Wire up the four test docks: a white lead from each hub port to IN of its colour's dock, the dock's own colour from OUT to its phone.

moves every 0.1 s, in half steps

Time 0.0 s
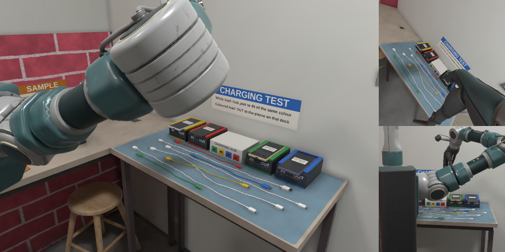C521 R506543431500600501536499593096t515488623i521606624m504606625r487607622l472604602e501508326

R496498500
Rm500498500
Ri498500500m500481499r500489501l500498501
Ri496500500m500456485r500458494l502476507
Ri495500500m502444462r502436467l506446496
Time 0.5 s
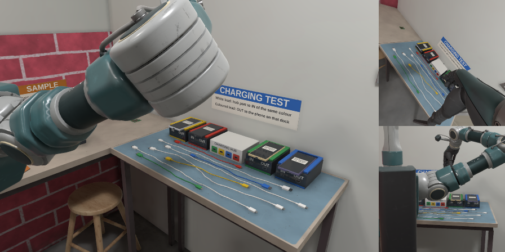C521 R506543431500600501536499593087t515488623i518605624m504574619r487580621l473591608e501508326

Ri496500500m502457456r503447447l507438468
Rm502480467r502475452l504460454
hold
Rm500498493l501500485
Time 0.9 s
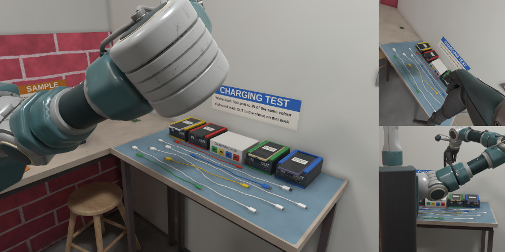C521 R506543431500600501536499593072t515488623i515605624m506543578r490540568l478539564e501508326

R498500500m500500495r500500498l501500497
Rl501500498 B503501498
B511503493
Rr500500499l500500498 B523505485
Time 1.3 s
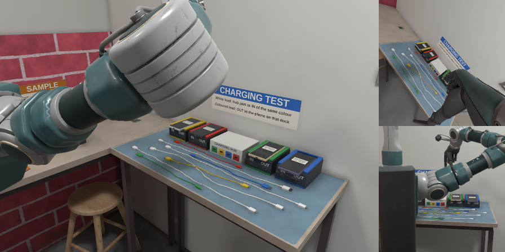C521 R507543431500600501537499593072t515488623i515605624m506543574r490540567l479539562e501508327

Rl500500498 B534508478
B543510473
B549511469
B553511466
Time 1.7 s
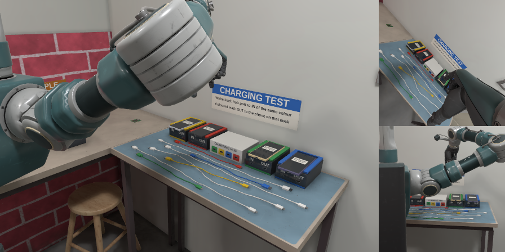C521 R516543442500600501545499589072t515488623i515605624m506543574r490540566l478539560e500508337

B554511465
B553511465
B549511468
R496498498 B543510472
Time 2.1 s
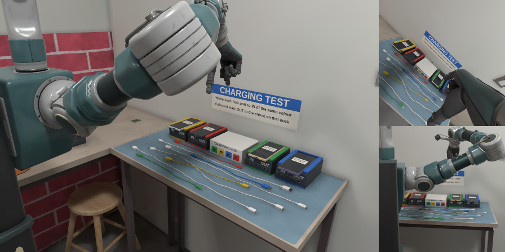C521 R527543452500600501554500584072t515488623i515605624m506543574r490540566l478539560e500508349

B535508477
B526505483
B515503490
hold
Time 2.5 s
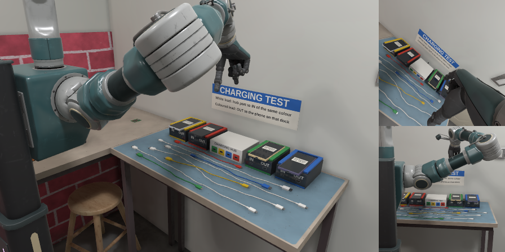C521 R532543455500600501558500582072t515488623i515605624m506543574r490540566l478539560e501508354

hold
hold
hold
hold
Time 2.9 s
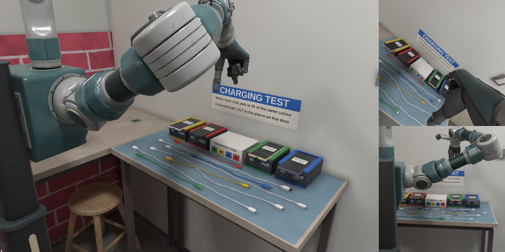C521 R532543455500600501557499582072t515488623i515605624m506543574r490540566l478539560e501508355

hold
hold
hold
R482516518t500502501i500494502
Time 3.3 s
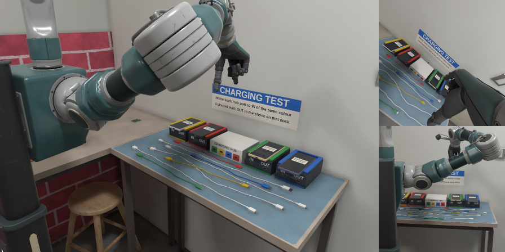C521 R532543455500600501557499582072t515488623i515605624m506543574r490540566l478539560e501508355

R468534536t500507502i500488502
R464542546t500512501i500484499
R466538542t500513501i500488497
R478524526t500510500i499491490
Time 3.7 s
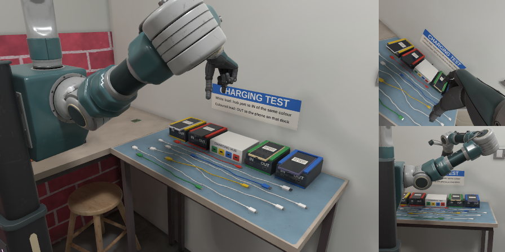C521 R525552464500600500557500582051t515499625i515588623m506543574r490540566l478539560e503503361

R490508508i500490484
Ri501489486
Rt500500497i502490491
Rt500504493i501490498
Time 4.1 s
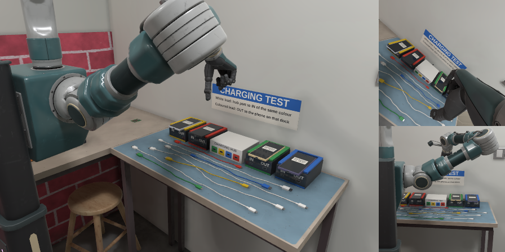C521 R525552465500600501557499582040t515504624i517574608m506543574r490540566l478539560e504503362

Rt500510485i501489499
R496498500t501511484i501489500
R494496500t501510488i501495500
Rt501510494i500496500
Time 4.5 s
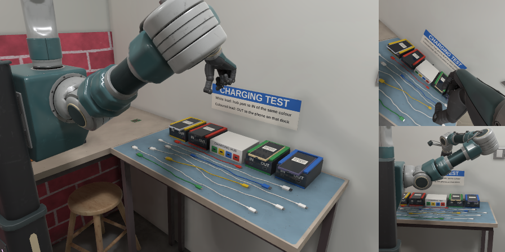C521 R524552465500600501557499582022t516517608i518564608m506543574r490540566l478539560e504503361

Rt501510498i500498500
R498500500t501511499
Rt501509500
Rt500502499i501494498l501500499
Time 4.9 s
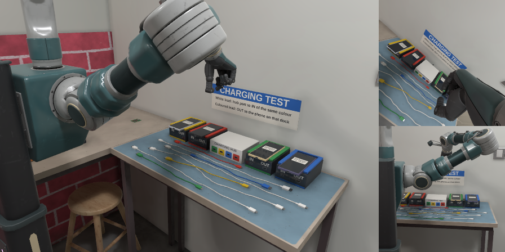C521 R524552465500600501557500582009t517529607i518563608m506543574r490540566l478539560e504503362

R496498502t500498500i500499500
R496498504502498498500t500501500
R496496508504494496500e498500496
R496496510504490494500t500503499i500498499e496498498
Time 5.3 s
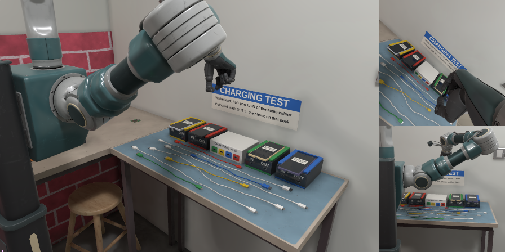C521 R524552466502600503555497584007t517530607i518561608m506543574r490540566l479539559e503502362

R494496514506488492500t500502500i500501500e498500498
R492494520508484492500e500502498
R492492522510482490500e500502498
R492490526512478486500e500504498
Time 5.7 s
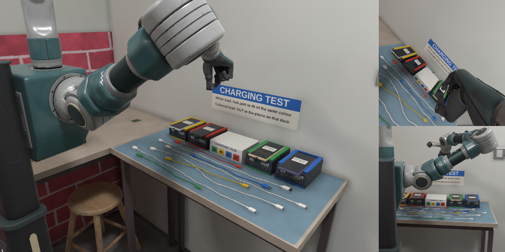C521 R524550470508599509544488589006t517531607i518562608m506543574r490540566l479539559e503501362

R490488528514476484500e500502498
R490486530516474482500e500502498
R488484534518472480500e500502498
R488480534520468476500e500506496
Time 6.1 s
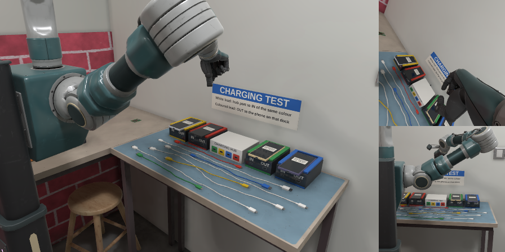C521 R523547478519595523522473594006t517531607i518562608m506543574r490540566l479539559e502500362

R492474534522466470500e502510492
R500466532528466462500e504518488
R512458526532466450500e508532480
R520454518534468442500e514548474
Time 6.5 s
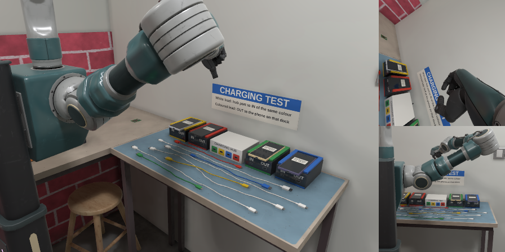C521 R525538485539578549485453587006t517531607i518562608m506543574r490540566l479539559e503503360

R524454510532472440500e518558474
R522458508530474440500e520562478
R516462508528476438500
R508466508526478436500
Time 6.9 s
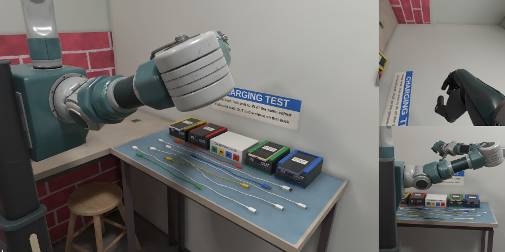C521 R531528487556542571447452570006t517531607i518562608m506543574r490540566l479539559e507516356

R498472508526478434500
R486482510524476434500
R476494514522476434500e524560508
R466506520520476436500e528566514
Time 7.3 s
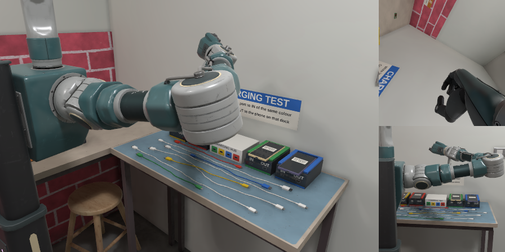C521 R528524490553501585417477551006t517531607i518562608m506543574r490540566l479539559e512530356

R456518524516476436500e528560522
R448528528514478436500e528554528
R438536532514476436500e528552536
R428542534514472436500e528550542
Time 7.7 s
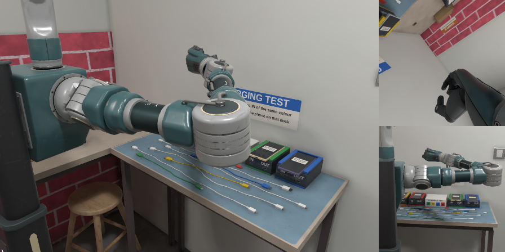C521 R515529497529471591408515535006t517531607i518562608m506543574r490540566l479539559e519543362

R420548534514470434500
R412552534514468432500
R406558533514466430500e526532558
R404562529514466430500e524506558
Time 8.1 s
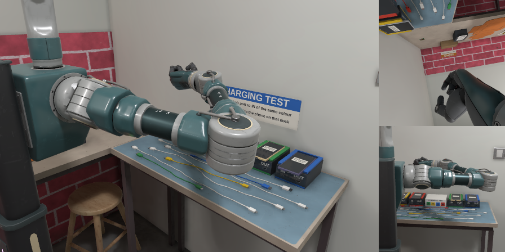C521 R495541504488456589421558518006t517531607i518562608m506543574r490540566l479539559e526554374

R402564525514464428500e522506564
R404574521514462428500e520512568
R412580516514460426500e518504570
R420582512516460426500e516498566
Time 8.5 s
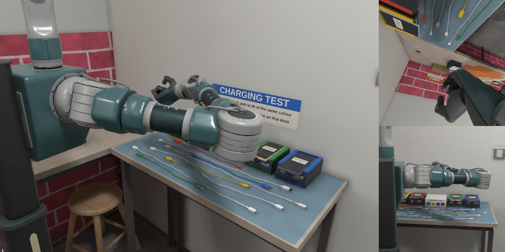C521 R474558508442467574459591508006t517532607i518562608m506543574r490540566l479539559e531555389

R430582510516460426500e512494570
R440582506514460426500e510486568
R452582504514460428500e508482564
R464582504514460428500e506478562
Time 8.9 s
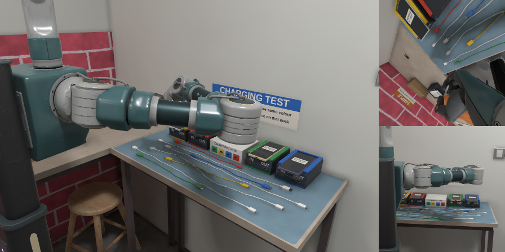C521 R462578509413501549509599514006t517532607i518562608m506543574r490540566l479539559e533553404

R478576504514462428500e502476560
R490570506514462430500e500470558
R502564508514464432500e496468558
R512556510514466434500e492466554
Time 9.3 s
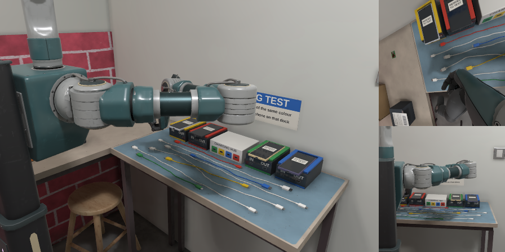C521 R461594510414543526550580532006t517532607i518562608m506543574r490540566l479539559e533547418

R518546512514468438500e490464550
R524540512512470440500e490466544
R528532514510472442500e492466538
R530524516510474446500e486468540
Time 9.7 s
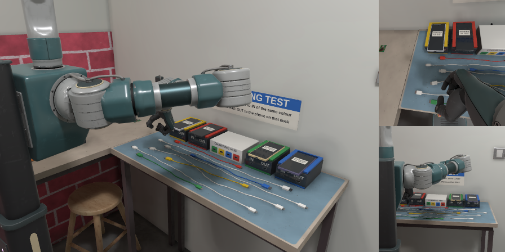C521 R469604512436576514570550551006t517532607i518562608m506543574r490540566l479539559e532539428

R532514518510476448500e486468536
R532510518510478452500e490472526
R528504516508480458500e490474522
R526500516506482462500e490476520
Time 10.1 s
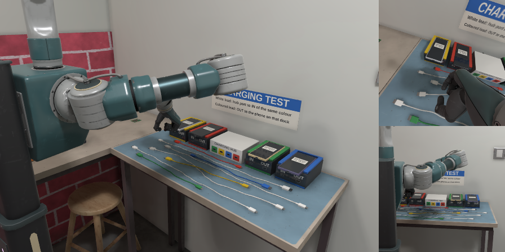C521 R477606516463592510572522566006t517532607i518562608m506543574r490540566l479539559e529533434

R524498516506484466500e490474518
R520496514506488470500e490482518
R516494510506490476500e492486512
R510496508504492482500e494488508
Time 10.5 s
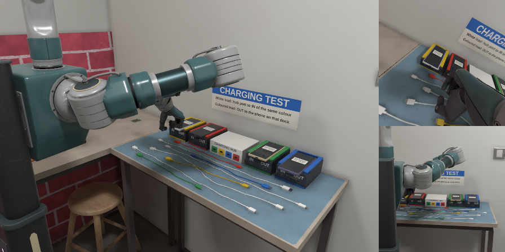C521 R483606519482598511569505573006t517532607i518562608m506543574r490540566l479539559e527528438

R508496506502494486500e496492506
R504496504502496490500e498496504
hold
hold
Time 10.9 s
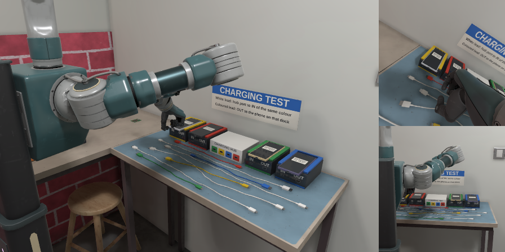C521 R484605520487598512567500574006t517532607i518562608m506543574r490540566l479539559e526527439

hold
hold
hold
R496500498
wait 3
R502522502
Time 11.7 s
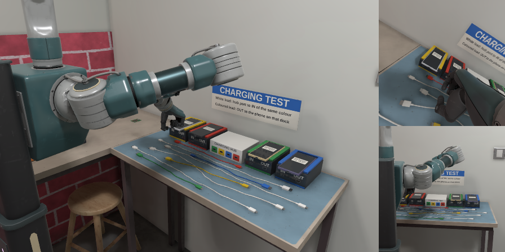C521 R484606520487598512567500574006t517532607i518562608m506543574r490540566l479539559e526527439

R506548508
R508564510
R510568512
R508564508
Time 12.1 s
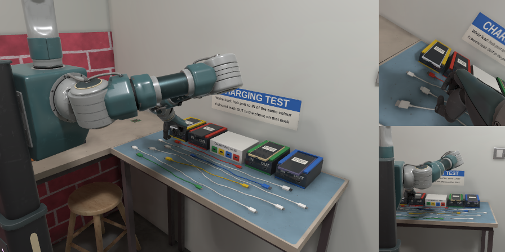C521 R486618522487598511567500574006t517532607i518562608m506543574r490540566l479539559e527535442

R504552506e498528512
R502528504
hold
R498498500500500498500
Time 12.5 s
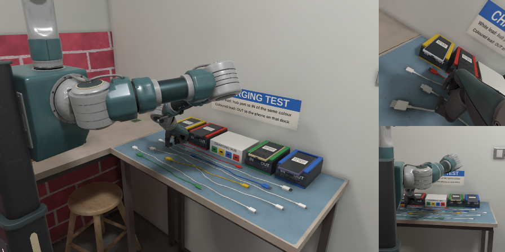C521 R487625523487598512567500574006t517532607i518562608m506543574r490540566l479539559e526539444

hold
R496502502
R486514514
R476526526500502500500
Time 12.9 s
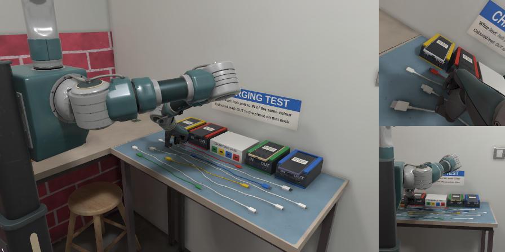C521 R487627524487599512567500574006t517532607i518562608m506543574r490540566l479539559e525540446

R480526520
R492520506
R500512498
R500506498
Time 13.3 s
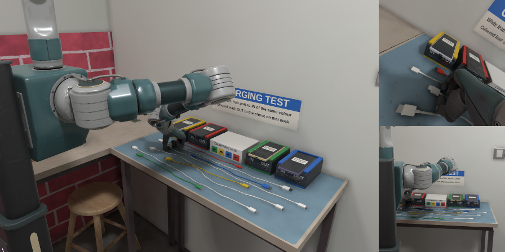C521 R484631527487599511568500574006t517532607i518562608m506543574r490540566l479539559e524543450

hold
hold
R496500500
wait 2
R498502498
hold
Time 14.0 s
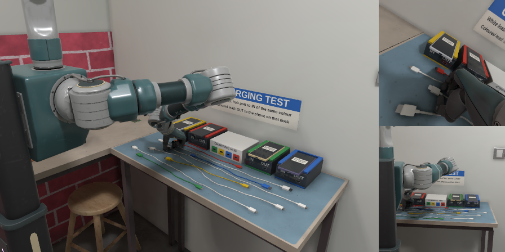C521 R485632527488599512568500574006t517532606i518562608m506543574r490540566l479539559e524544450

hold
R496502500t500502500i500497500
Rt500504500i500495500
hold
Rt500503500i501495500
Rt500502500i501495500
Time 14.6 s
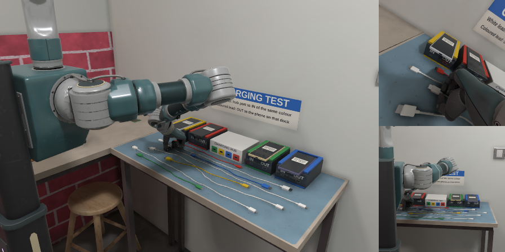C521 R485632527488599512568500574001t517535607i518559608m506543574r490540566l479539559e523544450

Rt500502500i501495500
R496502498t500502500i500495500
Rt500502500i500495499
Rt500503500i500495499
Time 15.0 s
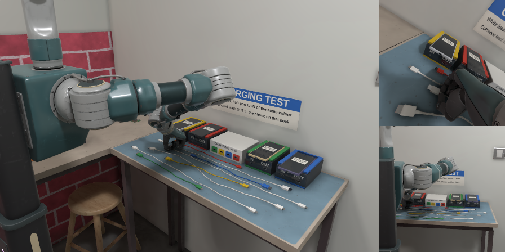C521 R485632527488599512568500574000t517537607i519554608m506543574r490540566l479539559e523544450

Rt500499499i500499499
Rt501503498i501496498r500500499
Rt501504497i501495497m500500498r500501498l500500498
Rt501504498m500500497r500500497
R496494498l500500497
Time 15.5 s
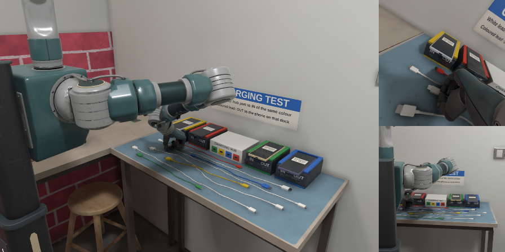C521 R485632527488599512568500574000t518538606i519553608m506543572r490540564l479539558e523544450

R496488498m500500497r500501497l500501498
R500478498r500501498
R504470496l500501499
R506466494
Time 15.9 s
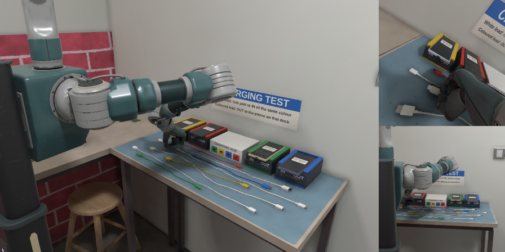C521 R485628526487599512568500574000t518538606i519553608m506543569r490541561l478540556e524541449

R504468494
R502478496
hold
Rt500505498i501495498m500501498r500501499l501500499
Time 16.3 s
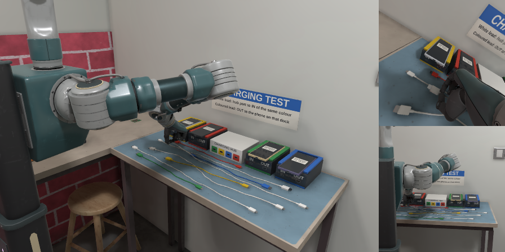C521 R486623525487599511568500574000t518538606i519552608m506543569r490541561l478540556e525538447

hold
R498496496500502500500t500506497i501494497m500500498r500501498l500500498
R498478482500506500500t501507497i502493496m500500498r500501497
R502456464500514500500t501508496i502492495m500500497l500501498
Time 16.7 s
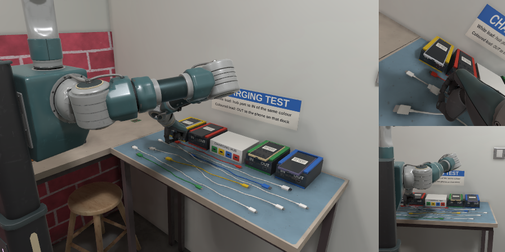C521 R486622524488599512569500572000t518538606i520552608m506544567r490542559l478540554e525537445

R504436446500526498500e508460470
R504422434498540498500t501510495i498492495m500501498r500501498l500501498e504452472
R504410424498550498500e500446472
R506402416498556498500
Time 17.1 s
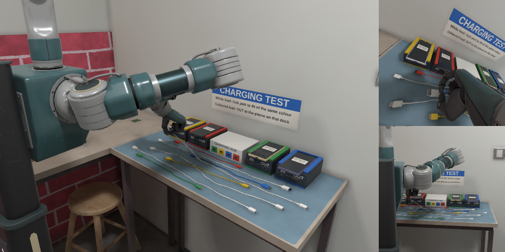C521 R488605510492599515586499551000t516538607i522551608m506545564r490543557l478541552e526528439

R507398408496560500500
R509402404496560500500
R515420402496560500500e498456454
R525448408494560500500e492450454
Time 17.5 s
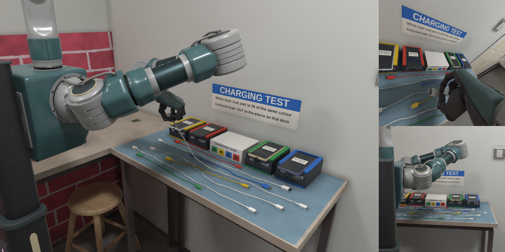C521 R490586490499599516600500509000t516539607i522551608m506545564r490543557l478541551e526517429

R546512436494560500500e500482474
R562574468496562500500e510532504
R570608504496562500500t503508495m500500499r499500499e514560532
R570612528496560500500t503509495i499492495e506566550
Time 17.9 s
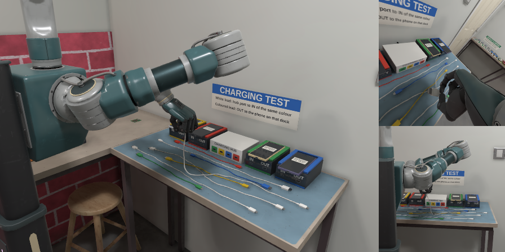C521 R503597481504599512593500464000t516538607i522551608m506545564r490543556l478541551e527520429

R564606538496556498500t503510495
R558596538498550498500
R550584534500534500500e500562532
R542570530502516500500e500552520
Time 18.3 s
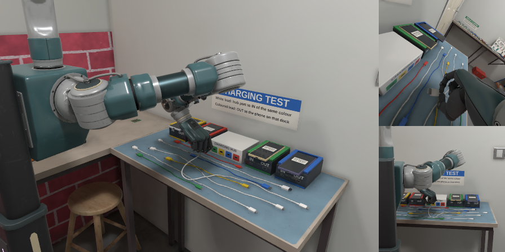C521 R517618489508599508575499434000t516539607i522551608m506545563r489543556l478541551e528534439

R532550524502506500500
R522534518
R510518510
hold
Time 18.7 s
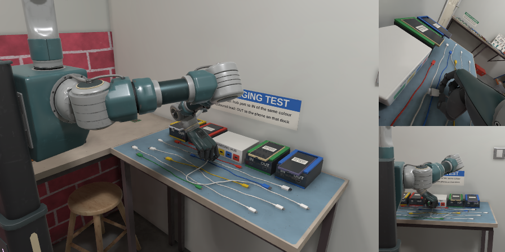C521 R523627493508599508573500432000t516539607i522551608m506545563r489543556l478541551e527539442

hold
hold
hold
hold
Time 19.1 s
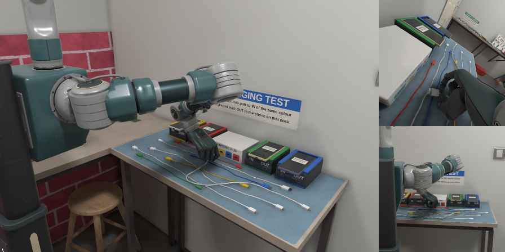C521 R523627493508599508573500432000t516539607i522551608m506545563r489543556l478541551e527539442

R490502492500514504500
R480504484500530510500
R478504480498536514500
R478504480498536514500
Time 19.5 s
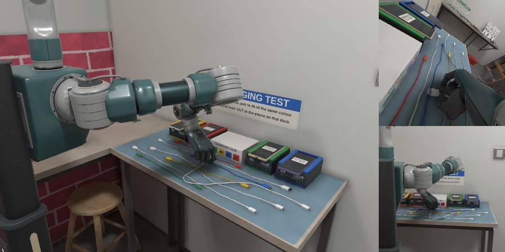C521 R519628490502600507557504418000t516539607i522551608m506545563r489543556l478541551e528541441

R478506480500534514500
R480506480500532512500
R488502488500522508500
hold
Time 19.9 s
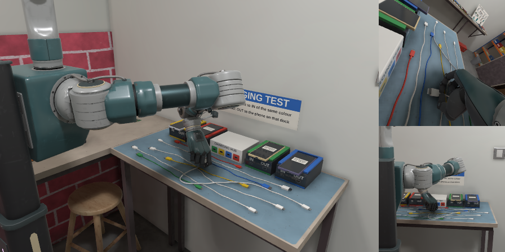C521 R516629487496600507540508409000t516539607i522551608m506545563r489543556l478541551e529544438

R496498500
hold
R500498504
R518500524
R538500546
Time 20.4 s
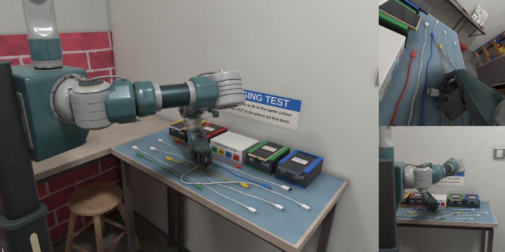C521 R517629489496600507540508409000t516539607i522551608m506545563r489543556l478541551e528544439

R548500558
R546500556
R532498538500500498500
R516498520
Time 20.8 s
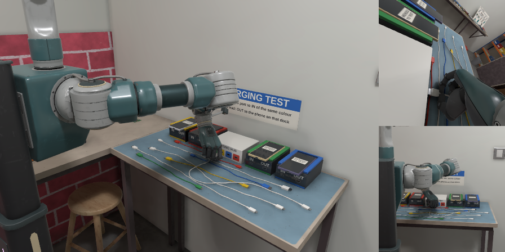C521 R527629500495600506540508408000t516539607i522551608m506545563r489543556l478541551e525546447

R504498508
hold
hold
R500498502
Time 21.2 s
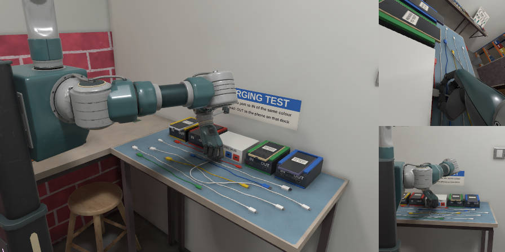C521 R528629501496600507540508409000t516539607i522551608m506545563r489543556l478541551e525546447

R504498504
R504498506
R502496506
R504488506
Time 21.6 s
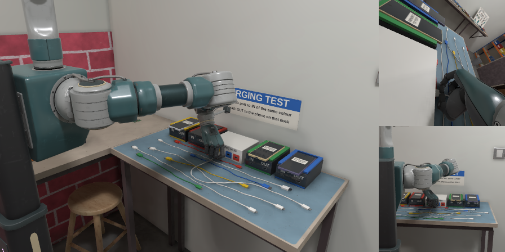C521 R529629502496600506540508409000t515539607i522551608m506545563r489543556l478541551e525546448

R506480510
R512484518
R518490524i499491494
R516494520
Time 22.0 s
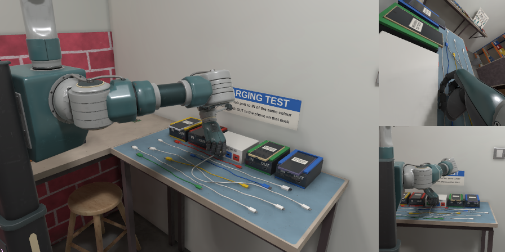C521 R531627504495600506540507408000t513540607i520552609m506545563r489543556l478541551e524546450

hold
R506496510
hold
R504496508
R500498504t506505496i501494495m500500502r500500502l501500501
R496500498t506497500i500503498m500500504r500499504l501497503
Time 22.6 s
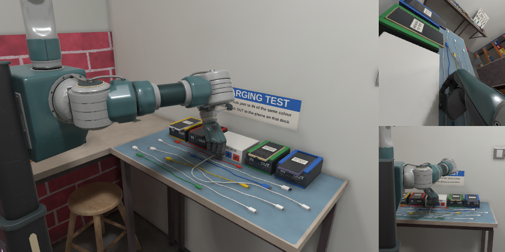C521 R532627505496600506540508409000t512540606i519553609m506545563r489543556l478541551e524546450

Rt505492500i499509499m500497508r501497507l501498507
R496496498t506491501i499509500m500499509r501498507
R490482494t505490501i499508500
R480472486500498500500t506492502i500503500r500500502
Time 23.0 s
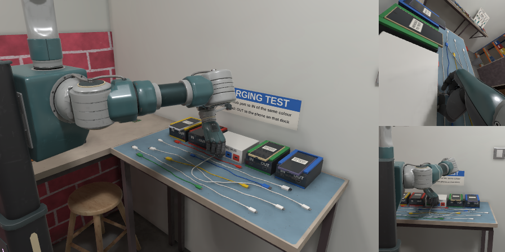C521 R531626504496600507540508409005t517532606i518562608m506543573r490540564l479539558e524545449

R460466480498484498500m500500502r500500502l500500501e506470486
R442466482498470496500t500501500i500499500m500500501l500500501
R432470496498454494500t498503500
R430480512498444492500
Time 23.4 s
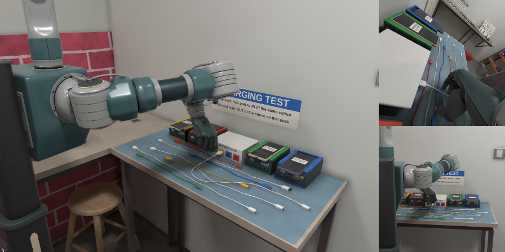C521 R520619501497600505559506419008t519530607i518563608m506543574r490540566l478539559e525538447

R432488528500438492500
R434492538500438492500
R436494542502438492500
R438496546504438492500
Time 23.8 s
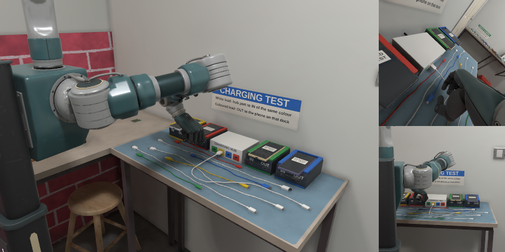C521 R507617509502600505589501454006t518532607i518562608m506543574r490540566l478539559e520535454

R440498548504438492500
R442498548506438492500
R444500548506438494500
R444502550506440494500e480488522
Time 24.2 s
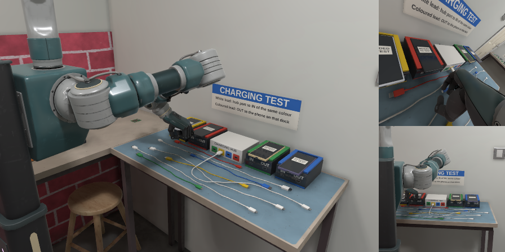C521 R495617520504599510600496500006t518532607i518562608m506543574r490540566l478539559e516533461

R442504550508438496500e482488518
R442506550508438496500
R444512548508438498500
R448520546510440498500
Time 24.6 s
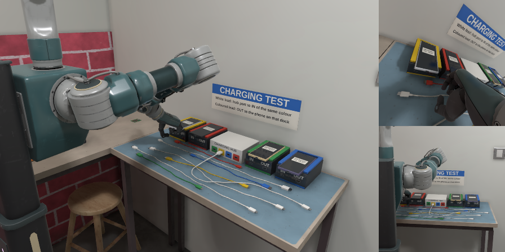C521 R483619532501599516589492544006t518532607i518562608m506543574r490540566l478539559e512531465

R456528540508452500500
R464530532506466500500
R478522516504482500500
hold
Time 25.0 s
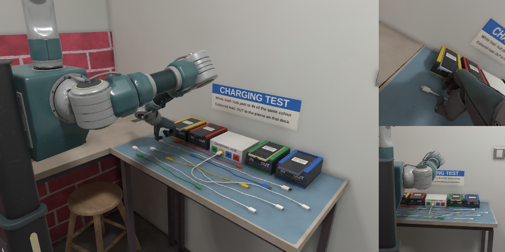C521 R476625539497598519574489566006t518532607i518562608m506543574r490540566l478539559e511535467

R498498500
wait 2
R498500500
hold
R500500500
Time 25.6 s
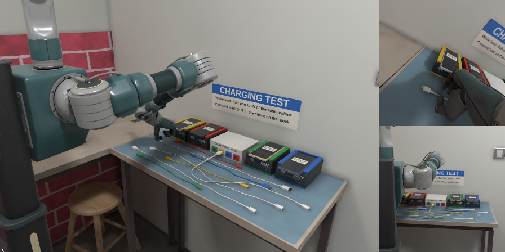C521 R476624539496598520574489566006t518532607i518562608m506543574r490540566l478539559e511536467

hold
hold
hold
R488518518500496500500
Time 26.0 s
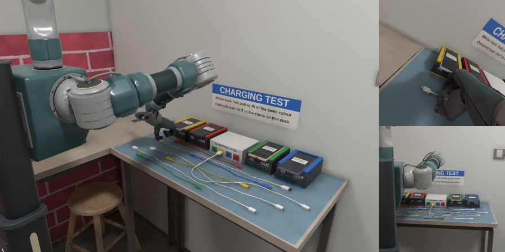C521 R476625540496598520574489566006t518532607i518562608m506543574r490540566l478539559e511536467

R482534534500492500500
R484534528
R494522510500498500500e498526504
R498512498e506528496
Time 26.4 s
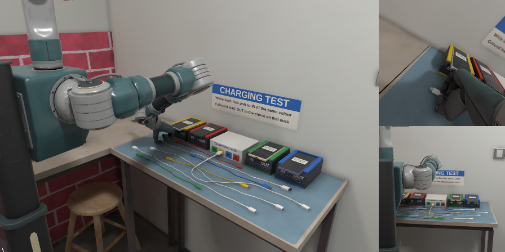C521 R474631545495598519571490569006t518532606i518562608m506543574r490540566l478539559e508541470

R498506496e508526494
R498504498e508516498
hold
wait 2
Rt499502500i500495500
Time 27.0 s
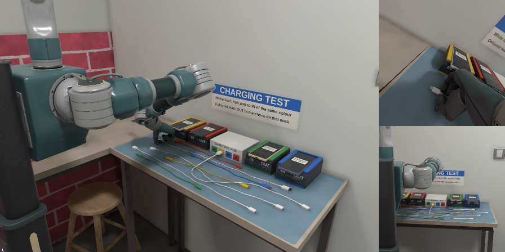C521 R474632544495598520572490569005t518533606i518562608m506543574r490540566l478539559e510544469

hold
hold
Rt500502501i501495500
Rt500502501i501495500
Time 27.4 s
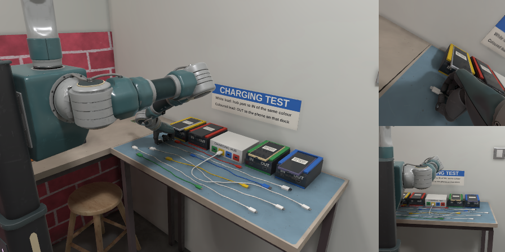C521 R474632544495598520572490569000t518535605i518557608m506543574r490540566l478539559e510544469

Rt500502501i501495500
Rt500502501i500495500
Rt500503501
Rt500498500i500499499
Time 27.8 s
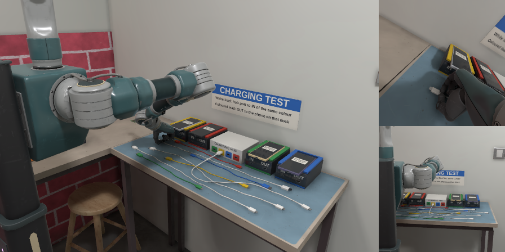C521 R474632544495598520572490569000t518537606i519552609m506543574r490540566l478539559e510544469

Rt500503498i501496497m500500499r500500499
R498498500t500504498i501495497m500500497r500500497l501500498
R494490496t500504499
R494482494i501495498m500500497r500500497l500500497
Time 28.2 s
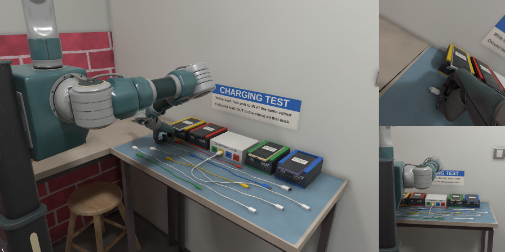C521 R473631544495598519572490569000t518537606i519552608m506544572r491540564l479539558e510544469

R496474492t500505498i501494497m500500497r500500497
R500468490t500506497i501494496m500500497l500500498
R502466490t500507497i501493496m500500497r499500497l501501498
R502472492t501508496i502493495m500500497l501501498
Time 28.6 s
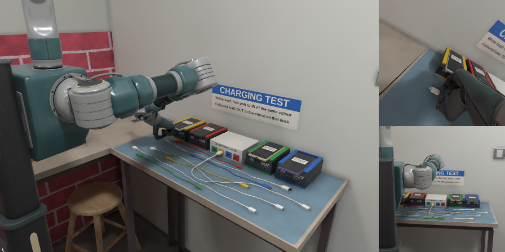C521 R474625542495598520571489569000t518537606i519551608m507544568r490540561l479540555e511540467

hold
Rt501509495i502491494m500500497r500501498l500500498
R498500500
R498500500t501508496i498493496m500501498r500501498l500500498
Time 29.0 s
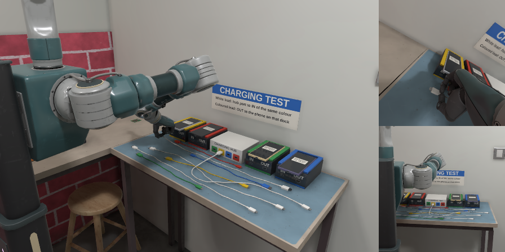C521 R474623542495598520571490569000t516537606i519551608m507544565r490541558l479540553e512538466

Rt502507497i501494496m500501498r500501498l500501498
R500498498t502504498i501496497
R518492484498510500500r500501499
R538484470498522500500m500500501
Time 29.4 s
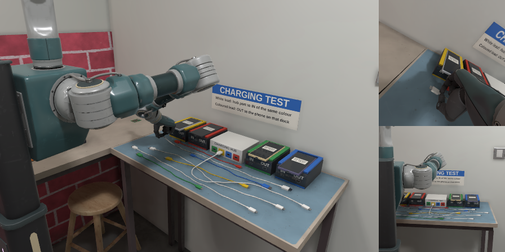C521 R476623540496598519573490567000t517537606i519551608m507545563r490542556l478541551e513538465

R548468456496536500500r500501501l500500501
R544454450494548498500
R526438450494556500500t500505497i501495497
R506428454494560500500t500506497i501494497m500500499r500500499l501500500
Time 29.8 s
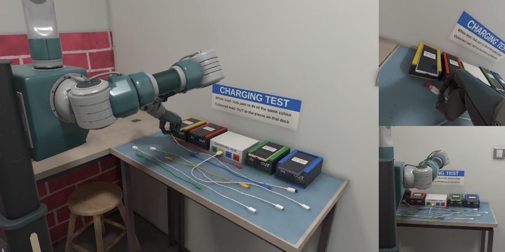C521 R485613530501599517591492540000t518537606i519551608m507545564r490543557l478541552e515533461

R494432460494560500500t500507496i501493496l501500499
R486444468494562502500t501508496
R484472478494562504500t501509496i502492495e464480534
R484498486494562504500t501510495i502491494r499501499e456482540
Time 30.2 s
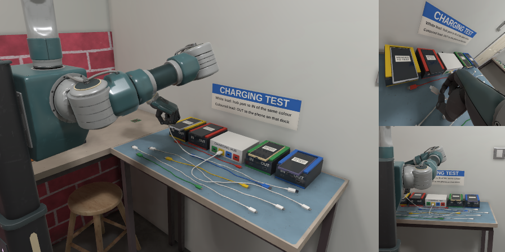C521 R484602523506599511600495496000t517537607i519551608m507545563r490542556l479541551e510528465

R490522494494562502500t501508496i502492495l500501500
R498540500494562504500i502493495
R506552504496560506500i502492495
R514556504498560504500t501509495i502491494
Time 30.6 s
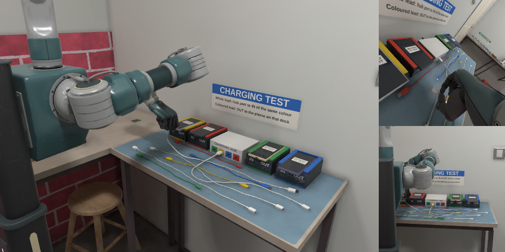C521 R483610522506600505587497452000t517537607i519551608m507545563r489543556l478542551e505534473

R522560500498560504500t501510495
R528564496500558506500
R536558490500544506500
R542548490500528504500
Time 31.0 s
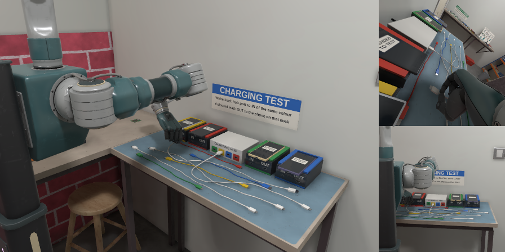C521 R490623522503600502561499421000t517537607i519551608m507545563r489543556l478542551e505546473

R538532504t501508496i502492495m500501499
R528516518500504500500t501505497i501494497
R512506516500500500500i501495497m500501500
Rm500499501r500500501l500499500
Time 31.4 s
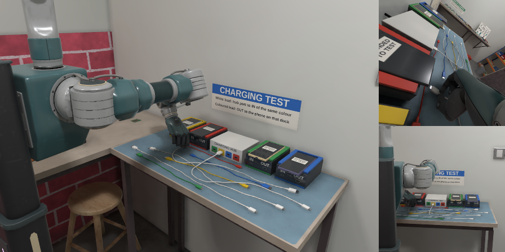C521 R496628524502600501556500417000t517537607i519551608m507545562r489543556l478542551e505549473

R498498500l500499501
Rm500499501r500499501
R498498500
hold
R498498500498494498500
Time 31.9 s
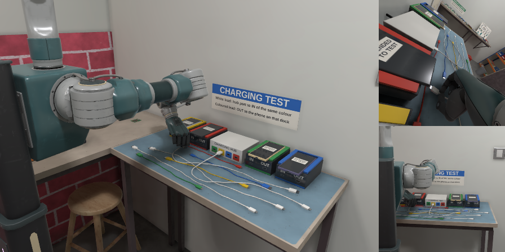C521 R496628524502600502556500417000t517537607i519551608m507544564r490542557l478541552e505549473

R498498500496484494500
R496496500494478492500
R496496500492474490500
R498498500492480492500
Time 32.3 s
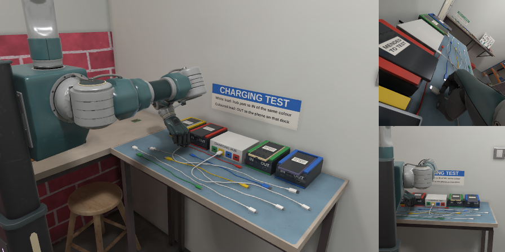C521 R497628524507600498568493427000t517537607i519551608m507544564r490542557l478541552e503548475

hold
hold
R508500510500498498500
R516502520500496498500
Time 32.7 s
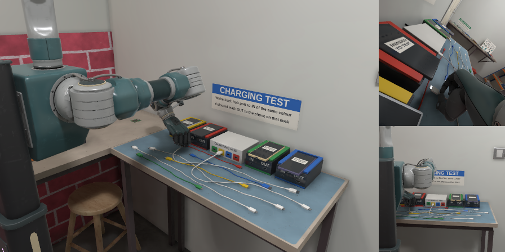C521 R498628525509599496571491430000t517537607i519551608m507544564r490542557l478541552e502548476

R514502520
R510500514
R506498506
hold
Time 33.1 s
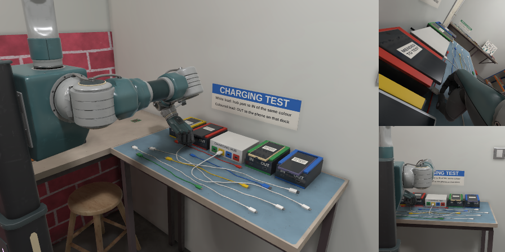C521 R501628528510599496572490431000t517537607i519551608m507544564r490542557l478541552e501548477

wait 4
R496498500
hold
R496498498
hold
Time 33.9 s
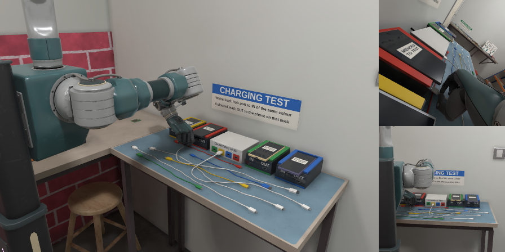C521 R501628528510599496572491431000t517537607i519551608m507544564r490542557l478541552e501548477

hold
R500500502
R502500506
R502500506
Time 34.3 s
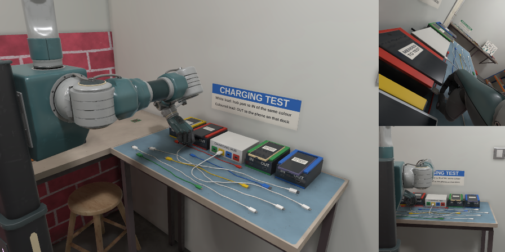C521 R501628529510599496572491431000t517537607i519551608m507544564r490542557l478541552e501549477

R504496506
R506490506m500500501l501500500
R508486510t501506497i501494496m500501500
R512490514t502507496i502493495r500501499l501500499
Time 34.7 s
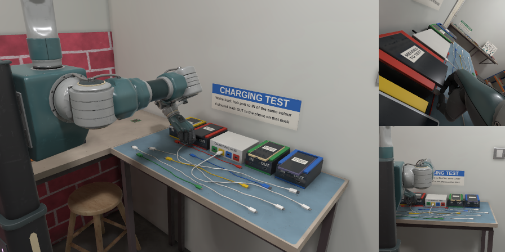C521 R502626530509599496572491431000t516537607i519552609m507545564r490542557l478541552e500548478

R516494516t502508496i502492495
R514496514t502509495i501491494m500500499l500501499
Rt502509495i498490493
hold
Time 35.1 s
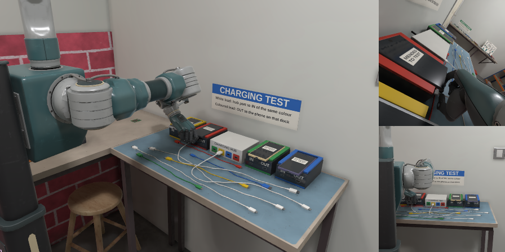C521 R503626530510599496571491430000t516537607i521552608m507545563r490543556l478542551e500549478

hold
Ri501490494
hold
hold
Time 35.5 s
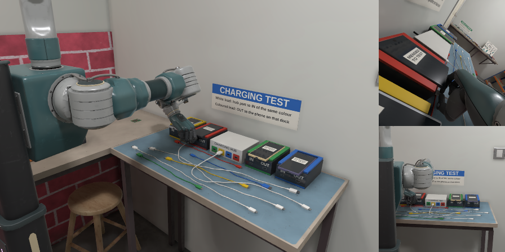C521 R503626531510599496572490431000t517537607i520552608m507545563r490543556l478542551e499548478

R502500502t502509495i501491494
R496502498t500504498i500497498
Rt499500500i499501500
R496498498t499499500
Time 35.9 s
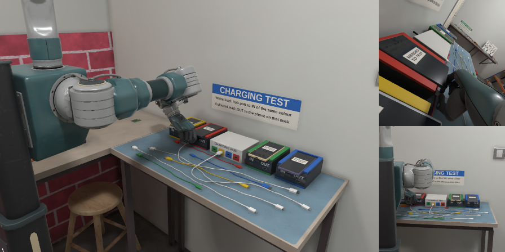C521 R503626531510599497572491431000t516537607i520552608m507545563r490543556l478542551e500548478

R490488490t500498500i500503501
R482476480t500497500i500504501m500500501
R468472468506500498500t501493500i499510500m500499505r500500503l500500503
R458476466514498494500t501495500m500498507r500498506l501498505
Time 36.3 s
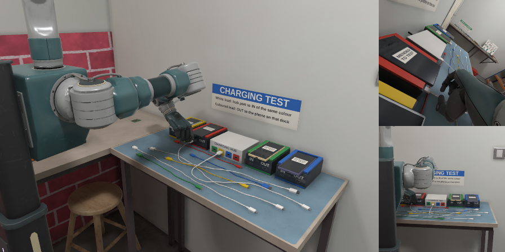C521 R498622526511599500572492431004t517532607i519559609m507544565r490543558l478542552e503545476

R462486496526496488500t501498499m500498508r500496505l501497506
R474494534534494484500m499500506r500498505l500499503
R488510548530494484500m499501504r500500503l500500502
R498520542524496488500m500501503r500501503l500500502
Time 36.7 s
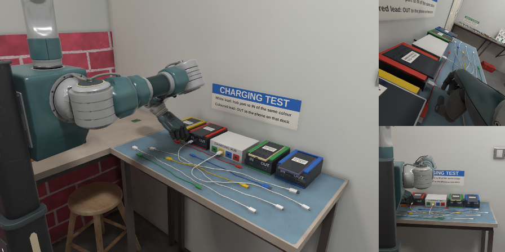C521 R494622532521596520574498432006t517532606i518563608m506543572r490540563l478540557e502543476

R502516522r500500502
R500504506504500498500r500500502
Rr500499501l501500501
hold
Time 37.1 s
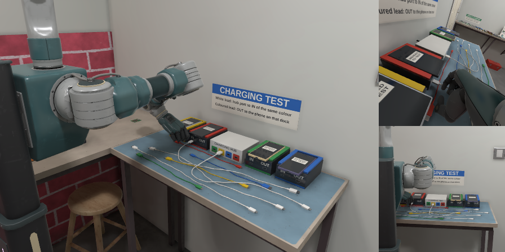C521 R495624535523594525574500433007t517532606i518563608m507544574r490540566l478540559e501544477

R496500502502500500500
R492508520506500496500l500499501
R486518540510500490500
R480522550514500486500
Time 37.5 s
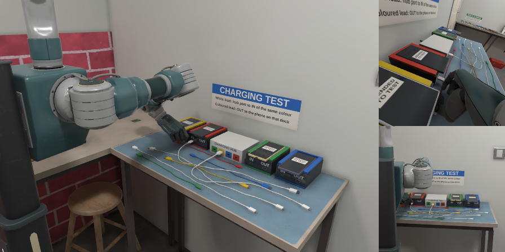C521 R494626541528591530574500433007t517532606i518563608m507544574r490540566l478539560e497546480

R482522546514500488500
R492520528e476534512
R500520510504498498500e496534500
R502516502e500532500
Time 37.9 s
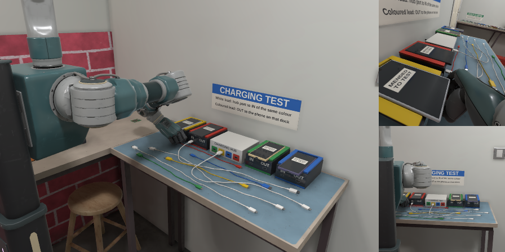C521 R493631547531588535574500433007t517532606i518563608m507544574r490540566l478539560e491553483

R498510500e502522496
R498504498
R498500498
Ri499500499
hold
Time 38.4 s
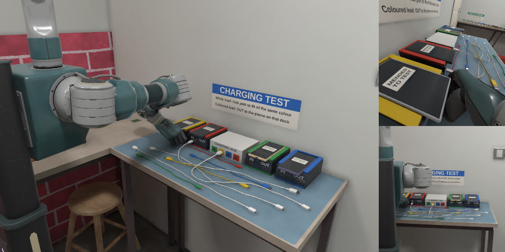C521 R493632547531588535574500433006t518532606i518562608m507544574r490540566l478539560e492555482

hold
R498502498
R498504498e500516500
Ri500500501
Rt500500501
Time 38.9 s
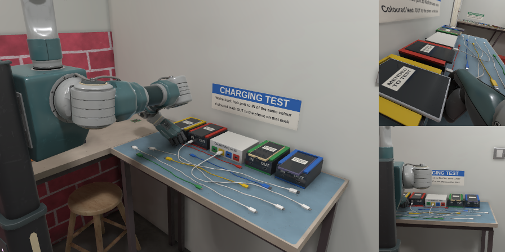C521 R493632547531588535574500433006t518532606i518562607m507544574r490540566l478539560e492557482

hold
Ri500500501m499500500
R498504498t499500501
R492504490
R484504482
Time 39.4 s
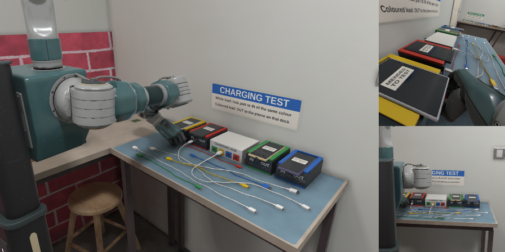C521 R492632546531588535574500433005t518532607i518562608m506544574r490540566l478539560e493557482

R474504472
R470504466t498499500
R468504466t498498500
R470502468
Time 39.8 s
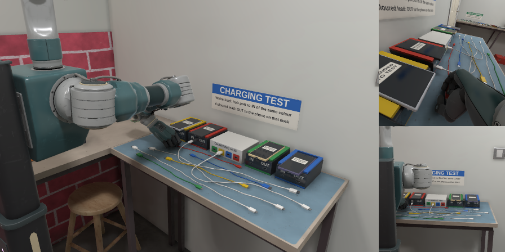C521 R486632540532588535574500433006t518532606i518562608m506544574r490540566l478539560e494556481

R482494480i499501501
R492482492
R492460494i499500500
R488444488t501501500i500500499
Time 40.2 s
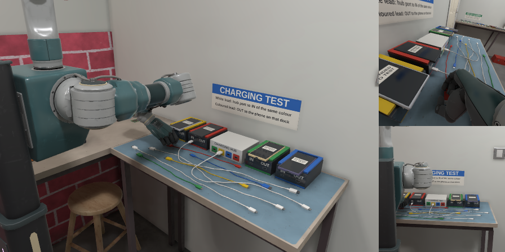C521 R484626538531588535574500433007t517531607i518562609m506544574r490540566l478539560e495554481

R490460490
R494486496
hold
hold
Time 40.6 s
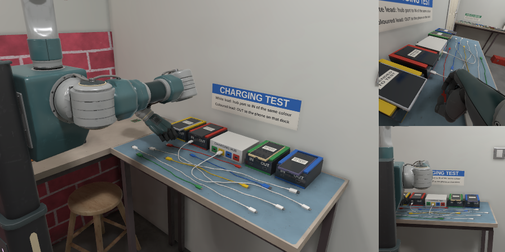C521 R483622537531588535574500433006t517532607i518562608m506544574r490540566l478539560e496551480

R504500494496476502500
R508500490490452504500
R512500488490442506500
R512502490490440506500
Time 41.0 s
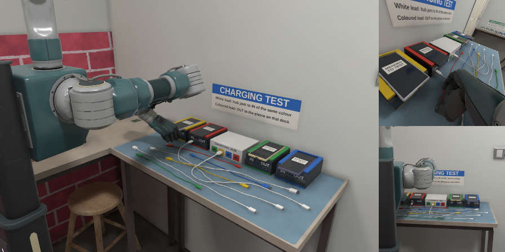C521 R485623535515591538593500462006t517532607i518562608m506544574r490540566l478539560e503546475

R512502492488440504500
R510500492488440502500
R508500492488440500500
R508500492488440498500
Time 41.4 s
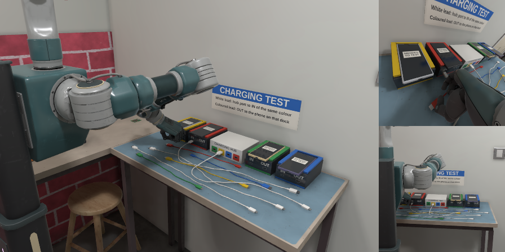C521 R487624533498595532600500507006t517532607i518562608m506544574r490540566l478539560e512540466

R510502492488442498500
R510502492488442496500
R510500492490440496500
R508500492490440494500
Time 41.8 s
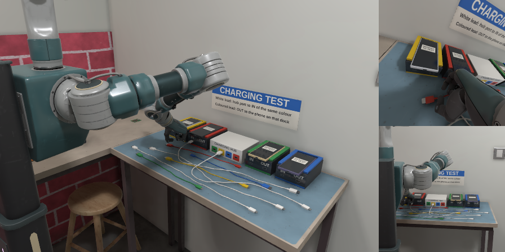C521 R489624531489597521587500549006t517532607i518562608m506544574r490540566l478539560e518535457

R510502492490442492500e526492460
R508502492492446492500e526504460
R504500496496466496500e518508472
R500500498
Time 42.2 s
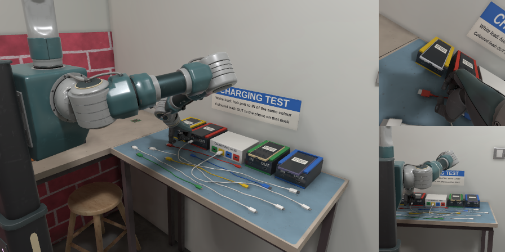C521 R490625529487599512567500574006t517532607i518562608m506544574r490540566l478539560e523534449

R498500500500498500500
hold
hold
R482516508500494500500
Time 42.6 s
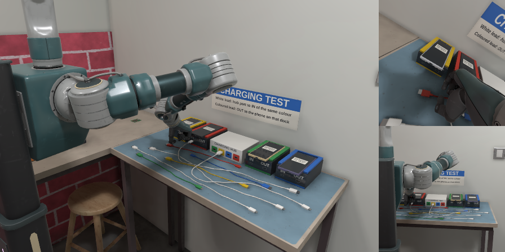C521 R490625530487598512567500575006t517532607i518562608m506544574r490540566l478539560e523534449

R470534516500488500500
R476534512
R492522504
R498512498
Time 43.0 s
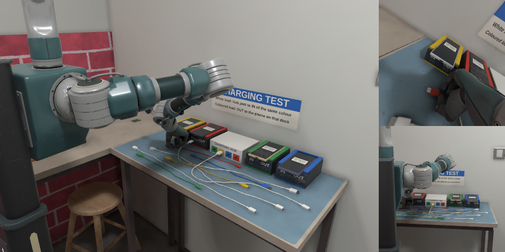C521 R487631532487598511563500578005t518533605i518562608m506544574r490540566l478539560e522539453

R498510498
hold
Rt499498503
Rt499497503
hold
Rt499493504i499503500
R498498498t499491505i499504500
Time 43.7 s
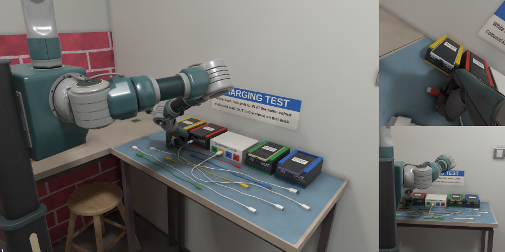C521 R487631532486598511563500578006t518533605i518563608m506544574r490540566l478539560e522539453

R496490500t499490504
R484488506t499492503i500502500
R472490514t500498500
R478502510t500503498
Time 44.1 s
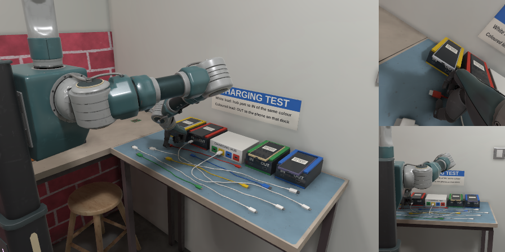C521 R484629534486598511563500578017t517523609i517566608m506544574r490540566l478539560e520538455

R490514504t501504498
R498514498
R500506498
R508500494
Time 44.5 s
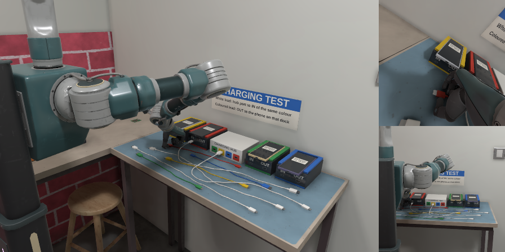C521 R483632534487598511563500578014t517527607i518567608m506544574r490540566l478539560e520540456

R514500490e506490490
R518500488e510492484
R518498490
R508498494
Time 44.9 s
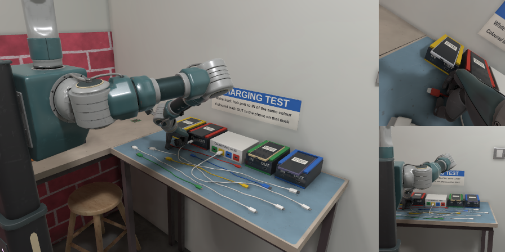C521 R487632532487598511563500578013t518527607i518567608m506544574r490540566l478539560e522539453

R496500500
hold
hold
hold
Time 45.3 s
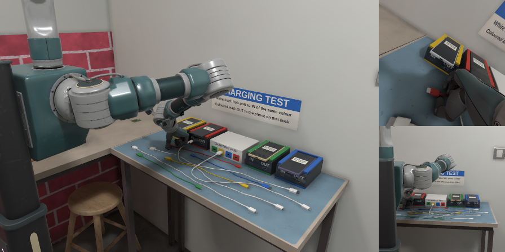C521 R487632532487598511563500578013t518527607i518567608m506544574r490540566l478539560e522539453

R498500500
R498502500
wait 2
Rt500503500i500495500
hold
Rt500503500i500495500
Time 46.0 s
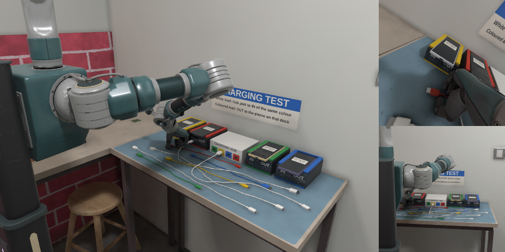C521 R487632532487598511563500578010t518529606i518564608m506544574r490540566l478539560e522539453

Rt500503500i501495500
Rt500503500i501495500
R496502498t500503500i501495500
Rt500503500i500495500
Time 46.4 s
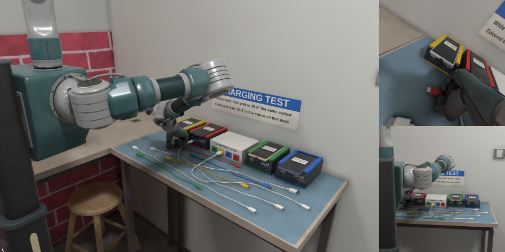C521 R487632532487598511563500578004t518532606i519559608m506544574r490540566l478539560e522540453

Rt500503500i500495500
Rt500503500i500495500
Ri501495500
Rt500502499i500497499l501500499
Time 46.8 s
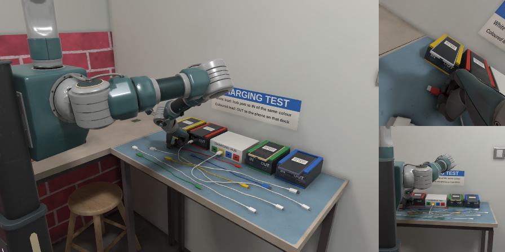C521 R487632532487598511563500578000t518535606i519554608m506543574r490540566l478539560e522540453

Rt501505498i501495497m501500497r500501498l501501498
Rt501506497i501494496r500500497l501500497
Rt500503499i500497499m500500497r500500497
R498498500m500500497r500500497l500500497
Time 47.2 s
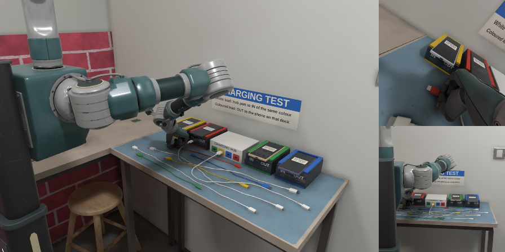C521 R487632532487598511563500578000t518537605i519552607m507544571r490540563l479539557e522540453

R498494500t500503499i500497499m500500497
R492490502m500500497r500501498
R482484508i501496498m500500497r500501498l500501498
R468480514r500501498
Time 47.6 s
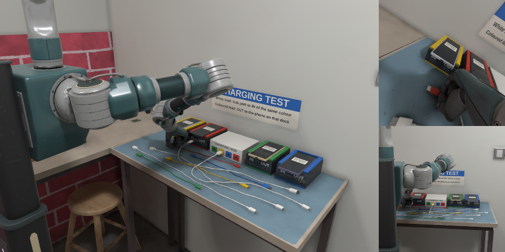C521 R485630533487598511563500578000t518537606i519552607m507544568r490541561l479540555e521539454

R458480518m500501498r500501498
R464484516t500504498m500501498r500501498l500501498
R482490508
hold
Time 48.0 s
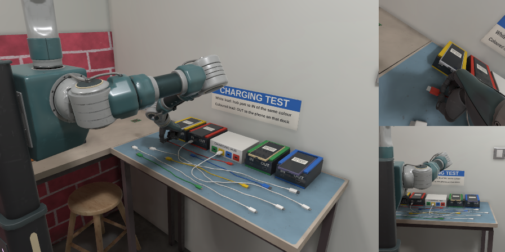C521 R479627536487599511563500578000t518537606i520551607m507545565r490542558l478541553e518537458

hold
R498500500
hold
R492500504
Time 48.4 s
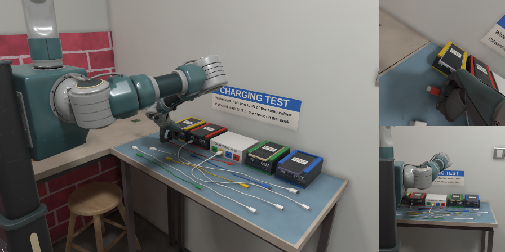C521 R479627536487598511563500578000t517537606i520551607m507545565r490542558l478541552e518537458

R466494520
R436488538e454496554
R416484548500502500500e442502564
R410482555500504498500e446526558
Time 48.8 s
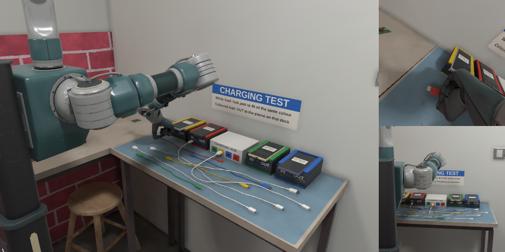C521 R468625543487599511563500577000t517537606i520551607m507545565r490542558l478541552e510537468

R404478559e436528560
R398472563500504500500e418514566
R394460565500504500500e412512562
R396446565500504498500e426534546
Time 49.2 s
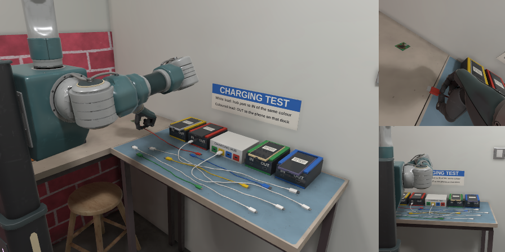C521 R447619558488599511566500575000t517537606i520551607m507545565r490542558l478541552e494541481

R412426556500504498500
R432406546500506500500
R452388534502506500500r500501499e460518518
R470378524502504500500e476512510
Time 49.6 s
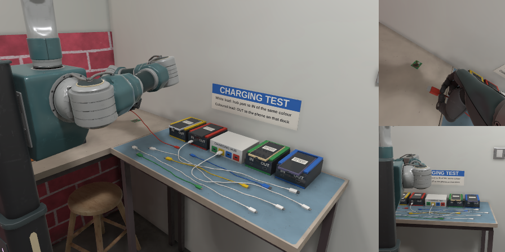C521 R431599568489599511568500573000t517537606i520551607m507545565r490542558l478541552e481543488

R494376516500506500500e476452506
R502368508m500500499
R516370498500504498500
R536378490e512418478
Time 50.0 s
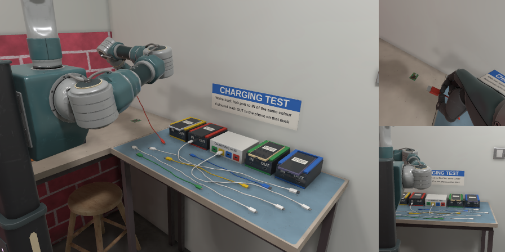C521 R432572571490599511571500571000t517537606i520551607m507545564r490543557l478541552e478531488

R564402476500504500500e542430466
R588432460500508500500
R600482443500522500500
R600528433500538500500
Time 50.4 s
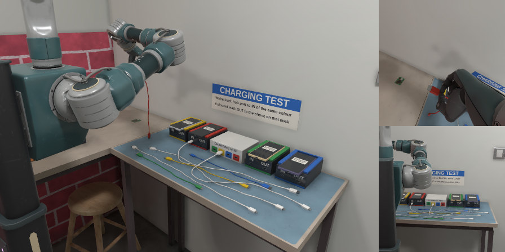C521 R449557562491599512577499564000t517537606i520551608m507545564r490543557l478541552e491520479

R590560431498550500500t501505498i501495497
R578578434498558500500t501506498i501494497r499500499l500501499
R566588436498562498500t501507497i501493496m500500499e528522486
R562592440498564498500t501508496e514504490
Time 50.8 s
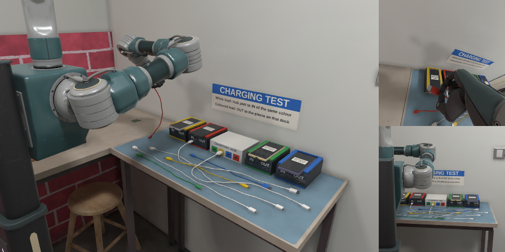C521 R467573548496599515596500529000t518537606i520551608m507545564r490543557l478542551e501524473

R560594440498566498500t501509495i501491494r500501499e512506492
R560594438498564500500e512512494
R560596436496562500500e516524494
R560594436498562500500e524544492
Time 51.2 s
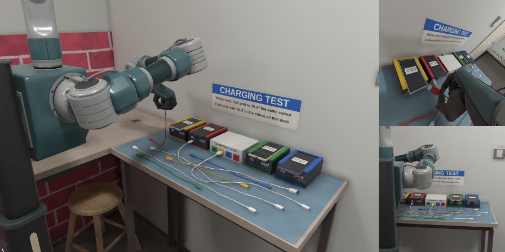C521 R481593534503599514598500481000t517537606i519551608m507545563r490543556l478542551e505527471

R558594434498562500500e522536490
R556592432498558500500t501508496i501493495e516520490
R554584430498552500500t501507497i501493496e524526482
R552580432498548500500t501508496
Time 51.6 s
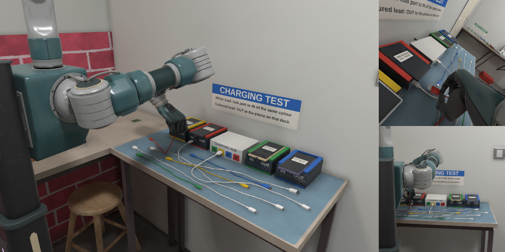C521 R494613519508599511581500442000t517537606i519551608m507545563r490543556l478542551e510533467

R550570446498540500500t501507497
R546558468500530500500t501504498i501496497
R538538496500518498500
R528520516m500500501r500499501
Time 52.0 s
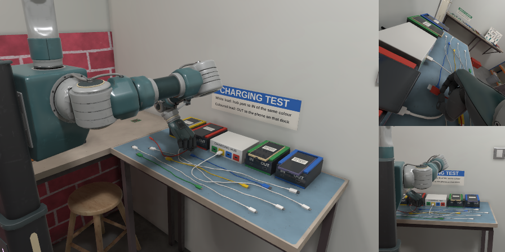C521 R504626512510599508565499424000t517537606i519552608m507545563r490543556l478542551e514542464

R514508516l501499501
R502502506500500500500
R498498500
hold
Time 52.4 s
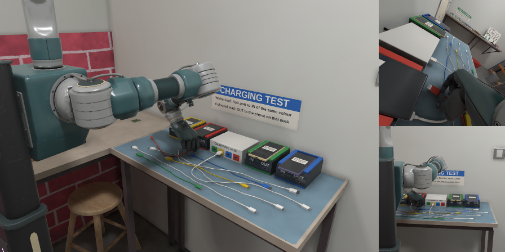C521 R506627514510599508565499424000t517537606i519552608m507545564r490542557l478541552e514543464

hold
hold
hold
hold
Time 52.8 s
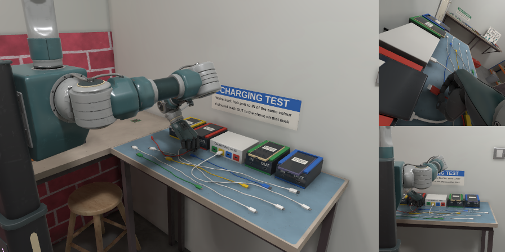C521 R506627514510599508565499424000t517537606i519552608m507545564r490542557l478541552e514543464

hold
hold
hold
hold
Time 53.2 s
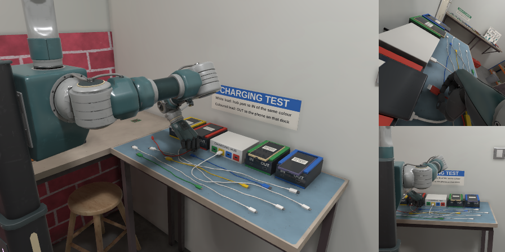C521 R506627514510599508565499424000t517537606i519552608m507545564r490542557l478541552e514543464

R498498498500498500500
R498498498500494506500
R498498500500488512500
R498498500498486514500
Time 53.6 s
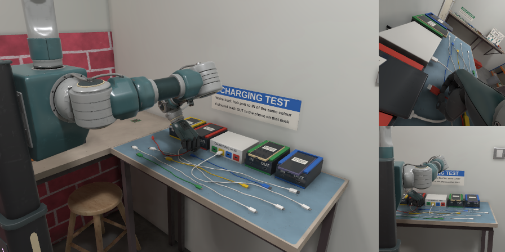C521 R506627514505600508568502427000t517537606i519552608m507545564r490542557l478541552e515542463

R500498498498486512500
hold
R498498500500496502500
R496498500
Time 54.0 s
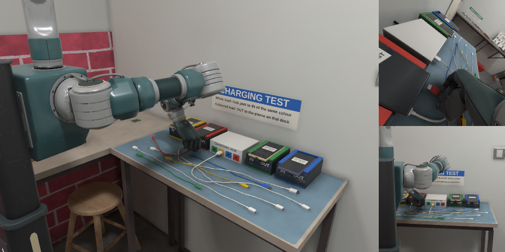C521 R506627514499600507573506432000t517537606i519552608m507545564r490542557l478541552e517542461

hold
hold
hold
hold
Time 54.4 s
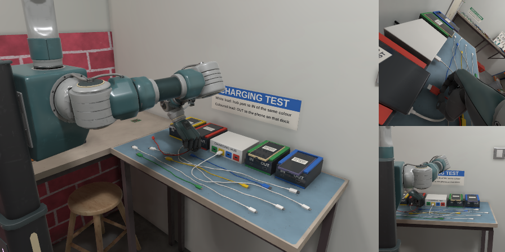C521 R506627514499600507573506432000t517537606i519552608m507545564r490542557l478541552e517542461

hold
hold
hold
hold
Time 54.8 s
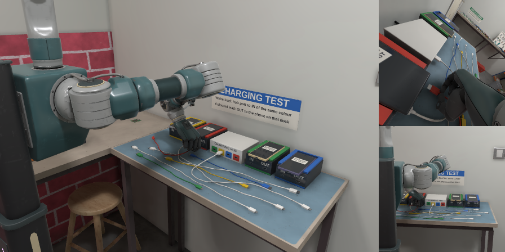C521 R506627514499600507573506432000t517537606i519552608m507545564r490542557l478541552e517542461

R500498502
R508500512
R516500522
R516500520
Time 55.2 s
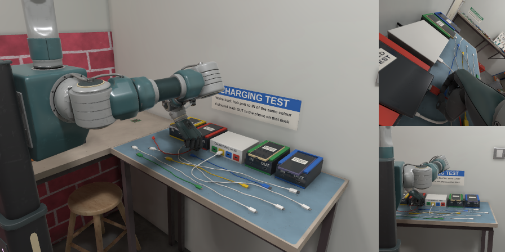C521 R508627516499600507573506432000t517537606i519552608m507545564r490542557l478541552e516542462

R510498514
R504498508
hold
hold
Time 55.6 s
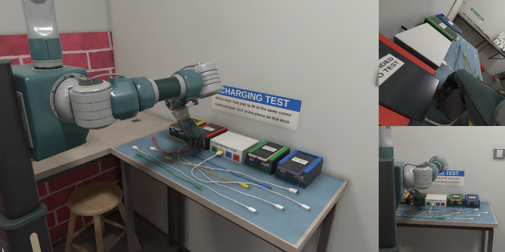C521 R510627518499600507573506432000t517537606i519552608m507545564r490542557l478541552e515543462

R496500498
hold
hold
hold
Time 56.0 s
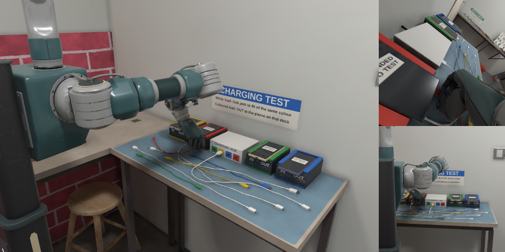C521 R510627518499600507573506432000t517537606i519552608m507545564r490542557l478541552e515543462

R498498500
R500498502
R502498504
R502500506
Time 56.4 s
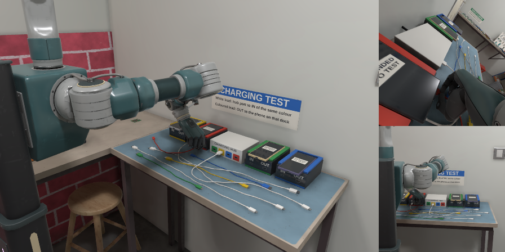C521 R511627519499600507573506432000t517537606i519552608m507545564r490542557l478541552e515543463

R502500506
R504498506
R508496508
R514496514t501505498i501494497
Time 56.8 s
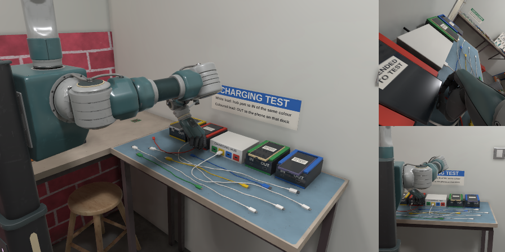C521 R512627520499600507573506432000t517537606i519552608m507545564r490542557l478541552e515543463

R516496518t501506497i501493496r500501499
R512498516t502507497m500500499l500501499
R508498510t503508496i502491494
Rt503509496
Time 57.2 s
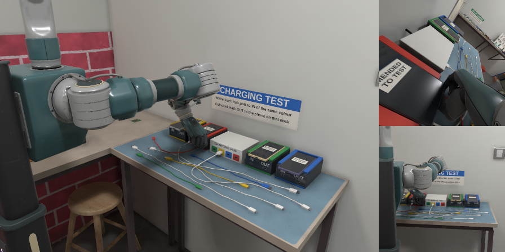C521 R513627521499600507573506432000t516538606i519552609m507545563r490543556l478542551e514544464

Rt503509495i502490493
hold
hold
R506498508t502507496i501492495m500500501l500499501
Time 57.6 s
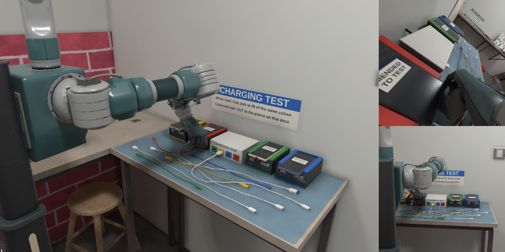C521 R513627521499600507573506432000t516538606i520552609m507545563r490543556l478542551e514544464

R500500502t502502498i500499497m500499505r500500503l501498503
R498500500t501496500i499507499m500498508r500496506l500499505
R498500500t501494500i498510499m500500507r500498505l501498507
R494490496t501493501i498510500m500500506
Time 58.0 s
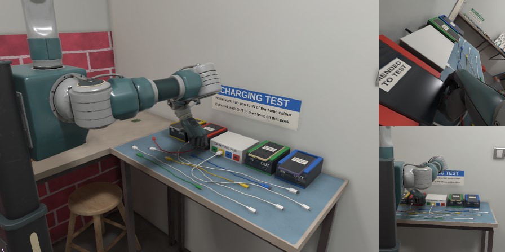C521 R513627521499600507573506432000t516535605i519558607m507543570r490540561l478540556e515543464

R486478488t502494501i499507500m500501504r500500502
R468470480500496500500t501497501i500502500r500500502l500500502
R452466476500486498500t500500501i500499500r500500502
R432470488500472496500t500501500r500500502
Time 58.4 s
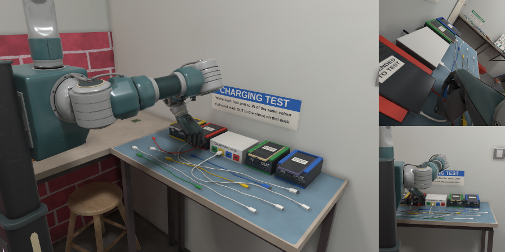C521 R507622518499600508576505435009t518530607i518563607m507544574r490541564l478539560e516539462

R414476508502458494500r500500502
R402484533504448494500
R402492553506444494500t500501500
R404498565506442494500e446492550
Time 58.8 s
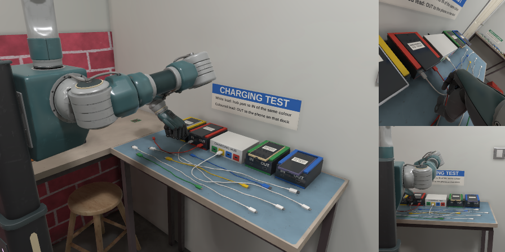C521 R488618524501599510594503467007t518531606i518562607m507544574r490540566l478539560e509536469

R408502567508442496500e446494546
R416508562508446498500
R428516556508452498500
R442524544506462498500
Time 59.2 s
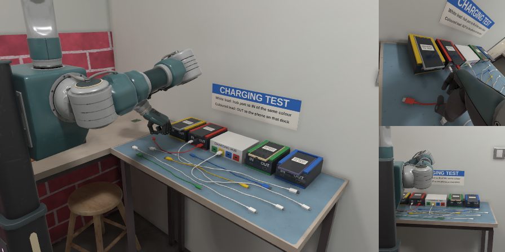C521 R470620539498599515600501507006t518532607i518562607m507544574r490540566l478539560e498536478

R458530532504472498500
R476524520504484500500
R490512506
R498502500
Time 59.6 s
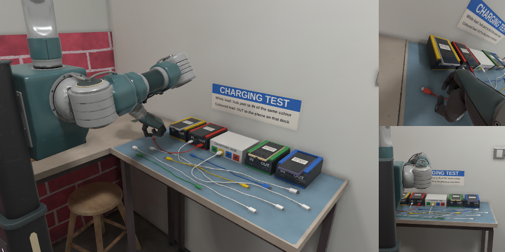C521 R464625544497598517598500520006t518532607i518562607m507544574r490541566l478539560e494539481

hold
hold
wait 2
R500498498
hold
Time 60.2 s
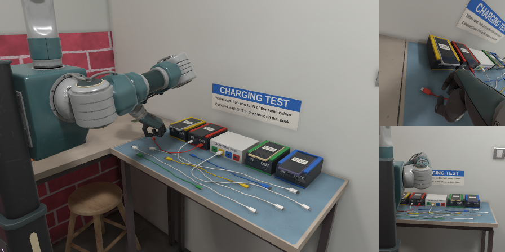C521 R465625544496598517598500520006t518532607i518562607m507544574r490541566l478539560e495539481

hold
R498502502
R494518518500496500500e498536504
R490534530500492500500e492552508
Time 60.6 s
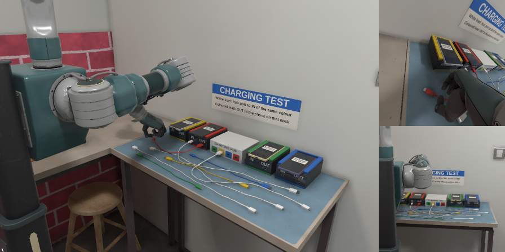C521 R464627546496598517598500522006t518532607i518562607m507544574r490541566l478539560e495541481

R492534520e490538508
R494520506e490520506
R496512498
R498506498
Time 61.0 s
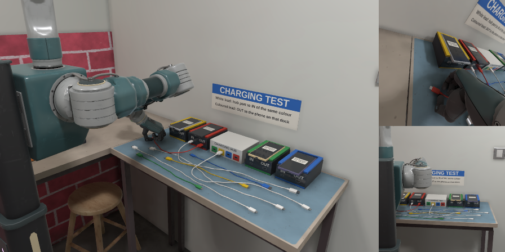C521 R463632548496598517597500524006t518532606i518562607m507544574r490541566l478539560e493547482

R500502500
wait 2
Rt499502500i500498500
Rt500504500i501496500
hold
Rt500503500i500496500
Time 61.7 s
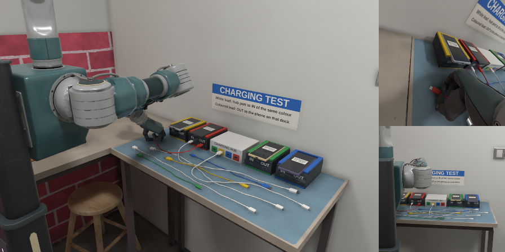C521 R464632548496598517597500524001t518535606i519559607m507544574r490541566l478539560e493547482

Rt500502500i500496500
Ri500496500
Rt500502500i501496500
Rt500502500i501496500
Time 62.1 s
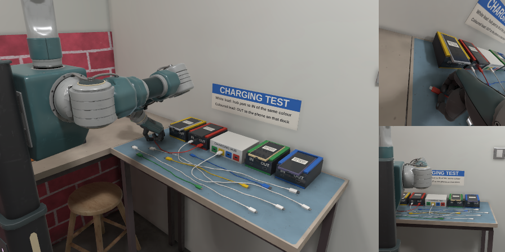C521 R464632548496598517597500524000t518537606i519554608m507544574r490541566l478539560e493547482

Rt500503500i501496500
Rt500499500i499500500
Rt500503498i500496498m500500499r500500499l501500499
Rm500500497r500500498l501500497
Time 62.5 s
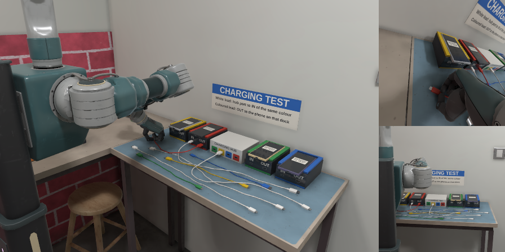C521 R464632548496598517597500524000t518537606i519553608m507544573r490540565l479539559e493547482

Rr500500497
R498494498m500500497r500500497
R498486498m500500498l500501498
R498476498t501504498i501496498m500500498r500501498
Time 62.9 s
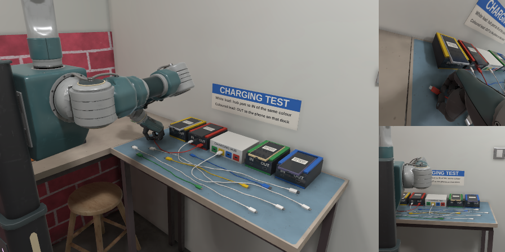C521 R464630548496598517597500524000t518537606i519552608m507544570r490540562l479540556e493546482

R498470494m500500498l500501498
R500468490t501505497i501495497m500500498r500501498l500500498
R502468490t501506497i501494497m500500497r500501498l500500498
R500480492
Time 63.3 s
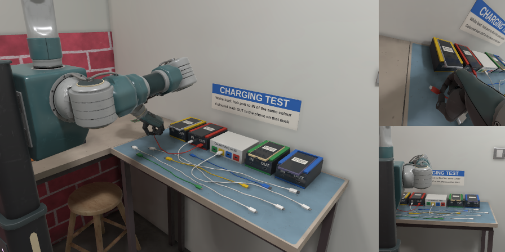C521 R464624546496598517597500524000t518537606i519552608m507544567r490542560l478540554e495542481

R498492496t500508496i501493496m500500497r500501498l500501498
R498498500
Rt501509496i502492495m500501498r499501498l500501498
R500498496
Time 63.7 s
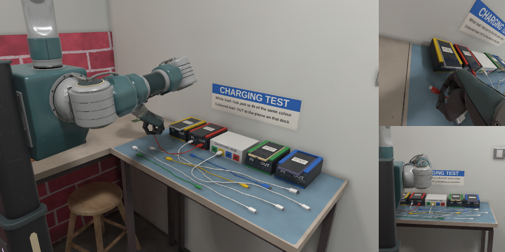C521 R464623546496598517597500524000t518538606i519552608m507544565r490543558l478541552e496541481

R512486480498510500500
R528472462498524500500
R542460446496540500500t501509495m500500499r500500499l500500499
R554454434494552502500
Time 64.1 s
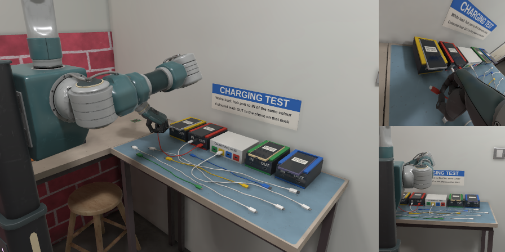C521 R471617537499599516600501502000t518538606i519552608m507545564r490543557l478542551e500538477

R562450426494560502500
R566456422494564502500
R572476424494564504500e540472458
R576500428494562504500e538480458
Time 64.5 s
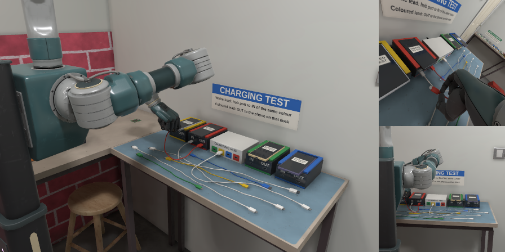C521 R486610520502599512590503457000t518538606i519552608m507545563r490543556l478542551e509533468

R572520448496556504500
R562536474496544502500
R548532500498526500500
R534520516
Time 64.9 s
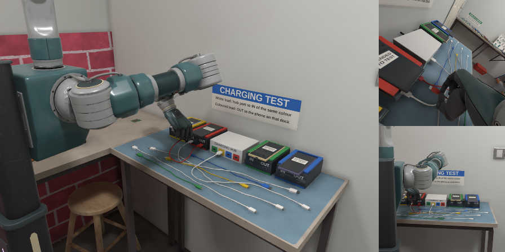C521 R499616516504599510575504434000t518538606i519552608m507545563r490543556l478542551e514536463

R516508512
R504502504
hold
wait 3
R494498500
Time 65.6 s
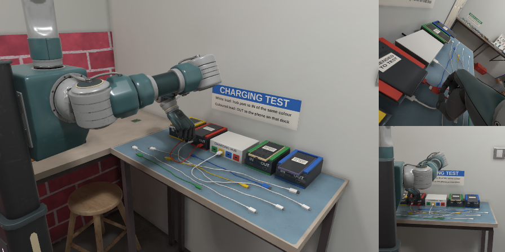C521 R501617517504599510575503434000t518538606i519552608m507545563r490543556l478542551e514537463

hold
hold
hold
R504500510
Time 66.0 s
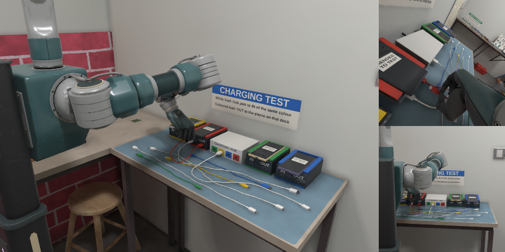C521 R501617517504599510575503434000t518538606i519552608m507545563r490543556l478542551e514537463

R510500518
R510500518
R508500514500498500500
R504498508
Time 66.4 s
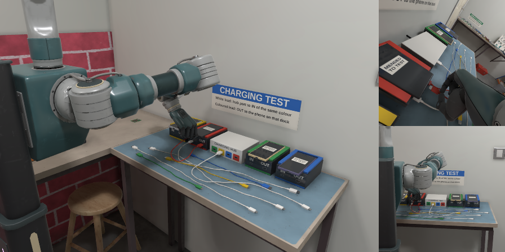C521 R503617521504599510576503435000t518538606i519552608m507545563r490543556l478542551e513537465

hold
hold
hold
R500500502
R504500504
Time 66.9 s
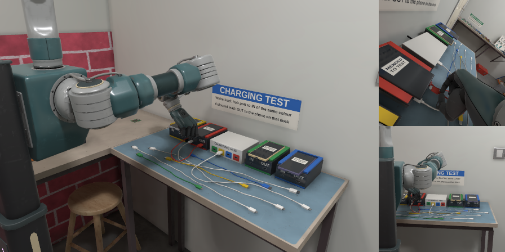C521 R504617522504599510576504435000t518538606i519552608m507545563r490543556l478542551e513537465

R504500504
R504498506
R504496506
R506496508
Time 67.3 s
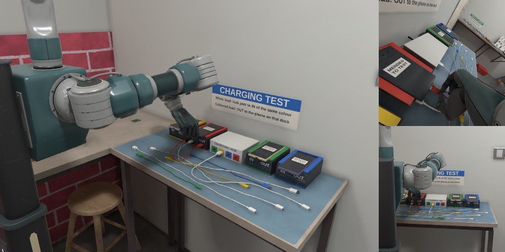C521 R505617523503599509576503435000t517538606i519552608m507545563r490543556l478542551e513538465

R512496512
R514496516
hold
R508498510
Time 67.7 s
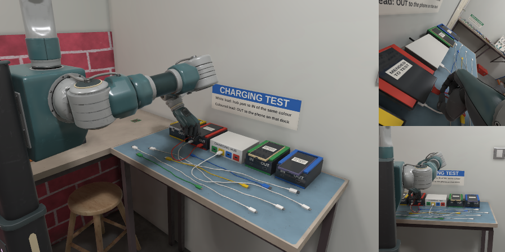C521 R506616523503600509576503435000t516538606i519553609m507545563r490543556l478542551e512538466

hold
hold
R500498504i502491494
R496500500t502505497i501495496m499500502r500499502l501500501
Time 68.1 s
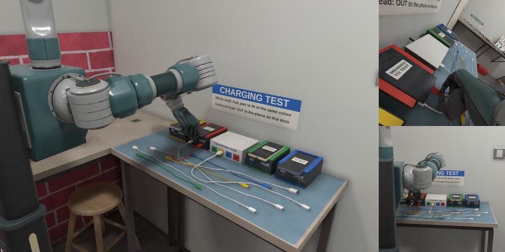C521 R506616523504599510576503435000t516538606i519553609m507545563r490543556l478542551e512538466

R494500500t501499499i500503498m500497505r501497504l501498506
R494498498t501494500i499509499m499499509r500498508l501498505
R492486490t501493501i499509500m500499508r500499507l501498507
R490474476500502500500i499508500
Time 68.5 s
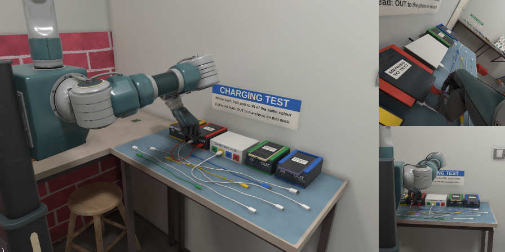C521 R505615522504599510576503435004t517533606i518561608m506543572r490540564l479539558e513537465

R496470452500508500500i499503500r500500502
R508474432500516498500m500500502r500500501l500500501
R532480416500530498500i500499500r500500501
R553486410500542498500
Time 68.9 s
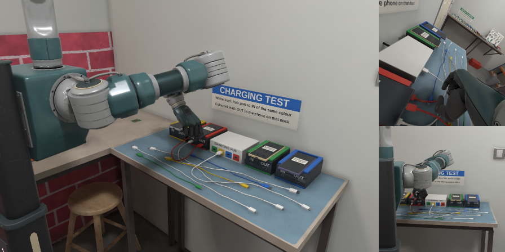C521 R509610507506599510564503423007t518531606i518563608m506543574r490540566l479539559e520533455

R573492406500548498500i500499500
R583496404500550498500e542496414
R589496405498552498500
R591496407498554496500
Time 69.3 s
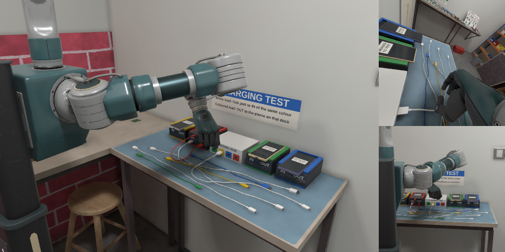C521 R528609486511599506531503405007t518531606i518562608m506543574r490540566l479539559e528533436

R595498409498554496500
R596498411498552496500
R596498411498552496500
R596502411498552496500
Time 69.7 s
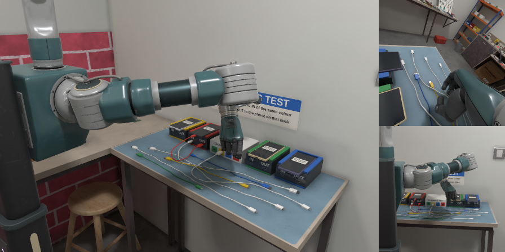C521 R549609466514599500491501400007t518531606i518562608m506543574r490540566l479539559e533535418

R596506411498552496500e506512450
R596510411498552496500e504512464
R594516415498550496500
R588526420498548498500
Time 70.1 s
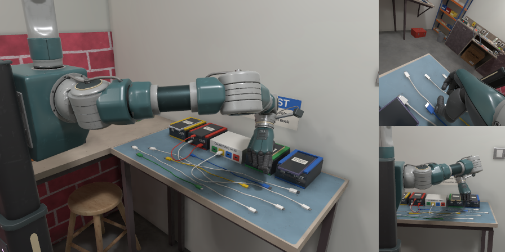C521 R570613446514599493454500411007t518531606i518562608m506543574r490540566l479539559e533538409

R576540430498544498500
R560548444498538496500
R544546460498524496500
R530538472500512498500
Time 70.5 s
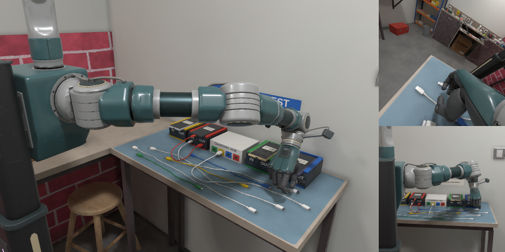C521 R583623435513599488434500425007t518531606i518562608m506543574r490540566l479539559e534546412

R514520484500506498500
hold
R496498500
hold
R498500498
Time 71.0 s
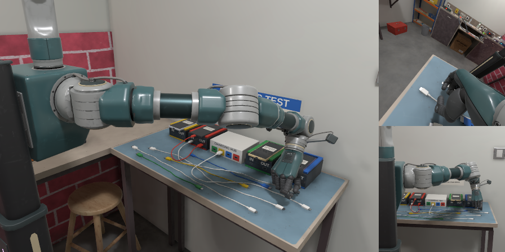C521 R584625434513598488433500426007t518531606i518562608m506543574r490540566l479539559e534548414

R506508494500508500500
R516516492500518500500
R522520490500522500500
R520520490500522498500
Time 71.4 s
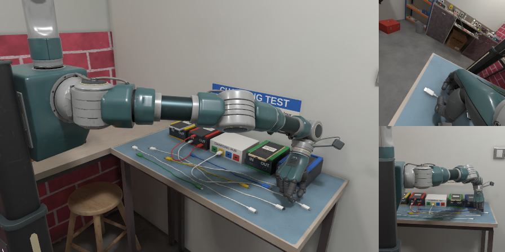C521 R588628432511599487425500434007t518531606i518562608m506543574r490540566l479539559e533554421

R508520492500514498500
R496516496
R494508496
R494504496
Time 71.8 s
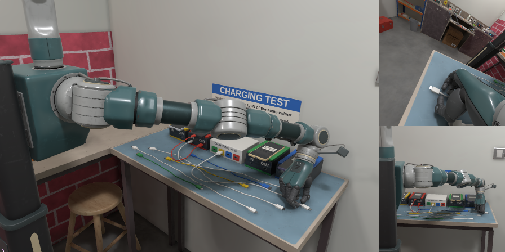C521 R590632431511598486421500439007t518531606i518562608m506543574r490540566l479539559e530562429

hold
hold
hold
R488500498t500505500i501495500
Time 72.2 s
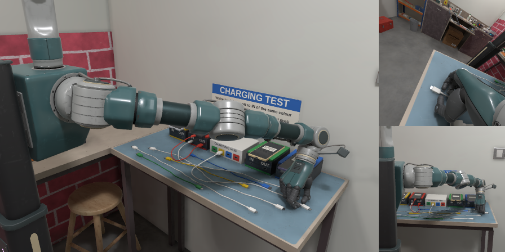C521 R590632431511598486421500439006t518531606i518562607m506543574r490540566l479539559e529563430

R486500498
hold
R492498498i500496500
R492492498i500496501
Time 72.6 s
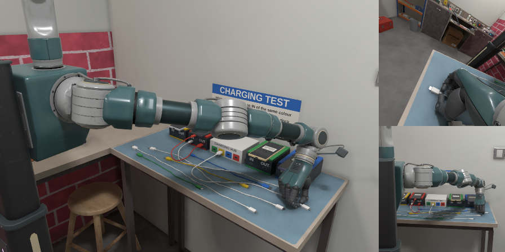C521 R589632432511598486421500439000t518536606i519557607m506543574r490540566l479539559e531561427

R492484498t499501500i500496500
R492476500t500502500i501495500
R490468502t500503500
R486464506t500504500
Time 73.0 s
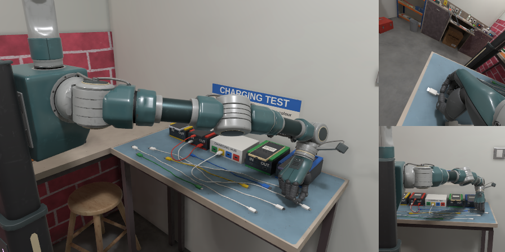C521 R589628432511598486421500439000t518538606i519552608m506543574r490540566l479539559e532556424

R486466506t500504500i500499500
R490478504t500504500
Rt500501499i500497499
Rt500502498i500497498m500500497r500500498l500501498
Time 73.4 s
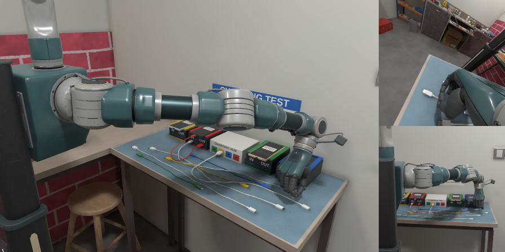C521 R588624433511598486421500439000t517540607i519552609m506543574r490540566l479539559e533552421

Rr500500497
Rm500500497l501500497
Rm500500497r500500497l501500498
R494496498m500500497l500500498
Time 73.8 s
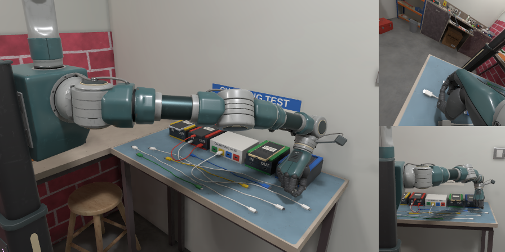C521 R588624433511598486421500439000t517540606i519551608m507543570r490540562l479539556e533552421

Rr500501498
hold
R494498498
Rt501502499
hold
R492500504t500501499i500499499
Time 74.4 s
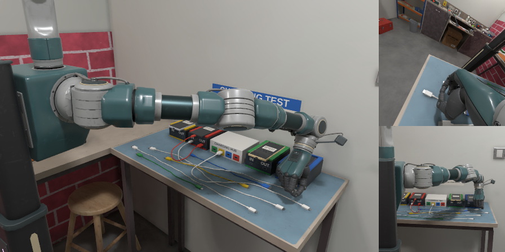C521 R587624433511598486421500439000t518540606i519551608m507543569r490541561l478540555e533552420

R490506512500498500500t500497500i500504500m500500502r500500502l501500502
R490508514500496500500t500493500i499510500m500499503r500498503l500500503
Rt500492501i499511500m500499504r500498504
Rt500494500m500500502r500499503l500500502
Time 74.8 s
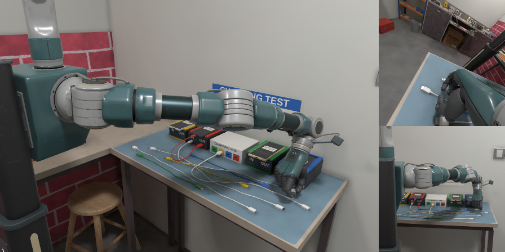C521 R587625435511598486422500437004t518533606i518561608m507542572r490539564l478540558e533553422

Rt500497500m500500502
Rm500501502r500501501
R500506490l501500501
R508524476i500499500
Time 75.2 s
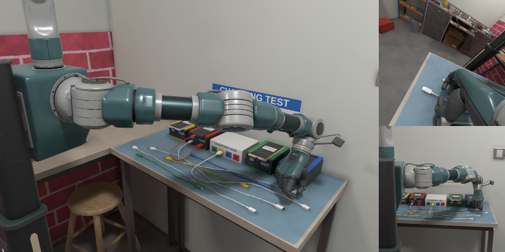C521 R588626434511598486422500437007t518531606i518563608m507543574r490540566l479540559e533553422

R510532472
R504526484500498500500
R496516496
R492508500
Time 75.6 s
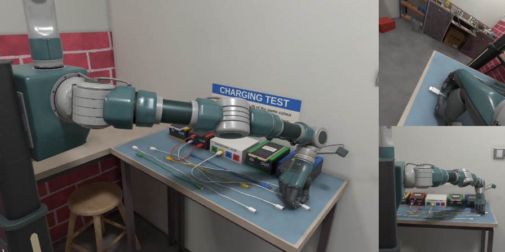C521 R589632431511598486423500437006t518531606i518562608m507543574r490540566l479540560e531559425

hold
R494500498
hold
hold
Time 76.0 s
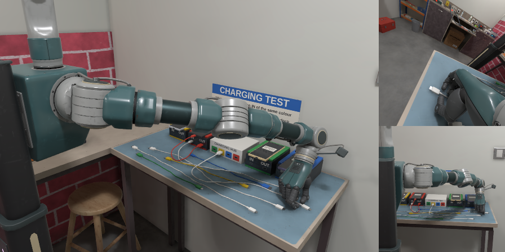C521 R589632431511598486422500437006t518532606i518562608m507543574r490540566l479540560e531560426

Rt500502500i500498500
Rt500504500i500495500
hold
Rt500504501i500496501
Ri501496501
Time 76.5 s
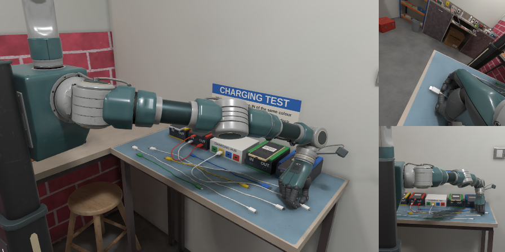C521 R589632431511598486422500437000t518535606i518557607m507543574r490540566l479540560e531560426

Ri501496500
Rt500502500i501495500
Rt500502500i500496500
Rt500498500i499500500
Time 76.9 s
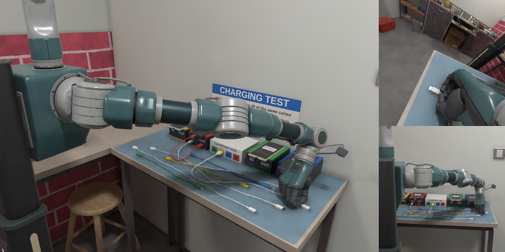C521 R589632431511598486422500437000t518537606i519553608m507543574r490540566l479540560e531560426

Rt500502498i500496498m500500499r500500499l500500499
Rt500504498m500500497r500500497l500500498
R494492498
R492484498m500500497r500500497l500500497
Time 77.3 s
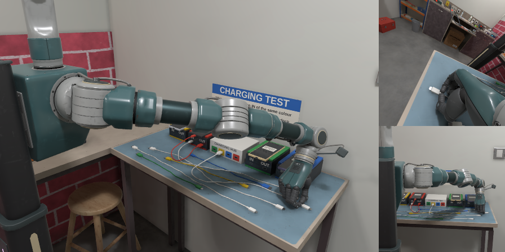C521 R589632431511598487423500437000t517537606i519552608m507544572r490540564l479540558e531560426

R490476500i501496498m500500497r500501498
R490468502t501505498i501495497m500500497r500501498l500500498
R488464504t501504498i501496498m500500497r500500497l500501498
R488466506m500500497r500500497l500501498
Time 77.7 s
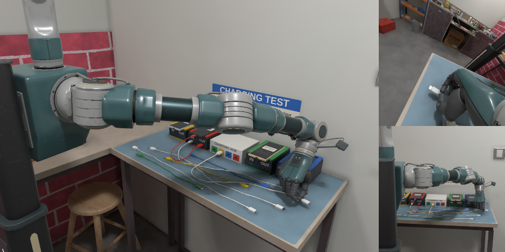C521 R588626432511598486423500437000t517537606i519552608m507544569r490541561l479540555e533554421

R490478504m500500497l500501498
Rr500501498l500501498
Rm500501498
R494498498
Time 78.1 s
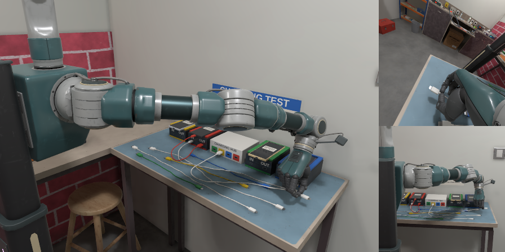C521 R588624433511598486423500437000t518537606i519552608m507544566r490541558l478541553e533552420

Rr499501499
hold
hold
R486474506
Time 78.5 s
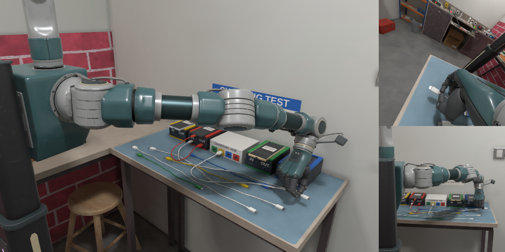C521 R588623433511598486423500437000t518537606i519552608m507545565r490542558l478541553e533552420

R474450514500496500500
R464428520502486500500
R458416524502478500500e502440462
R448404532502472500500t501505498i501495497m500500499l500500499
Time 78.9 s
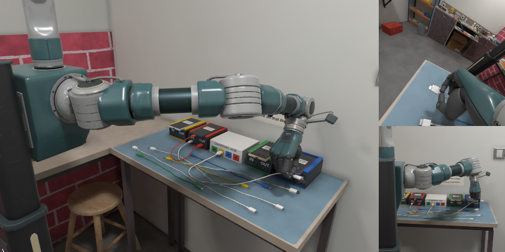C521 R580607438513599489431501428000t518537606i519552608m507545565r490542558l478541553e534541411

R438398542502466500500i501494497r500501499
R428404552500464502500t501507497i501493496m500500498e490438488
R420418560500464502500t501508496r500501499e488432510
R410436573502462502500t501509495i501492494e486438522
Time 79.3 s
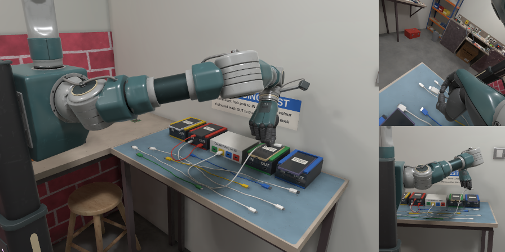C521 R565588450515599494453502412000t518537606i520552608m507545563r490543557l478542552e532527407

R402452577502462502500i501491494r500500499e488454532
R400466581500464502500e488468542
R400478583502464502500l501500499e488474554
R398486585502464502500
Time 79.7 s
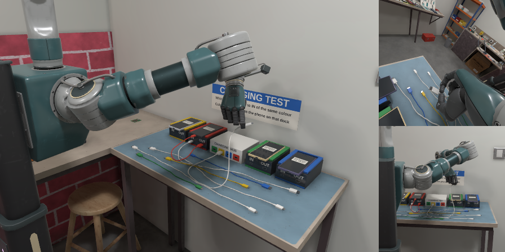C521 R544581469516599499480502402000t518537607i522551608m507545563r490543556l478541551e529519416

R396490585502462504500
R398498585502462504500
R398502585502464502500e472486584
R398504585502464502500t501507496i499494496e464486588
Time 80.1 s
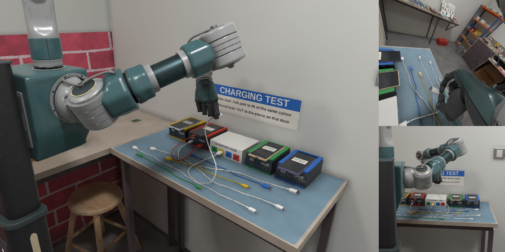C521 R523581488514599504508503400000t518537607i522551608m507545563r490543556l478541551e524515432

R398508585502462502500t500505498i498496498e455480590
R400514585502462502500l500500501e445478592
R400516585502464502500i500495497m500500501r500500501e442490588
R402526583502464504500t501506497e442508586
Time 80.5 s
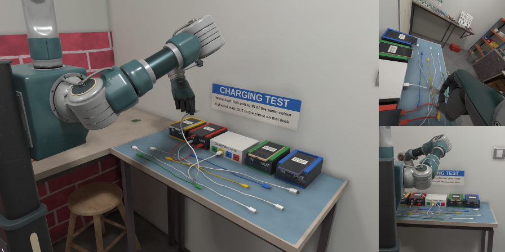C521 R502585507511599508535504406000t517537607i519552608m507545563r490543556l478542551e513511453

R404534581502462504500t502507496i502493496r500501500e442522584
R408546577500462502500t501508496i501492495
R412558574500462502500t501509495m500500499l500500499
R418572570502462502500t501510494i498492494r500500499
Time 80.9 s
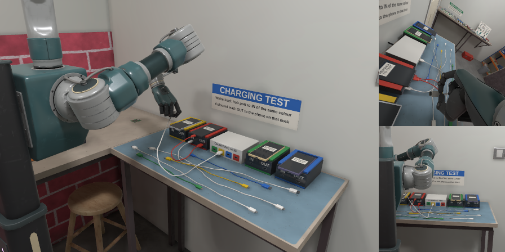C521 R483596525506599510560504420000t516537607i524549607m507545563r490543556l478542551e500517471

R426582566502464502500t502511494i497493495
R442588562502472502500e456588554
R458588558502482500500e470616542
R478582548502490500500e478618528
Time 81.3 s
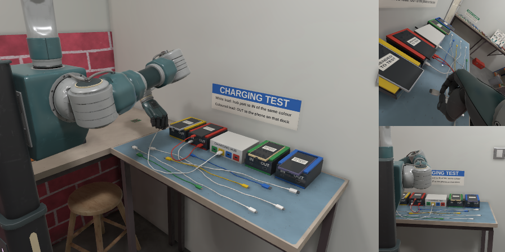C521 R471615538503599511574505433000t515538607i519551608m507545563r490543556l478541551e490536483

R494572538
R502556528
R504538518e490564502
R504520508t503509495
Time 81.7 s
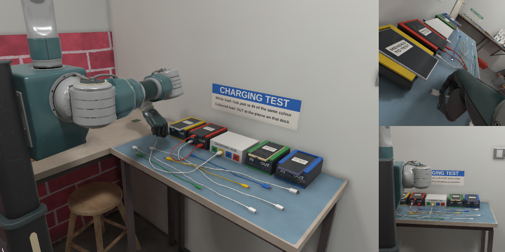C521 R471626544503599511574506433000t515538607i519551608m507545563r490543556l478541551e486551486

Rt503508496i501494496
Rt503507496
R498498498t503505498i501496498
Rm500500501r500500501l501500501
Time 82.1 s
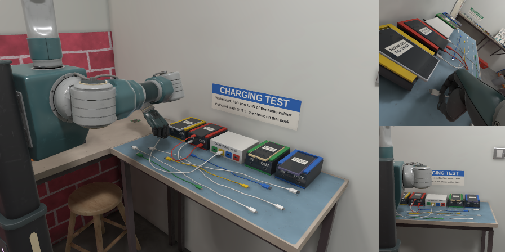C521 R472626544503599512574506433000t515537607i519551608m507545563r490543556l478541551e486553486

hold
R500500500t502506497
R502500498
hold
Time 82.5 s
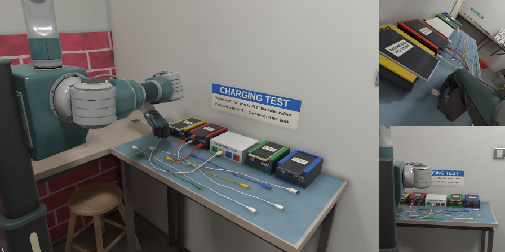C521 R473626544503599512574506433000t516537607i520551608m507545564r490543557l478541551e486553486

R500500498
hold
hold
R496502498500512506500e498520500
R496506498498524510500e498534494
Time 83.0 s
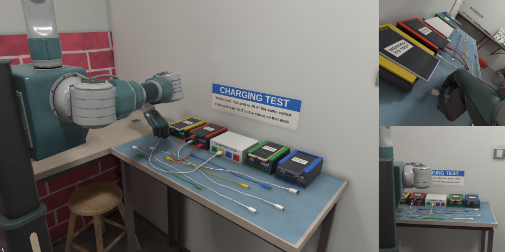C521 R472626544502599512572507431000t516537607i520551608m507545564r490543557l478541551e486555486

R500508496498528512500
R498508496498528514500
R498506496500528514500
R498506498500526512500
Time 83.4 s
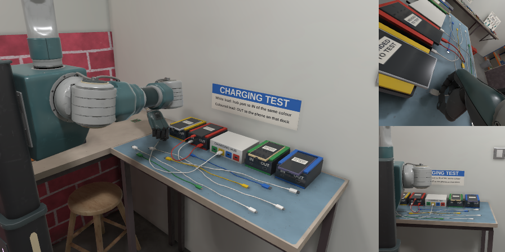C521 R472628544494599511555512417000t516537607i520551608m507545564r490543557l478541551e486560485

R498504498500516508500
hold
R498498498500500500500
hold
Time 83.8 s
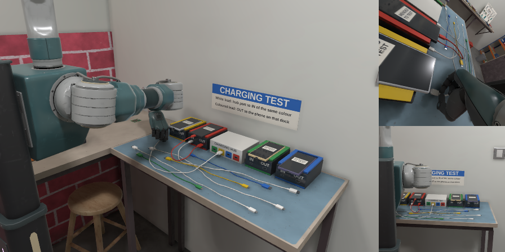C521 R472629544491599511548514413000t516537607i520551608m507545564r490543557l478541551e487561485

R500498502
R510500516
R520502528500502500500
R520500526
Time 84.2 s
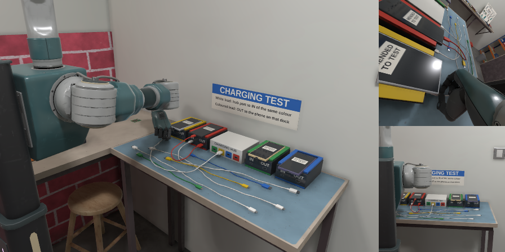C521 R475629548491599511547514413000t516537607i520551608m507545564r490543557l478541551e483561486

R512498516
R506498506500500498500m500500501r500499500
hold
hold
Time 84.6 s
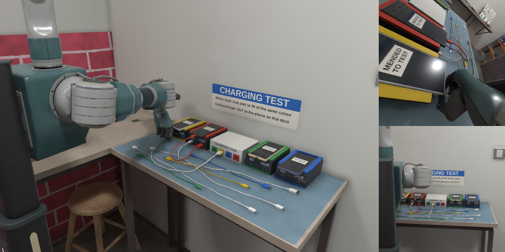C521 R476629550492599511547513413000t516537607i520551608m507545564r490542557l478541552e480561488

R502500500
R504500502
R504498504
R504494504
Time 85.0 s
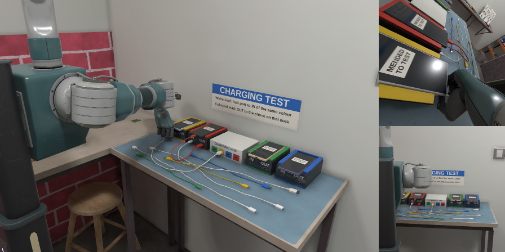C521 R477629550492599511547513413000t516538607i520551608m507545564r490542557l478541552e479561488

R506488504
R510482506t502506496i501495496
R516484510t503507496i501494496m500500499r500501499
R520490512t504508496i501492495
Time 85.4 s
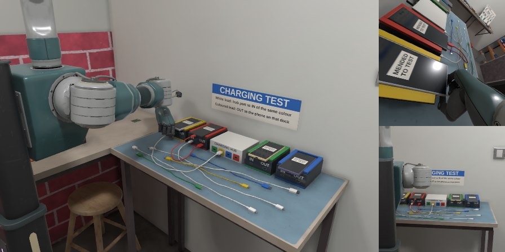C521 R479627552492599511547513413000t514538607i520552609m507545564r490543557l478541551e477559489

R516496508t504509495i501491494
Rm500500499
Rt504510494i501490493l500500499
hold
Rt505509495
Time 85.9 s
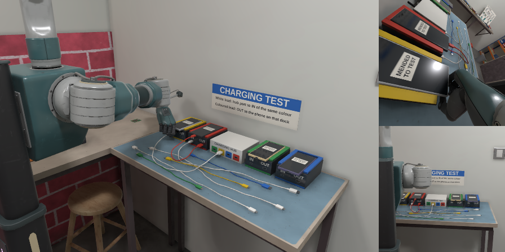C521 R479627552491599511548513413000t514539607i519552609m507545563r490543556l478541551e475560490

R504498500t505505496i501495495m500500502r500499502l500499501
R498500498t504498499i499503498m500499507r500497504l501498505
Rt504493501i499509499r500498508l501497506
R498496496t504492502i498510500m499500506r500499505l501499507
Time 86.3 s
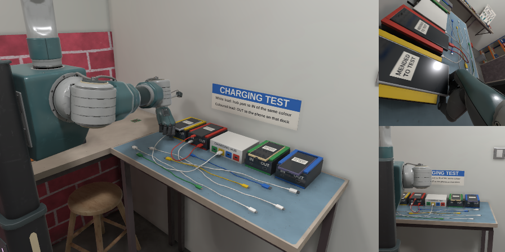C521 R479627552492599511547513413000t514538605i519555607m507544568r490541560l479539555e476560489

R494484490t504492502i499508501m499501504r500500503
R488474482500498500500t503494500i499503500m499500505r500500502
R486460470500490500500t502498499
R484452458500478498500t500501499m500500502r500500502l500500501
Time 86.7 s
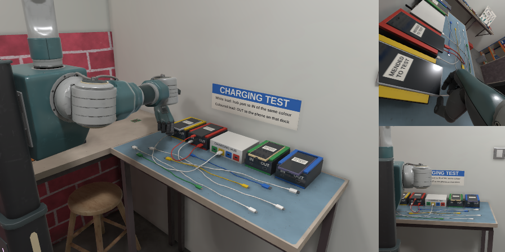C521 R477622549492599511550513415009t518529607i518563608m506544574r490541564l479539559e484556487

R486450452500460496500t499502500r500500502
R490454450500446494500e556434476
R500464446500442494500e552420470
R508474440500442494500e554434462
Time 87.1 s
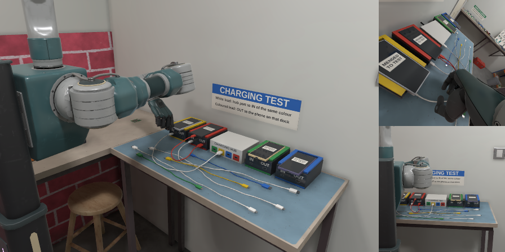C521 R476612538493599509578511438007t518531606i518563608m506544574r490541566l479539560e497543480

R514482436500440494500e558456454
R518488436502440494500e560470448
R522492438504442494500e560474442
R522496440504442494500
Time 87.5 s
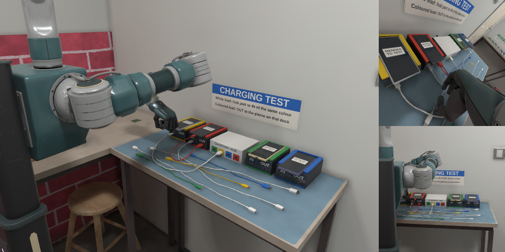C521 R480610525494599508597508478007t517531606i518563608m506544574r490541566l479539560e510535468

R524498440504440496500
R524502440504440496500
R526504442506442496500e561504410
R526510444506442498500e559508400
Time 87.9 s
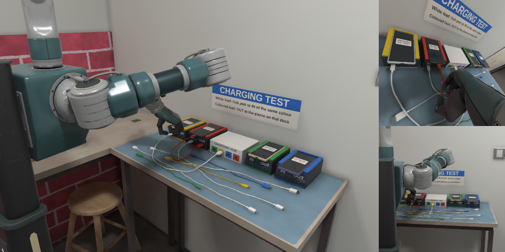C521 R485610512493599509597504523007t517531606i518563608m506544574r490541566l479539560e522532451

R526520444506442498500
R522526448506442498500
R516538456506442500500
R512548464508442502500e527540394
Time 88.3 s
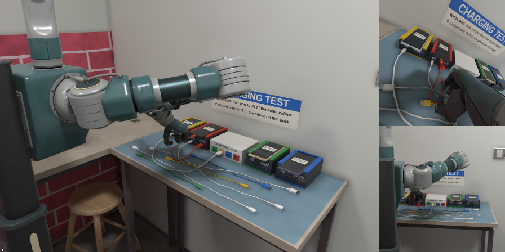C521 R490616501490599510578502562007t517531606i518563608m506544574r490541566l479539560e531535428

R510552472506452502500e519552408
R510546480504466500500e512548430
R504528490502484500500e506532460
R500510496e502516482
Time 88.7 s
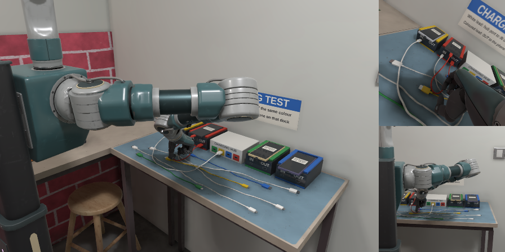C521 R492625496486599510559500581007t517531606i518563608m506544574r490541566l479539560e534544414

R498500500500500500500e500502494
Re500496498
hold
hold
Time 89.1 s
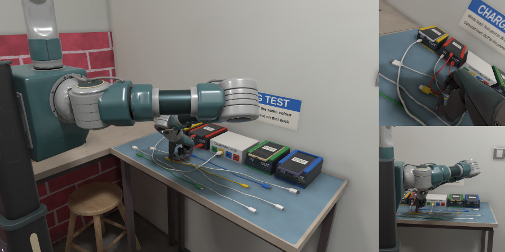C521 R492625496486599510559500581007t517531606i518563608m506544574r490541566l479539560e534544413

R482508510500498500500t500497500i500503500
R468514522500496500500t500496500i500504500
R462516528500494500500
R464516526500494500500
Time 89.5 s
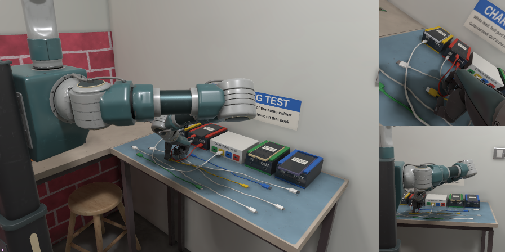C521 R487628500486599509557500582012t517528606i518566608m506544574r490541566l479539560e533546421

R478520514
R490522504
R498514498
R500506498
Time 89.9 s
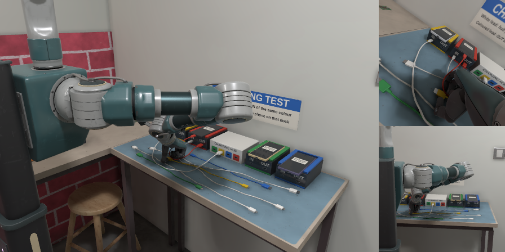C521 R485632502485599509556500583013t517528606i518567608m506544574r490541566l479539560e532549425

R506502494
R514500488
R518500486i499500500
R516500488
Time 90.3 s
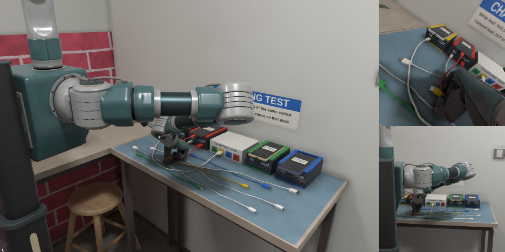C521 R488632500485599509556500583013t518528606i518567608m506544574r490541566l479539560e533549421

Re502512478
R496500500t499499500
hold
hold
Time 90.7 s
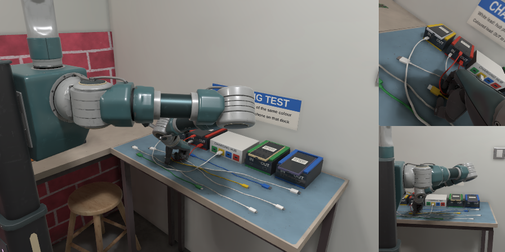C521 R489632500486599509556500583013t517527606i517567608m506544574r490541566l479539560e533550419

hold
R496484500
R496464500
R498450500
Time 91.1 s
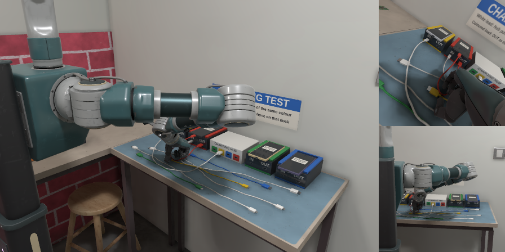C521 R488628500485599509556500583014t517527606i517567608m506544574r490541566l479539560e533548418

R494448502
R478462512502506500500
R458482524500510500500
R448502532
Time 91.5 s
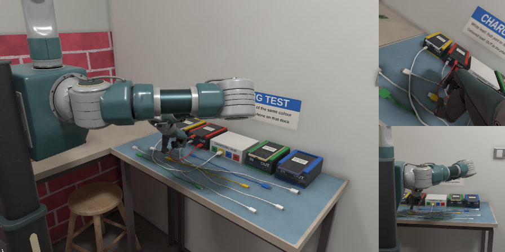C521 R484621502486598510559500581014t517527606i517567608m506544574r490541566l479539560e533545423

R448516534500502498500
R464534522
R484544508
R506534492
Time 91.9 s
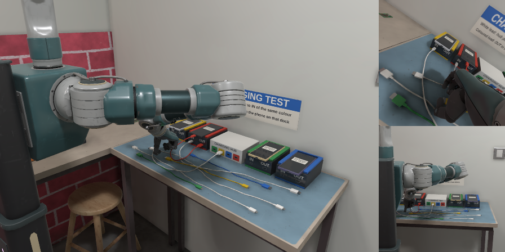C521 R477627508487599510559500580014t517527606i517567608m506544574r490541566l479539560e530551434

R524518480
R536508472
R540502468
R536500472
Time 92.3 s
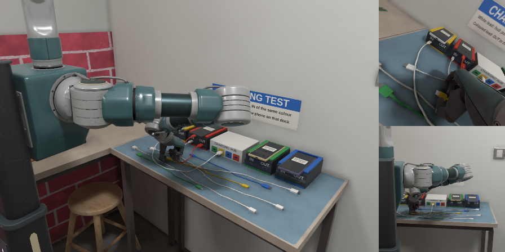C521 R484630502486599510560500580014t517527606i517567608m506544574r490541566l479539560e532551424

R528502478m500499500e508490458
R514506490e504494480
R500508498r499499500
R496508500
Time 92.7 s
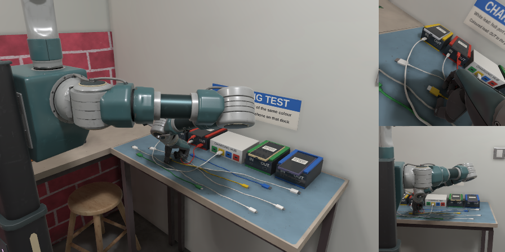C521 R488631499486599510559500581013t517527606i517567608m506543574r490541566l479539560e533551420

R496508500
hold
hold
Rt501503500i501497500
Rt501505500i501495500
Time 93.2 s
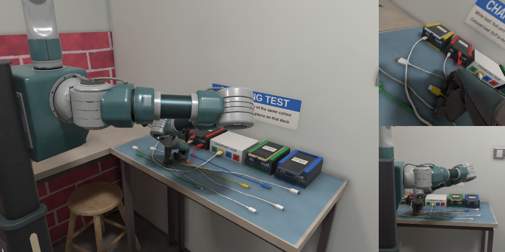C521 R488632500486599510559500580013t517527606i517566608m506543574r490540566l478539560e533551420

hold
Ri500495500r501500500
Rt500502500i500495500
Rt500502500i500495500
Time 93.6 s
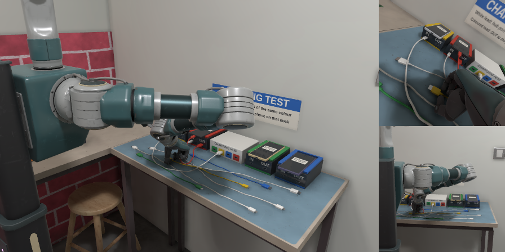C521 R488632500486599510559500580006t518531606i518561608m506543574r490540566l479539560e533551420

Rt500502500i501495500
Rt500503500i501495500
Rt500503500i501495500
Rt500504500i500495500
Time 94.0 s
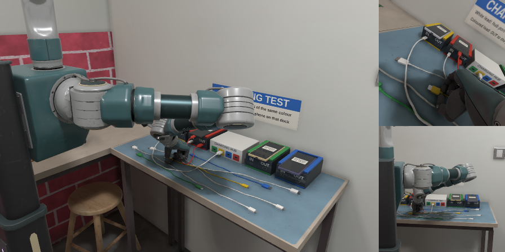C521 R488632500486599510559500580000t518534606i519555608m506543574r491540566l479539560e533551420

Rt500500499i500499499
Rt500504498i500496498m500500498r499500498l500500499
R498498498m500500497r500500497l500500497
R498492498
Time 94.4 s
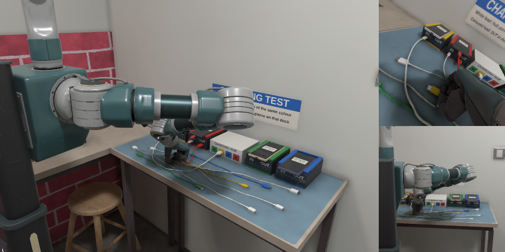C521 R488632499486599510559500580000t518537605i519552607m506543573r490540565l478539559e533551420

R498486498m500500497r500500497
R500478498t501504498i501496498m500500497l501501498
R502470498r500500497l501501498
R504466496t501505498i501495498m500500497r500501498l501501498
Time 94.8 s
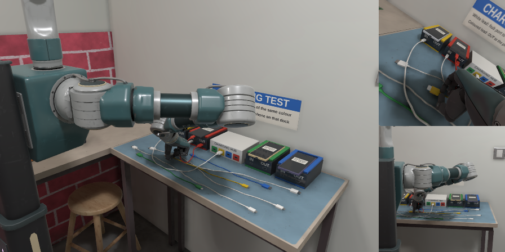C521 R489628499486599510559500580000t518537606i519552607m506543569r490540562l479540556e533549418

R504468494t501506497i501494497r500501498l500500498
R502478496t501507497m500501498r500501498l500500498
Rt500508497i501493496m500501498r500501498
Rt500508496m500501498r499501498l500501498
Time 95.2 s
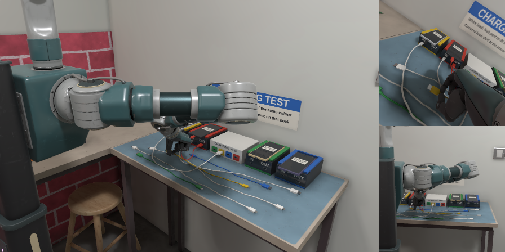C521 R490623498486599510559500580000t518537606i519551608m506544566r490541559l479540553e534546415

Rt501509496i502492495m500501497r499501498
R494498502r499501498
R476488510500498500500
R452474520500496500500
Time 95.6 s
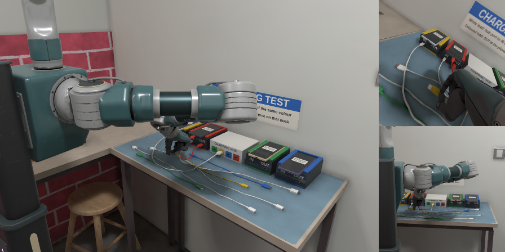C521 R488622499486599510559500581000t518538606i519552608m506545564r490542557l478541552e533546417

R432464530500494498500m500500499r500501498l500501499
R420458540498492498500e481470590
R410452551498492498500
R408452553498492498500
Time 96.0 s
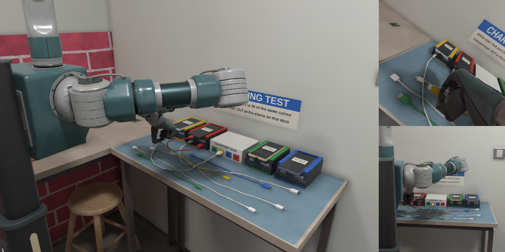C521 R472613508487599509555500584000t518538606i519552608m506545563r490543556l478542551e529541437

R440470532
R478488510
R500496498502500500500
hold
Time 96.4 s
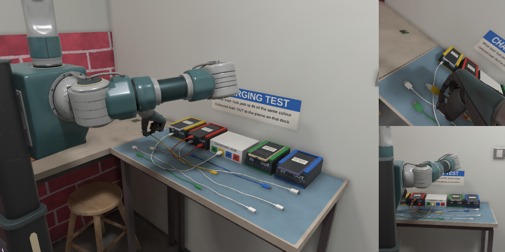C521 R465609512487599508553500585000t518538606i519552608m506545563r490543556l478542551e526539445

hold
hold
R496500500
R496500500
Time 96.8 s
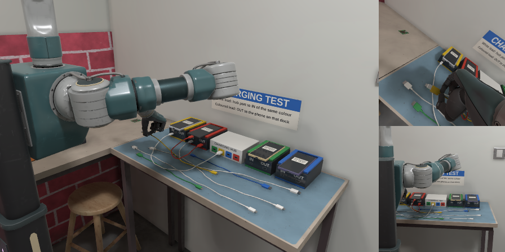C521 R465610512487599508553500585000t518538606i519552608m506545563r490543556l478542551e526539445

R496500500
hold
R496500500
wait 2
R476486516
R454474530500498498500
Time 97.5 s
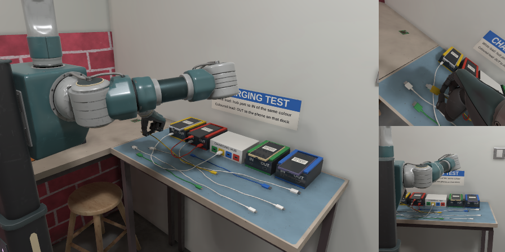C521 R463609514487599508553500585000t518538606i519552608m506545563r490543556l478542551e525539448

R446472534498496498500
R448472534498496498500
R438464550e452474560
R428456568500502498500
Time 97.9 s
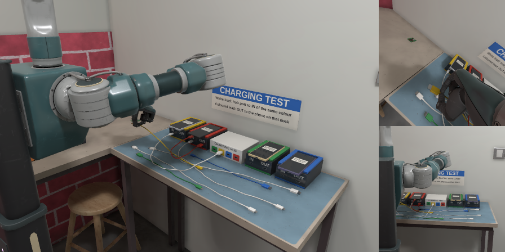C521 R452602523488599507551500586000t518538606i519552608m506545563r490543556l478542551e516534461

R452468580500516498500
R492490578500534498500
R534522554498548498500
R558546530500558498500
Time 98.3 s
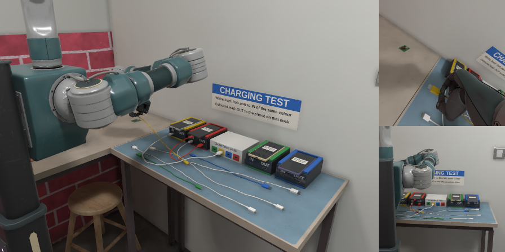C521 R449600539491599508569500573000t518538606i519552608m506545563r490543556l478542551e505534473

R568558516500562498500
R568560510498562498500
R564558504498562498500
R558554500498562498500
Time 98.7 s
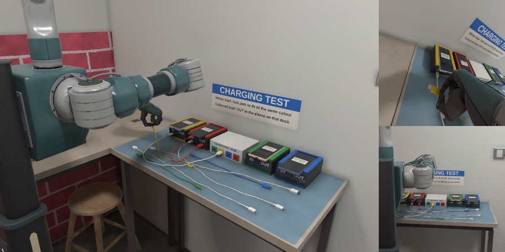C521 R465613541496599510594500534000t518538606i519552608m506545563r490543556l478542551e503542476

R548548494498560498500
R540542488498560498500
R532532484498562498500
R524524478498562500500
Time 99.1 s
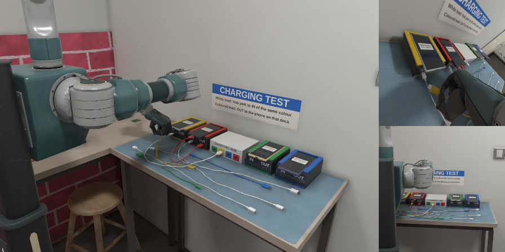C521 R474622539501600509599500488000t518538606i519552608m506545563r490543556l478542551e500551478

R516516472498562500500e486516508
R512510468498562500500e484490512
R512508474498560500500e486488510
R516508482498556500500e488494508
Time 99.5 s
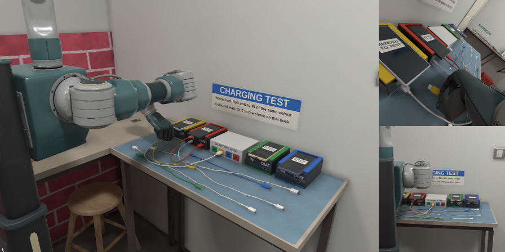C521 R478625533504600506583500445000t518538606i519552608m506545563r490543556l478542551e497551480

R524510502498536500500e486490508
R524510518500516500500
R514506516
hold
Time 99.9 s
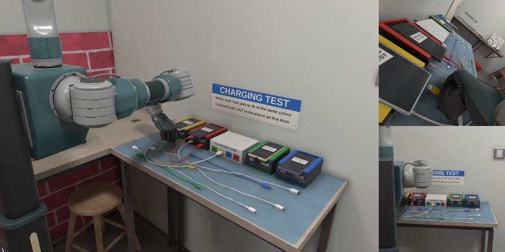C521 R483627534505600505572500431000t518538606i519552608m506545563r490543556l478542551e495551481

hold
hold
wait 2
R500498500
hold
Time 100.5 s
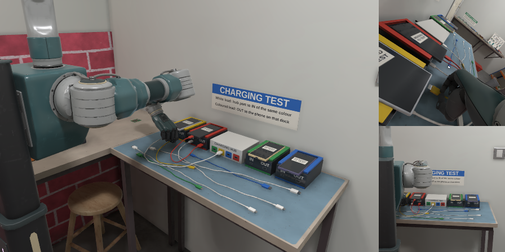C521 R483627534505600505573500431000t518538606i519552608m506545563r490543556l478542551e495551481

hold
hold
R508498510498500502500
R518498522
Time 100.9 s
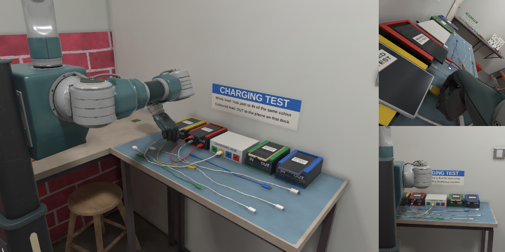C521 R485627536504600504572500431000t518538606i519552608m506545563r490543556l478542551e494551481

R518500524498500502500
R512500516
R504498506
R500498500
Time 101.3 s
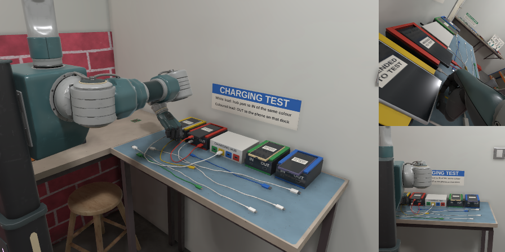C521 R487627539503600503573500431000t518538606i519552608m506545563r490543556l478542551e492551483

hold
hold
R500498502
R502498506
R502500506
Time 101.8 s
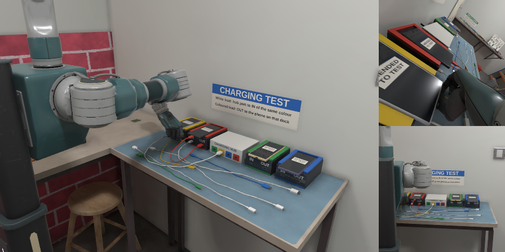C521 R488627540503600503572500431000t518538606i519552608m506545563r490543556l478542551e492551483

R502500504e496512502
R506498506e498516500
R510498508e498518500
R516498512e496512500
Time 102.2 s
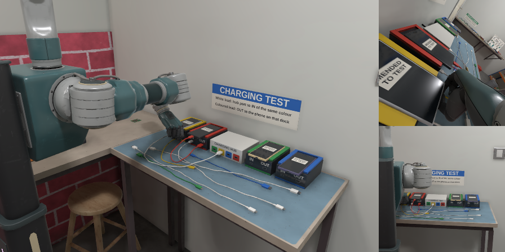C521 R489627541503600503573500431000t516538606i519552608m506545563r490543556l478542551e492554483

R520496516e492508504
R516496514e494506502
R512500512
hold
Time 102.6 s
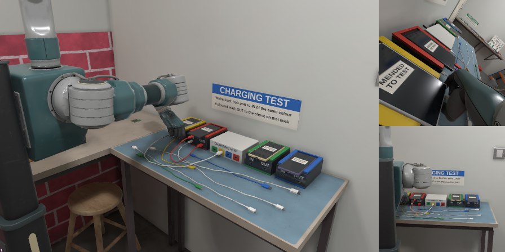C521 R490627542503600503573500431000t515538606i519552608m506545563r490543556l478542551e491555483

R510498508
hold
hold
R502500504t503505497i501495496m500500502r500499502l500499501
R496500500t503499499i500503498m500499504r500499503l501498505
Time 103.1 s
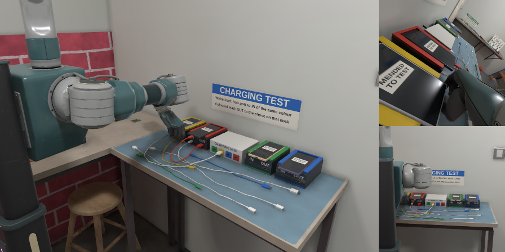C521 R490627542504600503573500431000t516538606i519553608m506545564r490542557l478542551e491555483

R496500500t502494501i499509499m500499509r500498508
R496498500t502493502i499510500m500499506r500499505
R492486492t502492502i499509501l500500502
R486472482t502495501i499504501m500500502r500500502l500500502
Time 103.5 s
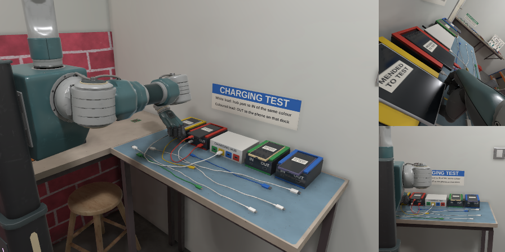C521 R489625541504600503573500431007t518531607i518563608m506544570r490541562l478540556e492555483

R484456468500508500500t501498500i499500500m500500502e520460492
R482446456502518498500t500501500i500499500m500500502r500500502l500500502e522442492
R486442442502536496500m500500502r500500502
R494444426502552496500m500500502
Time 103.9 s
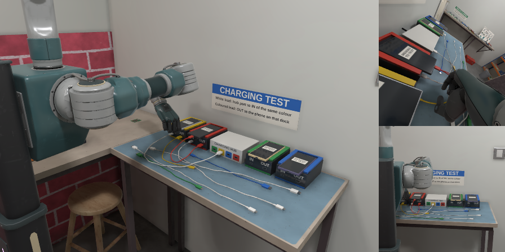C521 R486614531507600504558500419007t518531607i518563608m506543573r490541565l478540558e498545479

R508458414502558496500r500499501
R519476406502560496500r500499501l501499501e542424458
R527490404502562496500e538410454
R531494404500564494500e548446442
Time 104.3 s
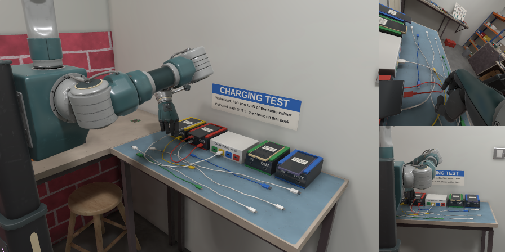C521 R490609511512599503518501402007t518532607i518563608m506543574r490540566l479539559e508532469

R533510404498562496500e556490438
R533522410500560496500e556504434
R528544426500558496500e548526444
R518558444498552496500e538544456
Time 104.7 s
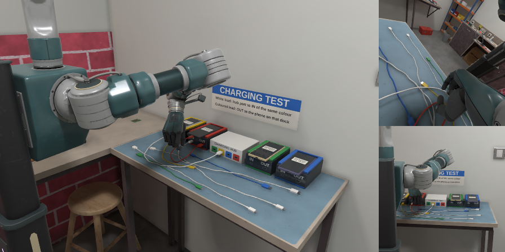C521 R497616493515599497474501403007t518532607i518563608m506543574r490540566l479539559e519532455

R512560462496538496500e524548474
R506548476498524496500
R502528488500512498500
hold
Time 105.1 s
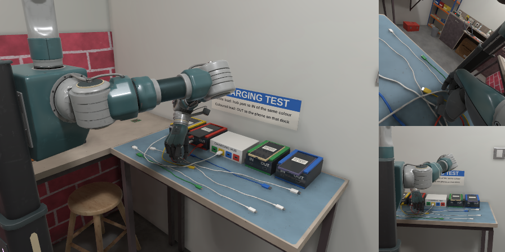C521 R499625488516598493459500409007t518532607i518563608m506543574r490540566l479539559e523540451

hold
R496498500500500500500
R500500498t500497500i500502500
R518514490500498500500
R532528482500496500500
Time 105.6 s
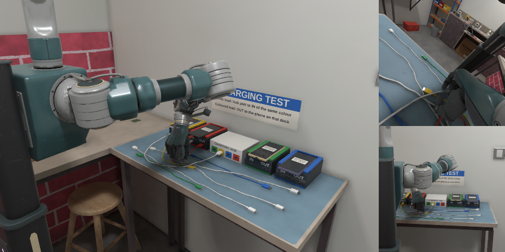C521 R500626487516598493459500409009t518530607i518564608m506543574r490540566l479539559e523540450

R524530486
R508524494
R498514500
R494506502
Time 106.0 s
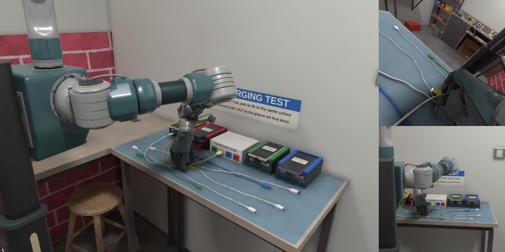C521 R504631486516598493460500408010t518529607i518565608m506543574r490540566l479539559e524543449

R486504504t499500500
R480502508
R486502506t498500500
R498500500t498499500
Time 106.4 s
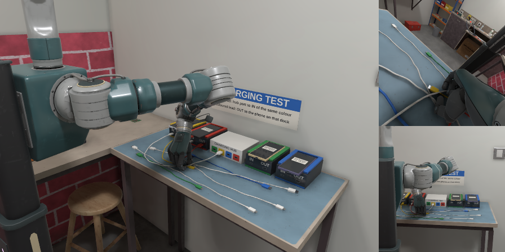C521 R502632487516598493460500408009t518530606i518565608m506543574r490540566l479539559e523544451

Rt498499500
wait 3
R498502498t500499501
R498504498
hold
Rt501499501
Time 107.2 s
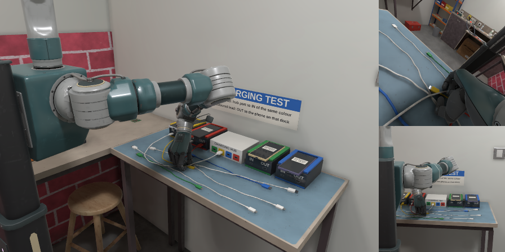C521 R502632486516598493460500408010t517529606i518565608m506543574r490540566l479539559e524544450

hold
Ri499500500
R498500500
R498486500
R494474500
R476476506
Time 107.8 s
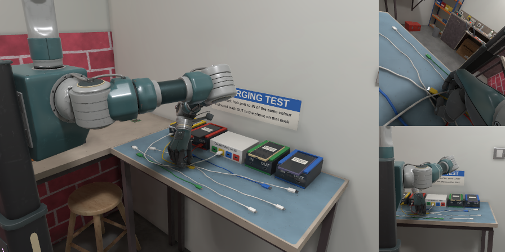C521 R501629487516598493460500408011t517528607i518565608m506543574r490540566l479539559e524542450

R458488512t500501500
R448500516
R448510514
R466516510
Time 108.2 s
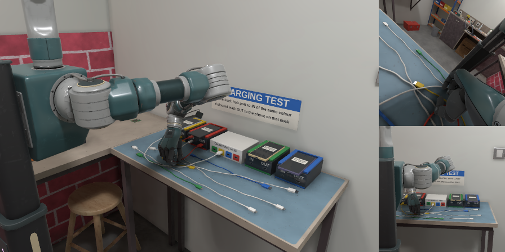C521 R492629490516598493461500408010t517529607i518565608m506543574r490540566l479539559e521543455

R484518504
R494514500
R498508500
R498504500
Rt500500499
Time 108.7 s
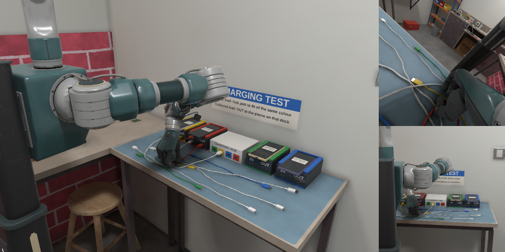C521 R491632491516598493460500408010t518529606i518564607m506543574r490540566l479539559e520545457

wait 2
Rt500504500i501496500
hold
Ri501495500
Rt500503500i500495500
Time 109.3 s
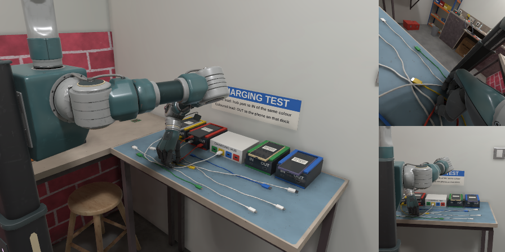C521 R491632491516598493460500408006t518531606i518561608m506543574r490540566l479539559e520545457

Rt500503500
Rt500503500i500495500
Rt500504500i501495500
hold
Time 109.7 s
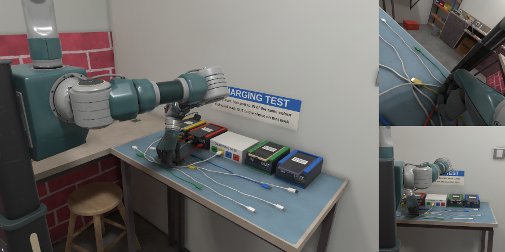C521 R491632490516598493460500408001t518534607i519556608m506543574r490540566l479539559e520545457

Rt500504500i501495500
Ri500495500
Rt499503500
Rt499503499i500495499
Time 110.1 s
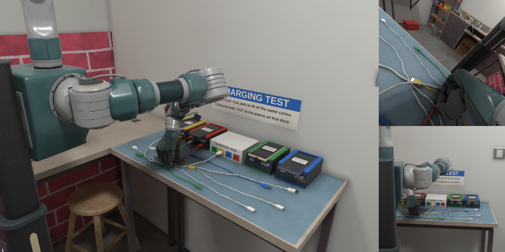C521 R491632490516598493460500408000t518538607i519552608m506543574r490540566l479539559e520545457

R498500500t500504500i501495499
R496494502t500504500
R488492504t500505500i500500499e494490508
R474494508t500501499i500499499
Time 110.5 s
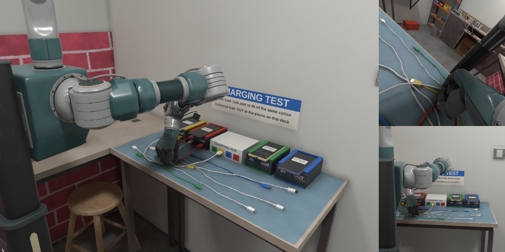C521 R489631491516598493460500408000t517540608i519552609m506543574r490540566l479539559e519544457

R464498514t501505496i501495496m500500499r500500499l500500499
R460500516t501507495i502491495m500500497r500500497l500500497
R462502516t501510494i502490494l501500497
R466502514i502490494m500500497r500500497
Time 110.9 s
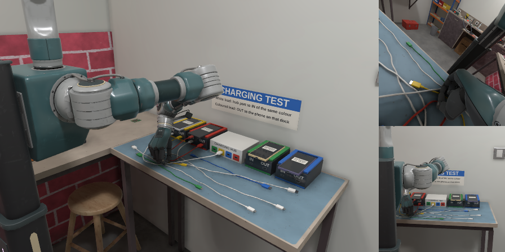C521 R482631495516598493460500408000t518539607i519551608m506544571r490540564l479539557e516545462

R474500510m500500497r500500497l501501498
R484500504m500500497l501500498
Rm500500497r500500497l500500498
Rm500500497r500500497l500500498
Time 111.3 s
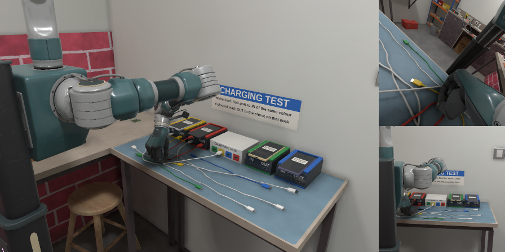C521 R479631496516598493460500408000t518539607i519551608m507544568r490540561l479539554e514545464

Rm500500497l500500498
Rt501509495i502493495m500500499
Rt500501497i500501497m500500502r500500502l500500502
Rt500493499i499511499m500500505r500500504l500499506
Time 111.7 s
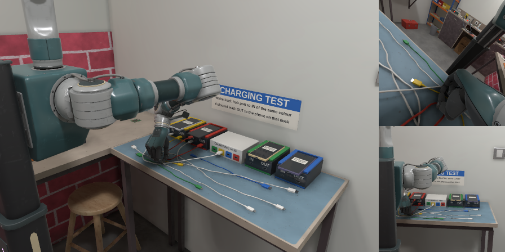C521 R479631496516598493460500408000t518539606i519552607m507544567r490540560l479540554e514545464

Rt500490501i498514500m500500504
Rt500489502i498514501
Rt500494500i499510501m500500502r500500502
Rt500498499i499507500m500500504r500500502l500500501
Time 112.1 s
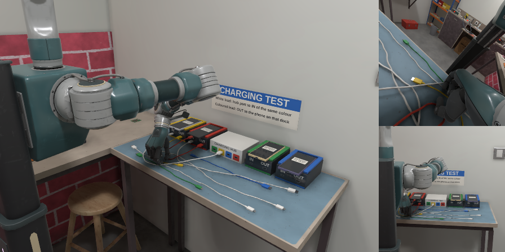C521 R479631496516598493461500408012t517528607i517567607m507543571r490540564l479539559e514545464

hold
R500500498500504500500r500500502
R504500496500512500500i500500501r500501501
R512502492500522500500i500499501r500501501
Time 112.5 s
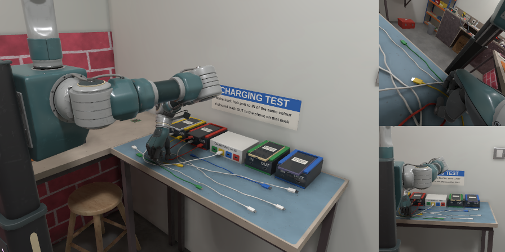C521 R480631495516598492455500411013t517528606i517569608m507544574r490540566l478539559e515545463

R524502490502528500500t500501500i500498501
R532502488502524500500i500497500
R536502488500512498500i500497500
R534502488500494498500i500497500
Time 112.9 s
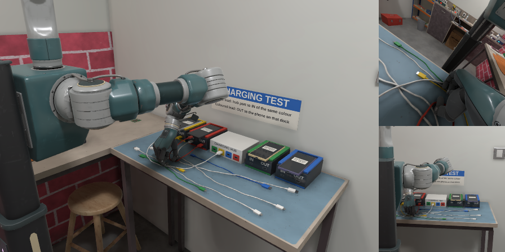C521 R487631493514598490444500417011t518529606i517567608m507544574r490540566l478539559e519546457

R532502488500476500500
R532502486500466500500i500498500
R534500488500466498500t500499500
R522500492500474498500
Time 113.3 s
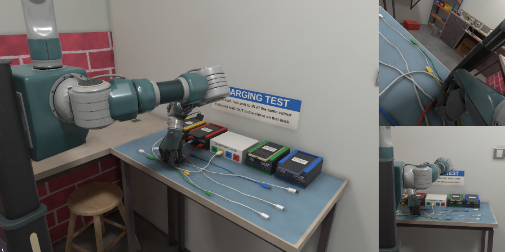C521 R494631490516598494463500407010t517529606i518564607m507544574r490540566l478539559e520544456

R502496498500486498500
R486496502i500500501
R478498506
R480502506
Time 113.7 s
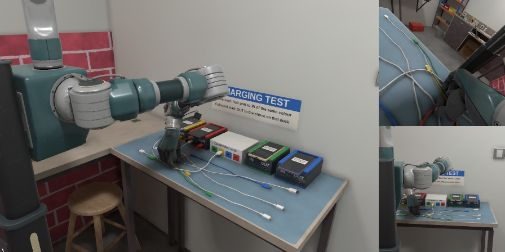C521 R491631491517598494466500406010t517529606i518565608m507544574r490540566l478539559e519544457

R490506502
R498508498i500500499
Ri500501500
hold
hold
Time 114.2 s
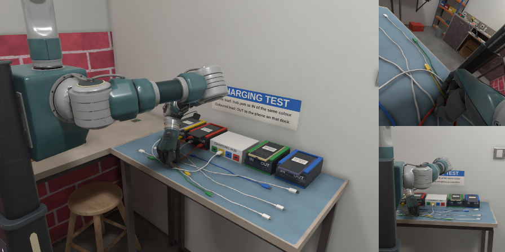C521 R491631491517598494466500406010t517529606i518565607m507544574r490540566l478539559e519544458

R500486498t500501500i500499500
R500468498t500504499i500497499m500500499r500500499l501501499
R498450500t500501500i500499500m499500500r499500500l501500500
R494444502500502500500t500504499i500496499m500500499r500500499l500501499e500464496
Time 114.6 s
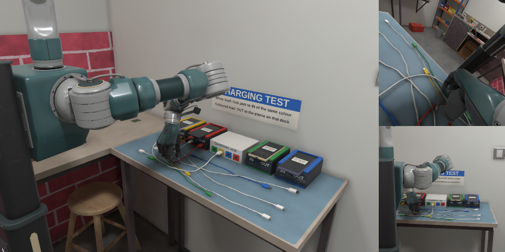C521 R491624491517598494466500406007t518531605i518563607m506544574r490540565l479539559e520541456

R484454514500512500500t500500501i500500501m500500501r500500501l500500501
R474472530500526500500t500499501
R470486540500540500500i500502501
R470492542500550500500
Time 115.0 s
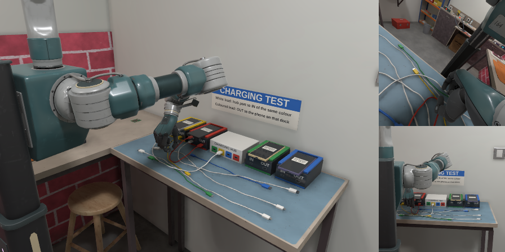C521 R486618498515598491446500416008t518531606i518563608m506543574r490540566l479539560e518538458

R470502540500554500500
R472510540500554500500
R474516538500546500500
R478516534502536500500
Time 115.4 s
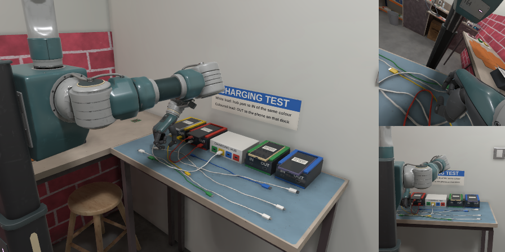C521 R481621506511598485419500441008t517530606i518564608m506544574r490540566l479539560e517542461

R486508520502520500500
hold
hold
R498500498
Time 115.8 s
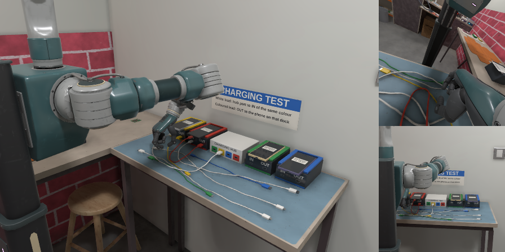C521 R480621508510598485416500446008t517530606i518564608m506544574r490540566l479539560e516543462

R498502500500502500500
R500516504500508500500
R504530510500514500500
R506536512500518500500
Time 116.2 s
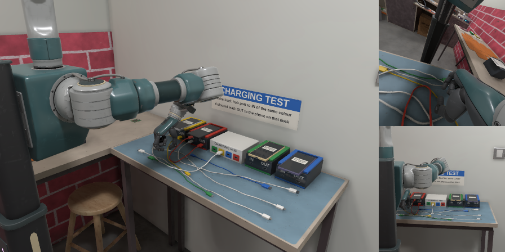C521 R481626510508598484412500452008t517530606i518564608m506544574r490540566l479539560e516546462

R504534512500518500500
R502528506
R498520500
R498512500502500498500
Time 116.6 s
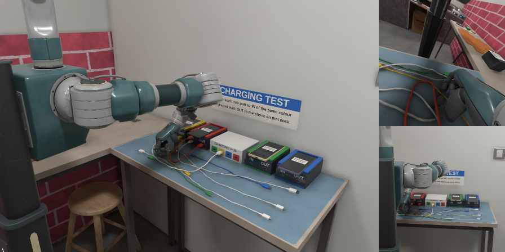C521 R482631511507598484409500458008t517530606i518564608m506544574r490540566l479539560e516550462

R498508500
hold
R496502498500500500500
hold
Ri499500500
Rt500503500i500498500
R498502500t500505500i500495500
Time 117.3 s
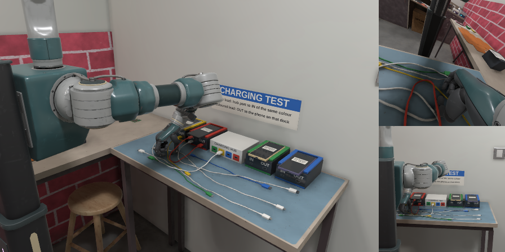C521 R482632511508598484409500458008t518530606i518563607m506544574r490540566l479539560e516550462

hold
Ri501496500
Ri501496500
Rt500501500i501496500
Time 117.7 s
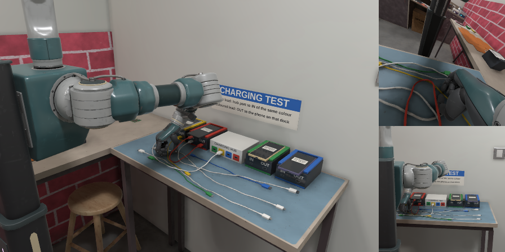C521 R482632511508598484409500458001t518535606i519558607m507544574r490540566l479539560e516550462

Rt500502501i500496501
Rt500503501i500496501
Ri500496500
Rt500503500i501495499
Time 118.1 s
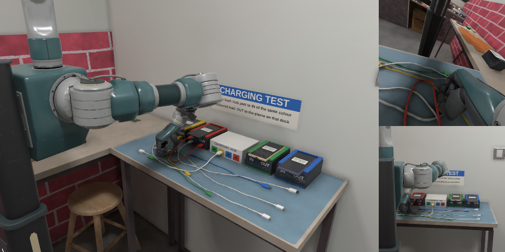C521 R482632511508598484409500458000t518537606i519553608m507544574r490540566l479539560e516550462

Rt500504500i501495499
hold
Rt500500499i500498499
Rt500505497i501495496m500500498r500500498l500500498
Rt500508495i501492494m500500497r500500497
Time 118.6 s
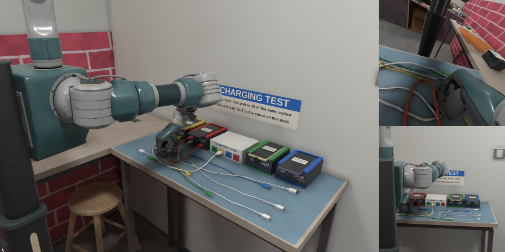C521 R482632511508598484409500458000t518538606i520552608m507544574r490540566l479539560e516550462

Rt500510495i501491494l501500497
Rm500500497r500500497l501501497
Ri499492495m500500497r500500497
Rm500500497r500500497l501500498
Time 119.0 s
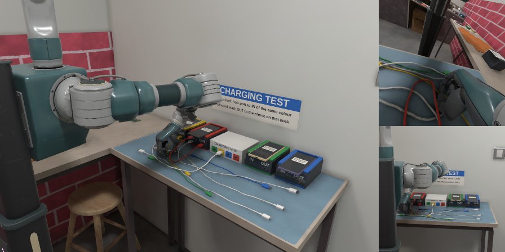C521 R482632511508598484409500458000t519538606i521551608m507544570r490540562l479540556e516550462

R498496498m500500497r500500497l500500498
R496492498i501491495m500500497l500500498
R496488498m500500497r500500497l500500498
R498486498t500506497i501493496m500500497l500501498
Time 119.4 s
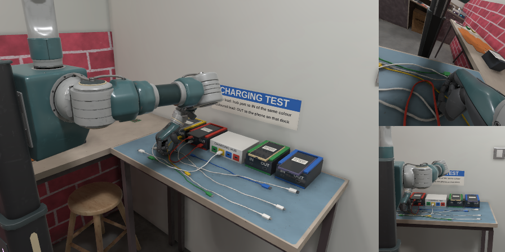C521 R482631511508598484409500458000t518538606i519551608m507544567r490540559l479540554e516549462

R498490500t500504498i501496498m500500497r500501498l500501498
Rm500501498
Rr499502499
Ri501495497
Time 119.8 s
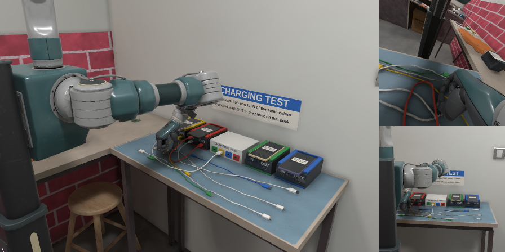C521 R482629511508598484409500458000t518538607i519552608m507544564r490541557l479541552e516549462

R498496500
R498486516m500500501
R496474534
R486468552500496500500
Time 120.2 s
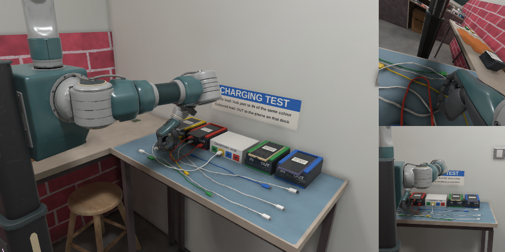C521 R482627515508598484409500458000t518538607i520551608m507545564r490542557l478541552e514548464

R476468562500494500500
R456482556
R442502538500496498500
R454518504500496500500
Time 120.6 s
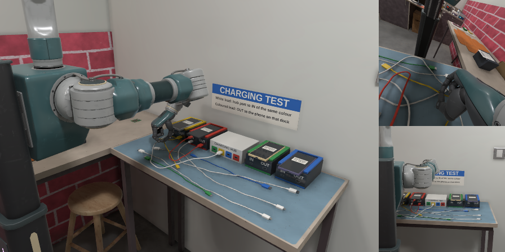C521 R474623526508598484411500455000t518538607i520551608m507545565r490542557l478541552e504549474

R478526480502496500500
R494518478
R496506492500500500500
hold
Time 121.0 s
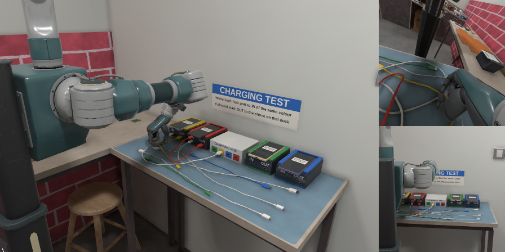C521 R471627524508599485412500453000t518538607i520551608m507545565r490542557l478541552e505550473

hold
R498500498
Rt500502499i500498498m500500501r500500501l500500501
Rt499491503i498510501m500499504r500500502l500500503
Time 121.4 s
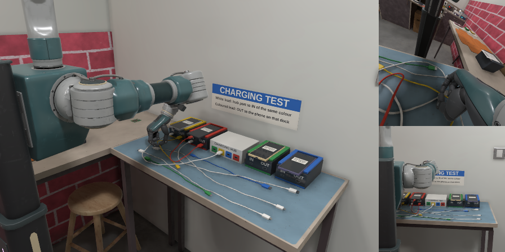C521 R471627524508598485411500454000t518538607i520552608m507545565r490542557l478541552e505551473

Rt497480503i496524502m500499508r500498506l500499503
Rt497477503i496528503r500499505l501498506
Rt498483501i497520501m500500506
Rr500500502l501499504
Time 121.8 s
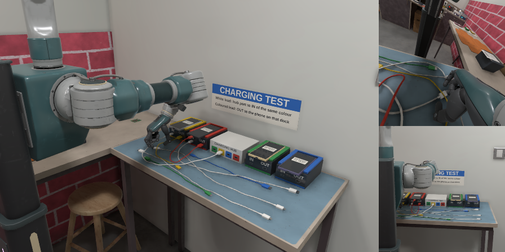C521 R471627524508598485411500454030t515516610i515578611m507543573r490541563l479539557e505551473

Rt500497499r500500502
Rr500500502
Rr500500502
hold
hold
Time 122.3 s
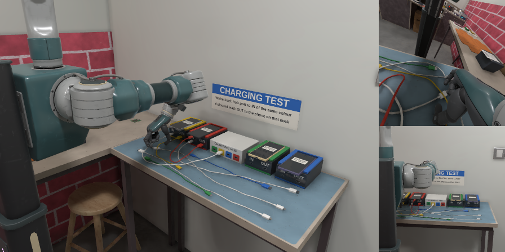C521 R471627524508598485411500453034t515514609i515581610m507544574r490541566l479539559e505551473

hold
R498492500e496492504
R498480500
R496470500
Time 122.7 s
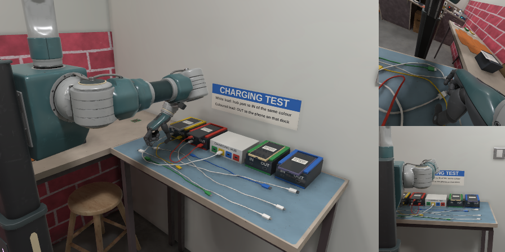C521 R471624524508598485412500453034t515514609i515581610m507544574r490541566l479539559e505549473

R496468498
R498468498
R498468500
R498476500
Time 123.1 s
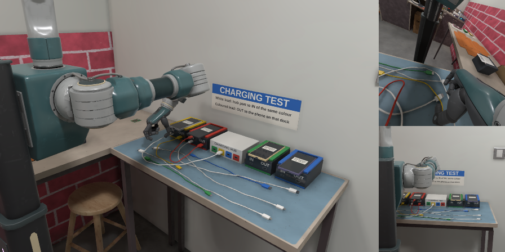C521 R471618524508598485412500453034t515514609i515581610m507544574r490541566l479539559e506545473

hold
R498496500
R498498500
hold
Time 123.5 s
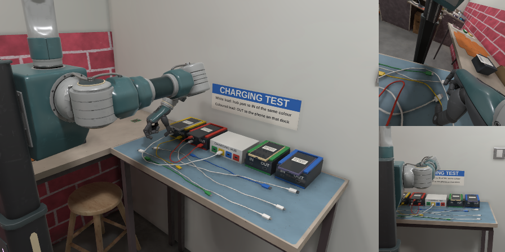C521 R471617524508598485411500453034t515514609i515581610m507544574r490541566l479539559e506544472

R504492490t501506497i501494497
R518480474500498500500t502512497i502489497
R534470460500484500500t502512498i502489498
R546470452500462500500t501504499i501494499
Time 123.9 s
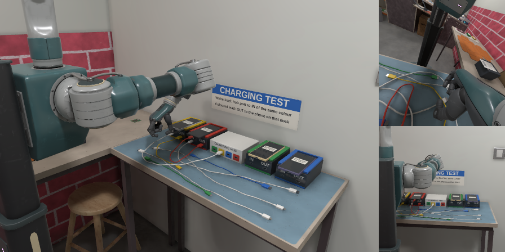C521 R477612517509599486416500446018t517524606i517570608m507544574r490541566l479539559e510541468

R554476452500446500500i500496500
R558484452498440500500
R562492454498438498500t499500500
R564498454500438498500t500503500i500499500
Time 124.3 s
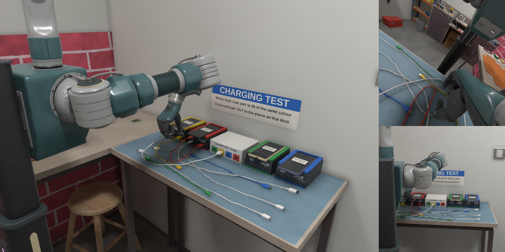C521 R490610507515599491448500415017t517523606i517567608m507544574r490541566l479539559e514537463

R566502456500438500500t500501500i500499499
R566506456498440498500t500503499i500496498m500500499r500500499l500500499e518482472
R564514458498440498500t500499500i500499500m499500500r500500501l500501500
R562524462498438498500t500503499i500497499m500500499r500500499l500500499
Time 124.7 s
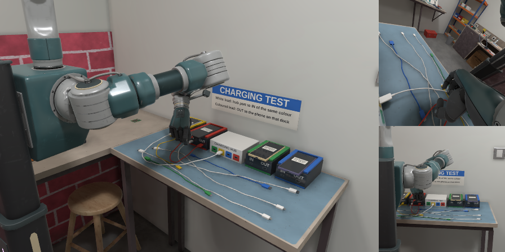C521 R505612498517599499491500400014t517525606i518565607m506543574r490541566l479539559e519533456

R556538468500440498500t500501501i499502501m500500501r500500501l500500501
R546552476500440500500i500502501
R534558484498450500500
R522552492500468498500
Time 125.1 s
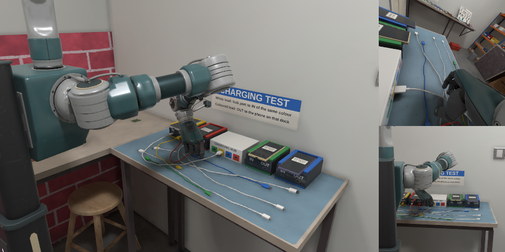C521 R515623494516599505530500405014t517527607i517567608m506543575r490541566l478539560e522536451

R512544496500484498500
R502542498
R498532500
hold
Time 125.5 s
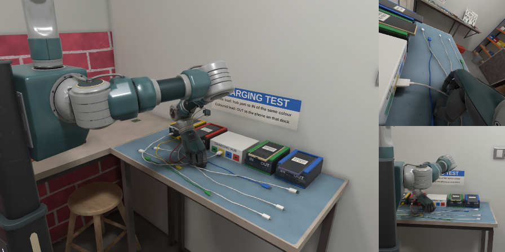C521 R516631493516599505534499406014t517527607i518567608m506543575r490541566l478539560e522541452

R498502498
hold
hold
Rt500505500i500495500
R498500500
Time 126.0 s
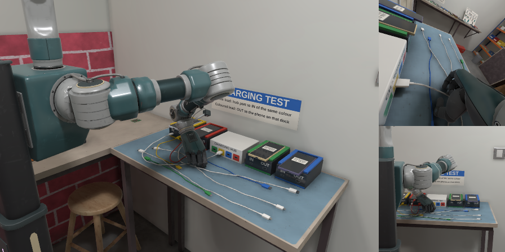C521 R516631493516598506534500406013t517527607i518566608m506543575r490541566l478539560e522541452

Rt501505500i501495500
R496500500i501495500
Ri501495500
Rt500501500i500495500
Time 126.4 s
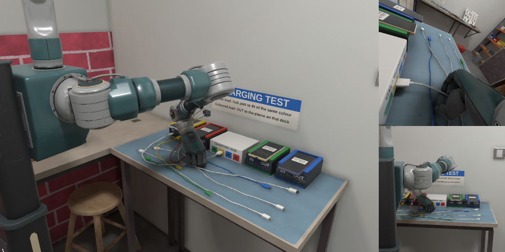C521 R516632493517598506534500406004t518532607i519560608m506543575r490541566l478539560e522541452

R498488500t499502500i500495500
R498476500t500503500i501495500
R498466500t500504500i501495500
R498466502i500495499
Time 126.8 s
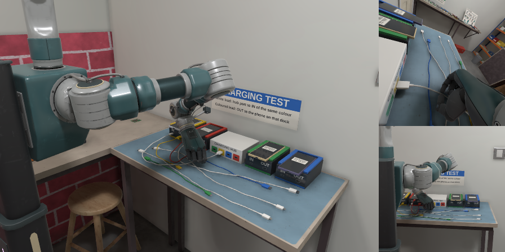C521 R516627493517598506534500406000t517535607i519554608m506543575r490541566l478539560e523539451

R498478502t500503500i500495499
Rt500503500i500498500
R498498500t500504499
Rt500505499
Rt500500499i499505499
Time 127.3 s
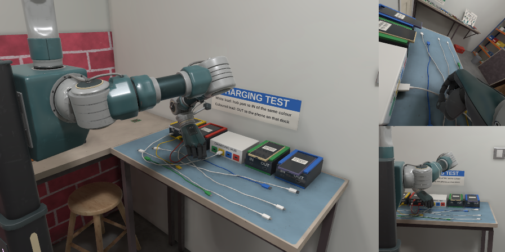C521 R516625494516598506534500406000t517539607i519551608m507543575r490541566l478539560e523537451

Rt500494499i499510499
Rt500491499i499511499
Rt500492500
hold
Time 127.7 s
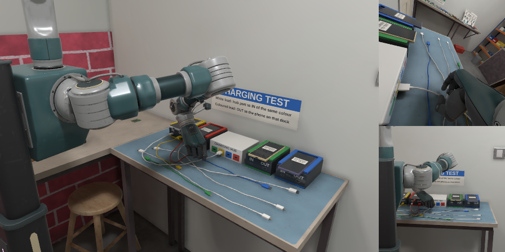C521 R516625494517598506534500406006t517532606i518562607m507544575r490541566l478539560e523537451

hold
R498502500
R496512498
R494524496e496508508
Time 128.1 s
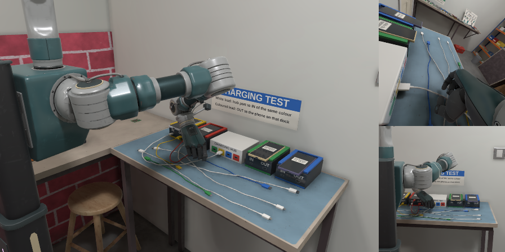C521 R516626494516598506534500406008t517530606i518563607m506544575r490541566l478539560e523538451

R496528496
R498524500
R498518500
R496512500
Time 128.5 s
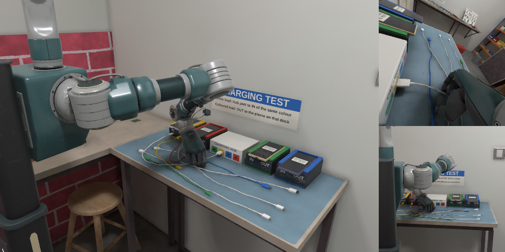C521 R516631494517598505534500406008t517530606i518563607m506544575r490541566l478539560e522540453

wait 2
R498500498
hold
Rt500502501i500498501
Rt500505500i500496500
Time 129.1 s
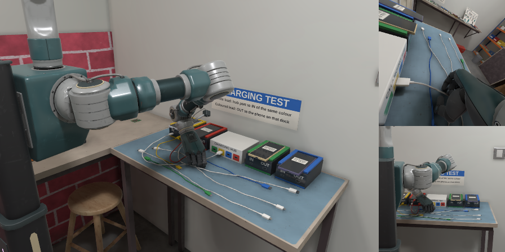C521 R516632494516598506534500406007t518531606i518562608m506544575r490541566l478539560e522540453

Ri500495500
Ri501495500
Ri501495500
Rt500501500i501495500
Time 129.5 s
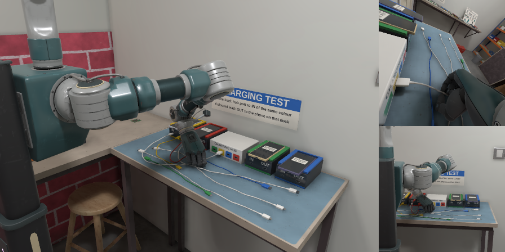C521 R516632493516598506534500406000t518535606i519556608m506544575r490541566l478539560e522541453

Rt500502500i500495500
Rt500502500i500496500
Rt500503501i500496500
Rt500503501i501496500
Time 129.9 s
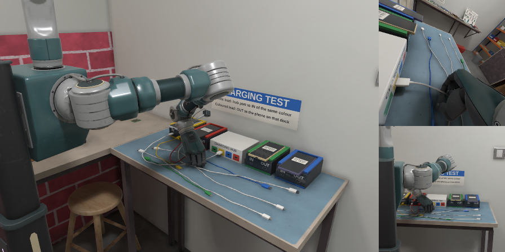C521 R516632493517598506534500406000t518538606i519551608m507543575r490541566l478539560e522541453

Rt500504500i501496499
Rt500504500
hold
Rt500501499m500500499
Rt500504497i500494496m500500497r500500498l501500498
Rt500508495i501491494r500500497
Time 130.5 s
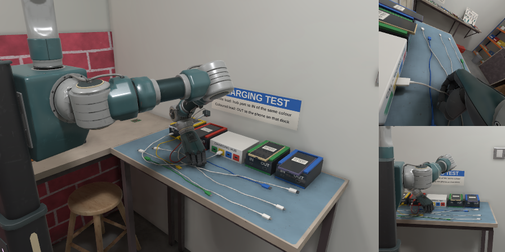C521 R516632494516598506534500406000t518539606i519550608m507544574r490541566l478539560e522541453

Rt501508496m500500497l501501497
Rt501508496m500500497r500500497l501500497
R498498500m500500497r500500497
R498492500m500500497l500500498
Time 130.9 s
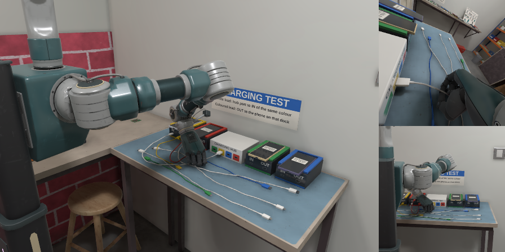C521 R516632493516598506534500406000t518540606i521549607m507544570r490540562l479539556e522541453

R498482500m500500497r500500497l500500498
R498472500m500500497l500500498
R498468502t501508496m500500497r500501497l500501498
R500480502m500500497r500501497l500501498
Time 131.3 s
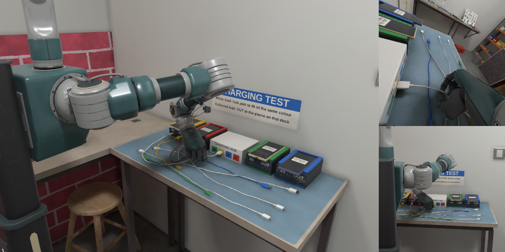C521 R516627494516598506534500406000t517540606i521549607m507544566r490540559l479539554e522538452

R500492500t501506497i500495497m500500497
Rt501504498i500497498m500501498r500501498l500501498
Rl500501499
R494498498m500501500
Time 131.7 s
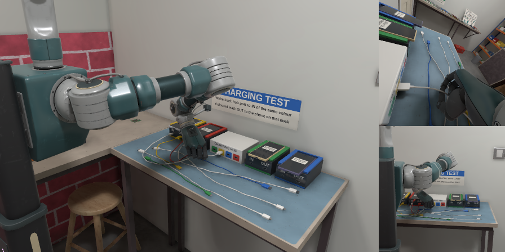C521 R516626494516598506534500406000t517539606i520549607m507544563r490542557l478541551e522537451

R480492492i500495498r499501500
R464482484t501506497i500495497
R450476472t501504498i500496498
R444476460
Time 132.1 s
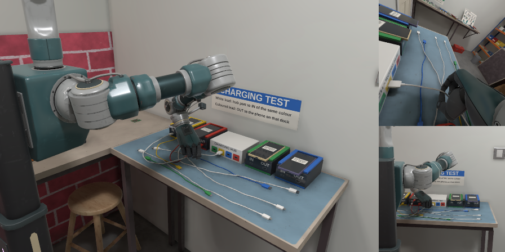C521 R510623491517598506534500406000t517539606i519549607m507545563r490542557l478541551e522535451

R450482446m500500501
R464494436
R490514436
R512534446
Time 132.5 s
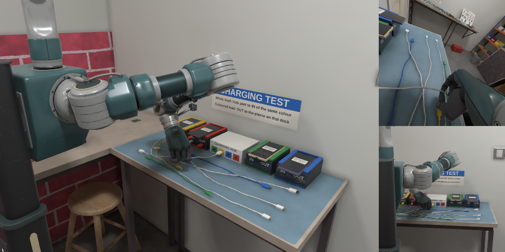C521 R502622478517598506534500406000t517539606i519549607m507545564r490542557l478541551e525534445

R518542464t501505498i501495497
R514540482t501506497m500500499e506518492
R506524494t501507497i501494496r500501499e500508502
Rt501508496i501493495
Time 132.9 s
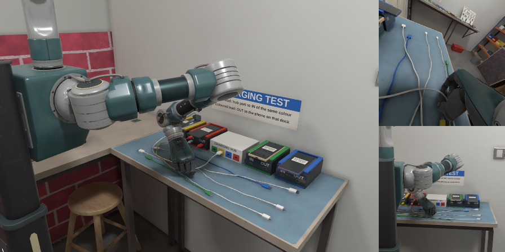C521 R506630473517598506534500406000t517539606i520549607m507545563r490543557l478541551e527538443

Rt501509496i501492495
Ri500492495l500501500
Rt502508496
Rt502509495
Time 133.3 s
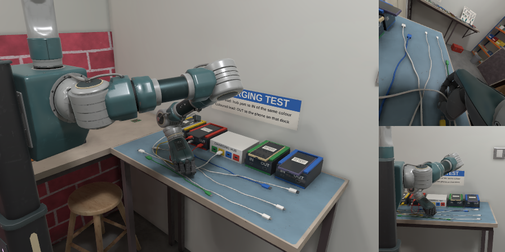C521 R506630473517598506534500406000t516540606i520549607m507545563r490543556l478542551e527538443

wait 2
Rt503509495
R492498498500506500500
R478494490500520500500
R464492486500534500500
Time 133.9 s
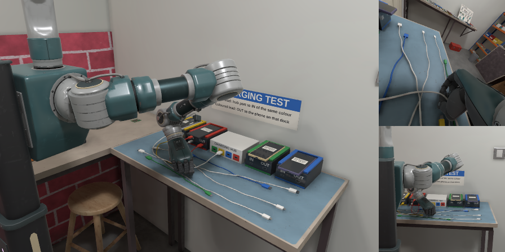C521 R504630472517598504528500404000t516540606i520549607m507545563r490543556l478542551e527538443

R456494488500546500500
R454498494500550500500
R458502498500544500500
R468502500500532500500
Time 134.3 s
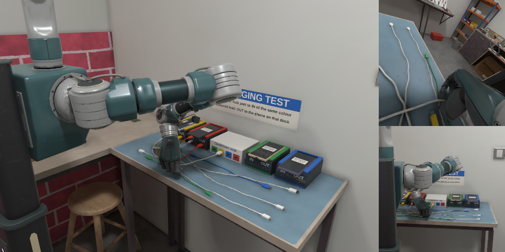C521 R495629471518598499494500400000t516540606i520549607m507545563r490543556l478542551e527541444

hold
R494500500
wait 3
Rt502505497i501497496m500500501r500499501l501499501
Rt502495499i499509499m500499505r500498503l501498504
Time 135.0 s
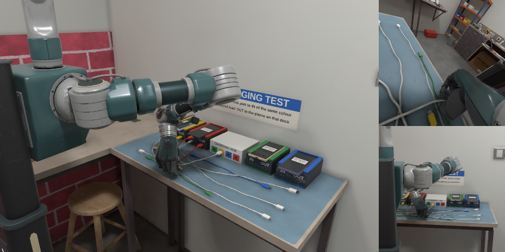C521 R493629471517598497488500401000t516540606i520549607m507545563r490543556l478542551e526542444

Rt501487501i498519500m500499510r501496507l501497507
Rt500486500i497519501r500498508l500499504
Rt500488501m499500506
R498498498500502500500t500494500l500500502
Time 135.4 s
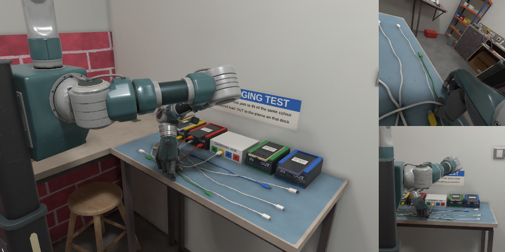C521 R493629471517598497488500401015t517527606i517569607m507544573r490540564l478540557e526542444

Rr500500502l501499503
Rm500500501
hold
hold
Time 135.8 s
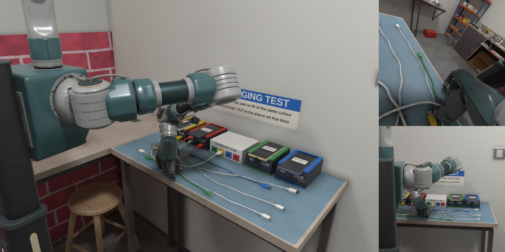C521 R493629470517598497487500401018t517524606i517570608m506543574r490540566l479539559e527542444

R496490500
R496478500
R498466500
R498460500
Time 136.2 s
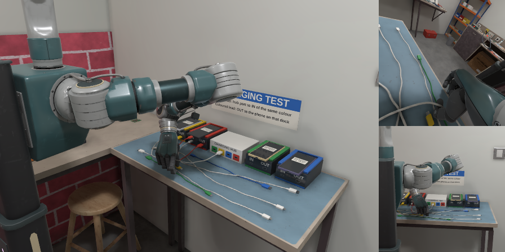C521 R493624471517598498487500401018t517524606i517570608m506543574r490540566l479539559e527540443

R498470498
R498488500
hold
hold
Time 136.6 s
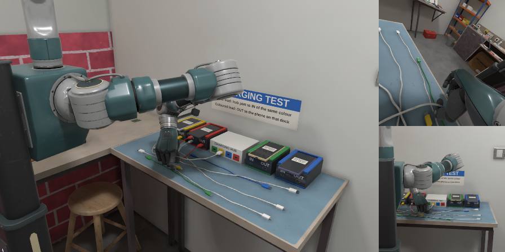C521 R493621471517598497487500401018t517524606i517570608m506543574r490540566l479539559e527538442

R496506496t500498500i500502500
R496514490t498493500i499507500
R498518488t497487506i498512506
R498516490t498484513i498516515e500504500
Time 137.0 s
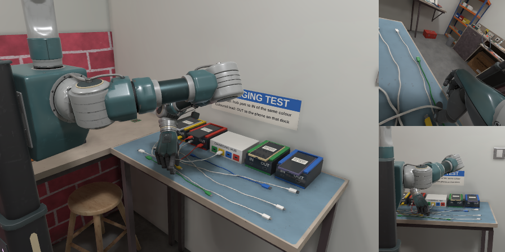C521 R493625469517598497487500401031t515515610i515579611m506543574r490540566l479539559e527539441

R496510492t498483515i499510513
R496504494t500492510i500506508
hold
R496500496
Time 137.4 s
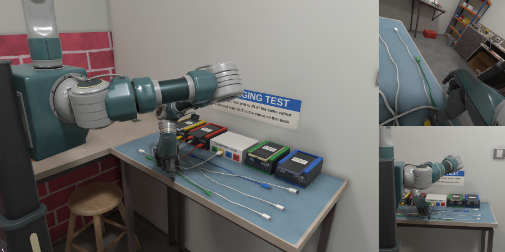C521 R493626468517598497487500401047t515504622i515588623m506543574r490540566l479539559e527539441

R496500496t500501500
hold
R498498498
hold
R498494500
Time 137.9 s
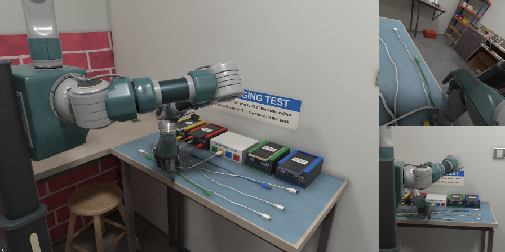C521 R493626467517598497487500401047t515504622i515588623m506543574r490540566l479539559e528539441

R498488502
R498478506
R498470508
R498478504
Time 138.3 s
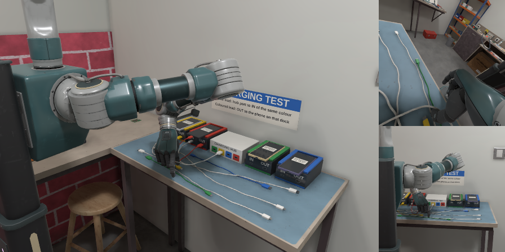C521 R493621469517598497487500401047t515504622i515588623m506543574r490540566l479539559e527537440

hold
hold
hold
R496510492t500496502i500506503
R496522484t500495502
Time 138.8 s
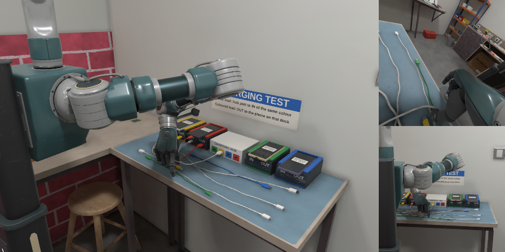C521 R493621468517598497487500401048t515504623i515590624m506543574r490540566l479539559e528537440

R496526484t501496502
R496524488t500499500
R496514494
R498506502
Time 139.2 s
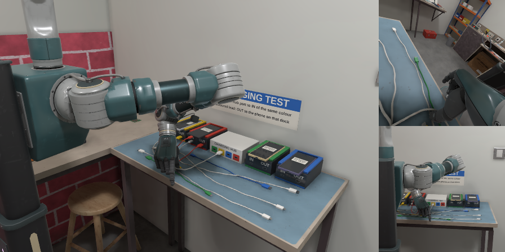C521 R493626466517598497487500401054t515500624i515594626m506543574r490540566l479539559e528540440

R498498514
R500494524
R500492528
R500488528
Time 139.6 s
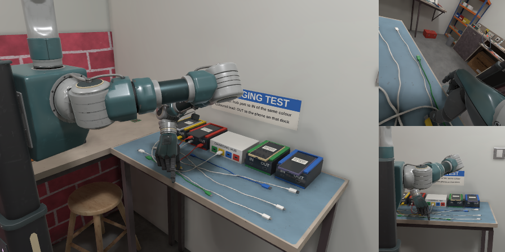C521 R493626470517598497487500401054t515500624i515594626m506543574r490540566l479539559e527540442

R500472522
R498460514
R498472508
R498490502
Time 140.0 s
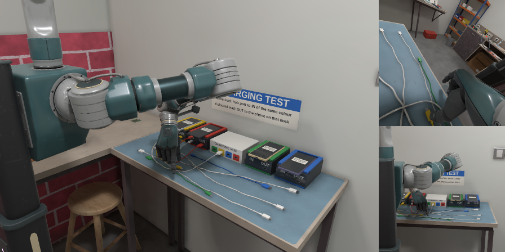C521 R493619474517598497487500401054t515500624i515594626m506543574r490540566l479539559e526537443

hold
hold
R488500524502524500500t500505498i500496500
R480500550502548500500t501511491i500490491e488506526
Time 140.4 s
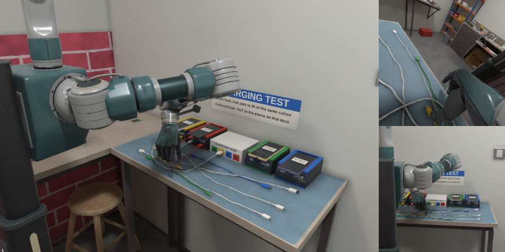C521 R492619477517599496475500403050t515503623i515592626m506543574r490540566l479539559e526537444

R476502564500560500500t501514483i500490489
R476508564500562500500t501511485i501490484
R480522550500558500500t501510490i502490488
R486534534500548500500t501511497i502489493
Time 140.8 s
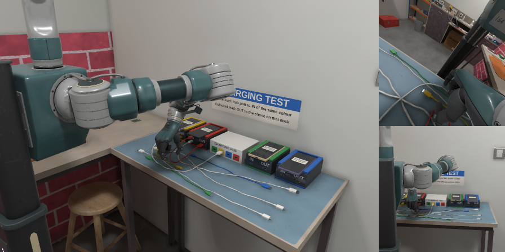C521 R488623489513598488436500423027t517518607i516576609m506543574r490540566l479539559e523541450

R492526516502528500500t501511499i501490498
R496510504502510500500t501510500i501489500
Ri500495500
Ri500495500
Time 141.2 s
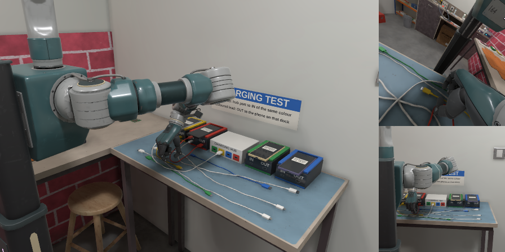C521 R488625491512599488430500429011t518529607i517566608m506543574r490540566l479539559e523544450

Rt500503500i501496500
Rt499495499i501496499m500500499r500500499
Rt500498500i501497500m501500500r500501500
Rt500499499i500499499m500501500
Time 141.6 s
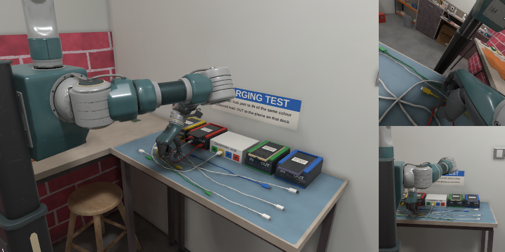C521 R488625491512599488430500428010t517528606i518562608m506543574r490540566l479539559e524544450

Rt500504499i500496499m500500499r500500499l500500499
Rt500503500i499500500m499500500r500499500l500501500
R504506496t500501500i500498500r500500499l500501500
R518522488t500501501i500502501m500500501r500500501l500500501
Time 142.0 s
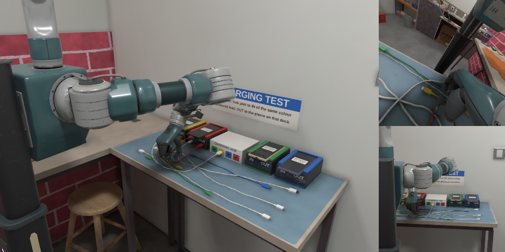C521 R489626490512599488430500428007t517531606i518561607m506543574r490540566l479540559e524544450

R524530484
R514526490t500501500
R500516498
R496510500
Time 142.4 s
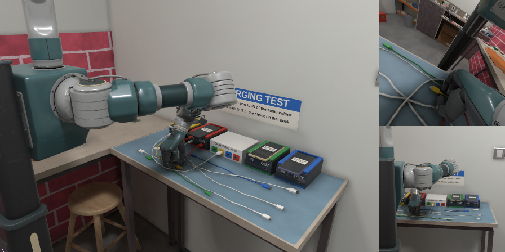C521 R492631488512599488430500428006t517532606i518562607m506544574r490540567l478539560e525547448

hold
R498504502
R498504502500500498500
Ri499500501
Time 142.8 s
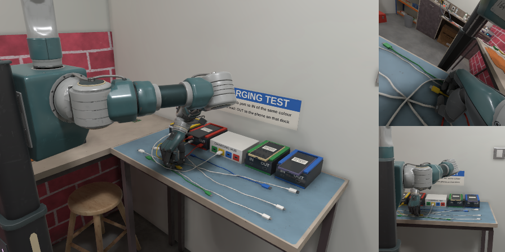C521 R492631488512598487430499428006t517532606i518562607m506544574r490540567l478539560e524547449

hold
Rt500505500i500496501
R496506502
R496508502i500501501
hold
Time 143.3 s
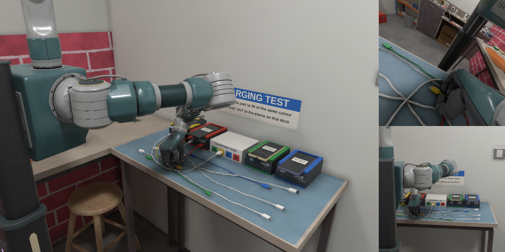C521 R491632488512598487430499428001t517536606i519560607m506544574r490540567l478539560e524547449

R500504504
R498496502t500501500
R496488502t500502500
R494478502
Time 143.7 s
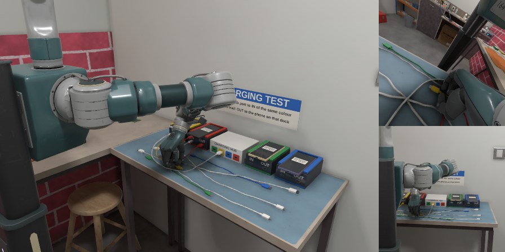C521 R492631488512598488430500428001t517537606i518563608m506544574r490540567l478539560e524547449

R492468504t500502500
R490464506
R490470506
hold
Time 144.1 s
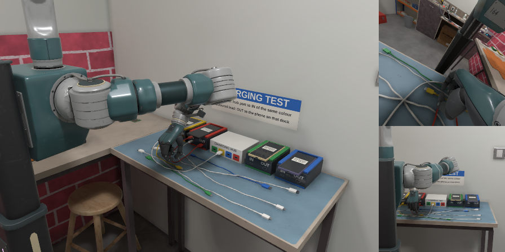C521 R490624490513598488430500428000t517539606i518563608m506544574r490540567l478539560e524543449

Rt500497500i500498500
Rt500500498i500496498m500500499r500500499l501500499
Rt500502500i500496500m500500501l501500500
Rt500502500i500495500m500500501
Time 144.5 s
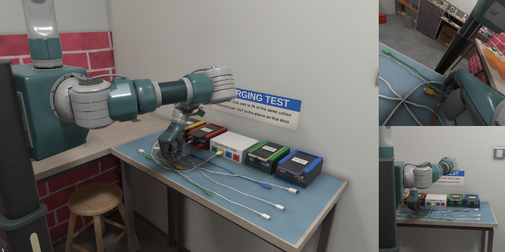C521 R490624490513598488430500428000t517539605i518560607m506543574r490540566l479539559e524543449

R496500500t500493501i500502501m500500501
R488504502500498500500
R480508504500496500500
R482506504
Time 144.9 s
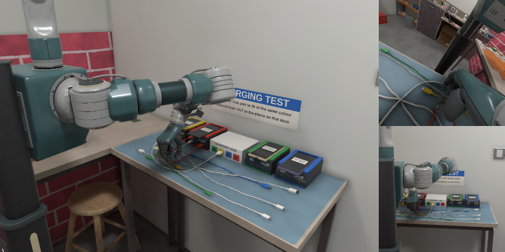C521 R488625490513598488431500427005t517533606i518561608m506543575r490540566l479539560e524544450

hold
hold
hold
R518516490
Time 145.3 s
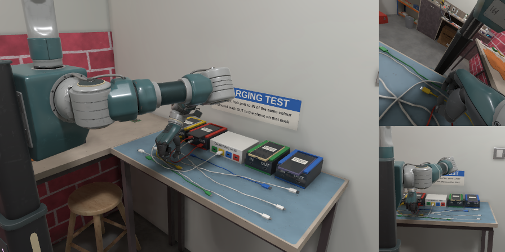C521 R488625491513598488432500427006t517532606i518562608m506543575r490540566l479539560e523544451

R532532482500498500500
R524532484
R506520494
R496510500
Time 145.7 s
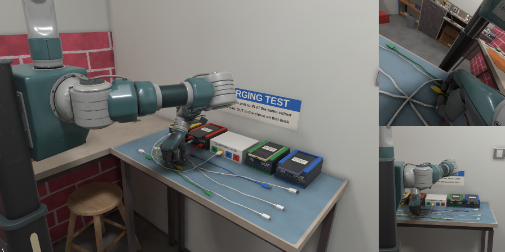C521 R493631488513598488432500427006t517532606i518562608m506543575r490540566l479539560e525547448

R494504500
R492502496i499501500
R490502492
hold
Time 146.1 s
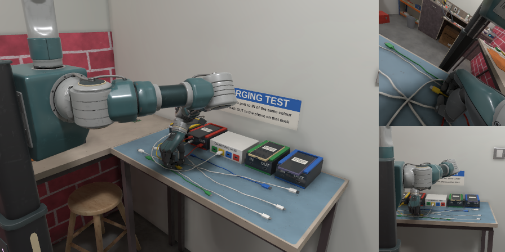C521 R492632487513598488432500426005t517532606i518560607m506543575r490540566l479539560e525547448

Ri499503501
hold
Ri499503502
Ri499503502
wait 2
R498502498i499503502e500496500
R498504498e498496504
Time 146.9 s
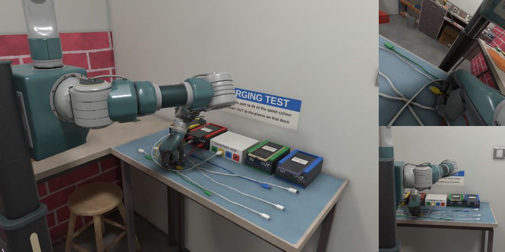C521 R491632487512598488432500426005t517532606i518561607m506543575r490540566l479539560e525547448

Ri499504502
hold
hold
Rt500505500i500497501
Ri500496501
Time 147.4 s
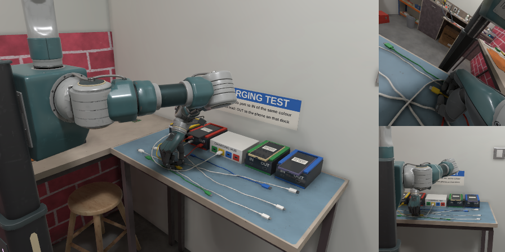C521 R491632487512598488432499426003t517534606i518561607m506543575r490540566l479539560e524546449

hold
Ri500495500
Rt500501500i501495500
Rt500501500i500497500
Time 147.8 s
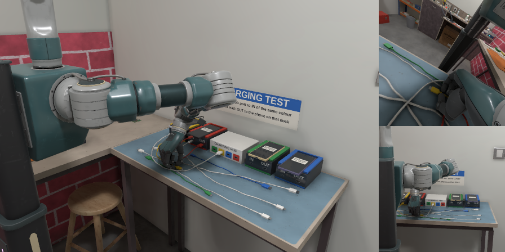C521 R491632487512598488432499426000t517537606i519557608m506543575r490540566l479539560e524546449

Rt500502500i500501500
Rt500502500
Rt500503500
Rt500503500
Rt500503500
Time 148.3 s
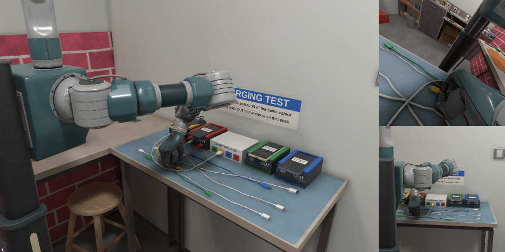C521 R491632487512598488432499426000t518540606i519558607m506543575r490540566l479539560e524546449

Rt500503500
Rt500503500
Rt500500499i500499500m500500499
Rt500502498i500496499m500500498r500500499l500500499
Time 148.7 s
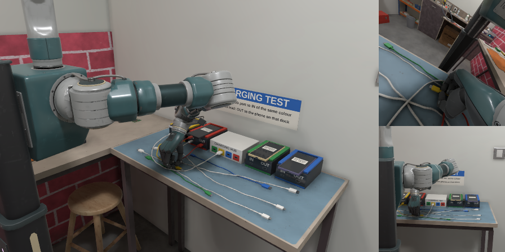C521 R491632487512598488432499426000t518542606i519558607m506543575r490540566l479539560e524546449

Rm500500497r500500497l500500498
Rm500500497l500500497
R500498500m500500497r500500497
R504492496m500500497r500501498l500501498
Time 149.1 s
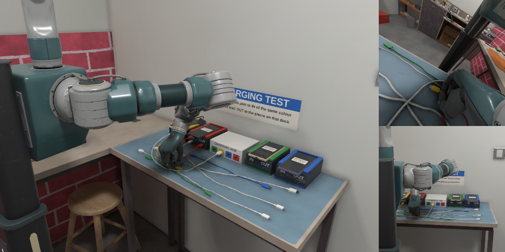C521 R491632487512598488432499426000t517542606i519557607m506544571r490540563l479539557e524546448

R512488488
R522482480r500501499l500501499
R530478472t501503499m500500499
R526482476
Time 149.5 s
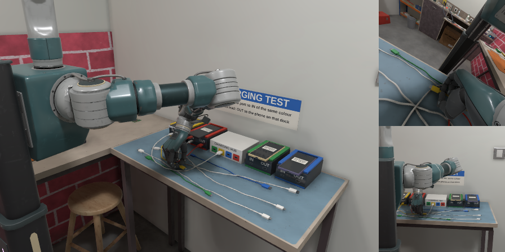C521 R496628483513598488432500426000t517542606i519557607m506544569r490541562l479540556e527544443

R510492486
Rt501504498i501497498r500500499
Ri501496498m500500499l500500499
Rt501505497i501495497m500500498r500501498l500500498
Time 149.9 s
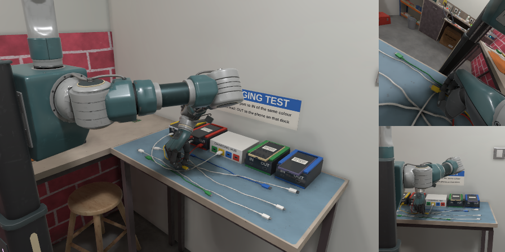C521 R498627481513598488432500426000t518542606i519557607m506544568r490541561l478540555e528543441

R494498500t500504498i500496498m500500497r500501498
R476486508m500500497r500500497l500501498
R452474520500498500500t500503498i500497498m500501498r499501498l500501498
R434464530502496498500
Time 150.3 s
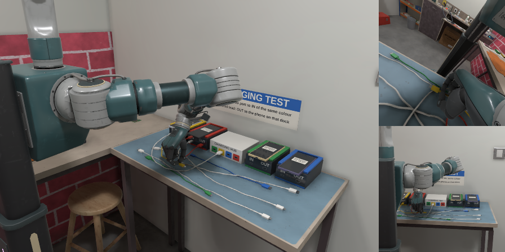C521 R493625483513598488433500426000t518542606i519557607m507544565r490541558l478541553e527542444

R424458536
R416448546502498500500
R414442556502496500500
R416438566502494500500e446470572
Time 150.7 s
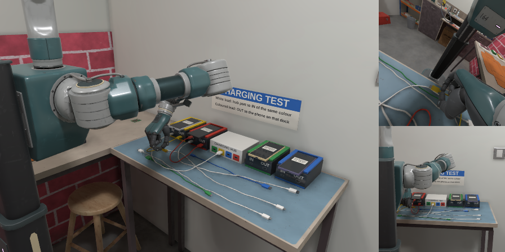C521 R476614494514598490435502424000t518542606i519557607m507545565r490542558l478541552e520538456

R420438574502492500500
R426440580502488498500
R434446584502480498500
R450464588502464500500t501504498i501496498m500500499r500500499
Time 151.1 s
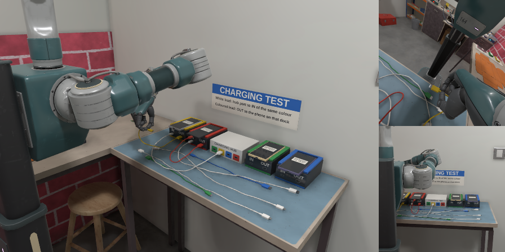C521 R461601512516598492443503418000t518542606i519557607m507545565r490542558l478541552e505533472

R470484588502450500500t501505497i501495498
R490504572502442500500t501506497r500501499l500500499e424536554
R506516552502440498500t501507496i501494497m500500499r500501499e448550536
R518522534504438498500i501493496e470548522
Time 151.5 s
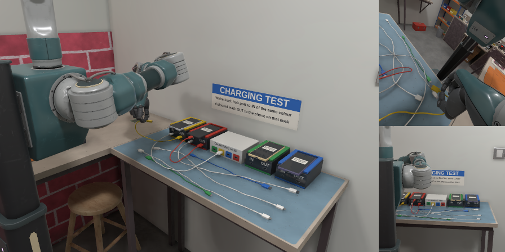C521 R458601528517599500479503402000t518542606i519556608m507545564r490543557l478541551e489539484

R522522522504438498500t501508495e486536510
R524524512504440500500
R526524506502440500500
R528522500502440500500t501505497i501495497r500500499e520504490
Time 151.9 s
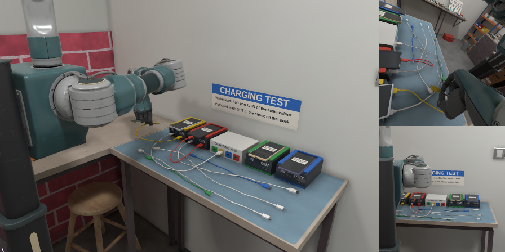C521 R463606532514599509525505403000t518542606i519556607m507545563r490543556l478541551e488543485

R528520496502440500500t501503498i501497498e524488486
R526524496502440500500t500503498r500499500l501500500e516460488
R526524500502442500500r500500501e514458488
R522528512502454500500t500505497i500496498e508482494
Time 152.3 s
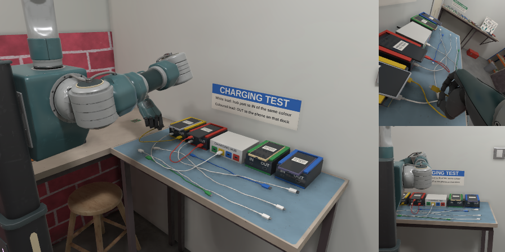C521 R469611532509598516564507424000t518542606i519557607m507545563r490542556l478541551e493537482

R520536522500470500500i501495498r500501500e500506500
R522530530500486500500
R522516528t501505497i501495498
R512506516r500500499
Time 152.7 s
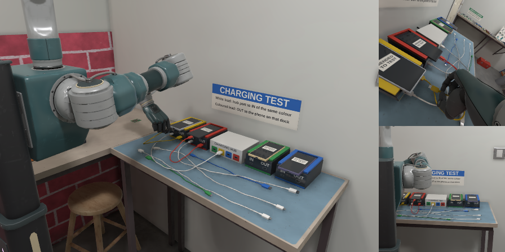C521 R475617538506598517574507433000t517542606i519556608m507545563r490543557l478541551e492539483

R502500504502500500500
hold
Rt500504498i500497498
R498498500500500500500
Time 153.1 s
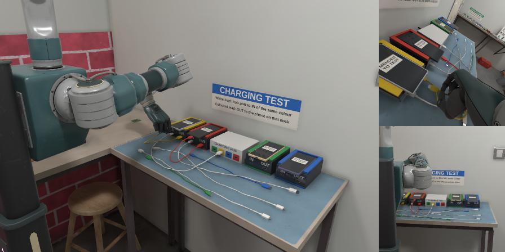C521 R475617538506598517574507434000t518542606i519556608m507545563r490543556l478541551e492539483

R500500502502502500500m500500501r500500501
R504500506508508498500l500500501
R510500510510510498500
R512500512
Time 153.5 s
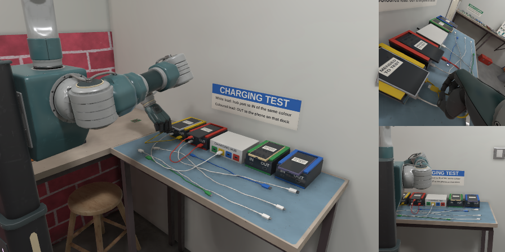C521 R477617540507597521571510431000t517543606i519556608m507545564r490543557l478541552e492539482

R508500510
hold
R498498500
hold
hold
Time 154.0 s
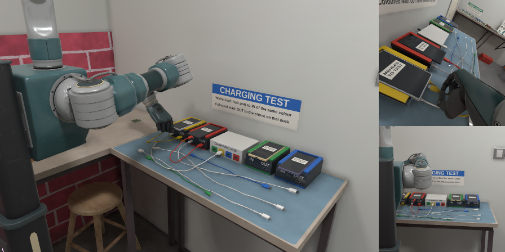C521 R478617542507597522571510430000t517543606i519556608m507545564r490543557l478541552e492539483

R502500502
R504500504
R504500506
R504498506
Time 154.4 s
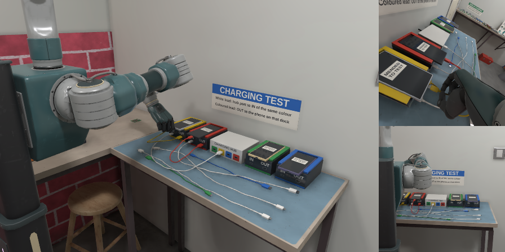C521 R479617542507597522571510430000t517543606i519556608m507545564r490543557l478541552e492540483

R504498506
R504498506e500514502
R508498508500500498500e500512500
R514496510e498508502
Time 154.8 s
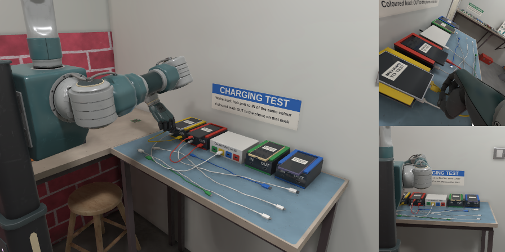C521 R480617544507597522571510430000t517543606i518557608m507545564r490543557l478541552e492541483

R516496512i501495498e502510498
R516498512t502505497i501494497m500500499r500500499e500516502
R512498510t502506497l500500499
R508500508t502507496i501492496
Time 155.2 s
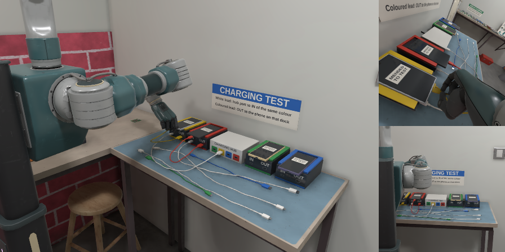C521 R482616545508597521571510430000t516542606i518557608m507545563r490543557l478541552e492543483

Rt503508496
Rt503508495i502491495
hold
hold
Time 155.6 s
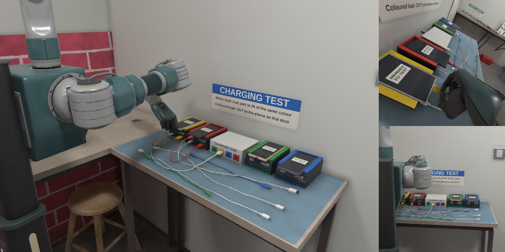C521 R482616545508597521571510430000t516542606i518558608m507545563r490543556l478541551e492543483

R500500502
R494500500t502505497i501493496m500500501r500500501l501500501
R494500498t501498499i500498498m500499505r500500503l501498503
R496498496t501491501i500504500m500501508r500498508l501498504
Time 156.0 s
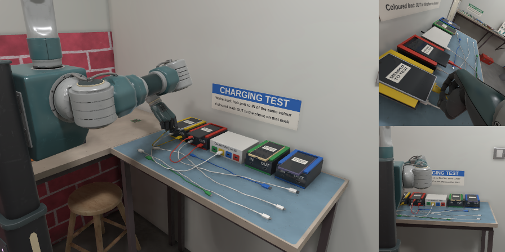C521 R482617546508597522571510430000t517542606i518557608m507544564r490543557l478541552e492543483

R494486486t501489502i500505500m500499510r500498505l501498507
R490474474t501489502i499506500r500499503
R500472450t500495500i499502500r500500502
R516478430502500498500t500499499
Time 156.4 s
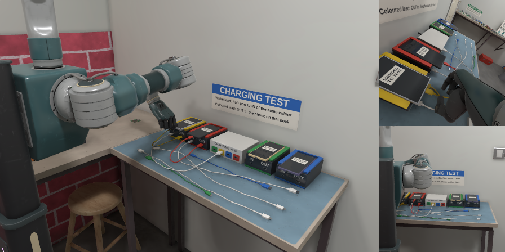C521 R481613540508597522571510430007t518531607i518562607m507543574r490541563l479539559e497540480

R542484416502500496500r500500502l500500501
R565488408502500494500r500500502
R583492406504500492500
R595496407504500492500r500499501
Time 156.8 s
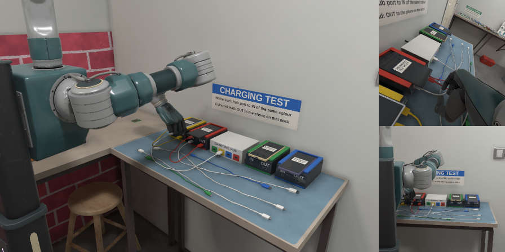C521 R494610521513596525572509431006t518531606i518562608m507543574r490541565l479539560e513534465

R602498411504500492500
R604498413504500490500
R604498415502500490500
R604498415502500490500e545488388
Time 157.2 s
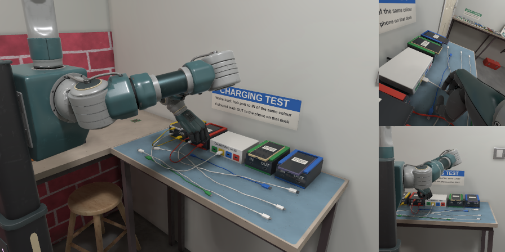C521 R517610501518594528573506431006t518531606i518562608m507543574r490540566l479539560e526532441

R606498417504500492500e535492386
R606500417504500492500
R606502417504498490500e523526372
R606504417504498490500e515540366
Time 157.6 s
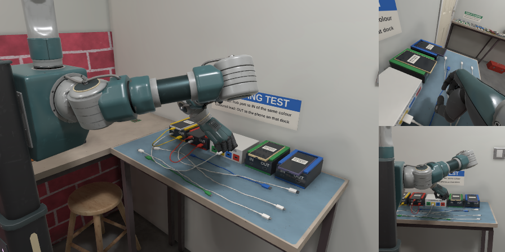C521 R540610483524592531574504432006t518531606i518562608m507543574r490540566l479539560e532533415

R608506417504500490500e503546374
R608508419506500490500e491538386
R604518419506500490500e485540394
R598524423504500490500e481538410
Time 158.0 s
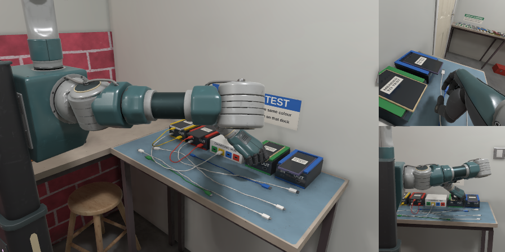C521 R564613465529589535574502433006t518531606i518562608m507543574r490540566l479539560e531542389

R588536430504500492500e484528438
R572544446504500494500e488518462
R552542458502500494500
R536534470
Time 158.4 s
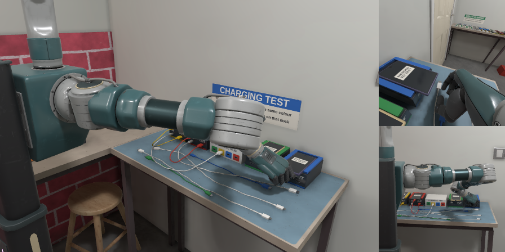C521 R581621452533587537574500433006t518531606i518562608m507543574r490540566l479539560e528546379

R518520484
hold
hold
hold
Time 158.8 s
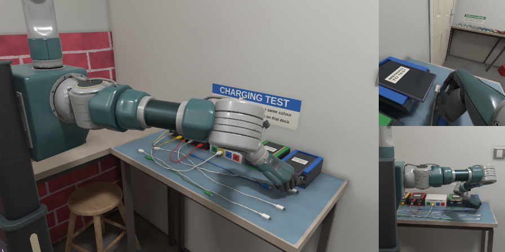C521 R583624450534587537574500433006t518531606i518562608m507543574r490540566l479539560e528546379

R498498500
hold
R500502508500504500500
R506512524500512500500
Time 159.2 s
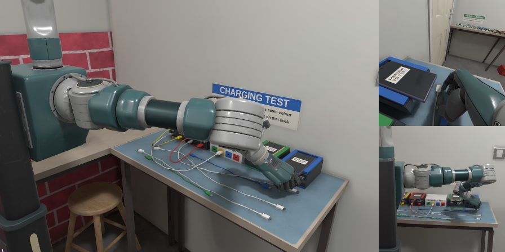C521 R584625451534587536573500431006t518531606i518562608m507543574r490540566l479539560e528546380

R510518534500518500500
R512520538500518500500
R510518528500514500500
R504518514
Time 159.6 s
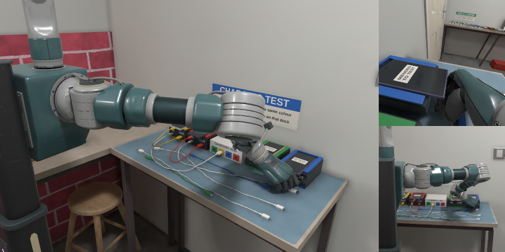C521 R587630458538587532564500423006t518531606i518562608m507543574r490540566l479539560e532547393

R500516504502502498500
R498512500
R498510498
hold
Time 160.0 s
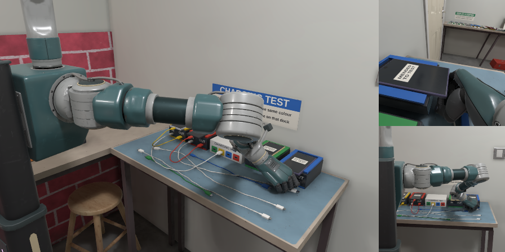C521 R587631459540586532564499423006t518531606i518562607m507543574r490540566l479539560e532548395

hold
R496510498500500502500
hold
R492508494i500501501
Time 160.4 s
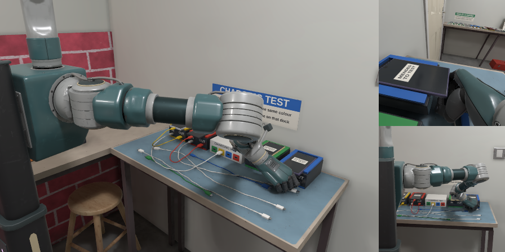C521 R587631459540586531564499423006t518531606i518562607m507543574r490540566l479539560e533548396

R484508484m499501500
R474508472
R464508458i499501501
R458508450i498502502
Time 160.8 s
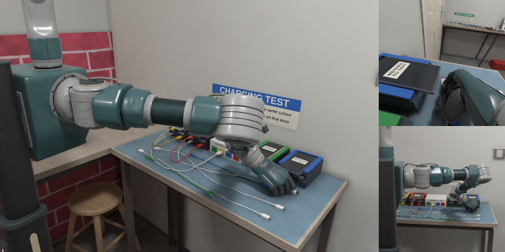C521 R582631453539586532564499423006t518531606i519561607m506544574r490540566l479539560e531548390

R454508448
R466498464
R482488484
R492470494t499500501
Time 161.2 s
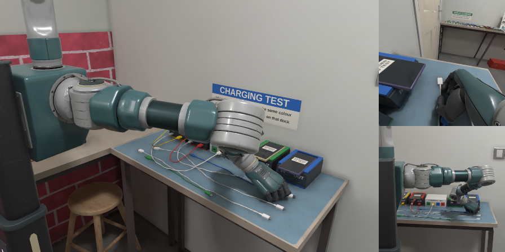C521 R577630447539586532564500423007t518532606i518563609m506544574r490540566l479539560e529548382

R490448492i500499499
R486452488
R490474492
hold
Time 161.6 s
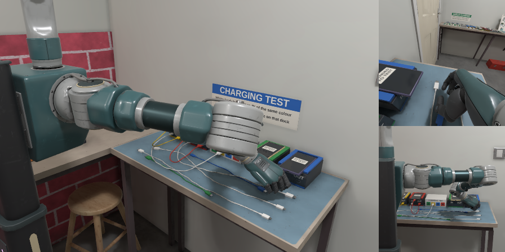C521 R575622445539586532564500423007t518531607i518562608m506544574r490540566l479539560e527547376

hold
hold
hold
R496500500496522504500
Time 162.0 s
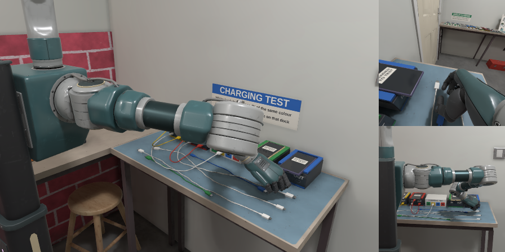C521 R575623445539587531562500422007t518532607i518562608m506544574r490540566l479539560e527547376

R496500500494546510500
R496502504494554512500
R496502502494556512500
R496500500496556512500
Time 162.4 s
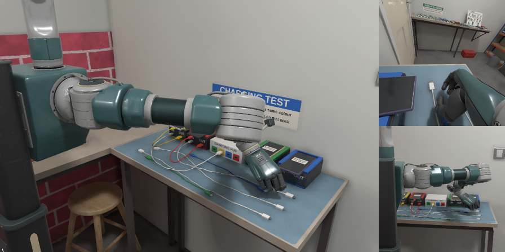C521 R575623445539591511527500404007t518532607i518562608m506544574r490540566l479539560e531547390

R496500502496554512500
R496502502498554512500
R496500502500554514500
R496500500502554514500
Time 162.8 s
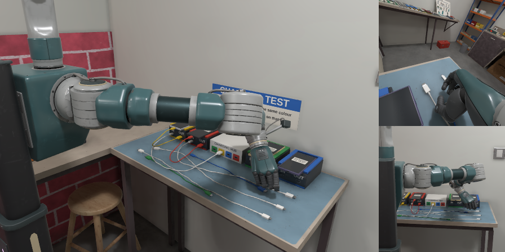C521 R574624445531595496486500401007t518532607i518562608m506544574r490540566l479539560e533548402

R496500500502554512500
R496502500504554512500
R498502500506554512500
R498500500506552512500
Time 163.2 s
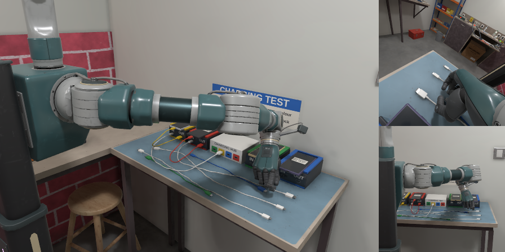C521 R574625445519598489448500415007t518532607i518562608m506544574r490540566l479539560e534551409

R498500500506548510500
R496500500504530506500
hold
R496498500500502498500
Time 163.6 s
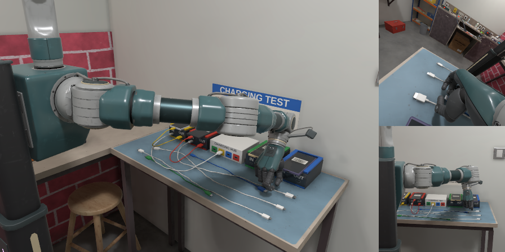C521 R573625445513599488433500426007t518532607i518562608m506544574r490540566l479539560e533553413

hold
hold
R512506498510494494500
R526516498518490486500
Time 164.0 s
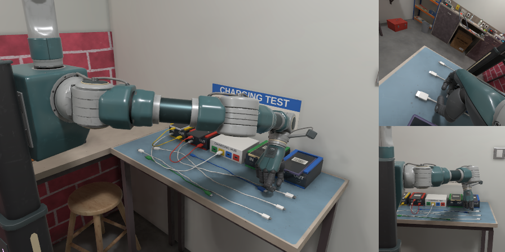C521 R576626445516598493434506425007t518532607i518562608m506544574r490540566l479539560e533553411

R530520498522490482500
R526518500520490484500e500496474
R516516498512492490500e500494488
R504516500e498502500
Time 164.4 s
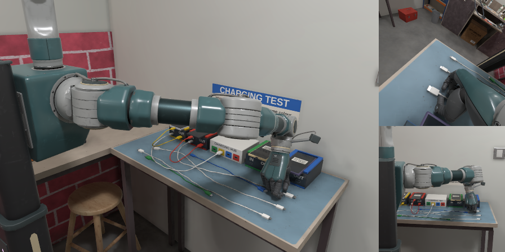C521 R581631445526596505440520422007t518532607i518562608m506544574r490540566l479539560e533552406

R498512500502500498500
R496508500
hold
Ri500501501
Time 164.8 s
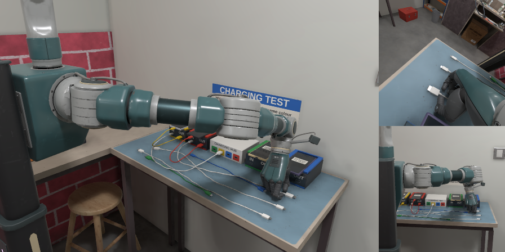C521 R581631445526596505440520422006t518532607i518561607m506544574r490540566l479539560e533552406

hold
hold
Rt500505499i500497501
R498508502
Ri500496501
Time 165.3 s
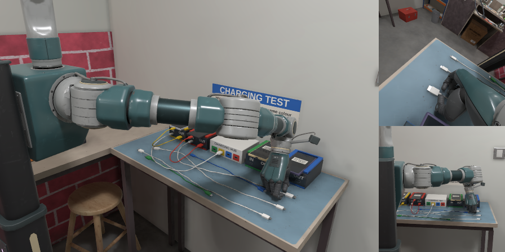C521 R581631445526596505440520422003t518535606i518561607m506544574r490540566l479539560e533553406

R498506504t500502500i500496500
R498500504i500496500
R498494504t500501500i500495500
R496482504t500502500i500496500
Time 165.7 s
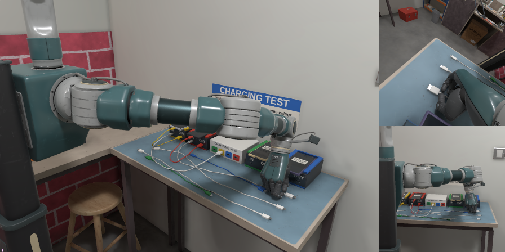C521 R581631446526596505440520422000t518537606i518557608m506544574r490540566l479539560e533552406

R490470504t500502500i501495500
R488462504t500502500i501495500
R488466504t500503500
R492478504t500504500
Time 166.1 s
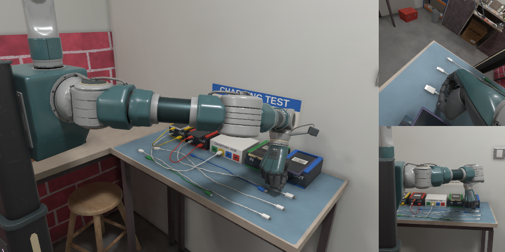C521 R580624447527596506440521422000t518539607i519552608m506544574r490540566l479539560e533550404

R494492500t500504500
Rt500501499i500497498m501500499
Rt500502498i500496498m501500497r500500498l500501498
R496500500m500500498l501500498
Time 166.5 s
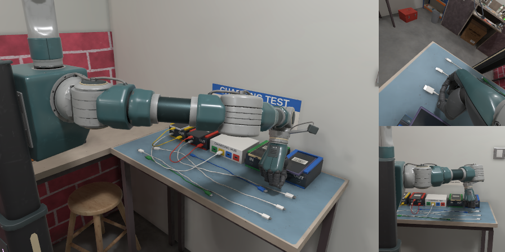C521 R579623447526596506440521423000t517540606i519551608m507544572r490540565l479539559e533550404

R490506504t500500499i500500499l500500499
R482512508t500495500i499507499m500500501r500500501l500500501
R486508506t501492501i499510500m500500502
Ri499509500r500500502
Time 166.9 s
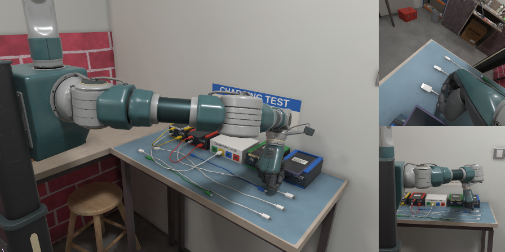C521 R577625448526596506440521423002t518535607i518558608m506544573r490540565l479539559e533550404

R496498500t500495500l500500501
hold
hold
hold
R512514488
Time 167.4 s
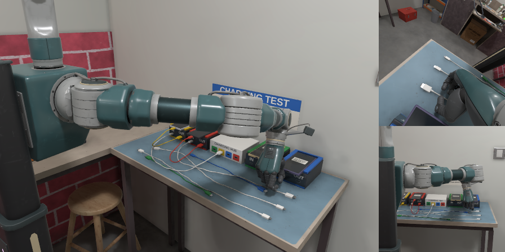C521 R577625448526596506440521423006t517531606i518562608m506544574r490540566l478539560e533550404

R524530478
R518530482
R504520494
R496510500
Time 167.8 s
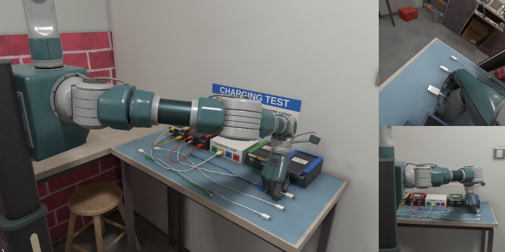C521 R581631445526596505440521423006t517531606i518561607m506544574r490540566l478539560e533553405

R496508500
Ri499502501
hold
hold
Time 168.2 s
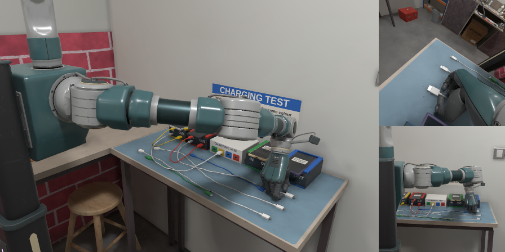C521 R581631445526596505440520422006t517531606i518561607m506544574r490540566l478539560e533553406

Rt500505500i500497501
hold
hold
Rt500503500i500496501
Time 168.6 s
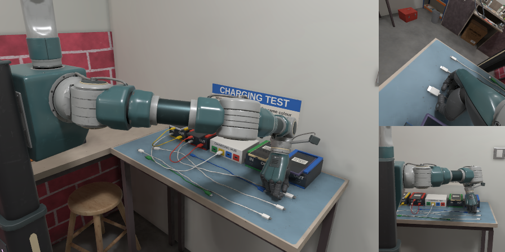C521 R581631445526596505440520422001t517536607i518559607m506544574r490540566l478539560e533553406

Ri500496501
hold
Rt500502500i501495500
Rt500502500i501495500
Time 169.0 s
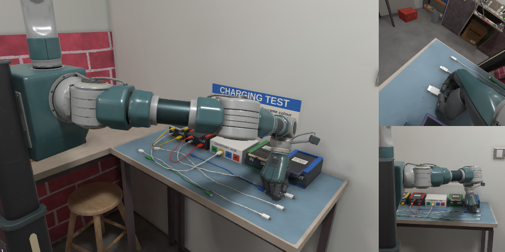C521 R581631445526596505440520422000t518538607i519556608m506544574r490540566l478539560e533553406

Rt500502500i501495500
Rt500504500
Rt500502498i500499499
Rt501505496i501496497m500500498r500500498l501500498
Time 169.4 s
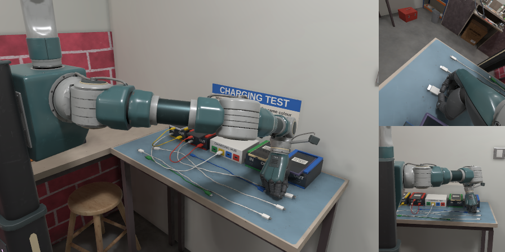C521 R581631445526596505440520422000t517539607i519554608m506544574r490540566l478539560e533553406

Rt501508494i501492495m500500497r500500497
Rl501500497
R498502500m500500497r500500497l501500497
R498496502m500500497r500500497
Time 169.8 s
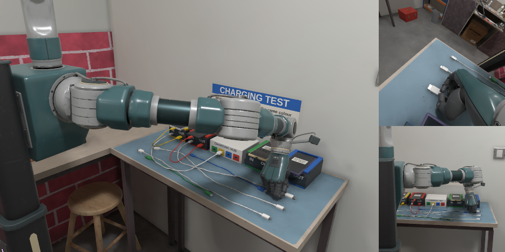C521 R581631445526596505440520422000t517539606i519553608m506544571r490540563l479539557e533553406

R496486502m500500497l500500498
R494474502m500500497r500500497l500500498
R490466504t501506497i501495497m500500497l500500498
R488464506t501503498i501497498m500500497r500500497l500501498
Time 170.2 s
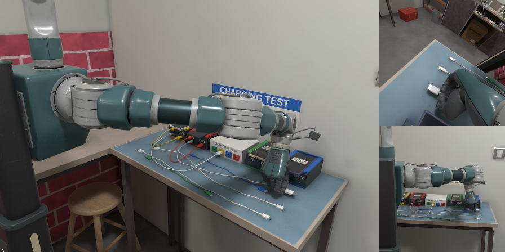C521 R580627446526596506440521423000t518539606i519553608m506544567r491540560l479539554e533551404

R490472504m500500497r499501498l500501498
R494484502m500501498
Rr499502499l500501499
hold
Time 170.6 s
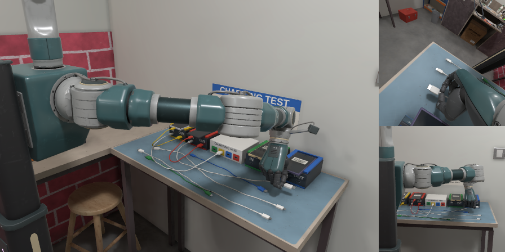C521 R580623447526596506440521423000t518538606i519553608m506545564r490541557l479541552e533550403

hold
R490470504500480500500
R484440510498458502500
R482422514498446502500t500504498i500496498r500501500
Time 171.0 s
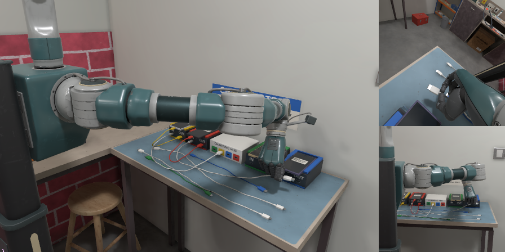C521 R578615448524597510457520412000t518538606i519553608m506545564r490542557l478541552e533547401

R482420516498442502500t500505497i500495497r500501499
R480420516496440502500i501495497
R476424512496438500500t501507497i502494496m500500499r500501499l500501499
R470436508496438500500t501508496i502493495
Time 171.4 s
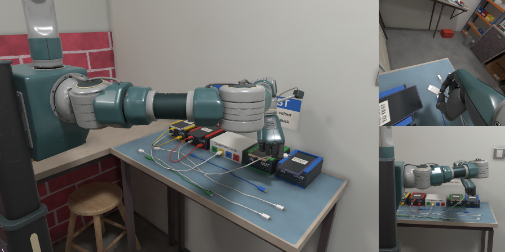C521 R573599451517597518501518402000t518539606i520553608m506545563r490543557l478542551e532542395

R460454502496438500500i501492495e492486462
R442486506496438500500e492496462
R422516514496440500500t501509495e492504464
R406544529496444500500
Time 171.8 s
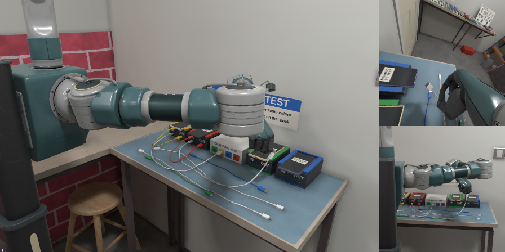C521 R559598454508598520544515412000t518541605i519551606m506545563r490543556l478542551e530541387

R402558543496448500500i501494497
R410566559498452500500r500500499
R422568570498458500500
R432568574498470498500t501508496
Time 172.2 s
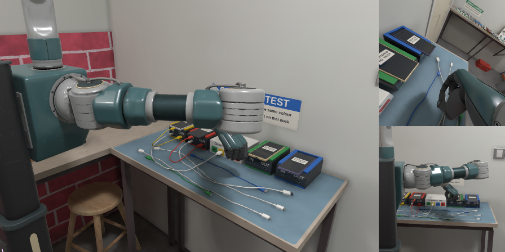C521 R542612468502598520572512431000t517541605i519551607m506545563r490543556l478542551e532543395

R442568572498482498500i501493497e509514590
R456564560498496498500t501506497i501495498m500501499r500501499l500500499
R468556546498504498500t500501499i500499500
R492536536500506500500m500500501r500500501l501499501
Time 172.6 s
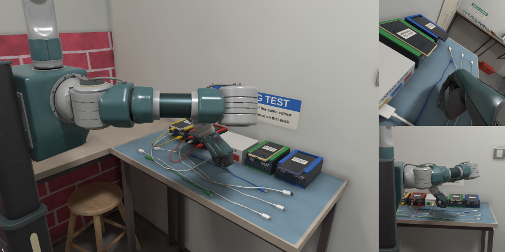C521 R534626480503598518574510433000t517540606i519551607m507546562r490543555l478542550e534548414

R512518530m500499504r500499503l501499503
R512506516m500498504r500498504l501499504
R504500504m500499504
Rr500499502l500499502
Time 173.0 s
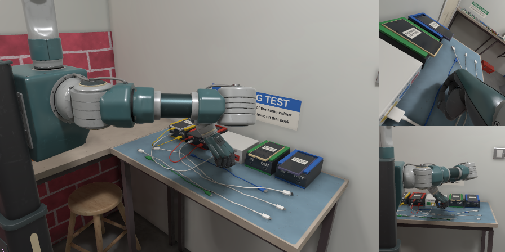C521 R536627483502598518573511432000t517540606i519552608m507544566r490542559l479541554e533549418

Ri501499499m500500502
R500494498500502498500t500501499
R510480488498512498500t500499500i500502500m500500502r500500502l501500501
R524466474498524498500t500494501i499508501m500500504r500498503l500500503
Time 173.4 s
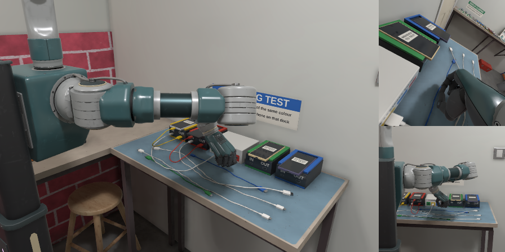C521 R538624482504598517569510428000t517539606i520553607m507544568r490541561l479540555e533548417

R544462458498536496500t501491502i499511501m500500506r500498504l500500503
R558468444496546496500t500492500i498509500l500500503
R572478434496554496500t500496500r500500502
R580488426496558496500i499501500r500500502
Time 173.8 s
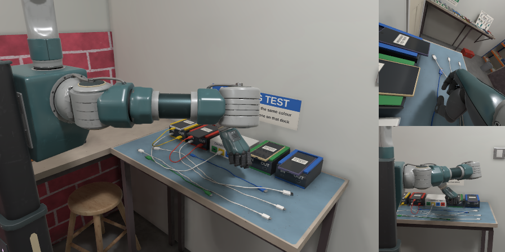C521 R552619469512599512539506408007t517531606i518563608m507544574r490539564l478540558e534547410

R582498422494560496500r500501501l500499501e502496474
R580502424494560496500r500501501e498502486
R574508432494554496500e500508494
R564518440494546498500
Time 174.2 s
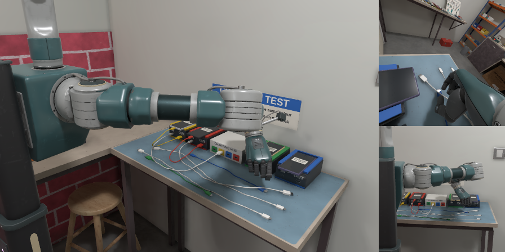C521 R569620452517599501498502400007t517531607i518563608m507544574r490540566l478539559e534547405

R548526456496536498500
R532530470498524498500
R514518484498512498500
hold
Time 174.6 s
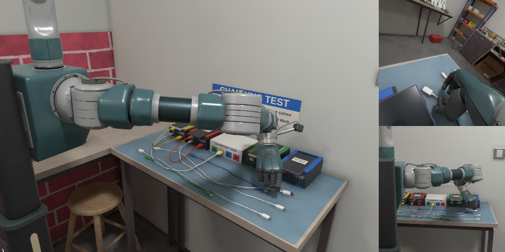C521 R576625446517599497482500402007t517531607i518563608m507544574r490540566l478539559e534550407

hold
hold
R512510500502492510500
R522520500504486520500
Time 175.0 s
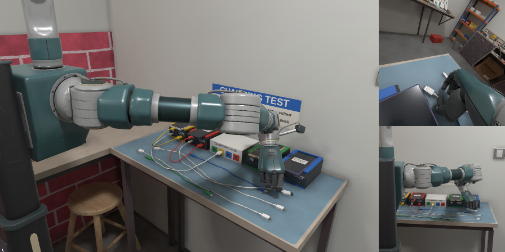C521 R577627446512599498486500401007t517531607i518563608m507544574r490540566l478539559e534550408

R516522500502490516500
R504518500
R498512500
R496506500
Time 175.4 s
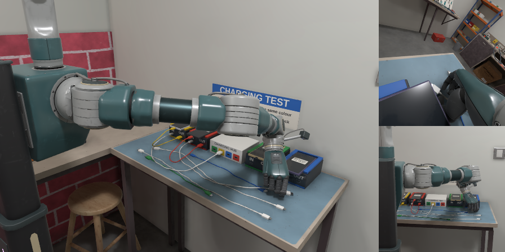C521 R579631447507600499489500401007t517531607i518563608m507544574r490540566l478539559e533552410

hold
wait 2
Rt500505500i500495500
hold
hold
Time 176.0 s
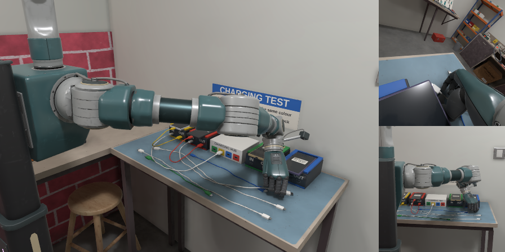C521 R579631447507600499489500401002t517535607i518559608m507544574r490540566l478539559e533553411

Ri500495500
Rt500501500i500495500
Rt500501500
Rt500502500i501494499
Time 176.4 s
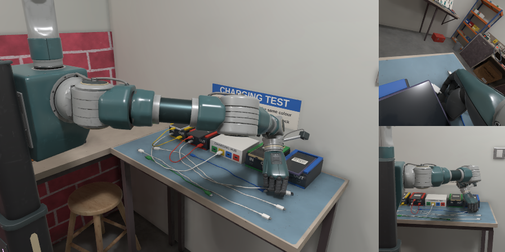C521 R579631447507600499489500401000t517537607i519555609m507544574r490540566l478539559e533553411

Rt500503500i501495499
Rt500504499i500499499
Rt501504498i501497498l501500500
Rt501505497i501495497m500500498r500500498l501500498
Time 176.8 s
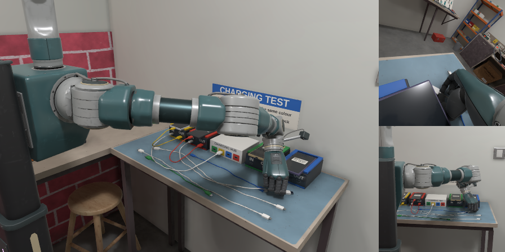C521 R579631447507600499489500401000t517538607i519553608m507544574r490540566l478539559e533553411

Rm500500497r500500497
R496494498l500500497
R496488498m500500497r500501498l500501498
R496480500r500501498
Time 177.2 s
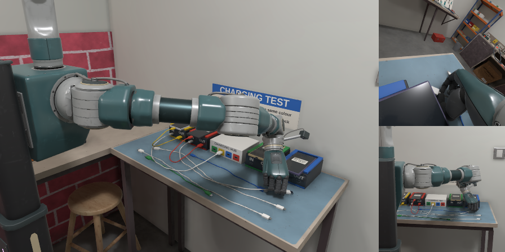C521 R579630446507600499489500401000t517538607i519552608m507544571r490540563l479539556e534552410

R492474502m500500498
R490468502
R488464502
R490472500
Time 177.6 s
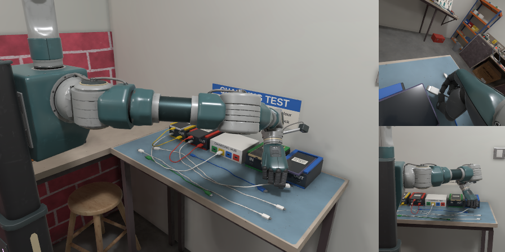C521 R577624447507600499489500401000t517538607i519552608m507544569r490541561l479540556e534550408

R492486500
hold
hold
hold
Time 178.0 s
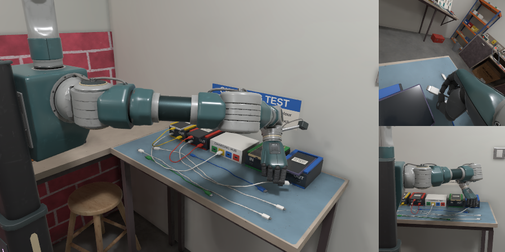C521 R577622447507600499489500401000t517538607i519552608m507544569r490541561l479540556e534549407

R482484508500476500500
R468470516500452500500
R460468520500442498500
R460476524500440496500
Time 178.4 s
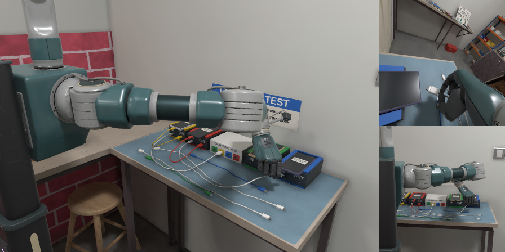C521 R571617451508600502523500403000t517538607i519552608m507544569r490541561l479540556e533546402

R464484530502438496500
R466488534502440496500
R462492534502440498500
R460494534502440498500e496490478
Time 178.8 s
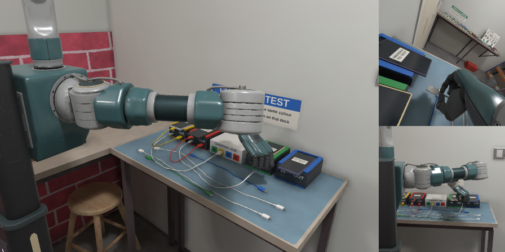C521 R563615458509599507564500423000t517538607i519552608m507544569r490541561l479540556e533545397

R458496536504440498500
R454498540504440498500
R446504546504440498500
R436510552504444498500
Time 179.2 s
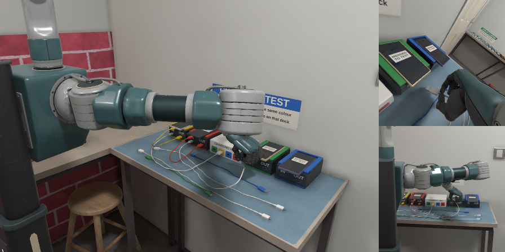C521 R553615468506599513591500459000t517538607i519552608m507544569r490541561l479540556e532544393

R422522558504468500500
R414532560504498500500
R422534542504530498500e507512594
R440530520504552498500
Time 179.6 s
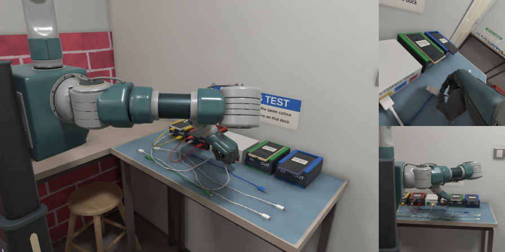C521 R537622479508599515589500454000t517538607i519552608m507544569r490541561l479540556e534546408

R462526508504558498500
R482524506504554498500
R502518514502534500500
R516512524
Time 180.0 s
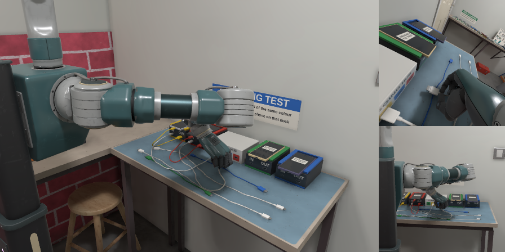C521 R536627482513598514570501428000t517538607i519552608m507544569r490541561l479540556e533551420

R512504518500502500500
R502500506
hold
hold
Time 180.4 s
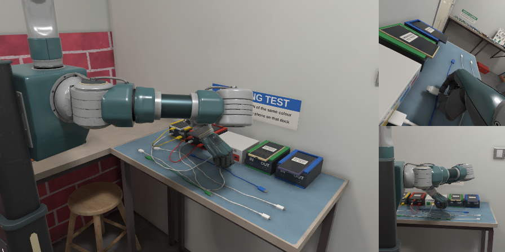C521 R537627484513598514570501428000t517538607i519552608m507544569r490541561l479540556e533551422

R516498514500502500500
R532496528
R528496528
R514496518
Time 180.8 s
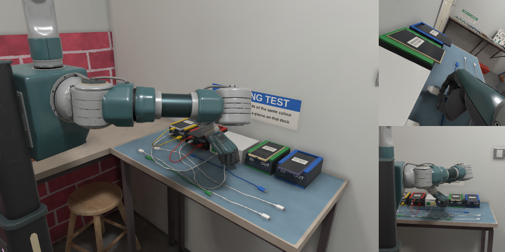C521 R542627488513598513569501427000t517538607i519552608m507544569r490541561l479540556e532551425

hold
R500498500
hold
hold
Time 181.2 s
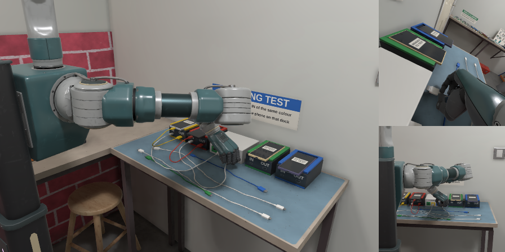C521 R543627489513598514569501428000t517538607i519552608m507544569r490541561l479540556e532551426

R498500502
R500500506
R502498508
R502498506
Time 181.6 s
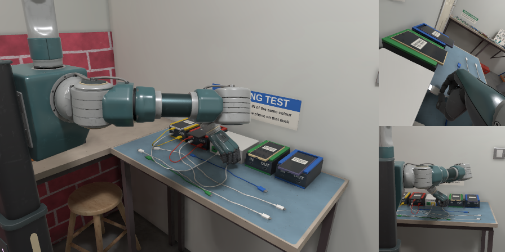C521 R544627490513598513569501427000t517538607i519552608m507544569r490541561l479540556e532551427

R502498506
R506496510
R512494518t501506497i501494496m500500498r499501498l500500498
R514494520
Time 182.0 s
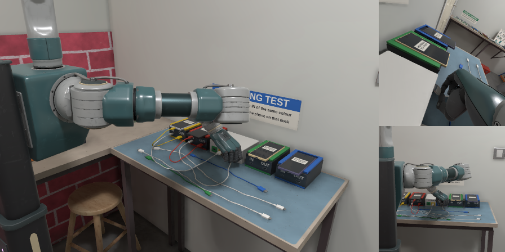C521 R546627493513598514569501427000t517538607i519551607m507544568r490542560l479540555e532551428

R508498512t501507496i501493496m500500497r500500497
R500498504t501504498i501496498m500500497r500501497l500501498
hold
hold
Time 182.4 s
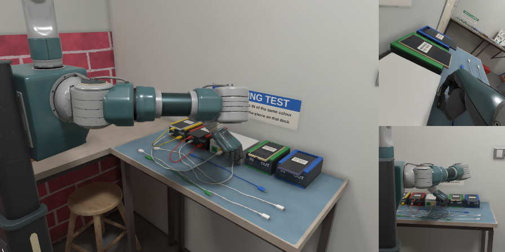C521 R547627494513598514569501428000t517539606i520549607m507544565r490543557l478541552e531551429

Rt501504498
hold
R490500488500496500500
R480500470498488500500
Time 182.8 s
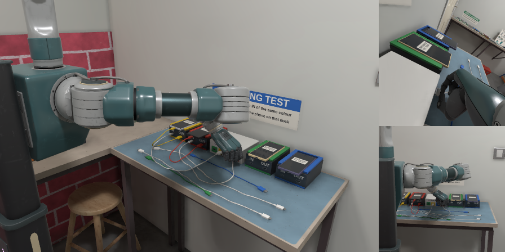C521 R545627492513598514571501429000t517539606i520550607m507544565r490543557l478541552e531551428

R472500458498482500500
R470500454498480500500t501505498m500501500
R478510468498486500500i500496497m500501499r500500499l500500499
R490524486t501506497i500495497
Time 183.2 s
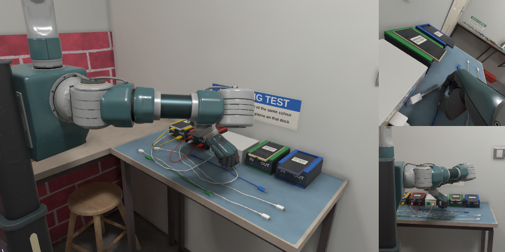C521 R541628484511598514578500438000t517540606i519550607m507545564r490543557l478541552e533551420

R496522498t502507496i501494496m500500499l500501499
R498510502t502508496m500500499r500501499
Ri502493496m500500499
Rt501503499i500498499m500501497r500501498l500501498
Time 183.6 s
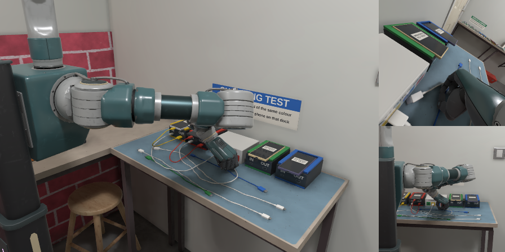C521 R541631485511598513578500438000t517540606i519550607m507545563r490543556l478542551e533552421

Rt501501499i500499499m499500500r499500500l500499500
Rt501499499i500502500m500500502r500499501l501499501
Rt501495500i500507500m500498507r500497503l501499503
Rt501492500i499511500m500497507r500498508l501497506
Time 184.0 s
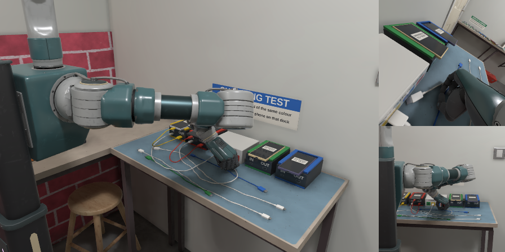C521 R541631485511598513578500438000t518537606i519554607m507544566r490541557l478541552e533552421

Ri498511501m500499505r500498509l500498505
Rm500500506l500499503
Ri499503500m500501505r500500503l500500502
R498492498r500500501
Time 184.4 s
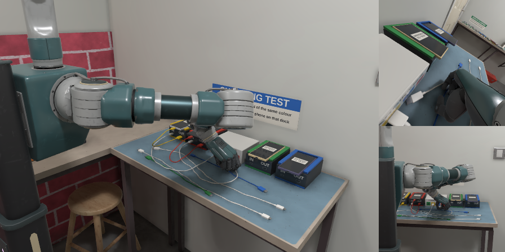C521 R541631485511598513578500438007t518531606i518563608m507543573r490540565l478539557e533552421

R496484498i500499500
R490476490l501500502e502484492
R482470478
R484476478
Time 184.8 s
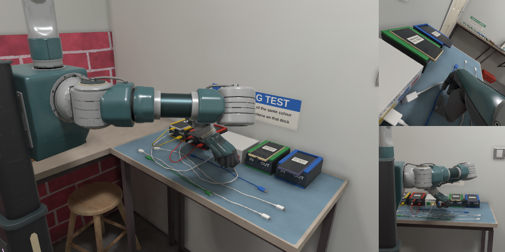C521 R538626482511598514578500438007t518531606i518563608m507543574r490540566l479539559e533549418

R492488490
hold
hold
R504504512500488500500t500499501i500501500
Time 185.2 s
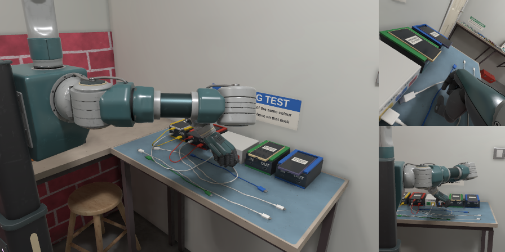C521 R538625482511598514579500439007t518531606i518563608m507543574r490540566l479539559e533549417

R512510524500476500500
R516512530500472500500t500499500
R514512532500472500500
R514510532500472500500
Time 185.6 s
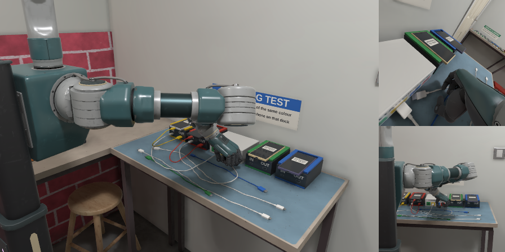C521 R542628488507599515590500456008t518530606i518564608m507544574r490540566l479539559e533549418

R514510528500474500500
R510514518502484498500
R502520508
R498516502500498500500
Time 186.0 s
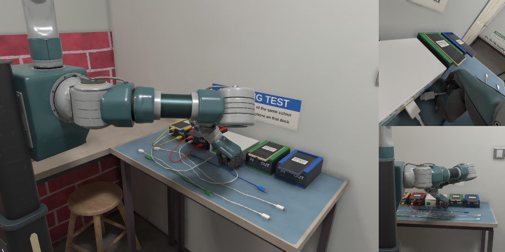C521 R544632492506598516594500465008t518530606i518564608m507544574r490540566l479539559e533550419

R498508500
hold
hold
Rt500505500i501495500
hold
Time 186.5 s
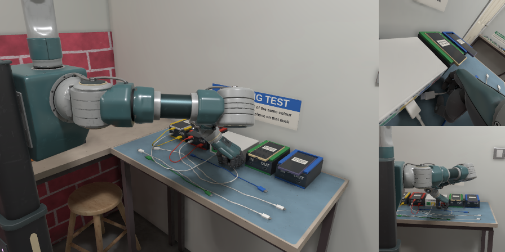C521 R544632492506598516594500466008t518530606i518563608m507544574r490540566l479539559e533551419

hold
Ri500495500
hold
Rt499501501i500496501
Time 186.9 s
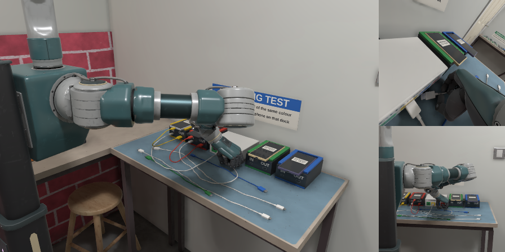C521 R544632492506598516594500466000t518535606i519556607m507544574r490540566l479539559e533551419

Rt499502501i500496501
Rt500503500i501496500
Rt500503500i501495499
Rt500503500i501495499
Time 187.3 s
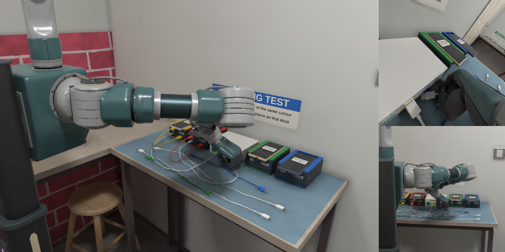C521 R544632492506598516594500466000t518537606i519553608m507544574r490540566l479539559e533551419

Rt500504500
Rt500501500i501495498
Rt500503498i500496497
Rt501506496i501493495m500500497r500500497l500500498
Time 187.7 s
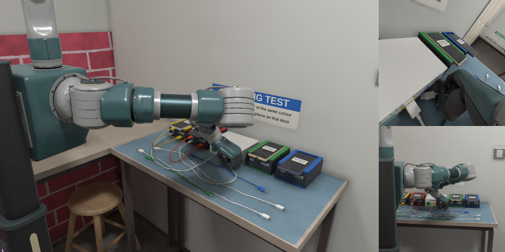C521 R544632492506598516594500466000t518537606i519551608m507544574r490540566l479539559e533550419

Rt501509495i502491494
Ri502492495m500500497r500500497l501500497
Rm500500497r500500497
Rm500500497r500500497l501501498
R496500496m500500497l500500498
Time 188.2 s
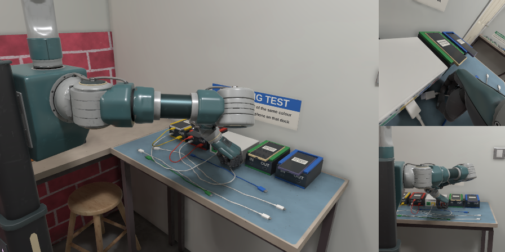C521 R544632492506598516594500466000t518537606i519551607m507544569r490540562l479539556e533551419

R496494494m500500497r500500497l500500498
R498490484500502500500m500500497l500500498
R500484472m500500497r500501497l500501498
R504482464t500506497i501494496m500500497l500501498
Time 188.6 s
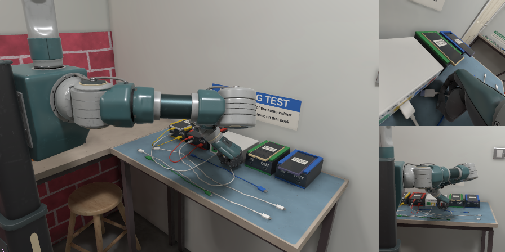C521 R544630489506598516594500465000t518538606i519551608m507544566r490540559l479540553e533550416

R510478462t500504498i501496498
R508482470m500501499r500501499l500501499
R502490486r500502499
hold
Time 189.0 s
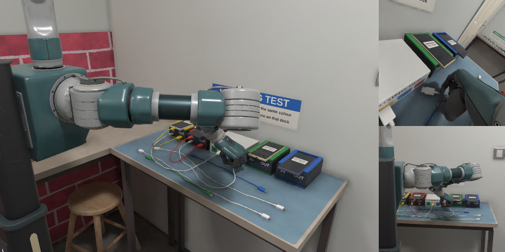C521 R546627483506598516594500465000t518537606i520551608m507545564r490541557l478541552e534548409

R498498500
hold
R500498494500502500500
R512500476500510500500r499500501
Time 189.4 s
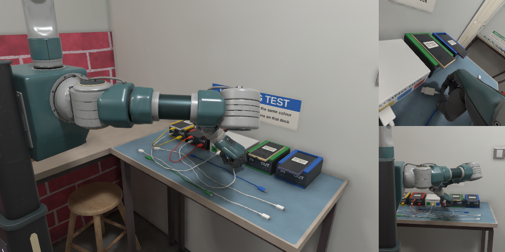C521 R546627482506599516594500465000t518537606i520551608m507545564r490542557l478541552e534548409

R526500456500520500500
R540498436500536500500
R546498426500548498500
R544500426500548498500
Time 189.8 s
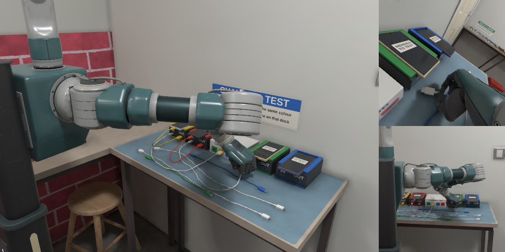C521 R554627470510598514582500443000t518537606i520551608m507545564r490542557l478541552e533549401

R536502438500538500500e498496474
R520512464500522500500
R506522488
R498518500
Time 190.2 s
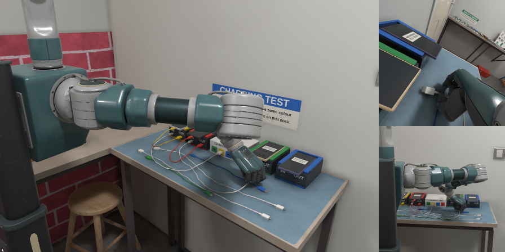C521 R560630461512598512570500429000t518537606i520551608m507545564r490542557l478541552e533549398

hold
R496498500
hold
hold
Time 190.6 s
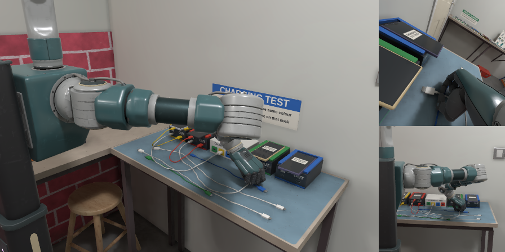C521 R560631461512598512570500429000t518537606i520551608m507545564r490542557l478541552e533549399

hold
Rt500503499i500497498m500500501l500500501
Rt500500499i500503499m500499505r500500502l500500503
Rt500496500i499509500m500498508r500498507l500499503
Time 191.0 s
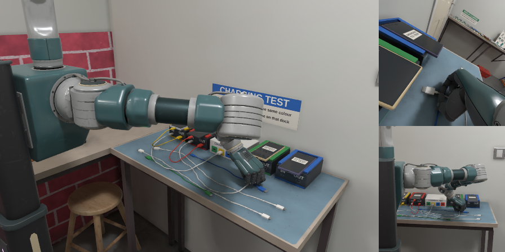C521 R560631461512598512570500429000t518537606i519551608m507544565r490542558l478541553e533549399

Rt500494500i499511500m499499508r500499504l501498506
Rm499500506r500499503
Ri499504500r500500502
Rl500500502
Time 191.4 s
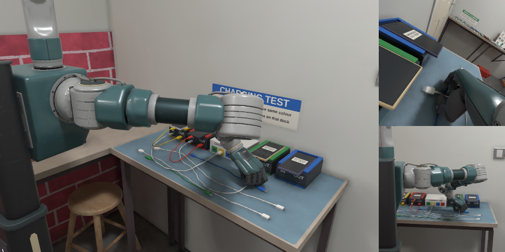C521 R560631461512598512570500429006t518532606i518562608m506543574r490541563l479539558e533549399

Rr500500502
R498494498r500500502
R498488498
R492478494
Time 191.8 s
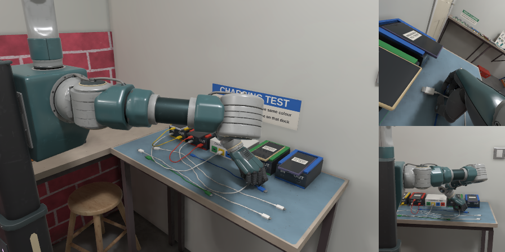C521 R560630461512598512570500429006t518532606i518562608m506543574r490541566l478539559e533549398

R480470484
R478472482
R488486490
R496496498
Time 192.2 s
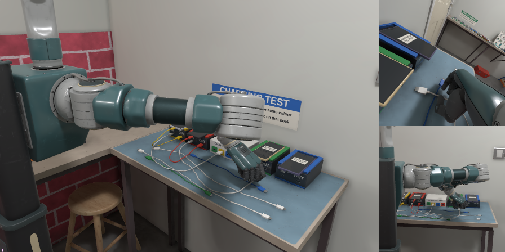C521 R557625458513598513570500429006t518532606i518562608m506543574r490541566l478539559e532548394

hold
hold
R510498504500474500500
R520498508500454500500
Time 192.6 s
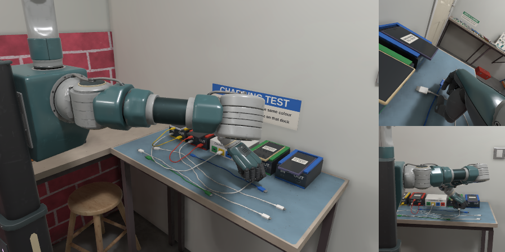C521 R558625459511598513575500434006t518532606i518562608m506543574r490541566l478539559e532547393

R514498504500466500500
hold
hold
hold
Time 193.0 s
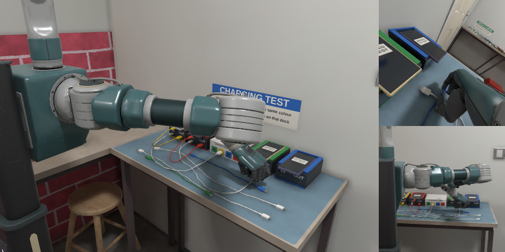C521 R560625460509599515584500446006t518532606i518562608m506543574r490541566l478539559e531547389

R504514514
R510530528500498500500
R508530522
R502520508
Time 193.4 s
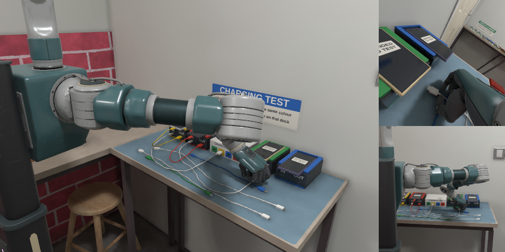C521 R562630464509599514585500447006t518532606i518562608m506543574r490541566l478539559e532549395

R498510498
R496506498
hold
R498500500
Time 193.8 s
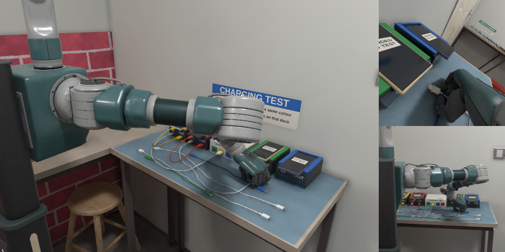C521 R562632464509599515585500447006t518532606i518562608m506543574r490541566l478539559e532549395

hold
hold
Rt500505500i501495500
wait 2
Ri500495500
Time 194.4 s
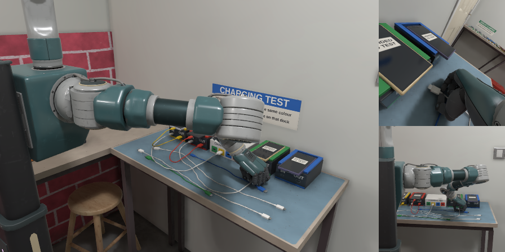C521 R562632464509599515585500447000t518536606i519558608m506543574r490541566l478539559e532549395

Ri500495500
Rt500501500
Rt500502500i501496500
Rt500500499i500499499
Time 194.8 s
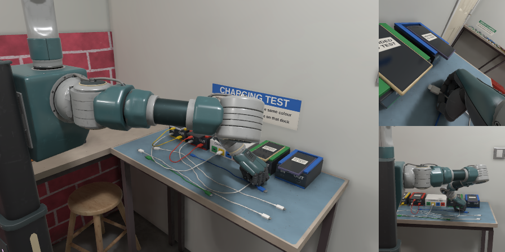C521 R562632464509599515585500447000t518537606i519554608m506543574r490541566l478539559e532549395

Rt500504498i501495498m500500498r500500498l501500499
Rt500507496i501492495m500500497r500500497l501500497
R498496500t501508496i502491495
R496488500t501508496m500500497r500500497
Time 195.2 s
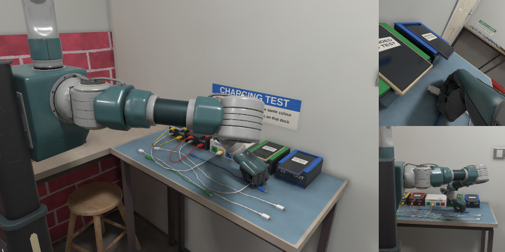C521 R562632464509599515585500447000t518537605i520552607m506543571r490541563l479539557e532549395

R496480498m500500497r500500497l501500498
R496474496i498493496m500500497l501501498
R494468494t500505498i496496498m500500497r500500497l501501498
R492464492t500503499i497498499m500500497l500500498
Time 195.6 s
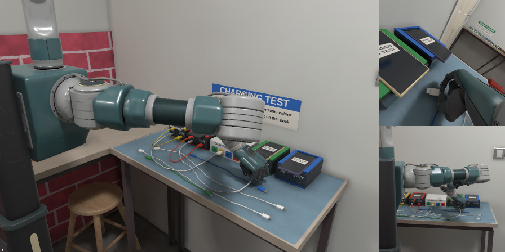C521 R561627463509599515585500447000t517538606i520552608m506543568r490541560l479540555e532548393

R494472492i500496498m500500497r500501497l500500498
R496486496t501504499
Rm500501498l500501499
hold
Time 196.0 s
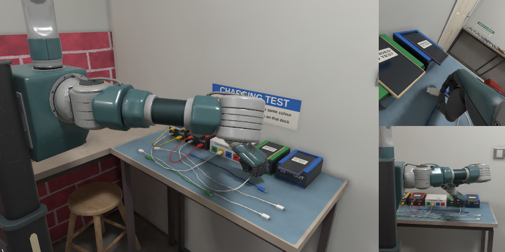C521 R561623462509599515585500447000t517537606i519552608m506544565r490541558l479540553e532547391

hold
R478486516502496500500
R458476534504492500500e504490518
R438480552504490500500r500501499l500501499e508490538
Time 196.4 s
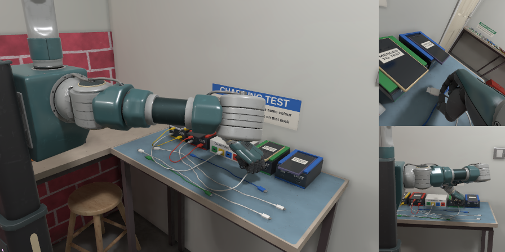C521 R557621466508598516586501450000t517537606i519552608m506545564r490541558l478541553e532546392

R426492562504496500500e508498558
R418508562506518500500e508506586
R418522552506542502500
R430528530506556502500
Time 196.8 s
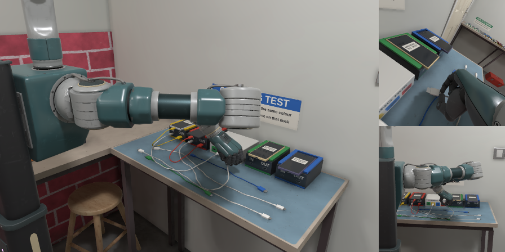C521 R541622479510598519579503439000t517537606i519552608m506545564r490542557l478542552e534547410

R450528510506554500500t501506498i501494497m500500499
R484522512504534500500t501507497i501494496r500501499
R512514522502514500500i502493496
R514506518t502507496l500500499
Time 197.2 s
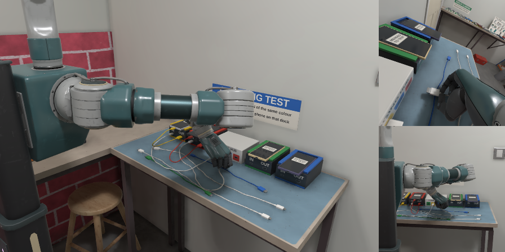C521 R537627483516597518560505420000t517538606i519552608m506545563r490543556l478542552e533552421

hold
R498498500
Rt501505498i498495497
R500498502
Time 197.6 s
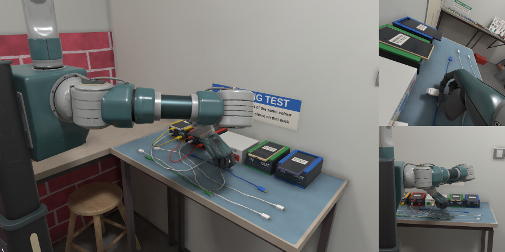C521 R538628483515597518560506420000t517538606i522552608m506544563r490543556l478542551e533552421

R506498508498506502500l501500501
R512498516496510504500
R514498520496512504500
R512498522496512504500
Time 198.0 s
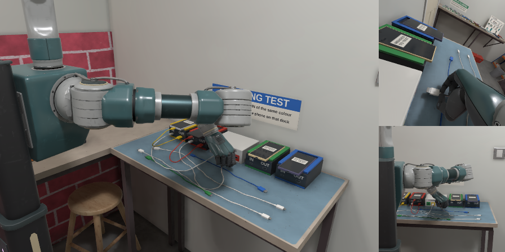C521 R540628486514598515555505417000t517538607i519552609m506544563r490543556l478542551e532552425

R512498518498508502500
R510498514
hold
R498498502500500500500
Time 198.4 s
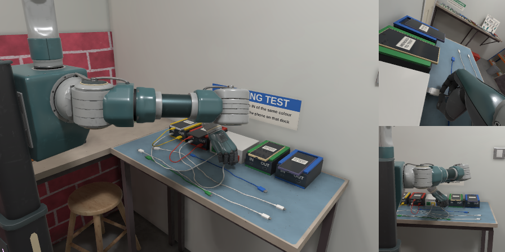C521 R543628489513598514552505415000t517538607i519552609m506544563r490543556l478542551e531552428

hold
hold
R498496502
R498494504
R498496506
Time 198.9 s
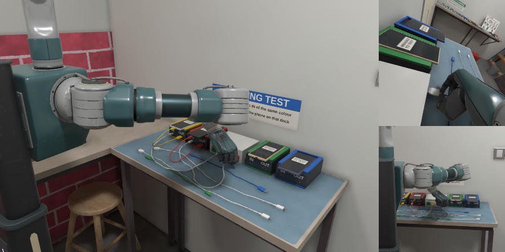C521 R543627490513598514552505415000t517538607i519552609m506544563r490543556l478542551e531552429

R500498506
R502498504
R502498504
R504500508
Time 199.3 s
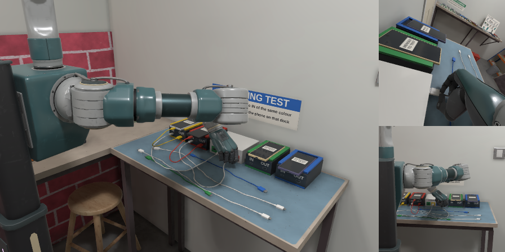C521 R543627491513598514552505415000t517538607i519552609m506544563r490543556l478542551e531552430

R506500512
R512498516t502506497i501493496
R516496520t503507496i502492495
R514496518t503508496
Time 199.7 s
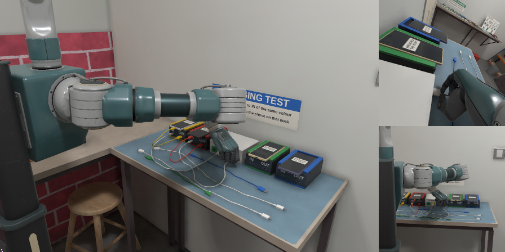C521 R544627492513598513552505415000t515538606i519553609m506544563r490543556l478542551e530553432

Rt503509495i502490494l500500499
R508494516i499489493
Rt502509495i499489493
hold
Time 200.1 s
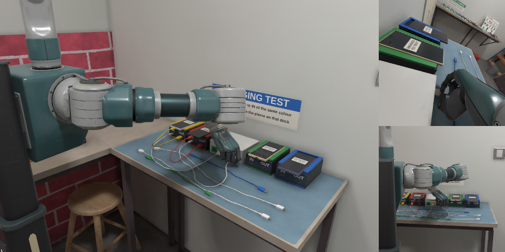C521 R545627493513598513552505414000t515540606i520553609m506544563r490543556l478542551e530553432

R504496510t503507495i501490493l500500501
R498498502t503502497i500496496m500500504r500498504l501498502
R494500498t503495501i499505499m500500506r500496505l501497505
R492498498t503492502i499509499m500499510r500498509l501498507
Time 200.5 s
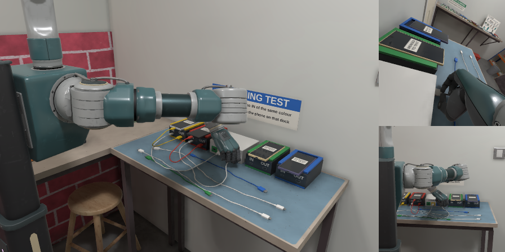C521 R545627493513598514552505415000t515539605i519554608m506544565r490542558l478541552e531553431

R490490494t503491503i499509500l500499506
R488480486t502492502r500501504
R486472472500506500500t501497500m500500502r500500502l500500502
R484466454500516500500t500500499i500499500
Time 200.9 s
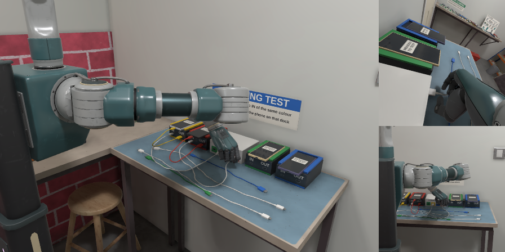C521 R543624490514598514551505414008t518530607i518563608m506543574r490541565l479539559e532551428

R492466434498530500500i500499500e510474460
R506472420496546500500t500501499e510462458
R522482412496556500500
R535490410498560500500
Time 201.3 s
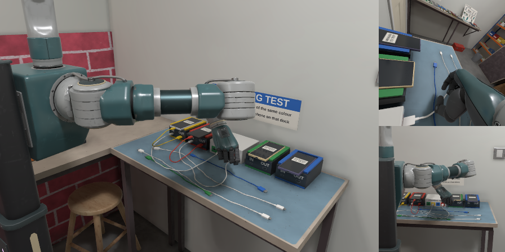C521 R544618473517598508522504403007t518531606i518562608m506543574r490540566l479539559e533546418

R543496410498560500500
R548496412496560500500
R548498414496560502500
R548502416498560502500
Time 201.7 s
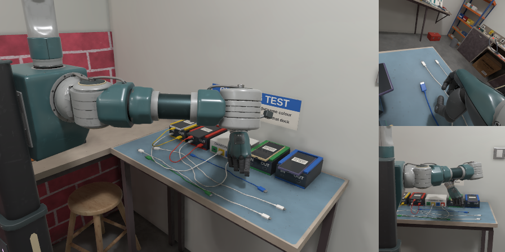C521 R554618453517598498477502403007t518531606i518562608m506543574r490540566l479539559e534547405

R548508418498558500500e500494462
R546516422498556500500e500492474
R538520434498548500500e498504482
R528528450498534500500e498516490
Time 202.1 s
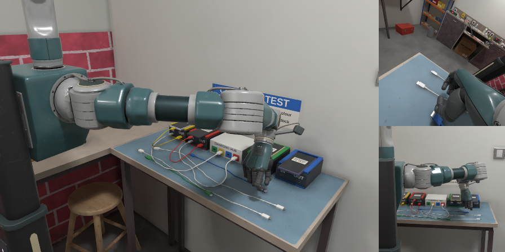C521 R564621437514599490440500420007t518531606i518562608m506543574r490540566l479539559e533547398

R516526466498520500500
R506514484
hold
hold
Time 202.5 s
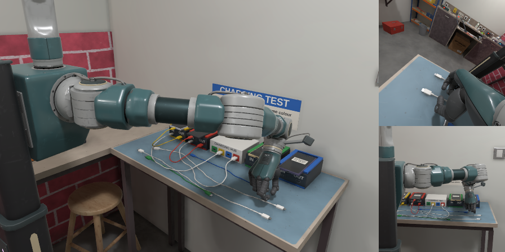C521 R566625432513598488433500426007t518531606i518562608m506543574r490540566l479539559e533548398

hold
hold
R508516490500494500500
R516532484500488500500
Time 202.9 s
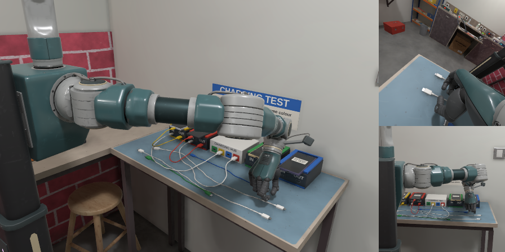C521 R567626431513598488434500425007t518531606i518562608m506543574r490540566l479539559e533549398

R512532486500490500500
R502520494
R496510500
R496504500
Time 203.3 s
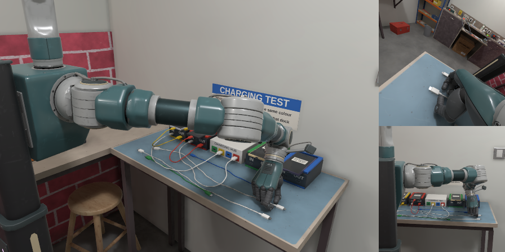C521 R569632430513598489437499422007t518531606i518562608m506543574r490540566l479539559e533551399

R498502500
hold
hold
Rt499504500i500495500
hold
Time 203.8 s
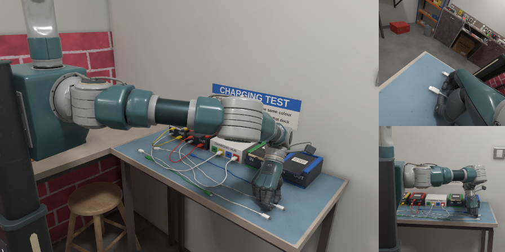C521 R569632430513598489437500422006t518532606i518562607m506543574r490540566l479539559e533551399

hold
Rt500503501i501496501
Ri500496501
Ri500496501
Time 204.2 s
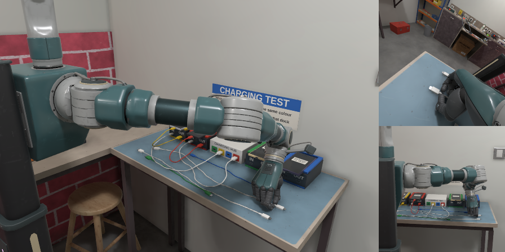C521 R569632430513598489437500422000t517536606i519556608m506543574r490540566l479539559e533551399

Rt500502500i500495500
Rt500503500
hold
Rt500501499i500497499
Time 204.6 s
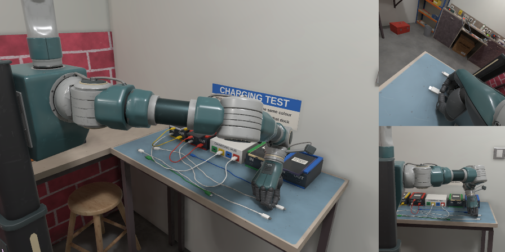C521 R569632430513598489437500422000t518538606i519553608m506543574r490540566l479539559e533551399

Rt500503498i501495497m500500498r500500498l500500498
Rm500500497r500500497
R496498500m500500497l501500497
R496490500m500500497r500500497l501501498
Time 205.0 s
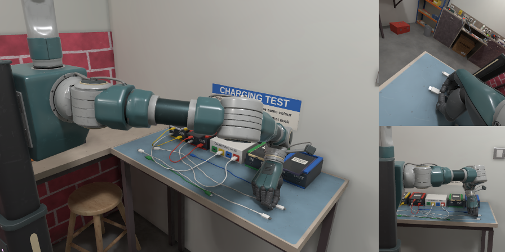C521 R569632430513598489437500422000t517537606i519552607m506543571r490540564l479539557e533551399

R496480500
R494472502t501505498i501495498m500500497r500500497l500501498
R490468504t501504498i501496498m500500497r500500497l500500498
R488466506m500500497l500500498
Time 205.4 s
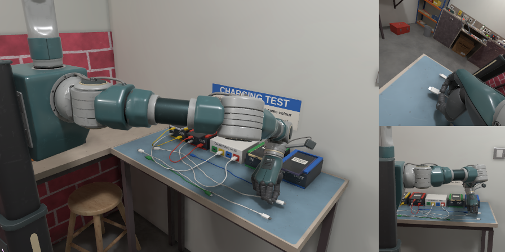C521 R568627430513598489437500422000t518537606i519552608m506543568r490540561l479540555e533549397

R490472506i501496498m500500497r500501498l500501498
R494486502r499501498l500501498
hold
Rm500501498r499501498
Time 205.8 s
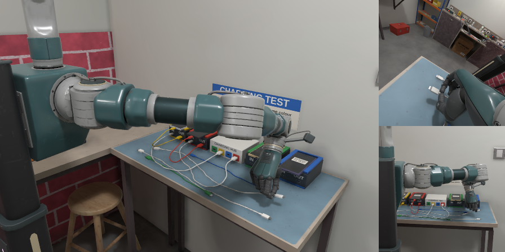C521 R568624431513598489437500422000t518537606i520552608m506543565r490541558l479541553e533548396

hold
R504492488502494500500
R520482466502482500500
R536474444502468500500
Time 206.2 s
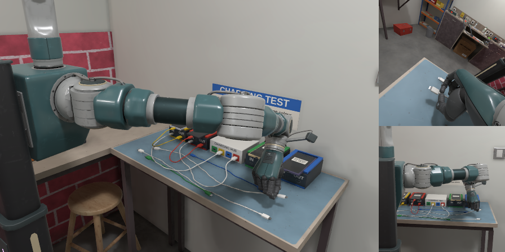C521 R570622428514599491442500418000t518537606i520552608m506544564r490542557l478541552e532547393

R544468432502456502500
R536468448502448502500
R516478480502442502500t500505498i500495497r500501499l500501499
R490492526502438502500t500506497
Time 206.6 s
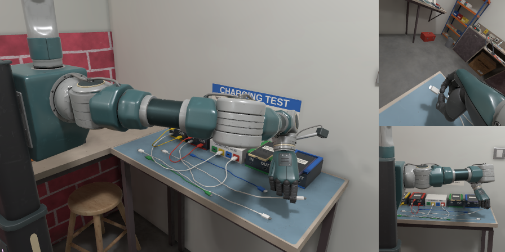C521 R577616418514599498476502403000t518537606i520551608m506544564r490542557l478541552e529546381

R462504570502438502500t500505498m500501499
R445510598500440502500
R437512608500442504500
R439512610502444504500
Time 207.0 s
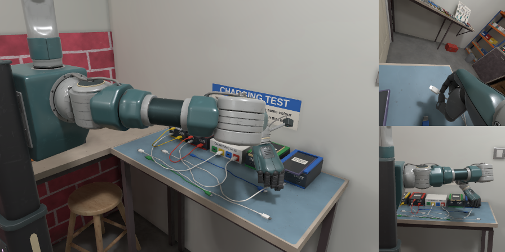C521 R568618437511599505522502402000t517537606i519551608m506545563r490542556l478542551e530546386

R445514612502442504500m500500501
R451516610500442504500
R453518608500442504500
R450522588500452504500
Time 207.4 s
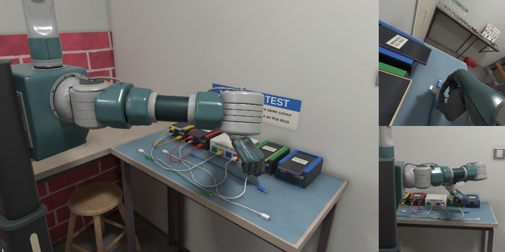C521 R557622462505600508561504421000t517537606i519551608m507545564r490542556l478542551e533547400

R446524558500472504500
R462522536500488504500
R494516532
R514510524
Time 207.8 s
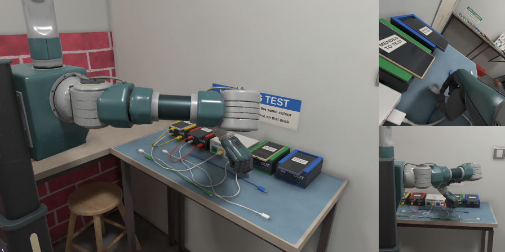C521 R551627472501600509571505430000t517537606i519551608m507545564r490542556l478542551e534549409

R510504512
Re502478512
hold
hold
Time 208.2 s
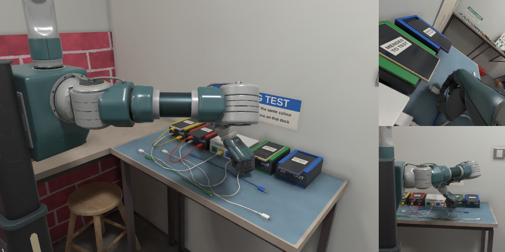C521 R552627474502600509571505430000t517537606i519551608m507545564r490542556l478542551e534546412

hold
R508498510498494504500
R516498522496492506500
R516498524496494504500
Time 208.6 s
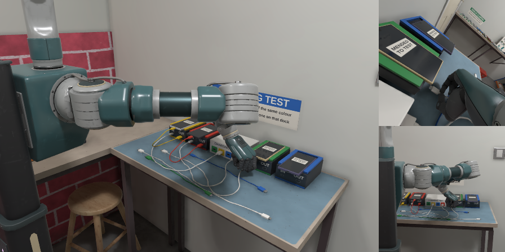C521 R554627476499600507573506432000t517537606i519551608m507545564r490542556l478542551e534546414

R510498516
R504498506
hold
R498498500
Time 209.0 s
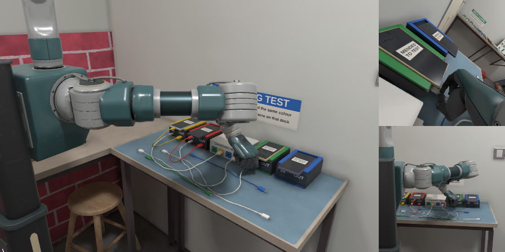C521 R556627478498600506574506433000t517537606i519551608m507545564r490542556l478542551e533546416

hold
hold
R500498502
R502498504
R502498506
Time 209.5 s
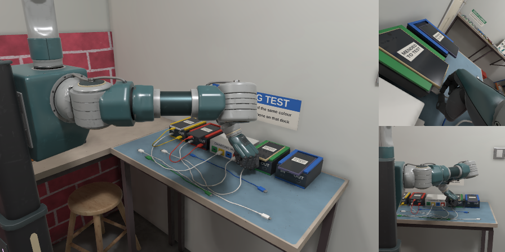C521 R557627479498600506574506433000t517537606i519551608m507545564r490542556l478542551e533546417

R502498506
R504496508
R504494512
R506494516t501506497i501494496
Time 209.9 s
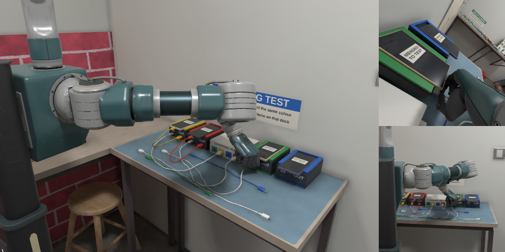C521 R557627480498600506574506433000t516537606i519552608m507545564r490542556l478542551e533546418

R508494520t502507496i502493495m500500499
R508496516t502508496i502492495
Rt503509495i502491494
Rt501510494i499490493
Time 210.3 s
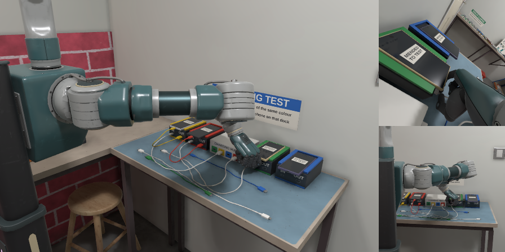C521 R558627480498600506573506432000t517537606i523552609m507545563r490542556l478542551e533547419

Rr500501499
R504496510t503510495
R500498502t503506497i502495496m500500502r500500502l501499501
R496498496t502499499i500503498m500499506r500499504l501499503
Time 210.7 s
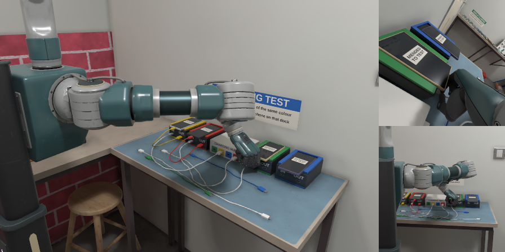C521 R558627481498600506574506433000t516538606i519552608m507545563r490543556l478542551e533546419

R494500494t502495500i499509499m500497509r500496507l501498504
R496496496t500493501i498510500m500498508r500498507l501498507
R488484492t500494501i498510501m500500506
R478468486500498500500i499504501m500500502r500501503l500499504
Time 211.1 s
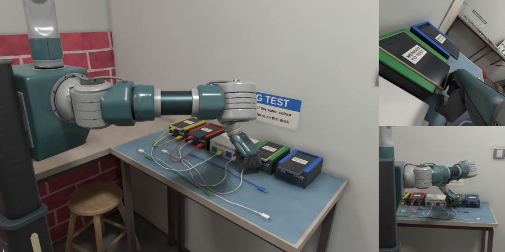C521 R557626481498600507574506433006t517532606i518562608m507543572r490540564l479539558e533546418

R460456484500492498500i499500500m500501502r500500502
R444448490500482498500t500501500i500498500
R420448502502468498500
R402452515502454498500e500474486
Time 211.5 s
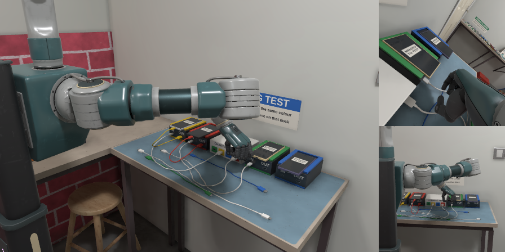C521 R546616479499600507583505444006t517532606i518562608m507544574r490540566l478539560e534542411

R386464527502446496500e498480508
R376476539504444496500e496486532
R372488545504442498500e494492546
R374492549504442498500e492494558
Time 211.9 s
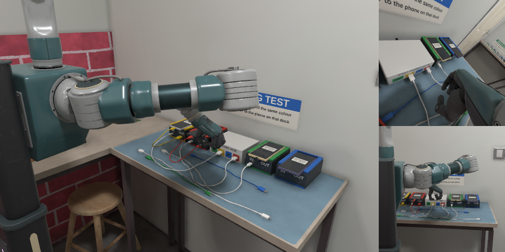C521 R520610487498600509598503482006t517532606i518562608m507544574r490540566l478539560e533538417

R374498551504442500500e490496564
R374500553506442500500e486496570
R374504551506442500500e480498576
R374508551506442500500
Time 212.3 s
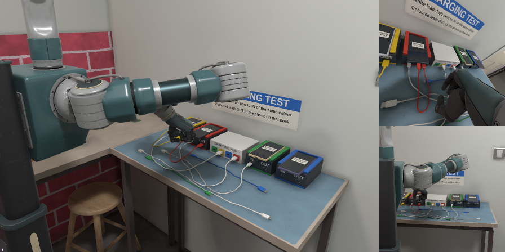C521 R494610498495599511597502526006t517532606i518562608m507544574r490540566l478539560e530537434

R378518551506442502500
R384528547506444502500
R402542539506450502500
R422552532506458502500
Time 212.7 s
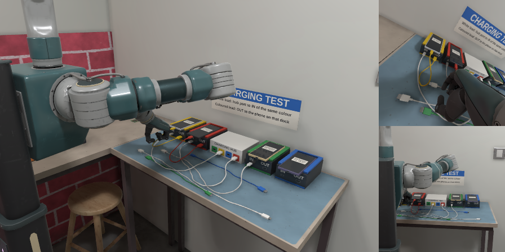C521 R469616509490599512578500563006t517532606i518562608m507544574r490540566l479539560e523541451

R446552522504470502500
R462544514502484502500
R480526508502494502500
R492510504500498500500
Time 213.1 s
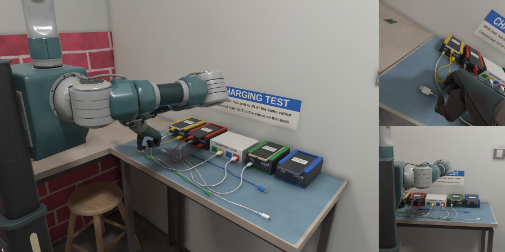C521 R460625513487598512567500574006t517532606i518562608m507544574r490540566l479539560e520548457

hold
hold
hold
hold
R486514510500498500500
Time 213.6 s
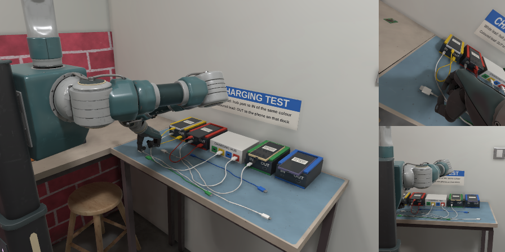C521 R461626513487599511567500574006t517532606i518562608m507544574r490540566l479539560e520548457

R474528520500496500500
R478530514
R492522504
R498512500
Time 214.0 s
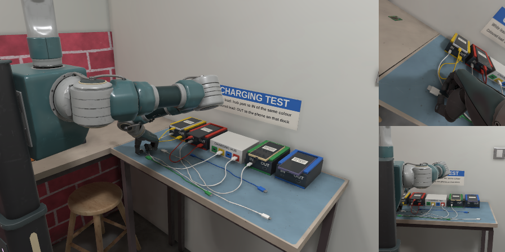C521 R457631516487599511566500575006t517532606i518562608m507544574r490540566l479539560e517552461

R498506498
R498504498
Ri500501500
R498502498500500500500
Rt500499500i500501501
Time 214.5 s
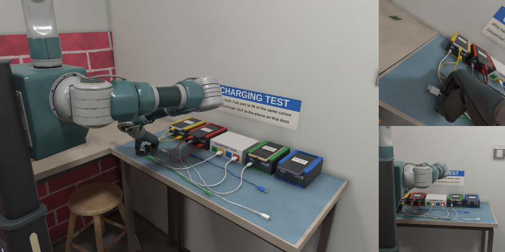C521 R458632516487599511566500575005t517532606i518562607m507544574r490540566l479539560e517553460

hold
R498504500
R498506500
hold
hold
Rt500505500i500496501
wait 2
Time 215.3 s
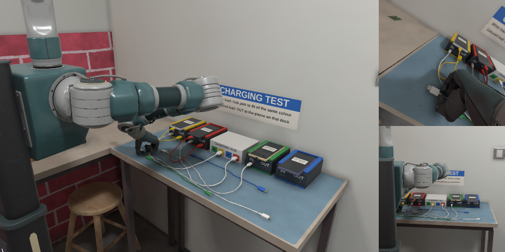C521 R458632516487598512566499575002t517535606i518560608m507544574r490540566l479539560e517553460

Ri500495500
hold
Rt500501500i501495500
Rt500502500i501495500
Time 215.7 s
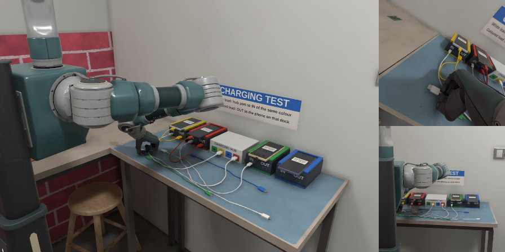C521 R458632517487598512566500575000t517537606i519556608m507544574r490540566l479539560e517553460

hold
Rt500503501i500495500
Rt500500499i500498499
Rt501503498i501496498m500500498r500500498l500501498
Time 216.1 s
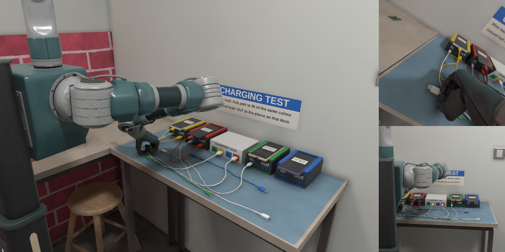C521 R458632517487598512566500575000t517538606i519553608m507544574r490540566l479539560e517553460

Rt501503498i501495498m500500497r500500497
R494502496l501500497
R494494496m500500497r500501498l501500498
R496486496m500500497r500501498
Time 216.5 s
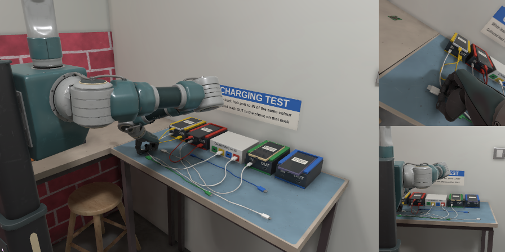C521 R458632516487598511566500575000t518538606i519552608m507544571r490540563l479539557e517552460

R500476496l500501499
R504468496t500504498
R506464494r500500499l500500499
R504472494m500500498r500501498l500500498e506476492
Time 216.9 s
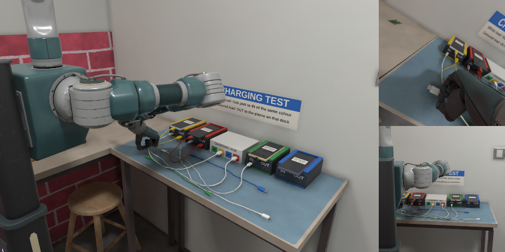C521 R459626515487598511566500575000t518538606i519552608m507544569r490541562l479540556e518548459

Rt501505498i501496497m500500497r500501497e504482498
Rl500501498
Rm500500497r500501497l500501498
hold
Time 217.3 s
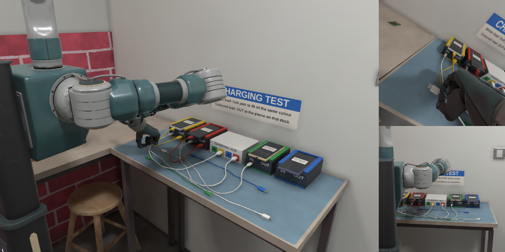C521 R459624515487598511566500575000t518538606i520552608m507544566r490542559l478541553e518546458

R490488490500502500500
R474470474500504500500
R458454462500508498500
R450442454498510498500
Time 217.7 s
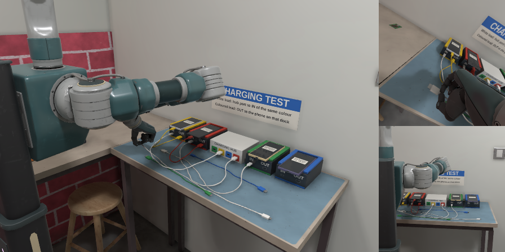C521 R454618510488599512568500573000t518538606i520552608m507544564r490542557l478541552e517544461

R452426464496516498500t500505497i500495497m500501499r499500499l500501499
R462406484496524498500t501506497i501494496
R486398516496530500500t500507497i501493496
R514406552496534500500t501508496i502492495m500500499r500501499e478422504
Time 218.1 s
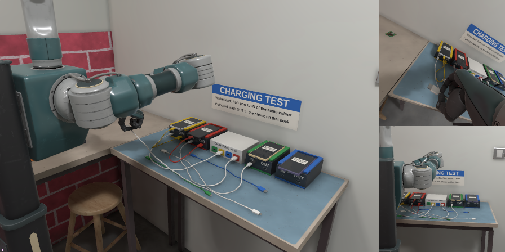C521 R448599507490599512579501561000t518538606i519552608m507545564r490542557l478542551e510535467

R542416572496540500500t501509495i502491494e486420492
R562424572496544500500t501506497i501494496e490420482
R582434554496550500500t501504498i501495497e498438476
R594444531498556498500e500442470
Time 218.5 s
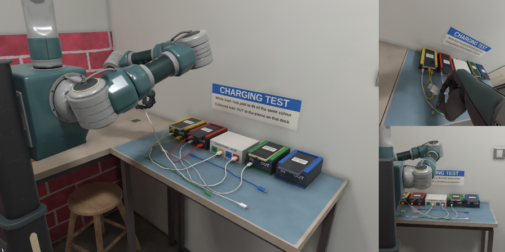C521 R461583521494599511595503532000t518538606i519552608m507545563r490543556l478542551e508519464

R602458509498560498500e500440464
R604466493498562500500m500500501e506452462
R604480481498562500500e510464462
R606494473496560500500e514476464
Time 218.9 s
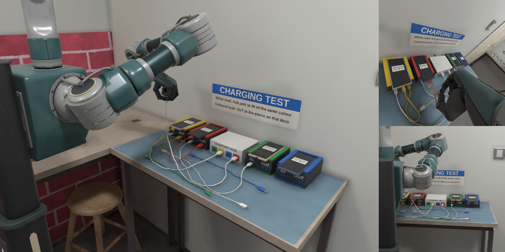C521 R484576520498599511599503486000t518538606i519552608m507545563r490543556l478542551e509508456

R604510463496560500500t500505497e524498466
R600528453498560500500t500505498e536520466
R596546445498558502500e540534466
R588556442498554502500
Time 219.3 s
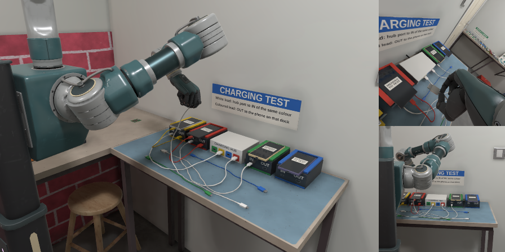C521 R507582510501600509583504445000t518538606i519552608m507545564r490543556l478542551e516511448

R580566438498548500500
R572574436498544502500
R560582434498534502500
R548590434498522502500
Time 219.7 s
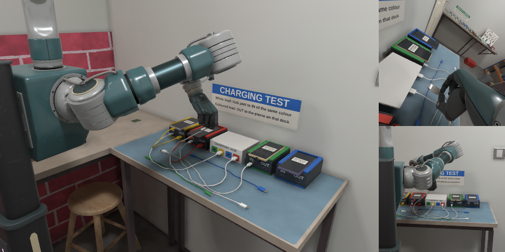C521 R523598496502600508561505421000t518538607i519552608m507545564r490543556l478542551e524520439

R526594436498504502500
R500594442500486502500
R486588454500474502500
R486580470500470502500e516552480
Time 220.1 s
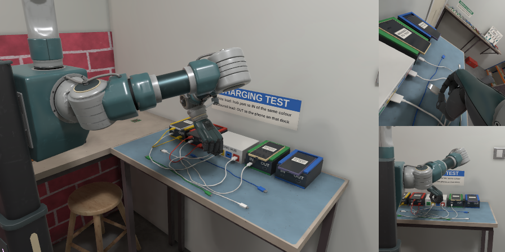C521 R525618484499600507566506425000t518538607i519552608m507545564r490543556l478542551e529530431

R498560492498476500500e512554490
R514534512500488500500e504536502
R516514520e498510510
R508502512e498500506
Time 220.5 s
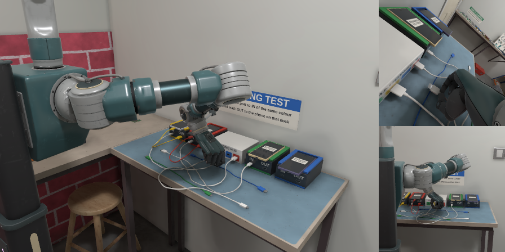C521 R527628484498600506574506433000t518538607i519552608m507545564r490543556l478542551e530538431

hold
R498498498
hold
R504500508
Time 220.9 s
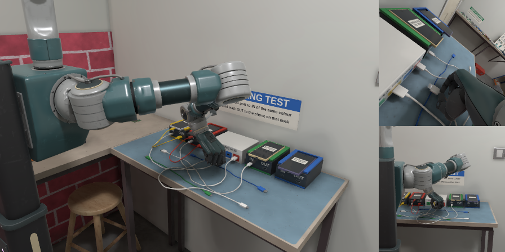C521 R528627485498600507574506433000t518538607i519552608m507545564r490543556l478542551e530537431

R516498526
R524498538
R528498540
R524498532
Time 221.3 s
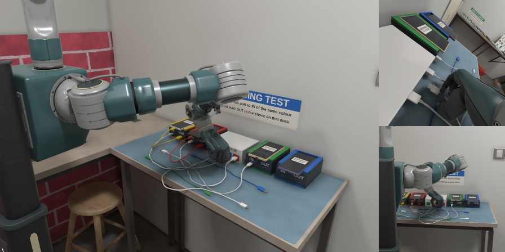C521 R533627492498600507573506432000t518538607i519552608m507545564r490543556l478542551e529538436

R516498522
R508498512
R502498504500500498500
hold
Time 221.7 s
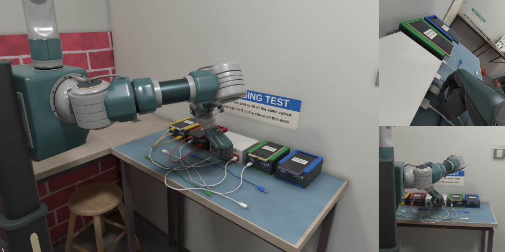C521 R536627495498600506574506432000t518538607i519552608m507545564r490543556l478542551e529539438

hold
R498500500
R500500502
R502500506
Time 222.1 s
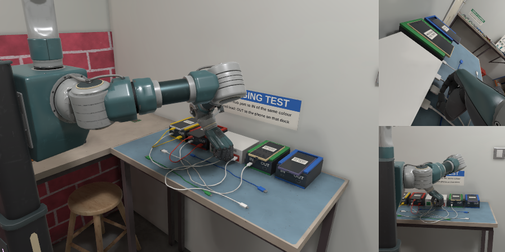C521 R536628495499600506573505432000t518538607i519552608m507545564r490543556l478542551e529539438

R504498506
R504494506
R506492510500500500500t501505497
R510492518t501506496i501494496
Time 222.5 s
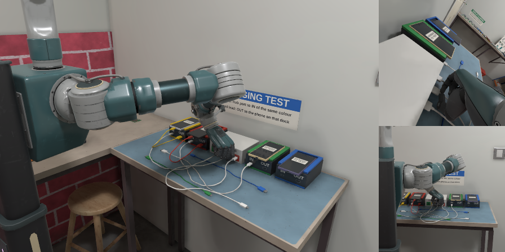C521 R537627497498600506573505432000t516538607i519553609m507545564r490543556l478542551e528539439

R514494522t502507496i502493495m500500499
R514496518t502508496i502491495
R510496516t503509496i502490494
Rt502510495i501489494
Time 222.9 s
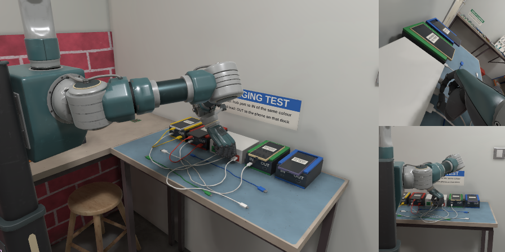C521 R538626498498600506573505432000t516539607i520553609m507545563r490543556l478542551e528539440

hold
Ri502489493
hold
R502498504t503508495i502492494m500500501r500499501l501499501
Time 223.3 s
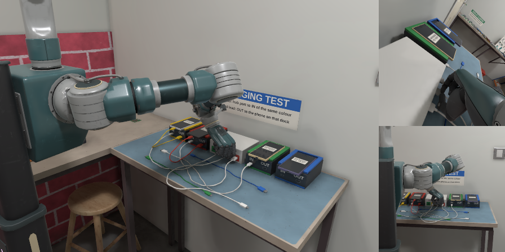C521 R538627498498600506573505432000t516539607i519553609m507545563r490543556l478542551e528539441

R496500496t502501498i500500497m500499505r500500503l500499501
R494500494t502494501i500508499m499499510r500498508l501497505
Rt501493501i499509499m499500508r500498505l500498505
R494490492t501492502i499510500m499500507r500499503
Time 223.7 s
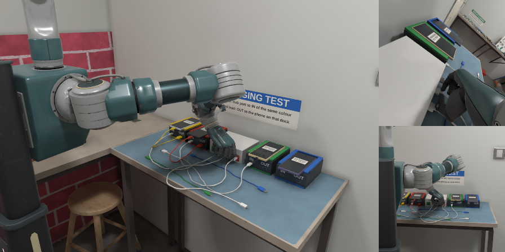C521 R538627498498600506574505432003t518534607i519559607m506544572r490541562l478539556e528539440

R488478484t500495500i499506500m500500502r500500502l500500502
R482470468500508500500t500499499i499502500m500500502r500500502l501500502
R478466454500520498500
R480470440500536496500r500500502l501500502
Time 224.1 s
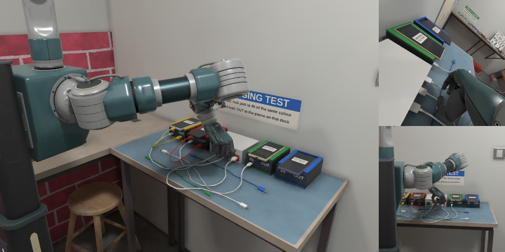C521 R535621490500600507566505425007t518531606i518563607m506544574r490541564l479539558e530536434

R486478428502550496500i500499500
R494486422502556496500r500499501e512494452
R498492420500558494500r500499501
R500496422498558494500i500499500
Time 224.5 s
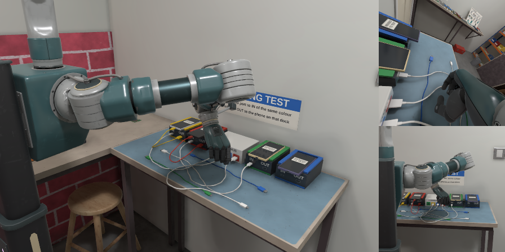C521 R534618473507600506530504405007t518531606i518563608m506544574r490540566l479539559e532535424

R502498422498558494500
R504498422498558496500
R506498420498558496500
R506502422496556494500
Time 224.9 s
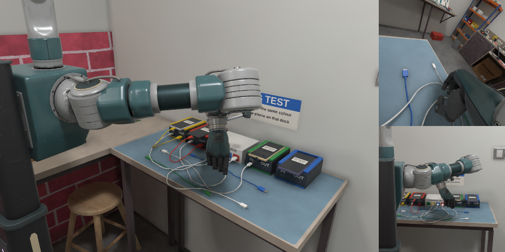C521 R535618456512599501487502401007t518532606i518563608m506544574r490540566l479539559e533537410

R506506422496556494500
R506512424496556496500
R506518426496556496500
R504526438496546496500e494510452
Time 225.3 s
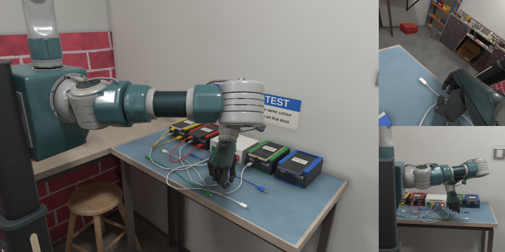C521 R537621439514599492448501415007t518532606i518563608m506544574r490540566l479539559e532541396

R502530452496532498500
R500522474498518498500
hold
R498500498
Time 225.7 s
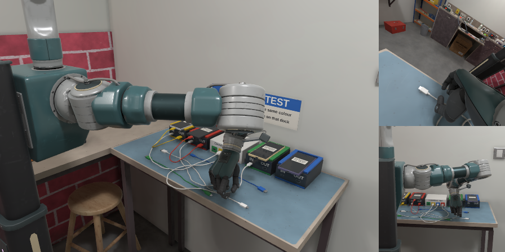C521 R537625434514598489439500421007t518532606i518563608m506544574r490540566l479539559e532542392

R498498500500500500500
hold
R514512492500508500500
R534528482500520500500
R532532482500520500500
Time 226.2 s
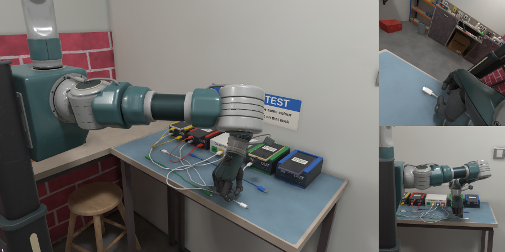C521 R541628432513598488433500426007t518532606i518563608m506544574r490540566l479539559e532543391

R514524492
R500514500
R496506500
R496502500e500512494
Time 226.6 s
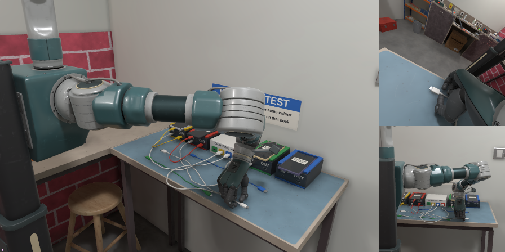C521 R543632431512598487430500429007t518532606i518563608m506544574r490540566l479539559e532544392

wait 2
Rt499500501
Rt499501501i500499501
Rt499504501i500496501
hold
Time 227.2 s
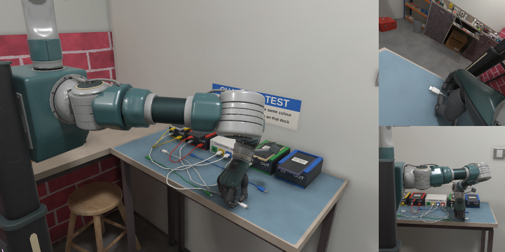C521 R543632431513598488430500429005t518532606i518562608m506544574r490540566l479539559e532546391

Rt500504500i501495500
Ri501495500
Ri500495500
Rt500501500i500495500
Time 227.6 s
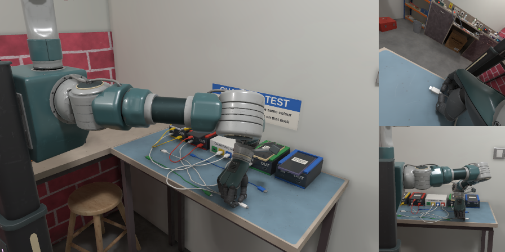C521 R543632431512598488430500429000t518536606i519556608m506544574r490540566l479539559e532546391

Rt500502500i500496500
Rt500502500i501496500
Rt500498500i500500501
Rt500502498i500496498m500500499r500500499l500500499
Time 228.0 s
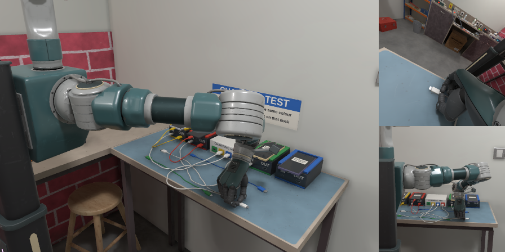C521 R542632431512598488430500429000t518537606i519553608m506544574r490540566l479539559e532546391

Rt500503498i500496498m500500497r500500497l500500498
hold
R498498500m500500497r500500497l500500498
R498494500m500500497r500501498l500501498
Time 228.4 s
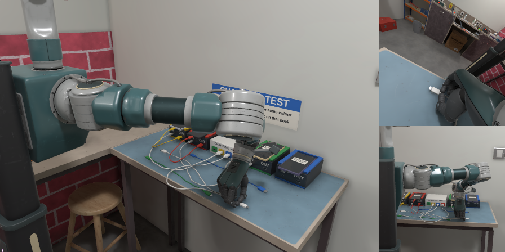C521 R543632431512598488430500429000t518537605i519552607m506544571r490540563l479539557e532546391

R504488494t501504499m500500497r500501498
R512484486r500501498l501501498
R522480476m500500497r500500497l501501498
R528478470i501496498m500500497l500501498
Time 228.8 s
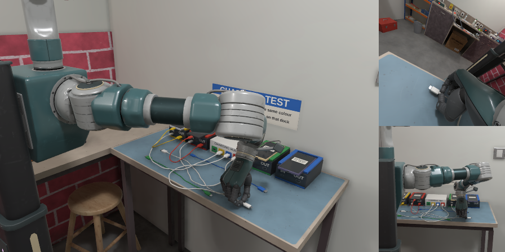C521 R546629428512598488430500428000t518537606i519552608m506544568r490541561l479540555e531545388

R522484478m500500497r500501497l500500498
R508494490m500501498l500500498
hold
Rt500505498m500501499r500501498l500501499
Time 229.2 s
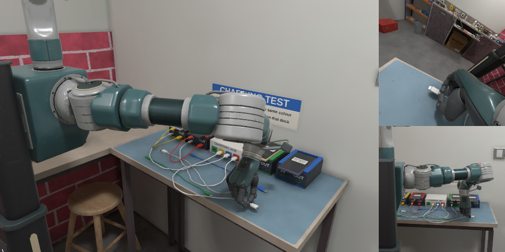C521 R549627426512598488430500428000t518537606i519552608m506545565r490542558l478541552e530545386

R498498498
R508488488500484500500
R520472476502462500500
R530462468502448500500
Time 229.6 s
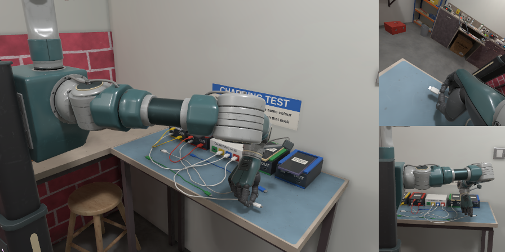C521 R551625423514599490440500420000t518537606i519552608m506545564r490542557l478542552e529545383

R536460464502442500500
R544464470502440500500t501506497i501494497m500500499l500500499
R554466476502442500500t501507497i501494496
R568470488502442502500t501508496i501493495
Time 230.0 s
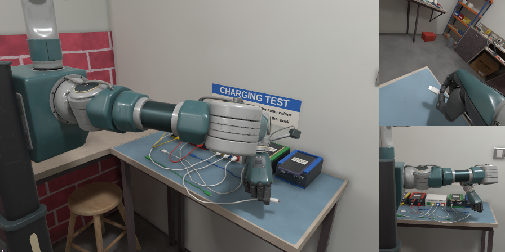C521 R561617417516599499480502402000t518537606i520552608m506545564r490542556l478542551e525546373

R580474502502440502500t501509495i501491494r499501499
R576484522502440500500t501510495e500492506
R562494540502442500500e508488518
R532508562502442502500m500500499
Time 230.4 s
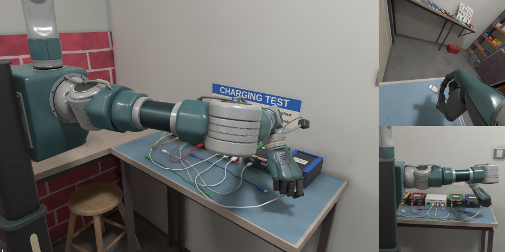C521 R577614420512599507524504403000t517538606i521552608m506545563r490543556l478542551e525544373

R500522578502440502500i500490494
R470532584502442502500
R452538580502446502500
R454540570502456502500
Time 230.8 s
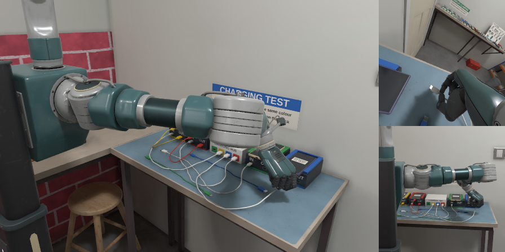C521 R574620438506599512562506422000t517538607i519552609m506545562r489543556l478542551e528544378

R468536560502466502500
R490526548500480502500
R510516536500492502500t501507496i501493495
R514508522t501505497i501495496
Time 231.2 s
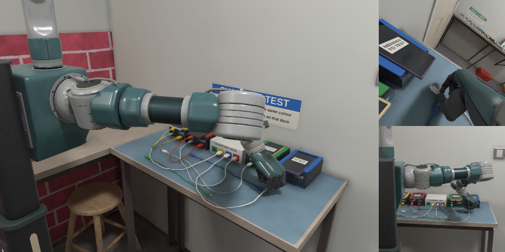C521 R571627449502599513574507433000t517538607i519552609m506545562r489543556l478542551e530544386

Rm500500501
Ri501495497
Rr500500501
hold
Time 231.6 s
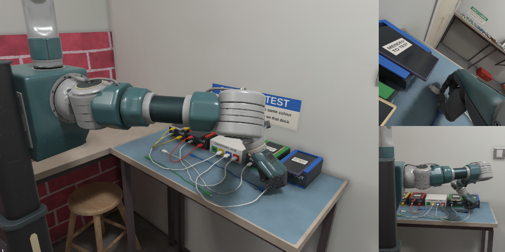C521 R572627450502599513574507433000t517538607i519552608m506545563r490543556l478542551e531544388

R502498504
R518498526496494506500
R534498546490490510500
R530500542492492508500
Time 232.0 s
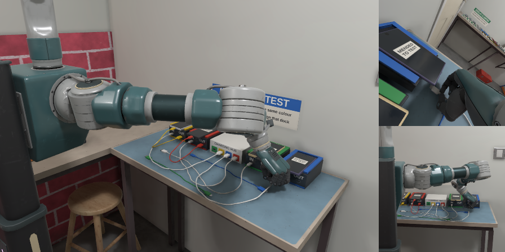C521 R577627455498599510576508436000t517538607i519552608m506545563r490543557l478542551e532543395

R516500524
R504496506
Rt501506497i501494497
Ri501495497
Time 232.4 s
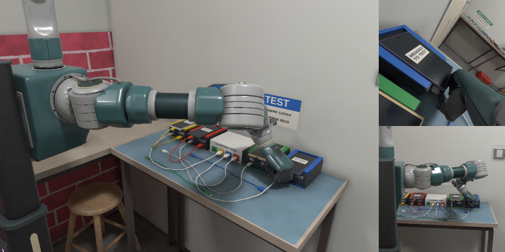C521 R579627458496600509577509437000t517538607i519552608m506545563r490543557l478542551e533543398

hold
hold
R500500502
R502500504
R502498506
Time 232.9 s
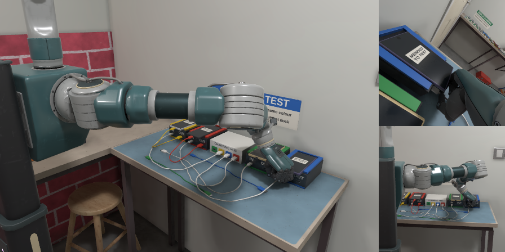C521 R580627458496600509577509437000t517538607i519552608m506545563r490543557l478542551e533543399

R502498508
R504496510
R504494514t502507497i502493496
R506494520t502508496i502492495r500500499
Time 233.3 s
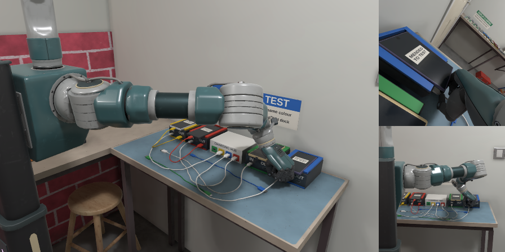C521 R580627459496600508577508436000t516538607i520552609m506545563r490543557l478542551e533544401

R510494524t502509495i501491494
R506492528i499490493
Rt502510494i497490493
Rm500500499
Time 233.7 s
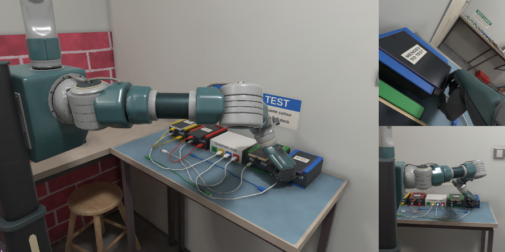C521 R581627459496600508576508436000t515539606i519553609m506545563r490543556l478542551e533544403

hold
hold
hold
R500498506
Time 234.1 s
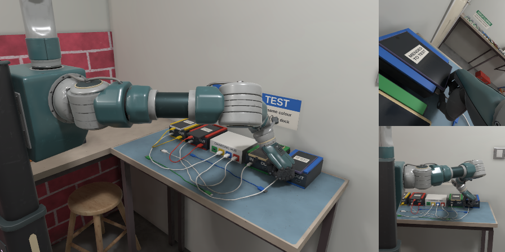C521 R581627460496600508576508436000t516539606i520553609m506545562r490543556l478542551e533544403

R498498498t502507495i501492494m500500502r500500501l500500501
R496498498t502501498i500500497m500499506r500498503
R494496498t501494501i499508499m500497509r500498508l501498505
R488484492t501493502i499509500r500498508l501498507
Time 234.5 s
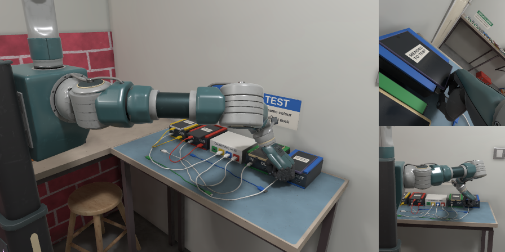C521 R581627460496600509577509437000t518538605i519555607m506543568r490541559l478541552e533544401

R482472482500504500500t500493501i499509500m500500506l501498506
R474474476500522498500m500501504r500499503l501499504
R470482476500542496500t500499499i500501500m500501502r500500502l500500502
R470488480500554496500m500501501l500500501
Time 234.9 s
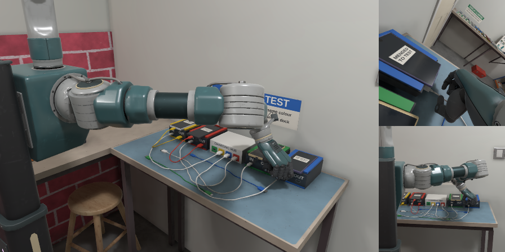C521 R576622456499600509566508425007t518532606i518563607m506543574r490540566l479539559e533543398

R472492484500560496500
R474492486500564494500
R472494490498564494500
R470494496498564496500e502500536
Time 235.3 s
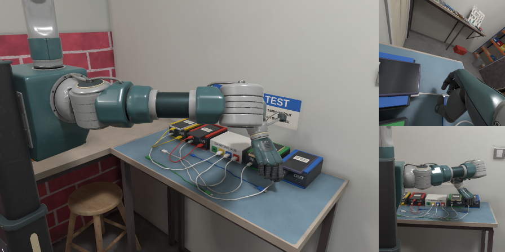C521 R571621453507599508525506403007t517532606i518563608m506544574r490540566l478539559e533543402

R470496500498562496500
R470496506498562494500
R470498510496564496500
R472500512496564496500
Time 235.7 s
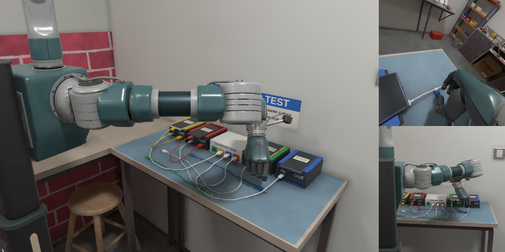C521 R565620454513599501478503402007t517532606i518563608m506544574r490540566l478539559e534544409

R472502514496562496500
R474506514496562498500
R478512512496562498500
R482520512496560498500
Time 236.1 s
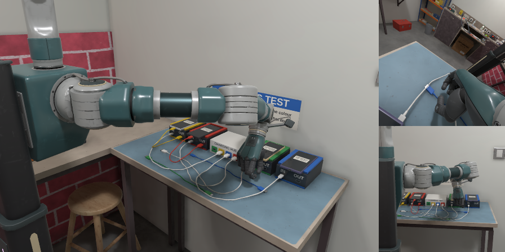C521 R560622457513599491436501423007t517532606i518563608m506544574r490540566l478539559e534548416

R486522510496554498500
R492514504498532498500
R496504500500510500500
hold
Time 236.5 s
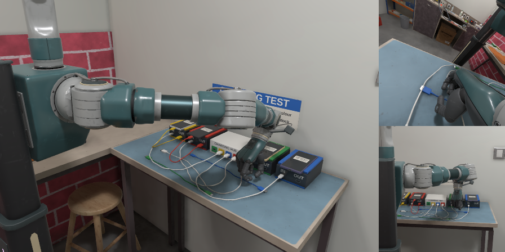C521 R559625458510598486419500442007t517532606i518563608m506544574r490540566l478539559e533551418

hold
R506516486500496500500
R512532474500494500500
R510530478e498508500
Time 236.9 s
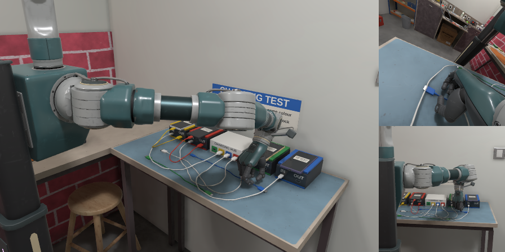C521 R560629455510599486420500440007t517532606i518563608m506544574r490540566l478539559e533552418

R502518492
R496510500
R496506500
hold
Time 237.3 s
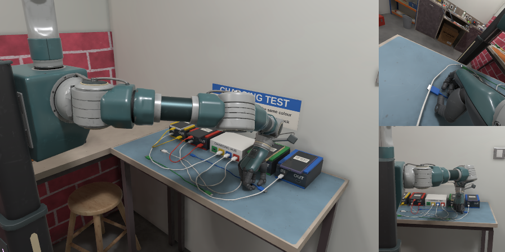C521 R561632454510599486420500440007t518532606i518562608m506544574r490540566l478539559e533553418

hold
Rt500505500i500495500
hold
hold
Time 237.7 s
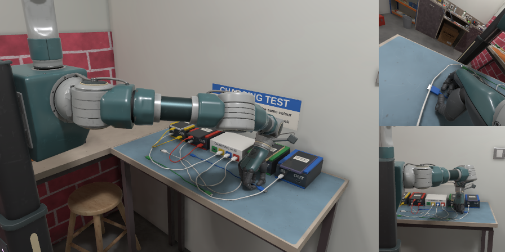C521 R561632455510599486420500440001t518535606i518559607m506544574r490540566l478539559e533553418

Ri501496500
Ri501496501
Ri501496501
Rt500502500i500496500
Rt500503500i500496500
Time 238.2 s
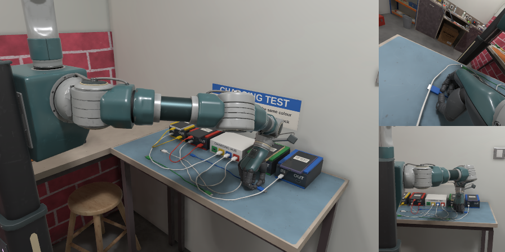C521 R561632454510599486420500440000t518537606i519554608m506544574r490540566l478539559e533553418

Rt500500501i499500500
Rt500502499i500497499r500500499
Rt501503498i501496498m500500498r500500497l501500498
Rm500500497
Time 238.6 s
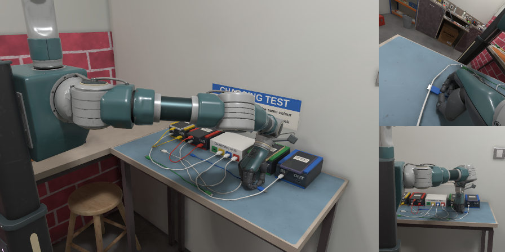C521 R561632454510599486420500440000t517538606i519553608m506544574r490540565l478539559e533553418

R496500500m500500497r500500497l501500497
R492498504t500503499m500500497r500501497l500501498
R490494508
R490492508
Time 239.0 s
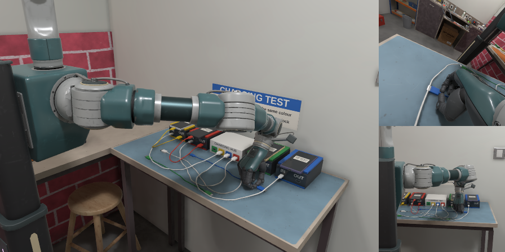C521 R560632455510599486420500440000t518537606i520552608m507544570r490541562l479540556e533553419

R490486508i500496498m500500499
R490480508m500500498r500500499l500500499
R490468508m500500497r500500498l500500498
R490454508t501504498m500500497r500501497
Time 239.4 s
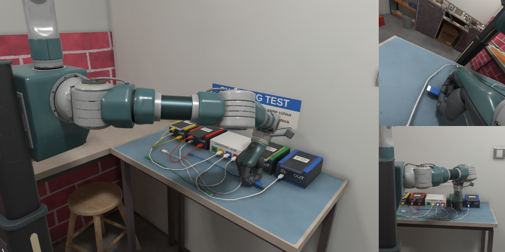C521 R559629457510599486420500440000t517537606i519552608m507544568r490541561l478540555e533551418

R490458506l500501498
hold
R496496500
hold
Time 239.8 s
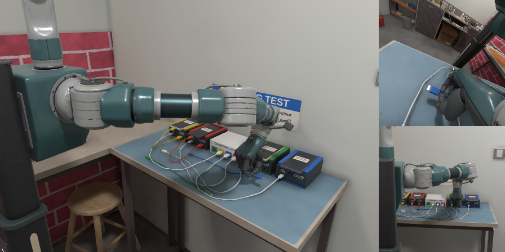C521 R558622458510599486420500440000t518537606i519552608m507544566r490542558l478541553e533549418

Ri501496498m500501499r500500499l501500499
R496482496500506500500
R496456488500520500500
R496430480500530500500
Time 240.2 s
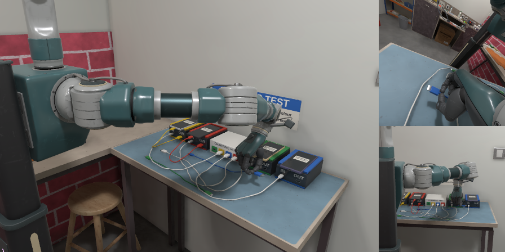C521 R558618457509598485417500445000t518537606i520552608m507545565r490542558l479541552e534547415

R494412478500534500500
R496394484502532500500t500505498m500500499r500501499e500454468
R498378492502524500500t500506497i500495497m500500498l500501499e496426486
R500372500500516500500t500505498i500496498e488402508
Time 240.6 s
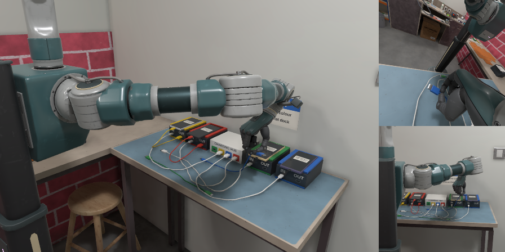C521 R558596454506599485406500465000t517538606i519552608m507545564r490543557l479541552e533537408

R502372504500508500500e476384526
R504380506502504500500e466384536
R500418502e474424528
R498468498
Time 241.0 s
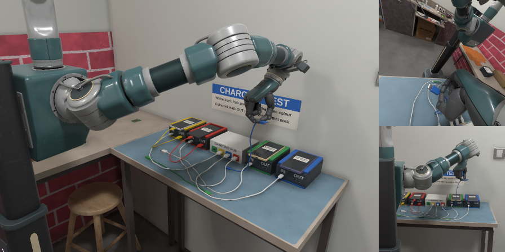C521 R558573455505599486405500469000t517538606i519552608m507545563r490543557l478542551e527514413

hold
hold
hold
hold
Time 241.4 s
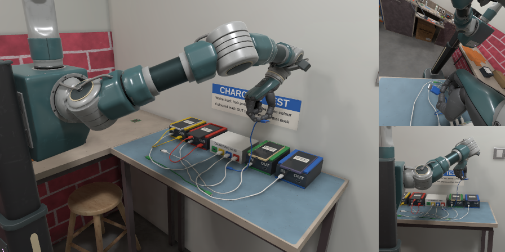C521 R559573455505599485405500469000t517538606i519552608m507545563r490543557l478542551e527514413

hold
R502474500520494482500e502500452
R508448502538486464500e501508406
R508418500542480458500i501495497e497512406
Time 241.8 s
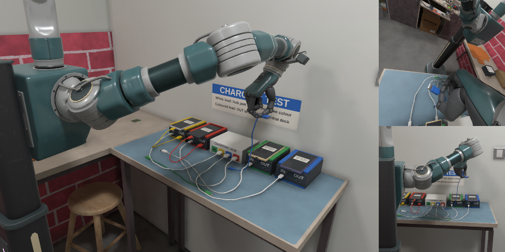C521 R560567456518598499408517465000t517538606i519552608m507545563r490543557l478542551e527514402

R508402504534476458500m500500501e492502436
R502396514524470462500e486482464
R496404516514470470500l500499501
R494440510504482482500
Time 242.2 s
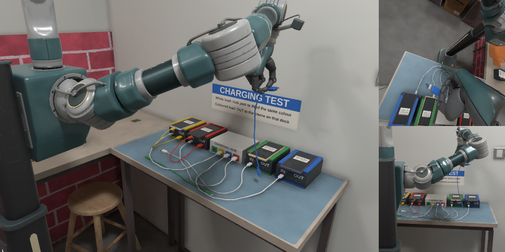C521 R562546458542588524426548454000t517538606i519552608m507545564r490543557l478542551e524512393

R496480502500494494500t501506497
Rt501504498
R498500498500500500500
hold
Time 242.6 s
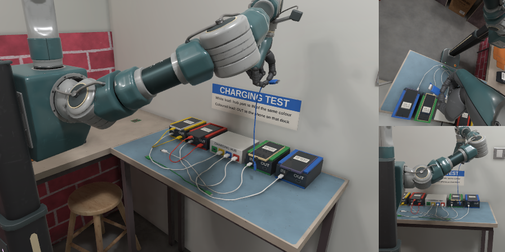C521 R563544459544586525428550452000t517538606i519552608m507545564r490543557l478541552e524511393

hold
hold
hold
hold
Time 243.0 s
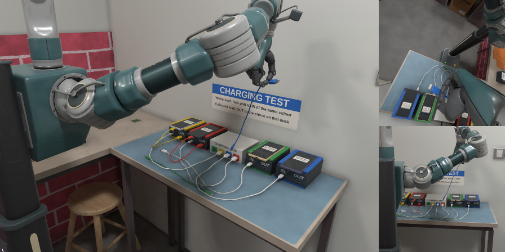C521 R562543459544586525428550452000t517538606i519552608m507545564r490543557l478541552e524511393

hold
hold
hold
hold
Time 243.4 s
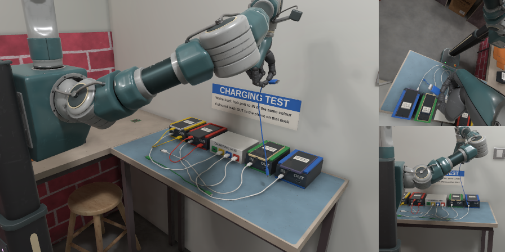C521 R562543459544586525428550452000t517538606i519552608m507545564r490543557l478541552e524511393

hold
hold
hold
hold
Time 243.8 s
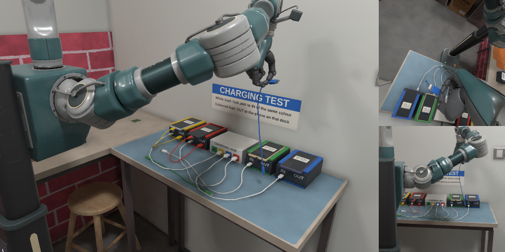C521 R562543459544586525428550452000t517538606i519552608m507545564r490543557l478541552e524511393

hold
hold
hold
hold
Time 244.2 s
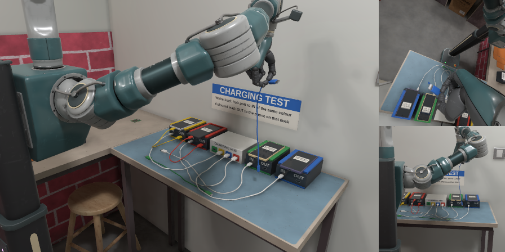C521 R562543459544586525428550452000t517538606i519552608m507545564r490543557l478541552e524511393

hold
hold
hold
hold
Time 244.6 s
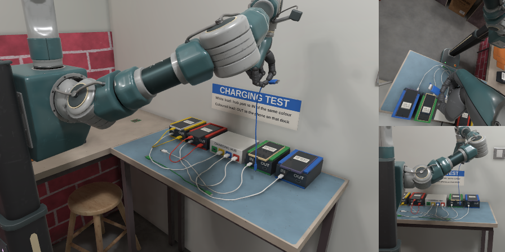C521 R562543459544586525428550452000t517538606i519552608m507545564r490543557l478541552e524511393

hold
hold
hold
hold
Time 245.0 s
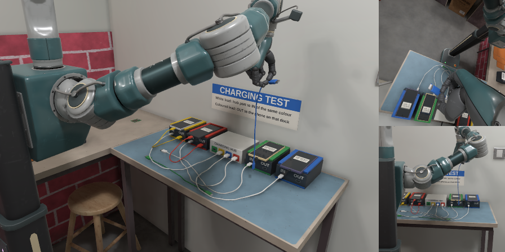C521 R562543459544586525428550452000t517538606i519552608m507545564r490543557l478541552e524511393

hold
hold
hold
hold
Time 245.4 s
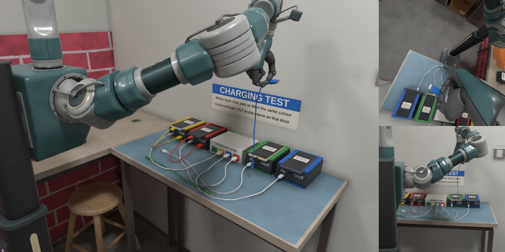C521 R562543459544586525428550452000t517538606i519552608m507545564r490543557l478541552e524511393

hold
hold
hold
hold
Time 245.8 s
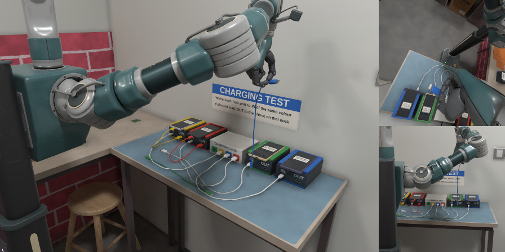C521 R562543459544586525428550452000t517538606i519552608m507545564r490543557l478541552e524511393

hold
hold
hold
hold
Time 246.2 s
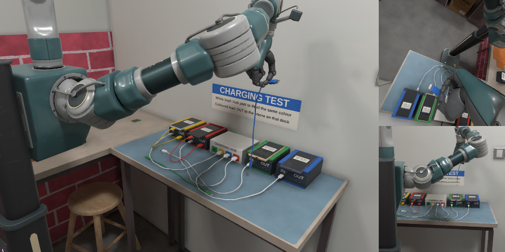C521 R562543459544586525428550452000t517538606i519552608m507545564r490543557l478541552e524511393

hold
hold
hold
hold
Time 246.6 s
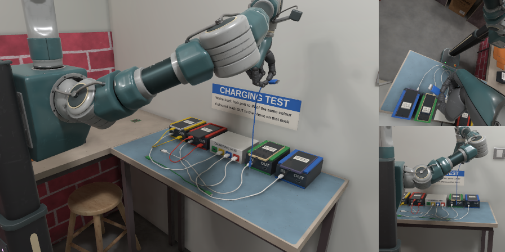C521 R562543459544586525428550452000t517538606i519552608m507545564r490543557l478541552e524511393

hold
hold
R492498502500498498500
R472500516498492496500
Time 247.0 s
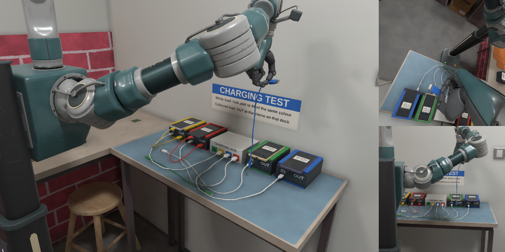C521 R562543459544586525429551452000t517538606i519552608m507545564r490543557l478541552e524511393

R450502532494484492500
R430504546492476490500
R416504554492468488500e492476526
R402506555488458484500t501506497l501500499e488468532
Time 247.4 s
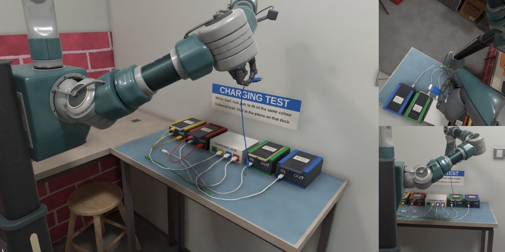C521 R549545468546584528442552438000t517538606i519552608m507545564r490543557l478541552e523507397

R402512543484452482500t501507497i501494496m500500499e488472532
R450528498484448480500t501508496i502493496r500500499l500501499e500500496
R512546452482450482500i502492495
R560556424482456490500t501509495i501491494
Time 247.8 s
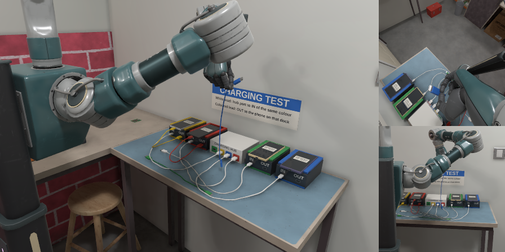C521 R539550470546582535477548416000t517538607i522552608m507545563r490543556l478542551e523506396

R578562420480462498500
R580570428476464502500
R578580438472464502500
R576590446472462504500
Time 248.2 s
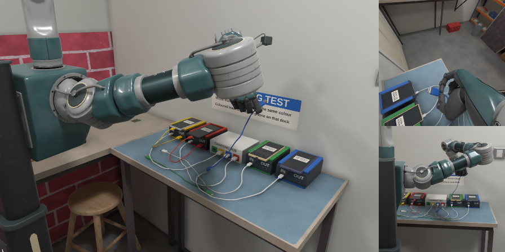C521 R556566453535588532503533406000t517538607i523551608m507545563r490543556l478542551e526521384

R574596452472460508500e508568470
R570604456472460510500e508564482
R564610462472460512500e508556492
R554614468472458514500e508546502
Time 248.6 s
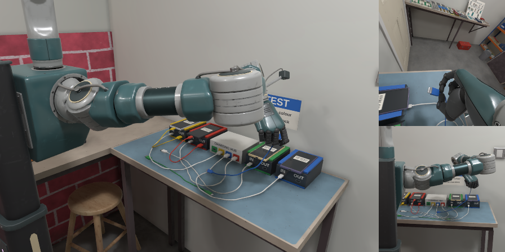C521 R571589444519596522530516406000t517538607i523551608m507545563r490543556l478542551e527534380

R544618472474456516500e508540508
R530620478478458516500e508538512
R520618486482460514500e508534516
R516604496490466510500e508528520
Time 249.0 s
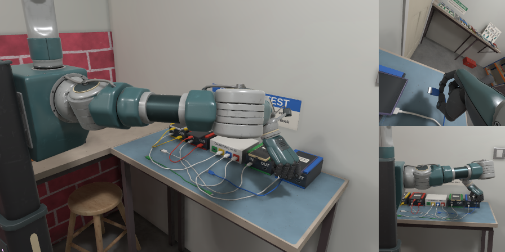C521 R577615438501600508557506418000t517538607i523551608m507545563r490543556l478542551e529542383

R518584508496474504500
R522554520500486500500
R524526526500494500500
R514508520
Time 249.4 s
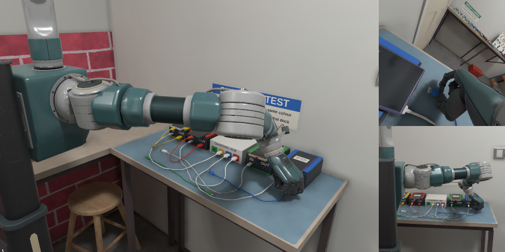C521 R583628442498600506567506426000t517538607i523551608m507545563r490543556l478542551e531544390

R502500508502500498500t502507496i498494496
Rt501504498i497496498
hold
Rm500500501r500500501l501499501
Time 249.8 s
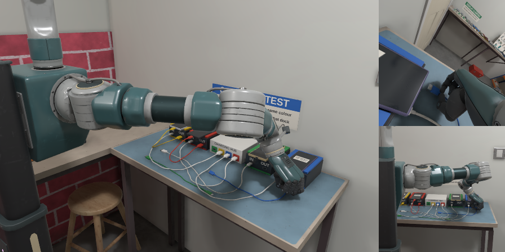C521 R583628443498600507567506426000t517538607i519552608m507545563r490543556l478542551e531545390

hold
hold
hold
hold
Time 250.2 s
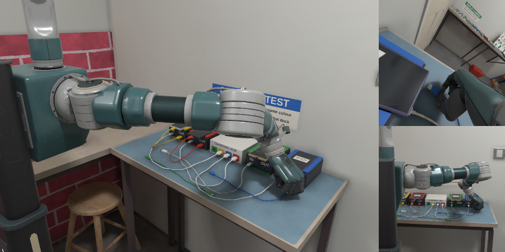C521 R583628443498600507567506426000t517538607i519552608m507545564r490543557l479541552e531545391

hold
hold
hold
hold
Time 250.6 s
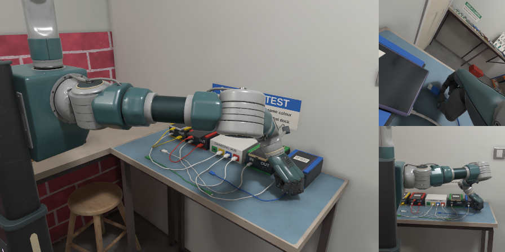C521 R583628443498600507567506426000t517538607i519552608m507545564r490543557l479541552e531545391

hold
hold
hold
hold
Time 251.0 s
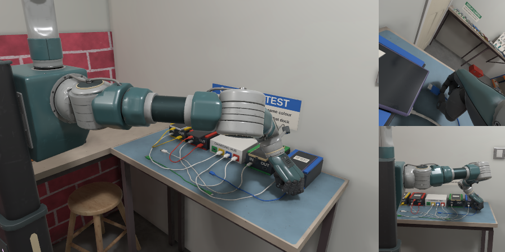C521 R583628443498600507567506426000t517538607i519552608m507545564r490543557l479541552e531545391

hold
hold
hold
hold
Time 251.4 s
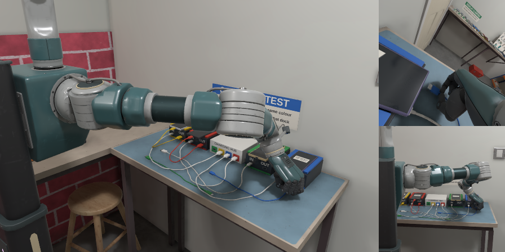C521 R583628443498600507567506426000t517538607i519552608m507545564r490543557l479541552e531545391

hold
hold
hold
hold
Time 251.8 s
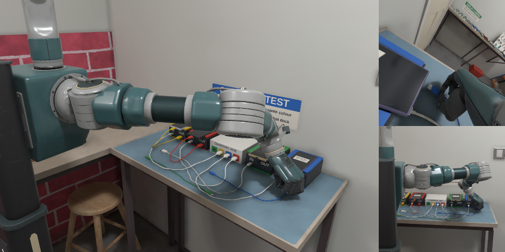C521 R583628443498600507567506426000t517538607i519552608m507545564r490543557l479541552e531545391

hold
hold
hold
R512500512
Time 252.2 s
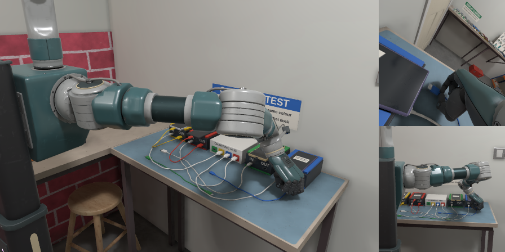C521 R584628443498600507567506426000t517538607i519552608m507545564r490543557l479541552e531545391

R526500524500498500500
R524500524
R514500516
R504498506
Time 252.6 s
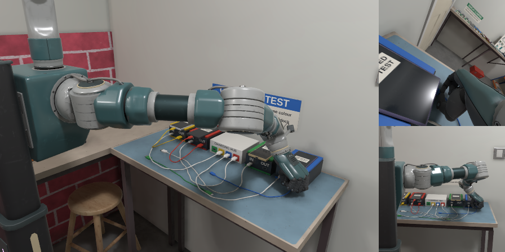C521 R589629447498600507568506427000t517538607i519552608m507545564r490543557l479541552e533545397

R498496502
hold
hold
R500498502
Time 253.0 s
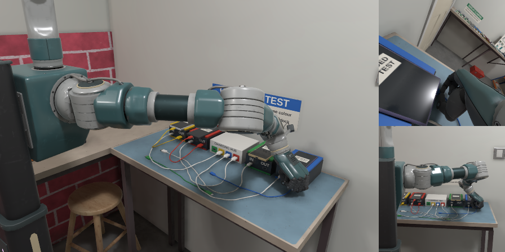C521 R589629447498600507568506427000t517538607i519552608m507545564r490543557l479541552e533545397

R502498504
R502498506
R502496506
R502490508
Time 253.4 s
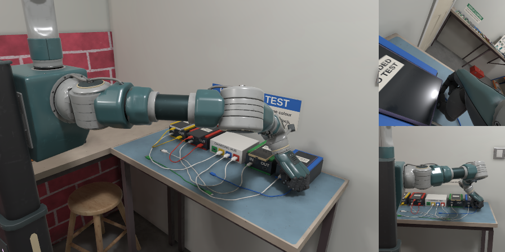C521 R590629448498600506568506427000t516538607i519552608m507545564r490543557l479541552e533545399

R502484512t501506497i501494497
R504486516i502493496
R506492520t502508496i502492495m500500499r499500499l500501499
R510494524t503509495i502491494
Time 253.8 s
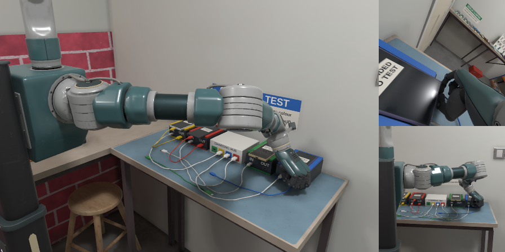C521 R590627448498600506567506426000t517538607i523552609m507545564r490543557l478542551e533545400

R514494530
R512494532t502510494i499491493
hold
hold
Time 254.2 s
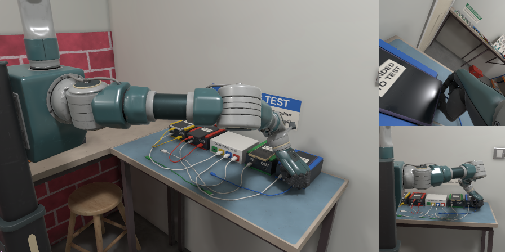C521 R590627449498600506567506426000t515539606i519553609m507545563r489543556l478542551e533545401

hold
R514494530
R516494532
R516494534
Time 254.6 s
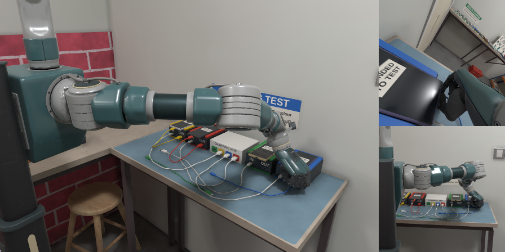C521 R590627449498600505567506426000t515539606i519553609m507545563r489543556l478542551e533545402

hold
hold
hold
R518492536
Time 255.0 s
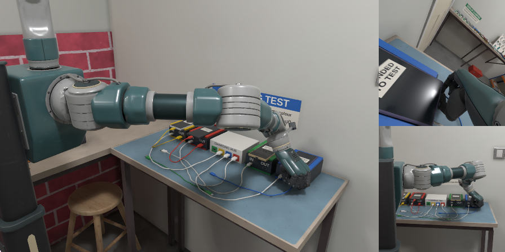C521 R590627449498600505566506425000t515539606i519554610m507545563r489543556l478542551e533545403

R518490538
hold
R516490538
hold
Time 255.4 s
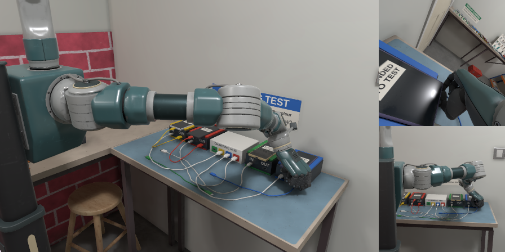C521 R591627449497600505566506425000t515544603i518555611m507545563r489543556l478542551e533545403

hold
R514488540
R512486540
R512486540
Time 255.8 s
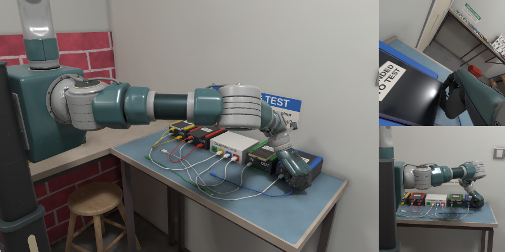C521 R591627449497600505566505425000t517546602i518557612m507545563r489543556l478542551e533545403

Rt501502499i503485490
Rt501501500
hold
hold
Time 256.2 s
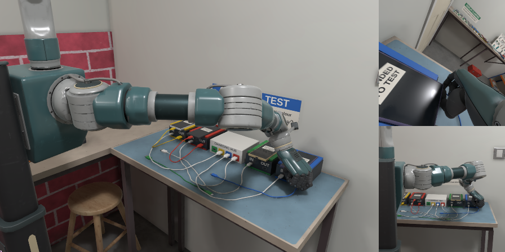C521 R591627449497600505565505424000t518547602i518559613m507545563r489543556l478542551e533545403

R492492514t500498502i503486491
R478496490t499496502i502487492m500500502r500500501l501499502
R476500478t500497502m500499503r500499503
R474506472m500499504l501499503
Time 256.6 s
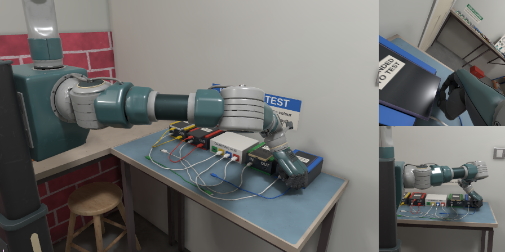C521 R588627449498600507568506427000t518542604i519553610m507544565r490542558l478541553e533545397

R472506468i502493495
R472504468500502500500t501502500i502492495
R482502480t500499501i501496496m500501499r500500499l500500499
Ri500496497m499500500r501500500l501500500
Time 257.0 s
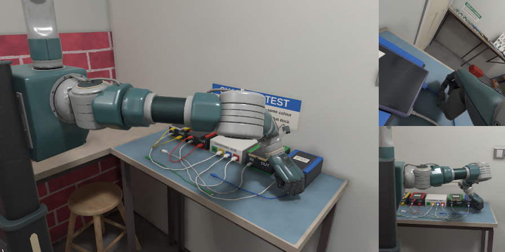C521 R583628443498600507567506426000t518541604i520552609m507544566r490542559l478541554e531545390

hold
Rm500500501r500500501l500500501
R494496498500500498500m500500501l500500501
R486490486502502492500t500498501i500500498m500500502r499500502l500500502
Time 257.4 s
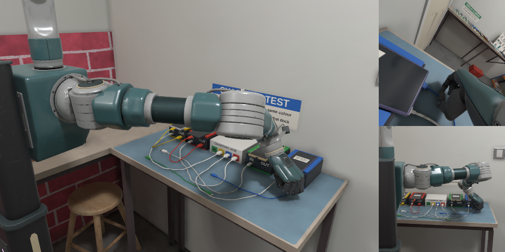C521 R583628442500600507567505426000t518541605i519552609m506544567r490542560l478540554e531545390

R476482476506504484500t500494502i500506499m500500502r500498503l500500502
R470480472508504480500t500491503i499510499m500500502r500499503l500500503
R472480476506504482500t500493501m500500502r500500503
R484488486504502488500m500500502r500500502
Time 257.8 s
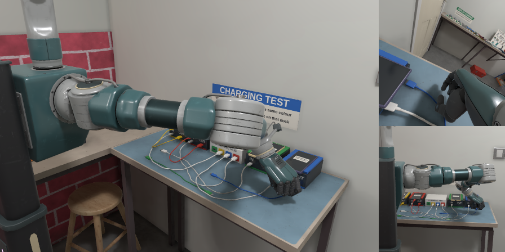C521 R578624437513599511565500424005t518533607i518561608m506544570r490541563l478540557e528546380

Rm500500502r500500502l500500501
Rm500500502r500500502
Rm500500502r500500502
R500500502m500500502l501499501
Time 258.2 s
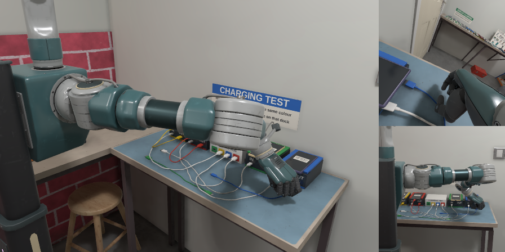C521 R578624437514598511565500424006t518532606i518562608m506544572r490541566l478540558e528546379

R518508522498500504500m500500502r500499501
R538518544494500506500m500500502e520492572
R550522556494498506500l500499501e523494590
R548522552494498506500e516500586
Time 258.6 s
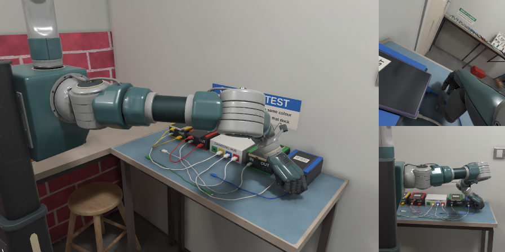C521 R587629446509599508566500425006t518532606i518562608m506544574r490540567l479539559e532545392

R526520528
R506514508
R498510496
R498504498
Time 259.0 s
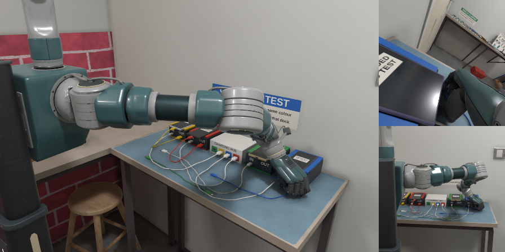C521 R590632448508599507566500425006t518532606i518562608m506544574r490540567l478539560e533546399

hold
R496500502
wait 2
Rt500502500i500498500
Rt500505500i501495500
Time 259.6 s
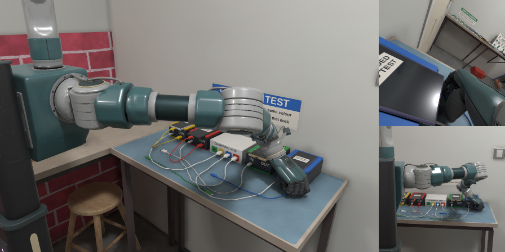C521 R590632449508599507566500425005t518533606i518561608m506544574r490540567l478539560e533546399

hold
Ri501495500
R498500498i500496500
Ri500496500
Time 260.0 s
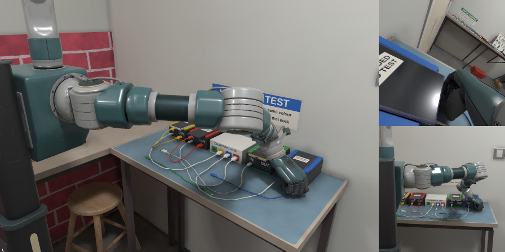C521 R590632449508599507566500425000t518537606i519556607m506544574r490540567l478539560e533546399

Rt500501500i500496500
Rt500498500i500500501
Rt500502499i500497499m500500499r500500499l501501499
Rt500506497i501493497m500500497r500500497l501500497
Rt501510495i502491495
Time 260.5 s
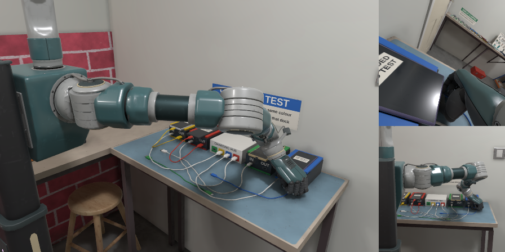C521 R590632448508599507566500425000t518537606i519553607m506544573r490540566l479539559e533546399

R494494496m500500497r500500497l501500497
R490486492m500500497r500500497l501501497
R486474486m500500497r500500497
R480468482m500500497r500500497l500500498
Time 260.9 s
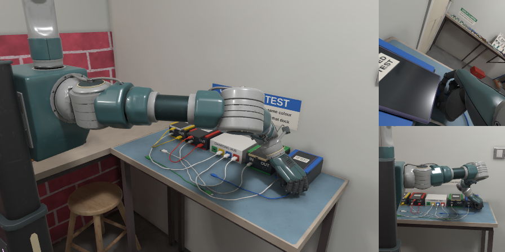C521 R588630447508599507566500425000t518538605i523552607m506544569r490540562l479540555e533545396

R476466478m500500497r500500497l500500498
R476468476
R484480484t501508496m500500497r500501497l500501498
R492492494
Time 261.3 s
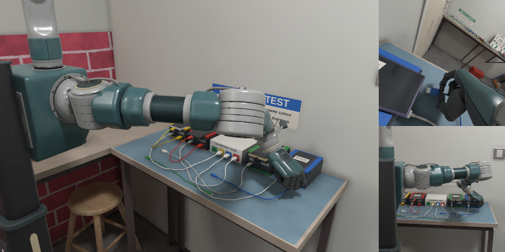C521 R584624443509599507566500425000t518539605i523552607m506544566r490540559l479540553e531544389

hold
Ri498492496m500501498r500501499l500501499
R498494500
R498476500
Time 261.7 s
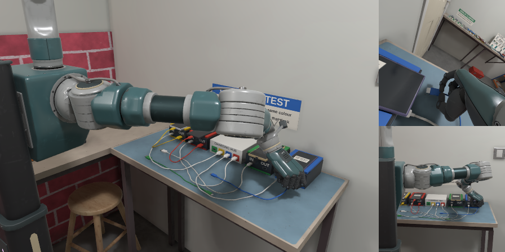C521 R584623443508599507566500425000t518538605i523552608m506545563r490541557l478541551e531544388

R496456500t501509496i498492495r499501499
R496446498
R498446498
R498448500r500502499
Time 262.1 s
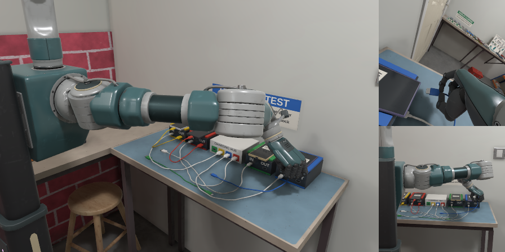C521 R584613443508599507566500425000t518539606i523552608m506545563r490542556l478541551e530542385

R498452502
R496468500
hold
hold
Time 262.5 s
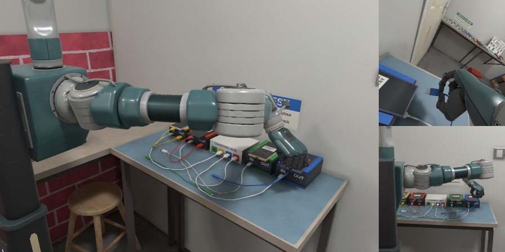C521 R584607443508599507566500425000t518539606i523552608m506545563r490543556l478541551e530541384

hold
hold
hold
hold
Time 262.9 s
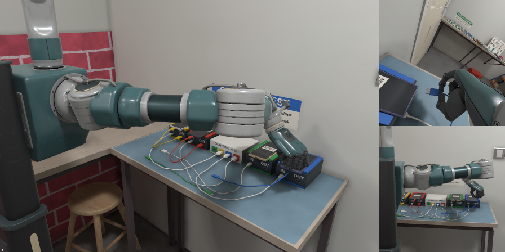C521 R584607443508599507566500425000t518539606i523552608m506545563r490543556l478541551e530541384

hold
hold
hold
hold
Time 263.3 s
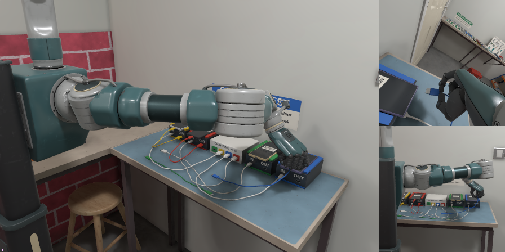C521 R584607443508599507566500425000t518539606i523552608m506545563r490543556l478541551e530541384

hold
hold
R498518498502506500500
R498538498502512500500
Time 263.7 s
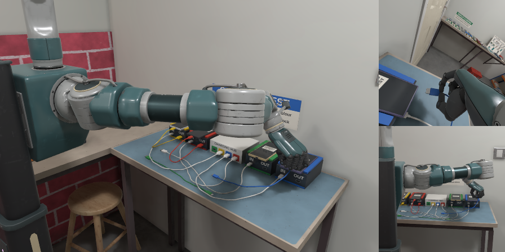C521 R584608443508599508565500424000t518539606i523552608m506545563r490543556l478541551e530541385

R496554498504518498500t500507496i497494496
R496560498506520498500t500504498i496497498e506508524
R496558496506520498500m500500501r500499501l500500501e506508524
R496550496506518498500e506510524
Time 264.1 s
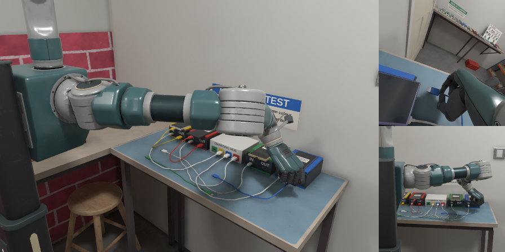C521 R584621443511599510553502415000t516538606i519553608m506545563r490543556l478541551e531543389

R496540498504512498500i501495497r500499502
R496530498502506498500t502505498i501494497
R496516498t502506497i501494496r500501500
Rm500500499r500501499l500500499
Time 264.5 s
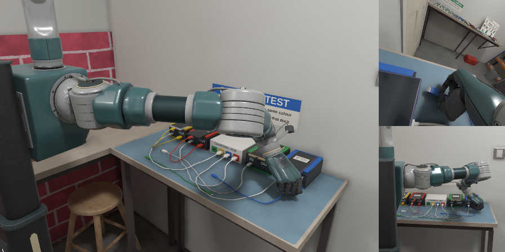C521 R584628442512599511548503412000t516538606i519553608m506545564r490542558l478541552e532545392

Ri501493496r500501498
hold
Rt502507497
hold
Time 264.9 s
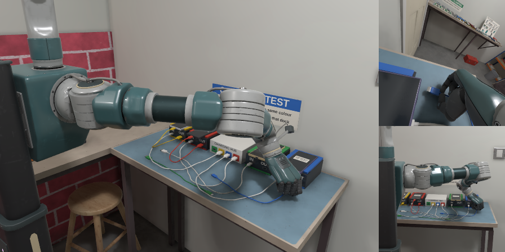C521 R584628442512599511548503412000t516538606i519552608m507545563r490543556l478541551e532545392

R498498500500498500500
R498498500502490496500
R498496500502482492500t502508496i502492495
R498496500502478490500
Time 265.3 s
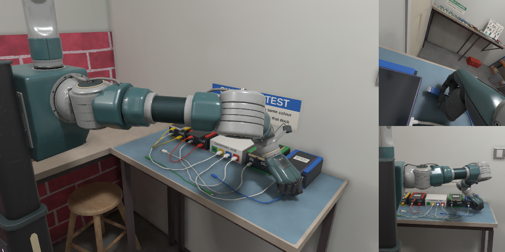C521 R584628442514598512554503416000t516538606i519552608m507545563r490543556l478541551e531545390

R498498500502478490500
R498498500502486494500
Rt501504498i498496497m500500501r500499501l501500501
Rm500500503r500499502l501499502
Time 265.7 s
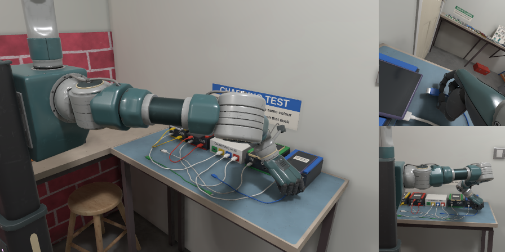C521 R584628442517597515563501422000t517538606i522552608m507545563r490543556l478541551e530545386

Rm500499504r500499503l501499503
R498498500
hold
Rt501506497i500494496
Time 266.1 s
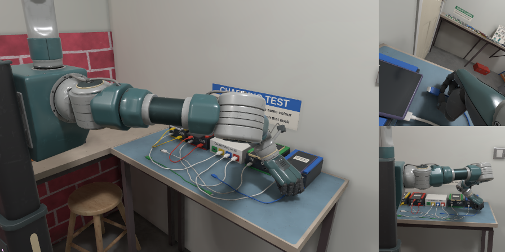C521 R585628443517597515563501422000t517538606i520552608m507544567r490542559l479540554e530545386

R496498498496504502500
R494498498496504504500t501507497i501493496m500501499r500500499l500500499
Rt502508496m500501498l500501499
Ri502492495
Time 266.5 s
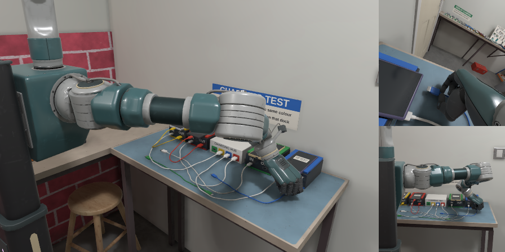C521 R584628442515598513561501421000t516538606i519552608m507544566r490542558l478541553e531545387

Rt502509496m500500498r500501499l500501499
Rt502510495i502491494r500501498
R498498500498498500500
R498496500498494500500
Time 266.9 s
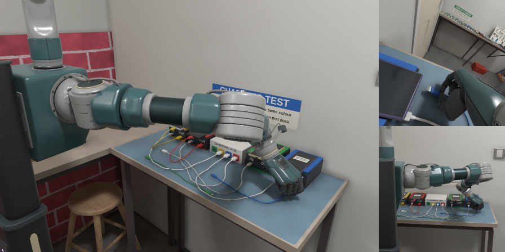C521 R584628442515598513562500421000t517539606i519552608m507544564r490543557l478541552e531545387

R498496500500492500500
Rm500501499l500500499
hold
hold
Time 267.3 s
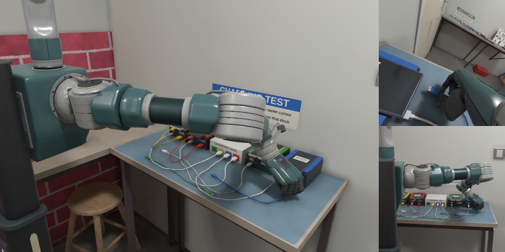C521 R584627442515598513565501424000t516539606i519552608m507545563r490543556l478541551e530545386

hold
R512500516496500502500
R524500530494500504500
R520498530
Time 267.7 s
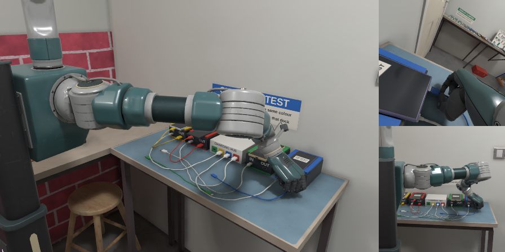C521 R588628446513599511565500424000t516539606i519552608m507545563r490543556l478541551e532545392

R512498518
R504498506500502500500
hold
hold
R500496500
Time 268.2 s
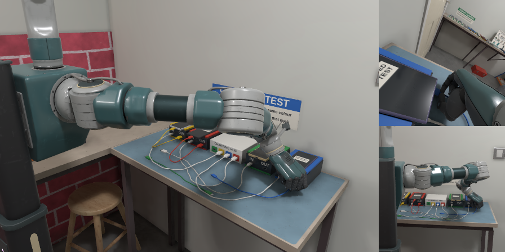C521 R589628448512599510564500423000t516539606i519552608m507545563r490543556l478541551e532545395

R502496504
R502498506
R502498506
R502498508
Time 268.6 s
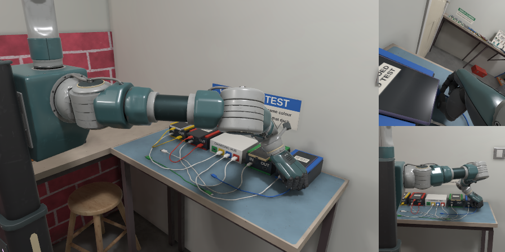C521 R590628449512599510564500423000t516539606i519552608m507545563r490543556l478541551e533545396

R504496512
R508496520
R512494528
R510494524
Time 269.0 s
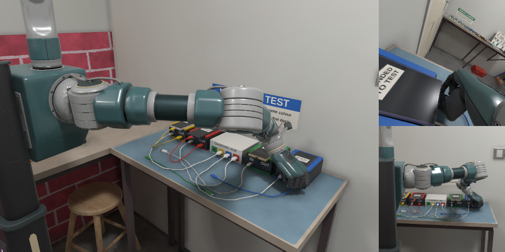C521 R591628451512599510563500423000t515539606i519552608m507545563r490543556l478541551e533545400

hold
R506496514
hold
R504496514r499500499
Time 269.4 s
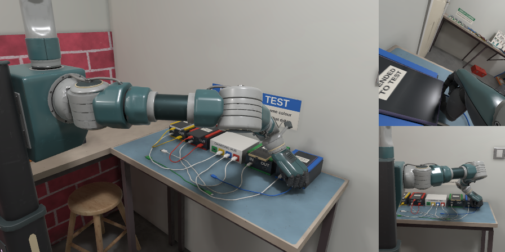C521 R591627451512599510563500423000t515539606i519553608m507545563r490543556l478541551e533545400

R502498504t503506496i501495496m500500502r500499502l501500501
R498500496t503498499i500503498m500500504r500498504l501497503
R496500496500498500500t502493501i499509500m500499506r500499506l501498507
R496496496t502492501i499509500m500498508r500499504
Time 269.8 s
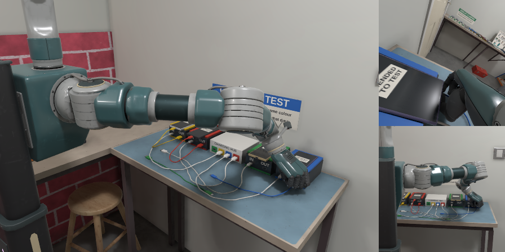C521 R591628451512599510564500423000t516536606i519558607m507545568r490541561l479539556e533545399

R492486492t502492501i499509501
R482474484t502494501i499503501m500500505r500500502l500500502
R466470472500498500500t501498500r500500502l500500502
R452468464500494500500t500501500i500499500
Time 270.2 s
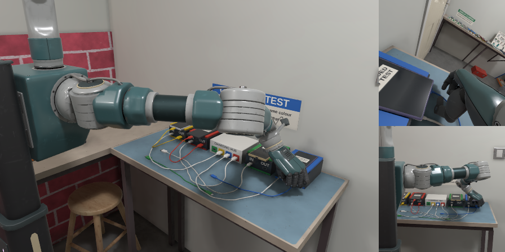C521 R587623447512599510565500424009t518530607i518563608m507544574r490541564l478539559e532544392

R434468468500492500500r500500502
R420466478500490498500t499502500
R414468492500488498500
R418472502502490500500r500499501
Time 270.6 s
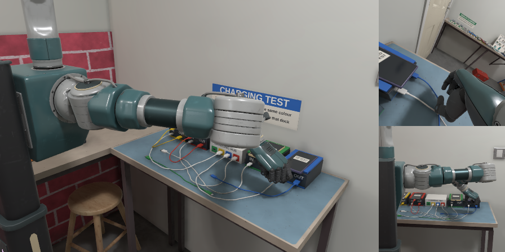C521 R570616443513598512571499430007t517532607i518563608m507544574r490541565l478539560e528544379

R432478506502492500500
R448482506500494500500
R470490504
hold
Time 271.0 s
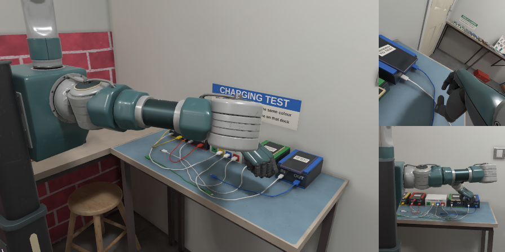C521 R561613444513598513573499432007t517532606i518563608m507544574r490540566l478539560e527545376

hold
hold
Re498494502
R496498506500498500500 B500500498
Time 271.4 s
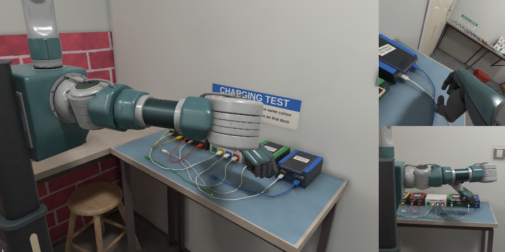C521 R561613444512598513573499432007t517532606i518563608m507544574r490540566l478539560e527544376

R494498514 B500500494
R494498520500496500500 B500500490
R492498528500494500500 B500500487
R490498536500492500500 B500500484
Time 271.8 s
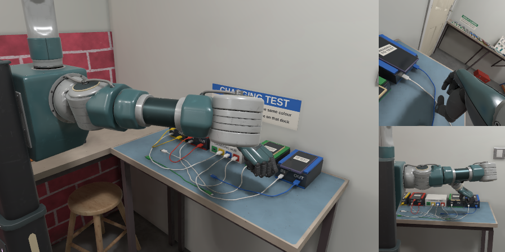C521 R561613445512598513574499433007t517532606i518563608m507544574r490540566l478539560e527543377

R490500540500492500500 B500500481
R490498542500492500500 B500500479
R488498544500492500500 B499500479
R488498544500492500500 B499500479
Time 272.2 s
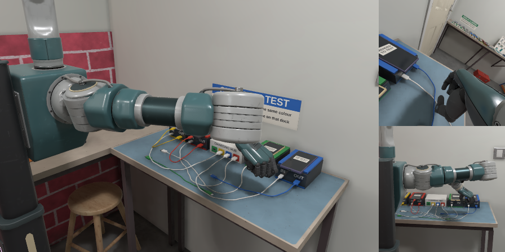C521 R561613445512599512574499432007t517532606i518563608m507544574r490540566l478539560e527542377

R488498542502492500500 B500500480
R490498540502492500500e508488532 B500500481
R492500536500494500500e508488530 B500500484
R492498528500496500500 B500500487
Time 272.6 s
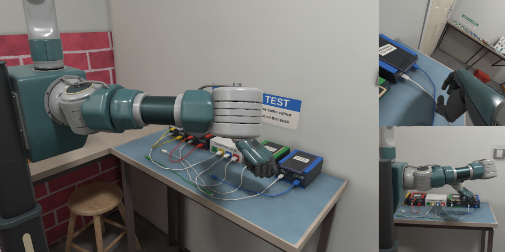C521 R561613444512598513573500432007t517532606i518563608m507544574r490540566l478539560e527539378

R492498520500496500500 B500500490
R496498512 B500500493
hold
hold
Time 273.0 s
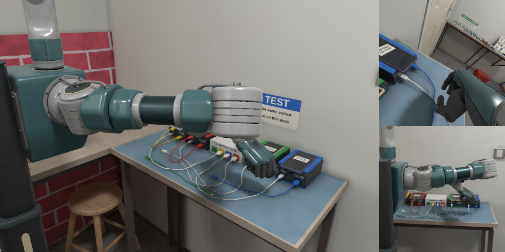C521 R561613444512598513573500432007t517532606i518563608m507544574r490540566l478539560e527539378

hold
R476498512500476500500
R456498526500450500500
R446498530500440500500
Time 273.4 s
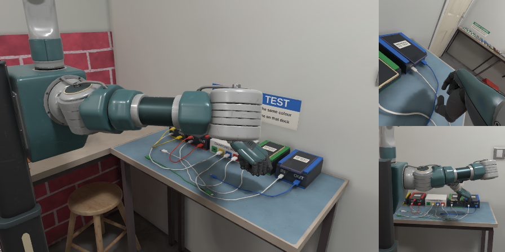C521 R555613448508599515587500451007t517532606i518563608m507544574r490540566l478539560e526540375

R444498532500438500500
R446500534500436500500
R446502534500434500500
R446506532500434500500
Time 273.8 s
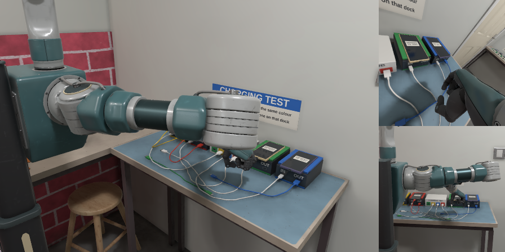C521 R544613456501599517600500498007t517532606i518563608m507544574r490540566l478539560e524541370

R448512530502436500500
R454526528502436502500
R462538524500438502500
R472546518500444500500e494524484
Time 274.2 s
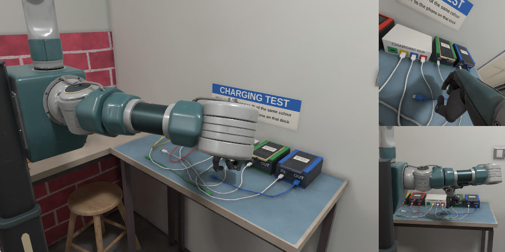C521 R535620461492599515590501544007t517532606i518563608m507544574r490540566l478539560e522543365

R480548512502454500500
R488530504502474500500
hold
R498500500500498500500
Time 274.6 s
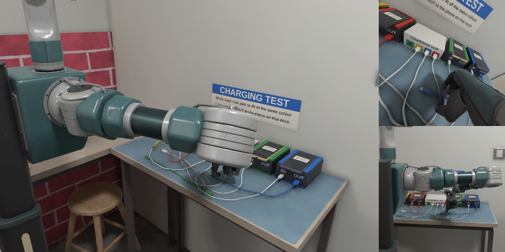C521 R533625462490599514581500558007t517532606i518563608m507544574r490540566l478539560e522546364

hold
hold
R484516516496496496500
R474532528492492492500
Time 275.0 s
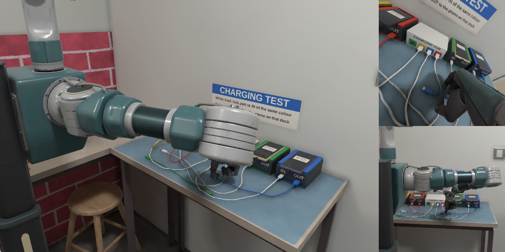C521 R531628465491599512580500560007t517532606i518563608m507544574r490540566l478539560e523547366

R480532524
R492520508498498498500
R496510498
R498506496
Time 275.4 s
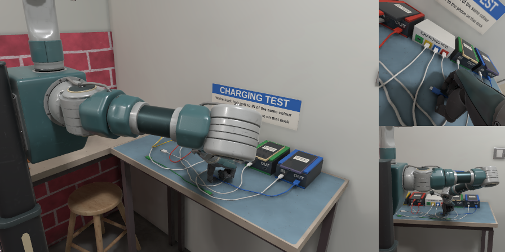C521 R530632466493599510579500562006t517532606i518563608m507544574r490540566l478539560e525548372

hold
R498502500
Ri500499500
hold
Rt500502500i500497500
Rt500504500i500495500
hold
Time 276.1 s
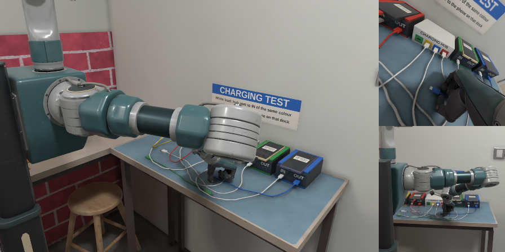C521 R530632467493599510579500562004t517533606i518560607m507544574r490540566l478539560e525548372

Rt500503500i500495500
Ri500496500
Rt500502500i500496500
Ri500496500
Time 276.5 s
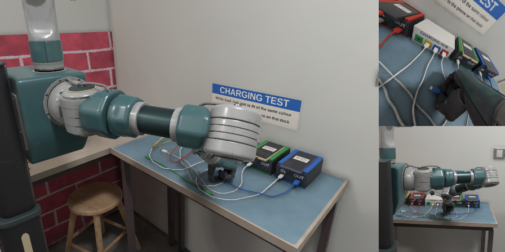C521 R530632467493599510579500562000t517536606i519555607m507544574r490540566l478539560e525548372

Rt500503500i500496500
Rt500499500i500499500
Rt501504498i501496498m500500498r500500499l501500498
Rt501508496i502492496m500500497r500500497
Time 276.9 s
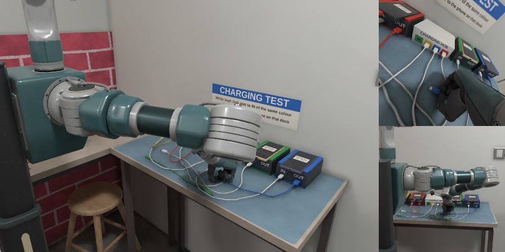C521 R530632467493599510579500562000t517537606i519553607m507544574r490540566l479539560e525548372

Rt501509495i502491495l501500497
Rm500500497r500500497
R496494500t501508496i500493496m500500497r500500497l501500497
R498486500t500504498i498497498m500500497r500500497
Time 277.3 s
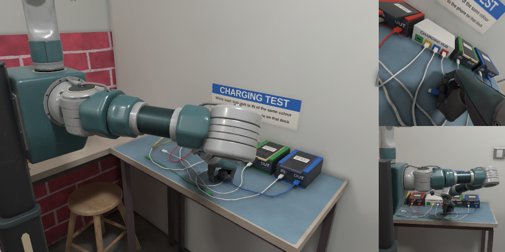C521 R530632466493599510579500562000t518538605i523552607m507544570r490540562l479539556e525548372

R500476498t500503499i497498499m500500497l500500498
R502470496r500501498l500501499
R504466494m500500498l500501499
R502468492i500496498m500500498l500501499
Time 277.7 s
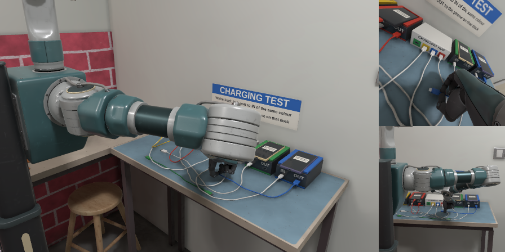C521 R531626465493599510579500562000t517538606i519552608m507544567r491540559l479540554e524546369

R500480496r499501499l500501499
hold
R500498500
R498498500
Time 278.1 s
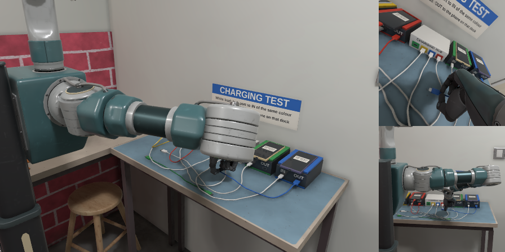C521 R531624465493599510579500562000t517538606i519552608m507544565r490541559l478541553e523546368

hold
hold
R518482494
R540466484
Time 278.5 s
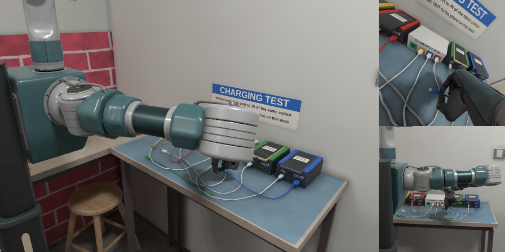C521 R534621464493599510579500562000t517538606i519552608m507544565r490541559l478541553e523545366

R560462472
R574468462500502500500
R584478454500510500500e480498462
R582490450500520498500e482498472
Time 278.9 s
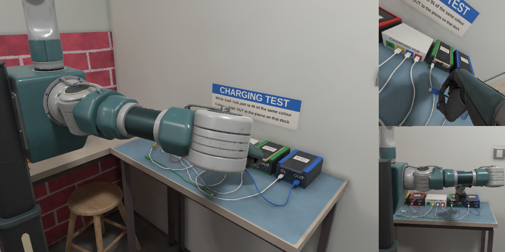C521 R551615455493599510582500558000t517538606i519552608m507544565r490541559l478541553e518545358

R562498460500538498500t501504498r500501499l500500499
R538500474500554498500
R526498482498560496500r500501500
R524498484498562496500m500500501r500500501l501499501
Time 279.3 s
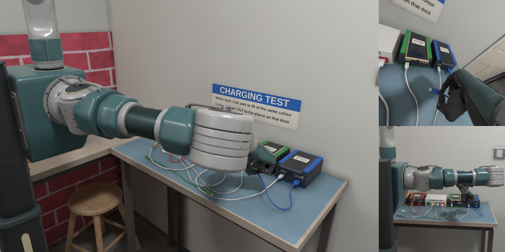C521 R560616449499599511598499522000t517538606i519552608m507544565r490542558l478541552e519545358

R524500486500564496500
R526500486500562496500m500500502r500499502l501499502
R526500488498562498500e522490548
R528500490498562498500m500500502e524486558
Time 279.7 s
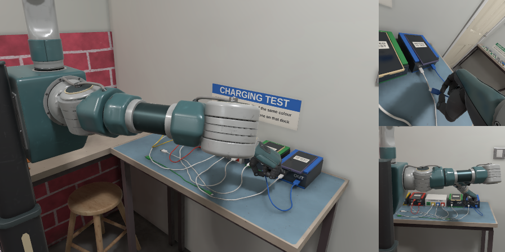C521 R567616445505599510597497475000t517538606i519552608m507544567r490541560l479540554e523543367

R528500494498562496500r500500501l500500501
R528502498498562498500
R528504504498562498500
R528502510498560498500
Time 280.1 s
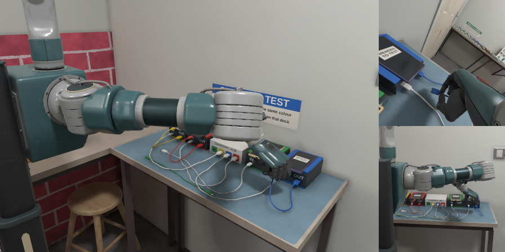C521 R574617445511599505575495434000t517538606i519552608m507544568r490541561l478540555e528542382

R528504514498546498500
R528504514498530500500
R518500508500514500500
R504498502m500500499r500500499l500500499
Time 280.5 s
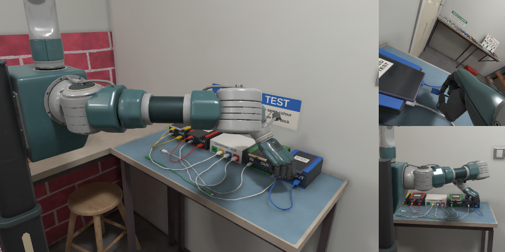C521 R579618447511599502561495421000t517538606i519552608m507544568r490541561l478540555e530544393

R496498498500500498500m500500498r500501498l500501498
hold
Rr500501498
R500498502
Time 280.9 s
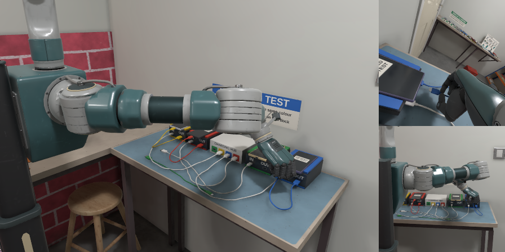C521 R579618447512599502561495421000t517538606i519552608m507544566r490542559l478541553e530544393

R506498510500498500500
R512498516502496500500
R512498518
R508496514m499500499l501500499
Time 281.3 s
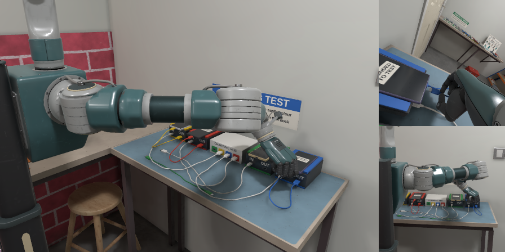C521 R582618450512599503562495422000t517538606i519552608m507544566r490542558l478541553e531544395

R504496508
R500498502
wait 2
R498498502
R500496504
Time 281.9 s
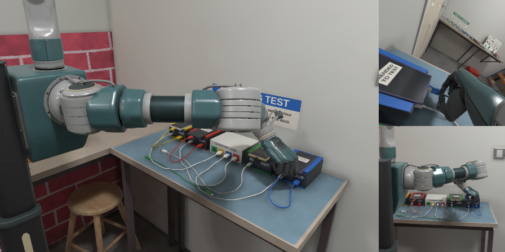C521 R583618451512599503562495422000t517538606i519552608m506544565r490542558l479541552e531544397

R502496506
R502496506
R502496508
R502496512t502505498m500501499r500500499
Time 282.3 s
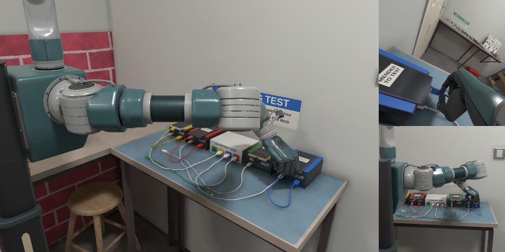C521 R583617452512599503562495422000t516538606i519552608m506544565r490542558l479541552e531544398

R506496518t502506497i501495497m500501498r500501498l500501499
R508496522t502507497i501494496
R506496520i501493496
Rt503507496i502492495
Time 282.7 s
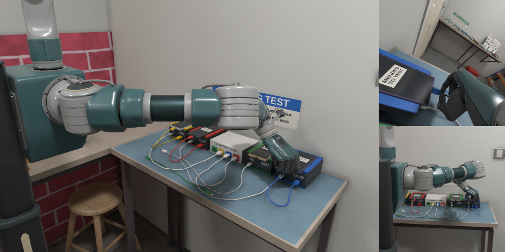C521 R584617453511599503561495421000t516539606i519553608m506545563r490543557l478542551e531544401

Rt503508496i502491495
Rt503509495i502490494
R506496516
hold
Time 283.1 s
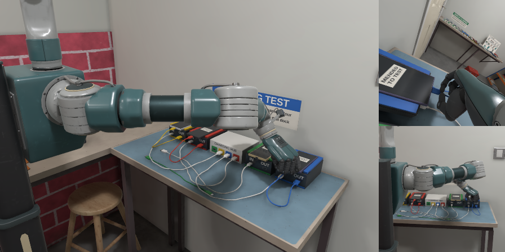C521 R584617453511599503561495421000t516539606i520553608m506545563r490543556l478542551e531544401

R504498510t502507496i500491495
R500498500t502502498i500498498m500499504r500498503l501499503
R500498498t502495500i499506499m500500507r500496505l501497505
R500498500t500493501i497509500m500499510r500498505l500498504
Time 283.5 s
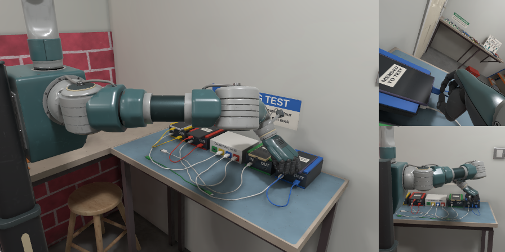C521 R584617453512599503562495422000t517538606i520554608m506544567r490541559l479541554e531544400

R494490498t501492501i498510500
R484478492t502493501i498506500r500500502l500500502
R464472488500496500500i499502500r500500502
R438472492500488500500t501500500i499499500
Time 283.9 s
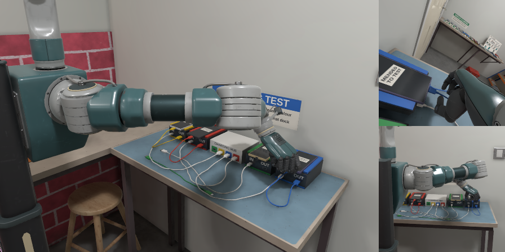C521 R581614452512599504563495423009t518530607i518563608m506544574r490540563l479539557e531543396

R416476506500476500500t500502500i500499500r500500502l500500502
R398484525502464500500r500500502e496486472
R384490537502454500500l500500502e496486482
R378494545502450502500r500500502
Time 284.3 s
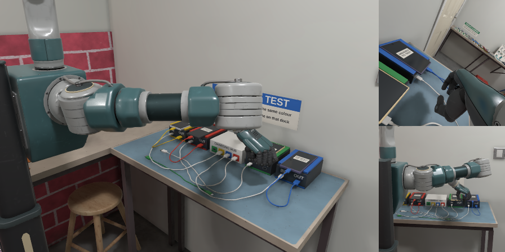C521 R560610457511599508580495441007t518532607i518563608m506544574r490540565l478539559e530539389

R374496549502448502500
R374496553502446502500
R374498553502446502500
R374500555502446502500
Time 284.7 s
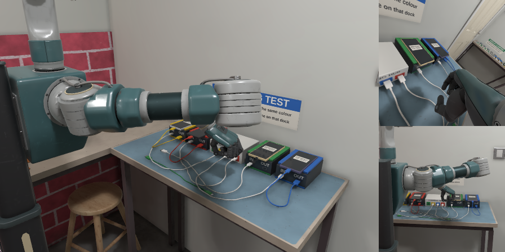C521 R534609468507599512597496477006t518532607i518563608m506544574r490540566l478539560e530539393

R374502555502446502500e504492552
R376502555502448504500
R376504555502448504500
R374510553502446504500
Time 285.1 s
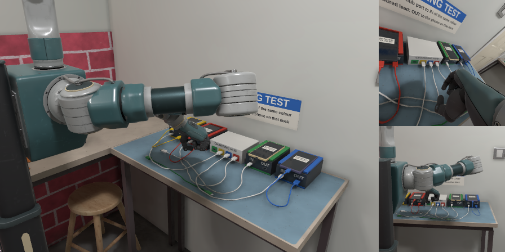C521 R507610481500599515599498517006t518532607i518563608m506544574r490540566l478539560e531538408

R376516553502446504500
R380522553502448502500
R392534547502452502500e480520580
R410546539502458504500e480526564
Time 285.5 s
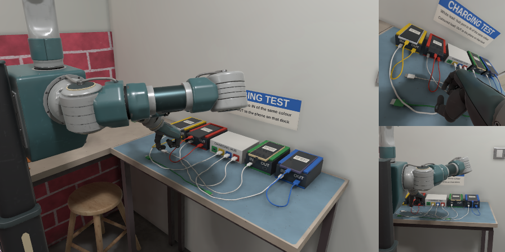C521 R482616492492599514585499553006t518532607i518563608m506544574r490540566l478539560e528542427

R432548530502468502500
R450546522500480502500
R466532514500490502500
R484514504
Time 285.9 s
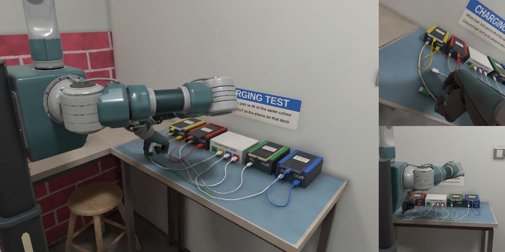C521 R470625498488599512575501567006t518532607i518563608m506544574r490540566l478539560e524548437

hold
hold
R498500500
hold
hold
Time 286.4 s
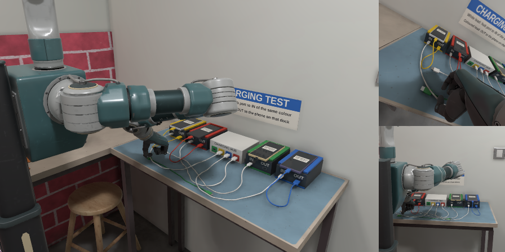C521 R470625498488598513575500567006t518532607i518563608m506544574r490540566l478539560e524549437

R498500502
hold
hold
hold
R480504514500498500500t499495500i499504500
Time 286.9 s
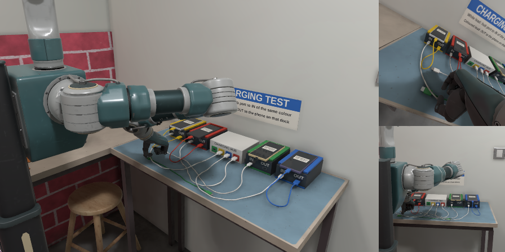C521 R470625498488598513575500567006t518532607i518563608m506544574r490540566l478539560e524549437

R464508530500496500500
R456512536500496498500
R456510536500494498500i500501500
R456510534500494500500
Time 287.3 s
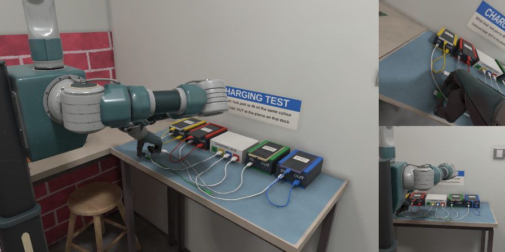C521 R462628505488599512572500569013t517527606i517567608m506544574r490540566l478539560e519552447

R462510532
R476516518502498500500
R490522506
R498516500
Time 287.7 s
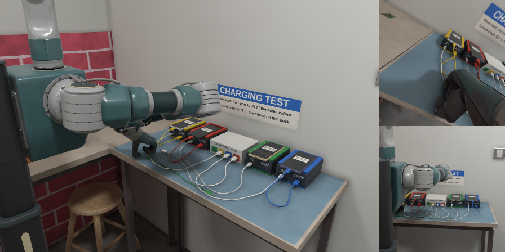C521 R457631510488599512571500571013t517527606i517567608m506544574r490540566l478539560e515555452

R498506498
R506502492
R514502484
R520502480
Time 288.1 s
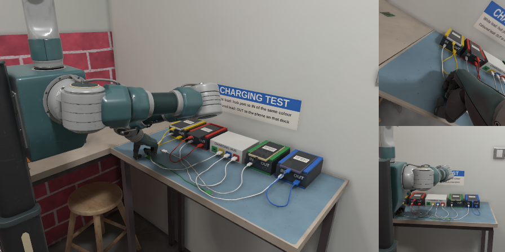C521 R459632508488598513571500571013t517527606i517567608m506544574r490540566l478539560e516556450

R522502482
R522502482
R520500480
R520500480
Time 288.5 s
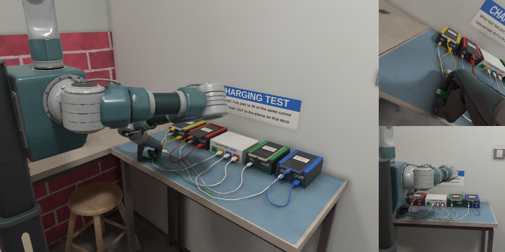C521 R463632504488598513571500571013t517527606i518567608m506544574r490540566l478539560e520554445

R520502482
R520502482
R518502482498500500500
hold
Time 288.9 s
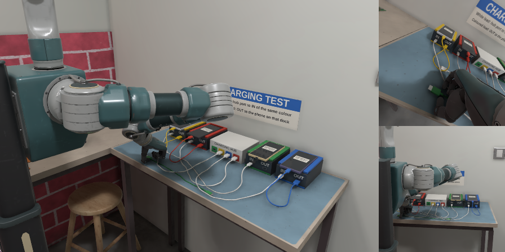C521 R468632500488598512571500571013t517527606i518567608m506544574r490540566l478539560e523553439

R498502498i499500500
R494502502
hold
Rt501500501
hold
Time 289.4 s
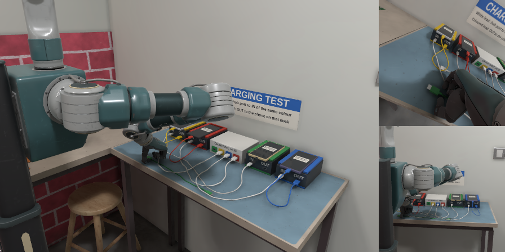C521 R468632500488598512571500571013t517528606i517567608m506544574r490540566l478539560e523553439

hold
Rt501505500i501495500
hold
hold
Ri500495500
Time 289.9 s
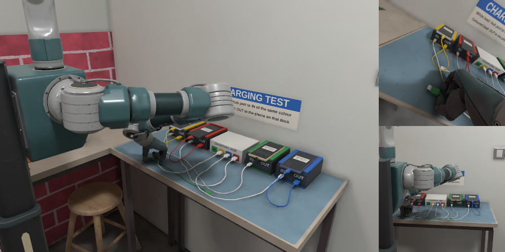C521 R468632501488598512571500571007t518532606i518563608m506544574r490540566l478539560e523553439

Ri500495500
Ri500495500
Rt500502500i501495500
Rt500503500i501494500
Rt500503500
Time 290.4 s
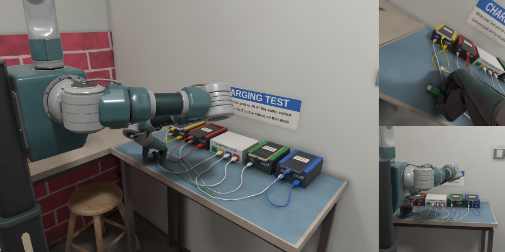C521 R468632501488598512571500571002t518535607i519559609m506544574r490540566l478539560e523553440

Rt499503500i500494500
Ri500494499
Rt500502500i501494499
Rt500503500i501494499
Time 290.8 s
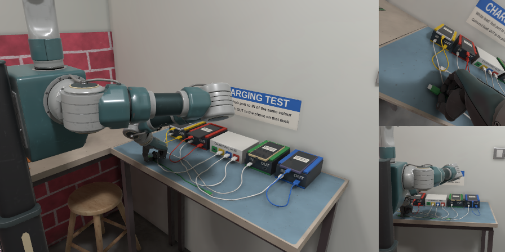C521 R468632501488598512571500571000t517537607i519555609m506544574r490540566l478539560e523553440

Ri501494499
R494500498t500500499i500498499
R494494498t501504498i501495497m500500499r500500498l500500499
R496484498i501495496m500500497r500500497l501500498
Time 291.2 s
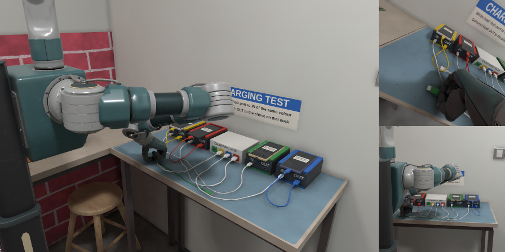C521 R468631500488599512571500571000t517538606i519553608m506544573r490540565l478539559e523553440

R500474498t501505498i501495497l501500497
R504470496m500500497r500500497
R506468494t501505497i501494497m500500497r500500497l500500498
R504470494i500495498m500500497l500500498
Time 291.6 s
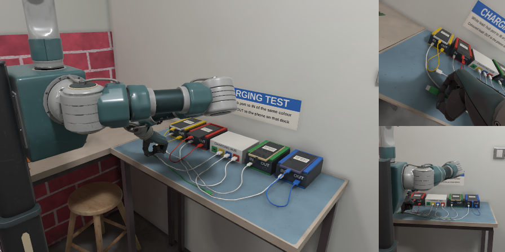C521 R469624499488598512571500571000t518538607i520552608m506544569r491540562l479539556e524548437

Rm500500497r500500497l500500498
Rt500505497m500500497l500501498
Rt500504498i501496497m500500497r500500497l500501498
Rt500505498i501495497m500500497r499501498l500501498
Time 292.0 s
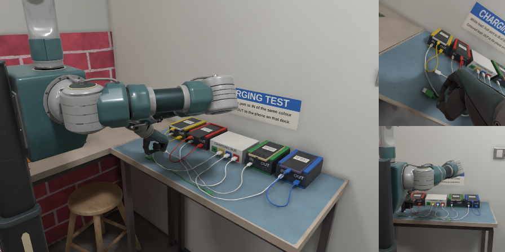C521 R469623499488599512571500571000t518539606i519550608m506544566r491540559l479540554e524547437

R492502504t500504498i501496497m500500499l500500499
R480506512500504500500t500498499i500504499m500500502r500500502l500500502
R470510520500506500500t500491502i498513501m500500508r500499504l501498503
R466516522500506500500t500488502i498516501m500501506r500500508l500499505
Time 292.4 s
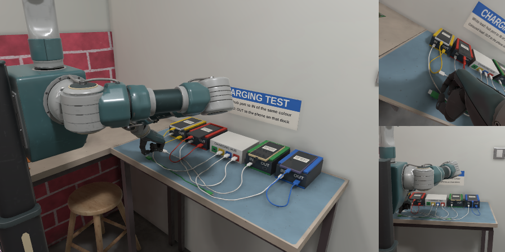C521 R465625502488598512573501569001t518535606i519558607m506543569r490540561l479539555e522549441

R472518516m500500504r500500506l500499504
R486518508m500500502
R496520500t500498499m500499503l501500502e494510506
R498522500m500500503e496510504
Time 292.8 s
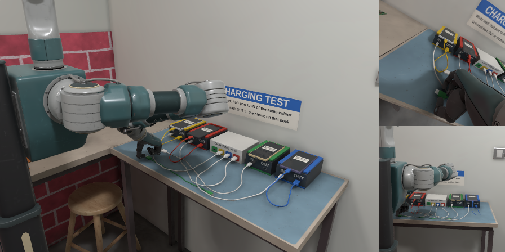C521 R463629504488598512573501568013t518527607i517567608m506543573r490540566l479539559e519553446

R498520500e494512504
R498514500
R502506498
R508504492
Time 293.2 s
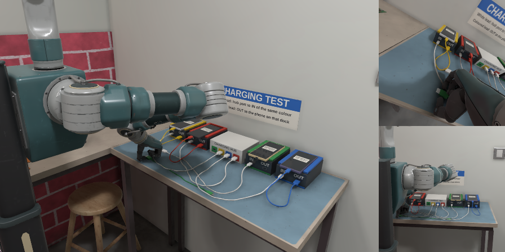C521 R463631504488598513573500568013t518527606i518566607m506544574r490540566l479539559e519554446

R512504486
R516504484i499501501
R518504484
R518504484
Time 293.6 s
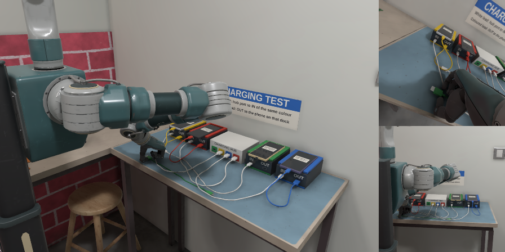C521 R467632501488598513573500568013t518527606i518566607m506544574r490540566l479539559e521553442

R512504486i499502502
R504504492
R498506498
hold
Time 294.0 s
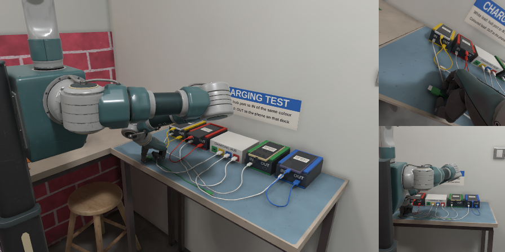C521 R468632500488598513573500568013t518527606i517566607m506544574r490540566l479539559e522553441

R498506498498502500500i499501502
hold
R498506496
Rt500505500i500496501
hold
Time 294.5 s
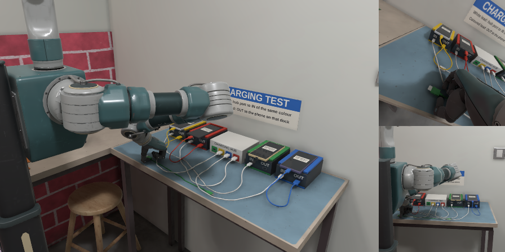C521 R468631500488598513573500568012t518528606i517566608m506544574r490540566l479539559e522553441

Ri500498500
Ri500501500
Rt500501500
Rt500501500
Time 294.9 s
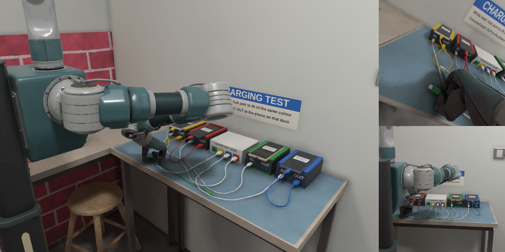C521 R468632501488598513574500568008t518532606i518566607m506544574r490540566l479539559e522553441

Rt500499499i500498500m500500499
Rt500499500i500499501m499500500
Rt500501500i500498501
Rt500502500i500498500m500500499r500500499l500500499
Rt500506497i500494498m501500497r500500497l500500498
Rt501508496i501492497l500500497
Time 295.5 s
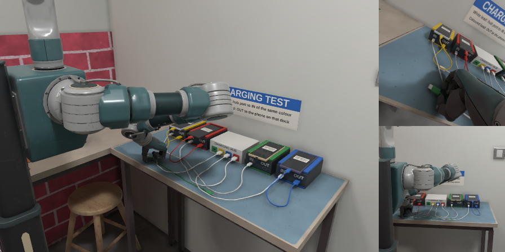C521 R468632501488598513574500568005t518534606i518565607m506544573r490540565l479539559e522553441

Rm500500497r500500497l501500497
Rt500495503i500502502m500500503r500500502l500500502
Rt499494503i499500501m500500503
Rt500498501i500497500m500500501r500501500l500500501
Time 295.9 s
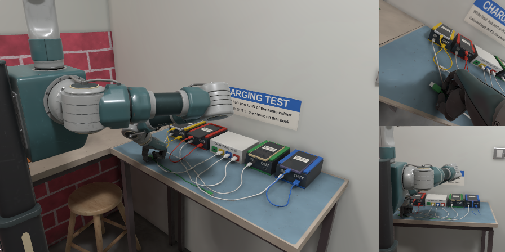C521 R468632500488598513574500568004t518535605i518564606m507544573r490540565l479539559e522553441

Rt501506497i501492498m500500497r500500497l501500497
Rt500500501i500500501m500500501r500500501l500500501
Rt500502500i500497500m500500499r499500500l500501500
Rt499497502i499500501m500500502r500500502l500500502
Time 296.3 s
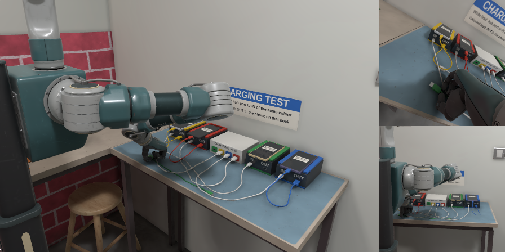C521 R468632501488598513574500568001t518537605i518563606m507543573r490540565l479539558e522553441

Rt500503499i500496499m500500498r500500499l500500499
Rt500506497i501492497m500500497r500500497l500500498
Rl501500497
Rm500500497r500500497
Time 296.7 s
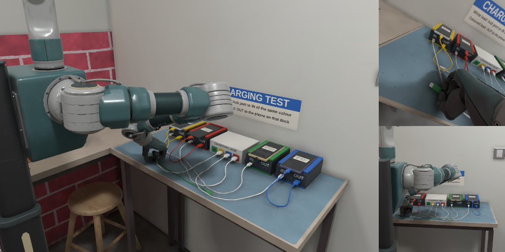C521 R468632501488598513574500568000t518542603i518561606m507544570r490540562l479539557e522553441

Rm500500497r500500497l501501498
Rm500500497l500501498
Rt500499501i500497500m500500497r500500497l500500498
Rt500498502i500500501m500500497r500501498l500500498
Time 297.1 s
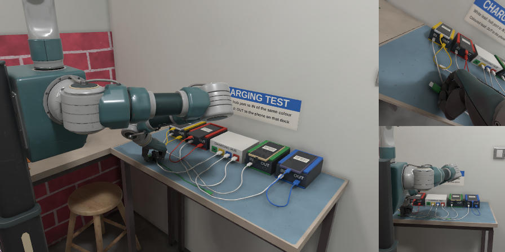C521 R468632500488599512574500568000t518542602i519558605m507544567r490540559l479540554e522553441

Ri500499501m500501498l500501498
Rt500499502m500501500r500502500l500501500
Rt500501500i500498500m500500501
Rt500502500i500497500
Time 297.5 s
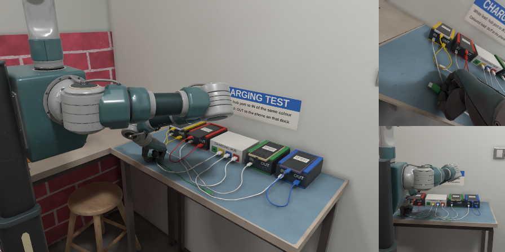C521 R468632500488599512574500568000t518541604i519558606m507544565r490542559l478541553e522553441

Rt500503499i500496499
Rt500501500i500498500m500500501
R498500500r500499501l500500501
Rm500500502
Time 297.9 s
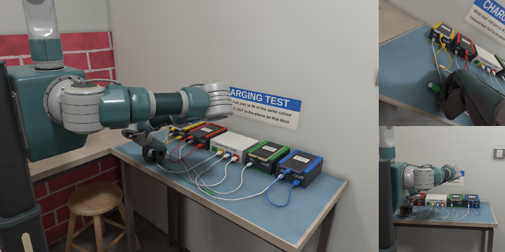C521 R468632500488599512574500568000t518542605i519557606m507544566r490542559l478541554e522553441

Rt500501500
Rr499500501l501499501
hold
Rm500500501
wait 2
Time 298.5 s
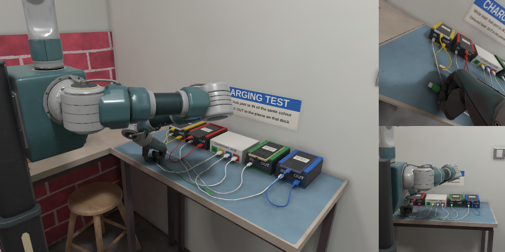C521 R468632500488599512574500568000t518542605i519557607m507544568r490541560l479540555e522553441

R496496500
R496490500i500498500
R496480500t500502499
R496472498t500503499i500497499m500500499
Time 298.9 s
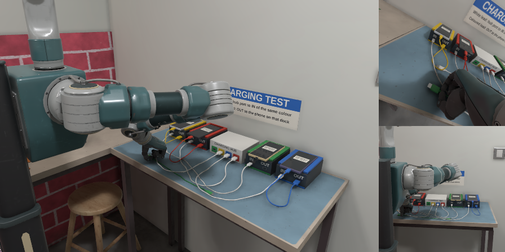C521 R468630500488599512574501568000t518542605i519557607m507544568r490541560l479540555e522552441

R494470494t501504498i501496498r500500499l500501499
R490468492i501495498m500500498r500501498
R492474494t501505497l500501498
Rt501506497i501494497m500501498r500501498
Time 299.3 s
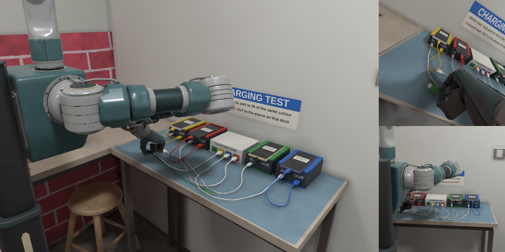C521 R466624499488599512574500568000t518542606i519556607m507544567r490542559l478541554e523548440

R498498498t501507496m500501498l500500498
R498498500t501508496i501493496m500501498r500501498
Rm500500498l500501499
R496496498500504500500
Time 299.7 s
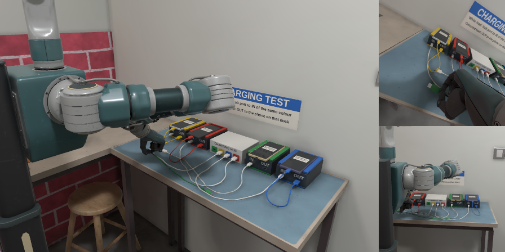C521 R466623498488599512574501568000t518542606i519557607m507545564r490543557l478541552e523548440

R492476488500522500500
R488452478500544500500
R486438472500556500500e478488542
R490432470500560498500
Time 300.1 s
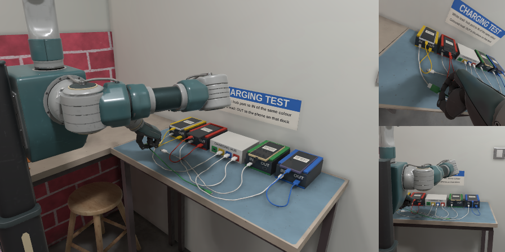C521 R465615495491598516589501545000t518542606i519557608m507545564r490543557l478542552e520547446

R498426470506562496500e460418548
R508420470510562492500e452378542
R518414474514562490500e454372520
R526410476516562492500e462374494
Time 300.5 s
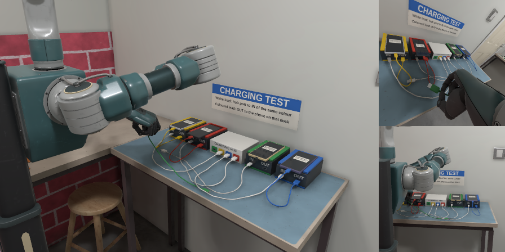C521 R467598489505597524600495501000t518542606i519557608m507545564r490543557l478542552e511526453

R538406476520564492500e464370470
R544404478522564494500e464370448
R548406482522562496500e464376428
R552408486524560498500e460386418
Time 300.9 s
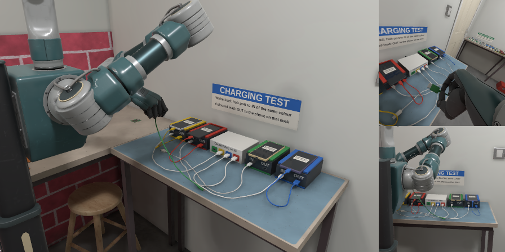C521 R478578484523592533589494455000t518542606i519557608m507545564r490543557l478542552e504498443

R556414492524560500500e464406414
R560420496526560504500e482442424
R566426502526558506500e508476434
R570434504524556506500e518494448
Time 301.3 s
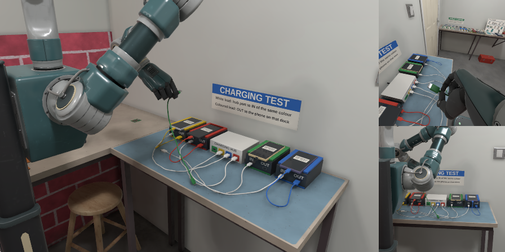C521 R492560483537585537561508421000t518542606i519557607m507545564r490543557l478542552e500485426

R568442508522552508500e518502458
R562448508518546508500
R552456508514540510500
R544464506512534510500
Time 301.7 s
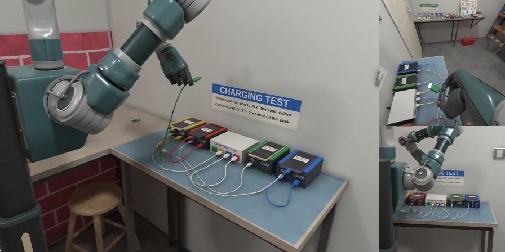C521 R506548484543583534529523407000t518542606i519557607m507545564r490543557l478542552e503485419

R540468506510530508500
R536470506508528508500
R522482504
R506494500502506500500
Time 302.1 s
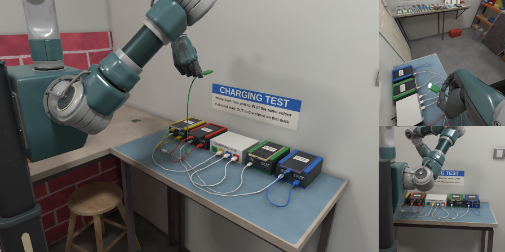C521 R514543485544584531509530405000t518542606i519557607m507545564r490543557l478542552e505487417

hold
R494498500
hold
hold
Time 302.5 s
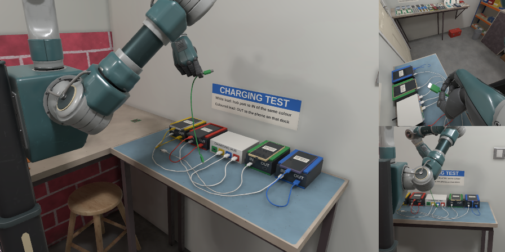C521 R514543485545584531509530405000t518542606i519557607m507545564r490543557l478542552e505487417

hold
R494498500
hold
hold
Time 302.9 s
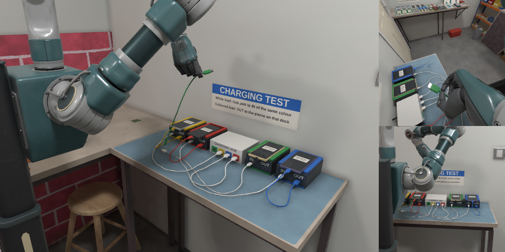C521 R514543485545584531509530405000t518542606i519557607m507545564r490543557l478542552e504486417

hold
hold
hold
hold
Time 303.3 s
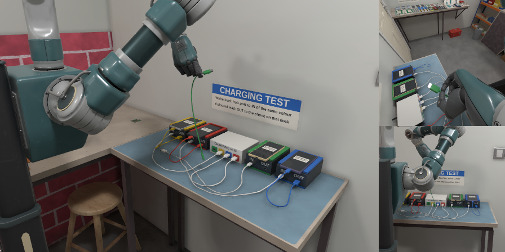C521 R514543485545584531509530405000t518542606i519557607m507545564r490543557l478542552e504486417

hold
hold
hold
hold
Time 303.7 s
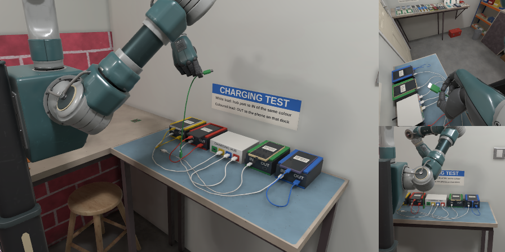C521 R514543485545584531509530405000t518542606i519557607m507545564r490543557l478542552e504486417

hold
hold
hold
hold
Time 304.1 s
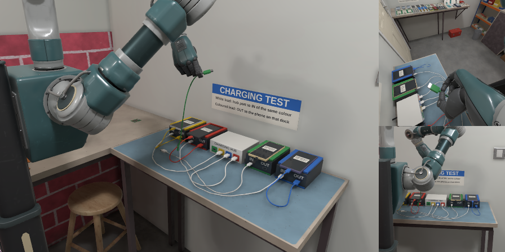C521 R514543485545584531509530405000t518542606i519557607m507545564r490543557l478542552e504486417

hold
hold
hold
hold
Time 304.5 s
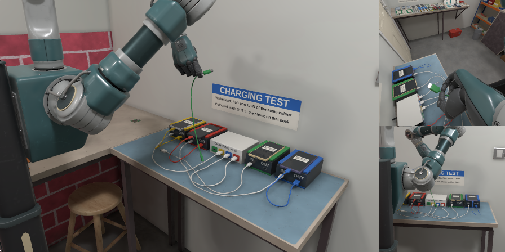C521 R514543485545584531509530405000t518542606i519557607m507545564r490543557l478542552e504486417

hold
hold
hold
hold
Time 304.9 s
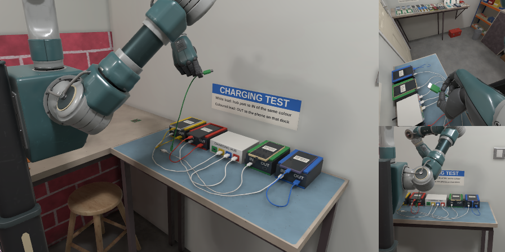C521 R514543485545584531509530405000t518542606i519557607m507545564r490543557l478542552e504486417

hold
hold
hold
hold
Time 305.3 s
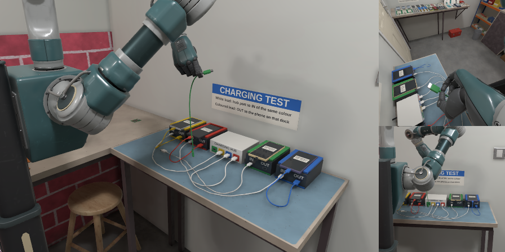C521 R514543485545584531509530405000t518542606i519557607m507545564r490543557l478542552e504486417

hold
hold
hold
hold
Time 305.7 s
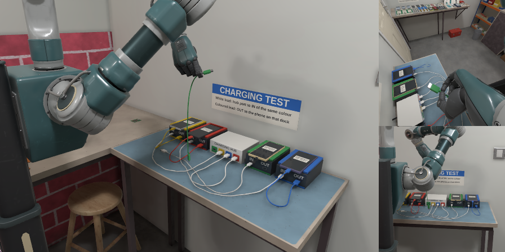C521 R514543485545584531509530405000t518542606i519557607m507545564r490543557l478542552e504486417

hold
hold
hold
hold
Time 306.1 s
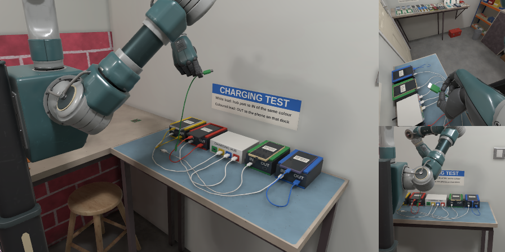C521 R514543485545584531509530405000t518542606i519557607m507545564r490543557l478542552e504486417

hold
hold
hold
hold
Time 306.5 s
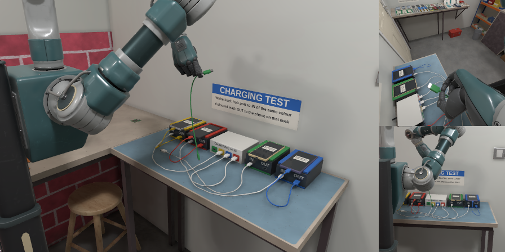C521 R514543485545584531509530405000t518542606i519557607m507545564r490543557l478542552e504486417

hold
hold
hold
hold
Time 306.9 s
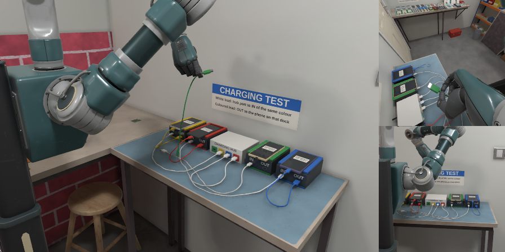C521 R514543485545584531509530405000t518542606i519557607m507545564r490543557l478542552e504486417

hold
hold
hold
hold
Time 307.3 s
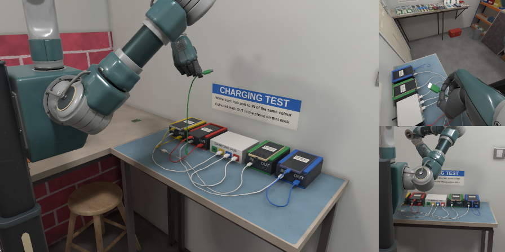C521 R514543485545584531509530405000t518542606i519557607m507545564r490543557l478542552e504486417

hold
hold
hold
hold
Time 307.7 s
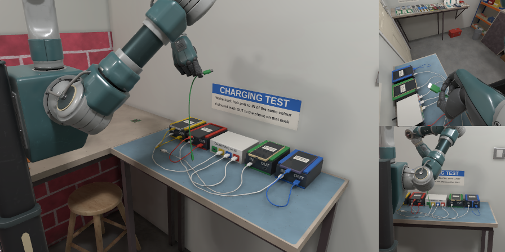C521 R514543485545584531509530405000t518542606i519557607m507545564r490543557l478542552e504486417

hold
hold
hold
hold
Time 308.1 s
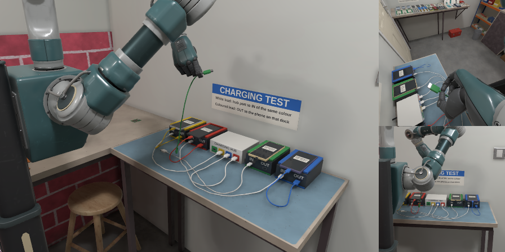C521 R514543485545584531509530405000t518542606i519557607m507545564r490543557l478542552e504486417

hold
hold
hold
hold
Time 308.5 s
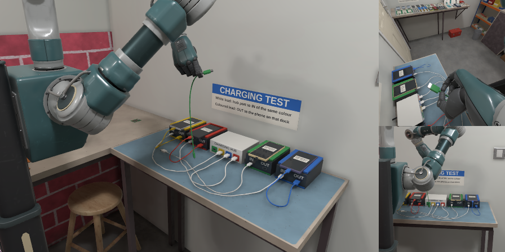C521 R514543485545584531509530405000t518542606i519557607m507545564r490543557l478542552e504486417

hold
hold
hold
hold
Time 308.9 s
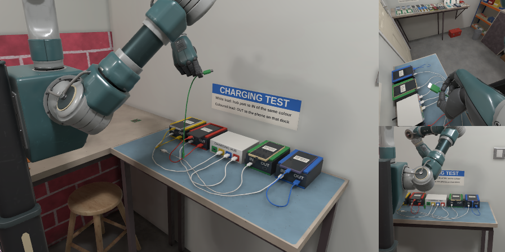C521 R514543485545584531509530405000t518542606i519557607m507545564r490543557l478542552e504486417

hold
hold
hold
hold
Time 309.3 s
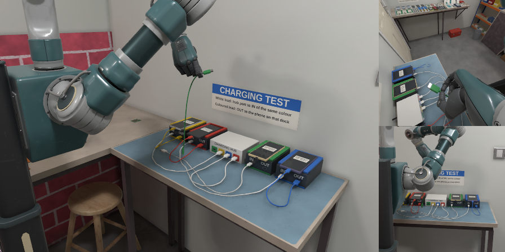C521 R514543485545584531509530405000t518542606i519557607m507545564r490543557l478542552e504486417

R496504522506522508500
R496506542514542516500
R500508552518552520500e498514546
R508508546518554518500
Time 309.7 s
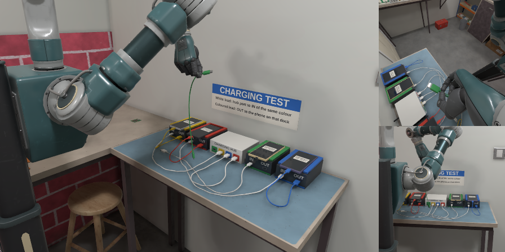C521 R514544492544586527482538409000t518542606i519557607m507545564r490543557l478542552e504488425

R524518528516550516500
R544534510514540514500
R564554480506518510500
R574568456496496506500
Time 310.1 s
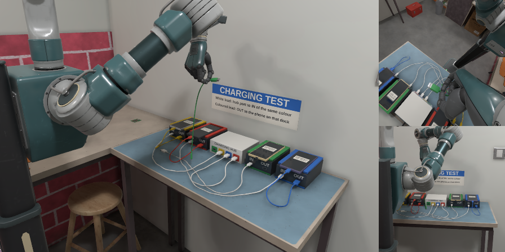C521 R524551494542588522453542422000t518542606i519557607m507545564r490543557l478542552e510495425

R576576442488482502500
R572578440482474500500e534536470
R568582442480466500500e530534476
R566586444480460502500e528538478
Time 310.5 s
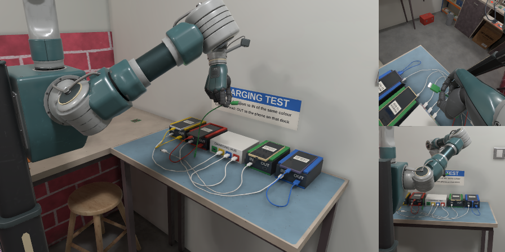C521 R540569481537591519468531411000t518542606i519557607m507545564r490543557l478542552e518503418

R562592446478456502500
R558596448478450502500e532556478
R552598454478444504500e536566474
R548600456478442506500e534574470
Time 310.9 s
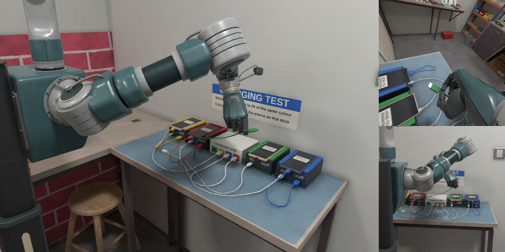C521 R553590469527595516503516401000t518542606i519557607m507545564r490543557l478542552e524514412

R536598462480440508500e530576466
R524594466484440508500e526578458
R510586472488440506500e520572454
R498582478490440506500e514566454
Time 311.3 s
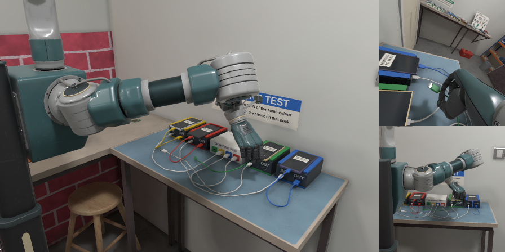C521 R559611461514598513545505411000t518542606i519557607m507545564r490543557l478542552e530530404

R494576490494442502500e510560462
R498568504500450500500e506554470
R508546518502470500500e502534496
R518522526e502518518
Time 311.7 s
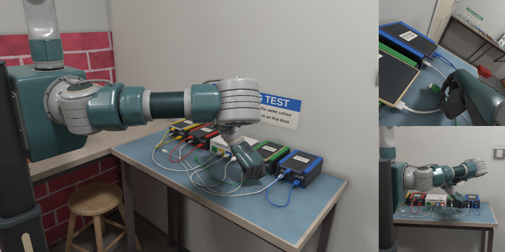C521 R559626462507599514573505432000t518542606i519557607m507545564r490543557l478542552e531541399

R514504520
hold
hold
hold
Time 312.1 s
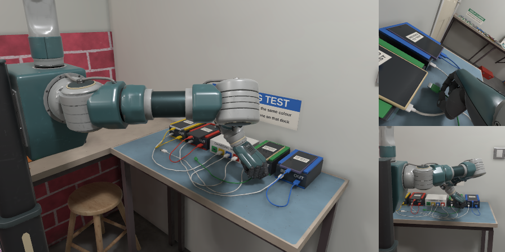C521 R561627464507599515573505432000t518542606i519557607m507545564r490543557l478542552e531542401

hold
hold
R498498500
hold
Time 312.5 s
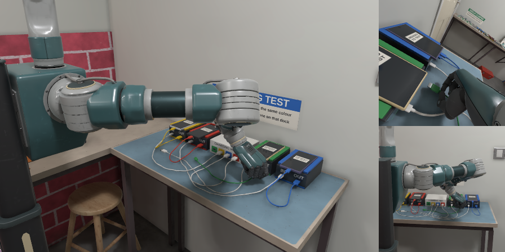C521 R561627464507599515573505432000t518542606i519557607m507545564r490543557l478542552e531542401

hold
hold
R498498500
R498498500500498500500
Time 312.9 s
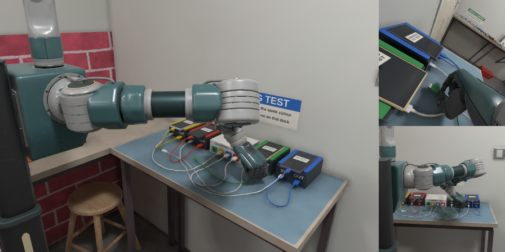C521 R561627464507599515573505432000t518542606i519557607m507545564r490543557l478542552e531542401

hold
hold
hold
hold
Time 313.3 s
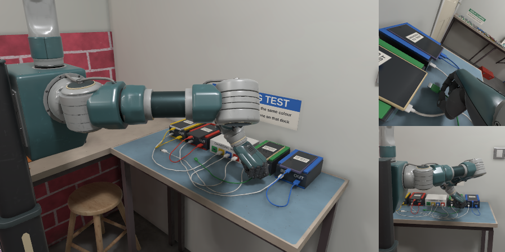C521 R561627464507599515574505433000t518542606i519557607m507545564r490543557l478542552e531542400

hold
hold
hold
hold
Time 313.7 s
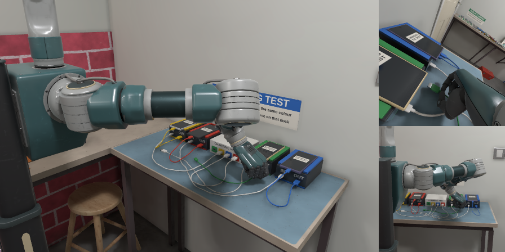C521 R561627464507599515574505433000t518542606i519557607m507545564r490543557l478542552e531542401

hold
hold
hold
hold
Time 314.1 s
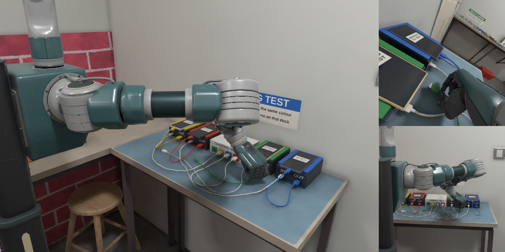C521 R561627464507599515574505433000t518542606i519557607m507545564r490543557l478542552e531542401

hold
hold
hold
hold
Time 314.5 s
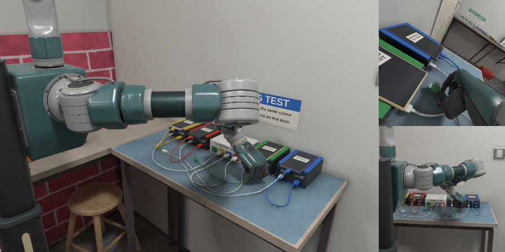C521 R561627464507599515574505433000t518542606i519557607m507545564r490543557l478542552e531542401

R500498502
R506500512498500500500
R512502524496498502500
R512502524
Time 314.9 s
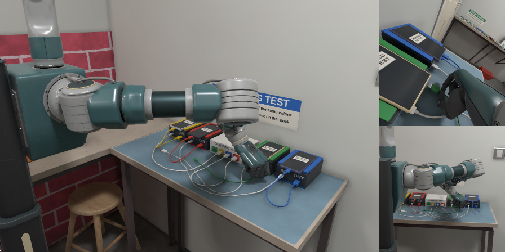C521 R563627467506599513574504433000t518542606i519557607m507545564r490543557l478542552e531542404

R510500518
R504498508
hold
hold
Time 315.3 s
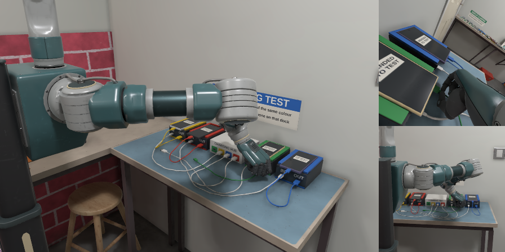C521 R565627469506599513574504433000t518542606i519557607m507545564r490543557l478542552e531542406

hold
hold
hold
R500498502
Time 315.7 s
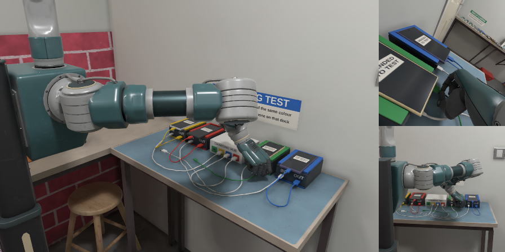C521 R565627469506599513574504433000t518542606i519557607m507545564r490543557l478542552e531542406

R502498506
R502498508
R502498506
R502496508
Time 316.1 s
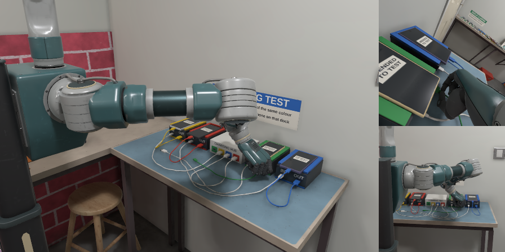C521 R566627470506599513574504433000t518542606i519557607m507545564r490543557l478542552e531543407

R504496512
R506496516
R508494520
R510494520
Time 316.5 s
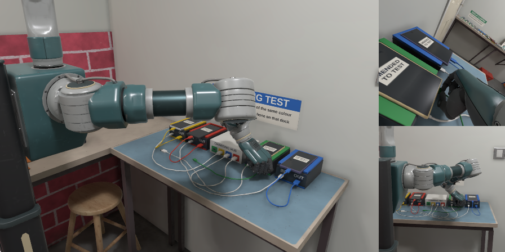C521 R567627471506599513574504433000t516542606i518557608m507545564r490543557l478542552e531543409

R512496520
R510496520
hold
hold
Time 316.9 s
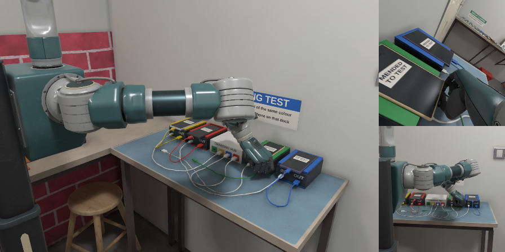C521 R568627472506599513574504433000t516542606i518557608m507545564r490543557l478542552e531543411

hold
R500498504t502506496
R496500496t502499499i501497498m500499504r500499502l501498502
R496500496t501492501i500503500m499499509r500499505l501497504
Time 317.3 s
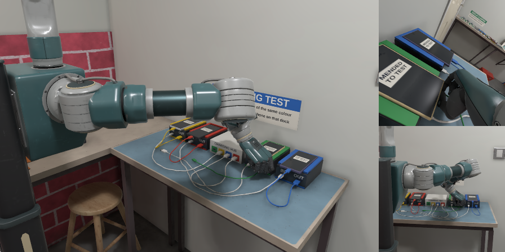C521 R567627472506599513574504433000t517542605i518557608m507544564r490543557l478542552e531543410

R494496498t501489502i500505500r500498508l500498504
R488484494t501489503i499506501m500500507l500499503
R482474486500498500500t500494500i499505500m500500502r500499504
R464468478500490500500t500499499i499502500m500500502r500500502l501500502
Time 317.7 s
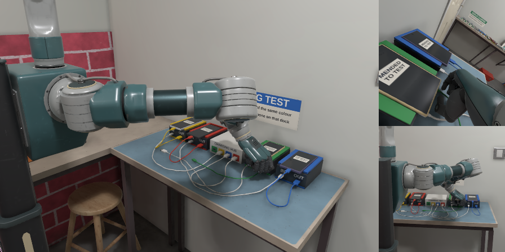C521 R566624471506599513575504434007t518531607i518563608m506543573r490541565l478539556e531541407

R446468478500478500500i500499500r500500501
R430474490500462498500
R420480508500450498500i500499500l500500502
R416488524500444498500e498486484
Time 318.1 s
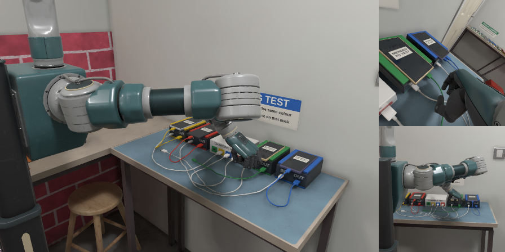C521 R552619469503599515589504455006t518532606i518562608m506543574r490541566l479539558e531538398

R418494536500442498500
R420498544502442498500
R422498546502442498500
R422500546502442498500
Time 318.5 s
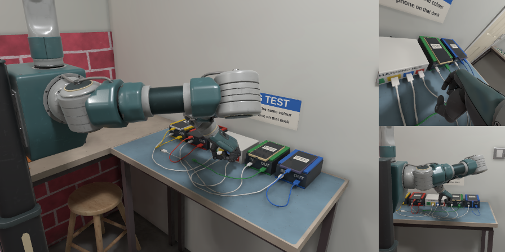C521 R535618478499599516600502497006t518532606i518563608m506543574r490541566l478539559e531536399

R424504546502442498500
R428512546502444498500e500502522
R432520542502448500500e500504524
R446528534502460500500e502510520
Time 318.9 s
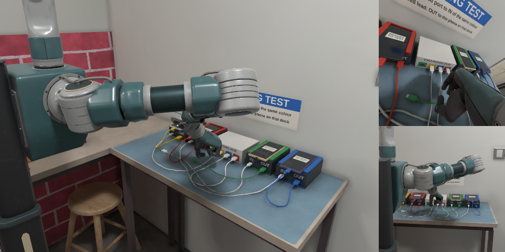C521 R520621489494599515592500538006t518532606i518563608m506543574r490541566l478539559e531537404

R462530522502474500500e502516516
R480518512502488500500e500510512
R492506504
hold
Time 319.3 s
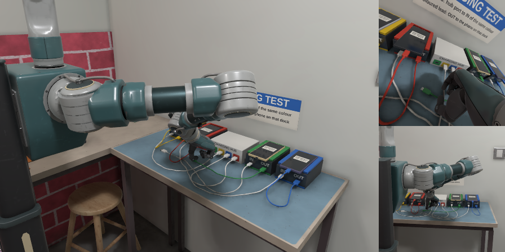C521 R515625492492599515587500549006t518532606i518563608m506543574r490541566l478539559e531539407

hold
R492504506492504496500
R486512514484508492500
R482516520480512490500
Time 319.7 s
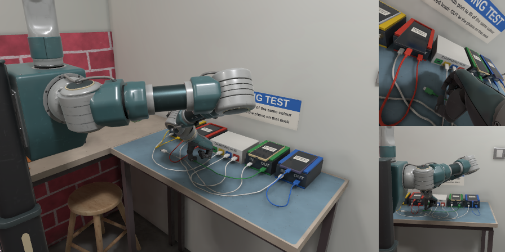C521 R513627493496600508589500546006t518532606i518563608m506543574r490541566l478539559e530539413

R482514516482512488500
R488514508490506492500
R494516500496502498500
R498512498
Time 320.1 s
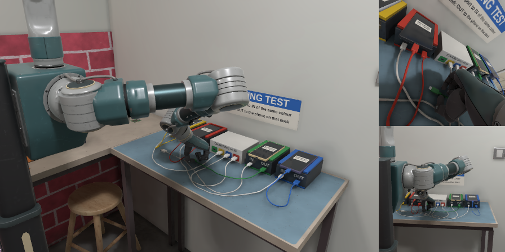C521 R512630495500600501591500542006t518532606i518563608m506543574r490541566l478539559e528540424

R498506500
R498502502
hold
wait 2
Rt500504500i501495500
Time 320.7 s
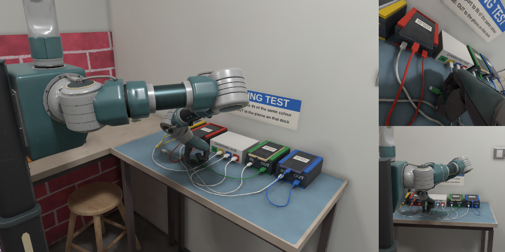C521 R512631495500600501591500542006t518532606i518563608m506543574r490541566l478539559e528541424

hold
Ri501495500
Rt500502500i500495500
Ri500495500
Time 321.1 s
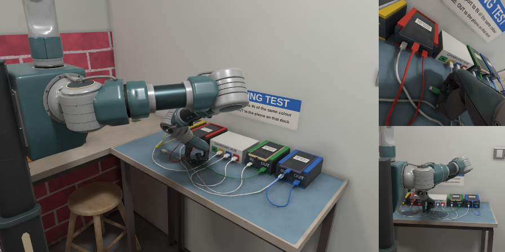C521 R512631495500600501591500542000t518536606i519557608m506543574r490541566l478539559e528541424

Rt500502500i501495500
Rt500502500i501495499
Rt500503500
Rt500501499i500497498
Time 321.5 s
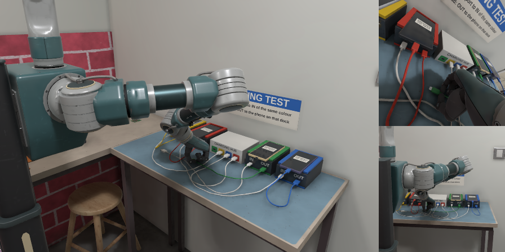C521 R512631495500600501591500542000t518537607i519553608m506543574r490541566l478539559e528541424

Rt501506497i501494496m500500497r500500498l501500498
Ri501493496r500500497
Rt501504498i501495498m500500497l501500497
R498498500t500504498m500500497r500500497
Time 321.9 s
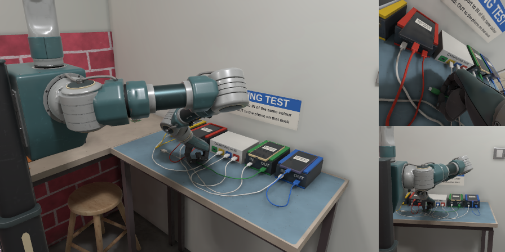C521 R512631495500600501591500542000t518537606i519552608m506543571r490540563l479539557e528541424

R498494500l500501498
R494488504r500501498
R488484514
R484482528t501506497i501494496m500501499r500501499l500500499
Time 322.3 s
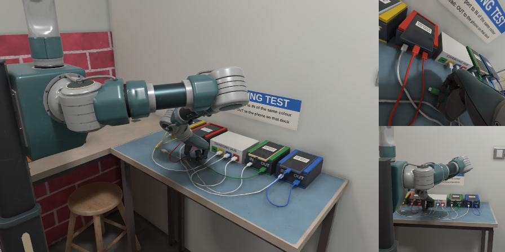C521 R511629496500600501591500542000t518537606i520552608m506543569r490541561l479540555e528540425

R480480540
R480484534t501507497i501493496m500501498r500500498l500500499
R488492516
Rt501508496i501492495m500500497r500501498l500501498
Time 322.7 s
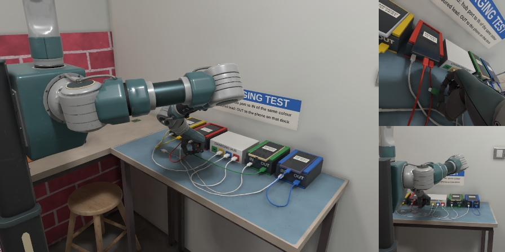C521 R508626503500600501591500542000t518537607i521551608m506544567r490541560l478540554e526539431

Rt501509495r500501498
hold
Rt501507497i501494497m500500499
Rt501505498i501496498m500500501
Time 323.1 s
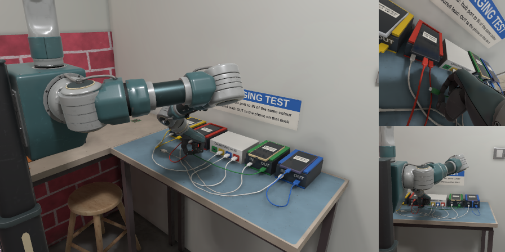C521 R508626502500600501591500542000t517537607i519551608m506544565r490542558l478541553e526539431

Rt501505497i501495497r500500501l501500501
R498500500
hold
Rm500500502r500499502l500499501
hold
R500498498t501507497i501494496m500500501r499500500
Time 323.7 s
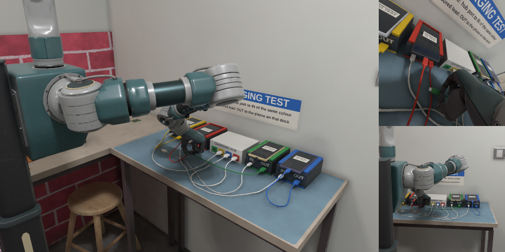C521 R509626503500600501591500542000t517537607i519551608m506544567r490541560l479540554e526539431

R514488484500510500500
R530476468502520500500t501508496i501493496m500500499r500501498l500501499
R546468454502530500500t501507497i501494497m500500498
R558468442502538500500t501505497i501495497m500500499r500500499
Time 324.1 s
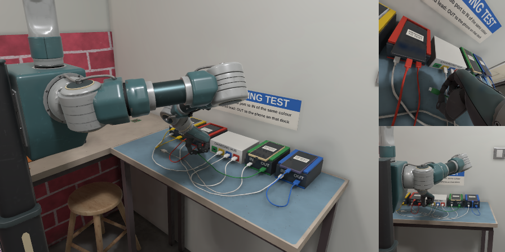C521 R515622496500600502596500529000t517537607i519551608m506544567r490542559l478541553e528537424

R572478432502544500500e514488434
R582490424502550498500t501506497i501494496m500500501r500500501l501499501e512496434
R586494422502554498500t501505497i501495497e508502438
R584498422500556500500e506504442
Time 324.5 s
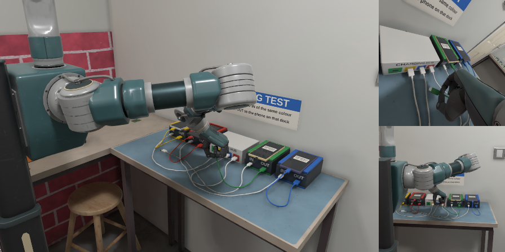C521 R532619480501600504600499493000t517537607i519551608m506544567r490542559l479540554e530535409

R572496432500558498500m500500502r500499501l500500501
R558494446502560498500
R544490458502560498500
R536488466500558498500t501507497i501494496m500500499
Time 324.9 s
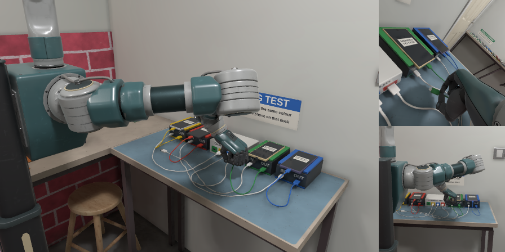C521 R546618467503600505587500450000t517537607i519551608m507544568r490541560l478540555e531537403

R534488478500554498500
R536490492500548498500t501508496i501493496m500500498r500501499l500500499
R534496510500528498500
R524504522500510498500t502509495i502492495m500500498r500501498l500501498
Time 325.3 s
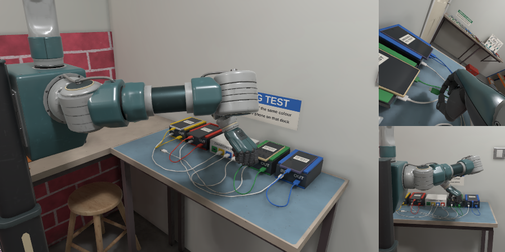C521 R554616465505600503566499425000t517537607i519551608m507544566r490542560l478540554e531538406

R512504518
Rt501510495i502491494m500501498r499501498l500501498
R498498500
hold
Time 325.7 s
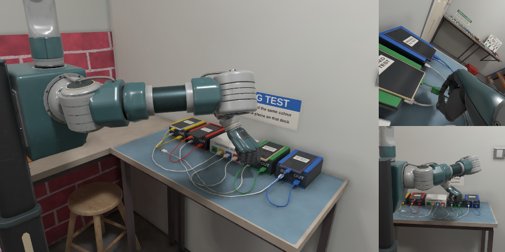C521 R556617467506600503565499424000t517537607i519551608m507545564r490543558l478541552e531538409

Rt502511494m500500499r500500498
hold
hold
R504500508498498500500
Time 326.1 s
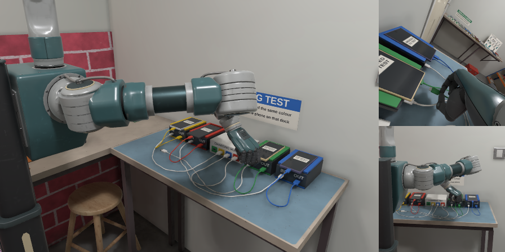C521 R556617467506600503565499424000t517537607i519551608m507545563r490543556l478541551e531538409

R512500518498494502500
R512500520498496502500
R510500516
R504498508
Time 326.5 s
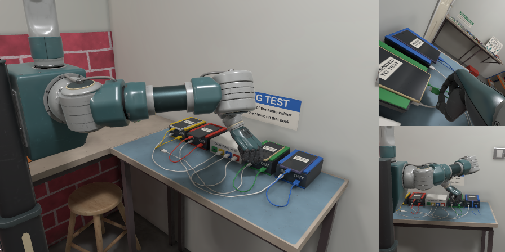C521 R559617471505600502567499426000t517537607i519551608m507545563r490543556l478541551e530539412

R500498502
hold
hold
R498500504
R500498506
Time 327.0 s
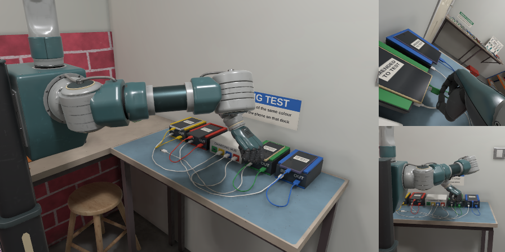C521 R559617471505600502567498426000t517537607i519551608m507545563r490543556l478541551e530539413

R500498508
R502498506
R504498508
R504496510t502509495
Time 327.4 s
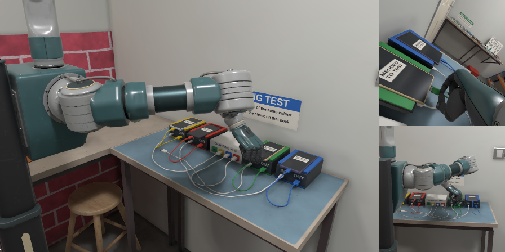C521 R560617473504600502567498426000t517538607i519551608m507545563r490543556l478541551e530539415

R508494516
R510494520t502511494
R508496518
hold
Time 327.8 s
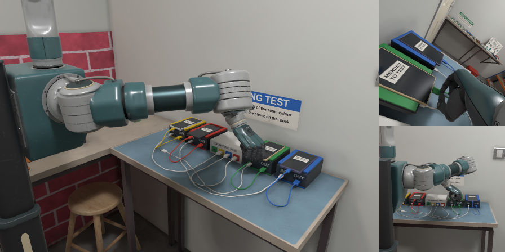C521 R561617474504600501567498426000t516538607i519552608m507545563r490543556l478541551e530540417

hold
R502498502t502510494m500500499r500501500l500500499
R496498494t502506496i501494495m500500502r500500502l501500501
Rt502499499i500503498m500498504r500499504l501499504
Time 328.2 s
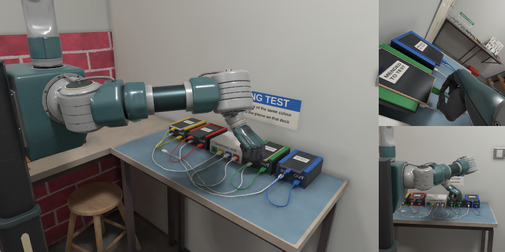C521 R561617474505600502567499426000t516538607i519552608m507545563r490543556l478541551e530539416

R494496496t501494501i499510499m500499509r500499506l500499505
R488486492t501493502i499510500m500499506r500499504l500499504
R480474486500498500500t501493501i499509501e500478486
R458470486500490500500t500497500i499503501m500500502r500500502l500500502e500474478
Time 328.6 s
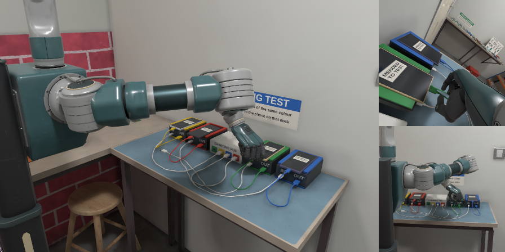C521 R559615472505600502568499426006t518532607i518562608m507543571r490542562l478540556e530537414

R438472492500480500500t500500499m499500503r500500502e502484474
R420480508502466498500i500499500r500500502e502490480
R408488527504452498500r500500502l501500501e498486498
R404492543504442498500
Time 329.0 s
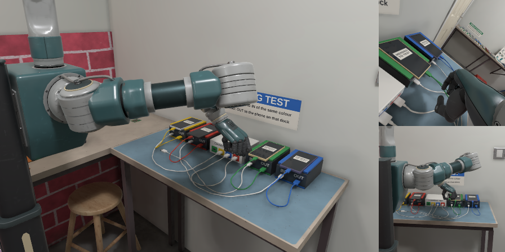C521 R543610474505600505584499445006t518532607i518563608m506543573r490541564l478540558e530533410

R406494551504440500500r500499501
R408498555504440500500r500499501l500499501
R408498557504440500500
R408500557504440500500
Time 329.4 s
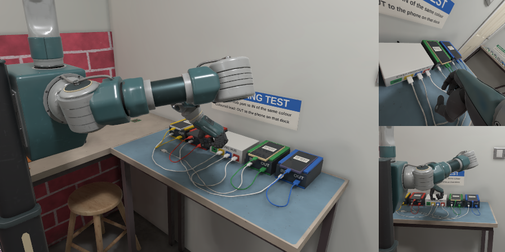C521 R524610486503600510599499487006t518532606i518563608m506543574r490541565l478539559e529532415

R410500559506442502500l501500501
R412504558506442502500
R412508558504440502500e490500538
R412518558504440502500e490504540
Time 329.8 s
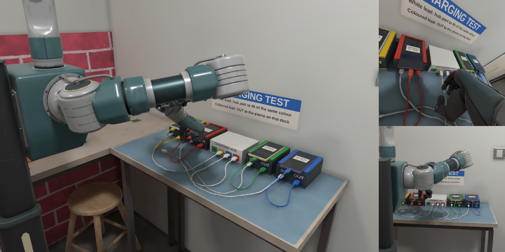C521 R505611499497599512595499532006t518532606i518563608m506543574r490541566l479539560e527532424

R416526556506442504500e488514540
R426540548504446504500e496526528
R442550538504452504500e494534526
R458552528502464502500e494534524
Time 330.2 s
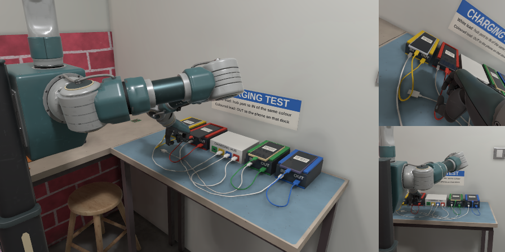C521 R489619511489599512574500567006t518532606i518563608m506543574r490541566l479539560e526536432

R470544518502478502500
R482526508
R494510502
R498500500500500500500
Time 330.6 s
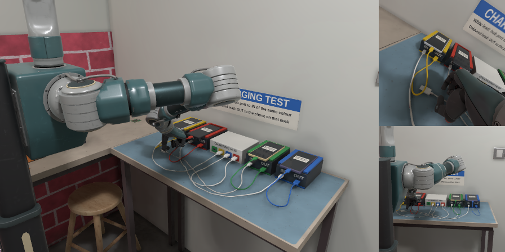C521 R485625513487598512567500574006t518532606i518563608m506543574r490541566l479539560e525540435

hold
hold
R486518512
R476534522500498500500
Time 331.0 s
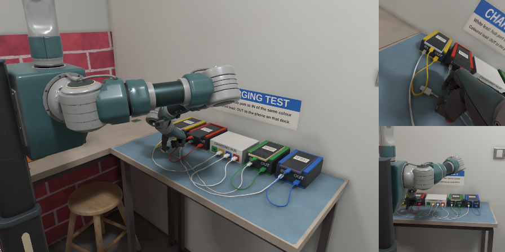C521 R484626514487598512567500574006t518532606i518563608m506543574r490541566l479539560e524542436

R480534518
R492522506
R498512498
R498508498r500499501
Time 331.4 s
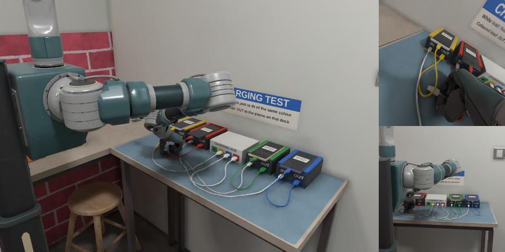C521 R482632516487598511566500575006t518532606i518563608m506543574r490541566l479539560e523546439

Rm500501501
hold
Rm501501501
hold
Rt500502500i500497500
Rt500505500i501495500
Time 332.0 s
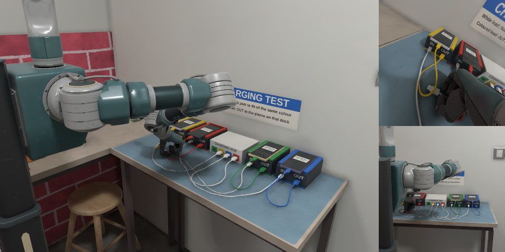C521 R482632516487598512567500575006t518532606i518562608m507544574r490540567l479539560e523546439

hold
Ri501495500m499500500
Ri500496500
Ri500496500
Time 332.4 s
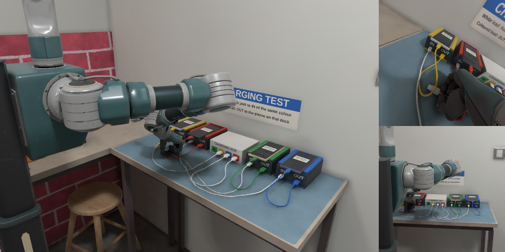C521 R482632516487598512567500575000t518537606i519556607m506544574r490540567l479539560e523546439

Rt500501500i500496500
Rt500502500i500496500
Rt500503500i500500501
R496502498t500502499i500497499r500501499l500500499
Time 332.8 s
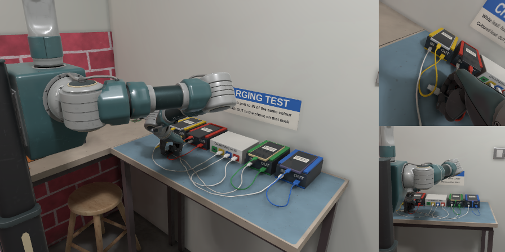C521 R482632517487598512567500575000t518537606i519553608m506544574r490540567l479539560e523546439

Rt501503498i501496498m500500498r500500497l500500498
R496498498t500503498m500500497l500500497
R496490498m500500497r500500497
R492484490m500500497l500500498
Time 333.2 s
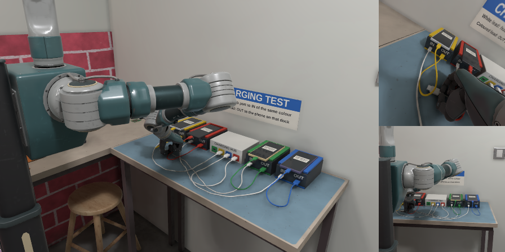C521 R482631516487598511567500575000t518538606i519553608m506544571r490540564l479539557e523545439

R484482480i500496498m500500497r500501498l500501498
R476482468m500500497r500500497l501501498
R470486462m500500497r500500497l501501498
R478492474m500500497r500500497l500501498
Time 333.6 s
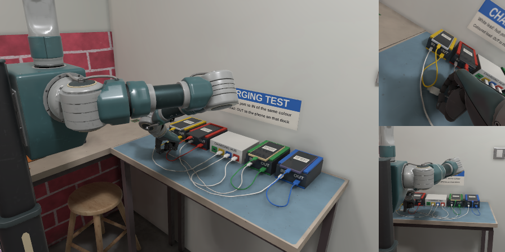C521 R478628510487598512566500575000t517538606i519552607m506544568r490540561l479540555e524544437

Rm500500497l500500498
hold
Rm500501498r500501498l500500498
R496498496500502498500
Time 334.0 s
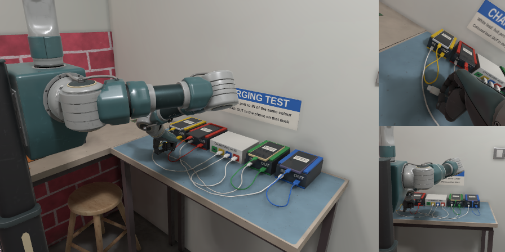C521 R477627509487598511567500575000t517538606i519552607m506544565r490541559l479541553e524544437

R484490476500514498500
R474484456500530500500e494504514
R480478446500546500500
R492472448498556498500m500500501r499501500l500500501
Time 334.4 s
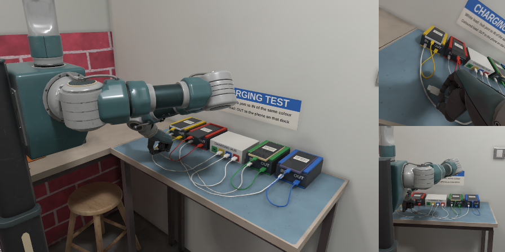C521 R474624501490598514580500559000t517538606i519552607m506545564r490541558l478541552e523545440

R506472454496562498500t501505498i501496498
R518472462496564498500i501495498
R530474466498562500500t501506497i501495497e496490508
R540478470498562500500t501507497i501494497
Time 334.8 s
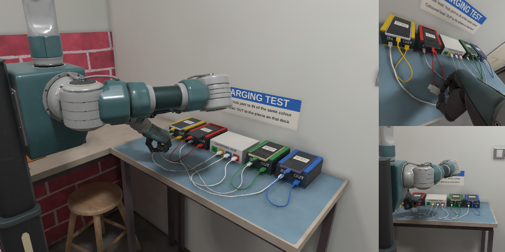C521 R478618492497599516598500518000t518538606i519552608m506545565r490542558l478541553e521546442

R548480474496564498500i501493496
R556486478496564498500t501508496m500500499e494424506
R566494490498562500500t501509496i502492495r500501499l501500499e494420502
R574500504498562500500l501501499e498454494
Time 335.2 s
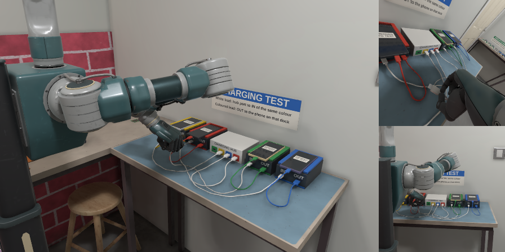C521 R490615488505599514596500471000t518538606i519552608m506545564r490542558l478541552e521536442

R584518516498562500500t501508496m500500499r500501498e504496492
R590530531498560500500t501507497i501493496l500501499e500518504
R572544536498552500500t501506497i501494496m500500499
R550546534498538500500i502493496
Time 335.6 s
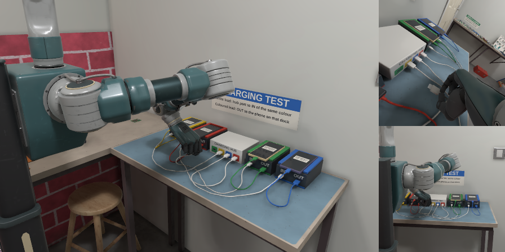C521 R509622493509599509574500433000t518539606i519552608m506545563r490543556l478542551e521539443

R534536532500520500500t501508496i502492495
R526518530t501509495i501491494
R514506518500500498500t500508495i498492495
Rt501507496i497494496
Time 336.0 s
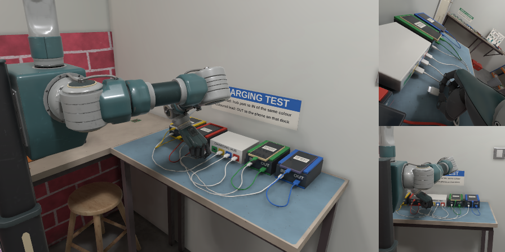C521 R515627498509599508567499426000t517538607i522552608m506545563r490543556l478542551e519543446

Rt501505497i498495497
hold
hold
hold
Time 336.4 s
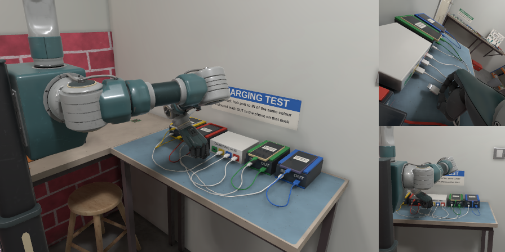C521 R515627498510599508567499426000t516538607i519552608m506545563r490543556l478542551e519543446

hold
R510498514498494504500
R522496528496488508500
R526496534494484510500
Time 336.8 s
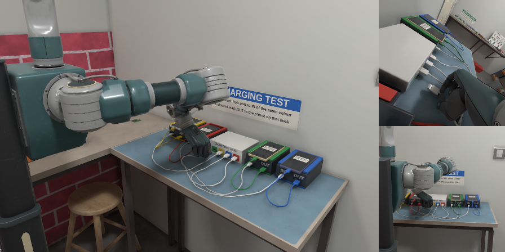C521 R518627501506600507571500429000t516538607i519552608m506545563r490543556l478542551e519543447

R526496532494486508500
R520498524496492504500
R512498516
hold
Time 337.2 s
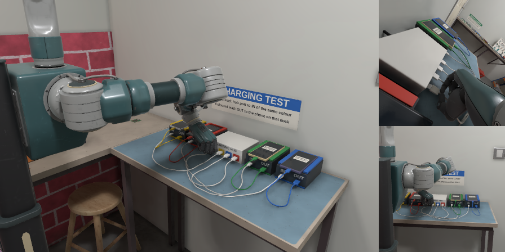C521 R522627507501600504575501434000t516538607i519552608m506545563r490543556l478542551e518543449

hold
hold
hold
R500498502
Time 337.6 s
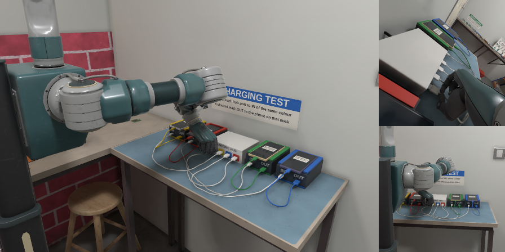C521 R523627507502600504575501434000t516538607i519552608m506545563r490543556l478542551e517543449

R502498506
R504500506
R504500506
R504498506
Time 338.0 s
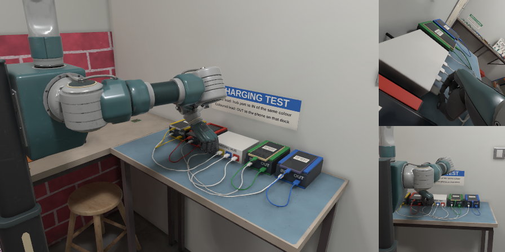C521 R524627508502600504575501434000t516538607i519552608m506545563r490543556l478542551e517544450

R506498510
R512496518t502507497i501494496
R518496524t502508496i501493495
Rt503508496i502491494
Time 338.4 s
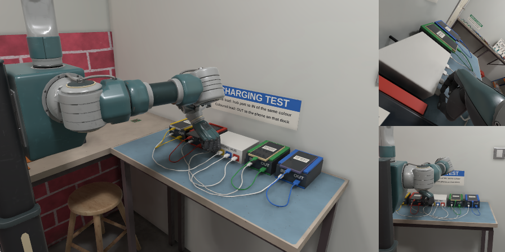C521 R525626510501600503575501434000t515539606i519553609m506545563r490543556l478542551e516544451

R508498512t503509495i502490493
Rt503510495i502489493
hold
hold
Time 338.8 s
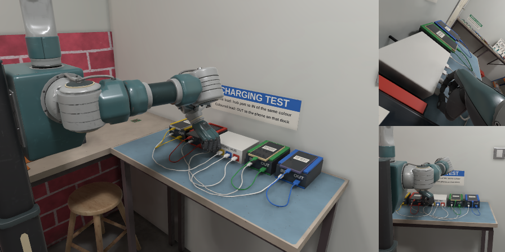C521 R525626510502600503575501434000t517539607i520553609m506545563r490543556l478542551e516545451

R504500506502498500500t502508495i501490493r500500501
R496502498t501502497i500497496m500499505r500498503l501498503
Rt501495499i499506498m500500506r500497506l501498506
R494498498t501493501i499509499m500499510r500498508l501498507
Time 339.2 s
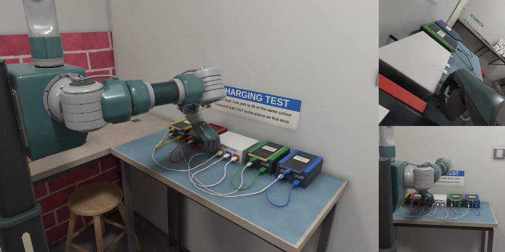C521 R525627510502600504575502434000t517537605i519555607m506544568r490540560l479540555e517544451

R490484492t501492501i498510500l500499505
R482472484t500495501i498508501r500500504l500499503
R470458480t500499500i499502500m500500502
R460448480
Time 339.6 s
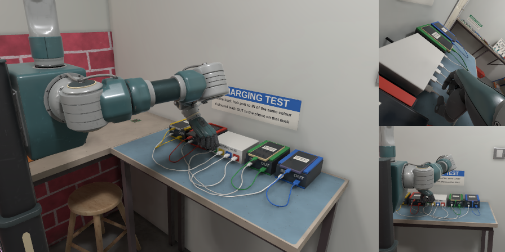C521 R521620506502600504576502435007t517531606i518564608m506543574r490540565l478539559e518540448

R440442490506504500500i500498500
R424442504514506502500
R408456533520508504500
R398472557526512504500
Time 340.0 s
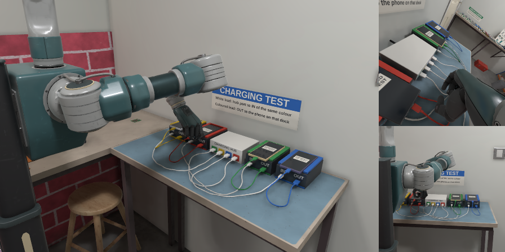C521 R504609511501599516572511432006t518532606i518562608m506543574r490540566l478539559e517535449

R394486573528512504500
R398492577528512504500
R400498579530512502500
R400502579530512502500
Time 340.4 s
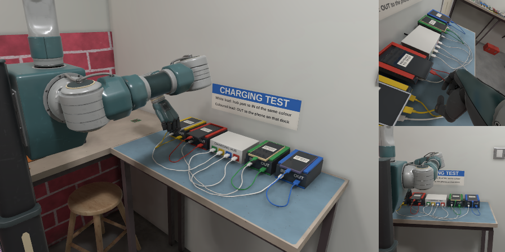C521 R483608529502593537565527429006t518532606i518562608m506543574r490540566l478539559e507537461

R400510577530510502500e440536556
R404524573530510502500
R428548558526510502500
R460566540522508500500
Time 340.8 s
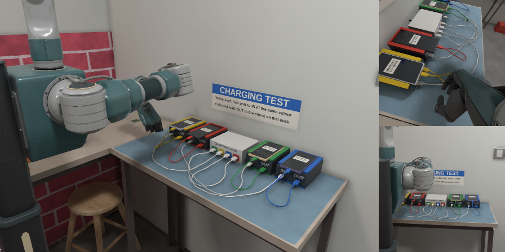C521 R466615544505584554560541431006t518532606i518562608m506543574r490540566l478539559e495545473

R508562520e502630484
R546544508e524624466
R562530502502502500500e522564470
R546510506e516520484
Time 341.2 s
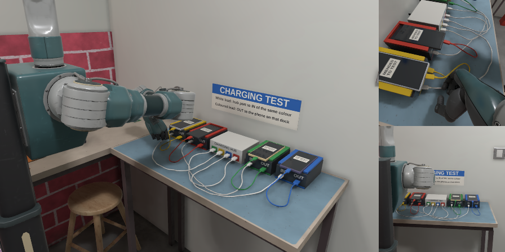C521 R474623547506581558559544432006t518532606i518562608m506543574r490540566l478539559e496564469

R524504502
R508500500
hold
hold
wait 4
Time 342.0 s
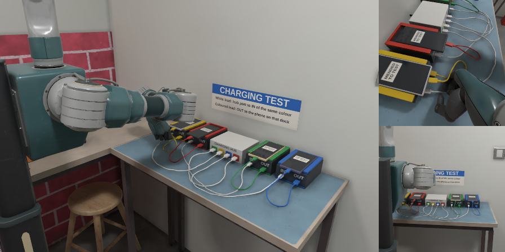C521 R476624547506581558559544432006t518532606i518562608m506543574r490540566l478539559e497565468

hold
R500502502506516496500
R502506506512532490500
R504508512514536488500
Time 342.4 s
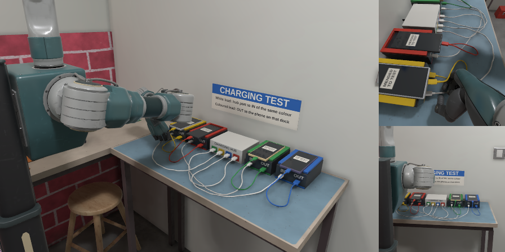C521 R477624549519577561550545426006t518532606i518562608m506543574r490540566l478539559e495566469

R508510516514536488500
R508512516512532490500
R508510514508524492500
R504504508506514496500
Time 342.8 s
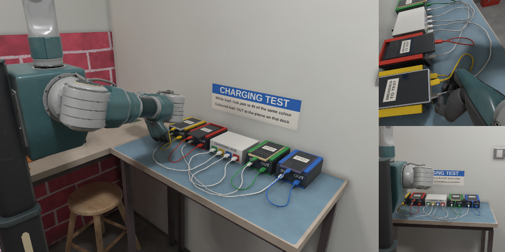C521 R480626552537571560537548420006t518532606i518562608m506543574r490540566l478539559e488568474

hold
hold
R500500498r500500501
Rt500503500i501495500
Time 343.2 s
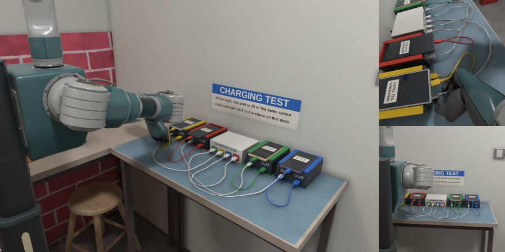C521 R480626552537570560536549421006t518532606i518562608m506543574r490540566l478539559e487568474

R498502500t500504500
R498502500t500504500i501495500
Rt500503500i500495500
R498500500i500495500
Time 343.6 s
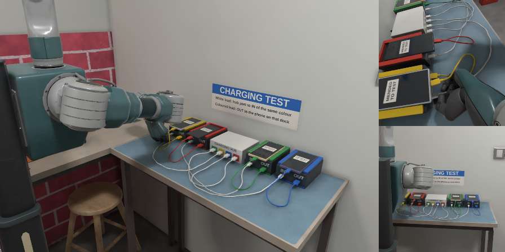C521 R480627552537570560536549421000t518536607i519556608m506543574r490540566l478539559e487568474

R494500506t500502500i500495500
R490500510t500502500i501495499
Rt500503500i501495499
Rt500501499i501496498r500500499
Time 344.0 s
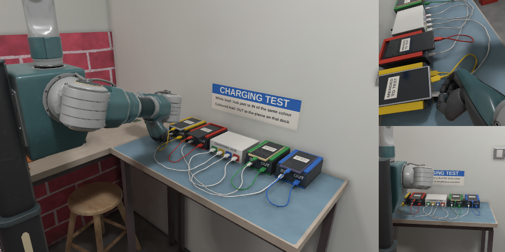C521 R479627554537571560536549421000t518538607i519553609m506543574r490540566l478539559e485568475

Rt500505497i501493496m500500497r500500497l500501498
Rt501507495i502490494l501500497
Rt500505497i501493496m500500497r500500497l501501497
R504500496m500500497r500500497l501501498
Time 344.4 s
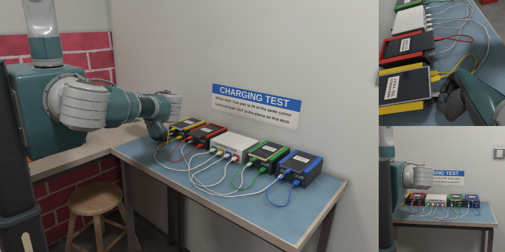C521 R479627554537570560537549421000t518537607i519553609m506543571r490540563l479540556e485568475

R508500496m500500497r500500497l501501498
R510500500m500500497r500500497l500500498
R512500506m500500497r500500497l500500498
R514500508t502506497i502492495m500500497l500500498
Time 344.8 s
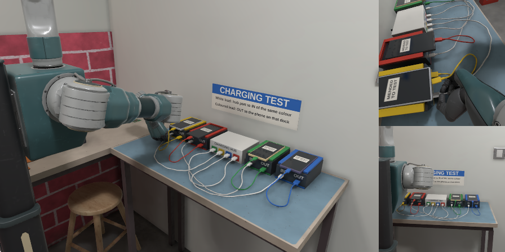C521 R480627553537571560537549421000t517538606i519553609m507544567r490540560l479540554e486568474

R514498508t502507497i502491495m500500497r500501497l500501498
Ri502490494m500500497l500501498
Rt501509496r500501498
Ri500490494m500501498r500501499l500501499
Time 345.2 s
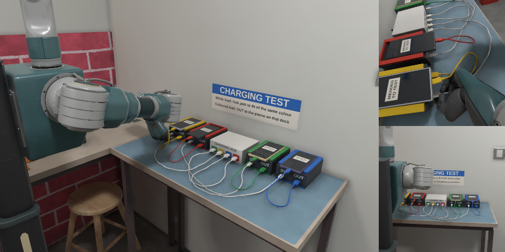C521 R480627553537571561537549421000t516538605i519554608m507544564r490541557l478541552e486568474

R512502508r500501499
Rm500501499
R506502504t501506498i500492496m500500501r500500501l500499501
R500502498t501500499i499500498m500499506r500498503l500500503
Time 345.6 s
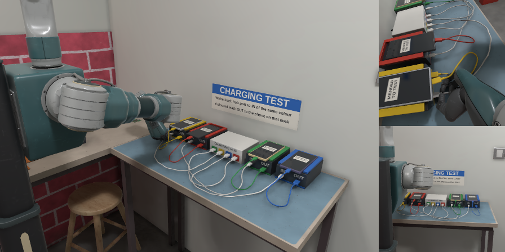C521 R480627553537570561536549421000t517538606i519554608m507544564r490542557l478541552e486568474

R498502496t501495501i498507500m500499509r500499505l501498507
R498500496t501494501i499509500m500499509l500499504
R490492488t501494502i499509501r500500504l500499503
R478482478t500495501i499504500r500500504l500500502
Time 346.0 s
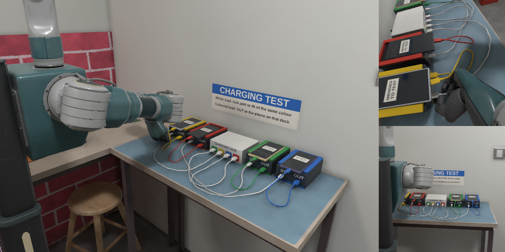C521 R479626552537570560536549421006t518532607i518562608m507543573r490540562l478540557e487568474

R464474470t500499500
R454468466498498500500
R448468472488486502500r500500502l500499501
R448472480476470504500
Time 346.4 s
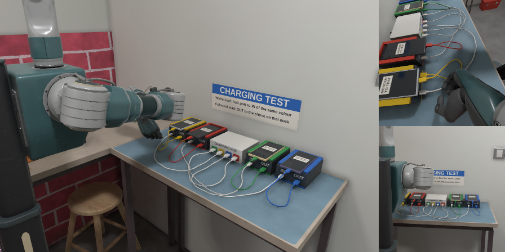C521 R470621546534573560540546421007t518531606i518563608m507543574r490540565l478540559e488566474

R456470484468460504500
R468466482464454504500l501500501
R478462476462452502500
R486460474464452498500e506470502
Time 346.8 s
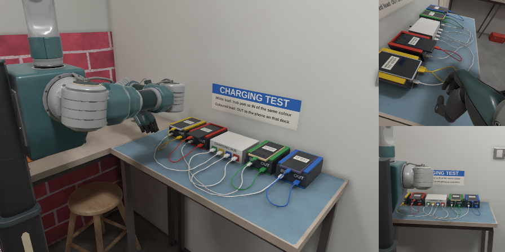C521 R462613541512589544567525431007t518531606i518563608m507543574r490540566l479539560e488559476

R496462470464454494500
R502468464464454492500
R508472462466454490500
R514476462468456488500
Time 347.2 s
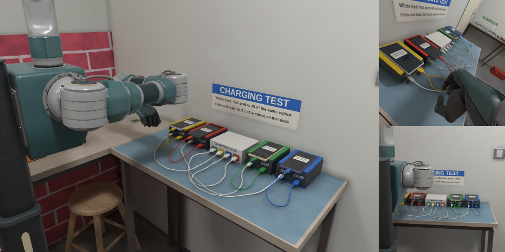C521 R462607533506597522589505454006t518532606i518563608m507543574r490540566l479539560e491552475

R510486472478470490500e508468498
R504494488
hold
hold
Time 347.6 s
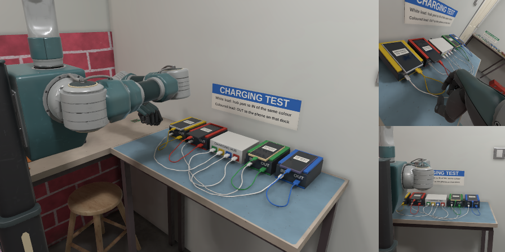C521 R464605530507598516593500462006t518532606i518563608m507543574r490540566l479539560e492548474

R512502508500506500500
R530504518500512500500
R546506526500518500500
R552508530500522500500
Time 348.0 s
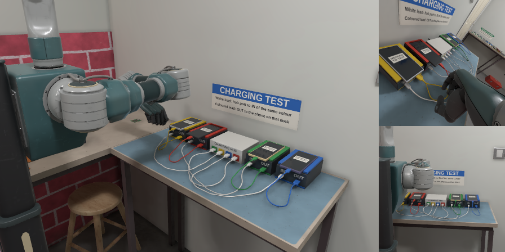C521 R471606534508599515588500453006t518532606i518563608m507543574r490540566l479539560e492548474

R550516532502522500500
R544524530502520500500
R532528522500516498500
R520526514
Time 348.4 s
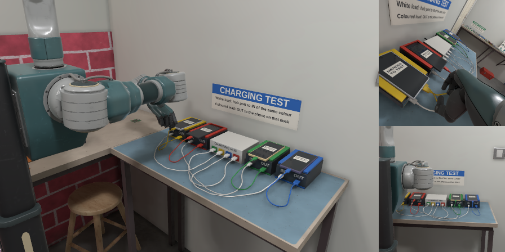C521 R480612540510599514581499441006t518532606i518563608m507543574r490540566l479539560e490551476

R510516506502502500500
R502504500502502500500
hold
hold
hold
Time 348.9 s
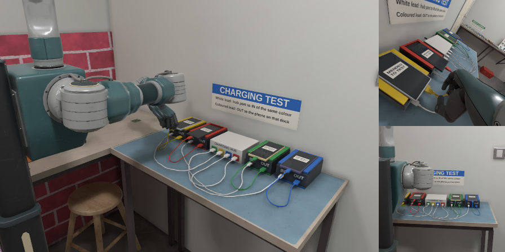C521 R481613541511598514580500441006t518532606i518563608m507543574r490540566l479539560e489552476

hold
R502508506
R506516512
R506520512
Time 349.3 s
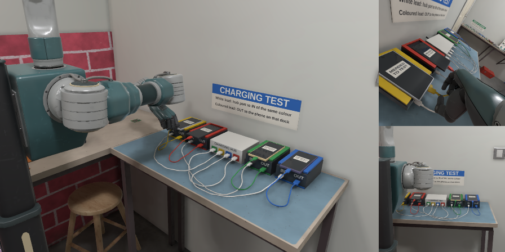C521 R482615543510598514580500441006t518532606i518563608m507543574r490540566l479539560e488553477

R504516508
R502510504
hold
hold
hold
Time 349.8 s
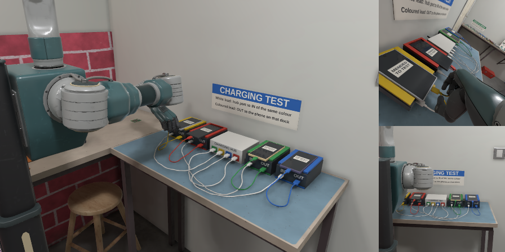C521 R483617544511598514580500441006t518532606i518563608m507543574r490540566l479539560e486554477

Rt500505500i501495500
hold
Ri501495500
Ri500495500
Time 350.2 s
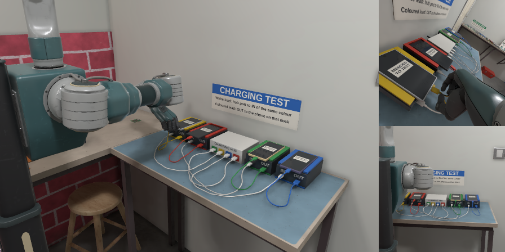C521 R483617544511598514580500441000t518536606i519558608m507543574r490540566l479539560e486554477

Ri500495500
Rt500501500i501495500
Rt500502500i501496500
Rt500503500
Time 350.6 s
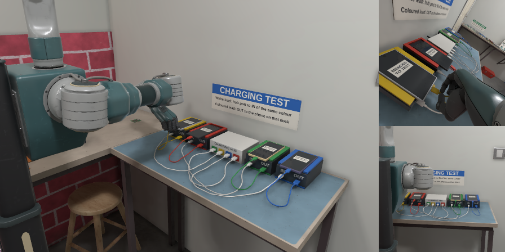C521 R483617544511598514580500441000t518537607i519553608m507543574r490540566l479539560e486554477

Rt500499500i500499500
Rt500503498i500496497r500500499l500500499
R496500500500504500500t500504498i500495497m500500498r500500497l500500497
R494500504500510500500i501495497m500500497
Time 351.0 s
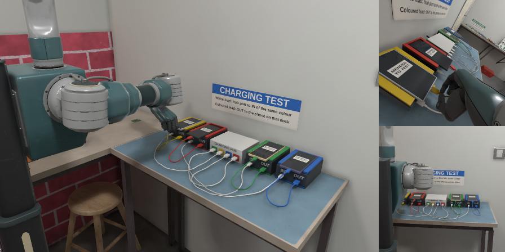C521 R483617544511598514579500439000t517537606i519552608m507543573r490540565l479539558e486554478

R494500506500512500500t501505497m500500497r500500497
R500500506t501506497i501494497m500500497r500500497l500500498
R506498506i501493496m500500497r500500497l500500498
R510498506t501507496m500500497r500500497l500501498
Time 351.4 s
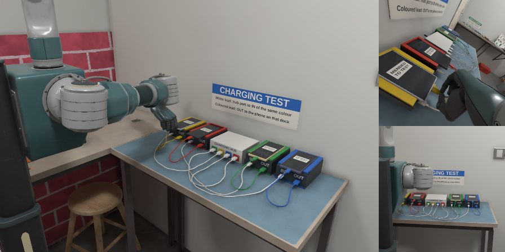C521 R482617545511599513576500435000t517538606i519552609m507543569r490540561l479539556e483555479

R510498506i502492495m500500497r500501497l501501498
Rt502508496m500500497l501501498
Rt502509496i502491494m500500497r500501498l500501498
hold
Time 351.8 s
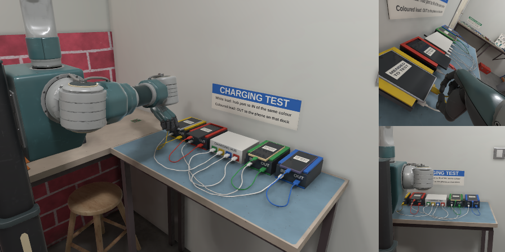C521 R482617545511598513576500435000t517538606i519552609m507543565r491541559l479541553e483555479

R510500510t501509495m500501498r499501498l500500498
hold
Rl500501498
R506500502t502506497i502494495l500501500
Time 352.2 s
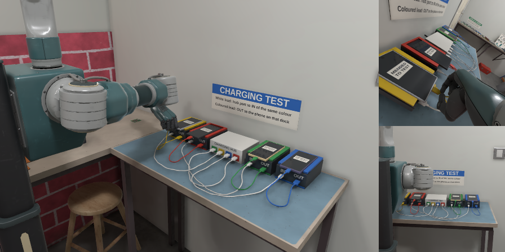C521 R482617545511598513577500436000t516538606i519553609m507544564r490542557l478541551e483555479

R500500498t500495503i499507500m500499504r500500503l500500503
R496500496t498481504i497522502m500500506r500499504l501498507
Rt497476504i496527503m500500506r500498508l500498504
R494492492t498479501i496522501m499500506r500499506l500499502
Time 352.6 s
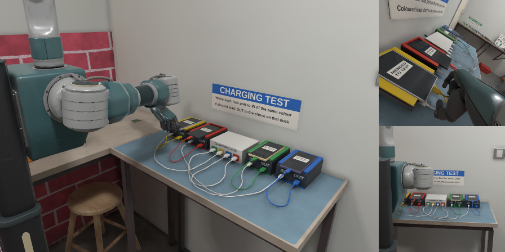C521 R482618545511598513576500435025t515519610i516575611m507544570r490540563l478540557e483555479

R488478484t500490499i498510500m499500505l500500502
R484470470500496500500r500500502
R482470452500488500500m500500502
R490470432500476500500l501500501
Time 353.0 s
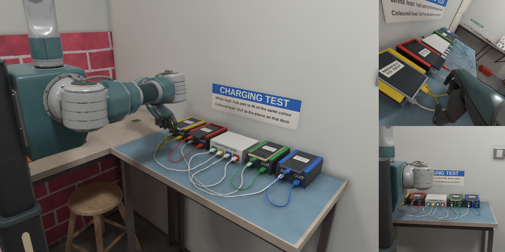C521 R479612537511598515580500441034t515513609i515581610m506544574r490540566l478540558e490552476

R502468414500460500500
R513466398500450500500
R521466388498444500500l500499501e580382420
R525466384498442500500e569372410
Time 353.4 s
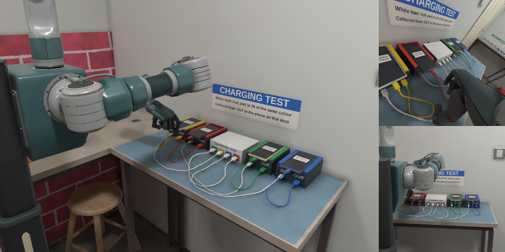C521 R482605515506598518597499475034t515513609i515581610m506543574r490540566l479539559e508538461

R525466384496444500500e571416392
R523472394496446502500
R521474408498452500500
R518478424498462500500
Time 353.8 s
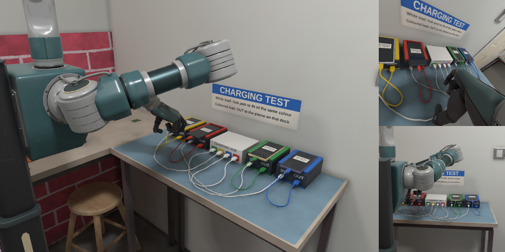C521 R487599493498598518599500513034t515513609i515581610m506543574r490540566l478539559e521524436

R512482440498474500500
R506488460500486500500
R500494482
R498498498
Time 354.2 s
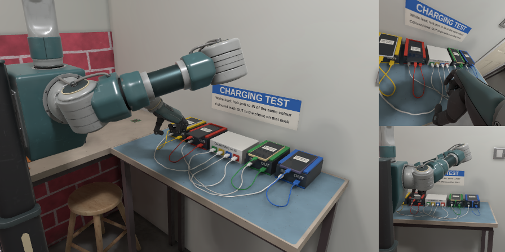C521 R488597486496598518598500522034t515513609i515581610m506543574r490540566l478539559e525522424

hold
hold
hold
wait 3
R500506522500516500500t501506497i501494497
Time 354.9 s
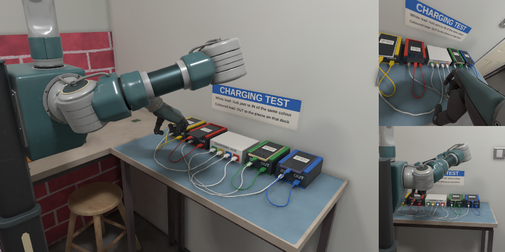C521 R488597486496598517598500522034t515513609i515581610m506543574r490540566l478539559e525522424

R506512542500536500500t502512497i502489497
R510516556498548500500t502512498i502489498
R512516560498552500500t501511499i501490499
R512516562500554498500i501495500e466512574
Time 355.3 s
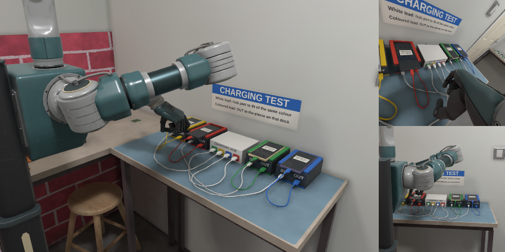C521 R491600497501599517599500489016t517526606i517569608m506543574r490540566l478539559e521526439

R512518560500556498500i500495500e456498574
R514522558500556498500t500502500i500495500e458504566
R514524558502554500500t499495500i500498499
R514532552502552500500t500499499i501495498m500500498r500501498l501501499
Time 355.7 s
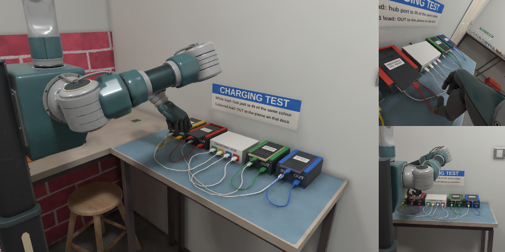C521 R495605510509599515587500450009t517529606i518563608m506543574r490540566l478539559e512529454

R516538544500548500500t500502500i500499500m500501500r500501500l501500500
R514536532500534498500t501504500m500500501
R508530522502516498500t501501501m500500501r500500501l500500501
R504516510502506500500t501502499i501496499m500500499r500500499l500500499
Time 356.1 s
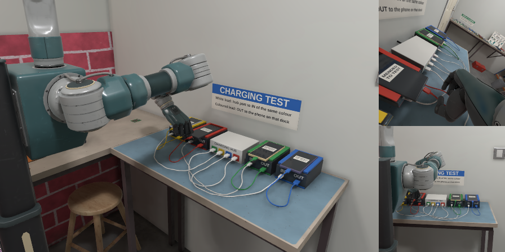C521 R499612517513598512571500429008t517530606i518563608m506543574r490541566l479539559e507537461

R500506502t500501500i500499500m500501500r500499500l500500501
Rt500502499i500498499m500501500l500500499
Rt500500501i500502501m500500501r500500501l500500501
R498500502
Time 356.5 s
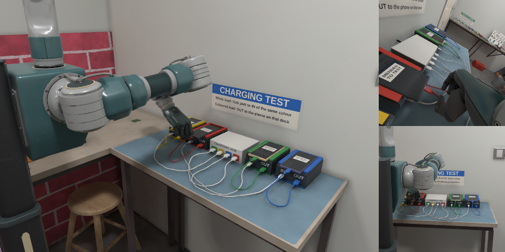C521 R499613518512598512570500429006t518532606i518561608m506544574r490540566l479539559e507537462

R504506506500498498500i500501501
R508516512
R508520512500498500500
R506518508
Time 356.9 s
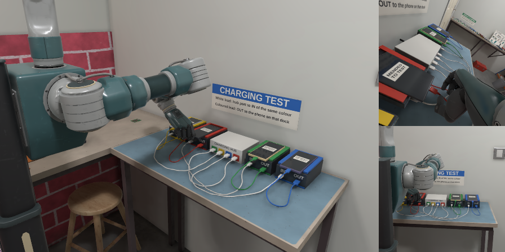C521 R501617520512598512571500430007t518532607i518562608m506544574r490540567l479539560e506539463

R502508504500498500500
R498502502
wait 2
Rt500503500i500497500
Rt499505500i500495500
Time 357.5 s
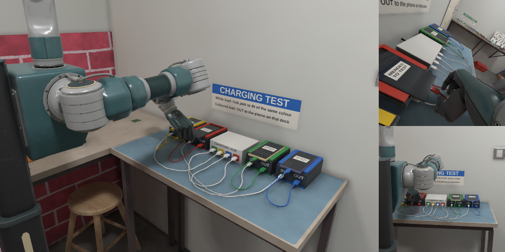C521 R501617520512598512572500430006t518532607i518562608m506544574r490540567l479539560e506540463

Rt500505500i501495500
Ri501494500
Ri501494500
Ri500495499
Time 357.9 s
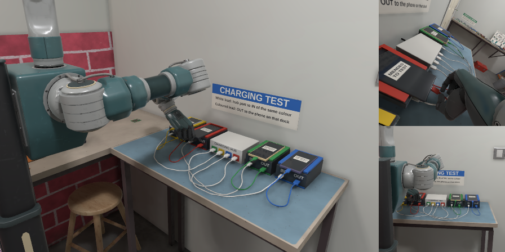C521 R501617520512598513572500430000t518537607i519555608m506544574r490540567l479539560e506540463

Rt500502499i500496499
Rt500503499
Rt500504500i500499500
Rt500501499i501498499r500500499l500500499
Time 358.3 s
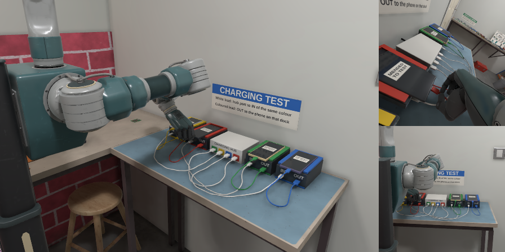C521 R501617520512598513572500430000t518538607i519553608m506544574r490540567l479539560e506540463

Rt500504497i501494496m500500498r500500497l500500498
R502498500t501508495i502490494m500500497l501500497
R506498500m500500497r500500497
R508498506m500500497r500500497l501501497
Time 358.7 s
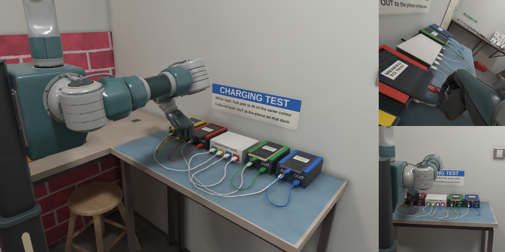C521 R502617520512598512572500430000t518539606i520550607m506544571r490540564l479539557e506540463

R510500512t501506498i501495498m500500497r500500497
R512500516t500503499i500497499m500500497r500500497l501500498
R514500516m500500497r500500497l500500498
R514498516t501504498i501496498m500500497l500500498
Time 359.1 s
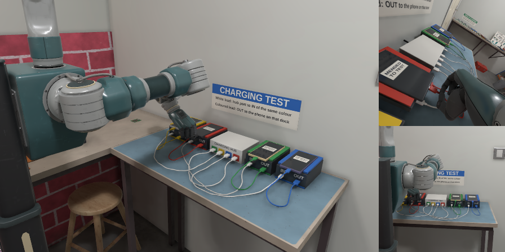C521 R504617523512599512572500430000t517539606i519550608m506544568r490540560l479540555e505541464

R518498518t501505498i501495497m500500497r500501498l500500498
R518498518t501506497i502494496m500500497r500501498l500501498
Rt501506497i501494496
R518500518t501507496i501493495m500501498r500501498
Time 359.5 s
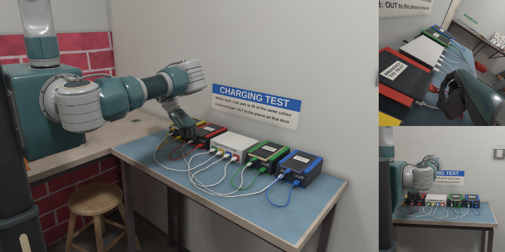C521 R504617522512599512572500430000t518540606i521551607m507544564r490541558l479541552e505541464

Rt501507496i500492495l500501499
Rt501508496m500501499r499501499
Ri502491496r499501499
R512500514t501505497i501493497
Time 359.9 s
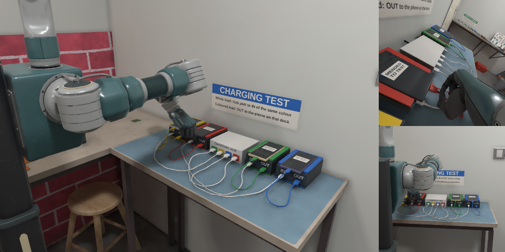C521 R504617523512599512572500430000t517541606i519551607m507545563r490542556l478542551e505541464

R502502502t500494502i499506501m500500502r500500503l501499502
R496502496t498481504i497522503m500499507r500499504l501498506
R494502496t497473504i496529504m500499510r500499506l501498507
R490492492t499477502i497524502
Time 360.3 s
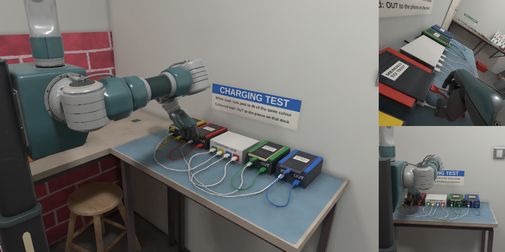C521 R504618523512598513572500430023t515521610i516574611m507544571r490541562l479539557e506541464

R482478482t500487500m500500505l500499504
R476468470500492500500t500496500i499503500r500500502l500500502
R470468456500476500500t500499500r500500502
R468468444500460500500r500500502
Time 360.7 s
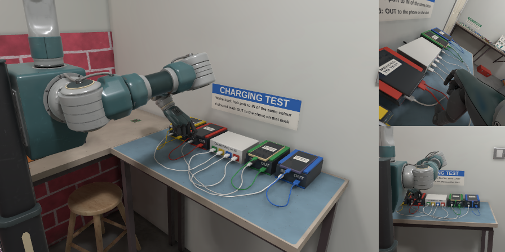C521 R499611515511598514580500439034t515513610i515580611m507544574r490541564l478539560e509535459

R468466434500446500500r500500502
R472466430498440500500
R474466430498438500500r500499501
R476466430498438500500
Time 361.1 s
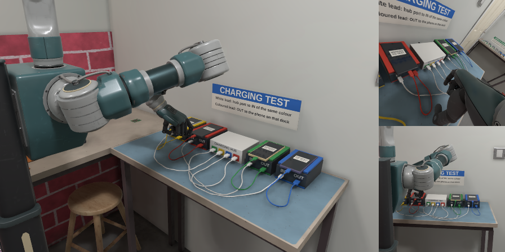C521 R493604500504598517598500480034t515513609i515580611m507544574r490540566l479539560e517525446

R478464430500438500500
R478466434500444500500
R480470442498454500500
R484480460498468500500
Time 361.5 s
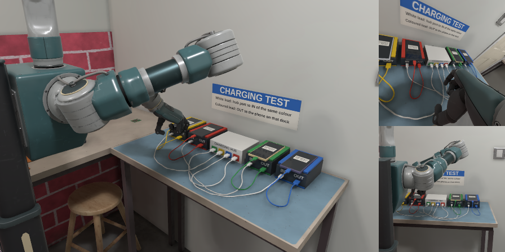C521 R489597487497598517598500519034t515513609i515580611m507544574r490540566l479539560e523518428

R490490482
hold
hold
R498500500500500500500
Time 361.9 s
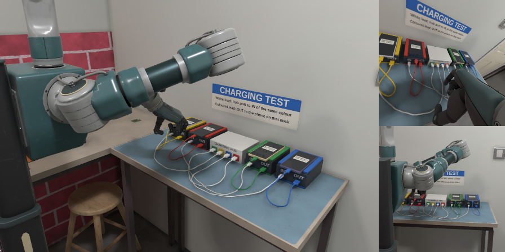C521 R488596486496598517598500522034t515513609i515580611m507544574r490540566l479539560e523517425

hold
hold
hold
hold
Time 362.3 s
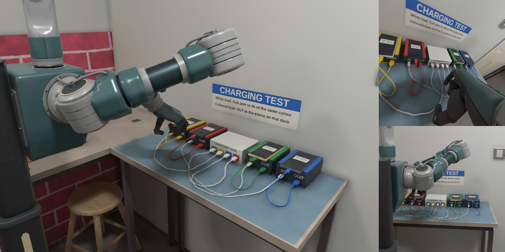C521 R488597486496598517598500522034t515513609i515580611m507544574r490540566l479539560e524518425

hold
hold
hold
hold
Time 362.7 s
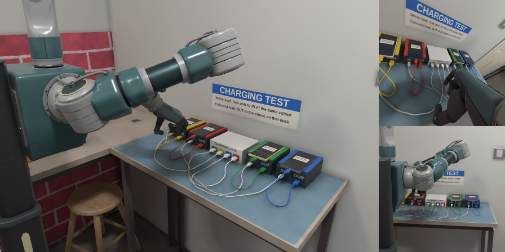C521 R488597486496598517598500522034t515513609i515580611m507544574r490540566l479539560e524518425

done
